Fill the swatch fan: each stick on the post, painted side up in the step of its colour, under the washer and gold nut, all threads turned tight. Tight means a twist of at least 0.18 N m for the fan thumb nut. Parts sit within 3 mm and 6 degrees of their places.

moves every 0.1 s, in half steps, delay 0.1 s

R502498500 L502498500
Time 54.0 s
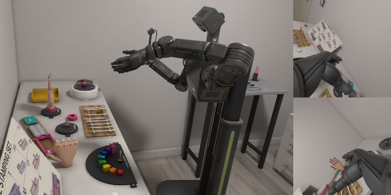C521 R475610678464503407407504536081t513490603i518589604m503590605r489590602l476588586e577649714 L477570535415523547537463585081t513510603i518411604m503411605r489410602l476412586e584551492

R502496500 L502496500
R502488500e500488500 L502488500e500488500
R502476500e500476500 L502476500e500476500
R502462499e500462498 L504460499e500462500
R502448499e500452500 L504448499e500452500
R502436499e497444503 L504436499e501442502
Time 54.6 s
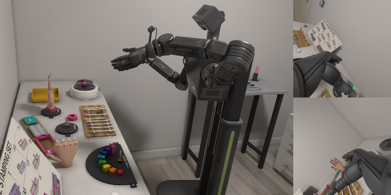C521 R475607678464503407407504536081t513490603i518589604m503590605r489590602l476588586e577646714 L477567536415523547537463585081t513510603i518411604m503411605r489410602l476412586e584548492

R502432500e495440505 L502432500e501440502
R502436500e497442503 L502436500e500440502
R502440500e500444502 L502440500e500442502
R502442500e500444500 L502444500e500444500
R502442499e500444500 L502442500e500444500
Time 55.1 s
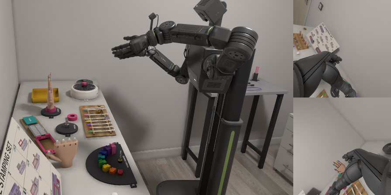C521 R475595678464503407407504536081t513490603i518589604m503590605r489590602l476588586e576634714 L477554536415523547537463585081t513510603i518411604m503411605r489410602l476412586e584537493

R502444499e500446498 L502444500e498446500
R502444499e500446500 L502444499e500444500
R504446501e500446498 L502448499e500446500
R504446501e500446500 L504446499e500446500
R504444501e500446500 L504444501e500446500
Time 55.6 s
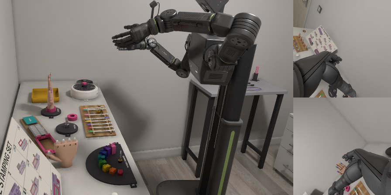C521 R475583678464503407407504536081t513490603i518589604m503590605r489590602l476588586e576623714 L477543535415523547537463585081t513510603i518411604m503411605r489410602l476412586e584525493

R502444500e500446500 L504442501e500446500
R502444500e500444500 L502444500e498444500
R502444500e500444500 L502444500e498444500
R502446500e500444500 L502446500e498444500
R502446499e500446500 L502446499e500444500
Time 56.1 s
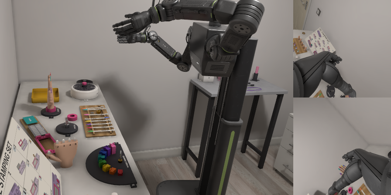C521 R475571678464503407407504536081t513490603i518589604m503590605r489590602l476588586e576610714 L477531536415523547537463585081t513510603i518411604m503411605r489410602l476412586e584512493

R502444499e500446500 L504444499e500444500
R502448499e500446498 L504446499e498446500
R502456500e503450495 L504454501e497448497
R502468500e503462495 L502468500e497462497
hold
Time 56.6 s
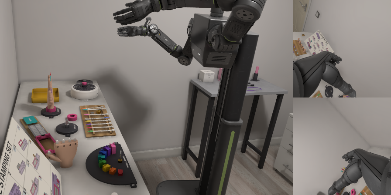C521 R475562678464503407407504536081t513490603i518589604m503590605r489590602l476588586e576601714 L477521536415523547537463585081t513510603i518411604m503411605r489410602l476412586e584503492

hold
hold
hold
B503499499
B511497496
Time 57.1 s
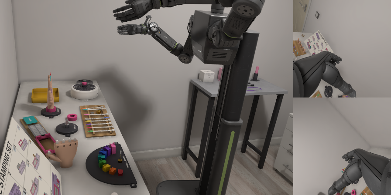C521 R475560678464503407407504536081t513490603i518589604m503590605r489590602l476588586e577598714 L477520536415523547537463585081t513510603i518411604m503411605r489410602l476412586e584501492

B522493493
B533489489
B542486486
R488506505 B550483483
B555482482
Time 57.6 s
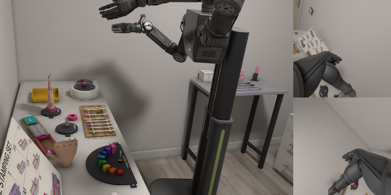C521 R460559688460503408408504540081t513490603i518589604m503590605r489590602l476588586e563598719 L456519545417523551541463583081t513510603i518411604m503411605r489410602l476412586e560501497

B558481481
B558481481
B556481481
B552482483
B545485485
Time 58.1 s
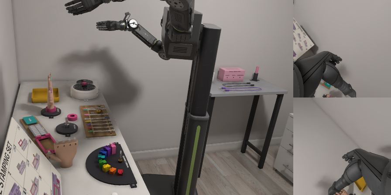C521 R437560703454503411411504546081t513490603i518589604m503590605r489590602l476588586e544598727 L424520561420523556546463581081t513510603i518411604m503411605r489410602l476412586e530501506

B537488488
B528491490
B517494494
hold
hold
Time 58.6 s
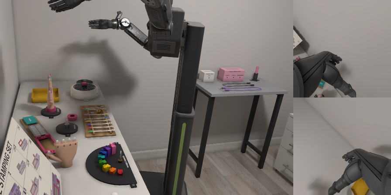C521 R425560713451503413413504549081t513490603i518589604m503590605r489590602l476588586e531598733 L407520571422523559549463579081t513510603i518411604m503411605r489410602l476412586e508501513

hold
hold
hold
hold
hold
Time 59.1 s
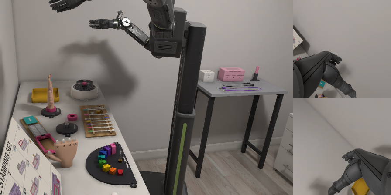C521 R426560712451503413413504549081t513490603i518589604m503590605r489590602l476588586e531598733 L408520570422523559549463579081t513510603i518411604m503411605r489410602l476412586e507501513

hold
hold
hold
hold
hold
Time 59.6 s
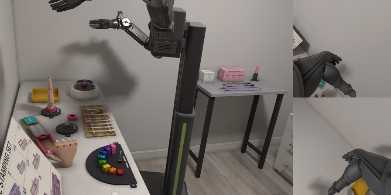C521 R426560712451503413413504549081t513490603i518589604m503590605r489590602l476588586e531598733 L408519571422523559549463579081t513510603i518411604m503411605r489410602l476412586e507501513

hold
hold
Li499500500m500508500r500503501
Li497500500m500529494r500520500l501510505
Li496500500m501547476r501549484l504536503
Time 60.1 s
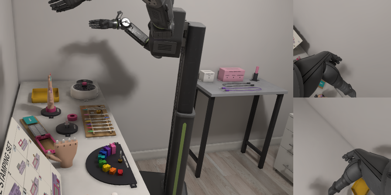C521 R426560712451503413413504549081t513490603i518589604m503590605r489590602l476588586e531598733 L408519571422523559549463579081t513510603i517411604m503415605r489412603l476412586e507501513

Li496500500m502542464r502551462l506553484
Lm502524467r502534457l505543462
Ll502519463
Lm500502493r501501490l501503480
Lm500500495r500500498l500499493
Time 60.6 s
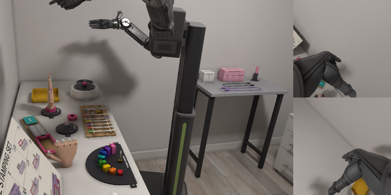C521 R426560712451503413413504549081t513490603i518589604m503590605r489590602l476588586e531598733 L408519571422523559549463579060t513511603i513412604m505464566r491467560l482468555e507501513

L504500500502500496500t500497501i500504501r500499496
L510500501508496487500t500492501i500509498l500499498
L516502504517492476500t500489497i500512492
L522510502526482463500t500488492i500510489
L524522499535472458500t500489488i500509488
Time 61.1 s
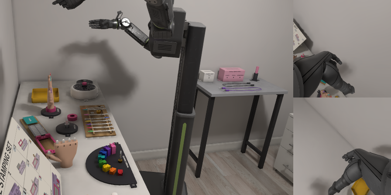C521 R426560712451503413413504549081t513490603i518589604m503590605r489590602l476588586e531598733 L409520571423526558543455578044t513501603i513425601m505463562r492466556l482467550e508499514

L524536487539460458500t500489489i500510493
L521546476541450462500t501488493i501510496
L516556466540442468500t501489497i501509499
L515560459541440473500t501491499i501505500
L517564458545440477500t501492499i501505500
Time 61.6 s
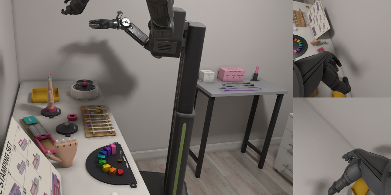C521 R426560712451503413413504549081t513490603i518589604m503590605r489590602l476588586e531598733 L412530566414534538501425567018t514482591i514440591m505463562r492466555l482467550e506495518

L519566460548442481500t500497500i500501500
L522568464552444482500t499503499i500503499m500500499r500500499l500500499
L526570469556448482500t499503500i500503500m500500501r500500501
L529568477560454483500t500498500m500500501r500500501
L532570486565460481500t501497500r500500501
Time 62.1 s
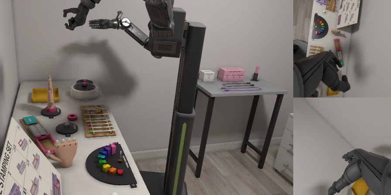C521 R426560712451503413413504549081t513490603i518589604m503590605r489590602l476588586e531598733 L416542559408535518472410534015t513481590i514444591m505463562r492466556l482467550e506499515

L535568494567466481500t501497500
L538570500569470478500t500498499i500503499m500500499r500500499
L541568509569474476500t500499500i500499500
L542570517571480474500i500499500
L543570525570482472500l500500501
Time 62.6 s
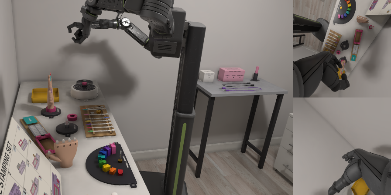C521 R426560712452503413413504549081t513490603i518589604m503590605r489590602l476588586e531598733 L423557558410541515457412482010t514477590i515445591m505464562r492466555l482467550e509516505

L545574531570484470500
L544576535568486466500e513674495
L544578541565486461500e513656508
L543582543562484455500e519618514
L545586547558482450500
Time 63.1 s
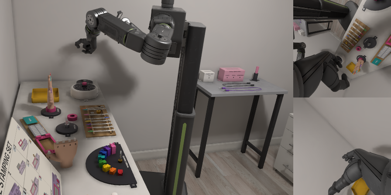C521 R426560712451503413413504549081t513490603i518589604m503590605r489590602l476588586e531598733 L431572565418551527444443440011t514477590i515444591m505463562r492466555l482467550e512550502

L542594551554480446500
L542602553549478443500
L540610555543476440500
L536616554535472440500
L534622552525470438500
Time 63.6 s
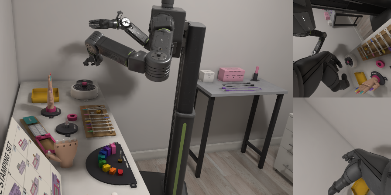C521 R426560712451503413413504549081t513490603i518589604m503590605r489590602l476588586e531598733 L441596577439570538444496417011t514477590i515444591m505464562r492466555l482467550e516569506

L531626548513468437500
L529630544501466438500e487556529
L528632539491462439500e482558532
L528632535483460442500e482558536
L527632531476456445500e484558538
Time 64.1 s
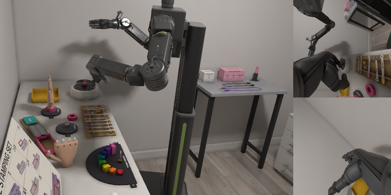C521 R426560712451503413413504549081t513490603i518589604m503590605r489590602l476588586e531598733 L446620584463588529467517407011t514477590i515444591m505463562r492466555l482467550e514578510

L527632527472452448500
L530628524473446453500
L530620520479442457500
L528608515484442464500
L523590511489452475500
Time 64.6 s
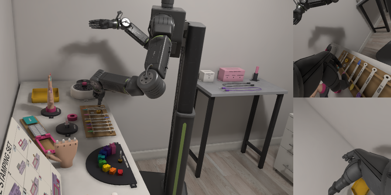C521 R426560712451503413413504549081t513490603i518589604m503590605r489590602l476588586e531598733 L452647589490599505506506400011t514477590i515444591m505463562r492466555l482467550e513590519

L515570506494466483500
L508542503497482492500
hold
hold
hold
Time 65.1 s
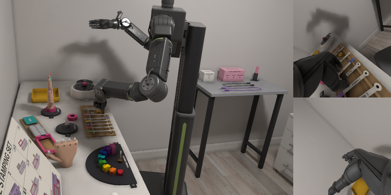C521 R426560712451503413413504549081t513490603i518589604m503590605r489590602l476588586e531598733 L455659590500600500525500403011t514477590i515444591m505463562r492466555l482467550e515596524

hold
hold
hold
L502498498
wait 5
L509504477
L513510453500498500500
L518520432
L518528428
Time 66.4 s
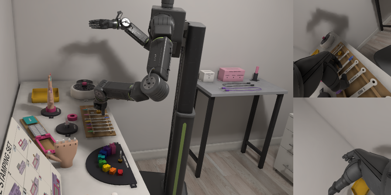C521 R426560713451503413413504549081t513490603i518589604m503590605r489590602l476588586e531598733 L456659586500600500525500403011t514477590i515444591m505463562r492466555l482467550e517594522

L515546443
L508562465
L506566485
L503558494
L504538498
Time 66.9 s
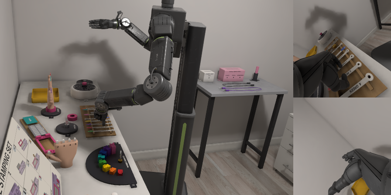C521 R425560712451503413413504549081t513490603i518589604m503590605r489590602l476588586e531598733 L458671577500600501525501403011t514477590i515444591m505463562r492466555l482467550e519594522

L502520498
hold
hold
hold
hold
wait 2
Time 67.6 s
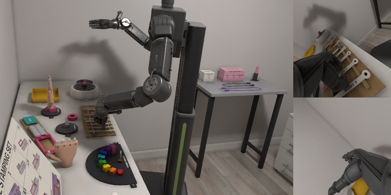C521 R426560712451503413413504549081t513490603i518589604m503590605r489590602l476588586e531598733 L458674576500600500525500403011t514477590i515444591m505463562r492466555l482467550e519595523

L502500502t500495500i500505500
L500502502
L500502504
Li500505500m500500501
Li500505500
Lt500499500
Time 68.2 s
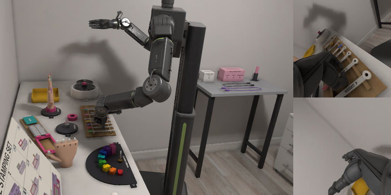C521 R425560712451503413413504549081t513490603i518589604m503590605r489590602l476588586e531598733 L458674577500600500525500403003t514472590i515450592m505464562r492466555l482467550e519596524

Lt500498500i500505500
Lt500497500i500505500
L502500498t500500499i500501499
Lt501497498i501503497m500500498r500500498l500500498
L502494498m500500497l501500498
L502482500i501503499r500500497
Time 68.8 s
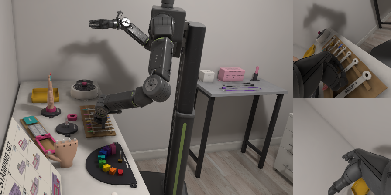C521 R426560712451503413413504549081t513490603i518589604m503590605r489590602l476588586e531598733 L458674577500600500525500403001t514472590i516453592m505464562r492466555l482467550e519596524

L502466500m500500497l501500498
L502454498t500497499r500500498l500500498
L502446500m500500498r500499498
L502442500i500502499r500499499
L502440500
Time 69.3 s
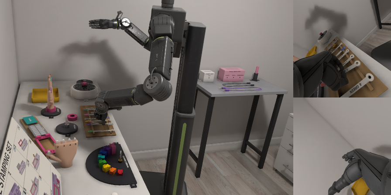C521 R426560712451503413413504549081t513490603i518589604m503590605r489590602l476588586e531598733 L458668577500600500526500403001t515472590i516454592m505464558r492466551l482467547e519593521

L502440498
L502450500
Lm500500501
L502486500r500500501
hold
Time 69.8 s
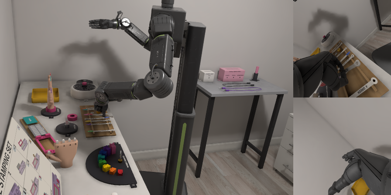C521 R426560712451503413413504549081t513490603i518589604m503590605r489590602l476588586e531598733 L458657577500600500525500403001t514472590i516454592m505464558r492466551l482467547e519587516

hold
hold
L502482498
L508464497500502502500
L525436493496506504500
L548418489492512503500
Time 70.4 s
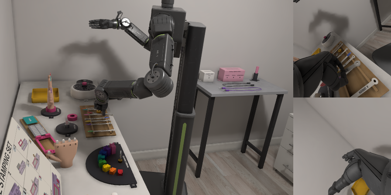C521 R426560712451503413413504549081t513490603i518589604m503590605r489590602l476588586e531598733 L458654577500600500525500403001t514472590i516454592m505464558r492466552l482467547e519586515

L570404486486522502500
L587400482482532498500
L595402475482544496500
L598410469488548497500
L576438454502538504500e408250481
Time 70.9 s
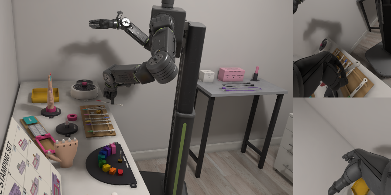C521 R426560712451503413413504549081t513490603i518589604m503590605r489590602l476588586e531598733 L471636573498600491510491401001t514472590i516454592m505464558r492466552l482467547e520565504

L545468437512518515500e425276504
L512494417517496526500e485356510
L487510400514474532500e548434501
L480520395511462531500e583490493
L483530387507462525500e587514492
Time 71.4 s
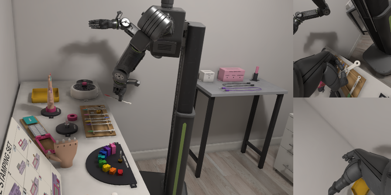C521 R425560713451503413413504549081t513490603i518589604m503590605r489590602l476588586e531598733 L479629561486599498499498400001t514472590i516453592m505464558r492466552l482467547e511528502

L488538380504466515500
L494546375500476502500
L498550373497484494500
L502554373494492483500
L504558374493498477500
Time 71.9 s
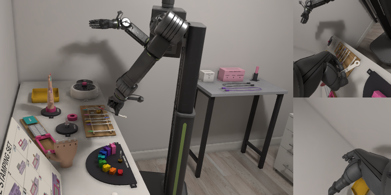C521 R426559712451503413413504549081t513490603i518589604m503590605r489590602l476588586e531598734 L476637537478597497520502402001t514472590i516453592m505464558r492466552l482467547e523531501

L502560375495504473500
L496560379499506470500
L491556400505506474500
L488552426508504479500
L491538459508502487500
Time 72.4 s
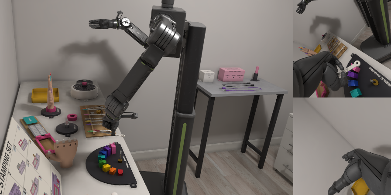C521 R426560712451503413413504549081t513490603i518589604m503590605r489590602l476588586e531598734 L475649512495600496519497402001t514472590i516453592m505464558r492466552l482467547e517542501

L494522481
hold
L502502500500500500500
hold
hold
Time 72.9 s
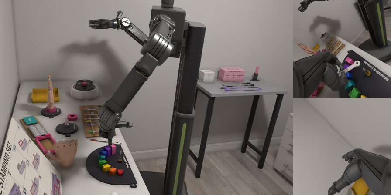C521 R426560712451503413413504549081t513490603i518589604m503590605r489590602l476588586e531598734 L474654507500600500518500402001t514472590i516453592m505464558r492466552l482467547e513550501

hold
hold
hold
L502498502
hold
L504498502
hold
hold
L502498502
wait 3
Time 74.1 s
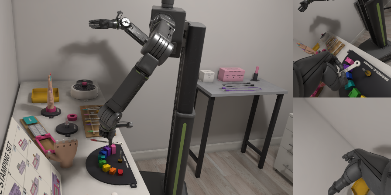C521 R426560712451503413413504549081t513490603i518589604m503590605r489590602l476588586e531598734 L474654507500600500518500402001t514472590i516453592m505464558r492466552l482467547e513550501

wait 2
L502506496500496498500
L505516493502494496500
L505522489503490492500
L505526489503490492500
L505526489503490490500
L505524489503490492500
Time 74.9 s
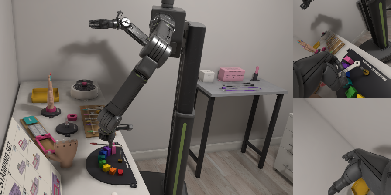C521 R426560712451503413413504549081t513490603i518589604m503590605r489590602l476588586e531598734 L475657506504600502522501403001t514472590i516453592m505464558r492466552l482467547e512553502

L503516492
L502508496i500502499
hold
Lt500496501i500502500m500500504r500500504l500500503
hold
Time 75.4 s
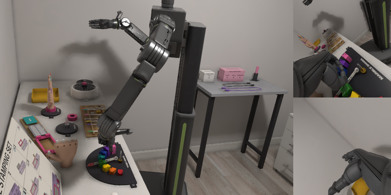C521 R425560712451503413413504549081t513490603i518589604m503590605r489590602l476588586e531598734 L475660504507600503527502404000t515469589i516456591m505464558r492466552l482467547e511557503

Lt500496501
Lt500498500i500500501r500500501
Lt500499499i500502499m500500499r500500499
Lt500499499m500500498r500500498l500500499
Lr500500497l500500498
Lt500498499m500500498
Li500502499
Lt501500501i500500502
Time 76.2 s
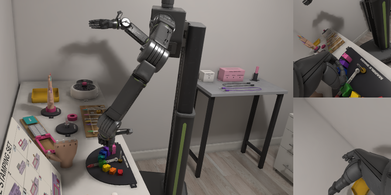C521 R426560712451503413413504549081t513490603i518589604m503590605r489590602l476588586e531598734 L475660504507600503526501404000t514466591i516457592m506464559r492466553l482467548e511557503

Lt501508508i498488511
Lt499525514i496470514m500500502r500500501
Lt498537512i496460509r500500502l501500501
Lt498535505i499467501m500500503l500500501
Lt500521499r500500502l500500501
Lt499510498l500500501
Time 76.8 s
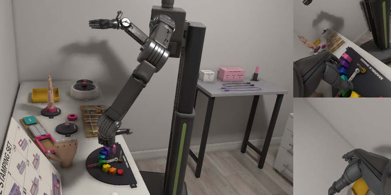C521 R426560712451503413413504549081t513490603i518589604m503590605r489590602l476588586e531598734 L475660504507600503526501404052t513504605i512415605m506464562r492466554l482467549e511557503

Ll500500501
hold
hold
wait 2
L504500502497494506500t500490501i500511501
L508502503493488511500t500485501i500517501
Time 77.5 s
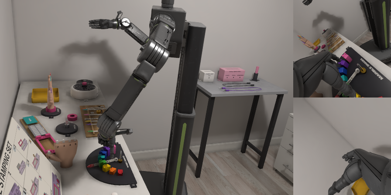C521 R425560712451503413413504549081t513490603i518589604m503590605r489590602l476588586e531598734 L475660504506600503527501404057t512508604i513414604m505464562r492466555l482467550e511557503

L509504505490480517500t500485501i500516501
L511506505487476523500t500488500i500514501
L511506505489472525500t500488500i500514500
L513506506489472525500t500487500i500512500
L512506503490476521500t500489500i500508500
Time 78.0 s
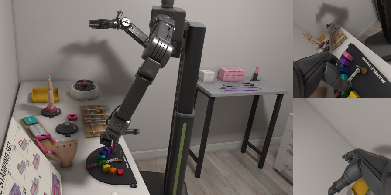C521 R426560712451503413413504549081t513490603i518589604m503590605r489590602l476588586e531598734 L476662505493600497540500409026t512489605i513437605m505464562r492466555l482467550e514553502

L512504503492482517500t500491500i500505500
Lt500500499
L506500501497494506500t501493498i501511497m500500499r500500499l501500499
Lt500497500i500502500m500499500r499500500l500500501
L502500502t501494499i501505499m500500499l501500500
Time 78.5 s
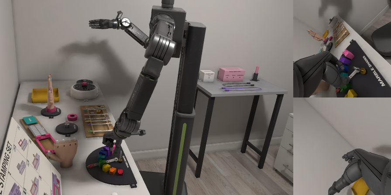C521 R426560712451503413413504549081t513490603i518589604m503590605r489590602l476588586e531598734 L477662505485598491550500413010t513478604i513448604m506464562r492466555l482467549e516550501

Lt499502501i499496501m500500501l500500501
Lt500499500i500501500
Lt500492498i501508498m500500498r500500498l500500499
L502502500t500500501i500498500m499500500r501500500l500501500
L502514500i499496501
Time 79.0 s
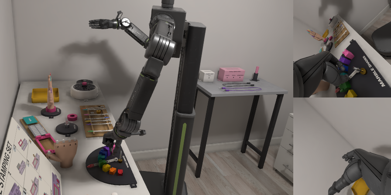C521 R426560712451503413413504549081t513490603i518589604m503590605r489590602l476588586e531598734 L477663505485598491550500413003t513473603i514451604m506464561r491466555l482467549e516550501

L502528502t500504501m500500501r500500501l500500501
L502538502
L500542502
L500538502
L500534502
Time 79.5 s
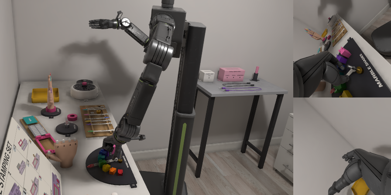C521 R426560712451503413413504549081t513490603i518589604m503590605r489590602l476588586e531598734 L477669505485598491550500413009t513476604i513445605m505464562r491466555l482467550e515556502

L502522502
hold
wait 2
Lt500498500i501503500
Lt500495500i501505500
Li501505500
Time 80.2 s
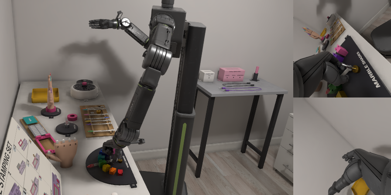C521 R426560712451503413413504549081t513490603i518589604m503590605r489590602l476588586e531598734 L477673505485598491550500413009t513476604i513446605m505464562r491466555l482467550e514560503

Lt499496500i500505500
Lt499496500i500505500
Lt500496500i500505500
Lt500496500i500506499
Lt500496500i500505499
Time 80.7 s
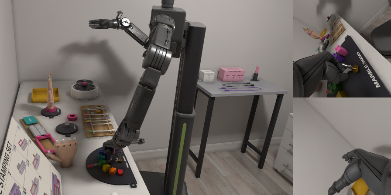C521 R426560712451503413413504549081t513490603i518589604m503590605r489590602l476588586e531598734 L477673505485598491550500413000t512469604i513453606m505464562r491466555l482467550e514560503

Lt500498500i500503500
Lt501494498i501506498r500500499l501500499
Lt502487495i503513494m500500497r500500497l501500498
Lt502482492i503516492
Ll501500498
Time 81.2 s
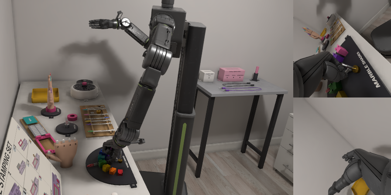C521 R426560712451503413413504549081t513490603i518589604m503590605r489590602l476588586e531598734 L477672505485598491550500413000t513468605i517459605m505464561r491466554l482467549e514560503

Lt502478491i501517491m500500497r500500498l501500498
Lt502479492i502519491r500500498
L502498502500498500500m500500497r500500498l500500498
L502498502500492500500
L502498502500488500500m500500497r500500498l500500498
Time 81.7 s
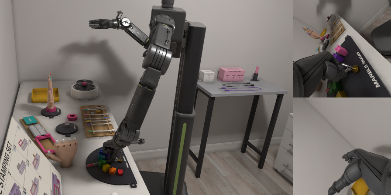C521 R426560712451503413413504549081t513490603i518589604m503590605r489590602l476588586e531598734 L477672505485598491550500413000t512466604i514457605m505464557r492466551l483467546e514560503

L502496500500486500500
L500492500500490500500
L500488500500492500500t504480492m500499498r500499498l500499499
L500486502
L502482502
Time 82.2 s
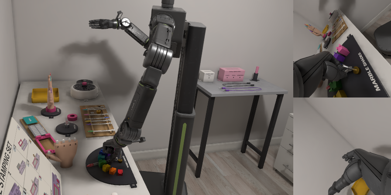C521 R426560712451503413413504549081t513490603i518589604m503590605r489590602l476588586e531598734 L477672505486598490556500417000t512466605i514457605m505463554r492466549l482467544e515559503

L502478500
L502474500r500499499l500499499
L502472500
L502470502
L502470502
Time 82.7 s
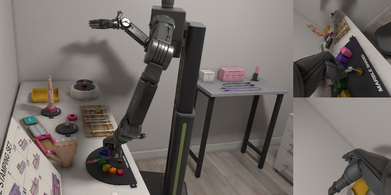C521 R426560712451503413413504549081t513490603i518589604m503590605r489590602l476588586e531598734 L477667505486598490557500418000t512466605i514457605m505463553r492465547l482465543e515555502

L502470500
L502472500
L502474500
L502480502
L502486500t506480491r499499499
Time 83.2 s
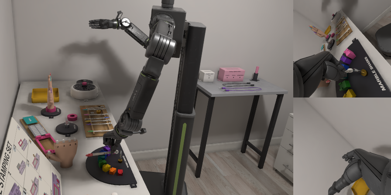C521 R426560712451503413413504549081t513490603i518589604m503590605r489590602l476588586e531598734 L477662505486598490557500418000t511466605i514458605m505463553r492465547l482465543e516549501

hold
hold
L502496502
hold
hold
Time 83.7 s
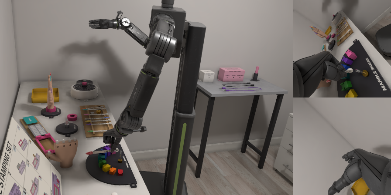C521 R426560712451503413413504549081t513490603i518589604m503590605r489590602l476588586e531598734 L477660505486599490557500418000t511465604i514457605m505463553r491464547l482465543e516547501

hold
L502500500t507480491i503519491
hold
hold
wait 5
Re502500500 L499478508e516484498
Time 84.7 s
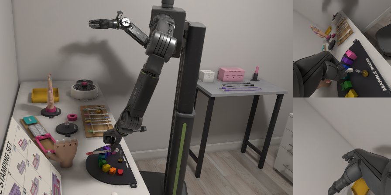C521 R426560712451503413413504549081t513490603i518589604m503590605r489590602l476588586e531598734 L477660505486599490557500418000t512466605i515457605m505463553r491464547l482465543e516547501

L498462520498500500500e528470497
L490454551494500499500t508480491e538462498
L488460585488498499500
L483474613482498496500
L480486621478500496500
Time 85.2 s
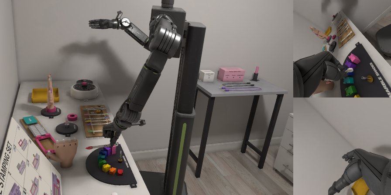C521 R426560712451503413413504549081t513490603i518589604m503590605r489590602l476588586e531598734 L476655511487598487557497418000t512466605i515457605m505463553r491464547l482465543e521543500

L478494624475502493500
L476496622473502493500
L476496622473502493500
L476494622472500495500
L476496622471500493500
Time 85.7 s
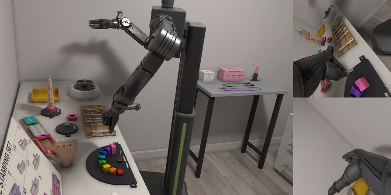C521 R426560712451503413413504549081t513490603i518589604m503590605r489590602l476588586e531598734 L471653535491595470556480420000t513466605i515457605m505463553r491464547l482465543e518546501

L476496622471500493500
L478496622471500493500e383570541
L480498621473500493500e379576557
L480502621475500493500e377578573
L481514615478500496500e379578589
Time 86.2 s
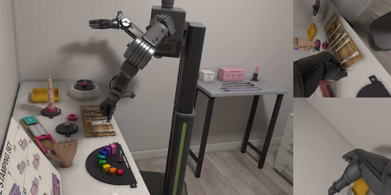C521 R425560712451503413413504549081t513490603i518589604m503590605r489590602l476588586e531598734 L466653559496587452555462426000t513466605i515457605m505463553r491464547l482465543e496558507

L483542593482500496500
L489570565486500496500
L494578536
L500570516496500500500
L502546504
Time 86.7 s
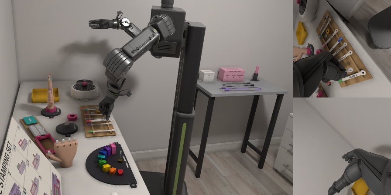C521 R425560713451503413413504549081t513490603i518589604m503590605r489590602l476588586e531598734 L463662577499581441553451431000t513466605i515457605m505463553r491464547l482465543e477573523

hold
Lt508479491i503518492
hold
hold
hold
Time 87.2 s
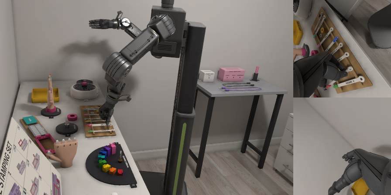C521 R426560712451503413413504549081t513490603i518589604m503590605r489590602l476588586e531598734 L463667577499581441553450432000t514466605i514457605m505463553r491464547l482465543e477576526

hold
Lt503480491
hold
L500500498t497482492
Lt490495498i501507497m500500501r500500501
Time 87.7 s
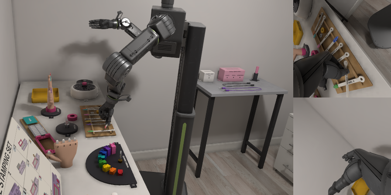C521 R426560712451503413413504549081t513490603i518589604m503590605r489590602l476588586e531598734 L463667577499581441553451431000t525458602i515463604m505463553r491464547l482465543e477576526

Lt488506503i499496501m500500503r500501503l501501502
Lt488505503i499497501m500501505r501502505l501501504
L502498498t490491496i502511494m500500503r500501503l501501503
Lm500500499r500500499l500499500
Lt491491496l500500498
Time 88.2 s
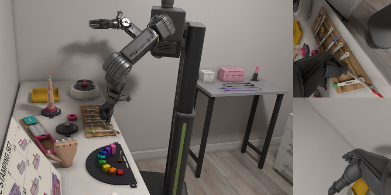C521 R426560712451503413413504549081t513490603i518589604m503590605r489590602l476588586e531598734 L462667577499581441553451431000t524455601i515464603m505463557r492466551l482466546e477576526

Li502510495l500500498
L502496500m500499498r500499498l500500498
L502492500
L500486500i502511494l500499499
L498484498t488509503i499494502m500501503r500501502l501500502
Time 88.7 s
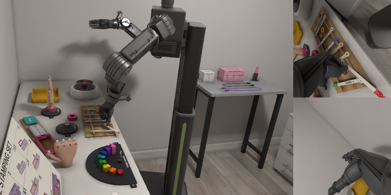C521 R426560712451503413413504549081t513490603i518589604m503590605r489590602l476588586e531598734 L463667577499581441553451431000t524455601i515464603m505462554r492464548l482466543e477576525

L496482498t489509504i499493502m500501505r500501505l501501504
L494482497t490503502i500499499m500501502r500500502l501501502
L492482499t490503502i499499500
L488482499m500500499r500500499
L488484499t491503502i498499501m500500501
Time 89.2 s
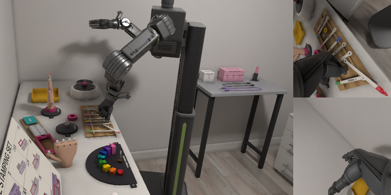C521 R426560712451503413413504549081t513490603i518589604m503590605r489590602l476588586e531598734 L461664577499581441553451431000t524456602i515463602m505463556r492465550l482466546e477574524

L490488497t491503501m500500501
L494494497t492503501i498499500r500500501
L496496498l500500501
Li497499500
Lt493504501
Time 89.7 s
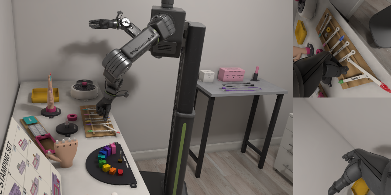C521 R426560712451503413413504549081t513490603i518589604m503590605r489590602l476588586e531598734 L459661577499581441553451431000t524456602i515463603m505463557r492465551l482466546e477573524

hold
Lt493504501i496499501
hold
Lt494504501 B498503496
B494512483
Li495499500 B488524466
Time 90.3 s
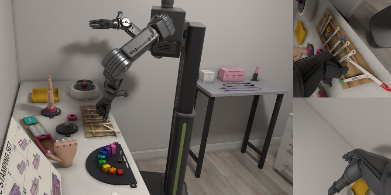C521 R426560713451503413413504549081t513490603i518589604m503590605r489590602l476588586e531598733 L459661577498581441553450431000t524457601i515462604m505463557r492465551l482466546e477573523

Lt494504501 B483536449
Lt495504501i495498500 B479544438
B477548432
Lt495503501 B477548433
Li494498500 B480544439
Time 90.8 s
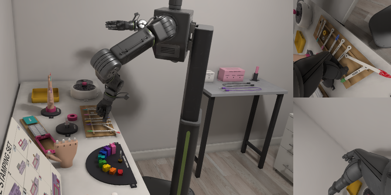C521 R454559712434503425425504566081t513490603i518589604m503590605r489590602l476588586e558598714 L459661572486581443538451422000t524458601i515462603m505463557r492465551l482466546e466573518

B484536450
Lt496504501 B489524466
Li494498500 B494511484
Lt496504501
Li494497500
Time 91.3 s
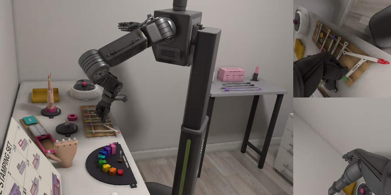C521 R470559708425503434434504575081t513490603i518589604m503590605r489590602l476588586e577598694 L457661569479581445528451417000t524458600i515462604m505463557r492465551l482466546e456573515

hold
hold
hold
hold
Lt496511503i494494502m500500505r500501504l500501504
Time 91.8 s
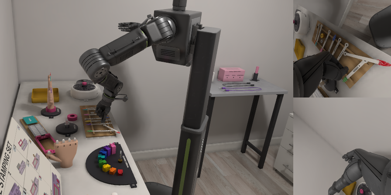C521 R470560710425503434434504575081t513490603i518589604m503590605r489590602l476588586e577598695 L457661570479581445528451418000t524458600i515461604m505463557r492465551l482466546e456573515

Lt496510503
Lt496509502
Lt497505501
Lt497503501i497502499
Lt496505501
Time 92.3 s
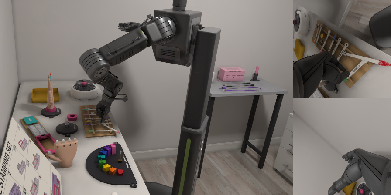C521 R470560710425503434434504575081t513490603i518589604m503590605r489590602l476588586e577598695 L457661570479581445528451418000t519469603i513454606m505463562r492466555l482467550e456573515

Lt497499499i499508497l500500499
Ri499500500m500496500r500499500 Lt499491497i502514495m500500497r500500498l501500498
Ri498500500m500476497r500485501l500495502 Lt500485494i502518492
Ri496500500m501455480r501459492l502472506 Lt500488495i501514493r500500498l501500498
Ri496500500m502455466r502447467l506450491 Lm500500497r500500498l501500498
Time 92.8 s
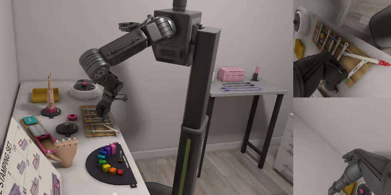C521 R470560710425503434434504575080t513490603i516589604m503575604r490581603l477584587e577598695 L457661570479581445528451418000t517468602i515461604m505463559r492466553l482467548e456573515

Rm501472462r502462457l506452467 Lr500500498
Rr501484466l502473462 Li498512494m500500497r500500498l500500498
Rr501498485 Lt500490495i497511494m500500497r500500498l500500498
Rm500499497r500499494l501500491 Lr500500498l500500498
Rr500500495l501500496 Lt499494497i497508496m500500498r500500498l500500498
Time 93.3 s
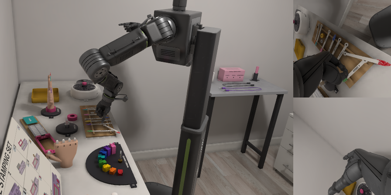C521 R470560710425503434434504575060t513489603i513588604m505537563r492533560l482533554e577598695 L457661570479581445528451418000t516468602i519461604m506463555r492466551l483467546e456573515

R499496494494498501500 Lt498502500i494498500m500500498r500500498
R491490479481492506500r500500499e492502502 Lt498504501i495497501m500499499r500499498l500499499
R480478457458484512500r500500499e484504502 Lm500500501r499499500l500499500
R467466436428474518500e476506501 Lt499500500i500502499m500500503r499499501l500499501
R457454420396462522500e466510502 Lt500492498i501510496
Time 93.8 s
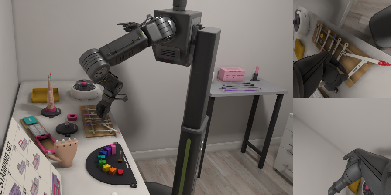C521 R468556704430486430428514568060t513489603i513588604m505536563r492533555l482532551e575599695 L457661570479581445528451418000t514472602i514459605m506463555r491465549l482466544e456573515

R449450411365452519500e455512502 Lt501486496i503515493m500500501r500499500l500499500
R443452411334440511500e445512502 Lt501490497i502510495m500500498r500499498l500499499
R433468415308430497500e439512502 Lt499500500i499500500l500499498
R418496420288424479500e433510501 Lt499503501i499498501l500500499
R403540416274418455500e428508500 Lm500500501r500500501l501500501
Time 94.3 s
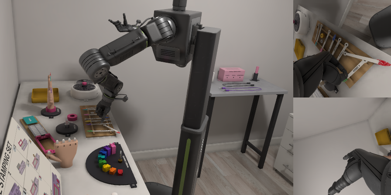C521 R458546690455420459412548504060t513489603i513588604m505536563r492533555l482532550e567601695 L457661570479581445528451418000t514470602i514460604m506463554r491464548l482465543e456573515

R391592398267416432500 Lt500499500i500502499m500500502r500501502l501501502
R390648367268418407500 Lt501491497i502510496
R407698328276426383500 Lt502486495i503514493m500499500r500499500l501500500
R447736295292438363500 Lt501489496i502510495m500500498r500499498l500499498
R501756272317450345500e435484511 Lt500499500i500501500l500500498
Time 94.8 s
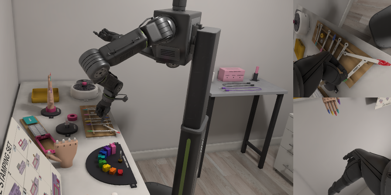C521 R435571668415468541458498409060t513489603i513588604m505536563r492533555l482532550e552603694 L457661570479581445528451418000t514469602i515462604m506462555r492465549l482466545e456573515

R562756268345464334500e437480512 Lt500502501i500498501m500500499l500500499
R615736285376478333500e440476518 Lt500502500m500500501r500500501l500500501
R651708318408488338500e446478514 Lt499500500i500501500m500500502r500501502l500500502
R668670357436496353500e452478513 Lt501493498i501507497m500500502r500501502
R663632397459500374500e459480511 Lt501487496i502513494m500500501r500500501
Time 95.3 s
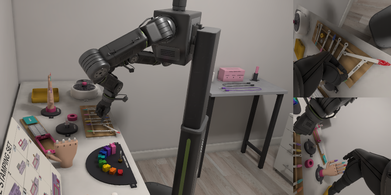C521 R451622624445583498445461426060t513489603i513588604m505536563r492533555l482532550e541601694 L457661570479581445528451418000t513471603i515460605m506463555r492465549l482466545e456573515

R640594431477502399500e467484508 Li502511494m500500498r500499498l500500499
R604560460488502429500e477488505 Lt500498500i500501500l500499498
R563532479495500458500 Lt500501500i499499500l500500499
Lm500500501r500500501
Li500501500m500500502r500501502l501501502
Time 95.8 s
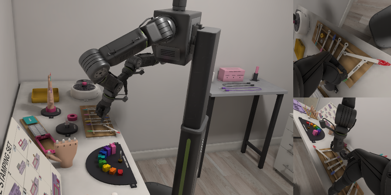C521 R475639612499599485429488431060t513489603i513588604m505536563r492533555l482532550e536598696 L457661570479581445528451418000t513470603i515460604m506463554r492464548l481465544e456573515

Lt501498500m500500503r500501502
hold
Lt501494498i501504498r500500501l500500501
Lt501488496i502511495
Lt502485494i503514493m500500498r500499499l500500499
R504498499 Lt501495499i501505498r500500498
Lt501501500i499500500m500500498r500500498l500499498
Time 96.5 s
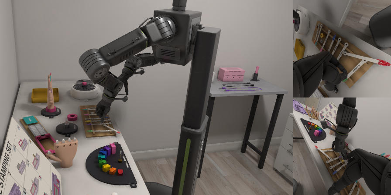C521 R476639612500599485429489431060t513489603i513588604m505536563r492533555l482532550e536598696 L457661570479581445528451418000t512468602i515461604m506463556r492465550l482466546e456573515

Lt501501500l500499499
Lm500500501r500500501l500500501
Lm500500502
Lt501493498i502508497r500500502
Lt502486495i503514493m499500500r499500500l501500500
Rt500503501i500497501 L503494503502502500500t502490497i502510496m500500498r500500498l501499498
Rt500508501i500492498 L503478514512508497500t500501500i499499500
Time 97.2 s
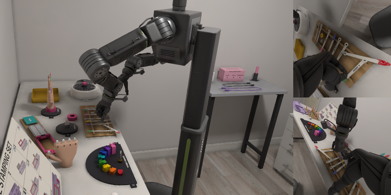C521 R476639612500599484429489431059t513490603i513587605m505536563r492533555l482532550e536598696 L457661570479581445527451417000t512468602i516461604m505463556r491465549l482466545e456573514

R502498500500500498500t500511497i500488493 L502460528521514495500t501501500i499499500r500499499l500500499
Rt500511493i500488489 L498440546537526493500i498499500m500500501r500500501l500501501
Rt500511487i500490488 L493430559548534495500l500501502
Rt500510489i500490493 L486426563558542501500m500500502r500501502
Rt501512493i501490497 L480428558559546507500
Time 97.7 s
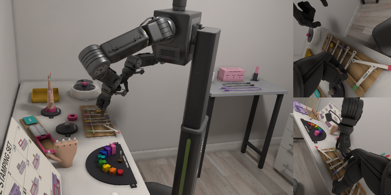C521 R476639612501599484429490431034t513506596i513569593m505536563r492533555l482532550e536598696 L456652578475591466513468406000t512471603i515461604m505463555r492465549l482466545e457568509

Rt501510497i501491499 L474428547559548515500
Rt501509499 L470428538559548524500i500499500m500500501
Rt501509500i501495500 L469424526556546530500
Rt500502500i500499500 L469420517554546537500l500500501
Rt499499499i500496499m500500498r500501499l500501499 L473414506551546542500
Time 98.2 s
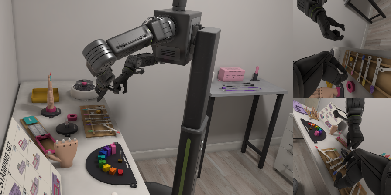C521 R476639612501599484429490431014t514520591i514558592m505536563r492533555l482532550e536598696 L450638589460590514483507402000t512471603i515462604m505463557r492466550l482466545e463560498

Ri500498500m500500499r500501500 L477410499548546547500
Rt500502500i500498500 L483408488542546548500
R502500498t501504500r500500501 L489408480538544551500
R497506476l500500501 L494406475537544553500
R490514449t500501499i500497499 L500404471537544555500
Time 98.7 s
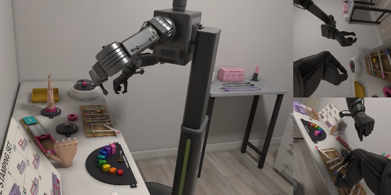C521 R476639611501599484429490431012t514522590i514556592m505536562r492534555l482533550e535598696 L445619589446565554448524418000t512471603i515462604m505463557r492466551l482466546e476559487

R484520422t500504499i501494498m500500498r500500498l500500499 L505404470537544555500
R480524404t500499500i500499500m500501501r500499500l500499500 L513408466537544555500
R478526394t500503499i500498499m500501500r500500499l500500499 L522418462537546555500t501497499
R477526392t500499501i499503501m500500502r500500501l500500501 L530432460537546553500
R477526392t500500501m500500501 L534454461534544550500i500499500
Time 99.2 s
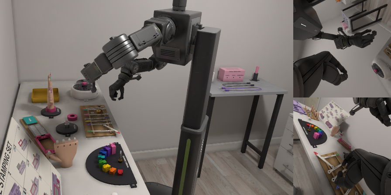C521 R472644594502599484429490431008t514524590i515553591m505537561r492534555l482533550e529605683 L447599583450527582418516445000t512471603i515462604m505463557r492466551l482466546e482551482

R477526392 L535472463528540543500t501498500
R478530394 L530490471522532532500
R481538398 L524498478516522523500
R485554407
R490568420e478500421 Lt501497499
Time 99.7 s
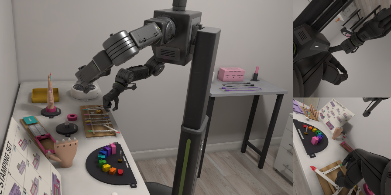C521 R467651573502599485429491431010t514523591i514555591m505536562r492534556l482533550e523609662 L453594577467502594406501467000t512471603i515462604m505463557r492466551l482466546e483548481

R497572443e477494444 L506500501502502502500
R500564465e481494463
R503542485e491496477 L502500502500502500500
R501522496
L502498502
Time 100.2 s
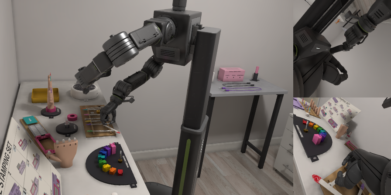C521 R466663563501599485429490431010t514523591i514555591m505536562r492534556l482533550e519609651 L454594577469500595405500469000t512471603i515462604m505463557r492466551l482466546e483549482

hold
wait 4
L505498503
hold
hold
hold
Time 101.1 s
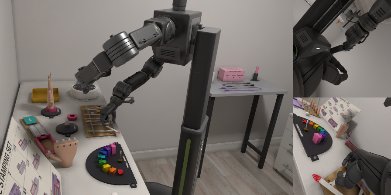C521 R466664563501599484429490431010t514523591i514555591m505536562r492534556l482533550e519609650 L454594577469500595405500469000t512471603i515462604m505463557r492466551l482466546e483549482

R516508509504502501500
R529518518506502501500
R541530526508502500500
R543536527508502500500
R533538519 L503498503
R523538511504500499500
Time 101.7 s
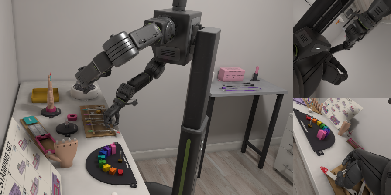C521 R472668567501599489428493431010t514523591i514555591m505536562r492534556l482533550e525611652 L454594577469500595405500469000t512471603i515461604m505463557r492466551l482466546e483549482

R512526506
hold
hold
hold
hold
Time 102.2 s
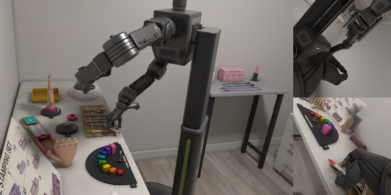C521 R474673568501599490428494431010t514523591i514555591m505536562r492534556l482533550e525612652 L454594577469500595405500469000t512471603i515461604m505463557r492466551l482466546e483549482

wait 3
R500500498t500505500i500495500
hold
R500500498
Ri500495500
Ri500495500
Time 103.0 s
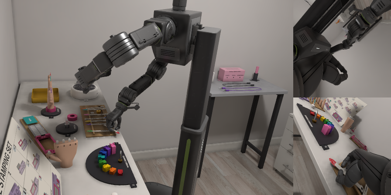C521 R473673567501599490428494431003t514528591i515551592m505536562r492534556l482533550e525612651 L454594577469500595405500469000t512470603i515461604m505463557r492466551l482466546e483549482

Rt500501500i500495500
Rt500503500i501495500 Lt501497500
Rt500504499i501495499 Li500501500
Rt500501498i500498498l501500499
Ri500498498m500500498r500500498l501500498
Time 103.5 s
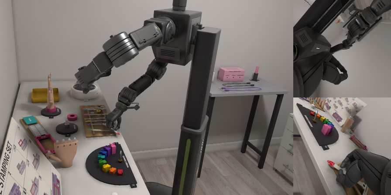C521 R473673567501599490428494431000t514529592i516547593m505536562r492534556l482533550e525612651 L454594577469500595405500469000t513470603i515460605m505463557r492466551l482466546e483549482

Rt501502498 Lt500499500i499499500
Rm500500498r500500498l500500498 Lt501507502i498487503m500500501r500500501
Rm500500498r500501498 Lt500523503i497472503m500501503r500500502
Lt500536500i498458499m500501504r500500503l500500501
Lt500532498m500500504r500501504
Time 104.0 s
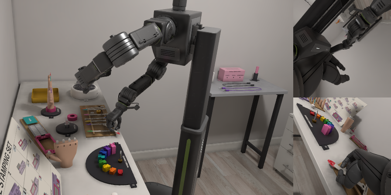C521 R473673567501599490428494431001t514528590i515546592m505537560r492534553l482533548e525612651 L454594577469500595405500469017t513482606i513442608m505463559r492466552l482466546e483549482

Li500479497m500500502l500500501
Lt500510498i501487497m500500501r500500502l500500501
Ll501501503
hold
Lt500501500
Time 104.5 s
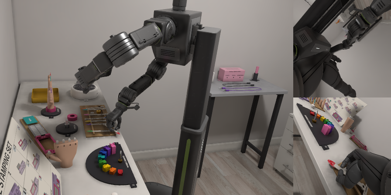C521 R473673567501599490428494431001t514528590i515546592m505537559r492535552l482533548e525612651 L454594577469500595405500469059t513510603i513412604m505464562r492466555l482467549e483549482

hold
hold
R500490502 Lt500491500i500505501
R498480502 Lt500488496i500510497
R495462503 Lt500489495i500511495
R491448506 Lt500489489i500512487
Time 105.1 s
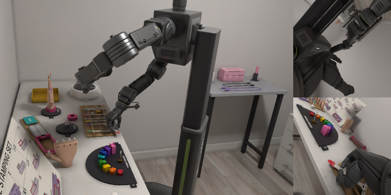C521 R473671567501599490428494431001t514528590i515546592m505537559r492535552l482533548e525612652 L454594577469500595405500469046t513501602i513420604m505464562r492466556l482467550e483549482

R488430511498500498500 Lt500489490i500511489
R485416516493502497500 Lt500488492i500510492
R485410522486504493500e475484543 Lt501489496i501510498
R484408528479504488500 Li501510500
R480412537471506482500 Lt501491499i500505500
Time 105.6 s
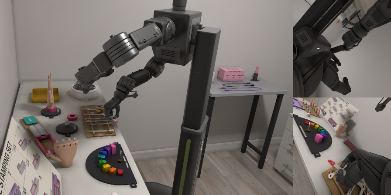C521 R470656570503599485427492432001t514528590i515546592m505537559r492535552l482533548e522610657 L454594577469500595405500469021t513484591i514437592m505464562r492466556l482467550e483549482

R479420542462508478500 Li501505500
R478434546455510475500 Lt499503500i500502499
R478446546451510472500 Lt500502499i501505498m500500498r500500498l500500498
R478456546451510472500 Lt500501500i500502500m500500501r500501500l499500500
R477462544448510471500 Lt501497500m500500501l500500501
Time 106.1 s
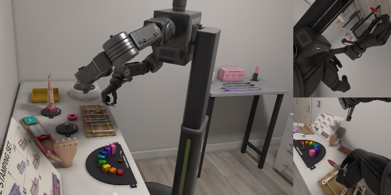C521 R465641578519588455421487440001t514528590i515546592m505537559r492535552l482533548e520605672 L454594577469500595405500469014t514481590i515445590m505464561r492466555l482467549e483549482

R477466542448512471500 Lt501496501r500500501l500500501
R479468542448512471500 L505498503t500499500i500502500
R479468542448512471500 L511490514t500496499i501506498m500500498r500499498l500500498
R481470541448512471500 L517488529t500500499i500501500m500499500r499500500l501500500
R481468541446512471500 L521512538t500499500i499498500r500500501
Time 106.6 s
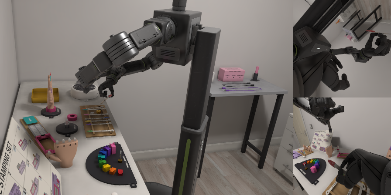C521 R461634585529565429414484451001t514528590i515546592m505537559r492535552l482533548e522604678 L454594578469500595405500469008t514477590i515448591m505464562r492466555l482467549e483549482

R481468541446512471500 L524544542i499496501m500500501r500500501l500500501e497564513
R482470539446512471500 L524572542e498584519
R482472539448510471500 L522586542e498590525
R480478539450510470500 L522590542
R481486541453510474500 L522592542
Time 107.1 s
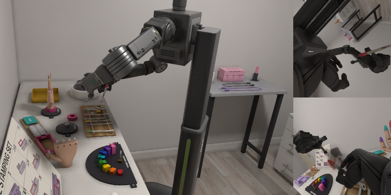C521 R457627592532529410408487463001t514528590i515546592m505537559r492535552l482533548e528608676 L458604586469499595405500469010t514476590i514444591m506464562r492466556l482467550e482561484

R482500539458508477500 L523592540
R486514536465508481500 L521592536
R488524527474506485500 L520594532
R491526523483504489500 L516594527
R495520513490502494500 L513592522
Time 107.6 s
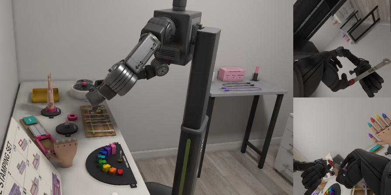C521 R453628599529500404405493471001t514528590i515546592m505537559r492535552l482533548e531611669 L462624594469499595405500469010t514476590i514444591m506464562r492466556l482467550e483578491

L510586518
L509568512
L506548509
L505526505
hold
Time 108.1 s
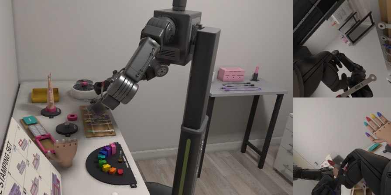C521 R452630600528496404404494472001t514528590i515546592m505537559r492535552l482533548e530611667 L463639597469499595405500469010t514476590i514444591m506464562r492466556l482467550e485590500

hold
hold
hold
L483500506503500505500
L464500512507502511500
L449500518509502514500
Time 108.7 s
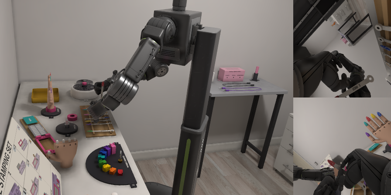C521 R452630600528496404404494472001t514528590i515546592m505537559r492535552l482533548e530611667 L462639597469499595405499469010t514476590i514444591m506464562r492466556l482467550e485590500

L446500523511504512500
L455498529508502508500
L468496532
L483496524
hold
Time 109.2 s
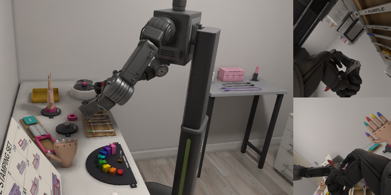C521 R452630600528496404404494472001t514528590i515546592m505537559r492535552l482533548e530611667 L453639602471491595404495471010t514476590i514444591m506464562r492466556l482467550e481595508

hold
hold
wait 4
Lt501495500i501505500
hold
Lt500496500
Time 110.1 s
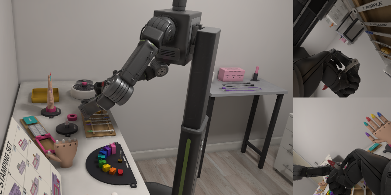C521 R452630600528496404404494472001t514528590i515546592m505537559r492535552l482533548e530611667 L452639603471491595405495471009t514476590i514445592m506464562r492466556l482467550e481595509

Li500505500
Li500505500
Lt500499500i500505500
Lt500497500i501505500
Lt500501500i500501500
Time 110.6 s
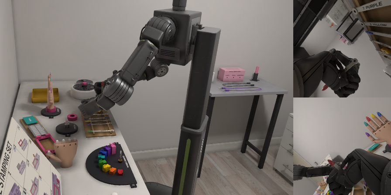C521 R452630600528496404404494472001t515528590i515546592m505537559r492535552l482533548e530611667 L452639603471491595405495471001t514472590i515453592m506464562r492466556l482467550e481595509

Lt500499499i500501499m500500499r500500499l500500499
Li500501498m500500498r500500498l500500498
Lt500496499i500503499
Lm500500498r500500498l501500498
Lm500500498
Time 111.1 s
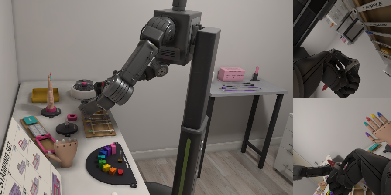C521 R452630600528496404404494472001t515528590i515546592m505537559r492535552l482533548e530611667 L452639603471491595405495471001t514472591i515453592m506464560r492466554l482467548e481595509

hold
hold
Rt500501500i500499499
Rt499500500i500499500
Rt500499500i500501500
Rt500498500i500502500
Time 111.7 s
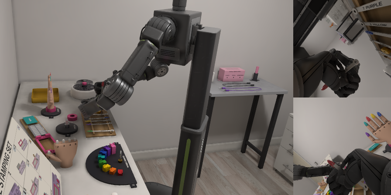C521 R452630600528496404404494472001t514528591i515546592m505537559r492535552l482533548e530611667 L452639603471491595405495471001t514472591i515454593m506464559r492466553l482467547e481595509

Rt500497500i499503500
Rt500494500i499508500m500500501r500500501l500500501
Rt500496500m500500502r500500502
Rt500498500
Rm500500502l500500501
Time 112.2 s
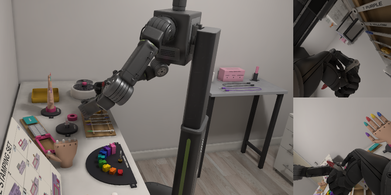C521 R452630600528496404404494472010t514523590i515554592m505536560r492534554l482533548e530611667 L452639603471491595405495471001t514472591i515454593m506464559r492466553l482467547e481595509

Rt500501500i500501500r500500501l500500501
hold
Rm500500501r500499501
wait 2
R498500519
R493500541
R489502568499506506500
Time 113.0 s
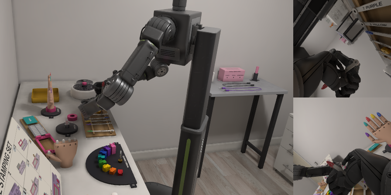C521 R452630601528496404404494472010t514523591i515556592m505536562r492534555l482533549e530611667 L452639603471491595405495471001t514472591i515454593m506464559r492466553l482467547e481595509

R489502587501512512500
R500500598506528525500 L502492500498500500500
R513502602512540536500 L503482497497500497500
R526502607520550545500e597514529 L504470491494498493500
R536504611527552545500 L505456485491498490500
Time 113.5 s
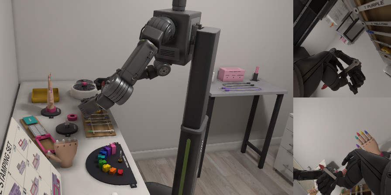C521 R450631619513503401403481487010t514523591i515556592m505536562r492534555l482533549e535611672 L452638603471493595405495471001t514472591i515454593m506464559r492466553l482467547e480594508

R542504620534554541500 L505438466481494480500
R546506623539552538500 L504424448472492467500
R551504626545550535500 L506436427464486457500
R558500626550548532500e608486516 L507462412458484450500
R561496625554544529500e606480517 L509494404455480447500
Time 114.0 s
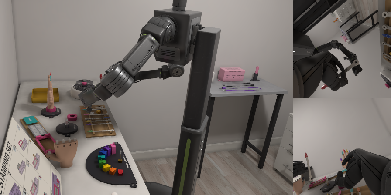C521 R457632644473527408412454512010t514523591i515556592m505536562r492534555l482533549e557612677 L452627593466515593407508465001t514472591i515454593m506464559r492466553l482467547e480581496

R565492625557542526500e604474513 L509516397455476447500
R569488622561538523500 L512528393457472448500
R572484619562536519500 L513532388457468448500
R575476614565532516500 L517530385458466450500
R576470610569528515500 L518528383458464450500
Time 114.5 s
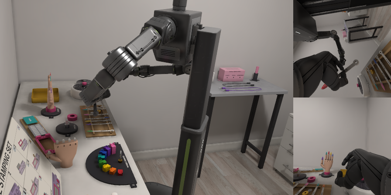C521 R470631669444553437425435511010t514523591i515556592m505536562r492534555l482533549e578607679 L454632572464555575422526443001t514472591i515454593m506464559r492466553l482467547e482562485

R577462605571526513500e586456501 L522522380458462452500
R576456600572522510500e582454500 L523518378461460454500
R574448592574520508500e577450497 L527514377461456456500
R571442586576516507500e570452492 L531510376463454455500
R567436577576514507500e565452489 L536510377464452457500t502497498r500499499
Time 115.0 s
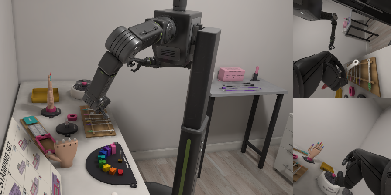C521 R484623691432570479431429488010t514523591i515556592m505536562r492534555l482533549e596598680 L459637546470583546451528417001t514472591i515454593m506464559r492466553l482467547e484545480

R564434572575510505500 L540512378464450457500
R557432559573508504500 L544524379464448461500
R550434548566506501500 L547538381466448460500
R537444535554504502500 L548560388469448464500
R526458523539502501500 L547574399472452469500
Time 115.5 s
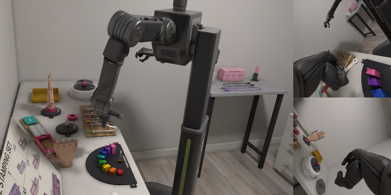C521 R496610706429568519431440459010t514523591i515556592m505536562r492534555l482533549e608589677 L467642520486598516491515402001t516472591i515454593m506464559r492465552l482467547e486532480

R513474513523500501500 L539576421478462476500
L530568444484472483500
R503496503 L521552465489480488500
L515538478492488492500
L508522488495492495500t499497499i501503498
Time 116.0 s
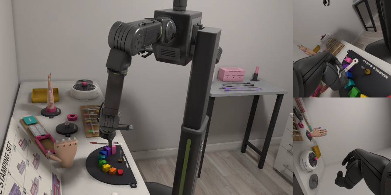C521 R498605708429565528431446451010t514523591i515556592m505536562r492534555l482533549e610587676 L474656506499600502516502401001t516472591i515454593m506464559r492465552l482467547e486539480

hold
L502502500
hold
hold
hold
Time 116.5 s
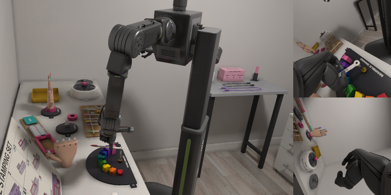C521 R499605708429565528431446451010t514523591i515556592m505536562r492534555l482533549e610587676 L475658505500600500518500402001t515472591i516454592m506464559r492465552l482467547e486541479

hold
hold
R500500502 L498500500
hold
L498500500
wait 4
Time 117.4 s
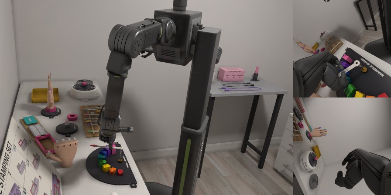C521 R498605708429565528431446451010t514523591i515556592m505536562r492534555l482533549e610587676 L475658505500600500518500402001t514472591i516454592m506464559r492465552l482467547e486541479

hold
L500504500500498500500
L500508500502496498500
L500512498502492498500
L502512498501490496500
L502512500501490496500
L502510500499492496500
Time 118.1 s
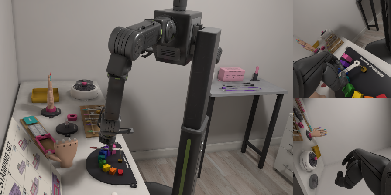C521 R498605708429565528431446451010t514523591i515556592m505536562r492534555l482533549e610587676 L475660504502600501522500403001t514472591i516454592m506464559r492465552l482467547e487543479

L500508502
L498506502500498500500
L499506504
hold
L498504502
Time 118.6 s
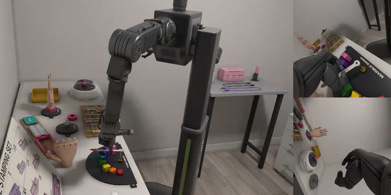C521 R498606708429565528431446451010t514523591i515556592m505536562r492534555l482533549e610587676 L475662505503600501525500403001t514472591i516454592m506464559r492465552l482467547e487545479

hold
L500502502
L500502502
L500502502
L500504502
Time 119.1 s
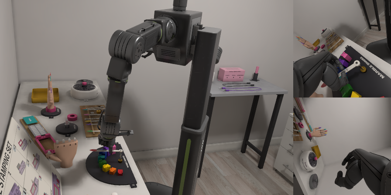C521 R499605708429565528431446451010t514523591i515556592m505536562r492534555l482533549e610587676 L475662505503600501525500403001t514472591i516454592m506464559r492465552l482467547e487546479

L500504502
L500506500
hold
L502504500
hold
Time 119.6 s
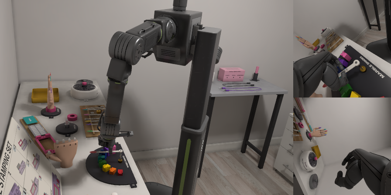C521 R499605708429565528431446451010t514523591i515556592m505536562r492534555l482533549e610587676 L475663505503600501525500403001t514472591i516454592m506464559r492465552l482467547e487547480

L500502500
hold
hold
hold
L501498504498506502500
L502498508497516507500
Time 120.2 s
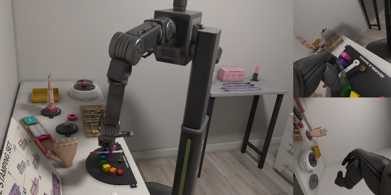C521 R499605708429565528431446451010t514523591i515556592m505536562r492534555l482533549e610587676 L475664505503600501525500403001t515472591i516454592m506464559r492465552l482467547e487547480

L502498516497534507500
L503498522497550505500
L503500522496554501500
L502502518498548500500
L503508512498532500500
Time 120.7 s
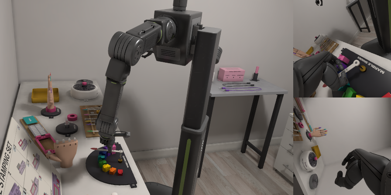C521 R498605708429565528431446451010t514523591i515556592m505536562r492534555l482533549e610587676 L475663508500600499502499400001t514472591i516454592m506464559r492465552l482467547e486548480

L501514506500516500500
L500514502
L500512500500498500500
L500510500500496500500
L502508500500494500500
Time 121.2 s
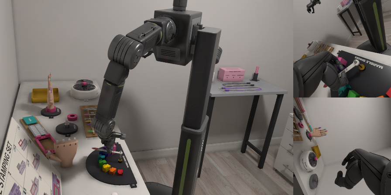C521 R498605708429565528431446451010t514523591i515556592m505536562r492534555l482533549e610587676 L475666509500600499489499401001t514472591i516454592m506464559r492465552l482467547e486551480

L502508498500494500500
L500508498500494500500
L500508498500494500500
L502508498500494500500
L501506496500488500500
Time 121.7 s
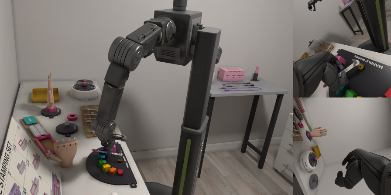C521 R498606708429565528431446451010t514523591i515556592m505536562r492534555l482533549e610587676 L475668509500600499493499400001t514472591i516454592m506464559r492465552l482467547e487553480

L501504494500480500500
L499502488500464500500
L500500482500448500500
L501500475500436500500
L504500470498428500500
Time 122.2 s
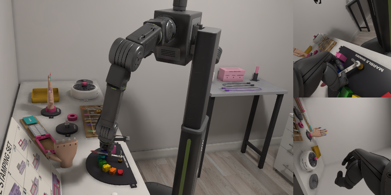C521 R498606708429565528431446451010t514523591i515556592m505536562r492534555l482533549e610587676 L475669507500600499510499401001t514472591i516454592m506464559r492465552l482467547e487552480

L507502470498424500500
L509504469498420500500
L514504472500420500500
L517504474500420500500
L519504475498420500500
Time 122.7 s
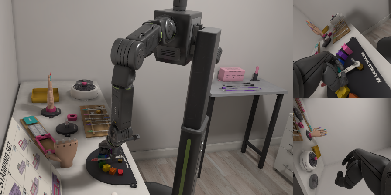C521 R498605708429565528431446451010t514523591i515556592m505536562r492534555l482533549e610587676 L476669501501600499559499419001t514472591i516454592m506464559r492465552l482467547e489552479

L521506477498420500500
L526506480498420500500
L527506484500422500500
L528504487500422500500
L528504489500426500500
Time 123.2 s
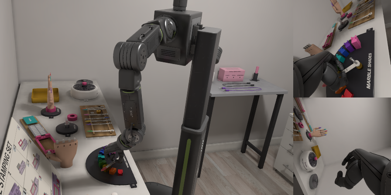C521 R499605708429565528431446451010t514523591i515556592m505536562r492534555l482533549e610587676 L480670497501600500593499462001t514472591i516454592m506464559r492465552l482467547e491554479

L525504492498436500500
L519506496498450500500
L512508499498466500500
L509512502500480500500
L504512501500486500500
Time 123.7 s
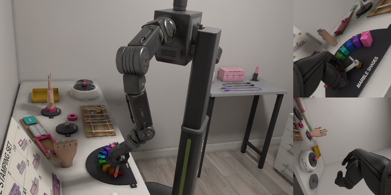C521 R499605708429565528431446451010t514523591i515556592m505536562r492534555l482533549e610587676 L485671495501600500600499504001t514472591i516454592m506464559r492465552l482467547e493557479

L504512499500490500500
L504508501500488500500
L506504501500486500500
L506502501500486500500
L506502501500486500500
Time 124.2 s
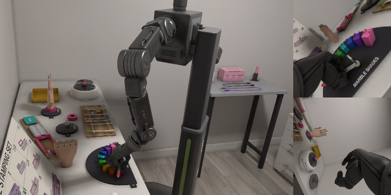C521 R499605708429565528431446451010t514523591i515556592m505536562r492534555l482533549e610587676 L486673495501600500599499513001t514472591i516454592m506464559r492465552l482467547e494559479

L504504501500494500500
L500504500500500500500
hold
hold
hold
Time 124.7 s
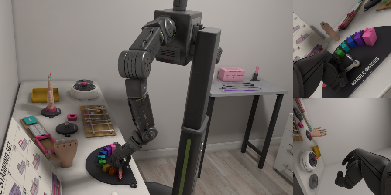C521 R499605708429565528431446451010t514523591i515556592m505536562r492534555l482533549e610587676 L486674495501600500598499517001t514472591i516454592m506464559r492465552l482467547e495560479

Lt501498499i500502499
Lt500499500i500501500
Lt500501500i500499500
Lt500502500i500498500
Lt500503500i500497500
Lt500505500i499493500m500500501r500500501l500500501
Lt500505500i499492500m500500502r500500502
Lt500502500m500500503r500501502
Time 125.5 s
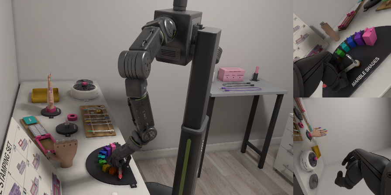C521 R499605708429565528431446451010t514523591i515556592m505536562r492534555l482533549e610587676 L486674495501600500599499517005t514475591i516450592m506464559r492465552l482467548e494560479

Lr500500502l500500502
hold
Lr500500501
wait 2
L500478502
L498452502500502500500
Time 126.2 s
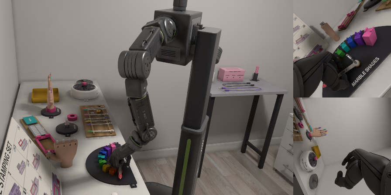C521 R499605708429565528431446451010t514523591i515556592m505536562r492534555l482533549e610587676 L486674495501600500599499517010t514477591i515444592m506464562r492466555l482467550e494560479

L487420507501506504500
L471400515499512506500
L449390526499522515500
L432390536500530518500
L420398543499536525500e470414511
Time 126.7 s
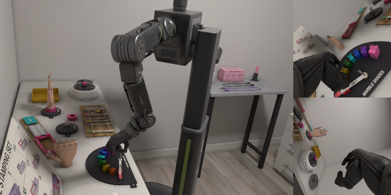C521 R499605708429565528431446451010t514523591i515556592m505536562r492534555l482533549e610587676 L481657497497600500599503509010t514477591i515444592m506464562r492466555l482467550e489547479

L411406551500542527500e480422511
L406414556499546531500e486436511
R500502500 L405418561497548533500
L408420566496550536500
L411418569494552538500
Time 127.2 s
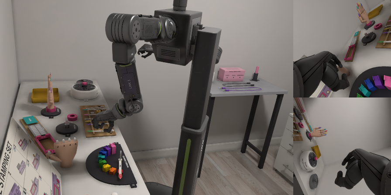C521 R498606708429565528431446451010t514523591i515556592m505536562r492534555l482533549e610587676 L462638508478597502595522480010t514477591i515444592m506464562r492466555l482467550e484532481

L416416572493552541500
L422412573491552541500
L429410576489552543500
L436408578489552543500
L443408583488554546500
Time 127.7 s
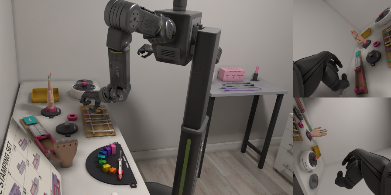C521 R498606708429565528431446451010t514523591i515556592m505536562r492534555l482533549e610587676 L445621523454588509572543446010t514477591i515444592m506464562r492466555l482467550e482522484

L451410583486554548500
L460426585486554548500
L469448579488550548500
L478476567491542541500
L487498550493532532500
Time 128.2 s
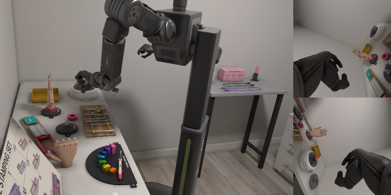C521 R498606708429565528431446451010t514523591i515556592m505536562r492534555l482533549e610587676 L435605540433571522532554422010t514477591i515444592m506464562r492466555l482467550e482517486

L493506530494520520500
hold
hold
hold
hold
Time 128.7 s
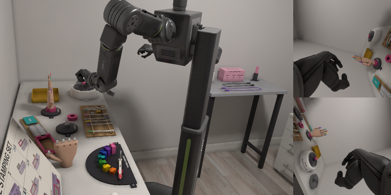C521 R498606708429565528431446451010t514523591i515556592m505536562r492534555l482533549e610587676 L434606545428564528516554417010t514477591i515444592m506464562r492466555l482467550e482523484

hold
hold
L502500500
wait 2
B500501503
B502505511
L502500500 B503511524
B505517537
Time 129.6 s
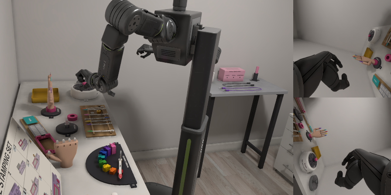C521 R496606707428565526432446450010t514523591i515556592m505536562r492534555l482533549e609587676 L434605543428564526518554418010t514477591i515444592m506464562r492466555l482467550e483523483

B506523549
B508528559
B508532568
B508534574
B508536578
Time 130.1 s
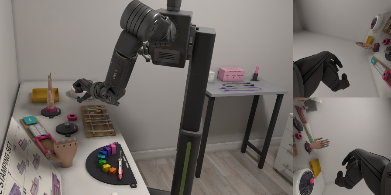C521 R466606681425565512444446437010t514523591i515556592m505536562r492534555l482533549e586587675 L439606508424564511534554423010t514477591i515444592m506464562r492466555l482467550e497523461

R504498500 B509537580
B509537580
B509536578
L502498500 B508534573
B508531566
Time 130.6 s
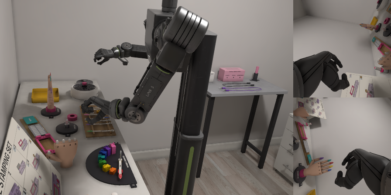C521 R434606636425565490464446424010t514523591i515556592m505536562r492534555l482533549e551587664 L457606463424564490554554436010t514477591i515444592m506464562r492466555l482467550e526523435

B507526557
B506521547
B504516536
B503511523
hold
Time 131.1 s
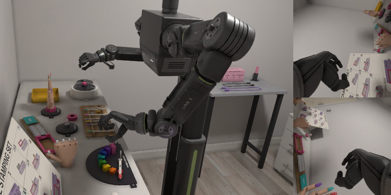C521 R422606605427565477477446419010t514523591i515556592m505536562r492534555l482533549e530587652 L475606438427564477565554446010t514477591i515444592m506464562r492466555l482467550e550523422

hold
hold
hold
hold
hold
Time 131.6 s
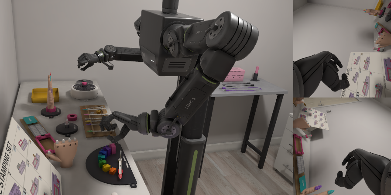C521 R421606604427565476478446419010t514523591i515556592m505536562r492534555l482533549e528587651 L476605438427564476565554447010t514477591i515444592m506464562r492466555l482467550e552523421

R504504502509494491500
R503512504515488479500
R489524486517482462500e419438567
R471536461514480445500e367430572
R454546436513480435500
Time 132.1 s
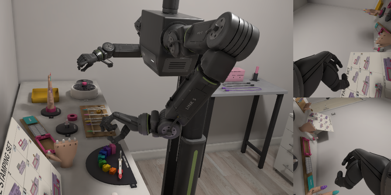C521 R421608603438575477477455414010t514523591i515556592m505536562r492534555l482533549e524581656 L476606437427564476565554447010t514477591i515444592m506464562r492466555l482467550e552523421

R446552430511478429500
R448556452515478434500
R456558485520476438500
R478550536531476451500e386442492
R500540580539474462500e429440498
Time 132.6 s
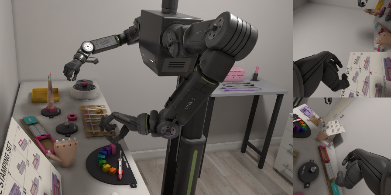C521 R413621593482596479476475406010t514523591i515556592m505536562r492534555l482533549e487567664 L475606437427564476565554447010t514477591i515444592m506464562r492466555l482467550e552523421

R520532611547474474500
R535532623547474481500
R544534623550472485500
R548538618550470485500
R557546609544466488500
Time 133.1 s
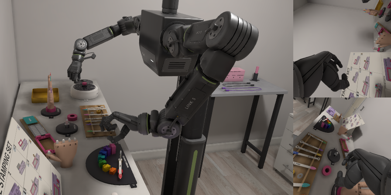C521 R418629616500600509492509401010t514523591i515556592m505536562r492534555l482533549e477554665 L476606437427564476565554447010t514477591i515444592m506464562r492466555l482467550e552523421

R567558599533464492500e471426495
R579574571511460501500e482450495 Le500500500
R585588540486458506500
R581598516465458507500
R572604505456462503500
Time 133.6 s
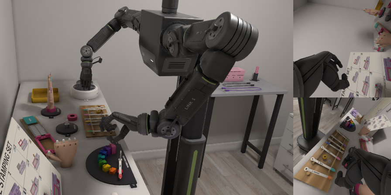C521 R431642632497598520518521404010t514523591i515556592m505536562r492534555l482533549e473542665 L476606437427564476565554447010t514477591i515444592m506464562r492466555l482467550e552523421

R553594502462468495500
R534580504476476490500
R516552504489486490500
R508528502
hold
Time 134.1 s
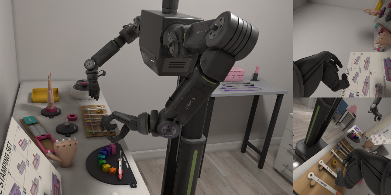C521 R440659632499600499535500407010t514523591i515556592m505536562r492534555l482533549e481564664 L476606438427564476565554447010t514477591i515444592m506464562r492466555l482467550e552523421

R503502499501500498500
hold
hold
hold
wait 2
R503498499
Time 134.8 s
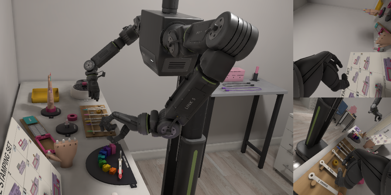C521 R440660632501600500536500407010t514523591i515556592m505536562r492534555l482533549e481566663 L476606437427564476565554447010t514477591i515444592m506464562r492466555l482467550e552523421

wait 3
R502498501
hold
hold
R495510518500498500500
R492522534500496500500
R489538544500494500500
R490550542
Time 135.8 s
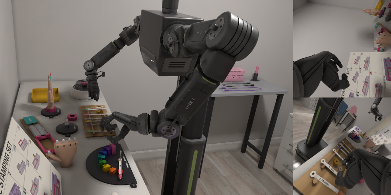C521 R439661634501600500537499407010t514523591i515556592m505536562r492534555l482533549e481568662 L476606437427564476565554447010t514477591i515444592m506464562r492466555l482467550e552523421

R492560529
R496566516
R500562504
R503550499
R503530499
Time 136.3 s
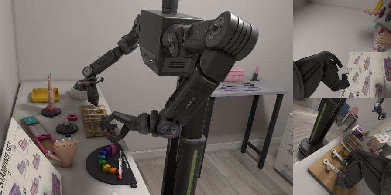C521 R438674639501600499538499408010t514523591i515556592m505536562r492534555l482533549e480582654 L476606437427564476565554447010t514477591i515444592m506464562r492466555l482467550e552523421

R503516499
hold
R502502501
hold
hold
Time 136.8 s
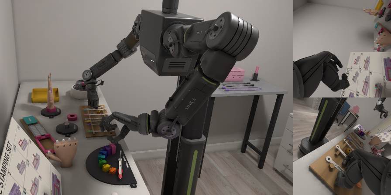C521 R438676639501600500538499408010t514523590i514555591m505536562r492534555l482533549e479584653 L476606437427564476565554447010t514477591i515444592m506464562r492466555l482467550e552523421

hold
hold
Ri499500501
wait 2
Rt500505500i500496501
hold
Ri500495500
Ri500495500
Ri501495500
Rt500501500i501495500
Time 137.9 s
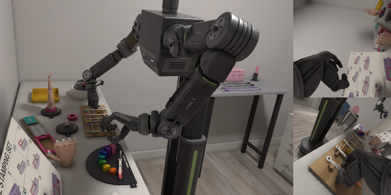C521 R438676639501600500538499408003t514528591i515551592m505536562r492534555l482533549e479584653 L476606437427564476565554447010t514477591i515444592m506464562r492466555l482467550e552523421

Rt500502500i500495500
Rt500503500i500495500
Rt500504500i500495500
Rt500501499i500498499
Rt501503497i501496497m500500498r500500498l501500499
Rm500500497l501500498
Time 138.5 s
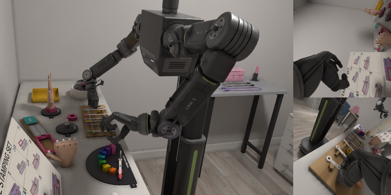C521 R438676639501600500538500408000t514529591i515548592m505536562r492534555l482533549e479583653 L476606437427564476565554447010t514477591i515444592m506464562r492466555l482467550e552523421

Rt501505498i501495498r500500497
Rm500500497l500500498
Rm500500497r500500498l500500498
Rr500500498
Rm500500497r500500498l500500498
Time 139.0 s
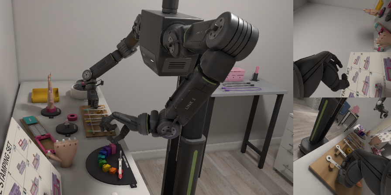C521 R438676639501600500538500408000t515529590i516548591m505536558r492533552l482533547e479584653 L476606437427564476565554447010t514477591i515444592m506464562r492466555l482467550e552523421

hold
R502500501
R502490501t500504499i500496499m500501499r500501499l500501499
R502476501t500503499m500501500
R502460501i500497499m500500501l500501500
R502448501m500500502r500501501l500500501
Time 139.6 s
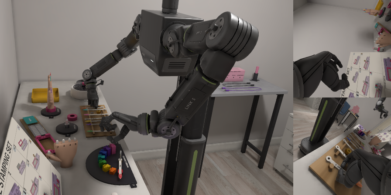C521 R438675639501600500538500408001t514529591i515547592m505537555r492534550l482534544e480582654 L475606437427564476565554447010t514477591i515444592m506464562r492466555l482467550e552523421

R503442499
R502440501l500500501
R502440501m500500501
R502444501r500500501l501500501
R503460499t500502499m500500501
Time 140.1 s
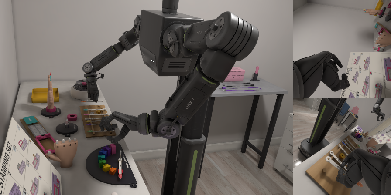C521 R438664639500600500538500408001t514529591i515547592m505537557r492535551l482534546e481573660 L476606437427564476565554447010t514477591i515444592m506464562r492466555l482467550e552523421

R501476498
Rm500500501
hold
R502500501i500498499
hold
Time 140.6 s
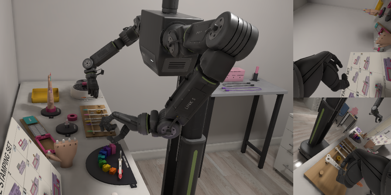C521 R438659639501600500538500408001t514529591i515547592m505537558r492535551l483534546e481568662 L476606437427564476565554447010t514477591i515444592m506464562r492466555l482467550e552523421

R504490500
R507472495501500503500e495460513
R519458476499502506500e494426521
R537454445495504511500e480394521
R552462410483510507500
R556474385469516500500
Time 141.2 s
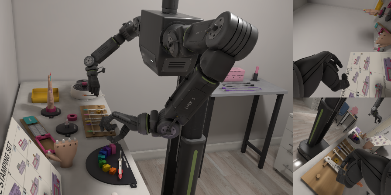C521 R439654636498600500538501407001t514529591i515547592m505537558r492535551l483534546e480558665 L475606437427564476565554447010t514477591i515444592m506464562r492466555l482467550e552523421

R551486371455522491500
R543492365450526484500
R536494361450526479500
R529494358456522476500
R522490354461518476500
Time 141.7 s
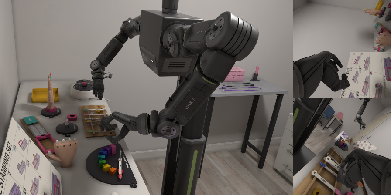C521 R449650610501597474523475406001t514529591i515547592m505537558r492535551l483534546e483559666 L476606437427564476565554447010t514477591i515444592m506464562r492466555l482467550e552523421

R514488352468514475500e512590468
R507484352472508475500
R500484352477502475500
R495482350480494477500
R491484350488488480500
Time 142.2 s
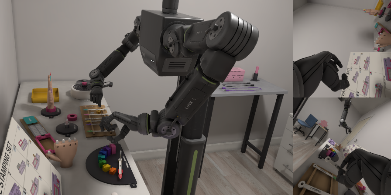C521 R452648580514587453508452413001t514529591i515547592m505537558r492535551l483534546e485577659 L476606437427564476565554447010t514477591i515444592m506464562r492466555l482467550e552523421

R491486350495484488500
R496488348504480496500e431562414
R513494350516478508500
R535502354526480520500
R562510363533488532500
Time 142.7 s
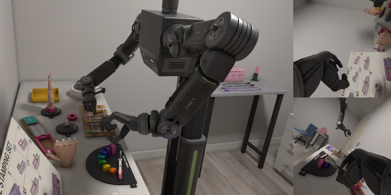C521 R452646550527585454514449415001t514529591i515547592m505537558r492535551l483534546e475592643 L476606437427564476565554447010t514477591i515444592m506464562r492466555l482467550e552523421

R585514375535496538500
R601516383535504538500
R606518388536512536500
R591520382535516529500
R560524376535518520500
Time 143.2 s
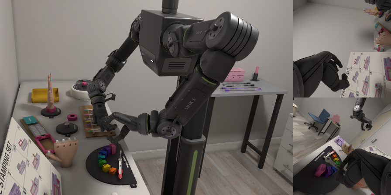C521 R468650525509597478526477406001t514529591i515547592m505537558r492535551l483534546e468600628 L476606437427564476565554447010t514477591i515444592m506464562r492466555l482467550e552523421

R532528384531516509500
R511534407526510502500
R503530441518506500500
R501520471
hold
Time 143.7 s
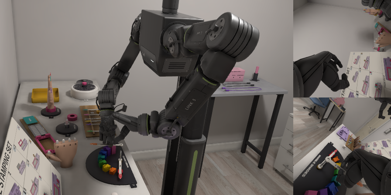C521 R475657503500600499518499402001t514529591i515547592m505537558r492535551l482534546e473611600 L476606437427564476565554447010t514477591i515444592m506464562r492466555l482467550e552523421

R500502500500500500500
hold
hold
hold
R501498503
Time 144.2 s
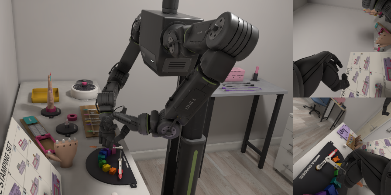C521 R475658503500600500518500402001t514529591i515547592m505537558r492535551l482534546e473611599 L476606437427564476565554447010t514477591i515444592m506464562r492466555l482467550e552523421

hold
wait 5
R501500503
R500500504
hold
hold
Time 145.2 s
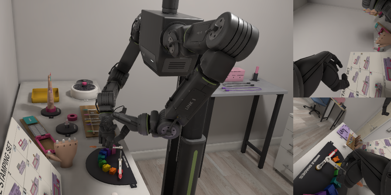C521 R475658503500600500518500402001t514529591i515547592m505537558r492535551l482534546e473611600 L476606437427564476565554447010t514477591i515444592m506464562r492466555l482467550e552523421

hold
R502506505499500497500
R502514510497502496500
R500520513496502494500
R500520513
R502516510
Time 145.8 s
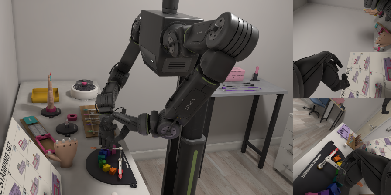C521 R475660504503600499517498402001t514529591i515547592m505537558r492535551l482534546e473612601 L476606437427564476565554447010t514477591i515444592m506464562r492466555l482467550e552523421

R503510504
R503506499
R501504498
hold
R500502500
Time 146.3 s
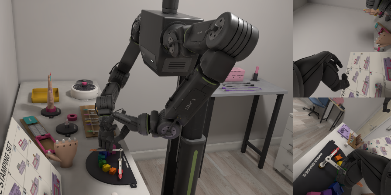C521 R475662504504600499517498402001t514529591i515547592m505537558r492535551l482534546e474612601 L476606437427564476565554447010t514477591i515444592m506464562r492466555l482467550e552523421

R502502501498500499500
R503502499
R502502501
R502504501500500500500
R501504503
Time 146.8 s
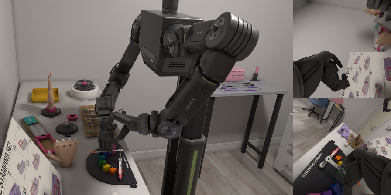C521 R475663504504600498517497402001t514529591i515547592m505537558r492535551l482534546e474612601 L476606437427564476565554447010t514477591i515444592m506464562r492466555l482467550e552523421

R501504503
R501504503
R503506504
R503504504
hold
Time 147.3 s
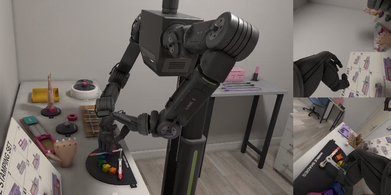C521 R475664504504600498517498402001t514529591i515547592m505537558r492535551l482534546e474612601 L476606437427564476565554447010t514477591i515444592m506464562r492466555l482467550e552523421

hold
R500498504501508503500
R500496509504518506500
R501496516505536507500
R502498523506550505500
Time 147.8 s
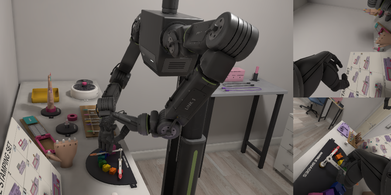C521 R475664505502600499512499401001t514529591i515547592m505537558r492535551l482534546e475612601 L476606437427564476565554447010t514477591i515444592m506464562r492466555l482467550e552523421

R504500524505554503500
R503504521504546502500
R502508514502530501500
R499514506
R502514501499504502500
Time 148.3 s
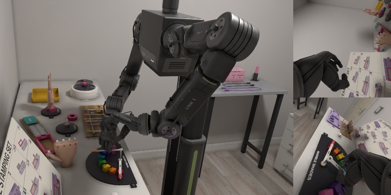C521 R475665508501600502482502402001t514529591i515547592m505537558r492535551l482534546e487616604 L476606437427564476565554447010t514477591i515444592m506464562r492466555l482467550e552523421

R503512499499498502500
R503510499500494500500
R500508500500492500500t500502499i500499499l500499501
R500508500500492500500
R500508500500492500500t500504500i500497500m500500505r500499504l500499504
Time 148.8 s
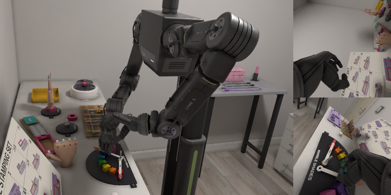C521 R475667508501600502484502401000t514531590i516545591m505537558r492535552l482533547e488616604 L476606437427564476565554447010t514477591i515444592m506464562r492466555l482467550e552523421

R502506496500488500500t500504501
R501504494500478500500
R502502487500462500500t500499500i500499500m500500501
R501500480498446499500t501501499i501498499m500500499r499500499l500500499
R500498482498450499500m500500498r499500498l500500498
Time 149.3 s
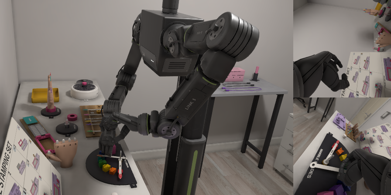C521 R475668506500600502499502400000t514533591i516544592m505537562r492534555l482533550e483615602 L476606437427564476565554447010t514477591i515444592m506464562r492466555l482467550e552523421

R501498489498466499500i500498499m500500498r500500498
Rt500502499i500498499m500500498r500500498l500500498
Rm500500498
Rl500501499
hold
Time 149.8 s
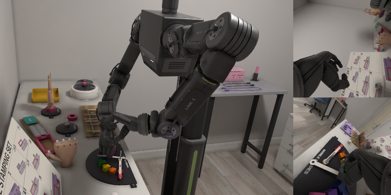C521 R475668504500600502518501402000t514534590i516543591m506537559r492534553l482533548e475612599 L476606437427564476565554447010t514477591i515444592m506464562r492466555l482467550e552523421

hold
Rt500501499i500499499
Rt500497500i499504500m500500501r500500501l500500501
Rt500492500i499510500m500500502r500500502
Rt500490500i498512500l500500501
Rm500500502r500500502l500500501
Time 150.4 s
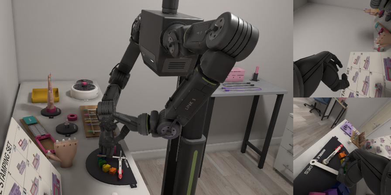C521 R475668504500600502518501402001t514529590i515549591m506537560r492534554l482534548e475612599 L476606437427564476565554447010t514477591i515444592m506464562r492466555l482467550e552523421

hold
Ri500501500
Rm500500501
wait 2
R506490501500494500500
R513484497500488500500
R519482494500476500500
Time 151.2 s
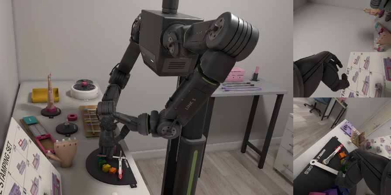C521 R475668504500600502518501402010t514523590i515556591m506536562r492534555l482534549e474612599 L476606437427564476565554447010t514477591i515444592m506464562r492466555l482467550e552523421

R524486492500466500500
R526490493498456499500
R524492492498452499500
R524494492498450499500
R524496492498450499500
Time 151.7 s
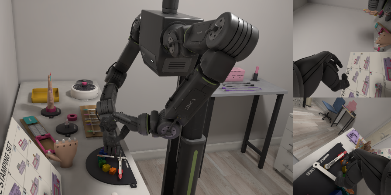C521 R480666502500600501540501409010t514523590i515556591m506536562r492534555l482534549e469610596 L476606437427564476565554447010t514477591i515444592m506464562r492466555l482467550e552523421

R523496494500452500500
R521496493500452500500
R521496493500452500500
R521498495501452498500
R521498495499450497500
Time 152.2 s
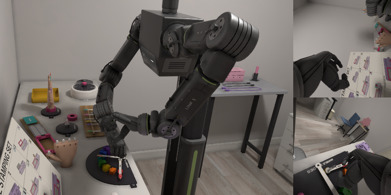C521 R484665501500600501569501428010t514523590i515556591m506536562r492534555l482534549e464607588 L476606437427564476565554447010t514477591i515444592m506464562r492466555l482467550e552523421

R521496493498450499500
R521496493498450499500
R521496493500452500500
R521498493500452500500
R523498494500452500500
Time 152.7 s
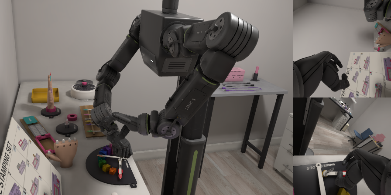C521 R488665499500600500590500456010t514523590i515556591m506536562r492534555l482534549e462604578 L476606437427564476565554447010t514477591i515444592m506464562r492466555l482467550e552523421

R523496494500450500500e497478443
R523496494500452500500e493472438
R526496493500452500500e497472438
R526496493500454500500
R524496492500462500500
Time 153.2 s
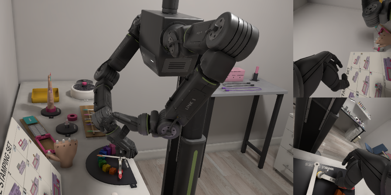C521 R493664497500600500600500492010t514523590i515556591m506536562r492534555l482534549e462599565 L476606437427564476565554447010t514477591i515444592m506464562r492466555l482467550e552523421

R521498495500470500500
R513498497
hold
hold
hold
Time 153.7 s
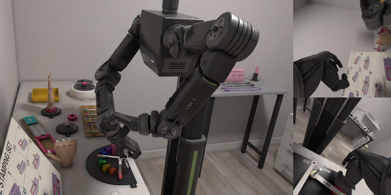C521 R496664496500600500600500508010t514523590i515556591m506536562r492534555l482534549e464598560 L476606437427564476565554447010t514477591i515444592m506464562r492466555l482467550e552522421

hold
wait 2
Re494492495
Re482478487
R502498501e471466481
R499500502e471460477
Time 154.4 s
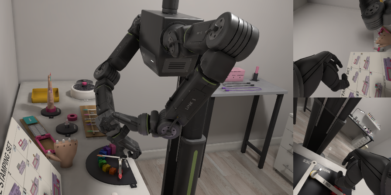C521 R496664496500600500600500508010t514523590i515556591m506536562r492534555l482534549e463597560 L476606437427564476565554447010t514477591i515444592m506464562r492466555l482467550e552522421

R487510500e485474481
R473520500502500501500e502488483
R462530499504500500500
R457536501
R464538500
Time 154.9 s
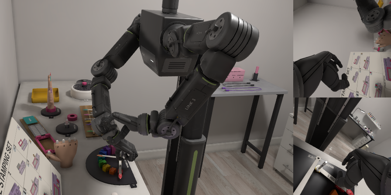C521 R492668495500600502600500508010t514523590i515556591m506536562r492534555l482534549e460592556 L476606437427564476565554447010t514477591i515444592m506464562r492466555l482467550e552523421

R477538502
R488526501
R496514503e509496487
Re502494492
hold
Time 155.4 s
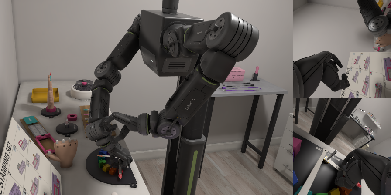C521 R488674495500600503600500508010t514523590i515556591m506536562r492534555l482534549e465593553 L476606437427564476565554447010t514477591i515444592m506464562r492466555l482467550e552522421

hold
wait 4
Rt500505500i500495500l501499501
hold
hold
Ri500495500
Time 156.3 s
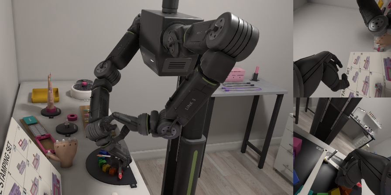C521 R488674495500600502600500508006t514526590i515552592m506536562r492534555l482533550e464593552 L476606437427564476565554447010t514477591i515444592m506464562r492466555l482467550e552523421

Ri500495500
Rt500501500i501495500
Rt500502500i501495500
Rt500503500i501495499
Rt500504500i500496500
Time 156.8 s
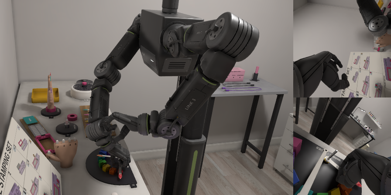C521 R488674495500600502600500508000t514529590i516546592m506536562r492534555l482533550e464593552 L476606437427564476565554447010t514477591i515444592m506464562r492466555l482467550e552523421

Rt500504500i500498500
Rt500504500
Rt500504500
Rt500500499
Rt501501499i501497499m500500499r500500499l500500499
Rm500500498r500500498l500500498
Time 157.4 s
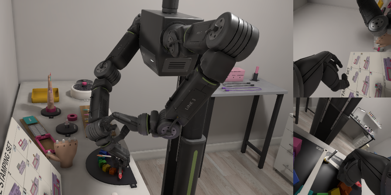C521 R488674495500600502600500508000t514533591i516543592m506536562r492534555l482533550e464593552 L476606437427564476565554447010t514477591i515444592m506464562r492466555l482467550e552523421

Rm500500497
Rt500502499
Rt500499499i499502499m499500500
Rt500495500i499508500m500500502r500500501l500500501
Rt500491501i498513500m500500503r500500502
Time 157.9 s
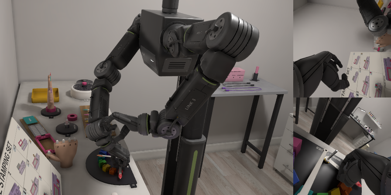C521 R488674495500600502600500508000t514532590i516543591m505536560r492534553l482533548e464593552 L476606437427564476565554447010t514477591i515444592m506464562r492466555l482467550e552523421

Rt500492501
Rt500495500l500500501
hold
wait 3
R503484504
R505468503e486502515
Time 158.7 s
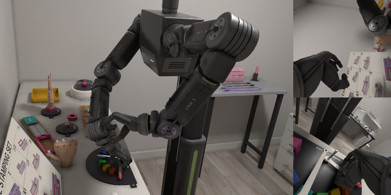C521 R488674495500600502600500508010t515524590i515555592m505536562r492534555l482533550e464593552 L476606437427564476565554447010t514477591i515444592m506464562r492466555l482467550e552523421

R516452504500502500500e482508527
R530448504497504501500e486514533
R542458505496506500500
R547470504496506500500
R537484503
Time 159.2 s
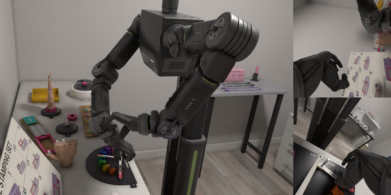C521 R492665495500600501600500506010t515524590i515555592m505536562r492534555l482533550e461595559 L476606437427564476565554447010t514477591i515444592m506464562r492466555l482467550e552522421

hold
R508498502498502499500
hold
hold
hold
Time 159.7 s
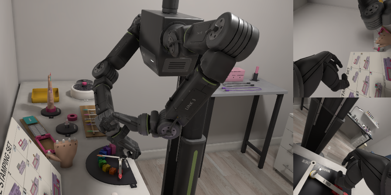C521 R496664495500600500600500504010t515524590i515555592m505536562r492534555l482533550e461595560 L476606437427564476565554447010t514477591i515444592m506464562r492466555l482467550e552523421

R503498504
hold
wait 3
Re490486488
Re479470480
Re473458473
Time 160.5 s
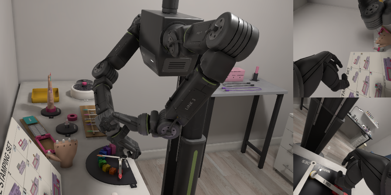C521 R496664495500600500600500504010t515524590i515555592m505536562r492534555l482533550e461595560 L476606437427564476565554447010t514477591i515444592m506464562r492466555l482467550e552523421

R493504501502498501500
R479516503503496499500
R468528502504494500500
R461536503504494500500
R462538501504494500500
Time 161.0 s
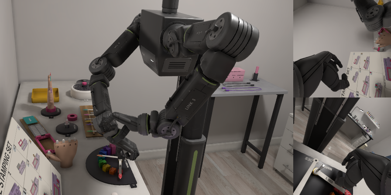C521 R493666495500600501600500506010t515524590i515555592m505537562r492534555l482533550e458590556 L476606437427564476565554447010t514477591i515444592m506464562r492466555l482467550e552523421

R472538502
R485532504
R494520504
hold
R501502503499500502500
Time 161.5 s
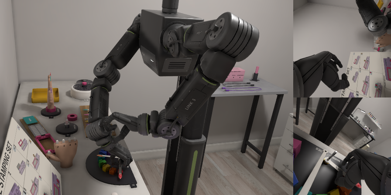C521 R488674495501600503600499508010t515524590i515555592m505537562r492534555l482533550e464592552 L476606437427564476565554447010t514477591i515444592m506464562r492466555l482467550e552523421

hold
hold
hold
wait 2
Rt500505500i500495500
hold
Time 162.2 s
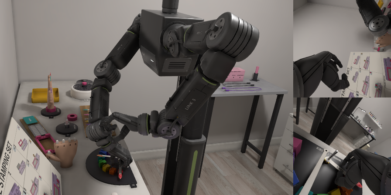C521 R488674495500600503600500508010t515524590i515555592m505537562r492534555l482533550e464592552 L476606437427564476565554447010t514477591i515444592m506464562r492466555l482467550e552523421

Ri500495500
Ri501495500
Rt500497500i501495500
Rt500496500i501495500
Ri501495500
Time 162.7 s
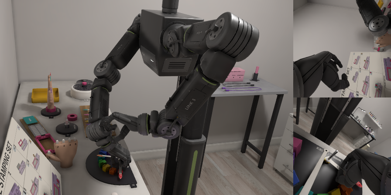C521 R488674495500600503600500508002t515527591i516547592m505536562r492534555l482533550e464592552 L476606437427564476565554447010t514477591i515444592m506464562r492466555l482467550e552523421

Rt500502499i500498499m500500499
Rm500500498r500500498l501500499
Rt500504499l501500498
Ri500498499m500500498r500500498
Rm500500498r500501498
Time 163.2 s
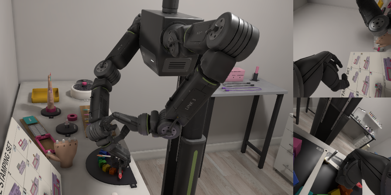C521 R488674495500600503600500508002t515527590i516546592m506537561r492534554l482533549e464592552 L476606437427564476565554447010t514477591i515444592m506464562r492466555l482467550e552523421

hold
hold
R501496503491500500500
R500492504482502500500e477512538
R497486505473508500500e466522563
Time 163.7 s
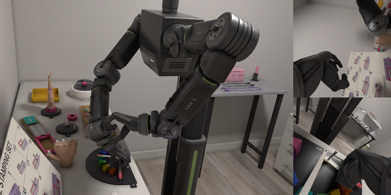C521 R488674495500600501600500508000t515528590i516545592m506537559r492534552l483533548e464592552 L476606437427564476565554447010t514477591i515444592m506464562r492466555l482467550e552523421

R495484506470518501500t500502500i500498499l500501499e469528580
R487486507477538502500e482536589
R479492505486556502500t500502501i500499500m500500504r500499503l500500503e489534584
R475496505496568500500t500504501l500499503
R475500505503568499500t500505500
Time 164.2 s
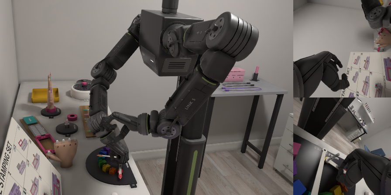C521 R485671495497599486599501487000t515530590i516543591m506536561r492534554l482533549e458597567 L476606437427564476565554447010t514477591i515444592m506464562r492466555l482467550e552522421

R480502504516550495500t500505500i500499500
R490504502525528490500t500501500
R496502498522510491500t500501499i500498499m500500499r500500499l500500499
Ri500497499m500500498r500501498l500501498
Rt500502499m500500497r500500498
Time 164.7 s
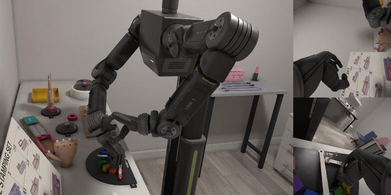C521 R482672496498600499592501461000t514533591i516543592m506536562r492534555l482533550e458599571 L476606437427564476565554447010t514477591i515444592m506464562r492466555l482467550e552522421

Rr500501498
Rm500500498l500500499
hold
Rt501498499i500503499m499500500r500500501l501500500
Rt500493501i499509500m499500502r500500502l500500501
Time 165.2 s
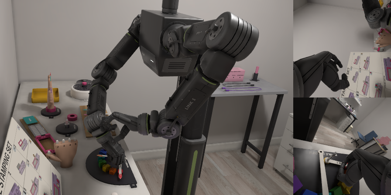C521 R482672496498600500592501461000t514533591i516542592m506536559r492535552l482533548e459599570 L476606437427564476565554447010t514477591i515444592m506464562r492466555l482467550e552522421

Rt500491500i498512500m500500503
Ri499510500m500500502r500500502l500500501
Rm500500502l500500501
Rm500500501r500499501
Rt500499500
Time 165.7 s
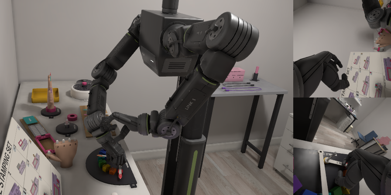C521 R482672496498600500592501461010t514524591i515555591m505536562r492534556l482533550e459599570 L476606437427564476565554447010t514477591i515444592m506464562r492466555l482467550e552522421

Rl501499501
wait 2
R505480503500498500500
R511464501500494500500
R524458501500482500500
R536464500501468498500
R547474499501458498500
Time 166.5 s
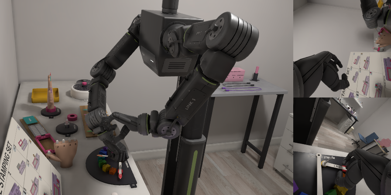C521 R484667496498600500594501466010t514524591i515555591m505536562r492533556l482532550e457598570 L476606437427564476565554447010t514477591i515444592m506464562r492466555l482467550e552522421

R551482497499456497500
R549486496499460497500
R543490499501468498500
R529494501501480498500
R515496501500490500500
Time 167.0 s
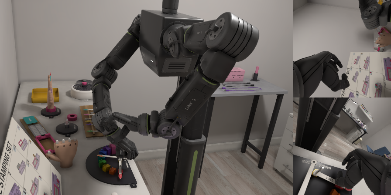C521 R494664495500600500600500494010t514524591i515555591m505536562r492533556l482532550e460596562 L476606437427564476565554447010t514477591i515444592m506464562r492466555l482467550e552522421

R506498501
hold
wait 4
R496510503506494501500
R490520502515490501500
R486526502521484502500
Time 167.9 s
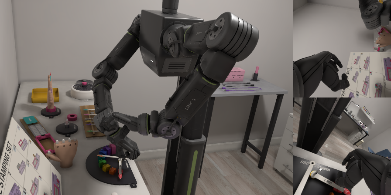C521 R495664494500600500600500496010t514524591i515555591m505536562r492533556l482532550e461596561 L476606437427564476565554447010t514477591i515444592m506464562r492466555l482467550e552522421

R490518502517488502500
R495508502511492501500
hold
hold
hold
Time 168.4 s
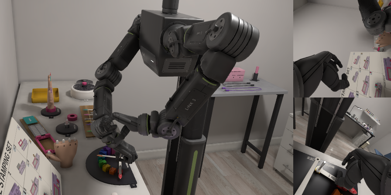C521 R493668495499599511600501503010t514524591i515555591m505536562r492533556l482532550e465595554 L476606437427564476565554447010t514477591i515444592m506464562r492466555l482467550e552522421

hold
hold
R498478504
R495454506
R493424505499504497500e453480521
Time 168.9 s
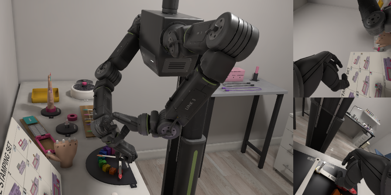C521 R492666495499599511600501503010t514524591i515555591m505536562r492533556l482532550e465594554 L476606437427564476565554447010t514477591i515444592m506464562r492466555l482467550e552522421

R497408505497510492500e449476526
R506414501496524478500e450478533
R515428496495538462500e464496545
R517438493495548453500
R516442490494554445500
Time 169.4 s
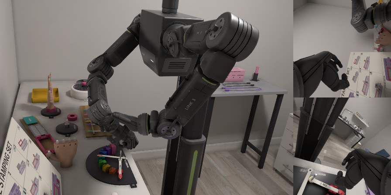C521 R493651494513599508599488489010t514524591i515555591m505536562r492533556l482532550e456591560 L476606437427564476565554447010t514477591i515444592m506464562r492466555l482467550e552523421

R504440491494556445500
R495438493494556445500 L502498505
R479434496496558446500 L507498521505506494500
R469432500496558446500 L510500543513512488500
R453432508496558446500 L515512572520520479500
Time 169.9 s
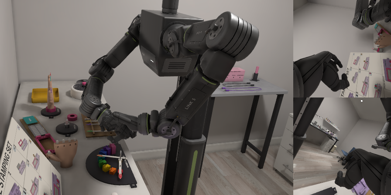C521 R493636492550586490574451453010t514524591i515555591m505536562r492533556l482532550e455598578 L476606440428566479565554447010t514477591i515444592m506464562r492466555l482467550e551521421

R442432513496558446500 L517532596524526474500
R428432522497558447500 L518554612524532470500
R418432530497558447500 L515568617522534469500
R407432543497558447500 L515578617518534469500
R400434553497558447500 L512580618513536471500
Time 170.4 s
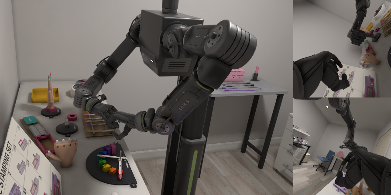C521 R482623494568566467534433434010t514524591i515555591m505536562r492533556l482532550e457603592 L479615459439580502564550442010t514477591i515444592m506464562r492466555l482467550e551527420

R396434564497556449500 L511582620508536471500
R397438571497552453500 L509578621504538470500
R407444574496546460500 L503572614500534473500
R418450570496540464500e526492578 L498566602494532477500
R422452570495536466500e523488574 L492564601488532480500
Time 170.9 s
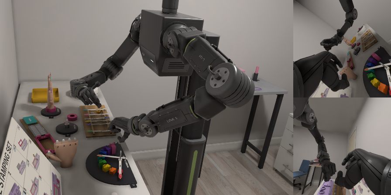C521 R462609506568543441486428432010t514524591i515555591m505536562r492533556l482532550e463604612 L482632482459589519558541429010t514477591i515444592m506464562r492466555l482467550e557553421

R420450579495536466500e527484576 L487564610479536480500
R421446586494536468500e536488574 L479572617470540480500
R426444588495534470500e545492567 L468578618459540484500e389624547
R439448581495528475500e545496552 L458584606454536490500
R454460564496522480500e537498537 L454584582456528498500
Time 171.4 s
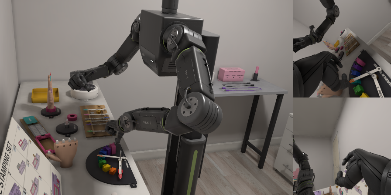C521 R446598521559527424455432441010t514524591i515555591m505536562r492533556l482532550e469601627 L478647504475596510542520411010t514477591i515444592m506464562r492466555l482467550e542576425

R469472543496514485500e529502522 L458578557463518502500
R484486523497508492500 L469560536473510504500
R496492509 L481540520
L493520510492502503500
L498508504
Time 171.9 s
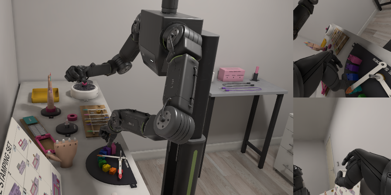C521 R440593528554521419445435447010t514524591i515555591m505536562r492533556l482532550e474601632 L470660513475596492532501405010t514477591i515444592m506464562r492466555l482467550e528592437

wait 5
R504500500
hold
hold
R503498499
hold
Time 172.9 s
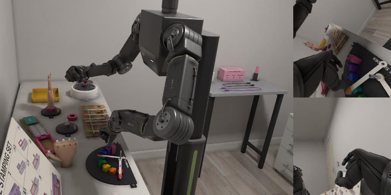C521 R440594528554521419445435447010t514524591i515555591m505536562r492533556l482532550e475601632 L470661514474596491531500405010t514477591i515444592m506464562r492466555l482467550e527593438

hold
L509510487
L517522475
L522534464
L521538463
L513540471
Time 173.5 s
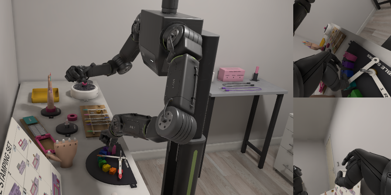C521 R440593528554521419445435447010t514524591i515555591m505536562r492533556l482532550e475601632 L472664510474596491531500405010t514477591i515444592m506464562r492466555l482467550e529592437

L505536482
L500526491
hold
Li499500500
Li500501500
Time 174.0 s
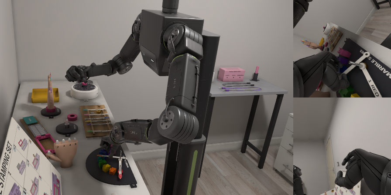C521 R441593528554521419445435447010t514524591i515555591m505536562r492533556l482532550e475601632 L473669507474596493531501405010t514477591i514444591m506464562r492466555l482467550e530592436

hold
Li500501501
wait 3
Li500501502
hold
Li500502502
hold
hold
L501504498496498498500t500499499i500502499
L504498497t501496498i501505498r500500499l500500499
L508496497t501493497i502507496m500500497r500500497l500500498
L514496498t501492497i502508497l501500498
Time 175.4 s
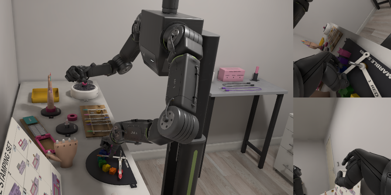C521 R440594528554521419445435447010t514524591i515555591m505536562r492533556l482532550e474601632 L473669507474596492531501405005t515473589i515449590m506464561r492466554l482467549e530592436

L519498498497498501500t501493498l501500498
L521504497t500504502i499496502m500500503r500500502l500500502
L516508499t499506503i498494503r500500502l500500502
L507508499500500500500
L500508500r500500501
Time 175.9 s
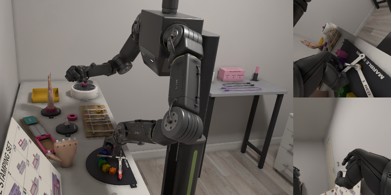C521 R440593528554521419445435447010t514524591i515555591m505536562r492533556l482532550e475601632 L476670506474596491532500405005t515474590i515447591m506464562r492466554l482467550e533592436

L500508500
L500508500
hold
hold
hold
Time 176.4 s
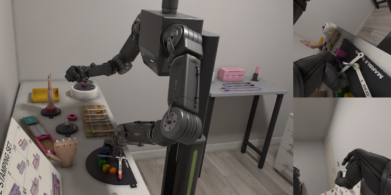C521 R440593528554521419445435447010t514524591i515555591m505536562r492533556l482532550e475601632 L476671506474596491532500405007t514474591i515447592m506464562r492466555l482467550e533592436

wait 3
L502500501
hold
hold
L501500503t500494500i500505500
L500500504
L499498506
L499498506t500497500i500505500
Lt500502499i500501499
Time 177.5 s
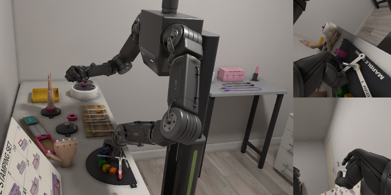C521 R440593528554521419445435447010t514524591i515555591m505536562r492533556l482532550e475601632 L476671507474596491532500405000t514470591i515451592m506464562r492466555l482467550e532593437

Lt500501499i500502499m500500498r500500499l500500499
L501500503t501498498i501503498r500500498l500500498
Lm500500497
hold
Lr499500499
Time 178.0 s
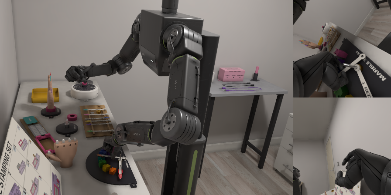C521 R440593528554521419445435447010t514524591i515555591m505536562r492533556l482532550e475601632 L476671507474596491532500405000t515471590i516452591m506463560r492466553l482467548e532593437

Lt500498499l500499499
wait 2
L502498501
L502496501
L502492501
L502488501
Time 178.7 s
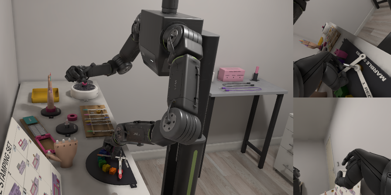C521 R440593528554521419445435447010t514524591i515555591m505536562r492533556l482532550e475601632 L476671507474596491532500405000t515471590i516453591m506464559r491466552l482466547e532593437

L502482501
L503476499
L503468499
L502464501
L502464501
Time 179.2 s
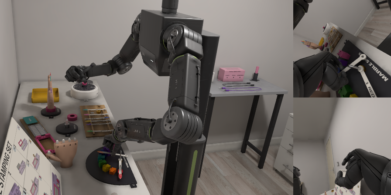C521 R440593528554521419445435447010t514524591i515555591m505536562r492533556l482532550e475601632 L476667507474596491532500405000t515471590i516453591m506464559r491466552l482466547e533592436

L502468501
L502476501
L502484501
hold
hold
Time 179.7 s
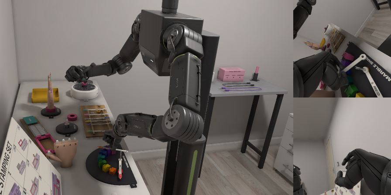C521 R440593528554521419445435447010t514524591i515555591m505536562r492533556l482532550e475601632 L476661507474596491532500405000t515471590i516453591m506464559r491466552l482466547e533590434

L502498501
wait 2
L502478501
L501454503502498501500
L495424513512494499500
L489406526525488499500
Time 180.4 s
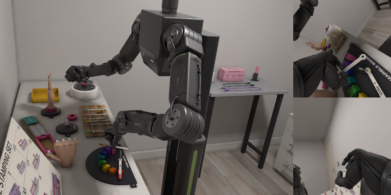C521 R440593528554521419445435447010t514524591i515555591m505536562r492533556l482532550e475601632 L476657507474596491533500405000t515471590i516453591m506464559r491466552l482466547e533588433

L482398540544480497500
L477400551558474496500
L470410554567470496500
L467422553572468496500
L464432545574468495500
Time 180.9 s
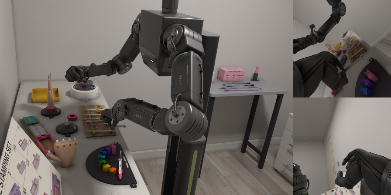C521 R440593528554521419445435447010t514524591i515555591m505536562r492533556l482532550e475601632 L471638517476595519547529417000t515471590i516453591m506464559r491466552l482466547e535585431

L463436537574468495500
L464438527574470495500
L463438520576470496500
L464436509576472496500
L464434500576472496500
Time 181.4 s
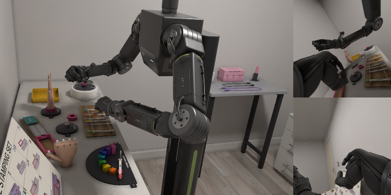C521 R440593528554521419445435447010t514524591i515555591m505536562r492533556l482532550e475601632 L463624525471575559563561453000t515471590i516453591m506464559r491466552l482466547e538589433

L466434487575474497500
L469434478576476500500
L471436468577476503500
R503500499 L476438459577478503500
R509502487 L479450449578478506500
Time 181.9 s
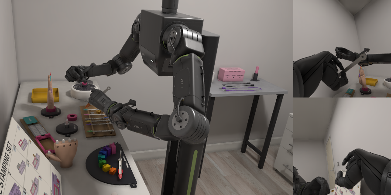C521 R440593528554521419445435447010t514524591i515555591m505536562r492533556l482532550e475601632 L456610522459537583568573501000t515471590i516453591m506464559r491466552l482466547e538590434

R517504471 L485462441577480507500
R525506454 L491484437571482511500
R530506446 L496502437563484512500
R532506440 L498516450548488511500
R531506442 L502522465536490509500
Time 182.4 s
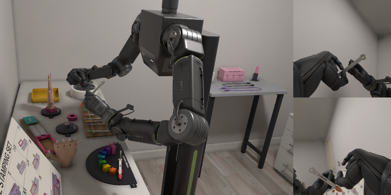C521 R444595520555521419445435447010t514524591i515555591m505536562r492533556l482532550e475604628 L453603510447491585561565545000t515471590i516453591m506464559r491466552l482466547e539594437

R529506447 L503516481
R526506457
R519504471e495506484
hold
hold
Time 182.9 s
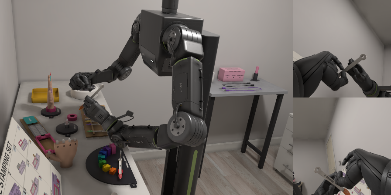C521 R449596511555521419445435447010t514524591i515555591m505536562r492533556l482532550e474607621 L453605506445480581558561554000t515471590i516453591m506464559r491466552l482466547e538597441

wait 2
R502498501
R504500500 L502500501
R513508496
R526516493498502499500
R535522488496502498500
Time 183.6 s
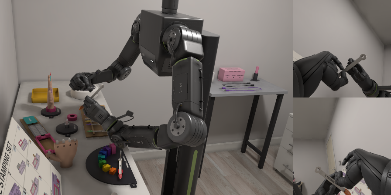C521 R449596510554521419445435447010t514524591i515555591m505536562r492533556l482532550e474607621 L453605506445480581558561554000t515471590i516453591m506464559r491466552l482466547e538597441

R539522484
R537520480
R529514479
R519508485
hold
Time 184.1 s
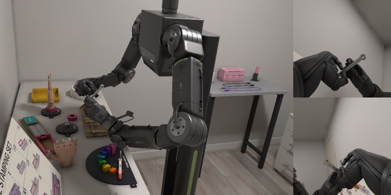C521 R456601506554519418444435448010t514524591i515555591m505536562r492533556l482532550e480610618 L453605506445480581558561554000t515471590i516453591m506464559r491466552l482466547e538597441

R505500498
hold
hold
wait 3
Rt500505500i500495500
hold
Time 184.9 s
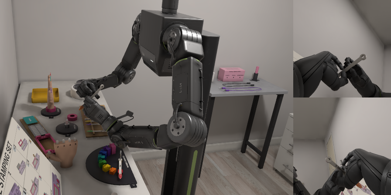C521 R457601506554519418444435448009t514524591i515555591m505536562r492533556l482532550e480610618 L453605506445480581558561554000t515471590i516453591m506464559r491466552l482466547e538597441

hold
Ri500495500
hold
Rt500501500i500495500
Rt500503500i500495500
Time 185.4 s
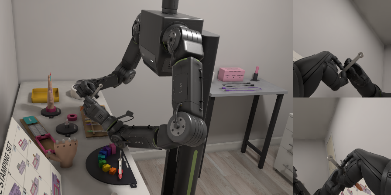C521 R457601506554519418444435448001t514528591i515548592m505536562r492533556l482532550e480610618 L453605506445480581558561554000t515471590i516453591m506464559r491466552l482466547e538597441

Rt500499500
Rt500501498i500499498m500500499r500500499l500500499
Rt501502498m500500498r500500498
Rt501505498i501498499l500500498
Ri500497500m500500498r500500498
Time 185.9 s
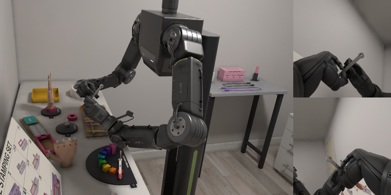C521 R457601506554519418444435448001t514528591i516547591m505536561r492533554l482533549e480610618 L453605506445480581558561554000t515471590i516453591m506464559r491466552l482466547e538597441

Rt500504499m500500498r500501498l500501499
Rl500501499
hold
hold
Lt500498499i500501500
Lt501500500i500501500
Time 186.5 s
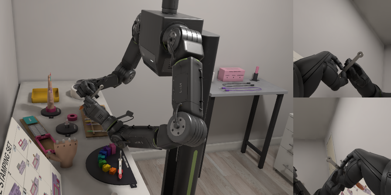C521 R457601506554519418444435448001t514528591i515546593m505536559r492534552l482534547e480610618 L453605506445480581558561554001t515471590i516453591m506464559r491466552l482466547e538597441

Lt500501500i500499500
Lt500502500i500498500
Lt500503500i500497500
Lt499505500i499493500m500500501r500500501l500500501
Lm500500502r500500502
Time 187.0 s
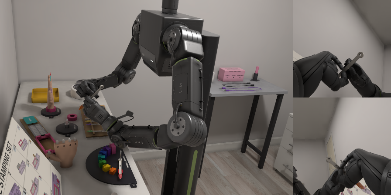C521 R457601506554519418444435448001t514528591i515546593m505536559r492534552l482534547e480610618 L453605506445480581558561554004t515473590i516450592m506464559r491466552l482466547e538597441

Ll500501502
Lt500501500m500500502r500500502
hold
Ll501500501
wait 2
L511502488
L522506469
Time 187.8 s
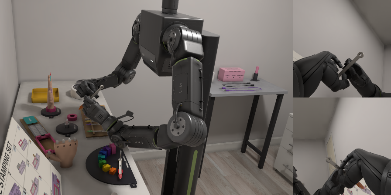C521 R457601506554519418444435448001t514528591i515546593m505536559r492534552l482534547e480610618 L453605506445480581558561554010t514477590i515445592m506464562r491466555l482467550e538597441

L539510441494498499500
R503498499 L549510417485496499500
R508492497500498504500 L549504404465490498500
R517486493504496509500 L541496400447486498500
R533484488511490519500 L533490407434482498500
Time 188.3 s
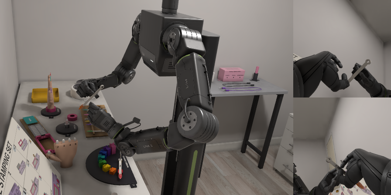C521 R457600505554520418445435448001t514528591i515546593m505536559r492534552l482534547e480610618 L460607492442490581557566549010t514477590i515445592m506464562r491466555l482467550e544589434

R549490482517484529500 L529490416428482497500
R562516480522480540500 L526490426426480496500
R569544479529476548500e418458499 L523490431426480496500
R568574480535474551500e415454491 L523490436426480496500
R564592483538474553500 L522490439425480498500
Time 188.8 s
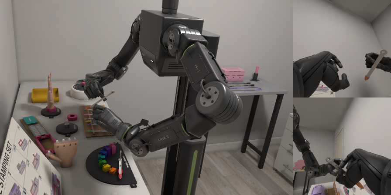C521 R468604501556544429468433433001t514528591i515546593m505536559r492534552l482534547e470606619 L465607474432530567554582518010t514477590i515445592m506464562r491466555l482467550e553567423

R555602489541476552500 L521492441426480496500
R546606494544478551500 L521492441426480496500
R534604499544480551500 L523492442426480496500
R525602504545480552500 L523492442426480496500
R513602509545484552500 L522494439426480496500
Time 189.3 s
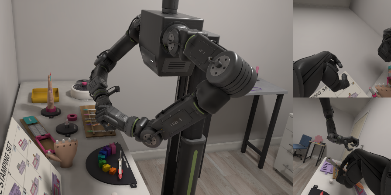C521 R478626499543578456502450413001t514528591i515546593m505536559r492534552l482534547e454597613 L469606461426559533556581483010t514477590i515445592m506464562r491466555l482467550e556545419

R504604511546488550500 L523494436426480496500
R494610513543492548500 L524496429428480497500
R488612514540494545500 L526496426430482496500
R489598512531496536500 L523498429441484497500
R490578511523498525500 L520498438452488498500
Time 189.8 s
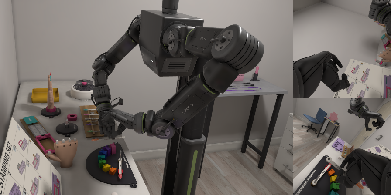C521 R477648502516598485521482404001t514528591i515546593m505536559r492534552l482534547e453598604 L474606445426567490563563454010t514477590i515445592m506464562r491466555l482467550e557530420

R494554508514500516500 L514498460
R495536506 L508498479485496499500
hold
R501508503501500503500 L502498501
hold
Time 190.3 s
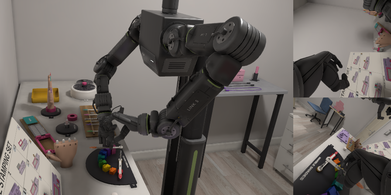C521 R475658503507600494522492403001t514528591i515546593m505536559r492534552l482534547e456601601 L476606437427564476565554447010t514477590i515445592m506464562r491466555l482467550e557525421

hold
R501498503
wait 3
R500498504 L502498505
hold
hold
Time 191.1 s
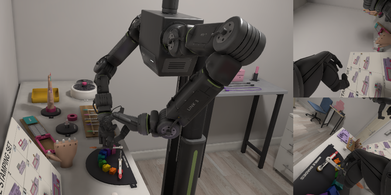C521 R475658504507600494522492403001t514528591i515546593m505536559r492534552l482534547e456601601 L476606437427564476565554447010t514477590i515445592m506464562r491466555l482467550e557525421

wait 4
R501504503
R502510505499500502500
R504516506501500503500
R504516506
R503512504
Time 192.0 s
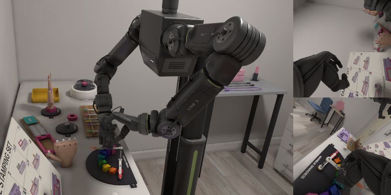C521 R475660504506600494522492403001t514528591i515546593m505536559r492534552l482534547e456601601 L476606438427564476565554447010t514477590i515445592m506464562r491466555l482467550e557525421

R502508501
R502506501
R501504498
hold
R500502500
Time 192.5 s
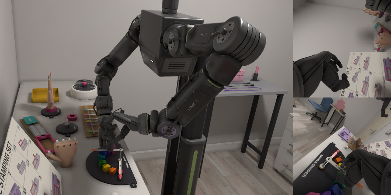C521 R475662504506600494522493403001t514528591i515546593m505536559r492534552l482534547e457602600 L476606438427564476565554447010t514477590i515445592m506464562r491466555l482467550e557525421

R502502501
R502502501
R502504501
hold
R502504501
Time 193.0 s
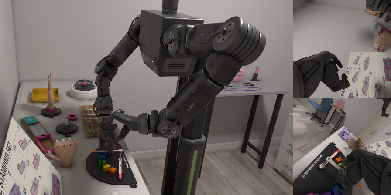C521 R475662504506600494522493403001t514528591i515546593m505536559r492534552l482534547e457602600 L476606438427564476565554447010t514477590i515445592m506464562r491466555l482467550e557525421

R501504503
R501506503
hold
R501504503
hold
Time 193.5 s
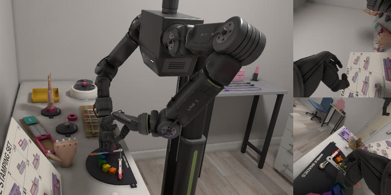C521 R475663504506600494522493403001t514528591i515546593m505536559r492534552l482534547e457602600 L476606438427564476565554447010t514477590i515445592m506464562r491466555l482467550e557525421

hold
hold
R503492504498502504500
R503488504499504506500
R504484506496506512500
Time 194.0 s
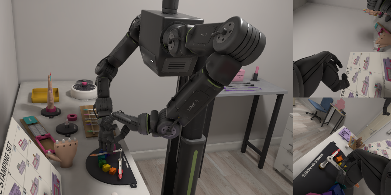C521 R475664504505600494522493403001t514528591i515546593m505536559r492534552l482534547e458603600 L476606438427564476565554447010t514477590i515445592m506464562r491466555l482467550e557525421

R504484506496508516500
R502486505496508516500
R502490505496508512500
hold
L501498503
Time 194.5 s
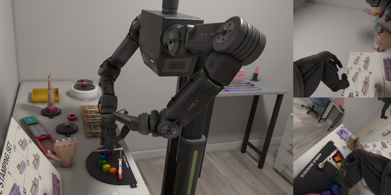C521 R476661504496600492518493402001t514528591i515546593m505536559r492534552l482534547e461605603 L476606438427564476565554447010t514477590i515445592m506464562r491466555l482467550e557525421

hold
R501498503
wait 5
R503500504500500504500
R503500504498500508500
R504502504499500511500
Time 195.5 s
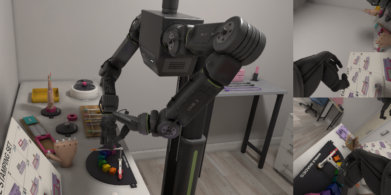C521 R475661504495600492517493402001t514528591i515546593m505536559r492534552l482534547e462605603 L476606438427564476565554447010t514477590i515445592m506464562r491466555l482467550e557525421

hold
R504502502499502506500
R503504499
R501504498
R501504498
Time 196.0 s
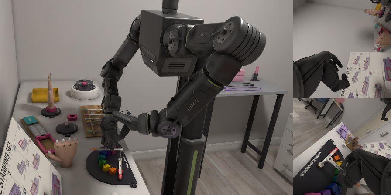C521 R476661504490599491517493402001t514528591i515546593m505536559r492534552l482534547e464606604 L476606438427564476565554447010t514477590i515445592m506464562r491466555l482467550e557525421

R501502498
R503502499
R500502500
R500502500
R500502500
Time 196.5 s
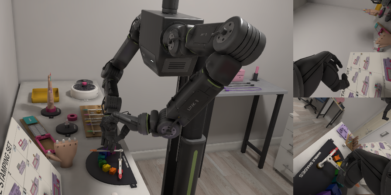C521 R476662504489599491517493402001t514528591i515546593m505536559r492534552l482534547e464607603 L476606438427564476565554447010t514477590i515445592m506464562r491466555l482467550e557525421

R502504501
R501504503
R501506503
R500506504
R502506505
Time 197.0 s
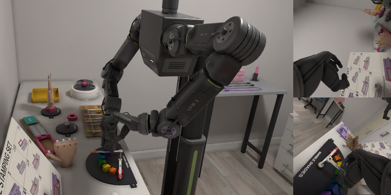C521 R476663503489599491517493402001t514528591i515546593m505536559r492534552l482534547e465607603 L476606438427564476565554447010t514477590i515445592m506464562r491466555l482467550e557525421

hold
hold
hold
R501504503502500492500
R499510502505500487500
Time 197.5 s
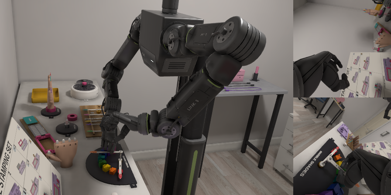C521 R476664504489599491517493402001t514528591i515546593m505536559r492534552l482534547e465607603 L476606438427564476565554447010t514477590i515445592m506464562r491466555l482467550e557525421

R499514502505500482500
R497516501505500482500
R499512502
R502510501502498492500
R503508499499494497500
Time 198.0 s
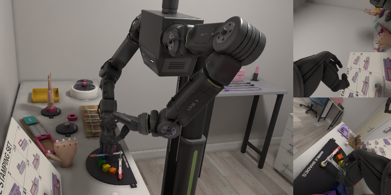C521 R476667504499600494516494401000t514528591i515546593m505536559r492534552l482534547e462606601 L476606438427564476565554447010t514477590i515445592m506464562r491466555l482467550e557525421

R501508498500492500500
R501508498500492500500
R503506499500490500500
R504506496500482500500
R506502492500470500500
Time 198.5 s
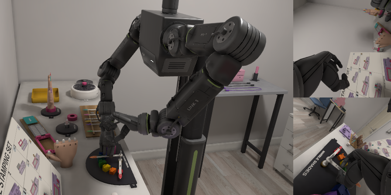C521 R476668503501600494521494402000t514528591i515546593m505536559r492534552l482534547e461605599 L476606438427564476565554447010t514477590i515445592m506464562r491466555l482467550e557525421

R509500487500454500500
R510498480500438500500i500499499
R513500479500428500500i500499499
R515502479500422500500
R522502479500422500500i500499500
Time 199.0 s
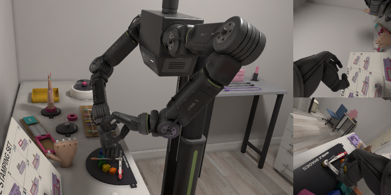C521 R478669500503600495555494417000t514532590i516544591m506536559r492534552l482534547e450596585 L476606438427564476565554447010t514477590i515445592m506464562r491466555l482467550e557525421

R524502483500422500500
R525502486500432500500
R521504490498444499500t500501500
R516506495498462499500i500499500
R509510500500474500500
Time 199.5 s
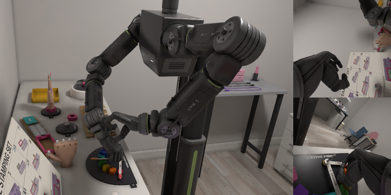C521 R482670497504600497586495449000t514532590i516543591m506536559r492534552l482534547e452594573 L476606438427564476565554447010t514477590i515445592m506464562r491466555l482467550e557525421

R506512501500484500500
R504512500500488500500t500501500i500498499
R505508498500488500500e518508482
R506504501500486500500e519510485
R506502501502488501500
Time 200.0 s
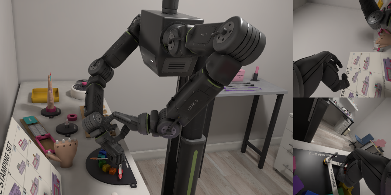C521 R483672496505600497593494463000t514532590i516543591m506536559r492534552l482534547e456596568 L476606438427564476565554447010t514477590i515445592m506464562r491466555l482467550e557525421

R506500501500492500500
hold
hold
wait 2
Rt501500500i500501500
Rt500496500i499506500m500500502r500500502l500500501
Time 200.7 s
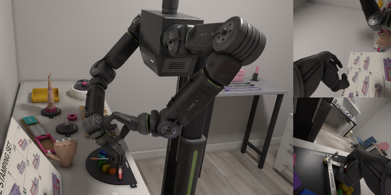C521 R484673496506600498594494467000t514532590i516543591m506536559r492534552l482534547e457596567 L476606438427564476565554447010t514477590i515445592m506464562r491466555l482467550e557525421

Rt500492501i499511500l500499502
Rt500492501i499511500
Rt500494500m500500502r500500502l500500501
Rl500500501
hold
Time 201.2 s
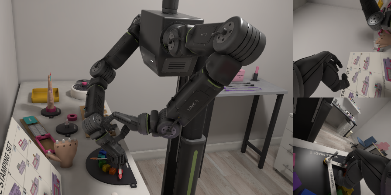C521 R484673496506600498594494467009t515524590i515555591m506536561r492534555l482533549e457596567 L476606438427564476565554447010t514477590i515445592m506464562r491466555l482467550e557525421

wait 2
R501482503e496500507
R501466503500504500500e491502518
R498460504500522504500e484502537
R496466504500540509500
R494474504498558513500
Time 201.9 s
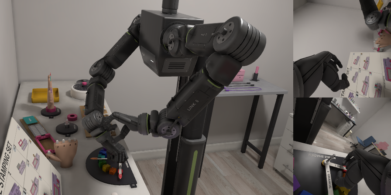C521 R484669496505600498593495464010t515523590i515555591m506536562r492534555l482533550e456597570 L476606438427564476565554447010t514477590i515445592m506464562r491466555l482467550e557525421

R492480503495566513500
R492484503494570513500
R490486502492570512500
R489488504492568512500
R487490503490564511500
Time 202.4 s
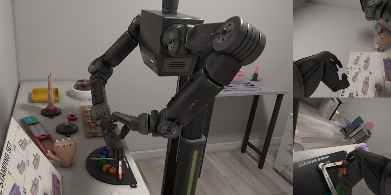C521 R481665496494600496569501428010t515523590i515555591m506536562r492534555l482533550e453598582 L476606438427564476565554447010t514477590i515445592m506464562r491466555l482467550e557525421

R486492502490556511500
R486494502491544509500
R490496502495528506500
hold
hold
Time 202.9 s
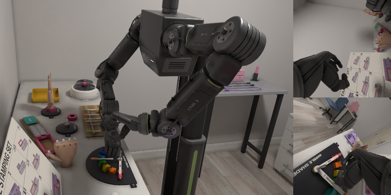C521 R478663496486599494538500408010t515523590i515555591m506536562r492534555l482533550e460604590 L476606438427564476565554447010t514477590i515445592m506464562r491466555l482467550e557525421

hold
hold
hold
hold
R503500504
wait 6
R495512522496504496500
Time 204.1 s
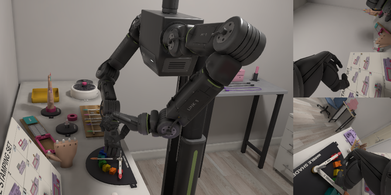C521 R478664496485599494537500407010t515523590i515555591m506536562r492534555l482533550e460604591 L476606438427564476565554447010t514477590i515445592m506464562r491466555l482467550e557525421

R489526539492506494500
R485540544493508492500
R487542534
R493532519
hold
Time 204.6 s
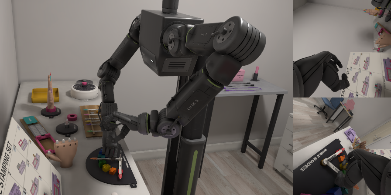C521 R476670502489599491534495406010t515523590i515555591m506536562r492534555l482533550e461605597 L476606438427564476565554447010t514477590i515445592m506464562r491466555l482467550e557525421

hold
hold
hold
hold
hold
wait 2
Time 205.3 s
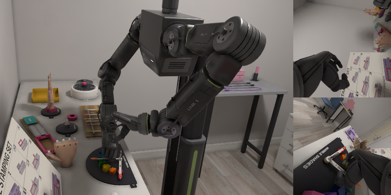C521 R476671502489599491534495406010t515523590i515555591m506536562r492534555l482533550e461605597 L476606438427564476565554447010t514477590i515445592m506464562r491466555l482467550e557525421

hold
Rt500502500i500498500
Rt500505500i500495500
R501500503
Ri500495500
Ri501495500
R502500501t500501500i501495500
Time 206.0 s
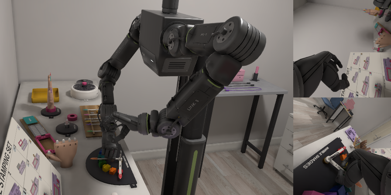C521 R476671502489599491534495406002t515528590i515550592m506536562r492534555l482533550e461605597 L476606438427564476565554447010t514477590i515445592m506464562r491466555l482467550e557525421

Rt500501500i501495500
Ri500497500
Rt500501499i500499499m500500499r500500499l500500499
Rm500500498r500500498
Rl500500498
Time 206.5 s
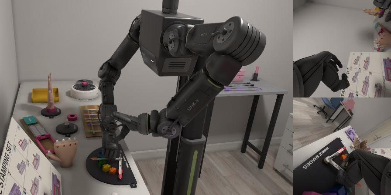C521 R476671502489599491534495406001t515528590i516546592m506536562r492534555l482533550e462605597 L476606438427564476565554447010t514477590i515445592m506464562r491466555l482467550e557525421

Rt500503499i500498499m500500498r500500498
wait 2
R502494501502496505500
R504490497504490511500
R509490491505474512500
R512492486504454509500
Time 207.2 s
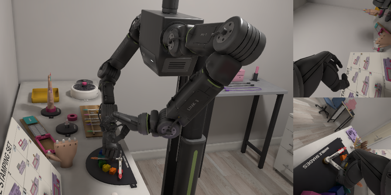C521 R476671502486599492537498407001t514528590i515547592m506536559r492534553l482533548e461605596 L476606438427564476565554447010t514477590i515445592m506464562r491466555l482467550e557525421

R516496481503436504500
R518498482501426503500
R520498483500422500500
R521498486501424498500
R518502487507432495500
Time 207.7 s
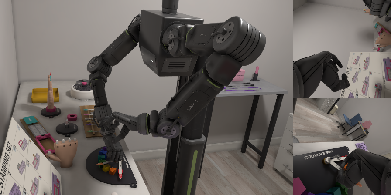C521 R480670497488598487577501436000t514530590i516545591m506536559r492534553l482533548e449594581 L476606438427564476565554447010t514477590i515445592m506464562r491466555l482467550e557525421

R517504488513446491500i500498500m500500499r499500499l501501499
R512508490521466488500t500501501i500499501m500500503r500500503l501500502
R506510492525480486500t500504501i500498500
R505508498521486490500i500498500e531512460
R508506502513486493500t500504500l500500501e529514474
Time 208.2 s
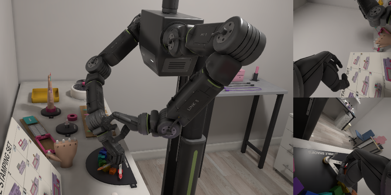C521 R482672496497600497591501458000t515532590i516544592m506536562r492534555l483533550e452593570 L476606438427564476565554447010t514477590i515445592m506464562r491466555l482467550e557525421

R508502502505484498500t500500499i500499500e523514485
Rt500501499i500498499m500500499r500500499l500500499
R504500502m500500498r500500498l500500498
Rr499500497
Rm500500498
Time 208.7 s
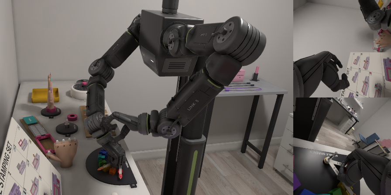C521 R483673496499600500594501465000t514533590i516543592m506536560r492534554l482533548e456595566 L476606438427564476565554447010t514477590i515445592m506464562r491466555l482467550e557525421

hold
Rt501498500i500503500m499500500r500500501
Rt500493501i499509500m499500502r500500502l500500501
Rt500490501i499512500
Rt500490501m500500502r500500502l500500502
Rt500491501i499505500
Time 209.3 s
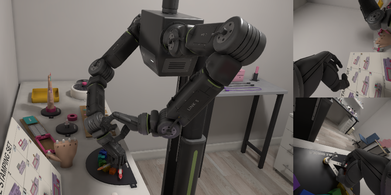C521 R483672495499600500594501465003t515528590i515552592m505536561r491534555l482533549e456595566 L476606438427564476565554447010t514477590i515445592m506464562r491466555l482467550e557525421

Rt500493501
Rt500494502
hold
Rt500497501
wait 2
Rt500499501
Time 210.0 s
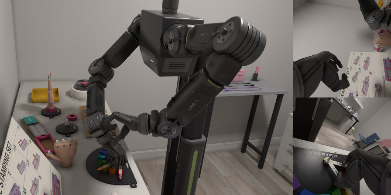C521 R483672496499600500594501465011t514522590i514555592m505536562r491534556l482533550e456595566 L476606438427564476565554447010t514477590i515445592m506464562r491466555l482467550e557525421

Rt500500501
hold
Rt500500501
R501498503
R501490503t500500502
R500484504500502500500e496502512
R497482505497510501500t500501501e495506520
R495486506497518501500t500502499e496510530
R493490505495526502500
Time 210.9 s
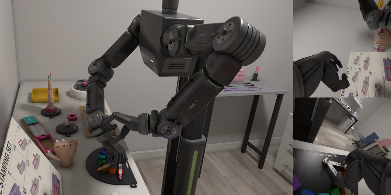C521 R483670496499600500593501463011t514522592i514555592m505536562r491534556l482533550e455595568 L476606437427564476565554447010t514477590i515445592m506464562r491466555l482467550e557525421

R490494506495532502500t500501499
R492496507492534503500
R491498509493534501500
R492502507495530502500
R492506507495524502500
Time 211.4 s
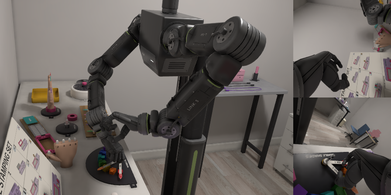C521 R481669497497600496582500443010t514523590i514555592m505536562r491534556l482533550e453596576 L476606438427564476565554447010t514477590i515445592m506464562r491466555l482467550e557525421

R494514504
R496518504497508501500
hold
R501508503
hold
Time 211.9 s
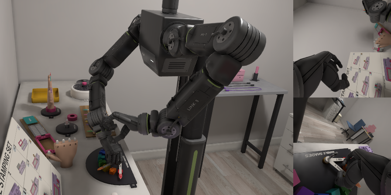C521 R479672497496600495577500436010t514523590i514555592m505536562r491534556l482533550e454598579 L476606438427564476565554447010t514477590i515445592m506464562r491466555l482467550e557525421

hold
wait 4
Rt500504500i501495500
hold
Rt500504500i500495500
Ri500495500
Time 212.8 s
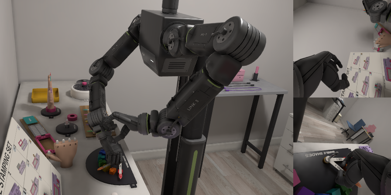C521 R479672497496600495577500436005t514527590i515551592m505536562r491534556l482533550e454598579 L476606438427564476565554447010t514477590i515445592m506464562r491466555l482467550e557525421

Ri500495500
Rt500502500i501495500
Rt500503500i501495500
Rt500500499i500499499
Rt500501498i500498498m500500499r500500499l501500499
Rm500500498r500500498l501500498
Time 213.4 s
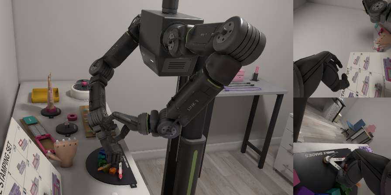C521 R479672497496600495577500436001t514528591i516546593m505536562r491534556l482533550e454598579 L476606438427564476565554447010t514477590i515445592m506464562r491466555l482467550e557525421

Rt500503499i500497499
Rm500500498r500500498l500500498
Rl500501499
hold
hold
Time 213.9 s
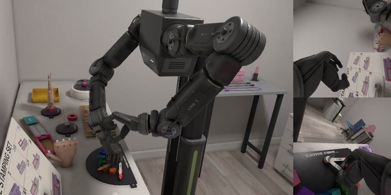C521 R479672497496600495577500436001t514527591i516546592m505536559r492534553l482533548e454598579 L476606438427564476565554447010t514477590i515445592m506464562r491466555l482467550e557525421

R501498503499500502500
R501496503496500503500
R501496503493500505500
R503494504489498508500
R505494503489492508500
R507494499492486507500
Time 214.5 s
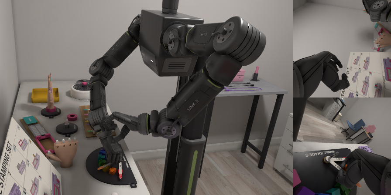C521 R479672497494599492577500436001t514528591i515546592m505536559r491534553l482534548e454598581 L476606438427564476565554447010t514477590i515445592m506464562r491466555l482467550e557525421

R508496497496480504500
R511496496497478501500
R510498498500476500500
R510498498500476500500
R510500498500476500500
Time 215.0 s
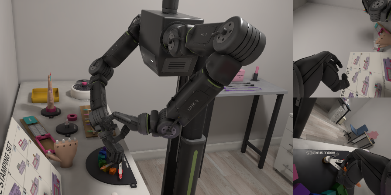C521 R481671496492599487585500447001t514528591i515546592m505536559r491534553l482534548e454598579 L476606438427564476565554447010t514477590i515445592m506464562r491466555l482467550e557525421

R510500498503476499500
R510502498503476499500
R508502497505476498500
R508500497505478498500
R507500499505482498500
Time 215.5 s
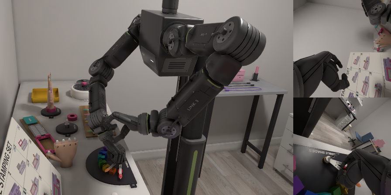C521 R483672495495599488592500462001t514528591i515546592m505536559r491534553l482534548e455597574 L476606438427564476565554447010t514477590i515445592m506464562r491466555l482467550e557525421

R506498501503488499500
R504500502503492499500
hold
hold
hold
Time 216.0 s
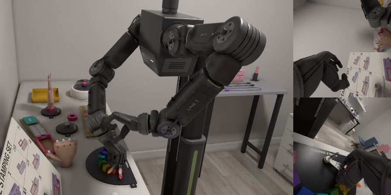C521 R483672495497599490595500470001t514528591i515546592m505536559r491534553l482534548e456597570 L476606438427564476565554447010t514477590i515445592m506464562r491466555l482467550e557525421

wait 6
R502500501503500499500
R502502501505500498500
R502502501508500497500
R500504500511500496500e516506481
R502502501511500496500
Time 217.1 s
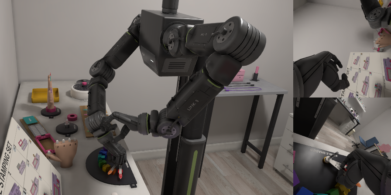C521 R484672495498600493595500470001t514528591i515546592m505536559r491534553l482534548e457597569 L476606438427564476565554447010t514477590i515445592m506464562r491466555l482467550e557525421

R502502501511500496500e522510484
R501502503
R501502503504500500500
R501500503e511506496
hold
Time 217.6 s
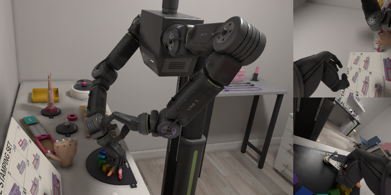C521 R484673495500600499596500470001t514528591i516546592m505536559r491534553l482534548e460598567 L476606438427564476565554447010t514477590i515445592m506464562r491466555l482467550e557525421

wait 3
Rt501502499r500500499
Rt500501500i500499500r500500499
Rt500499500i500501500r500500501
Rt500498500i500502500r500500501
Rt500497500i500503500
Rt500494500i499509500m500500501r500500501l500500501
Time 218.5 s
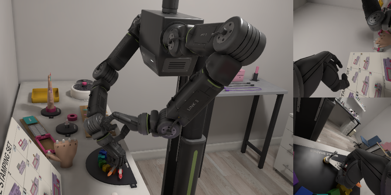C521 R484673495500600500596500470002t514527591i516546592m505536559r492534553l482534548e460599567 L476606438427564476565554447010t514477590i515445592m506464562r491466555l482467550e557525421

Rt500496500m500500502
Rt500499500r500500502
Rm500500502l500500501
hold
hold
R500472504l500499501
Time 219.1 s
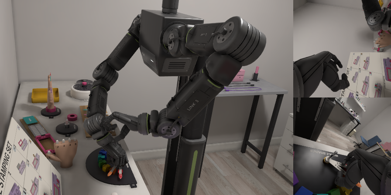C521 R484673495500600500596500470010t514523591i515555592m505536562r492534555l482534549e460599567 L476606438427564476565554447010t514477590i515445592m506464562r491466555l482467550e557525421

R499444511497502501500
R492416529487508503500
R486402555478516504500
R476408588466524505500l501500500
R469424614458532508500
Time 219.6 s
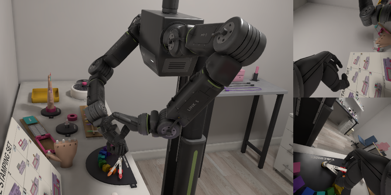C521 R482660499497600492594500466010t514523591i515555592m505536562r492534555l482533550e454597576 L476606437427564476565554447010t514477590i515445592m506464562r491466555l482467550e557525421

R466446631456536507500
R464460639460540509500
R463474640470540507500
R460482641481542506500
R461490639492542503500
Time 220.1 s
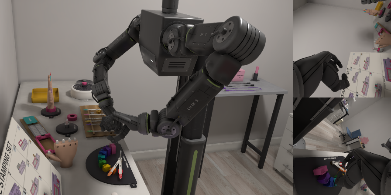C521 R473650527485594468581493441010t514523591i515555592m505536562r492534555l482533550e454591624 L476606438427564476565554447010t514477590i515445592m506464562r491466555l482467550e557525421

R459496639499542502500
R459502639504544500500
R458504638509544500500
R458508638515544496500
R457514635521542490500
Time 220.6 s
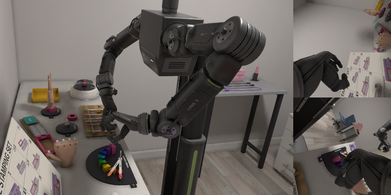C521 R465650552477594475562494421010t514523591i515555592m505536562r492534555l482533550e462580645 L476606438427564476565554447010t514477590i515445592m506464562r491466555l482467550e557525421

R456520632524542479500
R453528629526542471500
R455542621522540464500
R459554609518534464500
R471560580510524471500
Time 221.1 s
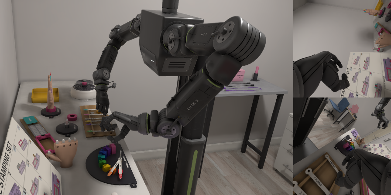C521 R457656579489599496536500407010t514523591i515555592m505536562r492534555l482533550e467567657 L476606438427564476565554447010t514477590i515445592m506464562r491466555l482467550e557525421

R483558552505516480500
R495540524
R500522509
hold
R502502501
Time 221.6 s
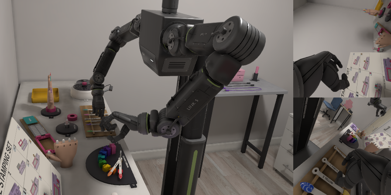C521 R454665587500600500527500404010t514523591i515555592m505536562r492534555l482533550e468569656 L476606438427564476565554447010t514477590i515445592m506464562r491466555l482467550e557525421

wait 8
R500498500
hold
hold
hold
R499516520500498500500
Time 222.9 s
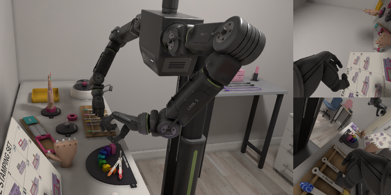C521 R453665587500600500527500404010t514523591i515555592m505536562r492534555l482533550e468569656 L476606438427564476565554447010t514477590i515445592m506464562r491466555l482467550e557525421

R497534537
R496548543
R496550534500498500500
R499536520
hold
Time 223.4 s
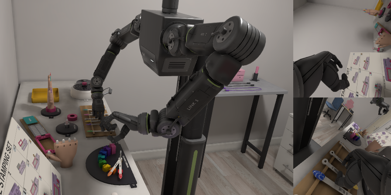C521 R453672593501600500529500404010t514523591i515555592m505536562r492534555l482533550e469572655 L476606438427564476565554447010t514477590i515445592m506464562r491466555l482467550e557525421

hold
hold
R502500501
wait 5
Rt500505500i500494500
R501500503
Ri501494500
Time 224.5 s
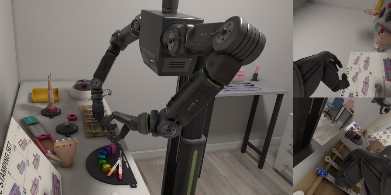C521 R453674593500600500529500404009t514524591i515554592m505536562r492534555l482533550e469573654 L476606438427564476565554447010t514477590i515445592m506464562r491466555l482467550e557525421

Ri501494500
R502500501i501494500
Rt500501500i500494499
Rt500499499i500499499
Rt500501498i500498498m500501499r500500499l500500499
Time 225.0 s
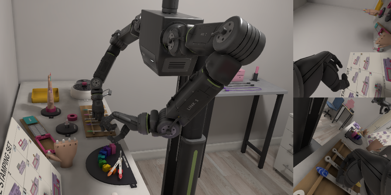C521 R452674594500600500529500404001t514527591i516546593m505536562r492534555l482533550e469573654 L476606438427564476565554447010t514477590i515445592m506464562r491466555l482467550e557525421

Rt501502498m500501498r500500498l500500498
R502500501t501503499i501497499m500500498
Rm500500498r500500498
Rl500501499
hold
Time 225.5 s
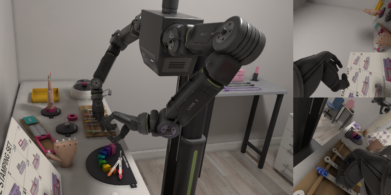C521 R452674594500600500529500404001t515527590i516545592m505537560r492534553l482533548e469573654 L476606438427564476565554447010t514477590i515445592m506464562r491466555l482467550e557525421

hold
R502486501
R503468499499500502500
R505438489499500506500
R510414476499500511500
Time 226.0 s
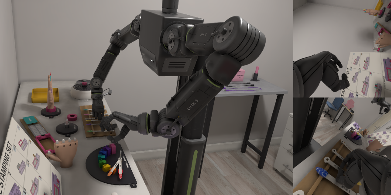C521 R453672594500600500529500404001t515527591i516545592m505537559r492534553l482534548e469572655 L476606438427564476565554447010t514477590i515445592m506464562r491466555l482467550e557525421

R518406451496502521500
R526410421491502531500
R534426396482504536500
R537442378471504535500
R539458370467504526500
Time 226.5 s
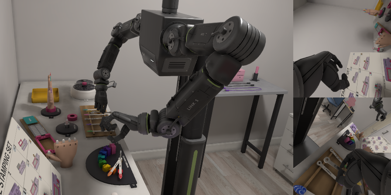C521 R455656583485599497528502404001t515527591i516545592m505537559r492534553l482534548e470564659 L476606438427564476565554447010t514477590i515445592m506464562r491466555l482467550e557525421

R540470368464502518500
R537480369468502506500
R535488368472502497500
R533494367479502489500
R534498365484502487500
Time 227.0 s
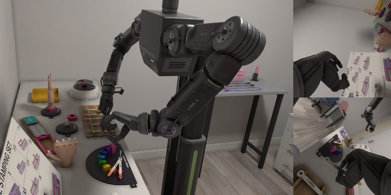C521 R462649556474594477526484405001t515527591i516545592m505537559r492534553l482534548e473579653 L476606438427564476565554447010t514477590i515445592m506464562r491466555l482467550e557525421

R533502364493502483500e490596403
R533504362501502480500e487594388
R533508362513502478500e482588368
R533514362524502474500e484582349
R532522366535504475500
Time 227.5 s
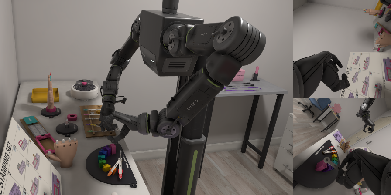C521 R469650527485595473522477405001t515527591i516545592m505537559r492534553l482534548e472599633 L476606438427564476565554447010t514477590i515445592m506464562r491466555l482467550e557525421

R529530376540504478500
R523538404537504485500
R518540437527502491500
R511530470
R505516489505500498500
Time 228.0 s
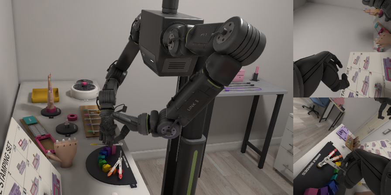C521 R475657505499600498518498402001t515527591i516545592m505537559r492534553l482534548e470610603 L476606437427565476565554447010t514477590i515445592m506464562r491466555l482467550e557525421

hold
hold
hold
hold
hold
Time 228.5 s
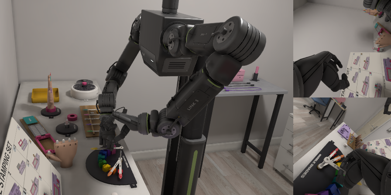C521 R475659503500600500518500402001t515527591i516545592m505537559r492534553l482534548e471610600 L476606438427564476565554447010t514477590i515445592m506464562r491466555l482467550e557525421

hold
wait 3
R500500504
hold
hold
R501498503
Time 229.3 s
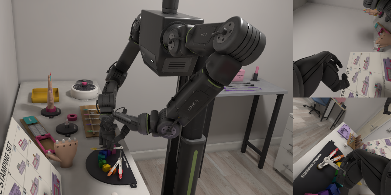C521 R475660504500600500518500402001t515527591i516545592m505537559r492534553l482534548e471610600 L476606438427564476565554447010t514477590i515445592m506464562r491466555l482467550e557525421

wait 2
R501500503500502500500
R501504503498504499500
R500506504498508499500
R500506504496510500500
R500506504
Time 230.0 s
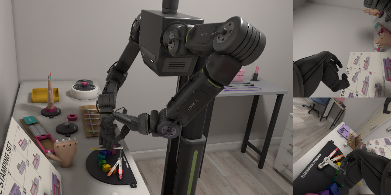C521 R475660504500600500516500401001t515527591i516545592m505537559r492534553l482534548e471610601 L476606438427564476565554447010t514477590i515445592m506464562r491466555l482467550e557525421

R500506504497506501500
hold
R500504500
R501504498500502500500
R501504498
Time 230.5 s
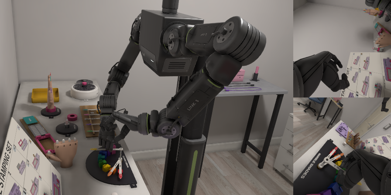C521 R475661504500600498512498401001t515527591i516545592m505537559r492534553l482534548e473611602 L476606438427564476565554447010t514477590i515445592m506464562r491466555l482467550e557525421

R500502500
R500502500
R500502500
hold
R502502501
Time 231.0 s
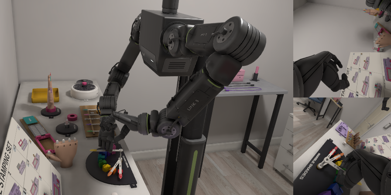C521 R475662503500600498511498401001t515527591i516545592m505537559r492534553l482534548e473611601 L476606438427564476565554447010t514477590i515445592m506464562r491466555l482467550e557525421

R502502501
R501504503
R501506503
hold
R503506504
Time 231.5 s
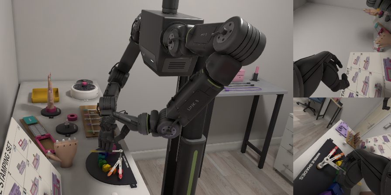C521 R475663503500600498511498401001t515527591i516545592m505537559r492534553l482534548e473611601 L476606438427564476565554447010t514477590i515445592m506464562r491466555l482467550e557525421

hold
R501502503
hold
hold
R501506503498500499500
R501512503496500500500
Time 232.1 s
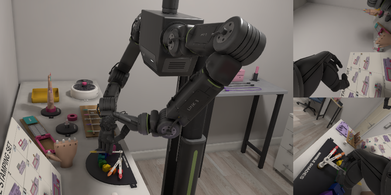C521 R475664503500600498511498401001t515527591i516545592m505537559r492534553l482534548e473612601 L476606438427564476565554447010t514477590i515445592m506464562r491466555l482467550e557525421

R500516504
R501516503498498499500
R502512501498496499500
R504510500498494499500
R502508501500494500500
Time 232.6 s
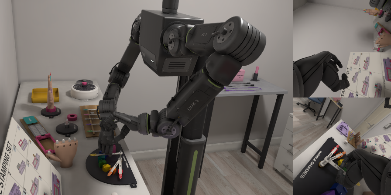C521 R475667503501600497512497401001t515527591i516545592m505537559r492534553l482534548e474612601 L476606438427564476565554447010t514477590i515445592m506464562r491466555l482467550e557525421

R500506500500494500500
R500506500500492500500
R503506499500492500500
R504504500
hold
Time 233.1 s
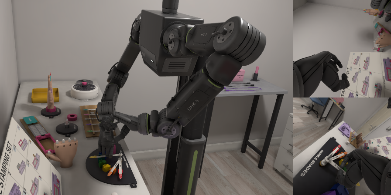C521 R475668503501600497517496402001t515527591i516545592m505537559r492534553l482534548e472611600 L476606438427564476565554447010t514477590i515445592m506464562r491466555l482467550e557525421

hold
hold
hold
R503500499500492500500
R503500495500482500500
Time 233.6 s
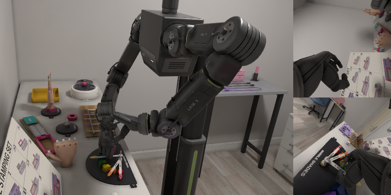C521 R475669503501600497518497402001t515527591i516545592m505537559r492534553l482534548e472611599 L476606438427564476565554447010t514477590i515445592m506464562r491466555l482467550e557525421

R504500491500472500500
R506498487498466499500
R506498487498462499500
R508498488500460500500
R510498489500460500500
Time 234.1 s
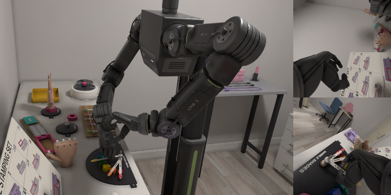C521 R476669500502600497538496408001t515527591i516545592m505537559r492534553l482534548e466608595 L476606438427564476565554447010t514477590i515445592m506464562r491466555l482467550e557525421

R513498488500460500500
R512500490500462500500
R509502491500466500500
R507506495500474500500
R506510496500480500500
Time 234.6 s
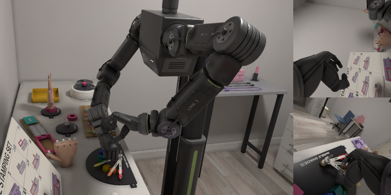C521 R478669498503600497561496421001t515527591i516545592m505537559r492534553l482534548e462605588 L476606438427564476565554447010t514477590i515445592m506464562r491466555l482467550e557525421

R505512498500486500500
R506512501500488500500
R506508501500490500500
R505506498500488500500
R505504498500486500500
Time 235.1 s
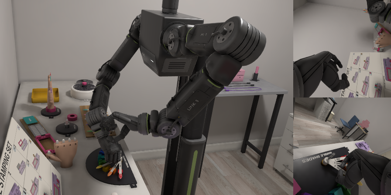C521 R479671497503600498569496428001t515527591i516545592m505537559r492534553l482534548e462605583 L476606438427564476565554447010t514477590i515445592m506464562r491466555l482467550e557525421

R505502498500486500500
R505502498500488500500
hold
R502502501500498500500
R501500503498504499500
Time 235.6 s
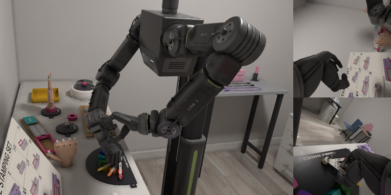C521 R480672497503600498574497433001t515527591i516545592m505537559r492534553l482534548e462604581 L476606437427564476565554447010t514477590i515445592m506464562r491466555l482467550e557525421

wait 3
Rt501502499i500498499
Rt500501500i500499500
Rt500499500i500501500
Rt500498500i500502500
Rt500497500i500503500
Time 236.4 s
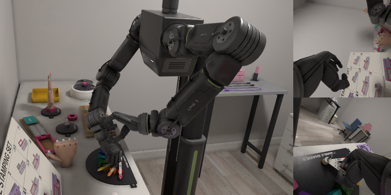C521 R480672497503600497573496432002t515527591i516545592m505537559r492534553l482534548e462604581 L476606438427564476565554447010t514477590i515445592m506464562r491466555l482467550e557525421

Rt500495500i499508500m500500501r500500501l500500501
Rt500495500i499509500m500500502r500500502
Rt500498500m500500503l500499502
Rt500501500i499503499r500500502
hold
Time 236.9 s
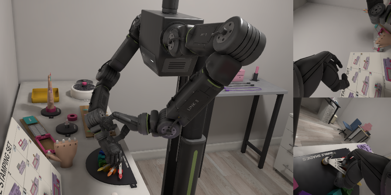C521 R480672497504600497573496432011t515522591i515555592m505537562r492534555l482533549e462604581 L476606438427564476565554447010t514477590i515445592m506464562r491466555l482467550e557525421

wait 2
R500472504499500502500
R499442511496502503500
R494412530486508506500
R487398556475514510500
R479410590462524514500
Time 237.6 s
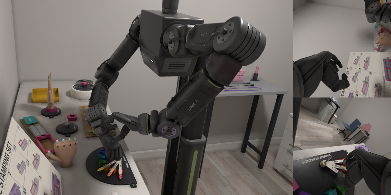C521 R479665498502600495572495431010t515523591i515555591m505537562r492534555l482533550e459603586 L476606437427564476565554447010t514477590i515445592m506464562r491466555l482467550e557525421

R474430619456532516500
R469454637462536514500
R466472644475538510500
R463488645488538505500
R462500642500540500500
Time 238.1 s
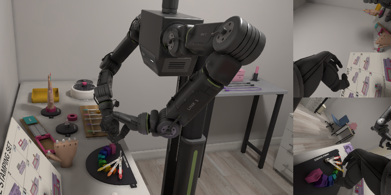C521 R473651519489595472558483420010t515523591i515555591m505537562r492534555l482533550e462600621 L476606438427564476565554447010t514477590i515445592m506464562r491466555l482467550e557525421

R460512641515540492500
R460524637526538484500
R460540628535536475500
R464556612538532470500
R473562580530524475500
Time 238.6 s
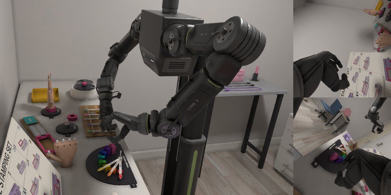C521 R464655549491599488531491405010t515523591i515555591m505537562r492534555l482533550e468586645 L476606438427564476565554447010t514477590i515445592m506464562r491466555l482467550e557525421

R484562550520514483500
R495542524511506492500
R499522511
hold
R501502503
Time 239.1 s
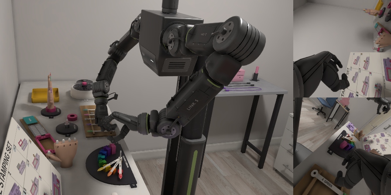C521 R462665558500600500522500402010t515523591i515555591m505537562r492534555l482533550e468587645 L476606438427564476565554447010t514477590i515445592m506464562r491466555l482467550e557525421

hold
hold
R499510515
R496520530
R494532544
R493536546
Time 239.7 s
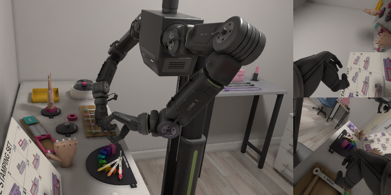C521 R461666560500600500522500402010t515523591i515555591m505537562r492534555l482533550e468586645 L476606438427564476565554447010t514477590i515445592m506464562r491466555l482467550e557525421

R495538538
R497536523
R501524512
hold
R501504503
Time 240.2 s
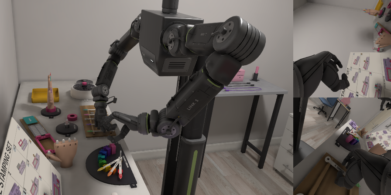C521 R460673566500600500522500402010t515523591i515555591m505537562r492534555l482533550e469586646 L476606438427564476565554447010t514477590i515445592m506464562r491466555l482467550e557525421

hold
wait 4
R503498499
hold
hold
hold
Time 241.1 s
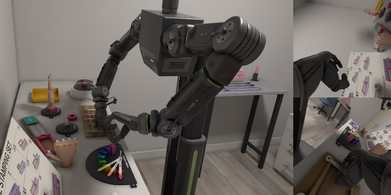C521 R460674566500600500522500402010t515523591i515555591m505537562r492534555l482533550e469586646 L476606438427564476565554447010t514477590i515445592m506464562r491466555l482467550e557525421

R501500498t500503500i500498500
R503500495t500505500i501496500
hold
Ri501495500
Ri500496500
Rt500501500i500496500
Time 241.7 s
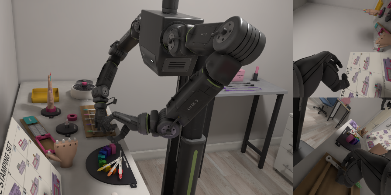C521 R460674565500600500522500402004t515528591i516551591m505537562r492534555l482533550e469587645 L476606438427564476565554447010t514477590i515445592m506464562r491466555l482467550e557525421

Rt500501500i500495500
Rt499503500
Rt500499500i500499500
Rt500502499i500499499m500500499r500500499
R502492501t500502498m500500498r500500498l501500499
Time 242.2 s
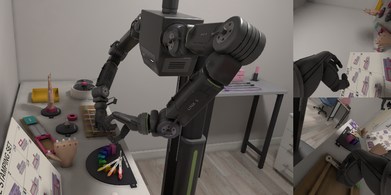C521 R460674565500600500522500402001t515528591i515547592m505537562r492534555l482533550e469587645 L476606438427564476565554447010t514477590i515445592m506464562r491466555l482467550e557525421

R502476501t500503498i500498499l501500498
R503448495496500503500t500503499m500500498r500500498
R507416486494500508500
R514400462486500515500
R523402433474500525500
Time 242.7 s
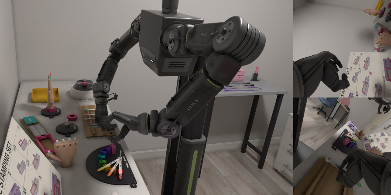C521 R461665564498600498522499402001t514529591i515547592m506537559r492534553l482533548e469584647 L476606438427564476565554447010t514477590i515445592m506464562r491466555l482467550e557525421

R531420403466502528500
R535440381461502523500
R536460366464502513500
R537478360474502503500
R534492356486502493500
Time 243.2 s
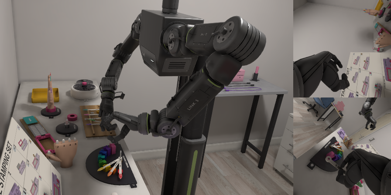C521 R466651542483596477523481405001t514529591i515547592m506537559r492534553l482533548e474590646 L476606438427564476565554447010t514477590i515445592m506464562r491466555l482467550e557525421

R533500353500502487500
R531510354519502480500
R532522357537502476500
R529532376543502477500
R523540409538502483500
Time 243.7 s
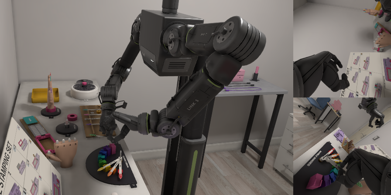C521 R473654513494599485519486403001t514529591i515547592m506537559r492534553l482533548e475608619 L476606438427564476565554447010t514477590i515445592m506464562r491466555l482467550e557525421

R515536447527502491500
R509524478
hold
hold
R501500503
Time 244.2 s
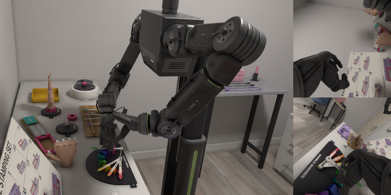C521 R475659503500600500518500402001t514529591i515547592m506537559r492534553l482533548e474612600 L476606438427564476565554447010t514477590i515445592m506464562r491466555l482467550e557525421

hold
hold
hold
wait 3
R500502504497500501500
R501506507495500502500
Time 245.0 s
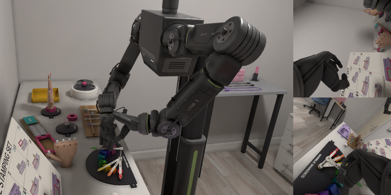C521 R475660504500600500518500402001t514529591i515547592m506537559r492534553l482533548e474612600 L476606438427564476565554447010t514477590i515445592m506464562r491466555l482467550e557525421

R499508511494502504500
R499508511494502504500
R499508506
R501506503
R503506499
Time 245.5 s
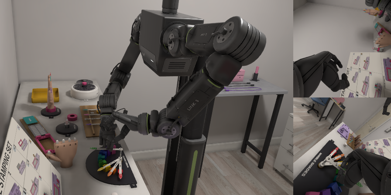C521 R475661505498600497517497401001t514529591i515547592m506537559r492534553l482533548e475612602 L476606438427564476565554447010t514477590i515445592m506464562r491466555l482467550e557525421

hold
R501502498
R500502500
R500502500
R502502501
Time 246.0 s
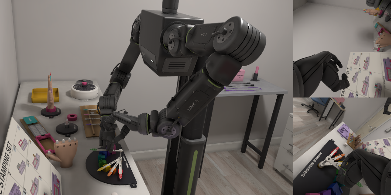C521 R475662504498600497517497401001t514529591i515547592m506537559r492534553l482533548e476612602 L476606438427564476565554447010t514477590i515445592m506464562r491466555l482467550e557525421

R500502500
R500504500
R501504503
R501504503
R502504505
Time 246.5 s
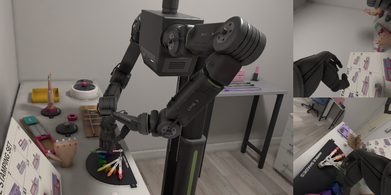C521 R475663504498600497517497401001t514529591i515547592m506537559r492534553l482533548e476612601 L476606438427564476565554447010t514477590i515445592m506464562r491466555l482467550e557525421

R502506505
hold
R501502503
hold
hold
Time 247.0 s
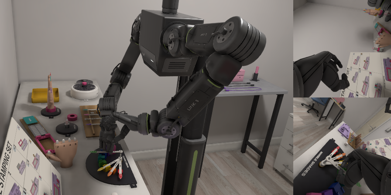C521 R475664504498600497517497401001t515529591i515547592m506537559r492534553l482533548e476612602 L476606438427564476565554447010t514477590i515445592m506464562r491466555l482467550e557525421

R502504501501500498500
R502512501504500497500
R502516501
R499516502504498497500
R502512501501496498500
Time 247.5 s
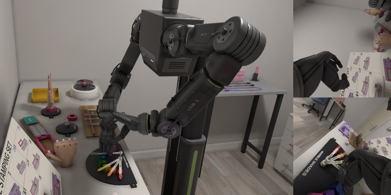C521 R475666504500600498517499401001t514529591i515547592m506537559r492534553l482533548e476613601 L476606438427564476565554447010t514477590i515445592m506464562r491466555l482467550e557525421

R502508501501494498500
R503506499500494500500
R501506498500494500500
R503508499500494500500
R504508500500492500500
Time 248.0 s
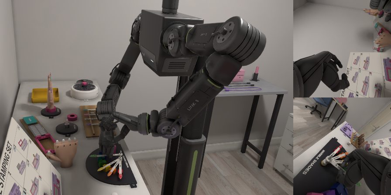C521 R475668503500600499521499402001t514529591i515547592m506537559r492534553l482533548e475612599 L476606438427564476565554447010t514477590i515445592m506464562r491466555l482467550e557525421

R504506497500486500500
R503502495500480500500
R501502494500476500500
R504502493500476500500
R503506495500478500500
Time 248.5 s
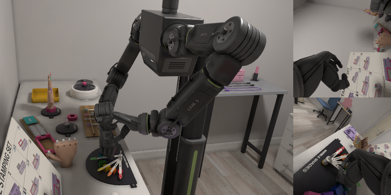C521 R476669502500600499532499405001t514529591i515547592m506537559r492534553l482533548e472611597 L476606438427564476565554447010t514477590i515445592m506464562r491466555l482467550e557525421

R504508496500482500500
R504508497500484500500
R504506497500486500500
R504504497500486500500
R504502497500486500500
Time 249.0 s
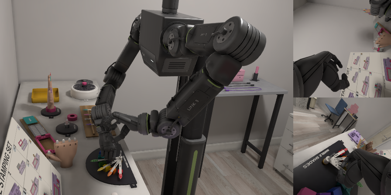C521 R476670501501600500543499410001t514529591i515547592m506537559r492534553l482533548e469610593 L476606438427564476565554447010t514477590i515445592m506464562r491466555l482467550e557525421

R504502497500488500500
hold
R502502501500498500500
R501500503500502500500
R500500504497504501500
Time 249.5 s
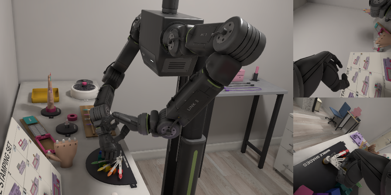C521 R476671500501600500549500413001t515529591i515547592m506537559r492534553l482533548e467609591 L476606437427564476565554447010t514477590i515445592m506464562r491466555l482467550e557525421

hold
hold
R502498501500500500500
hold
hold
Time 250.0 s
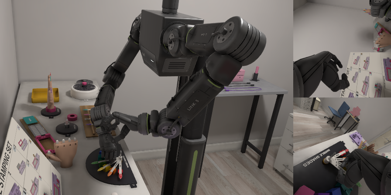C521 R476671501500600499547499412001t514529591i515547592m506537559r492534553l482533548e468609592 L476606438427564476565554447010t514477590i515445592m506464562r491466555l482467550e557525421

hold
R501500503t500501499i500499499
Rt500499500i500499500
Ri500501500
Rt500498500i500502500
Rt500497500i500504500
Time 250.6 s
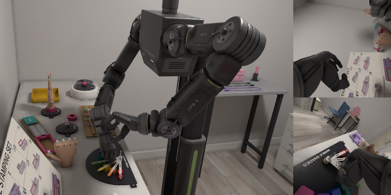C521 R476671500500600499547499412001t514528591i515547592m506537559r492534553l482533548e468609592 L476606438427564476565554447010t514477590i515445592m506464562r491466555l482467550e557525421

Rt500494500i499508500m500500501r500500501l500500501
Rt500496500m500500502r500500502
Rm500500503
Rl500500501
Rr500500501l500500501
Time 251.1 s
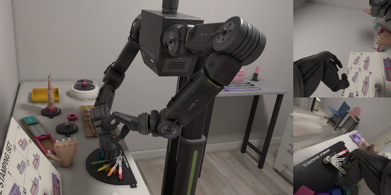C521 R476671500500600499547499412010t514523591i515556592m505537561r492534554l482533549e468609592 L476606438427564476565554447010t514477590i515445592m506464562r491466555l482467550e557525421

Rl500500501
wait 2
R501470507
R499442515497500501500
R491416540488502505500
R485410571479504507500
R477420603471504512500
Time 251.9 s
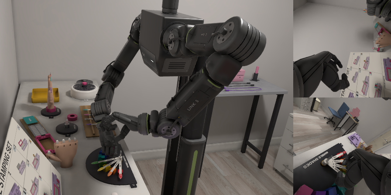C521 R476664502500600498547498412011t514523591i514556592m505537562r492534555l482533550e466608596 L476606437427564476565554447010t514477590i515445592m506464562r491466555l482467550e557525421

R472436627468504515500
R469456641468504520500
R469470646471506521500
R468480648480506521500
R467484647487508521500
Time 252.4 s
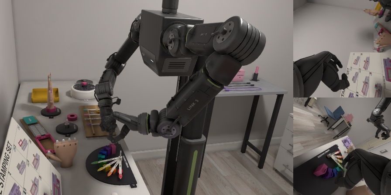C521 R470652525488597477545485412011t514523591i514556592m505537562r492534555l482533550e467600627 L476606438427564476565554447010t514477590i515445592m506464562r491466555l482467550e557525421

R465490646497508519500
R465494646504508518500
R465496646512508517500
R466498644517510515500
R467502642521510513500
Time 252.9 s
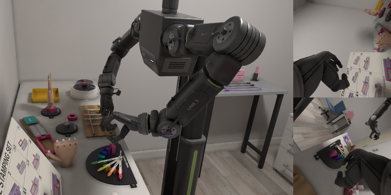C521 R462649554474594476542488410011t514523591i514556592m505537562r492534555l482533550e471580652 L476606438427564476565554447010t514477590i515445592m506464562r491466555l482467550e557525421

R467504642525510508500
R465506641526510502500
R463510640529510496500
R460512641527508487500
R460516641522508478500
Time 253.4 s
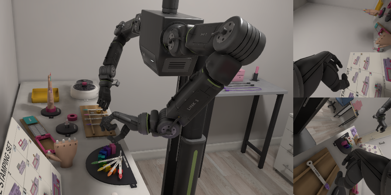C521 R455650583469595493536505407011t514523591i514556592m505537562r492534555l482533550e474560662 L476606438427564476565554447010t514477590i515445592m506464562r491466555l482467550e557525421

R459520643514508471500
R459526640508508466500
R460536632500506464500
R465546619493504465500
R474554588490504475500
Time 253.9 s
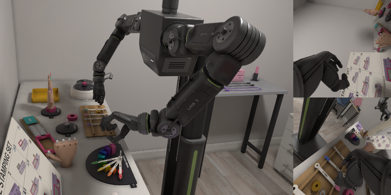C521 R447655612488599505533509406011t514523591i514556592m505537562r492534555l482533550e475552664 L476606438427564476565554447010t514477590i515445592m506464562r491466555l482467550e557525421

R484554555492504485500
R494540526
R499520511499500497500
hold
R503500499
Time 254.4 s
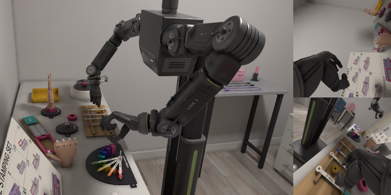C521 R444665624500600500532500405011t514523591i514556592m505537562r492534555l482533550e473561662 L476606438427564476565554447010t514477590i515445592m506464562r491466555l482467550e557525421

R503500499
hold
hold
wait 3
R497504505500510500500
R493510510500520500500
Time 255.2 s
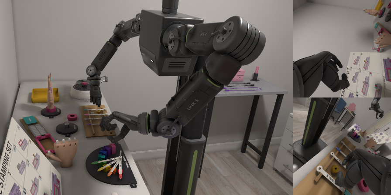C521 R444665624500600500532500405011t514523591i514556592m505537562r492534555l482533550e473561662 L476606438427564476565554447010t514477590i515445592m506464562r491466555l482467550e557525421

R490514515500532500500
R487518518500540500500
R487520518500542500500
R488524519500540500500
R491532513499528502500
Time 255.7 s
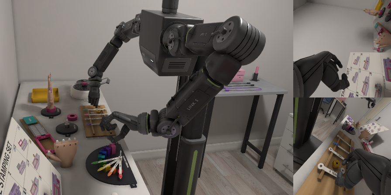C521 R441668627501600500509500400011t514523591i514556592m505537562r492534555l482533550e474562662 L476606438427564476565554447010t514477590i515445592m506464562r491466555l482467550e557525421

R496536509
R498530504
hold
R502506501502500501500
R502500501
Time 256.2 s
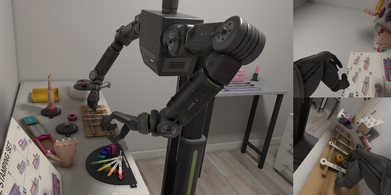C521 R440674629500600499500499400011t514523591i514556592m505537562r492534555l482533550e475567660 L476606438427564476565554447010t514477590i515445592m506464562r491466555l482467550e557525421

hold
hold
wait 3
Rt500505500i500495500
hold
Ri501495500
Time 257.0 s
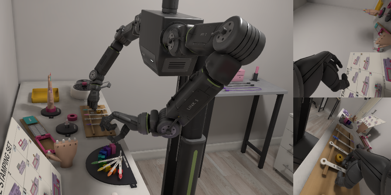C521 R440674629500600500500500400008t514525591i515554592m506537562r492534555l482533550e475567660 L476606438427564476565554447010t514477590i515445592m506464562r491466555l482467550e557525421

Ri501494500
Rt500501500i501495500
Rt500501500i500494500
Rt500503499i500494499
Rt500500499i500498499
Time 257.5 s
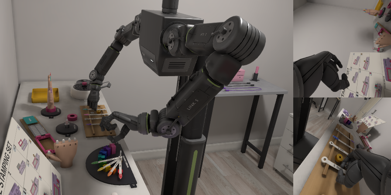C521 R440674629500600500500500400001t514528591i515547593m506537562r492534555l482533550e475567660 L476606438427564476565554447010t514477590i515445592m506464562r491466555l482467550e557525421

Rt501501499m500500499r500500499l500500499
Rm500500498r500500498l500500498
Rt500503499i500497499m500500497
Rr500501498
hold
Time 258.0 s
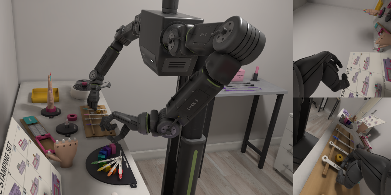C521 R440674629500600500500500400001t514527591i515546592m506537560r492534553l482533548e475567660 L476606438427564476565554447010t514477590i515445592m506464562r491466555l482467550e557525421

hold
R503486499
R504468497
R512440490502500501500
R525418477506500501500
R541406454513500497500
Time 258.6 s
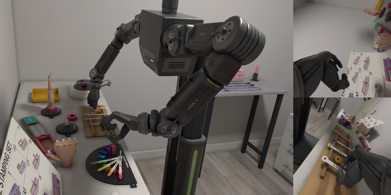C521 R440670628500600500500500400001t514527591i515546593m506537559r492535553l482533548e475563662 L476606438427564476565554447010t514477590i515445592m506464562r491466555l482467550e557525421

R557406432519498494500
R565414412521496490500
R569426398521494488500
R569440389516490490500
R572454388511486492500
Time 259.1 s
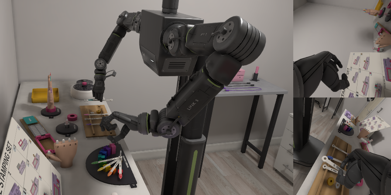C521 R451652615504599513503513401001t514527591i515546593m506537559r492535553l482533548e476547666 L476606438427564476565554447010t514477590i515445592m506464562r491466555l482467550e557525421

R575466387499482497500
R577476387488478501500
R577486387472480502500
R574492385459482497500
R566500383453484487500
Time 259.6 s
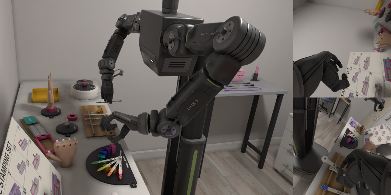C521 R466645592504599513515512402001t514527591i515546593m506537559r492535553l482533548e475553664 L476606438427564476565554447010t514477590i515445592m506464562r491466555l482467550e557525421

R557506378454486479500e483588467
R546510373465486480500
R537514369476486486500
R530516365486488497500
R522516363491492509500
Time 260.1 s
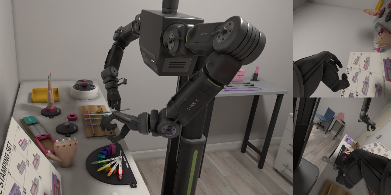C521 R477646567515598487525483405001t514527591i515546593m506537559r492535553l482533548e472571657 L476606438427564476565554447010t514477590i515445592m506464562r491466555l482467550e557525421

R516516362496498516500
R510514360499504520500
R506514360503510521500
R501514360505512521500
R496514361507514517500
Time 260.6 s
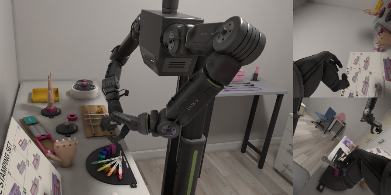C521 R480650538507599484529483406001t514527591i515546593m506537559r492535553l482533548e471595638 L476606438427564476565554447010t514477590i515445592m506464562r491466555l482467550e557525421

R489516362512512513500
R477522368517508506500
R467528378520502501500
R467534405519500498500i501497497
R475536438515498496500
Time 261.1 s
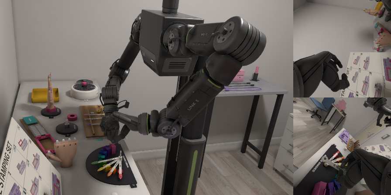C521 R476655508499600495524495403001t514527591i515546593m506537559r492535553l482533548e471610604 L476606437427564476565554447010t514477590i515445592m506464562r491466555l482467550e557525421

R487528469
hold
hold
hold
hold
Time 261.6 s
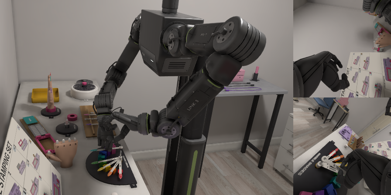C521 R474660502500600500524500403001t514527591i516545591m506537559r492535553l482533548e470610598 L476606438427564476565554447010t514477590i515445592m506464562r491466555l482467550e557525421

R499500502
hold
hold
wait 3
R501500503502502501500
R501502503503506504500
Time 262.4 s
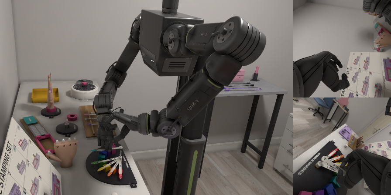C521 R473660502500600500524500403001t514527591i516545591m506537559r492535553l482533548e470610598 L476606438427564476565554447010t514477590i515445592m506464562r491466555l482467550e557525421

R503504504506508505500i500498500
R503504504508512506500
R502504505508512506500
R500504504508512506500
R500502504506510505500
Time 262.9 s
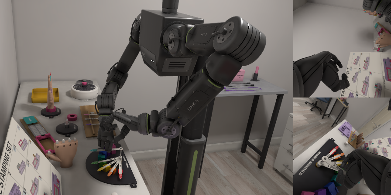C521 R473661503497600505518505402001t514528591i516546593m506537559r492535552l482533548e472611597 L476606438427564476565554447010t514477590i515445592m506464562r491466555l482467550e557525421

R501502503504508504500
R502502501
R502504501
R502504501
R502504501
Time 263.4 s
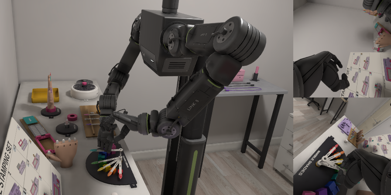C521 R473662503495600508513508401001t514528591i516546593m506537559r492535553l482533548e473612596 L476606438427564476565554447010t514477590i515445592m506464562r491466555l482467550e557525421

R500502500
R500502500
R500502500
R502502501
R502502501
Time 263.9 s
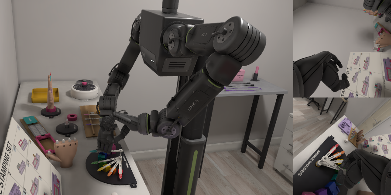C521 R473662502495600508513508401001t514528591i516546593m506537559r492535553l482533548e474612596 L476606438427564476565554447010t514477590i515445592m506464562r491466555l482467550e557525421

R502504501
hold
R501504503
R501504503
R500506504
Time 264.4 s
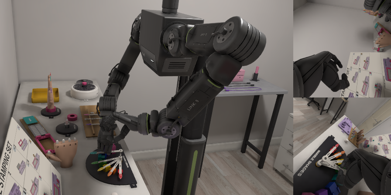C521 R473663502495600508513508401001t514528591i516546593m506537559r492535552l482533548e474612596 L476606438427564476565554447010t514477590i515445592m506464562r491466555l482467550e557525421

hold
R501502503
hold
hold
hold
R503498504
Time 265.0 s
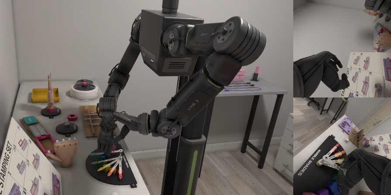C521 R473664502495600508513508401001t514528591i516546593m506537559r492535553l482533548e474612596 L476606438427564476565554447010t514477590i515445592m506464562r491466555l482467550e557525421

hold
R500498504
hold
R499500502
R502500501
hold
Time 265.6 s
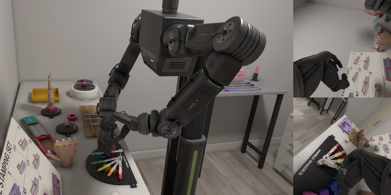C521 R473664503495600508513508401001t514528591i516546593m506537559r492535553l482533548e474612596 L476606438427564476565554447010t514477590i515445592m506464562r491466555l482467550e557525421

hold
hold
R501498503
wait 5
R500498504
hold
hold
hold
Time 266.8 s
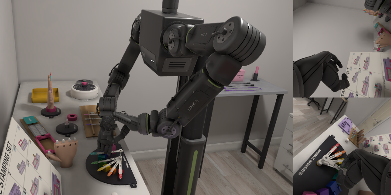C521 R473664503495600508513508401001t514528591i516546593m506537559r492535552l482533548e474612596 L476606438427564476565554447010t514477590i515445592m506464562r491466555l482467550e557525421

hold
R501500503496500500500
R501500503489500499500t501503499i500497498
R501498503487500500500
R501498503484500501500
R503498504486500502500
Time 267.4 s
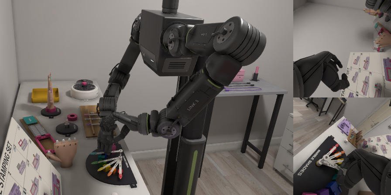C521 R473664503495600503513503401001t514527591i516546592m506537559r492535552l482533548e474612598 L476606438427564476565554447010t514477590i515445592m506464562r491466555l482467550e557525421

R503500504489500504500
R503500504493500505500
R502500501495498506500
R502500501496498507500
R504500502496498507500
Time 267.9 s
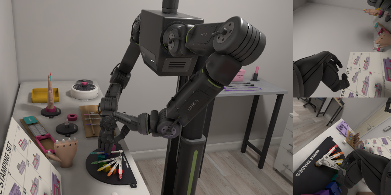C521 R473664503492600496514497401001t514527591i516546592m506537559r492535553l482533548e476612601 L476606438427564476565554447010t514477590i515445592m506464562r491466555l482467550e557525421

R503500504498500508500
R501498503
R501498503498500504500
hold
hold
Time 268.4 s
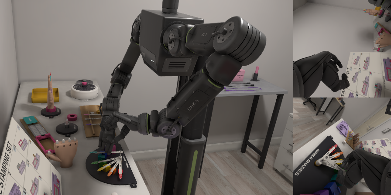C521 R473664503488599495514496401001t514527591i516546592m506537559r492535552l482533548e477613601 L476606438427564476565554447010t514477590i515445592m506464562r491466555l482467550e557525421

hold
R502502501504498497500
R502504501505498494500
R500510500510498489500
R498512499513498484500
R498512499511498483500
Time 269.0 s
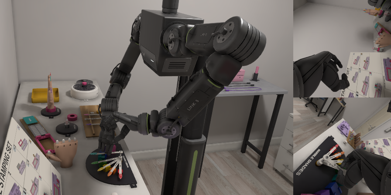C521 R473665503492600498515499401001t515527591i516546592m506537559r492535553l482533548e476612600 L476606438427564476565554447010t514477590i515445592m506464562r491466555l482467550e557525421

R498510499507498486500
R501510503502500492500
R503508504500504496500
R502508505
R500508504500506500500
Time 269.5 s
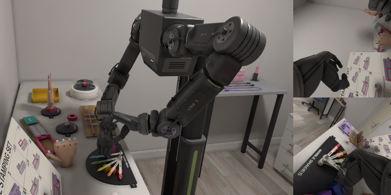C521 R473667502500600502515502401001t515527591i516546592m506537559r492535552l482533548e473612597 L476606438427564476565554447010t514477590i515445592m506464562r491466555l482467550e557525421

R500508504
R502508505499504502500
R500506504500504500500
R500506504500506500500
R499506506500508500500
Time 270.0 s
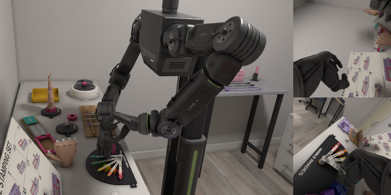C521 R473669503500600502512502401001t515527591i516546592m506537559r492535553l482533548e475612598 L476606438427564476565554447010t514477590i515445592m506464562r491466555l482467550e557525421

R501504507500510500500
R500502509500512500500
R500502509500512500500
R500502509500510500500
R501502507499508502500
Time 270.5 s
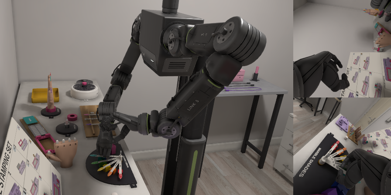C521 R473669504500600502505502400001t514528591i515546592m506537559r492535553l482533548e477613599 L476606438427564476565554447010t514477590i515445592m506464562r491466555l482467550e557525421

R501502503499502502500
R502500501500498500500
R502500501500496500500
R502500501
hold
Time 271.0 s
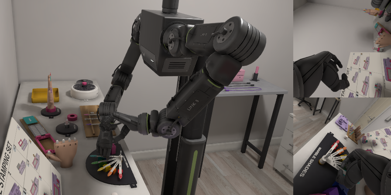C521 R473670504500600502504502400001t515528591i515546592m506537559r492535553l482533548e478613599 L476606438427564476565554447010t514477590i515445592m506464562r491466555l482467550e557525421

hold
Rt500502499i500498499
Rt500501500i500499500
Rt500499500i500501500
Rt500498500i500502500
Rt500497500i500503500
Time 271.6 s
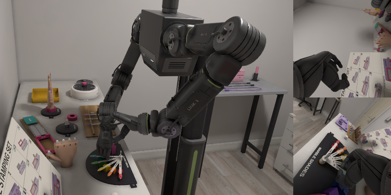C521 R473670504500600502504502400001t514527591i516546592m506537559r492535552l482533548e478613599 L476606438427564476565554447010t514477590i515445592m506464562r491466555l482467550e557525421

Rt500495500i499507500m500500501r500500501l500500501
Rt500495500i499508500m500500502
Rt500498499r500500502
Rm500500502l501500501
Rt500501500
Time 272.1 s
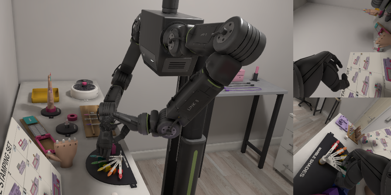C521 R473670504500600502504502400011t514522591i515554592m506537561r492535554l482533549e478613599 L476606438427564476565554447010t514477590i515445592m506464562r491466555l482467550e557525421

Rt500501500i500500499r500499501
Rl500500501
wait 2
R501486503
R501470503
R501448503
R501434503
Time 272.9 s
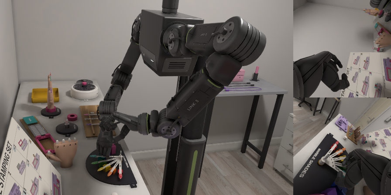C521 R473667504500600502504502400010t514523590i515555591m506537562r492534555l482533550e477613600 L476606438427564476565554447010t514477590i515445592m506464562r491466555l482467550e557525421

R501430503
R502436501
R502456501
hold
R501490503
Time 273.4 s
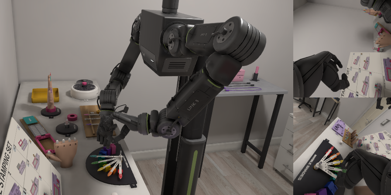C521 R473656504500600502504502400010t514523590i515555591m506537562r492534555l482533550e475612601 L476606438427564476565554447010t514477590i515445592m506464562r491466555l482467550e557525421

hold
hold
hold
R501494503 L501494503
R501482503e499484497 L501480503e500482500
R501462503e499466497 L501462503e500464500
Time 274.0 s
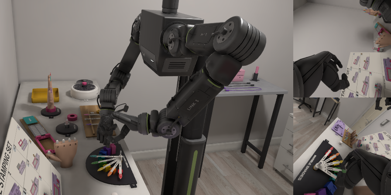C521 R473655504500600502504502400010t514523590i515555591m506537562r492534555l482533550e475612601 L476606438427564476565554447010t514477590i515445592m506464562r491466555l482467550e557525421

R502446501e499450497 L503446504e500448500
R502440501e499444497 L503440504e500442500
R502444501e501444498 L503444504e500446500
R501458503e501454498 L501458503e501460498
R501478503
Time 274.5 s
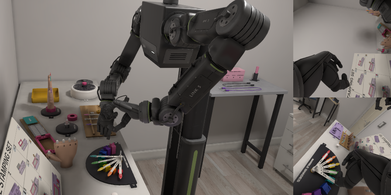C521 R473644504500600502504502400010t514523590i515555591m506537562r492534555l482533550e475603600 L476595438427564476565554447010t514477590i515445592m506464562r491466555l482467550e557515422

hold
hold
hold
B499503497
B498511485
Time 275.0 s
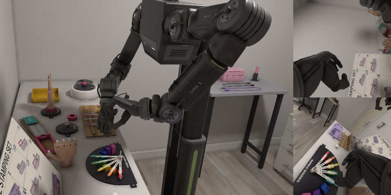C521 R473643504500600502504502400010t514523590i515555591m506537562r492534555l482533550e475600601 L476594438427564476565554447010t514477590i515445592m506464562r491466555l482467550e557513421

B496524468
B494537452
B493547440
B493552433
B493552432
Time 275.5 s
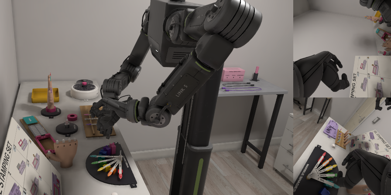C521 R474643499500600502489502401010t514523590i515555591m506537562r492534555l482533550e488600595 L467593433425564487557554438010t514477590i515445592m506464562r491466555l482467550e547513407

B493549437
B494541446
B495530460
B497516477
hold
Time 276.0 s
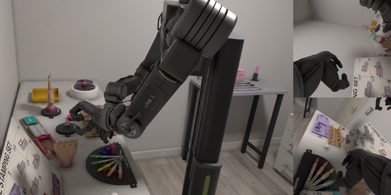C521 R474643491501600502471502404010t514523590i515555591m506537562r492534555l482533550e508600583 L454594428424564502544554428010t514477590i515445592m506464562r491466555l482467550e526513387

hold
hold
hold
hold
hold
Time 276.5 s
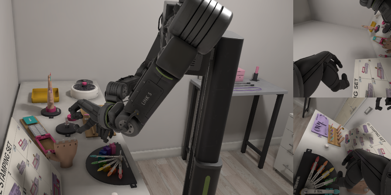C521 R474643493500600502470502405010t514523590i515555591m506537562r492534555l482533550e509600582 L454593430424564502543554428010t514477590i515445592m506464562r491466555l482467550e525513386

hold
hold
hold
R497500522493512505500
R491498543489524509500
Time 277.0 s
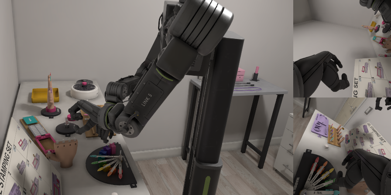C521 R474643492500600502470502405010t514523590i515555591m506537562r492534555l482533550e509600582 L454593429424564502543554428010t514477590i515445592m506464562r491466555l482467550e525513386

R477496576484542512500
R466492601482554512500
R452490619485562508500 L504498502
R443488626491564505500
R439486628498560502500
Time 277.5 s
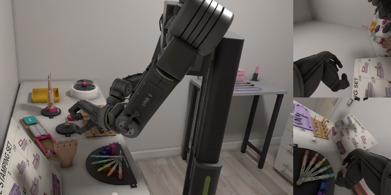C521 R467642509493599493442490419010t514523590i515555591m506537562r492534555l482533550e521600594 L454593429424564502543554428010t514477590i515445592m506464562r491466555l482467550e525513386

R436486629502558502500
R440488630504554504500
R446490635505552507500
R454492635505550507500
R459494640505548509500
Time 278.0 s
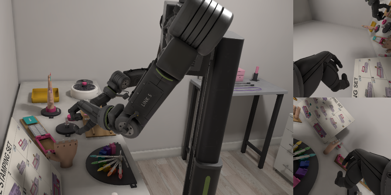C521 R455639534489599497416489447010t514523590i515555591m506537562r492534555l482533550e530597603 L454594429424564502543554428010t514477590i515445592m506464562r491466555l482467550e525513386

R467498641503550510500
R471500642501554512500
R479504643496560516500
R485508641494566517500
R492514636490570517500
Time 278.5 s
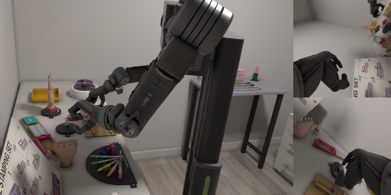C521 R448639565480598502403481486010t514523590i515555591m506537562r492534555l482533550e543593608 L454594429424564502543554428010t514477590i515445592m506464562r491466555l482467550e525513386

R495518626488574513500e558520449
R497522610489576509500e540528432
R496526598487578505500
R496528586488578499500
R493530578486578496500
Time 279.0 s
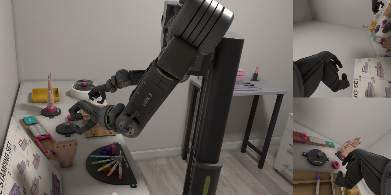C521 R446643586476597505409476532010t514523590i515555591m506537562r492534555l482533550e550596599 L454593429424564502543554428010t514477590i515445592m506464562r491466555l482467550e525513386

R490532569487578492500
R488536563485578490500e443532423
R485540561486578486500e425522453
R482544564484576484500e409516469
R477552572484572478500e394508477
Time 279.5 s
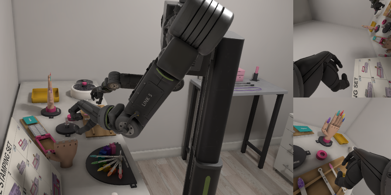C521 R443650601486599505441488580010t514523590i515555591m506537562r492534555l482533550e539604583 L454594429424564502543554428010t514477590i515445592m506464562r491466555l482467550e525513386

R475558576485564476500e387502483
R481562560488548478500e403496488
R487558539492532485500
R496540520
hold
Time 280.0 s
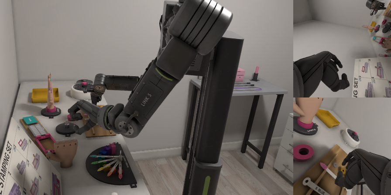C521 R440661612499600500468500595010t514523590i515555591m506537562r492534555l482533550e524604581 L454594429424565502543554428010t514477590i515445592m506464562r491466555l482467550e525513386

hold
hold
hold
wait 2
R502500500
hold
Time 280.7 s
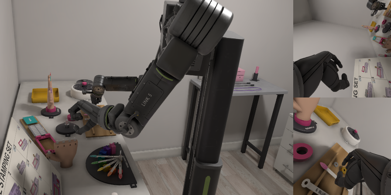C521 R440663612500600500470500595010t514523590i515555591m506537562r492534555l482533550e521603581 L454594429424564502543554428010t514477590i515445592m506464562r491466555l482467550e525513386

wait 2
R506512481500498500500
R513526461
R519538442500496500500
R522542436502494500500
R517546444
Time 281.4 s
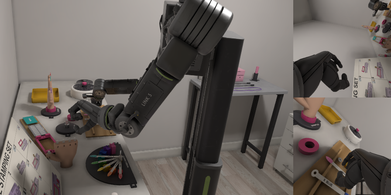C521 R442667606500600500468500595010t514523590i515555591m506537562r492534555l482533550e523604578 L454594429424564502543554428010t514477590i515445592m506464562r491466555l482467550e525513386

R513546461e501502492
R509534479
hold
R502506500
hold
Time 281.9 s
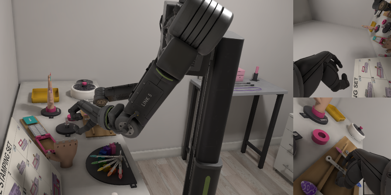C521 R444674599500600501466499594010t514523590i515555591m506537562r492534555l482533550e524605575 L454594429424564502543554428010t514477590i515445592m506464562r491466555l482467550e525513386

hold
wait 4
Rt500505500i500495500
hold
hold
Ri500495500
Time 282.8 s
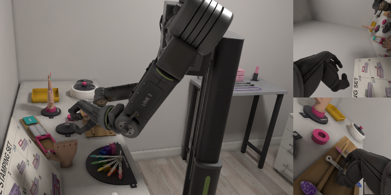C521 R444674600500600501466499594005t514526591i515552591m506537562r492534555l482533550e523605575 L454594429424564502543554428010t514477590i515445592m506464562r491466555l482467550e525513386

Rt500501500
Rt500501500i500495500
Rt500503500i500495500
Rt500499500i500499500
Rt500501499i500499499m500500499r500500499l500500499
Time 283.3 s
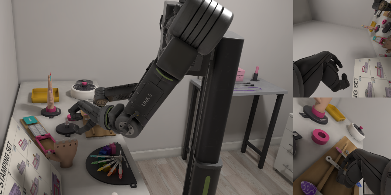C521 R444674600500600501466499594001t514528591i515547592m506537562r492534555l482533550e523605575 L454594429424564502543554428010t514477590i515445592m506464562r491466555l482467550e525513386

Rm500500498r500500498l500500498
Rt501503499i501497499
Rm500500498r500501498
Rl500501499
Rt500503499i500498499
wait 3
R502486500
R502468498500498502500
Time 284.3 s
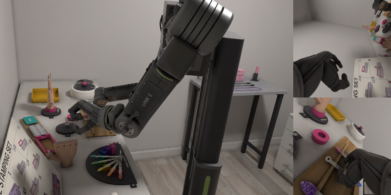C521 R444674600500600501466499594001t514528591i516546592m506537559r492535552l482534548e523605575 L454594429424564502543554428010t514477590i515445592m506464562r491466555l482467550e525513386

R507436491501492506500
R513414477503482512500
R521408456508466521500e586500520
R530416437513450528500e602492536
R536434420516438532500e609484545
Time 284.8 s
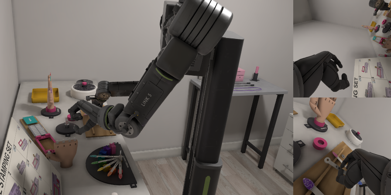C521 R445662596494600502459496591001t514528591i516546592m506537559r492535552l482534548e532605576 L454594429424564502543554428010t514477590i515445592m506464562r491466555l482467550e525513386

R539452410514432532500
R539466406514430532500
R540474404515428528500
R540480402515426524500
R540486402514424520500
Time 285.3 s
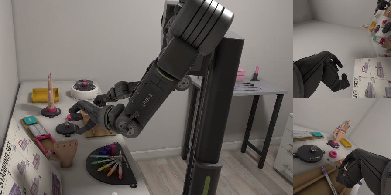C521 R451652580472596506427475563001t514528591i516546592m506537559r492535552l482534548e552601584 L454594429424564502543554428010t514477590i515445592m506464562r491466555l482467550e525513386

R540490400512422514500e527472560
R538492400513422508500e508472567
R538494400514422504500
R538496400514420502500
R538500400514420502500
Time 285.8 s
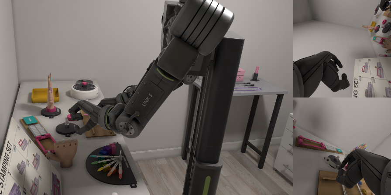C521 R458649559462593498408463516001t514528591i516546592m506537559r492535552l482534548e558596595 L454593429424564502543554428010t514477590i515445592m506464562r491466555l482467550e525513386

R538500398512420499500
R536502400513422495500
R536504402515422492500
R533506405518424486500
R533508407520426482500
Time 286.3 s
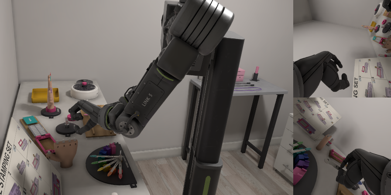C521 R465649538467594488414465463001t514528591i516546592m506537559r492535552l482534548e546593606 L454594429424564502543554428010t514477590i515445592m506464562r491466555l482467550e525513386

R533512409521428476500
R533516411523428475500
R530520415525430473500
R528524421525434473500
R522532436521446476500e371484448
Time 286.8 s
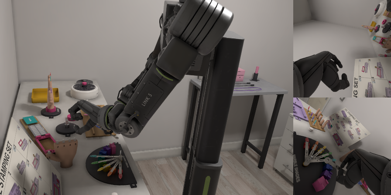C521 R472652519487599491439485422001t514528591i516546592m506537559r492535552l482534548e518591608 L454594429424564502543554428010t514477590i515445592m506464562r491466555l482467550e525513386

R518536454516460482500
R511528475509476489500
hold
hold
hold
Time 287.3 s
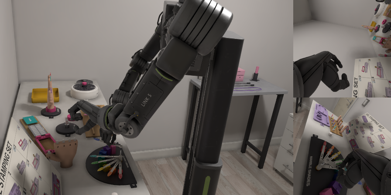C521 R475658510500600500462500408001t514528591i516546592m506537559r492535552l482534548e500589600 L454594429424564502543554428010t514477590i515445592m506464562r491466555l482467550e525513386

hold
hold
hold
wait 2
R502504504500502500500
R504510504500504500500
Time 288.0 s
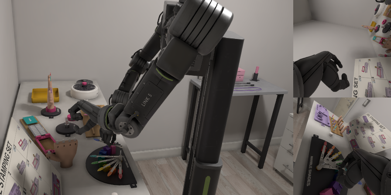C521 R475658510500600500462500408001t514528591i516546592m506537559r492535552l482534548e500589600 L454594429424564502543554428010t514477590i515445592m506464562r491466555l482467550e525513386

R503514506500508500500
R505516507500512500500
R503514506
R504512504500508502500
R502508502
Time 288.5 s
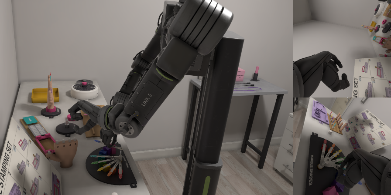C521 R476661511500600500457500410001t514528591i516546592m506537559r492535552l482534548e503591600 L454594429424564502543554428010t514477590i515445592m506464562r491466555l482467550e525513386

R502506500
R500504500500502500500
R500504498
hold
R500502500
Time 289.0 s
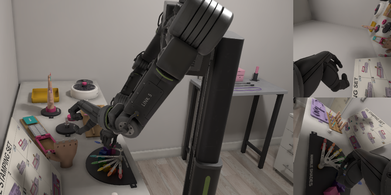C521 R475662510500600500455500411001t514528591i516546592m506537559r492535552l482534548e504592599 L454594429424564502543554428010t514477590i515445592m506464562r491466555l482467550e525513386

R500502500
R502502500
R502504500
hold
R502504502
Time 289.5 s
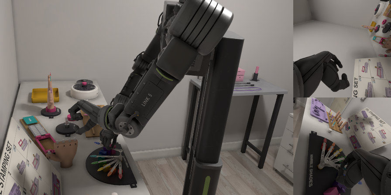C521 R475663510500600500455500411001t514528591i516546592m506537559r492535552l482534548e504592598 L454594429424564502543554428010t514477590i515445592m506464562r491466555l482467550e525513386

R502504502
R502506502
hold
R502504502
hold
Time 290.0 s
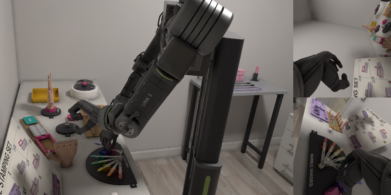C521 R475664510500600500455500411001t514528591i516546592m506537559r492535552l482534548e504593598 L454594429424564502543554428010t514477590i515445592m506464562r491466555l482467550e525513386

hold
hold
R504506502498502502500
R504512502496502502500
R502514504
R500512502496500502500
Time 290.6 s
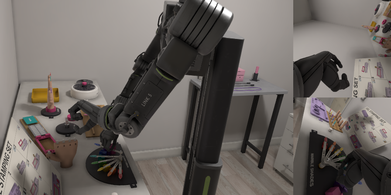C521 R475665510500600499454499411001t514528591i516546592m506537559r492535552l482534548e505593598 L454594429424564502543554428010t514477590i515445592m506464562r491466555l482467550e525513386

R502510500498498502500
R504508498498496500500
R502506500500494500500
R500506500500494500500
R500506500500494500500
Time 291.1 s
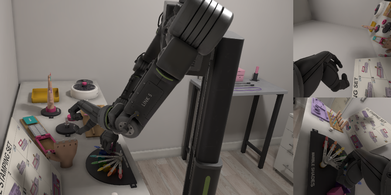C521 R475667510499600498456497410001t514528591i516546592m506537559r492535552l482534548e505593597 L454594429424564502543554428010t514477590i515445592m506464562r491466555l482467550e525513386

R502508498500494500500
R502506498500492500500
R500504498500490500500
R500502498500488500500
R498502498500486500500
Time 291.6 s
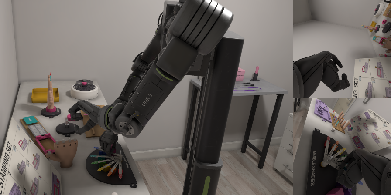C521 R475668509499600498460498408001t514528591i516546592m506537559r492535552l482534548e503592596 L454594429424564502543554428010t514477590i515445592m506464562r491466555l482467550e525513386

R500502498
R500502498
hold
R502502502500502500500
hold
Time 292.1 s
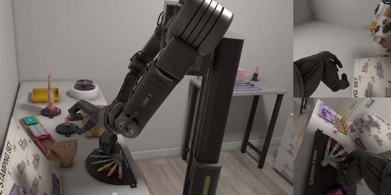C521 R475669509500600498466498406001t514528591i516546592m506537559r492535552l482534548e499591596 L454594429424564502543554428010t514477590i515445592m506464562r491466555l482467550e525513386

hold
hold
hold
Rt501501499i500499499
Rt500500501i500499500
Rt500499500i500501500
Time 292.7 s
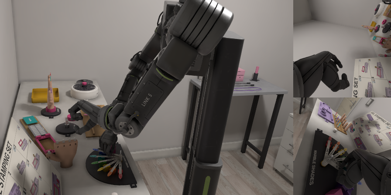C521 R475669509500600498465498406001t514528590i516547592m506537559r492535552l482534548e500591596 L454594429424564502543554428010t514477590i515445592m506464562r491466555l482467550e525513386

Rt500498500i500502500
Rt500497500i500503500
Rt500495500i499507500m500500501r500500501
Ri499507500m500500502l500500501
Rt500498500r500500502
Rm500500502l500500501
Rl500500501
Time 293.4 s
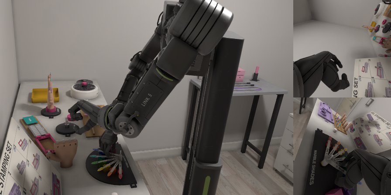C521 R475669509500600498465498406010t514523591i515555592m506537561r492534554l482534548e500591596 L454594429424564502543554428010t514477590i515445592m506464562r491466555l482467550e525513386

Rr500499501
Rl501499501
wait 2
R502474502
R501448510502500498500
R496428538505496495500
R490428569505490491500
R488440601503482494500
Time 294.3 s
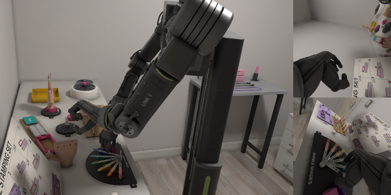C521 R475663510500600499465499406010t514523591i515555592m506537562r492534555l482533550e499589599 L454594429424564502543554428010t514477590i515445592m506464562r491466555l482467550e525513386

R488454621498474502500e467398593
R484464633495468509500e471388591
R482468635494462513500
R476466632498458516500
R468466631506454517500e441360535
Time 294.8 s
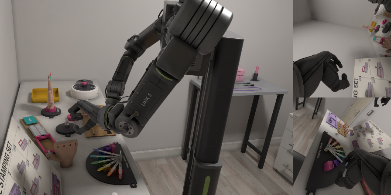C521 R472653533499600498483498401010t514523591i515555592m506537562r492534555l482533550e492570617 L454594429424564502543554428010t514477590i515445592m506464562r491466555l482467550e525513386

R456470630518452520500e462386528
R447480625528452519500e495430528
R448506619527456511500e516478522
R452534613519466496500
R465562607500476482500
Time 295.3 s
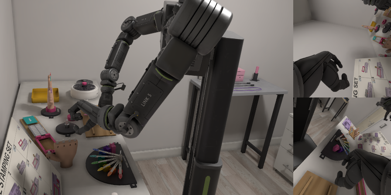C521 R463649558486599507515509402010t514523591i515555592m506537562r492534555l482533550e487550624 L454594429424564502543554428010t514477590i515445592m506464562r491466555l482467550e525513386

R477576592485484474500
R490574565481490478500
R496564538486496486500
R500542516493498493500
hold
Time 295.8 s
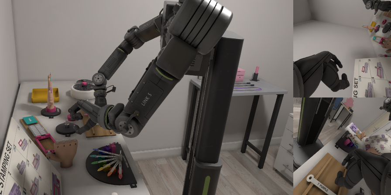C521 R458662575499600500528501404010t514523591i515555592m506537562r492534555l482533550e492563621 L454594429424565502543554428010t514477590i515445592m506464562r491466555l482467550e525513386

hold
hold
hold
hold
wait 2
R496510516
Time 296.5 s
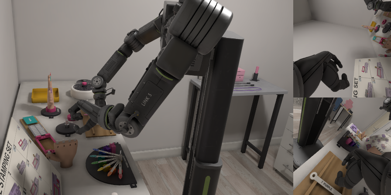C521 R458665575500600500528499404010t514523591i515555592m506537562r492534555l482533550e492565619 L454594429424564502543554428010t514477590i515445592m506464562r491466555l482467550e525513386

R492520533
R488532547
R486536551
R489538539
R495536526
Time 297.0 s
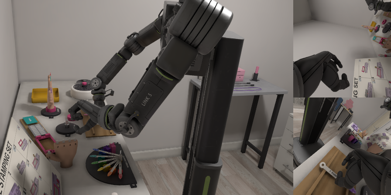C521 R456670582500600499528499404010t514523591i515555592m506537562r492534555l482533550e492569617 L454594429424564502543554428010t514477590i515445592m506464562r491466555l482467550e525513386

R501526512
hold
R502504502
hold
hold
hold
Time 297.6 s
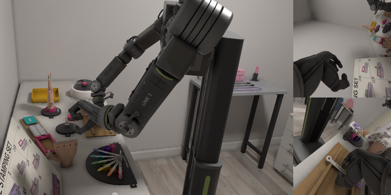C521 R456674585500600500528500404010t514523591i515555592m506537562r492534555l482533550e492573613 L454594429424564502543554428010t514477590i515445592m506464562r491466555l482467550e525513386

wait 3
Rt500505500i500494500
R500498500
Ri501494500
Ri501494500
R502498500t500501500i501494500
Rt500501500i500494499
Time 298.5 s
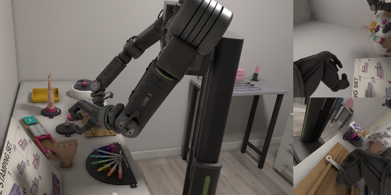C521 R455674585500600500528500404002t514528591i515548592m506537562r492534555l482533550e492573613 L454594429424564502543554428010t514477590i515445592m506464562r491466555l482467550e525513386

Rt500499499i500498498
Rm500500499r500500499l500500499
Rt501501499m500500498r500500498
Rt501503499i501497500l500500498
Ri500497500m500500498
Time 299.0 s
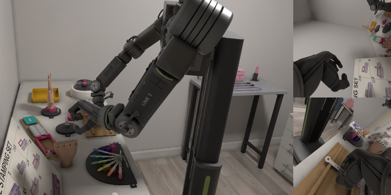C521 R455674585500600500528500404002t514526590i516545591m506537561r492534554l482533549e492573613 L454594429424564502543554428010t514477590i515445592m506464562r491466555l482467550e525513386

Rr500501499l500501499
hold
R502500500
Rr499500499
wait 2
R502486498e495484509
R502468496500502500500
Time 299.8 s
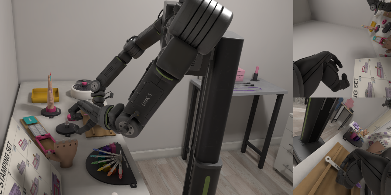C521 R455674584500600500528500404002t515526591i516545592m506537559r491534552l482534548e492573613 L454594429424564502543554428010t514477590i515445592m506464562r491466555l482467550e525513386

R504438486508506497500
R511414475517510494500
R528400455524518501500
R544398437525526511500e496392554
R555404424513530524500e508402549
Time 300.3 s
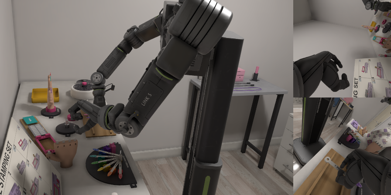C521 R457660580501600510522509403002t515527591i516545592m506537559r491534552l482534548e491561621 L454594429424564502543554428010t514477590i515445592m506464562r491466555l482467550e525513386

R560412419498530532500e529432546
R558424404488530533500e552480540
R552438387487530529500e559530525
R539458374487534523500
R528480366486540516500
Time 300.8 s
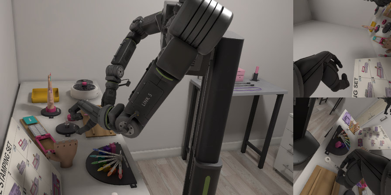C521 R468645562484598512499512401002t515527591i516545592m506537559r491534552l482534548e497550631 L454593429424564502543554428010t514477590i515445592m506464562r491466555l482467550e525513386

R520502363485550510500
R518518363479558504500
R522530368476564495500
R523540376471566491500
R528548384472566485500
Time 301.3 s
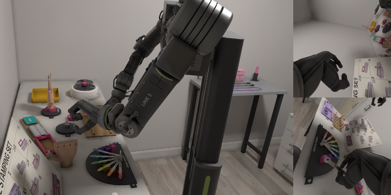C521 R472646534484599507464501407002t515527591i516545592m506537559r491534552l482534548e504573622 L454594429424565502543554428010t514477590i515445592m506464562r491466555l482467550e525513386

R529556391476564479500e554608402
R527560411486554478500e542586404
R520560434498538482500
R513548461503522488500
hold
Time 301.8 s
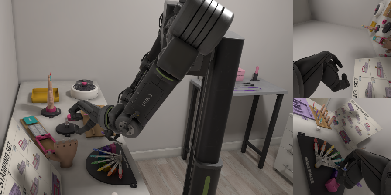C521 R477657515498600499432498427002t515527591i516545592m506537559r491534552l482534548e513593604 L454594429424564502543554428010t514477590i515445592m506464562r491466555l482467550e525513386

hold
hold
hold
hold
hold
hold
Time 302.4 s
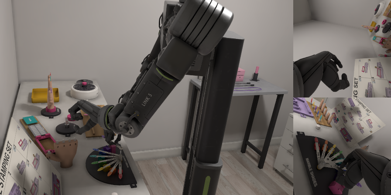C521 R477659514500600500430500428002t515527591i516545592m506537559r491534552l482534548e514595600 L454594429424564502543554428010t514477590i515445592m506464562r491466555l482467550e525513386

hold
hold
hold
R504500504
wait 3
R504504504
R503506506498502504500
R505508507497502506500
R505508507497504506500
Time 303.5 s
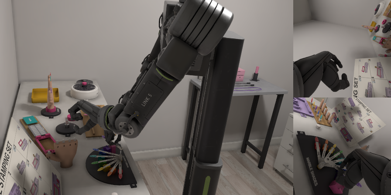C521 R478660514499600500430499429002t515527591i516545592m506537559r491534552l482534548e515595601 L454594429424564502543554428010t514477590i515445592m506464562r491466555l482467550e525513386

R504508504
R502506502
R500504500
R498504500
hold
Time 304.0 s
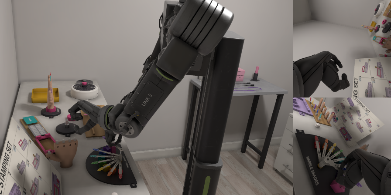C521 R478662514497600499429497430002t515527591i516545592m506537559r491534552l482534548e517596600 L454594429424564502543554428010t514477590i515445592m506464562r491466555l482467550e525513386

R498502500
R500502500
hold
R502502500
R502504502
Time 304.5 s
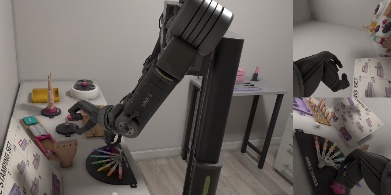C521 R477662514497600499429497430002t515527591i516545592m506537559r491534552l482534548e517596600 L454594429424564502543554428010t514477590i515445592m506464562r491466555l482467550e525513386

R502504502
R502504502
R502504502
R502506502
hold
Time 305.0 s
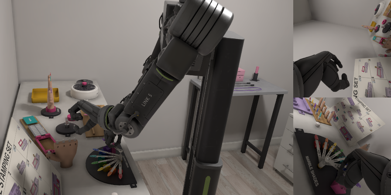C521 R477663514497600499429497430002t515527591i516545592m506537559r491534552l482534548e517596599 L454594429424564502543554428010t514477590i515445592m506464562r491466555l482467550e525513386

hold
hold
hold
R502504504498500500500
R502510504496500500500
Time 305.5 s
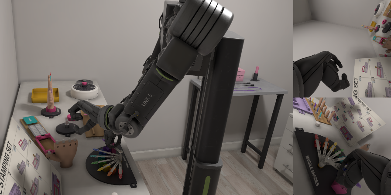C521 R477664514497600499429497430002t515527591i516545592m506537559r491534552l482534548e517596599 L454594429424564502543554428010t514477590i515445592m506464562r491466555l482467550e525513386

R502512502496498500500
R502510500498496500500
R502508498498494502500
R500508500
R500508500500494500500
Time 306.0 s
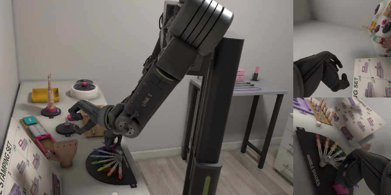C521 R477666514497600497430496429002t515527591i516545592m506537559r491534552l482534548e517596599 L454594429424564502543554428010t514477590i515445592m506464562r491466555l482467550e525513386

R502508500500494500500
R502508500500492500500
R500508500500490500500
R498506498500488500500
R498506498500486500500
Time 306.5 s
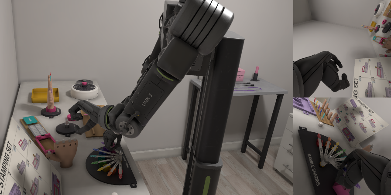C521 R477667514497600496434495425002t515526590i516545592m506537559r491534552l482534548e515596599 L454594429424564502543554428010t514477590i515445592m506464562r491466555l482467550e525513386

R498506498500488500500
hold
R502502500500498500500
R504502502500502500500
R504500502500504500500
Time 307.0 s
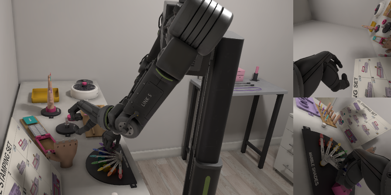C521 R476668513497600496439495421001t515527590i516545593m506537559r491534552l482534548e512595599 L454594429424564502543554428010t514477590i515445592m506464562r491466555l482467550e525513386

hold
hold
hold
Rt500501500i501498499
Rt500501500i500499500
Rt500499500i500501500
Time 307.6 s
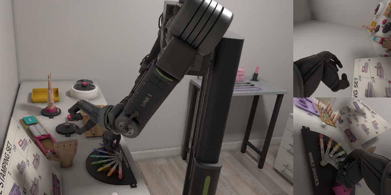C521 R476668513497600496437495422001t515527590i516545593m506537559r491534552l482534548e513595599 L454594429424564502543554428010t514477590i515445592m506464562r491466555l482467550e525513386

Rt500498500i499502500
Rt500497500i499503500
R502500502t500496500i499504500
Rt500494500i499509499m500500502r500500502l500500501
Rt500497500
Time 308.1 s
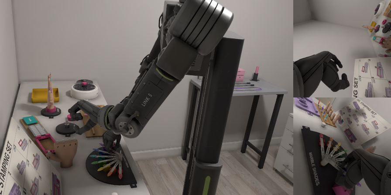C521 R477668513497600496437496422005t514525590i515548593m506537559r491534552l482534548e513595599 L454594429424564502543554428010t514477590i515445592m506464562r491466555l482467550e525513386

Rt500501500l500500501
Rt500502500m499500502r500500502l500500501
hold
hold
R502478502i500499500
R502454504
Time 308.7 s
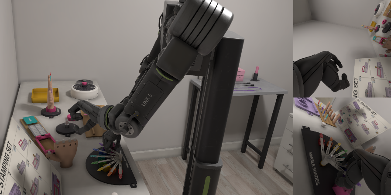C521 R477668513497600496437495422011t514523590i514556592m505536562r491534555l482534549e513595599 L454594429424564502543554428010t514477590i515445592m506464562r491466555l482467550e525513386

R497426522500498502500
R495410544502494504500
R491406575503490506500e480436586
R487410595505486509500
R485416609505482511500
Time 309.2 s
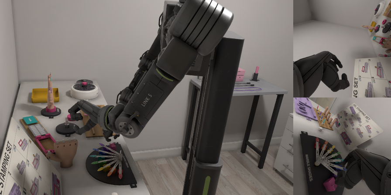C521 R475653520495600497440495420010t514523590i514556592m505536562r491534555l482534549e510586612 L454594429424564502543554428010t514477590i515445592m506464562r491466555l482467550e525513386

R485418613507480513500
R484420615507478513500
R484420615508476515500
R482420617508474515500
R482420617510472517500
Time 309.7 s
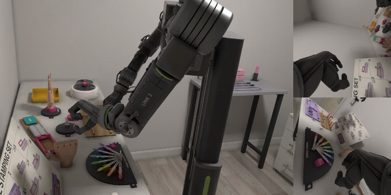C521 R472638541487599500451494413010t514523590i514556592m505536562r491534555l482534549e511569627 L454594429424564502543554428010t514477590i515445592m506464562r491466555l482467550e525513386

R482420617510472517500
R484420615510472517500
R484420615508474517500
R482420615508474517500
R482420615508476517500
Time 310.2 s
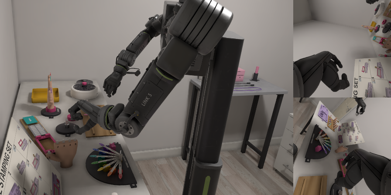C521 R468622564475597503470495405010t514523590i514556592m505536562r491534555l482534549e519544640 L454594429424564502543554428010t514477590i515445592m506464562r491466555l482467550e525513386

R480418614508476517500
R482418615506476517500
R483418613506478515500
R483422607505480513500
R484426599505482511500
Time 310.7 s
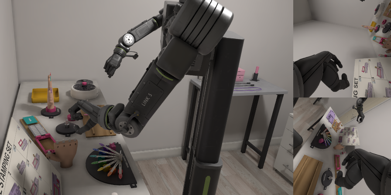C521 R463605587464593503487498401010t514523590i514556592m505536562r491534555l482534549e536530643 L454594429424564502543554428010t514477590i515445592m506464562r491466555l482467550e525513386

R486440583503486508500
R490454563501490506500
R496474538
R500486518502498502500
hold
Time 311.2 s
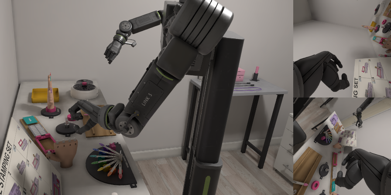C521 R460594603458591501496499400010t514523590i514556592m505536562r491534555l482534549e543526643 L454593429424564502543554428010t514477590i515445592m506464562r491466555l482467550e525513386

hold
hold
hold
hold
R502500498
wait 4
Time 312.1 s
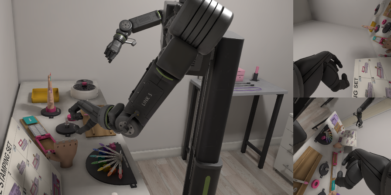C521 R460593604458591502496500400010t514523590i514556592m505536562r491534555l482534549e544526642 L454593429424564502543554428010t514477590i515445592m506464562r491466555l482467550e525513386

B501496500
B501489500
B502480500
R501502508 B503472500
B504464500
B505457500
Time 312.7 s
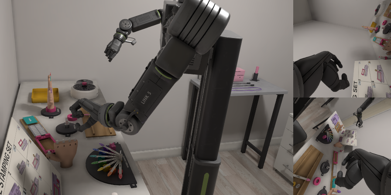C521 R460593610458591502496501400010t514523590i514556592m505536562r491534555l482534549e543526650 L454594435424564502543554428010t514477590i515445592m506464562r491466555l482467550e524513393

B506450500
B507445500
B507440500
B507437500
B507434500
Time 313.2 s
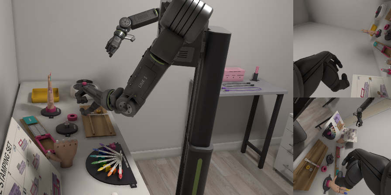C521 R457593637458591502496500400010t514523590i514556592m505536562r491534555l482534549e541526676 L451594462424564502543554428010t514477590i515445592m506464562r491466555l482467550e522513419

B508432499
B508431499
B508431500
B508432500
B507435500
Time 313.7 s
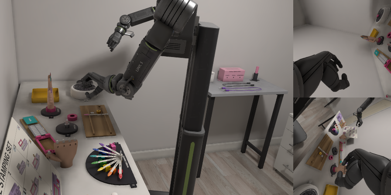C521 R455593673458591502496500400010t514523590i514556592m505536562r491534555l482534549e539526711 L449593498424564502543554428010t514477590i515445592m506464562r491466555l482467550e519513455

B507439500
R502498496 B506443500
B506448500
B505455500
B505462500
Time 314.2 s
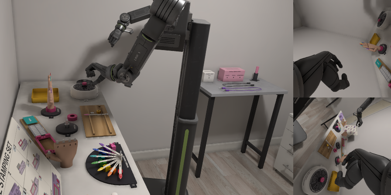C521 R453594704458591502496500400010t514523590i514556592m505536562r491534555l482534549e536526742 L446593530424564502543554428010t514477590i515445592m506464562r491466555l482467550e517513486

B504469500
B503476500
B501485500
B500493500
hold
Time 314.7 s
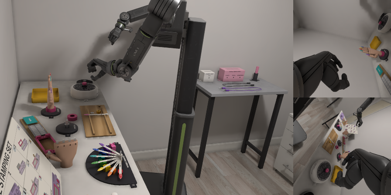C521 R451594719458591502496500400010t514523590i514556592m505536562r491534555l482534549e535526758 L445593545424564502543554428010t514477590i515445592m506464562r491466555l482467550e516513501

hold
hold
hold
hold
hold
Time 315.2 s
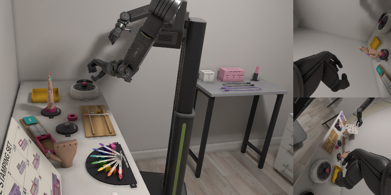C521 R451593719458591502496500400010t514523590i514556592m505536562r491534555l482534549e535526758 L445594544424564502543554428010t514477590i515445592m506464562r491466555l482467550e516513501

hold
hold
hold
L501504526497504492500
L497512558496508485500
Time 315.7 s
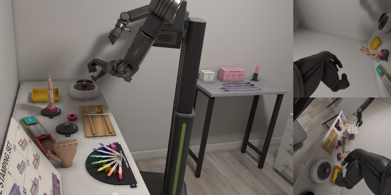C521 R451593719458591502496500400010t514523590i514556592m505536562r491534555l482534549e535526758 L445594545424565502543554428010t514477590i515445592m506464562r491466555l482467550e516513501

L493532590502516480500
L491554608510524481500
L489576611520530486500
L487588609525534491500
L485594607527534491500
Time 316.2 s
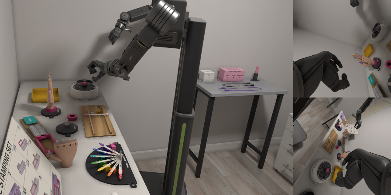C521 R451594719458591502496500400010t514523590i514556592m505536562r491534555l482534549e535526758 L444601561432572513541552425010t514477590i515445592m506464562r491466555l482467550e515526500

L485596607523534489500
L485594611516534482500
L484592615509536475500
L486590619500534468500
L488588619492534463500
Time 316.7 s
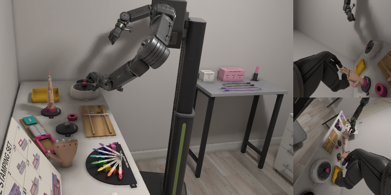C521 R451593719458591502496500400010t514523590i514556592m505536562r491534555l482534549e535526758 L441621584445574539528560425010t514477590i515445592m506464562r491466555l482467550e509556506

L492588620479530459500
L498588617467526458500
L509588612450520460500
L518590605438514463500
L521596595436510464500
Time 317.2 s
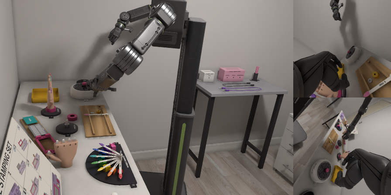C521 R451594719458591502496500400010t514523590i514556592m505536562r491534555l482534549e535526758 L440642611478592532526537411010t514477590i515445592m506464562r491466555l482467550e479567524

L520600583442506465500e391518636
L513592558457504473500
L508576535474504481500
L504548515
hold
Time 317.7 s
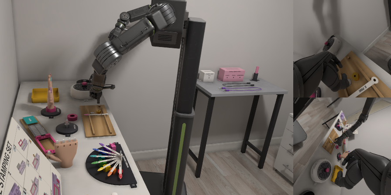C521 R451594720458591502496500400010t514523590i514556592m505536562r491534555l482534549e535526758 L444660623498600501526502403010t514477590i515445592m506464562r491466555l482467550e465570544

hold
L502502498
hold
hold
hold
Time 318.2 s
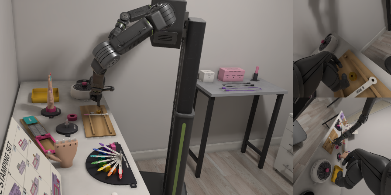C521 R452594719458591502496500400010t514523590i514556592m505536562r491534555l482534549e535526758 L444663624500600499525500403010t514477590i515445592m506464562r491466555l482467550e463570547

hold
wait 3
L502498496
L503498494
hold
hold
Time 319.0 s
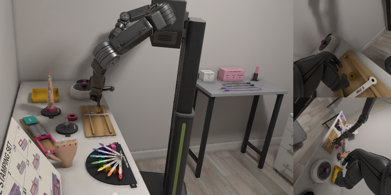C521 R451594719458591502496500400010t514523590i514556592m505536562r491534555l482534549e535526758 L444663624500600500525500403010t514477590i515445592m506464562r491466555l482467550e463570547

hold
hold
L503506490500492500500
L506510481500482500500
L509516473500472500500
L510518467502464500500
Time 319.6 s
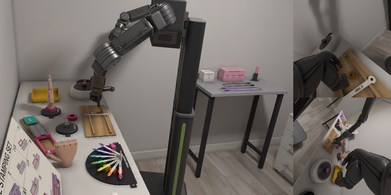C521 R451594720458591502496500400010t514523590i514556592m505536562r491534555l482534549e535526758 L444664623500600499528499404010t514477590i515445592m506464562r491466555l482467550e465572545

L508520463502458500500
L508520463500456500500
L508524463500460502500
L506528464500468502500
L505534472500480502500
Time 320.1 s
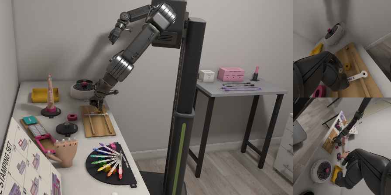C521 R452593719458591502496500400010t514523590i514556592m505536562r491534555l482534549e535526758 L446668616501600500553499415010t514477590i515445592m506464562r491466555l482467550e480582538

L504536482
L503528492
hold
hold
L502500498
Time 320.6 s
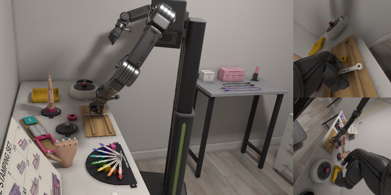C521 R451594719458591502496500400010t514523590i514556592m505536562r491534555l482534549e535526758 L446674613500600500560500420010t514477590i515445592m506464562r491466555l482467550e486586539

hold
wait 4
Lt500495500i500505500
hold
Li500505500
Li501505500
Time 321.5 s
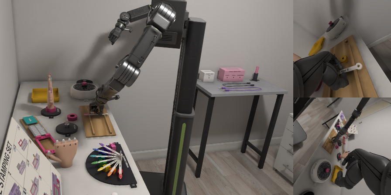C521 R451594719458591502496500400010t514523590i514556592m505536562r491534555l482534549e535526758 L446674613500600500560500420004t514473591i515449592m506464562r491466555l482467550e486586539

Lt500499500i501505500
Lt500499500i501505500
Lt500497500i500505500
Lt500500499i500501499
Lt500499498i500501498m500500499r500500499l500500499
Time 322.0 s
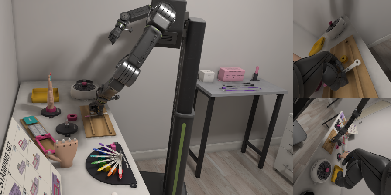C521 R451594719458591502496500400010t514523590i514556592m505536562r491534555l482534549e535526758 L446674613500600500560500420001t514472591i515454593m506464562r491466555l482467550e486586539

Lm500500498r500500498l500500498
Lt501497499i501503499
Lm500500498r500500498
hold
hold
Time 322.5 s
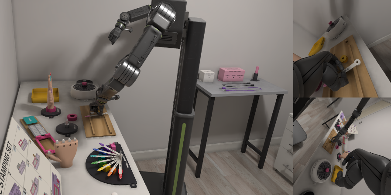C521 R451594719458591502496500400010t514523590i514556592m505536562r491534555l482534549e535526758 L446674613500600500560500420001t515472590i516454592m506464560r491466553l482467548e486586539

L502484498
L504466496502500500500
L516436488508502501500
L531416475516506504500
L554406454527514507500
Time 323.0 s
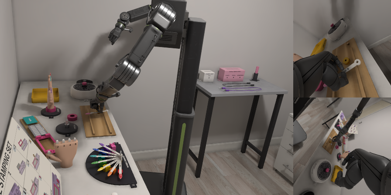C521 R451594720458591502496500400010t514523590i514556592m505536562r491534555l482534549e535526758 L447668612500600502560501420001t515472591i516454592m506464559r491466553l482467548e486585536

L574408434537520510500
L582414415543524515500
L580422399544528519500
L562430384537534525500
L535436375529538528500
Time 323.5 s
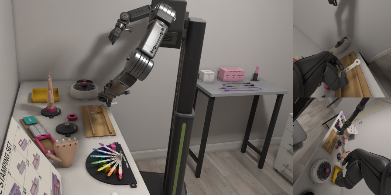C521 R452593719458591502496500400010t514523590i514556592m505536562r491534555l482534549e535526758 L460650598492596526546527416001t515472591i516454592m506464559r491466553l482467548e498571516

L503444371517542530500
L475452368508544531500
L455462368500548530500
L445472369496552532500
L447484369488556533500
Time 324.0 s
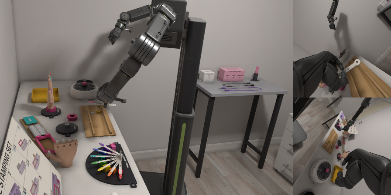C521 R451594719458591502496500400010t514523590i514556592m505536562r491534555l482534549e535526758 L458639573482590539512542410001t515472591i516454592m506464559r491466553l482467548e502553506

L459496370482558534500
L484508377472562531500
L513518389465564526500
L542528402458564517500
L564534415452562511500
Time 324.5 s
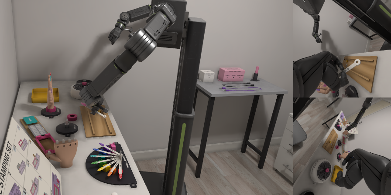C521 R451593719458591502496500400010t514523590i514556592m505536562r491534555l482534549e535526758 L454640547478592532462523410001t515472591i516454592m506464559r491466553l482467548e498548505

L581536425449562504500
L591536430448560498500
L595538433447560492500
L597538431449560488500
L589540424460560483500
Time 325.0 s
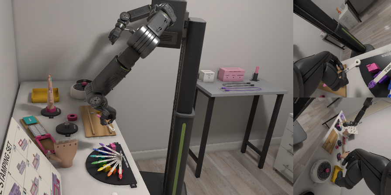C521 R452593719458591502496500400010t514523590i514556592m505536562r491534555l482534549e535526758 L470648533486599509431497428001t515472591i516454592m506464559r491466553l482467548e500545504

L580542417474560479500
L559546424490550481500
L539544442500536484500
L520532466503520490500
L510518483
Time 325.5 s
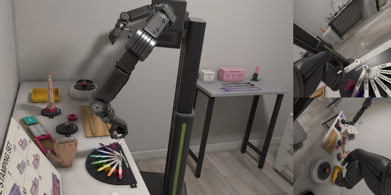C521 R451593719458591502496500400010t514523590i514556592m505536562r491534555l482534549e535526758 L483656519499600499410499456001t515472591i516454592m506464559r491466553l482467548e498549506

hold
L504502498500502500500
hold
hold
hold
hold
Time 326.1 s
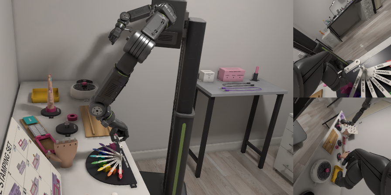C521 R451593719458591502496500400010t514523590i514556592m505536562r491534555l482534549e535526758 L483658517500600500409500459001t515472591i516454592m506464559r491466553l482467548e497551507

hold
L500500502
hold
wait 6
L500502500500496500500
L498508500502494502500
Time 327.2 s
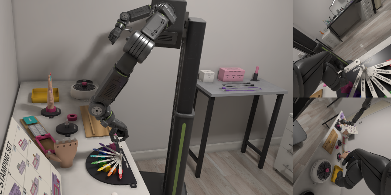C521 R451593719458591502496500400010t514523590i514556592m505536562r491534555l482534549e535526758 L483658518500600500409500459001t515472591i516454592m506464559r491466553l482467548e497551507

L494512497502490502500
L494514497504488502500
L494514497502488502500
L496512500502492502500
L498508502
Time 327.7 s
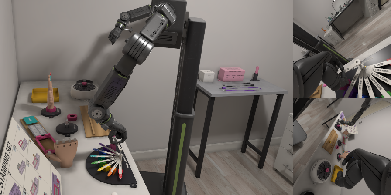C521 R451593719458591502496500400010t514523590i514556592m505536562r491534555l482534549e535526758 L482661517499600501412500452001t515472591i516454592m506464559r491466553l482467548e496553508

L502506502502498502500
hold
L504504500
L504502500
L504502502
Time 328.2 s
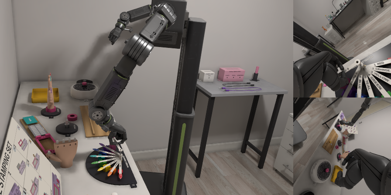C521 R451593719458591502496500400010t514523590i514556592m505536562r491534555l482534549e535526758 L482662517498600502413499451001t515472591i516454592m506464559r491466553l482467548e496554508

L504502502
L504502500
L504504500
L502504500
L502504500
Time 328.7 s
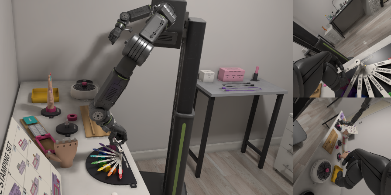C521 R451593719458591502496500400010t514523590i514556592m505536562r491534555l482534549e535526758 L482662518498600502413499451001t515472591i516454592m506464559r491466553l482467548e496554508

L500504500
L500506500
hold
hold
hold
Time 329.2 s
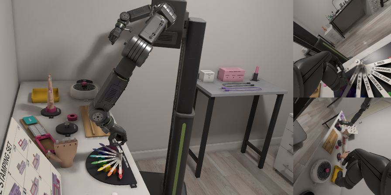C521 R451593719458591502496500400010t514523590i514556592m505536562r491534555l482534549e535526758 L482664518498600502413499451001t515472591i516454592m506464559r491466553l482467548e496555509

L502500498
hold
hold
L502500500
L502502500498500498500
L502506502496500498500
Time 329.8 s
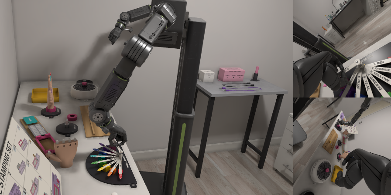C521 R451593719458591502496500400010t514523590i514556592m505536562r491534555l482534549e535526758 L482664518498600502413499451001t515472591i516454592m506464559r491466553l482467548e496555509

L500508500495498495500
L500510498496496498500
L500508498498494498500
L498508500500492498500
L498508500500492500500
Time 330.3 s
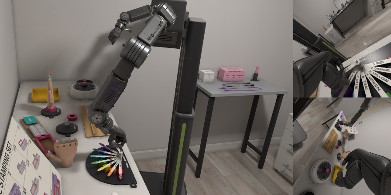C521 R451594719458591502496500400010t514523590i514556592m505536562r491534555l482534549e535526758 L482666517500600500414500449001t515472591i516454592m506464559r491466553l482467548e494557510

L498506498500490500500
L498504496500488500500
L496502498500486500500
L496502498500486500500
L496502498500490500500
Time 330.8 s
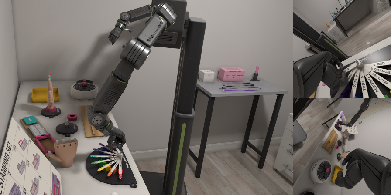C521 R452593719458591502496500400010t514523590i514556592m505536562r491534555l482534549e535526758 L481666517501600500418500443001t515472591i516454592m506464559r491466553l482467548e494558511

hold
L502502498500500500500
L504500500500504500500
L504500500
hold
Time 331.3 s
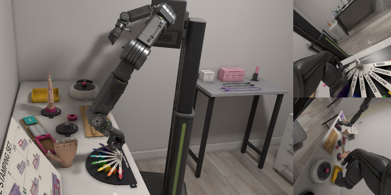C521 R451593719458591502496500400010t514523590i514556592m505536562r491534555l482534549e535526758 L481667517501600500419501441001t515472591i516454592m506464559r491466553l482467548e494559511

hold
Lt500499500i500502499
Lt499500500i500500501
Lt500501500i500499500
Lt500502500i500498500
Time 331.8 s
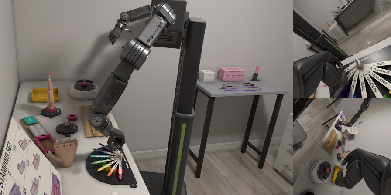C521 R451593719458591502496500400010t514523590i514556592m505536562r491534555l482534549e535526758 L481667517501600500419501441001t514472591i516454593m506464559r491466553l482467548e494559511

Lt501503500i500497500
Lt500506500i499491500m500500501r500500501l500500501
Lt500504499i499492499m500500502r500500502
Lt500502500m500500503
Li499498499r500500502l500500501
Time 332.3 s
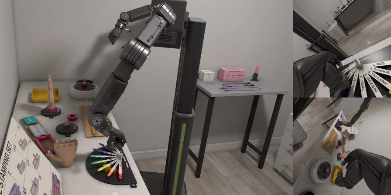C521 R451593719458591502496500400010t514523590i514556592m505536562r491534555l482534549e535526758 L481667517501600500419501441010t515477590i515445592m506464561r491466554l482467549e494559511

Lt500499500
Ll501500501
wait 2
L500472504500498502500
L496442514498496504500
L485420543489486511500
L473418575482476520500
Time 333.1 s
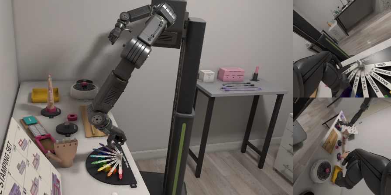C521 R451593719458591502496500400010t514523590i514556592m505536562r491534555l482534549e535526758 L480663518500600499419500441010t515477590i515444591m506464562r491466555l482467550e495556509

L461434606480466530500
L455450628483460538500
L450468637493458541500
L447478641505456543500
L445486641517458540500
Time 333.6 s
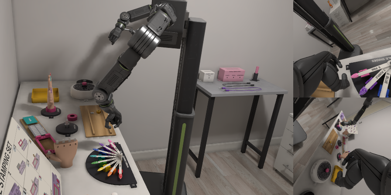C521 R451594719458591502496500400010t514523590i514556592m505536562r491534555l482534549e535526758 L471650539480597484439475425010t515477590i515444591m506464562r491466555l482467550e501545504

L445492641526460533500e472524515
L445496639533460526500e461534522
L443500638538460517500
L443504638541462511500
L443506638542462505500
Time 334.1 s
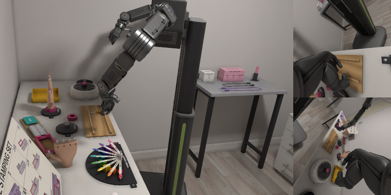C521 R451594719458591502496500400010t514523590i514556592m505536562r491534555l482534549e535526758 L460649565465593492466479409010t515477590i515444591m506464562r491466555l482467550e496550507

L443510638538462498500
L443512638535460490500
L441516638530458481500
L440520638523458475500e460590584
L438526638514456465500e456590600
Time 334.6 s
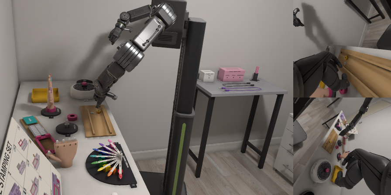C521 R451593719458591502496500400010t514523590i514556592m505536562r491534555l482534549e535526758 L447651596469595507495506400010t515477590i515444591m506464562r491466555l482467550e486568520

L438532636505456460500e450586617
L440546630497458457500e450580631
L446558617491462461500e451568639
L462564586489472471500
L480562554492482483500
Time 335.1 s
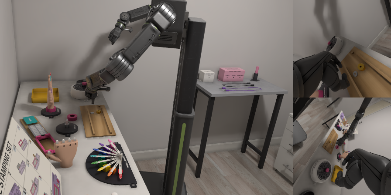C521 R451594719458591502496500400010t514523590i514556592m505536562r491534555l482534549e535526758 L435660622494600503525504403010t515477590i515444591m506464562r491466555l482467550e476583545

L493544525495490491500
L499526508
hold
hold
hold
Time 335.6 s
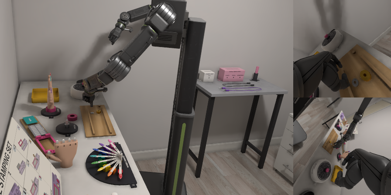C521 R452593719458591502496500400010t514523590i514556592m505536562r491534555l482534549e535526758 L433667626500600500531500405010t515477590i515444591m506464562r491466555l482467550e475585551

hold
L508510487t499506500i499494500
L513522475t499506501
L518534466t499505500
L516538466
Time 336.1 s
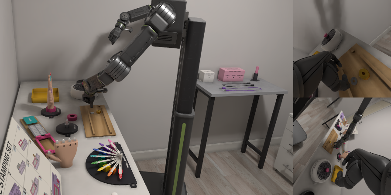C521 R451594720458591502496500400010t514523590i514556592m505536562r491534555l482534549e535526758 L434668625500600500531500405016t514481591i514440591m506464562r491466555l482467550e476586551

L513538475
L508534485
hold
L502512496
hold
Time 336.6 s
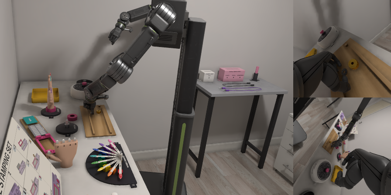C521 R451594719458591502496500400010t514523590i514556592m505536562r491534555l482534549e535526758 L436675621500600500531500405019t514482590i514438591m506464562r491466555l482467550e478587551

L502500498
hold
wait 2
Lt500497500i500503500
Lt501495500i501505500
hold
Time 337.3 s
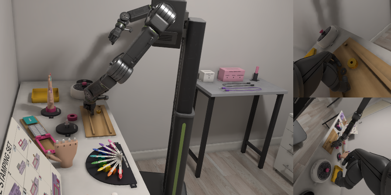C521 R451594719458591502496500400010t514523590i514556592m505536562r491534555l482534549e535526758 L436676621500600500531500405017t514481590i514440591m506464562r491466555l482467550e478588551

Li500505500
Li500505500
Lt500499500i501505500
Lt500498500i501505500
Lt500497500i501505500
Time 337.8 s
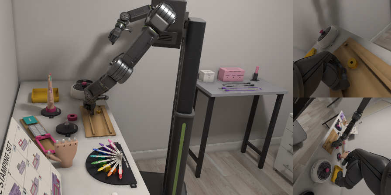C521 R451594719458591502496500400010t514523590i514556592m505536562r491534555l482534549e535526758 L436676621500600500531500405009t515477590i515448591m506464562r491466555l482467550e478588551

Lt500496500i500505500
Lt500499499i500501499
Lt500496498i500504498m499500498r500500498l500500499
Lt500494497i501505497m500500497l500500498
Lr500500497
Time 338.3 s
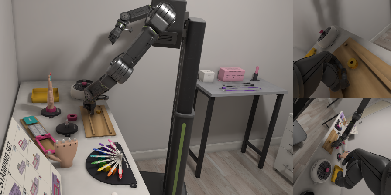C521 R451594719458591502496500400010t514523590i514556592m505536562r491534555l482534549e535526758 L436676621500600500531500405007t514476591i515449592m505463561r491466555l482467549e478588551

Li501506497m500500497l501500498
Lm500500497r500500498l501500498
Lr500500498
Lm500500497r500500498l500500498
hold
Lm500500498r500500498l500500498
L502492498m500500498r500500498
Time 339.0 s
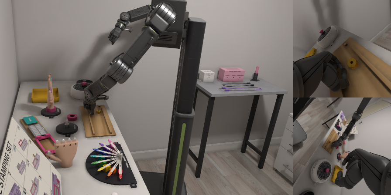C521 R451594719458591502496500400010t514523590i514556592m505536562r491534555l482534549e535526758 L436676621500600500531500405007t514476591i515449592m506463555r492467551l482467545e478588551

L502476498
L505450491502504504500e496478461
L513420477503510508500m500499499r500499499l500499499e500464432
L524404452506520517500e511448403
L539404422507532525500e524436382
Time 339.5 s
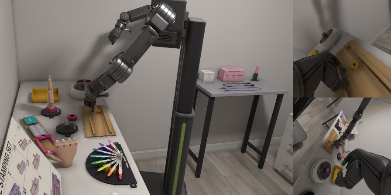C521 R451594720458591502496500400010t514523590i514556592m505536562r491534555l482534549e535526758 L436669620498600500529501404007t514476591i515449592m506463553r492467549l482467544e478585546

L555418396506544533500e535422375
L563436378502552538500r500499499l500499499e540414380
L568452371494554538500e543410394
L568466367486556535500e545412409
L568476367476556529500e547416423
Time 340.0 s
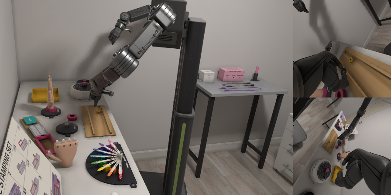C521 R451593719458591502496500400010t514523590i514556592m505536562r491534555l482534549e535526758 L445654600477597506500506400008t514476591i515449592m506462553r492465547l482465543e484570523

L566482365469556523500r499499499e546422435
L566486365462554512500
L566490365457554503500
L564494365456552495500
L564496365455552489500
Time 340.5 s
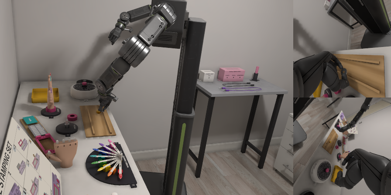C521 R451594719458591502496500400010t514523590i514556592m505536562r491534555l482534549e535526758 L459649571464593496460480411008t514476591i515449592m506462553r491464547l482465542e496553508

L562500362456552483500
L562502362459554475500
L562504362465554470500
L561506360474556463500
L561508360487556458500
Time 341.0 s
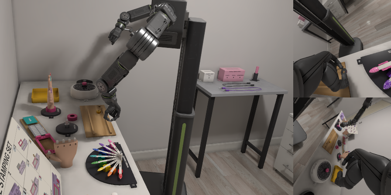C521 R451593719458591502496500400010t514523590i514556592m505536562r491534555l482534549e535526758 L471650543472594482428467439008t514476591i515449592m506462553r491464547l482465542e501546504

L561514360497558455500
L560520362509558459500
L558530366519556462500
L550538383522548470500
L538546414521536478500e474532517
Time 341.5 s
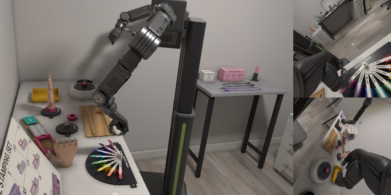C521 R451593719458591502496500400010t514523590i514556592m505536562r491534555l482534549e535526758 L483654516493599491404491473008t514476591i515449592m506462553r491464547l482465542e501548504

L524540446514522487500e478528516
L513526473507512495500
hold
hold
hold
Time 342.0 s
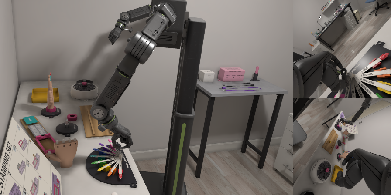C521 R451594719458591502496500400010t514523590i514556592m505536562r491534555l482534549e535526758 L487660507500600500401500485008t514476591i515449592m506462553r491464547l482465542e498551506

hold
hold
hold
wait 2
L498506498
L495512495
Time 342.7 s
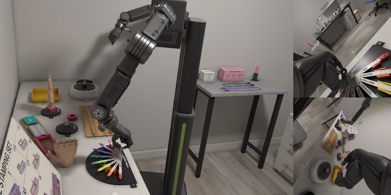C521 R451593719458591502496500400010t514523590i514556592m505536562r491534555l482534549e535526758 L487660507500600500401500486008t514476591i515449592m506462553r491464547l482465542e498552506

L494514497
hold
L500506500
L502502502
L504502500
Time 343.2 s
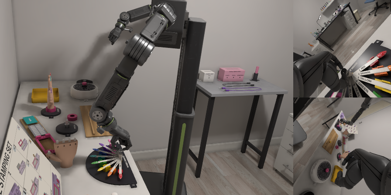C521 R451593719458591502496500400010t514523590i514556592m505536562r491534555l482534549e535526758 L486662507500600500401500486008t514476591i515449592m506462553r491464547l482465542e497553507

hold
L502502500
hold
hold
L502502500
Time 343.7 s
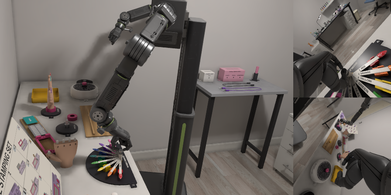C521 R451593719458591502496500400010t514523590i514556592m505536562r491534555l482534549e535526758 L487662507500600500401500486008t514476591i515449592m506462553r491464547l482465542e497554508

hold
L502502500
hold
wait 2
L502502500
L502504500
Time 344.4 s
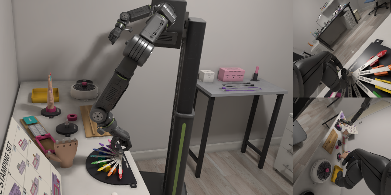C521 R451593719458591502496500400010t514523590i514556592m505536562r491534555l482534549e535526758 L487663507500600500401500486008t514476591i515449592m506462553r491464547l482465542e497554508

L502506498
L502508498
L502508498
L502508500
L502506500
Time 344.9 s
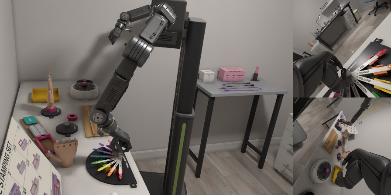C521 R451593719458591502496500400010t514523590i514556592m505536562r491534555l482534549e535526758 L487664507500600500401500486008t514476591i515449592m506462553r491464547l482465542e496555508

L502506500
L502504500
hold
hold
L502500500
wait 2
Lt500497499i500503499
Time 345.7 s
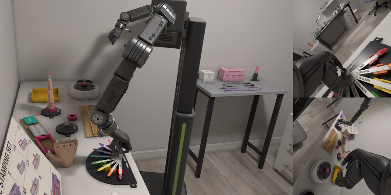C521 R451593719458591502496500400010t514523590i514556592m505536562r491534555l482534549e535526758 L487666507500600500401500486008t514476591i515449592m506462553r491464547l482465542e496556509

Lt500500501i500501500
Lt500501500i500499500
Lt500502500i500498500
Lt500503500i500497500
Lt499506500i499492500m500501503r500501503l500501503
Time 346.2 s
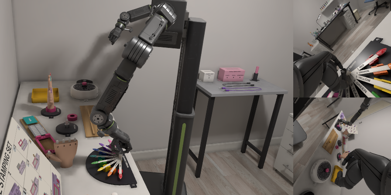C521 R451593719458591502496500400010t514523590i514556592m505536562r491534555l482534549e535526758 L487666507500600500401500486010t514477591i515448592m506462553r491464547l482465542e496556509

Lt499506499i499491499m500501506
Lt500504499m500501506r500501506l501502505
Lm500500505r500500504l501501502
Lm500500504r500500502
Lr500500502l500500501
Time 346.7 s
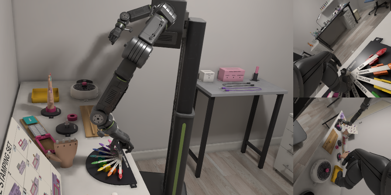C521 R451593719458591502496500400010t514523590i514556592m505536562r491534555l482534549e535526758 L487666507500600500401500486020t514483590i514438591m506464560r491465552l482467547e496556509

hold
hold
L500474504500498500500t500495500i500505500r500501502l501500502
L497448512498492502500
L490428537491476507500
L483428562484456512500i500503500l500500501
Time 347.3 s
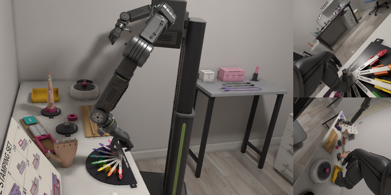C521 R451593719458591502496500400010t514523590i514556592m505536562r491534555l482534549e535526758 L486663507500600499401500485015t514480590i514442591m506464562r491466555l482467549e497554508

L476442586482442520500t500498500
L470456599483434526500t500499500i500500501
L467470607486432531500t500499499i500503499
L465480611494432534500t500499500i500501500
L464486615502432536500
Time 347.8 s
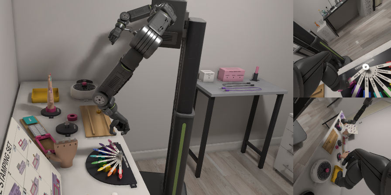C521 R451594719458591502496500400010t514523590i514556592m505536562r491534555l482534549e535526758 L480651525487598484417480448010t514477590i515445591m506464562r491467555l482467550e504544503

L464490619510434537500i500499501
L463492625520436539500i500499500
L461494626528438536500
L459496630537440530500
L456498632541442525500e476532513
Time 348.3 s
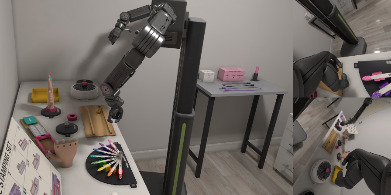C521 R451593719458591502496500400010t514523590i514556592m505536562r491534555l482534549e535526758 L472649546472594482451469418009t514476590i515445592m506464562r491467555l482467550e505544503

L456500634544446517500
L456502634547452512500
L456504634546456505500
L456506634542458501500
L456508634537460494500
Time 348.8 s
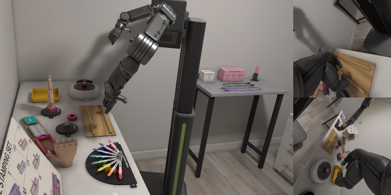C521 R451594719458591502496500400010t514523590i514556592m505536562r491534555l482534549e535526758 L462649573465594496487492401010t514476590i515444591m506464562r491467555l482467550e500554507

L454510634532462488500
L452512631524466481500
L450514633517468474500
L450518633508472469500e480608604
L450524633500474464500
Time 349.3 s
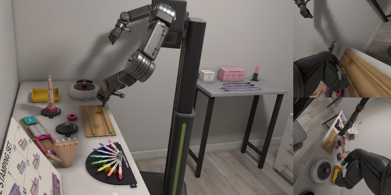C521 R451593719458591502496500400010t514523590i514556592m505536562r491534555l482534549e535526758 L452652602476597508515512402010t514476590i515444591m506464562r491467555l482467550e498579523

L453532627494478465500e464592633
L458540616490482467500e462578638
L469546589489488475500e468556617
L481546558492494483500
L493534527495498491500
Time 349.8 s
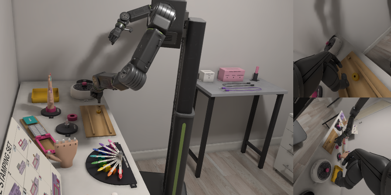C521 R451594719458591502496500400010t514523590i514556592m505536562r491534555l482534549e535526758 L444659624496600502530503405010t514476590i515444591m506464562r491467555l482467550e492592544

hold
L502506500
hold
hold
hold
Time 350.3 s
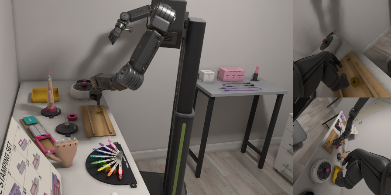C521 R451593719458591502496500400010t514523590i514556592m505536562r491534555l482534549e535526758 L443663628500600500530500405010t514476590i515444591m506464562r491467555l482467550e490594550

Lt500501501i500499502m500500501
Lt501506507i500492509m499499510
Lt501515513i500480514m498489529
Lt501528512i504472510m499463540
Lt499526507m500451532
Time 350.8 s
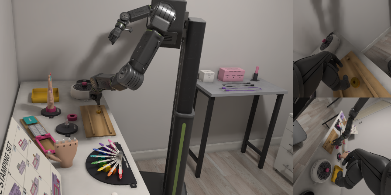C521 R451594719458591502496500400010t514523590i514556592m505536562r491534555l482534549e535526758 L443663628500600500530500405028t515486600i514430604m504460582r491467555l482467550e490594550

Lt498519500i505489500m502457514
Lm501481501
Lt499503499i502497499m501491499
hold
L503500494t499493501i500506500m500506500
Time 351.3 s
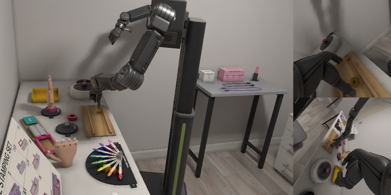C521 R451594719458591502496500400010t514523590i514556592m505536562r491534555l482534549e535526758 L443663628500600500530500405081t513509603i520413605m505413605r491467555l482467550e490594550

L505504489t500488501i500510500m500512500
L508506483t500485501i500510500m500512500
L511508479t500488500i500510499m500512500
L511508479t500489500i500511500m500512500
L510512481t500495500i500503500m500503500
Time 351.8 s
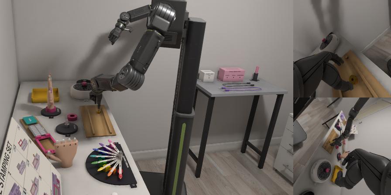C521 R451594719458591502496500400010t514523590i514556592m505536562r491534555l482534549e535526758 L444664626500600500530500405058t513495605i520425605m505424605r491467555l482467550e491594548

L510514483t501485499i500507500m500507499r500499498l500500498
L510518485t500497500i500503500m500503500r500499500l501500500
L507520489t500492499i500506500m500506500r500500499
L505522493t499504500i500501500m500501501r500500501l500500501
L503522494
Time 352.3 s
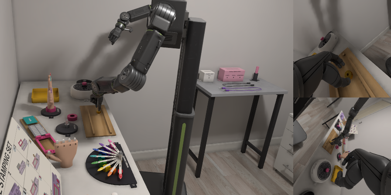C521 R451594719458591502496500400010t514523590i514556592m505536562r491534555l482534549e535526758 L445667623500600500530500405037t513484604i520435605m505434605r491466555l482467550e493594547

L502522496m500499500
L502518498t500502500i500499500
L502512498
hold
hold
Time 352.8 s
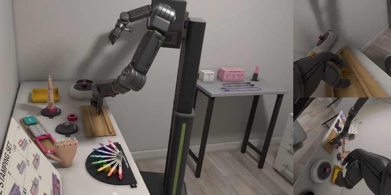C521 R451594719458591502496500400010t514523590i514556592m505536562r491534555l482534549e535526758 L446671622500600500530500405040t512487604i520435605m505434605r491466555l482467550e493595548

hold
Lt500497500i500503500m500503500
Lt500495500i500505500m500505500
Lt500495500i500505500m500505500
Lt500495500i500505500m500505500
Lt500496500i500505500m500505500
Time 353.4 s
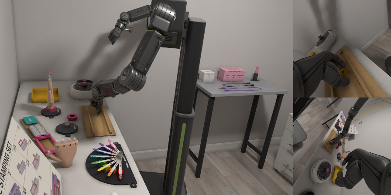C521 R451594719458591502496500400010t514523590i514556592m505536562r491534555l482534549e535526758 L446672622500600500530500405031t512483604i520439605m505439605r491466555l482467550e493595548

Lt500496500i500505500m500505500
Lt500496500i500505500m500505500
Lt500496500i500505500m500505500
Lt500501500i500506500m500501500
Lt500496499i500502499m500502499
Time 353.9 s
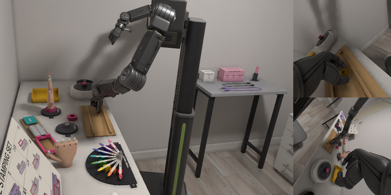C521 R451594719458591502496500400010t514523590i514556592m505536562r491534555l482534549e535526758 L446672622500600500530500405021t513479605i520446606m505445606r491466555l482467550e493595548

Lt501490497i499503498m500504498r500500498l501500499
Lt502484496i499504498m500506498l501500498
Lt501489497i499504499m500504498r500500497
Lt501489498i499505499m500505498l501500498
Lr500500498l501500498
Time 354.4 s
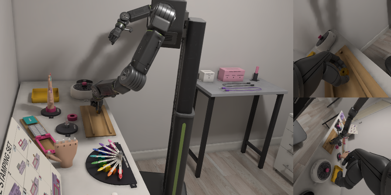C521 R451594719458591502496500400010t514523590i514556592m505536562r491534555l482534549e535526758 L446672622500600500530500405019t513477604i520446605m505445605r492466553l482467548e493595548

Li499506498r500500498
Lt501489497r500500498l500500498
Lm500506498r500500498l500500498
Lt501488497r500500498
L502490498r500500498l500500498
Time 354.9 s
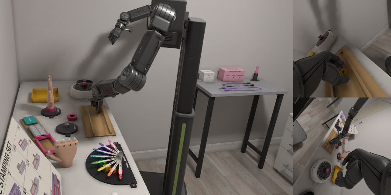C521 R451594719458591502496500400010t514523590i514556592m505536562r491534555l482534549e535526758 L446672622500600500530500405019t513477604i520446605m505445605r492466550l482467545e493595548

L502476498r500499498
L505452489502504504500t501487497i499506499l500499499
L511426473503510508500t501487496i499507498e505472442
L522412446506522517500
L534416417509534525500t501486496m499507497r500499499l500499499
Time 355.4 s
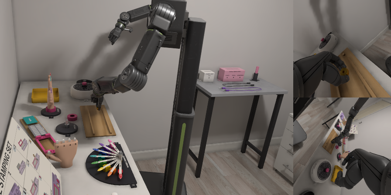C521 R451594720458591502496500400010t514523590i514556592m505536562r491534555l482534549e535526758 L446664620497600501528501404019t513477604i520446605m505445605r492466548l482466544e494593544

L545432392508544533500
L551448375504552539500
L554462367494554538500r499499499e525396390
L556474364484556534500
L554482363474554529500
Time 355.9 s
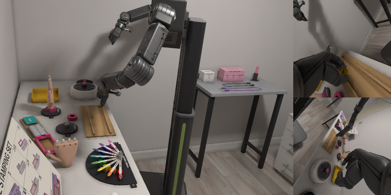C521 R452593719458591502496500400010t514523590i514556592m505536562r491534555l482534549e535526758 L454651599475597507495506400019t513477604i520446605m505446605r491464547l482465543e499578521

L554488363467554522500
L554490363462554512500
L552492363457554503500
L550494363456552495500
L550498365455552489500
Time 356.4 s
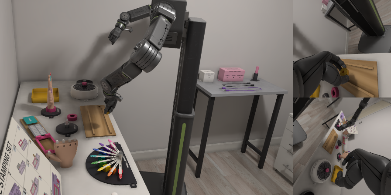C521 R451593719458591502496500400010t514523590i514556592m505536562r491534555l482534549e535526758 L464649571464593496459481411019t513477604i520446605m505446605r491464547l482465543e504559508

L550500365456552483500
L550500363458552477500
L548502363465552470500
L549504361474552465500
L549506361487554460500
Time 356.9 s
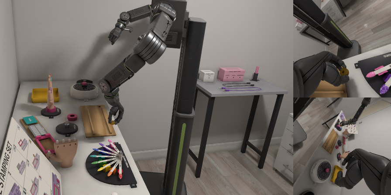C521 R451594719458591502496500400010t514523590i514556592m505536562r491534555l482534549e535526758 L475649541475595481425468442019t513477604i520446605m505446605r491464547l482465543e507549504

L547508358497556457500
L547512360509556459500
L544518362518556464500
L540524380524550471500
L533532407521538478500
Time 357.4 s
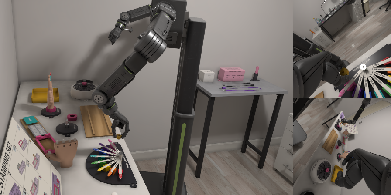C521 R451593719458591502496500400010t514523590i514556592m505536562r491534555l482534549e535526758 L483652516493599491404491472019t513477604i520446605m505446605r491464547l482465543e507549503

L523530440516526488500
L514520467
hold
hold
hold
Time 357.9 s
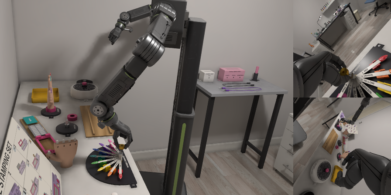C521 R451593719458591502496500400010t514523590i514556592m505536562r491534555l482534549e535526758 L487656507500600500401500486019t513477604i520446605m505446605r491464547l482465543e506553505

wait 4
L498504498
L495510495
L495512495500500498500
hold
L502506500
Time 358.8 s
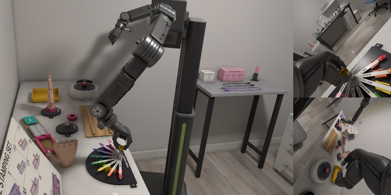C521 R451593719458591502496500400010t514523590i514556592m505536562r491534555l482534549e535526758 L486657506500600500401500486019t513477604i520446605m505446605r491464547l482465543e505554505

hold
L504502502
L502502500
L502502500
L502502500
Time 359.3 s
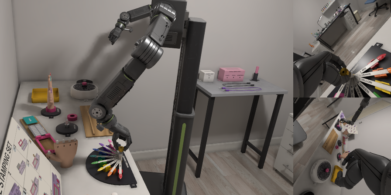C521 R451593719458591502496500400010t514523590i514556592m505536562r491534555l482534549e535526758 L486658506501600500401501486019t513477604i520446605m505446605r491464547l482465543e505555506

L502502500t500486496i499508498m501506498
L502504500
hold
L502504500
hold
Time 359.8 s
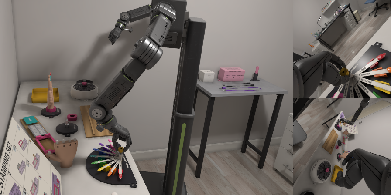C521 R451593719458591502496500400010t514523590i514556592m505536562r491534555l482534549e535526758 L486659506501600500401501486019t511477604i520446605m506445605r491464547l482465543e505556506

hold
hold
L502500500500530502500
L502500500500560502500t503487497i498507498
L502500500500592502500
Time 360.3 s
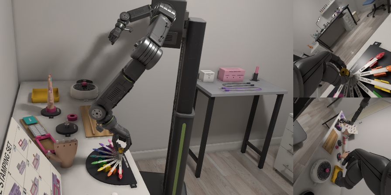C521 R451593719458591502496500400010t514523590i514556592m505536562r491534555l482534549e535526758 L486660506500600500400500493019t511477604i520447605m506445605r491464547l482465543e504556506

L500500500500608500500
L500500500500618500500e498490496
L500502500500622500500
L500502500500624500500
L500502500500622500500
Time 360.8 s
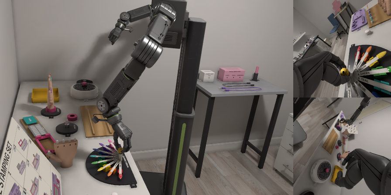C521 R451594719458591502496500400010t514523590i514556592m505536562r491534555l482534549e535526758 L486660506500600500424500564019t513478605i519447605m506446605r491464547l482465543e504554506

L500502502500614500500
L500502502500600502500
L500502502500568502500
L500502502500538502500
hold
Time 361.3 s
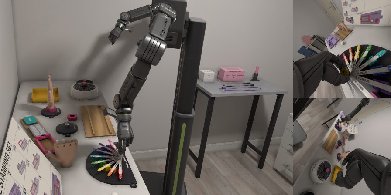C521 R452593719458591502496500400010t514523590i514556592m505536562r491534555l482534549e535526758 L486660506500600500484500599019t513477605i519446605m506446605r491464547l482465543e508552504

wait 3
Lt500493498i500504499m500503499
Lt500501500i500501500m500501500
Li500499500m500499500
L500502500t500502500i499498500m500499500
Lt500502500i499498500m500498500
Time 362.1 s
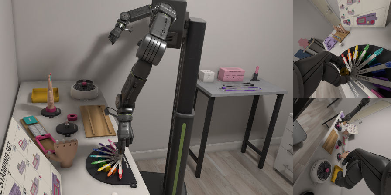C521 R452593719458591502496500400010t514523590i514556592m505536562r491534555l482534549e535526758 L486660506500600500487500599022t513479605i520444606m506444605r491464547l482465543e508552504

Lt500503500i500498500m500497500
Lt500506500i500493500m500493500r500501503l500500502
Lt500505500l500501503
Lm500496500r500501506l501502505
Ll500501503
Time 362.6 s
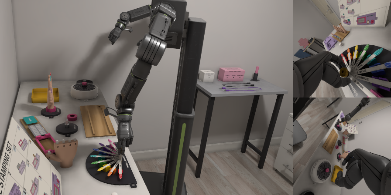C521 R451593719458591502496500400010t514523590i514556592m505536562r491534555l482534549e535526758 L486660506500600500486500599035t513484605i519437606m506437605r491465549l481466545e508552504

Li501500500l500500503
Lr500500502l500500502
L502500500500482500500
L502500498500448500500
L502498498500412500500r500500501l501500501
L504498498500382500500
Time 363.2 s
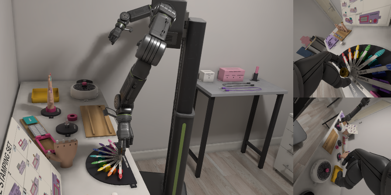C521 R451593719458591502496500400010t514523590i514556592m505536562r491534555l482534549e535526758 L486660506500600500477500597036t513485605i520437606m506436605r491465554l482467549e508552504

L504498500500366500500
L504498502500356500500r500501501
L502498502502354500500
L502498502502354500500
L502498502502354500500
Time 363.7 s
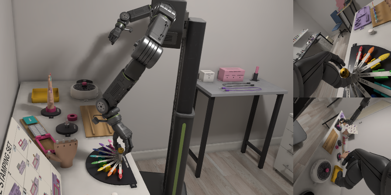C521 R451594719458591502496500400010t514523590i514556592m505536562r491534555l482534549e535526758 L487660506500600499410500543036t513485605i520437606m506436605r491466555l482467550e505555506

L502500502500354500500
L502500502500354500500
L502500502500354500500
L500498500500354502500
L500498500500354502500
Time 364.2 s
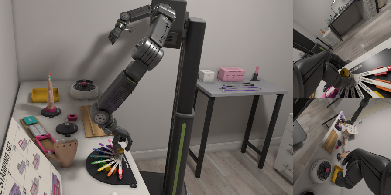C521 R451593719458591502496500400010t514523590i514556592m505536562r491534555l482534549e535526758 L487660507500600499416500445036t513485605i520437606m506436605r491466556l482467550e506557506

L500498498500354502500
L500498498502352502500
L502498498502352502500
L502498496500354500500
L502498496500356500500
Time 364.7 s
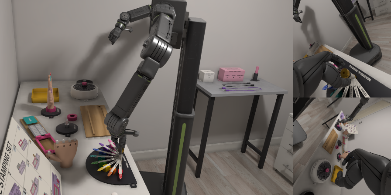C521 R451593719458591502496500400010t514523590i514556592m505536562r491534555l482534549e535526758 L486660507500600500504500400036t513485605i520437606m506436605r491466556l482467550e514553504

L502500496500358500500
L504500496500362500500
L506502497500368498500
L508502497500376498500
L508502499500384498500
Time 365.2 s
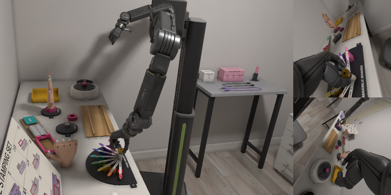C521 R452593719458591502496500400010t514523590i514556592m505536562r491534555l482534549e535526758 L485660507498600501585502448036t513485605i520437606m506436605r491466556l482467550e520545501

L508502499500392498500
L510502501498420496500
L510502501498454496500
hold
hold
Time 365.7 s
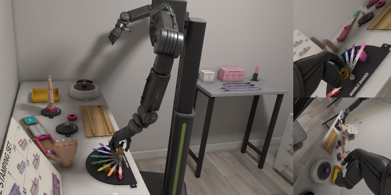C521 R452593719458591502496500400010t514523590i514556592m505536562r491534555l482534549e535526758 L486660506500600500599500512036t513485605i520437606m506436605r491466556l482467550e523544501

hold
hold
Lt500495500i500507500m500505500
L500498498
Lt499495500i500507500m500505500
L500500498500504500500t499495500i500507500m500505500
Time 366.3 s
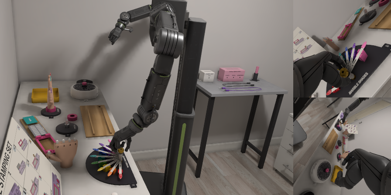C521 R452593719458591502496500400010t514523590i514556592m505536562r491534555l482534549e535526758 L486660506500600500599500514029t513482605i520442606m506440605r491466556l482467550e523544501

L500500500500530502500i500507500m500505500
L500500502500562502500t500495500i500507500m500505500
L502500502500592500500t500500499i499501499m500505500
L504500500500610500500i499500499m500506500
L504500498498622498500t499495499i499505499m500501499
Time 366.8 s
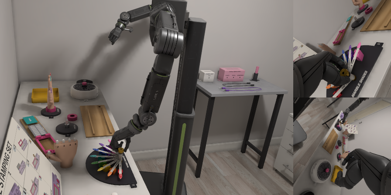C521 R452593719458591502496500400010t514523590i514556592m505536562r491534555l482534549e535526758 L485660507499600500599501488021t513481605i521449606m506446606r491466556l482467550e522544501

L506502499498628498500t499488498i499508499m500502499r500500499l500500499
L508502499498632496500t500482497i499510498m499503498r500500497l500500498
L508502497498632496500t500481495m499505498e465532510
L508502497498632496500i498509497l501500498
L506502497498632496500t500483496r500500498l501499498
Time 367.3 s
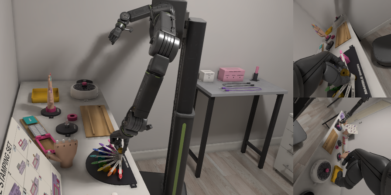C521 R452593719458591502496500400010t514523590i514556592m505536562r491534555l482534549e535526758 L486660507498600500554501416019t513480605i521450606m505448605r491466553l482467548e518548502

L504502496498632498500i498511496r500500498
L504500496498632498500
L502500496498632498500t501484496r500500498l500500498
L502500496498632498500
L500500496500632498500
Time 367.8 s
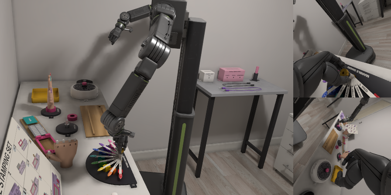C521 R451594719458591502496500400010t514523590i514556592m505536562r491534555l482534549e535526758 L487660507499600500466500406018t512479605i521450606m505447605r491466551l482466546e511555505

L500500498500632500500r500499498l500500498
L500500498500632500500
L500500498500632500500
L498500500500622500500
L498500500500610500500t503484496r500499499l500499500
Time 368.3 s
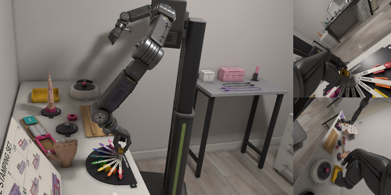C521 R451594719458591502496500400010t514523590i514556592m505536562r491534555l482534549e535526758 L487660506500600500405500470018t512479605i521450606m505447605r492466548l482466543e505556506

L498500500500576500500
hold
L500500502500516500500
Lt502486496i497511496r500499499
Lt503484496i497512496
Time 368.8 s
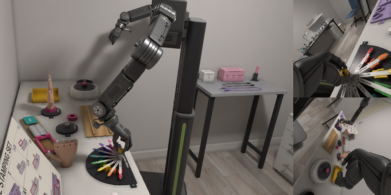C521 R452593719458591502496500400010t514523590i514556592m505536562r491534555l482534549e535526758 L487660506500600500402500520018t513479605i521450606m505447605r492465548l482465543e504556506

hold
Lt501491498i498507498m500503499
Lt500499500i500501500m500501500
Lt500501500i500499500m500499500r500501500
Lt500502500i500499500m500499500
Lt500502500i500499500m500498500
Lt500503500i500498500m500498500
Lt500507499i500490498m500492499r500500502l500501502
Lt500505499i500487497m500492499r500501503l500501503
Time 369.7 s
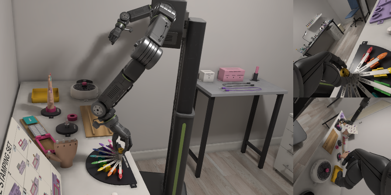C521 R451593719458591502496500400010t514523590i514556592m505536562r491534555l482534549e535526758 L486660506500600500402500520025t513482605i521445607m505444606r492465547l482465543e504556506

Lt500502500i499491499r500502504l501502503
Lt500499500i499497500r500501505l501501504
L502498498500484500500
L502492498500452500500i499502500l500500503
L502486498500418500500r500500502
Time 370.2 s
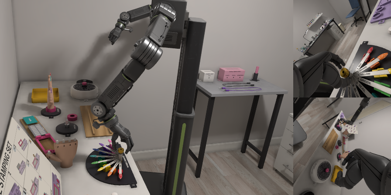C521 R451593719458591502496500400010t514523590i514556592m505536562r491534555l482534549e535526758 L486660506500600500401500512036t513485604i520436605m505436605r492466554l482467549e504556506

L502482500500398500500
L502482498500390500500
L503480492500388500500r500500501
L504482484500388500500
L504488482500388500500
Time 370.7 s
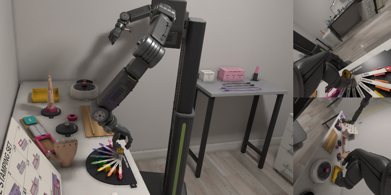C521 R451593719458591502496500400010t514523590i514556592m505536562r491534555l482534549e535526758 L487657505500600500414500448036t513485604i520437605m505436605r492466555l482467550e506554505

L504494480500388500500
L504498480500388502500
L504500480500388502500
L505498478500388502500
L505498478500388502500
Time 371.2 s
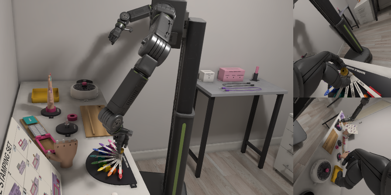C521 R451593719458591502496500400010t514523590i514556592m505536562r491534555l482534549e535526758 L487656502500600500476500403036t513485604i520437605m505436605r492466555l482467550e511552504

L504498480500388502500
L504500480500386500500
L506500481500386500500
L508500481500402500500
L507500489500436500500
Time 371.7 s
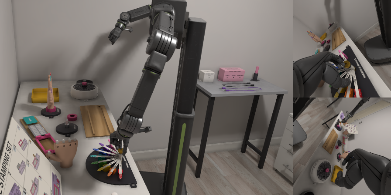C521 R451593719458591502496500400010t514523590i514556592m505536562r491534555l482534549e535526758 L487656498500600500552500415036t513485604i520437605m505436605r492466555l482467550e517547502

hold
hold
hold
hold
hold
hold
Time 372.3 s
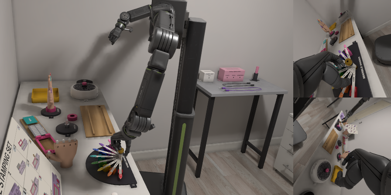C521 R451593719458591502496500400010t514523590i514556592m505536562r491534555l482534549e535526758 L488656497500600500568500427036t513485604i520437605m505436605r492466555l482467550e518545501

hold
L502498502
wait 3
Lt502499500i500497500
Lt521489499i501487500m501491502r500500502l500500501
Lt539471490i502462492m500470501r499494526l500502509
Lt542454476i502455484m500452493r495461545l494485532
Lt522445464i501462481m499452485r495424531l486451534
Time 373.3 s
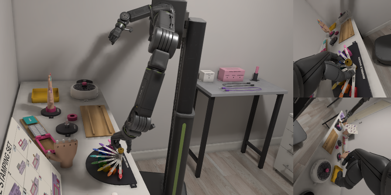C521 R451593719458591502496500400010t514523590i514556592m505536562r491534555l482534549e535526758 L488656497500600500568500427042t542469601i521412603m505417608r490466571l482469555e518544501

Lt497451464m499469484r495421504l482431512
Lt486470478i500492493m499487490r496450485l488444491
Lt490488492i501496496m499493493l497480491
Lt495502505i501503503m499511507r500499498l500497497
Lt495510512i502513511m500560513r502537515l502517510
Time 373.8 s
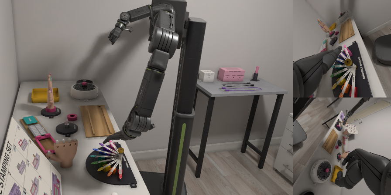C521 R451593719458591502496500400010t514523590i514556592m505536562r491534555l482534549e535526758 L488656497500600500568500427022t549414563i522383585m504376590r486383587l466402577e518544501

Lt488515514i502519514m501588485r505577499l509550505
Lt482515511i501518512m501572455r506579463l515564479
Lt484510505i500514507m501533454r503548449l512547461
Lt490506502l508518466
Ll503501483
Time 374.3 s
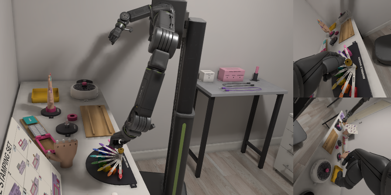C521 R451593719458591502496500400010t514523590i514556592m505536562r491534555l482534549e535526758 L488656497500600500568500427000t529431579i524406601m505467560r491469557l481469556e518544501

Lt499502500m500499495r500499496
L503504490t500502500l500499497
L509514471
L515526457e499544512
L515532457
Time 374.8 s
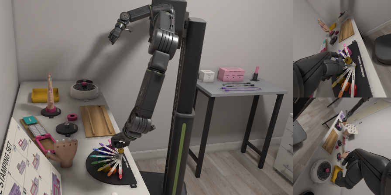C521 R451593719458591502496500400010t514523590i514556592m505536562r491534555l482534549e535526758 L488657494500600500568500427000t528434579i524408602m505466554r491468549l481468546e518546501

L509528475
L500518502
L497508522
L500502532
L508498531
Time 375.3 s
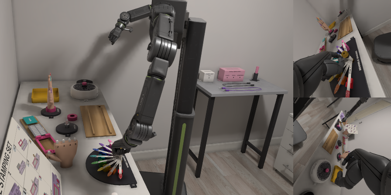C521 R451593719458591502496500400010t514523590i514556592m505536562r491534555l482534549e535526758 L489661493500600500568500427000t528435579i523408602m505466553r491468549l481468546e518552503

L513498530
L517500524
L522500521i503500500
L526500515i505502501
L529498507
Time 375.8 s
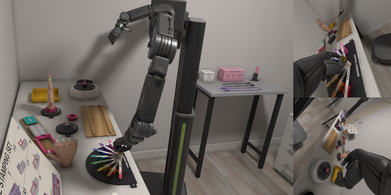C521 R451594719458591502496500400010t514523590i514556592m505536562r491534555l482534549e535526758 L491661497500600500569500428000t528435579i521403600m505466553r491468549l481468546e519550502

L529498497i504505502
L525500489i503506502
L520500482
L513502477i499507503
L505500476i499506502
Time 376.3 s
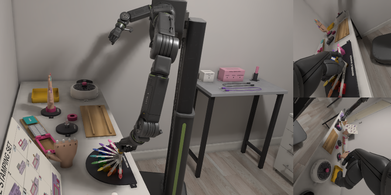C521 R452593719458591502496500400010t514523590i514556592m505536562r491534555l482534549e535526758 L496661496500600500568500427000t528435579i529406601m505466553r491468549l481468546e520550502

L497500477i498506503
L490500479i497504502
L482500480
L478500483i494502501
L473502491i492501501
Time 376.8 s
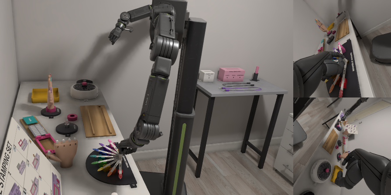C521 R452593719458591502496500400010t514523590i514556592m505536562r491534555l482534549e535526758 L495661493500600500568500426000t528435579i531413603m505466553r491468549l481468546e520552503

L472502499i492499500
L475502509i495496499
L480500518i495494498
L489500523i497492497
L499500526i499492497
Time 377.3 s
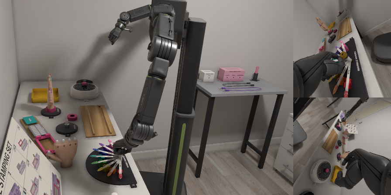C521 R451593719458591502496500400010t514523590i514556592m505536562r491534555l482534549e535526758 L490662493500600500568500427000t528435579i520415604m505466553r491468549l481468546e518552503

L505498527i501493497
L513498524i503495498
L520498520i505496499
L524498515i506498500
L527498507i506499500
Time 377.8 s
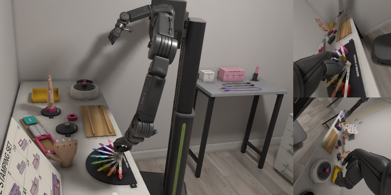C521 R451593719458591502496500400010t514523590i514556592m505536562r491534555l482534549e535526758 L491662497500600500569500427000t528435579i519404600m505466553r491468549l481468546e519550502

L528500499i506501500
L525500491i503504502
L520500484i502507503
L512500479i500508504
L505500476
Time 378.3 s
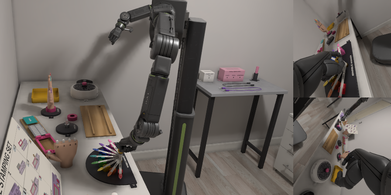C521 R452593719458591502496500400010t514523590i514556592m505536562r491534555l482534549e535526758 L496661497500600500568500427000t528435579i528402599m505466553r491468549l481468546e520550502

L497500475i498508503
L489502475i496506503
L482500478i494505502
L476502483i492504502
L471502491i489503502
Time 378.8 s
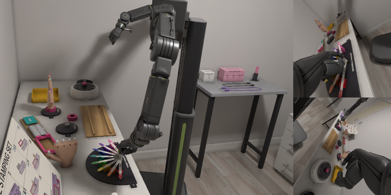C521 R452593719458591502496500400010t514523590i514556592m505536562r491534555l482534549e535526758 L496661493500600500567500426000t528435579i532410602m505466553r491468549l481468546e520552503

L470504498
L475502507i494499500
L480500516i497496499
L487498523i498495498
L495498526i499493498
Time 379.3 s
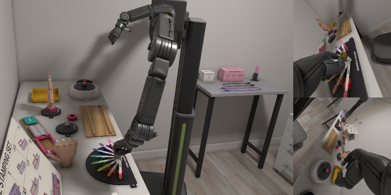C521 R451593719458591502496500400010t514523590i514556592m505536562r491534555l482534549e535526758 L490662493500600500568500427000t528435579i520417605m505466553r491468549l481468546e518553503

L505500527i501493498
L511500525i503491498
L520500522i505492497
L524498517i507494498
L529498509i508496498
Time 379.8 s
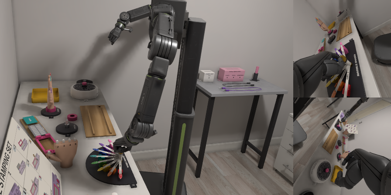C521 R451593719458591502496500400010t514523590i514556592m505536562r491534555l482534549e535526758 L491662497500600500569500428000t528435579i517404601m505466553r491468549l481468546e519551503

L528498501i507500500
L527500491i506502500
L520500484i504503501
L512500479i502503501
L505500478i500505503
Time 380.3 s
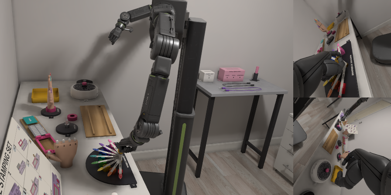C521 R452593719458591502496500400010t514523590i514556592m505536562r491534555l482534549e535526758 L496662496500600500568500427000t528435579i528401598m505466553r491468549l481468546e520550502

L497500477i499506503
L490500479i497507503
L482500480i494506503
L478502483i492506503
L471502489i490505503
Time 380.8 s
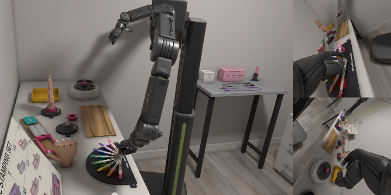C521 R452593719458591502496500400010t514523590i514556592m505536562r491534555l482534549e535526758 L495662493500600500567500426000t528435579i535406600m505466553r491468549l481468546e520552503

L468502496i487506504
L468504502i485504503
L469504506i483503503
L472504513i484498501
L483504522i490492499
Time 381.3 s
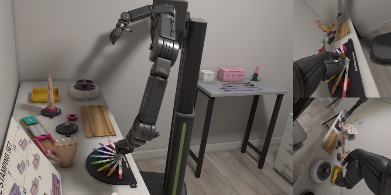C521 R452593719457590502496500400010t514523590i514556592m505536562r491534555l482534549e535526758 L492662493500600500567500426000t528435579i524422606m505466553r491468549l481468546e519553503

L497504528i495489497
L509500529i496490497
L517498524i501490497
L520498518i504494499
L517500512i507496499
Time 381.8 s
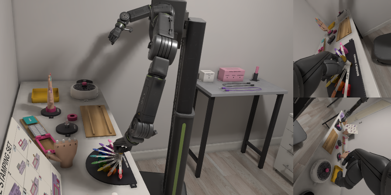C521 R451593719458591502496500400010t514523590i514556592m505536562r491534555l482534549e535526758 L491662497500600500569500427000t528435579i512408602m505466553r491468549l481468546e519551503

Li509497499
Li509499500
Li507502501
Li505505502
L504500500i503506502
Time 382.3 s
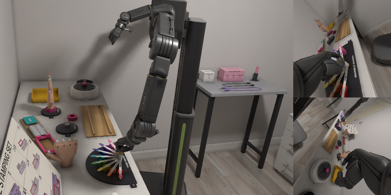C521 R452593719458591502496500400010t514523590i514556592m505536562r491534555l482534549e535526758 L492662498500600500569500427000t528435579i522401599m505466553r491468549l481468546e519550503

L508500499i503507502
L517500496i502506502
L521500492
L522500486i499505502
L516500482i498506503
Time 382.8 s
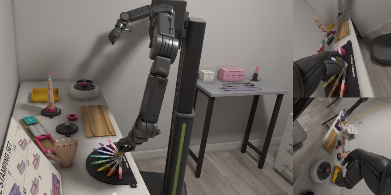C521 R451594719458591502496500400010t514523590i514556592m505536562r491534555l482534549e535526758 L494662498500600500568500427000t528435579i527403599m505466553r491468549l481468546e520550502

L511500477
L501500474i498506503
L493500475i497507503
L484500478i495507503
L478500481i493505502
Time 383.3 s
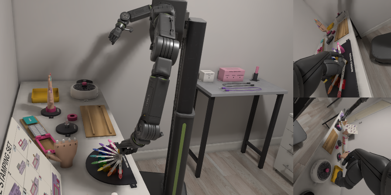C521 R452593719458591502496500400010t514523590i514556592m505536562r491534555l482534549e535526758 L496662494500600500568500426000t528435579i530410602m505466553r491468549l481468546e520552503

L473502489
L472502497i494501501
L477500505
L482498512i499497499
L488498519i500495499
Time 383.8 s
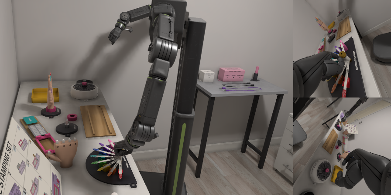C521 R451593719458591502496500400010t514523590i514556592m505536562r491534555l482534549e535526758 L491662492500600500568500427000t528435579i521417605m505466553r491468549l481468546e519554503

L493498523i501494498
L501500524i501493498
L509500527i503492497
L515500524i504492497
L523500523i506493497
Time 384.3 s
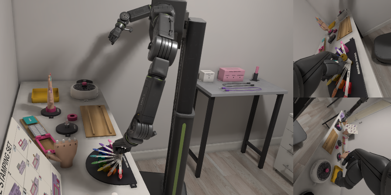C521 R451593719458591502496500400010t514523590i514556592m505536562r491534555l482534549e535526758 L490662495500600500569500428000t528435579i517411603m505466553r491468549l481468546e519552503

L532498520i507495498
L538498521i507499499
L533488514i507502501
L515478508i504504501
L486468496i500504502
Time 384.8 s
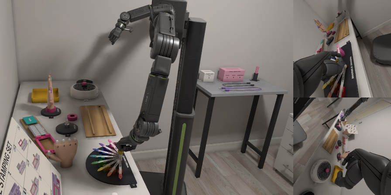C521 R452593719458591502496500400010t514523590i514556592m505536562r491534555l482534549e535526758 L495662499500600500569500427000t528435579i526404600m505466553r491468549l481468546e520549502

L461466489i497503502
L451472486i497502501
L457482487
L475492491
L489496495
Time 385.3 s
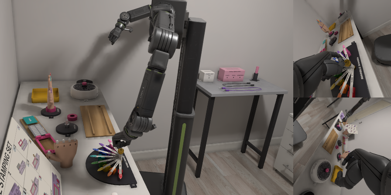C521 R451593719458591502496500400010t514523590i514556592m505536562r491534555l482534549e535526758 L488656497500600500568500427000t528435579i524408602m505466553r491468549l481468546e518545501

hold
hold
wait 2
Lt500504506i499500501m500501503
Lt498520518i498501501m500500519r500500501
Lt492549527i497502502m500481543r500499503l500500501
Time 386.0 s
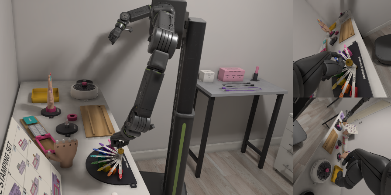C521 R451593719458591502496500400010t514523590i514556592m505536562r491534555l482534549e535526758 L487656497500600500568500427000t528437582i524407602m505467555r491468549l481468546e518545501

Lt489561521i497503502m500455547r500500503l501500501
Lt487557507m501446532r500499504l501499503
Lt491536497m501463510r500499503
Lm501481500l500499502
hold
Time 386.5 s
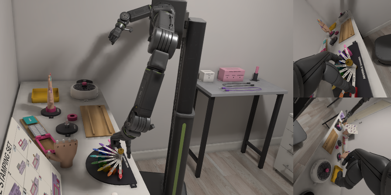C521 R451593719458591502496500400010t514523590i514556592m505536562r491534555l482534549e535526758 L487656497500600500568500427081t513508604i520411604m505415606r492467554l482467549e518545501

Lr500499501l500500501
hold
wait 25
L498502520t500491502i499504501m500504500
L496504538t500485502i499509501m500509500
L494508554t500484501i500512501m500512500
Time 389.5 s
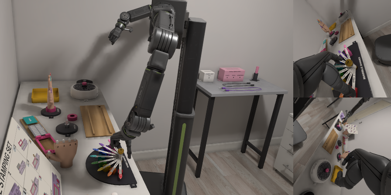C521 R451593719458591502496500400010t514523590i514556592m505536562r491534555l482534549e535526758 L487656498500600500568500427081t513507604i520413605m506413605r492466555l482467550e518545501

L494512554t500488500i500512500m500512500
L495520542t500490500i500511500m500512500
L497528526t500492500i500511500m500512500
L501524512i500499500m500502500
Lt500488499i500502500m500502500r500500499l501500499
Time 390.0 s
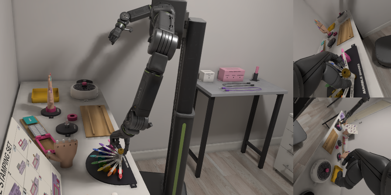C521 R451593719458591502496500400010t514523590i514556592m505536562r491534555l482534549e535526758 L486660506500600500568500427044t513488605i520432606m506432605r492466555l482467550e518546501

L502504502t500499500i500502500m500502500r500500501l501500500
Lt500499500m500505500
Li500505500m500505500r500500501
Lt500496500i500502500m500502500
Lt500499500i500502500m500502500
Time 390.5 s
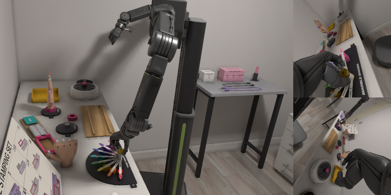C521 R451593719458591502496500400010t514523590i514556592m505536562r491534555l482534549e535526758 L486661507500600500568500427036t513484605i520434606m506436605r492466556l482467550e518548502

Lt500496500i500506500m500505500
Lt500496500
Li500506500m500505500
Lt500501500i500506500m500505500
Li500506500m500505500
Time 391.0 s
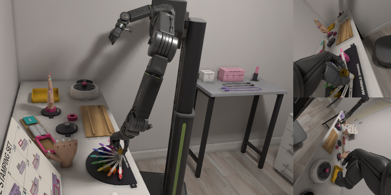C521 R452593719458591502496500400010t514523590i514556592m505536562r491534555l482534549e535526758 L486661507500600500568500427027t513481605i520441606m506441605r492466556l482467550e518548502

Li500506500m500505500
Li500506500m500505500
Li500506500m500505500
Lm500501500
Lt501489498i499505498m499504498r500500499
Lt501480495i498509496m499508496r500500497l500500498
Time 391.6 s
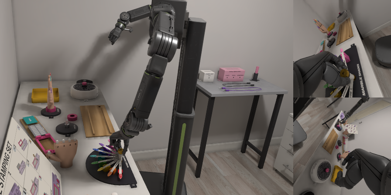C521 R451593719458591502496500400010t514523590i514556592m505536562r491534555l482534549e535526758 L486661507500600500568500427022t513483605i520449606m506447606r492466556l482467550e518548502

Lt502474492i498512495m499511495
Li498512495m500511495
L500498500500516500500t502476492i498514495m500512494r500500498l501500498
L500498500500546502500r500500498
L502498500500578502500t501476492r500500498l501500498
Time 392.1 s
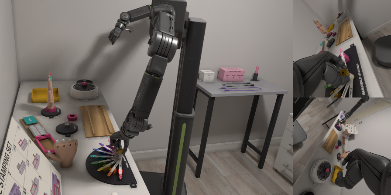C521 R452593719458591502496500400010t514523590i514556592m505536562r491534555l482534549e535526758 L486661507500600500566500424018t513480604i520450606m506448605r492466552l483467547e518548502

L502498500500606500500
L502500498498620498500i497512495m499511495r500500498l500500498
L502500498498628498500
L502498496498630498500
L500498496498632500500r500499498l500499499
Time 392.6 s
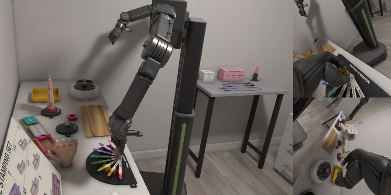C521 R452593719458591502496500400010t514523590i514556592m505536562r491534555l482534549e535526758 L487661507500600500488500401018t514480605i521450605m505449605r492467550l482467545e512554504

L498498496500632500500
L498498498500632500500e456510513
L498498498500626500500
L496498498498616500500
L496498500498590500500t499476492i497513495r500499499l500499499
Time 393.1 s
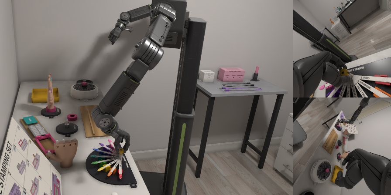C521 R451593719458591502496500400010t514523590i514556592m505536562r491534555l482534549e535526758 L487661506500600500415500447017t514479604i521450606m505448605r492466548l482466544e504556507

L496498500498556500500
hold
hold
Lt498478492i497515494m500513494r499499499
hold
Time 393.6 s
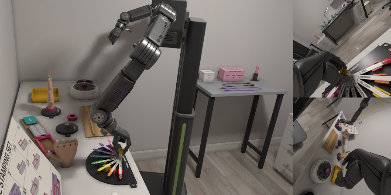C521 R452593719458591502496500400010t514523590i514556592m505536562r491534555l482534549e535526758 L487661506500600499405500468017t514478604i520449606m505447605r492465547l482465543e503556507

hold
L498498502500526500500
L498498502502554500500
L498498502502584500500
L496498502502598500500
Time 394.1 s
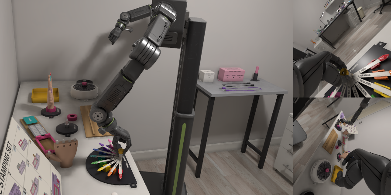C521 R452593719458591502496500400010t514523590i514556592m505536562r491534555l482534549e535526758 L487661506500600500400500490017t515478604i520449606m506448605r491464547l482465543e502556507

L496498502500600502500t496478492
L496498502500592502500
L498498502500564502500
L498498504
Lt494478492i498514495m499513495
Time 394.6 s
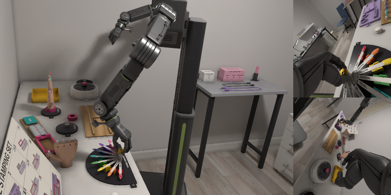C521 R452593719458591502496500400010t514523590i514556592m505536562r491534555l482534549e535526758 L487661506500600500409500542017t516478604i520449606m506448605r491464547l482465543e503555507

hold
Lt492478492
hold
hold
L498498504502524500500
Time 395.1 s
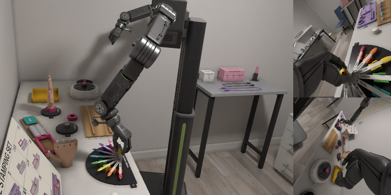C521 R452593719458591502496500400010t514523590i514556592m505536562r491534555l482534549e535526758 L486661506500600499410500544017t516478604i520450606m506447606r491464547l482465543e503555507

L498498504502548500500
L498498504500572500500t491478492i497513495m499513494
L498498504500584500500
L499500506500586500500
L503498508502578500500t491479492i499510496m500515493
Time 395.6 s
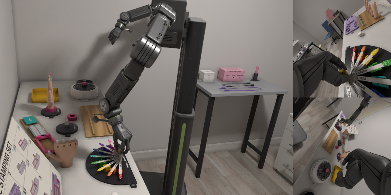C521 R451593719458591502496500400010t514523590i514556592m505536562r491534555l482534549e535526758 L486661505500600499433501574014t515477604i519452605m505447606r491464547l482465543e503555506

L505498511502554500500
L505498509502530500500
Lt491480492i498506498
hold
hold
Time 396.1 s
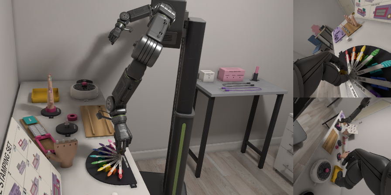C521 R451593719458591502496500400010t514523590i514556592m505536562r491534555l482534549e535526758 L485661505500600499457500590012t515476604i519454605m507447606r491464547l482465543e505553505

Lt495486495i499504498m498512495
Lt497495499i500501500m499504499
Lt500501500i501500500m500499500
Lt499502500i500499500
Li500499499m500499499
Lt499502500i499499499m500499499
Lt499505500i500494499m500495499r500501501l500500501
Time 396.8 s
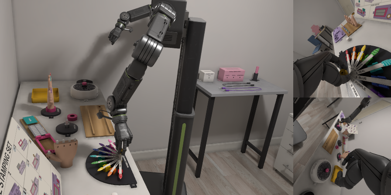C521 R451593719458591502496500400010t514523590i514556592m505536562r491534555l482534549e535526758 L485661505500600500457500590018t516478604i521451605m508444606r491464547l482465543e505553505

Lt498512500i499484500m499489499l501502502
L506500503500500500500t497513500i499479499m498488499r500501505l500502504
Lt498508500i499485500m498493500r500501504l500501503
Lt499502500i500495500
Li500501501r500500502l500500501
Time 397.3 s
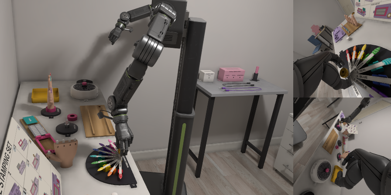C521 R452593719458591502496500400010t514523590i514556592m505536562r491534555l482534549e535526758 L486661506500600500457500590046t513490604i520431604m506432605r491466551l482467546e505553505

Li500503501l501500501
Lr500500502
Li500501500l501500501
Lr500500502l500500501
Ll500500501
Lr500500502l500500501
Ll500500501
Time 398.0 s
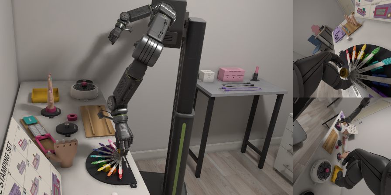C521 R451593719458591502496500400010t514523590i514556592m505536562r491534555l482534549e535526758 L486661506500600500457500590045t513490604i520433605m505432605r491466555l482467549e505553505

Ll500500501
hold
hold
L502500498
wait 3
L502480500
L502460500
L502430500
L502410500
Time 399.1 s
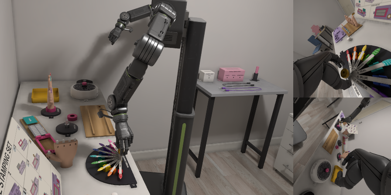C521 R451593719458591502496500400010t514523590i514556592m505536562r491534555l482534549e535526758 L486659506500600500457500590045t513490604i520433605m505432605r491466556l482467550e506552505

L502392500
L502382500
L502380500
L502386500
L502404500
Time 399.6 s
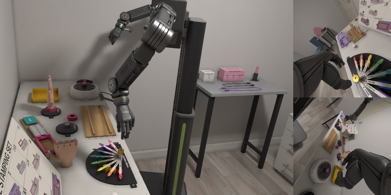C521 R451593719458591502496500400010t514523590i514556592m505536562r491534555l482534549e535526758 L486638506500600500457500591045t513490604i520433605m505432605r491466556l482467550e513537500

L502424500
L502452498
hold
hold
L500498500
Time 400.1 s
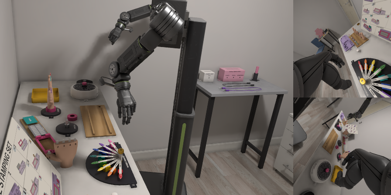C521 R452593719458591502496500400010t514523590i514556592m505536562r491534555l482534549e535526758 L486624506500600500457500590045t513490604i520433605m505432605r491466556l482467550e519527500

hold
hold
hold
hold
hold
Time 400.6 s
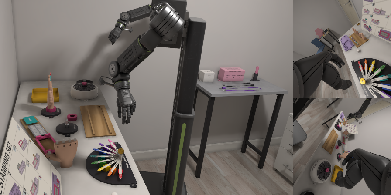C521 R451593719458591502496500400010t514523590i514556592m505536562r491534555l482534549e535526758 L486624506500600500457500590045t513490604i520433605m505432605r491466556l482467550e519527500

hold
hold
hold
hold
hold
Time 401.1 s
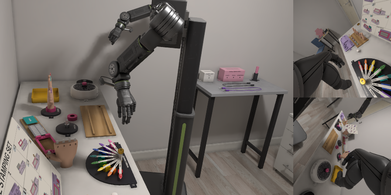C521 R451593719458591502496500400010t514523590i514556592m505536562r491534555l482534549e535526758 L486624506500600500457500590045t513490604i520433605m505432605r491466556l482467550e519527500

done
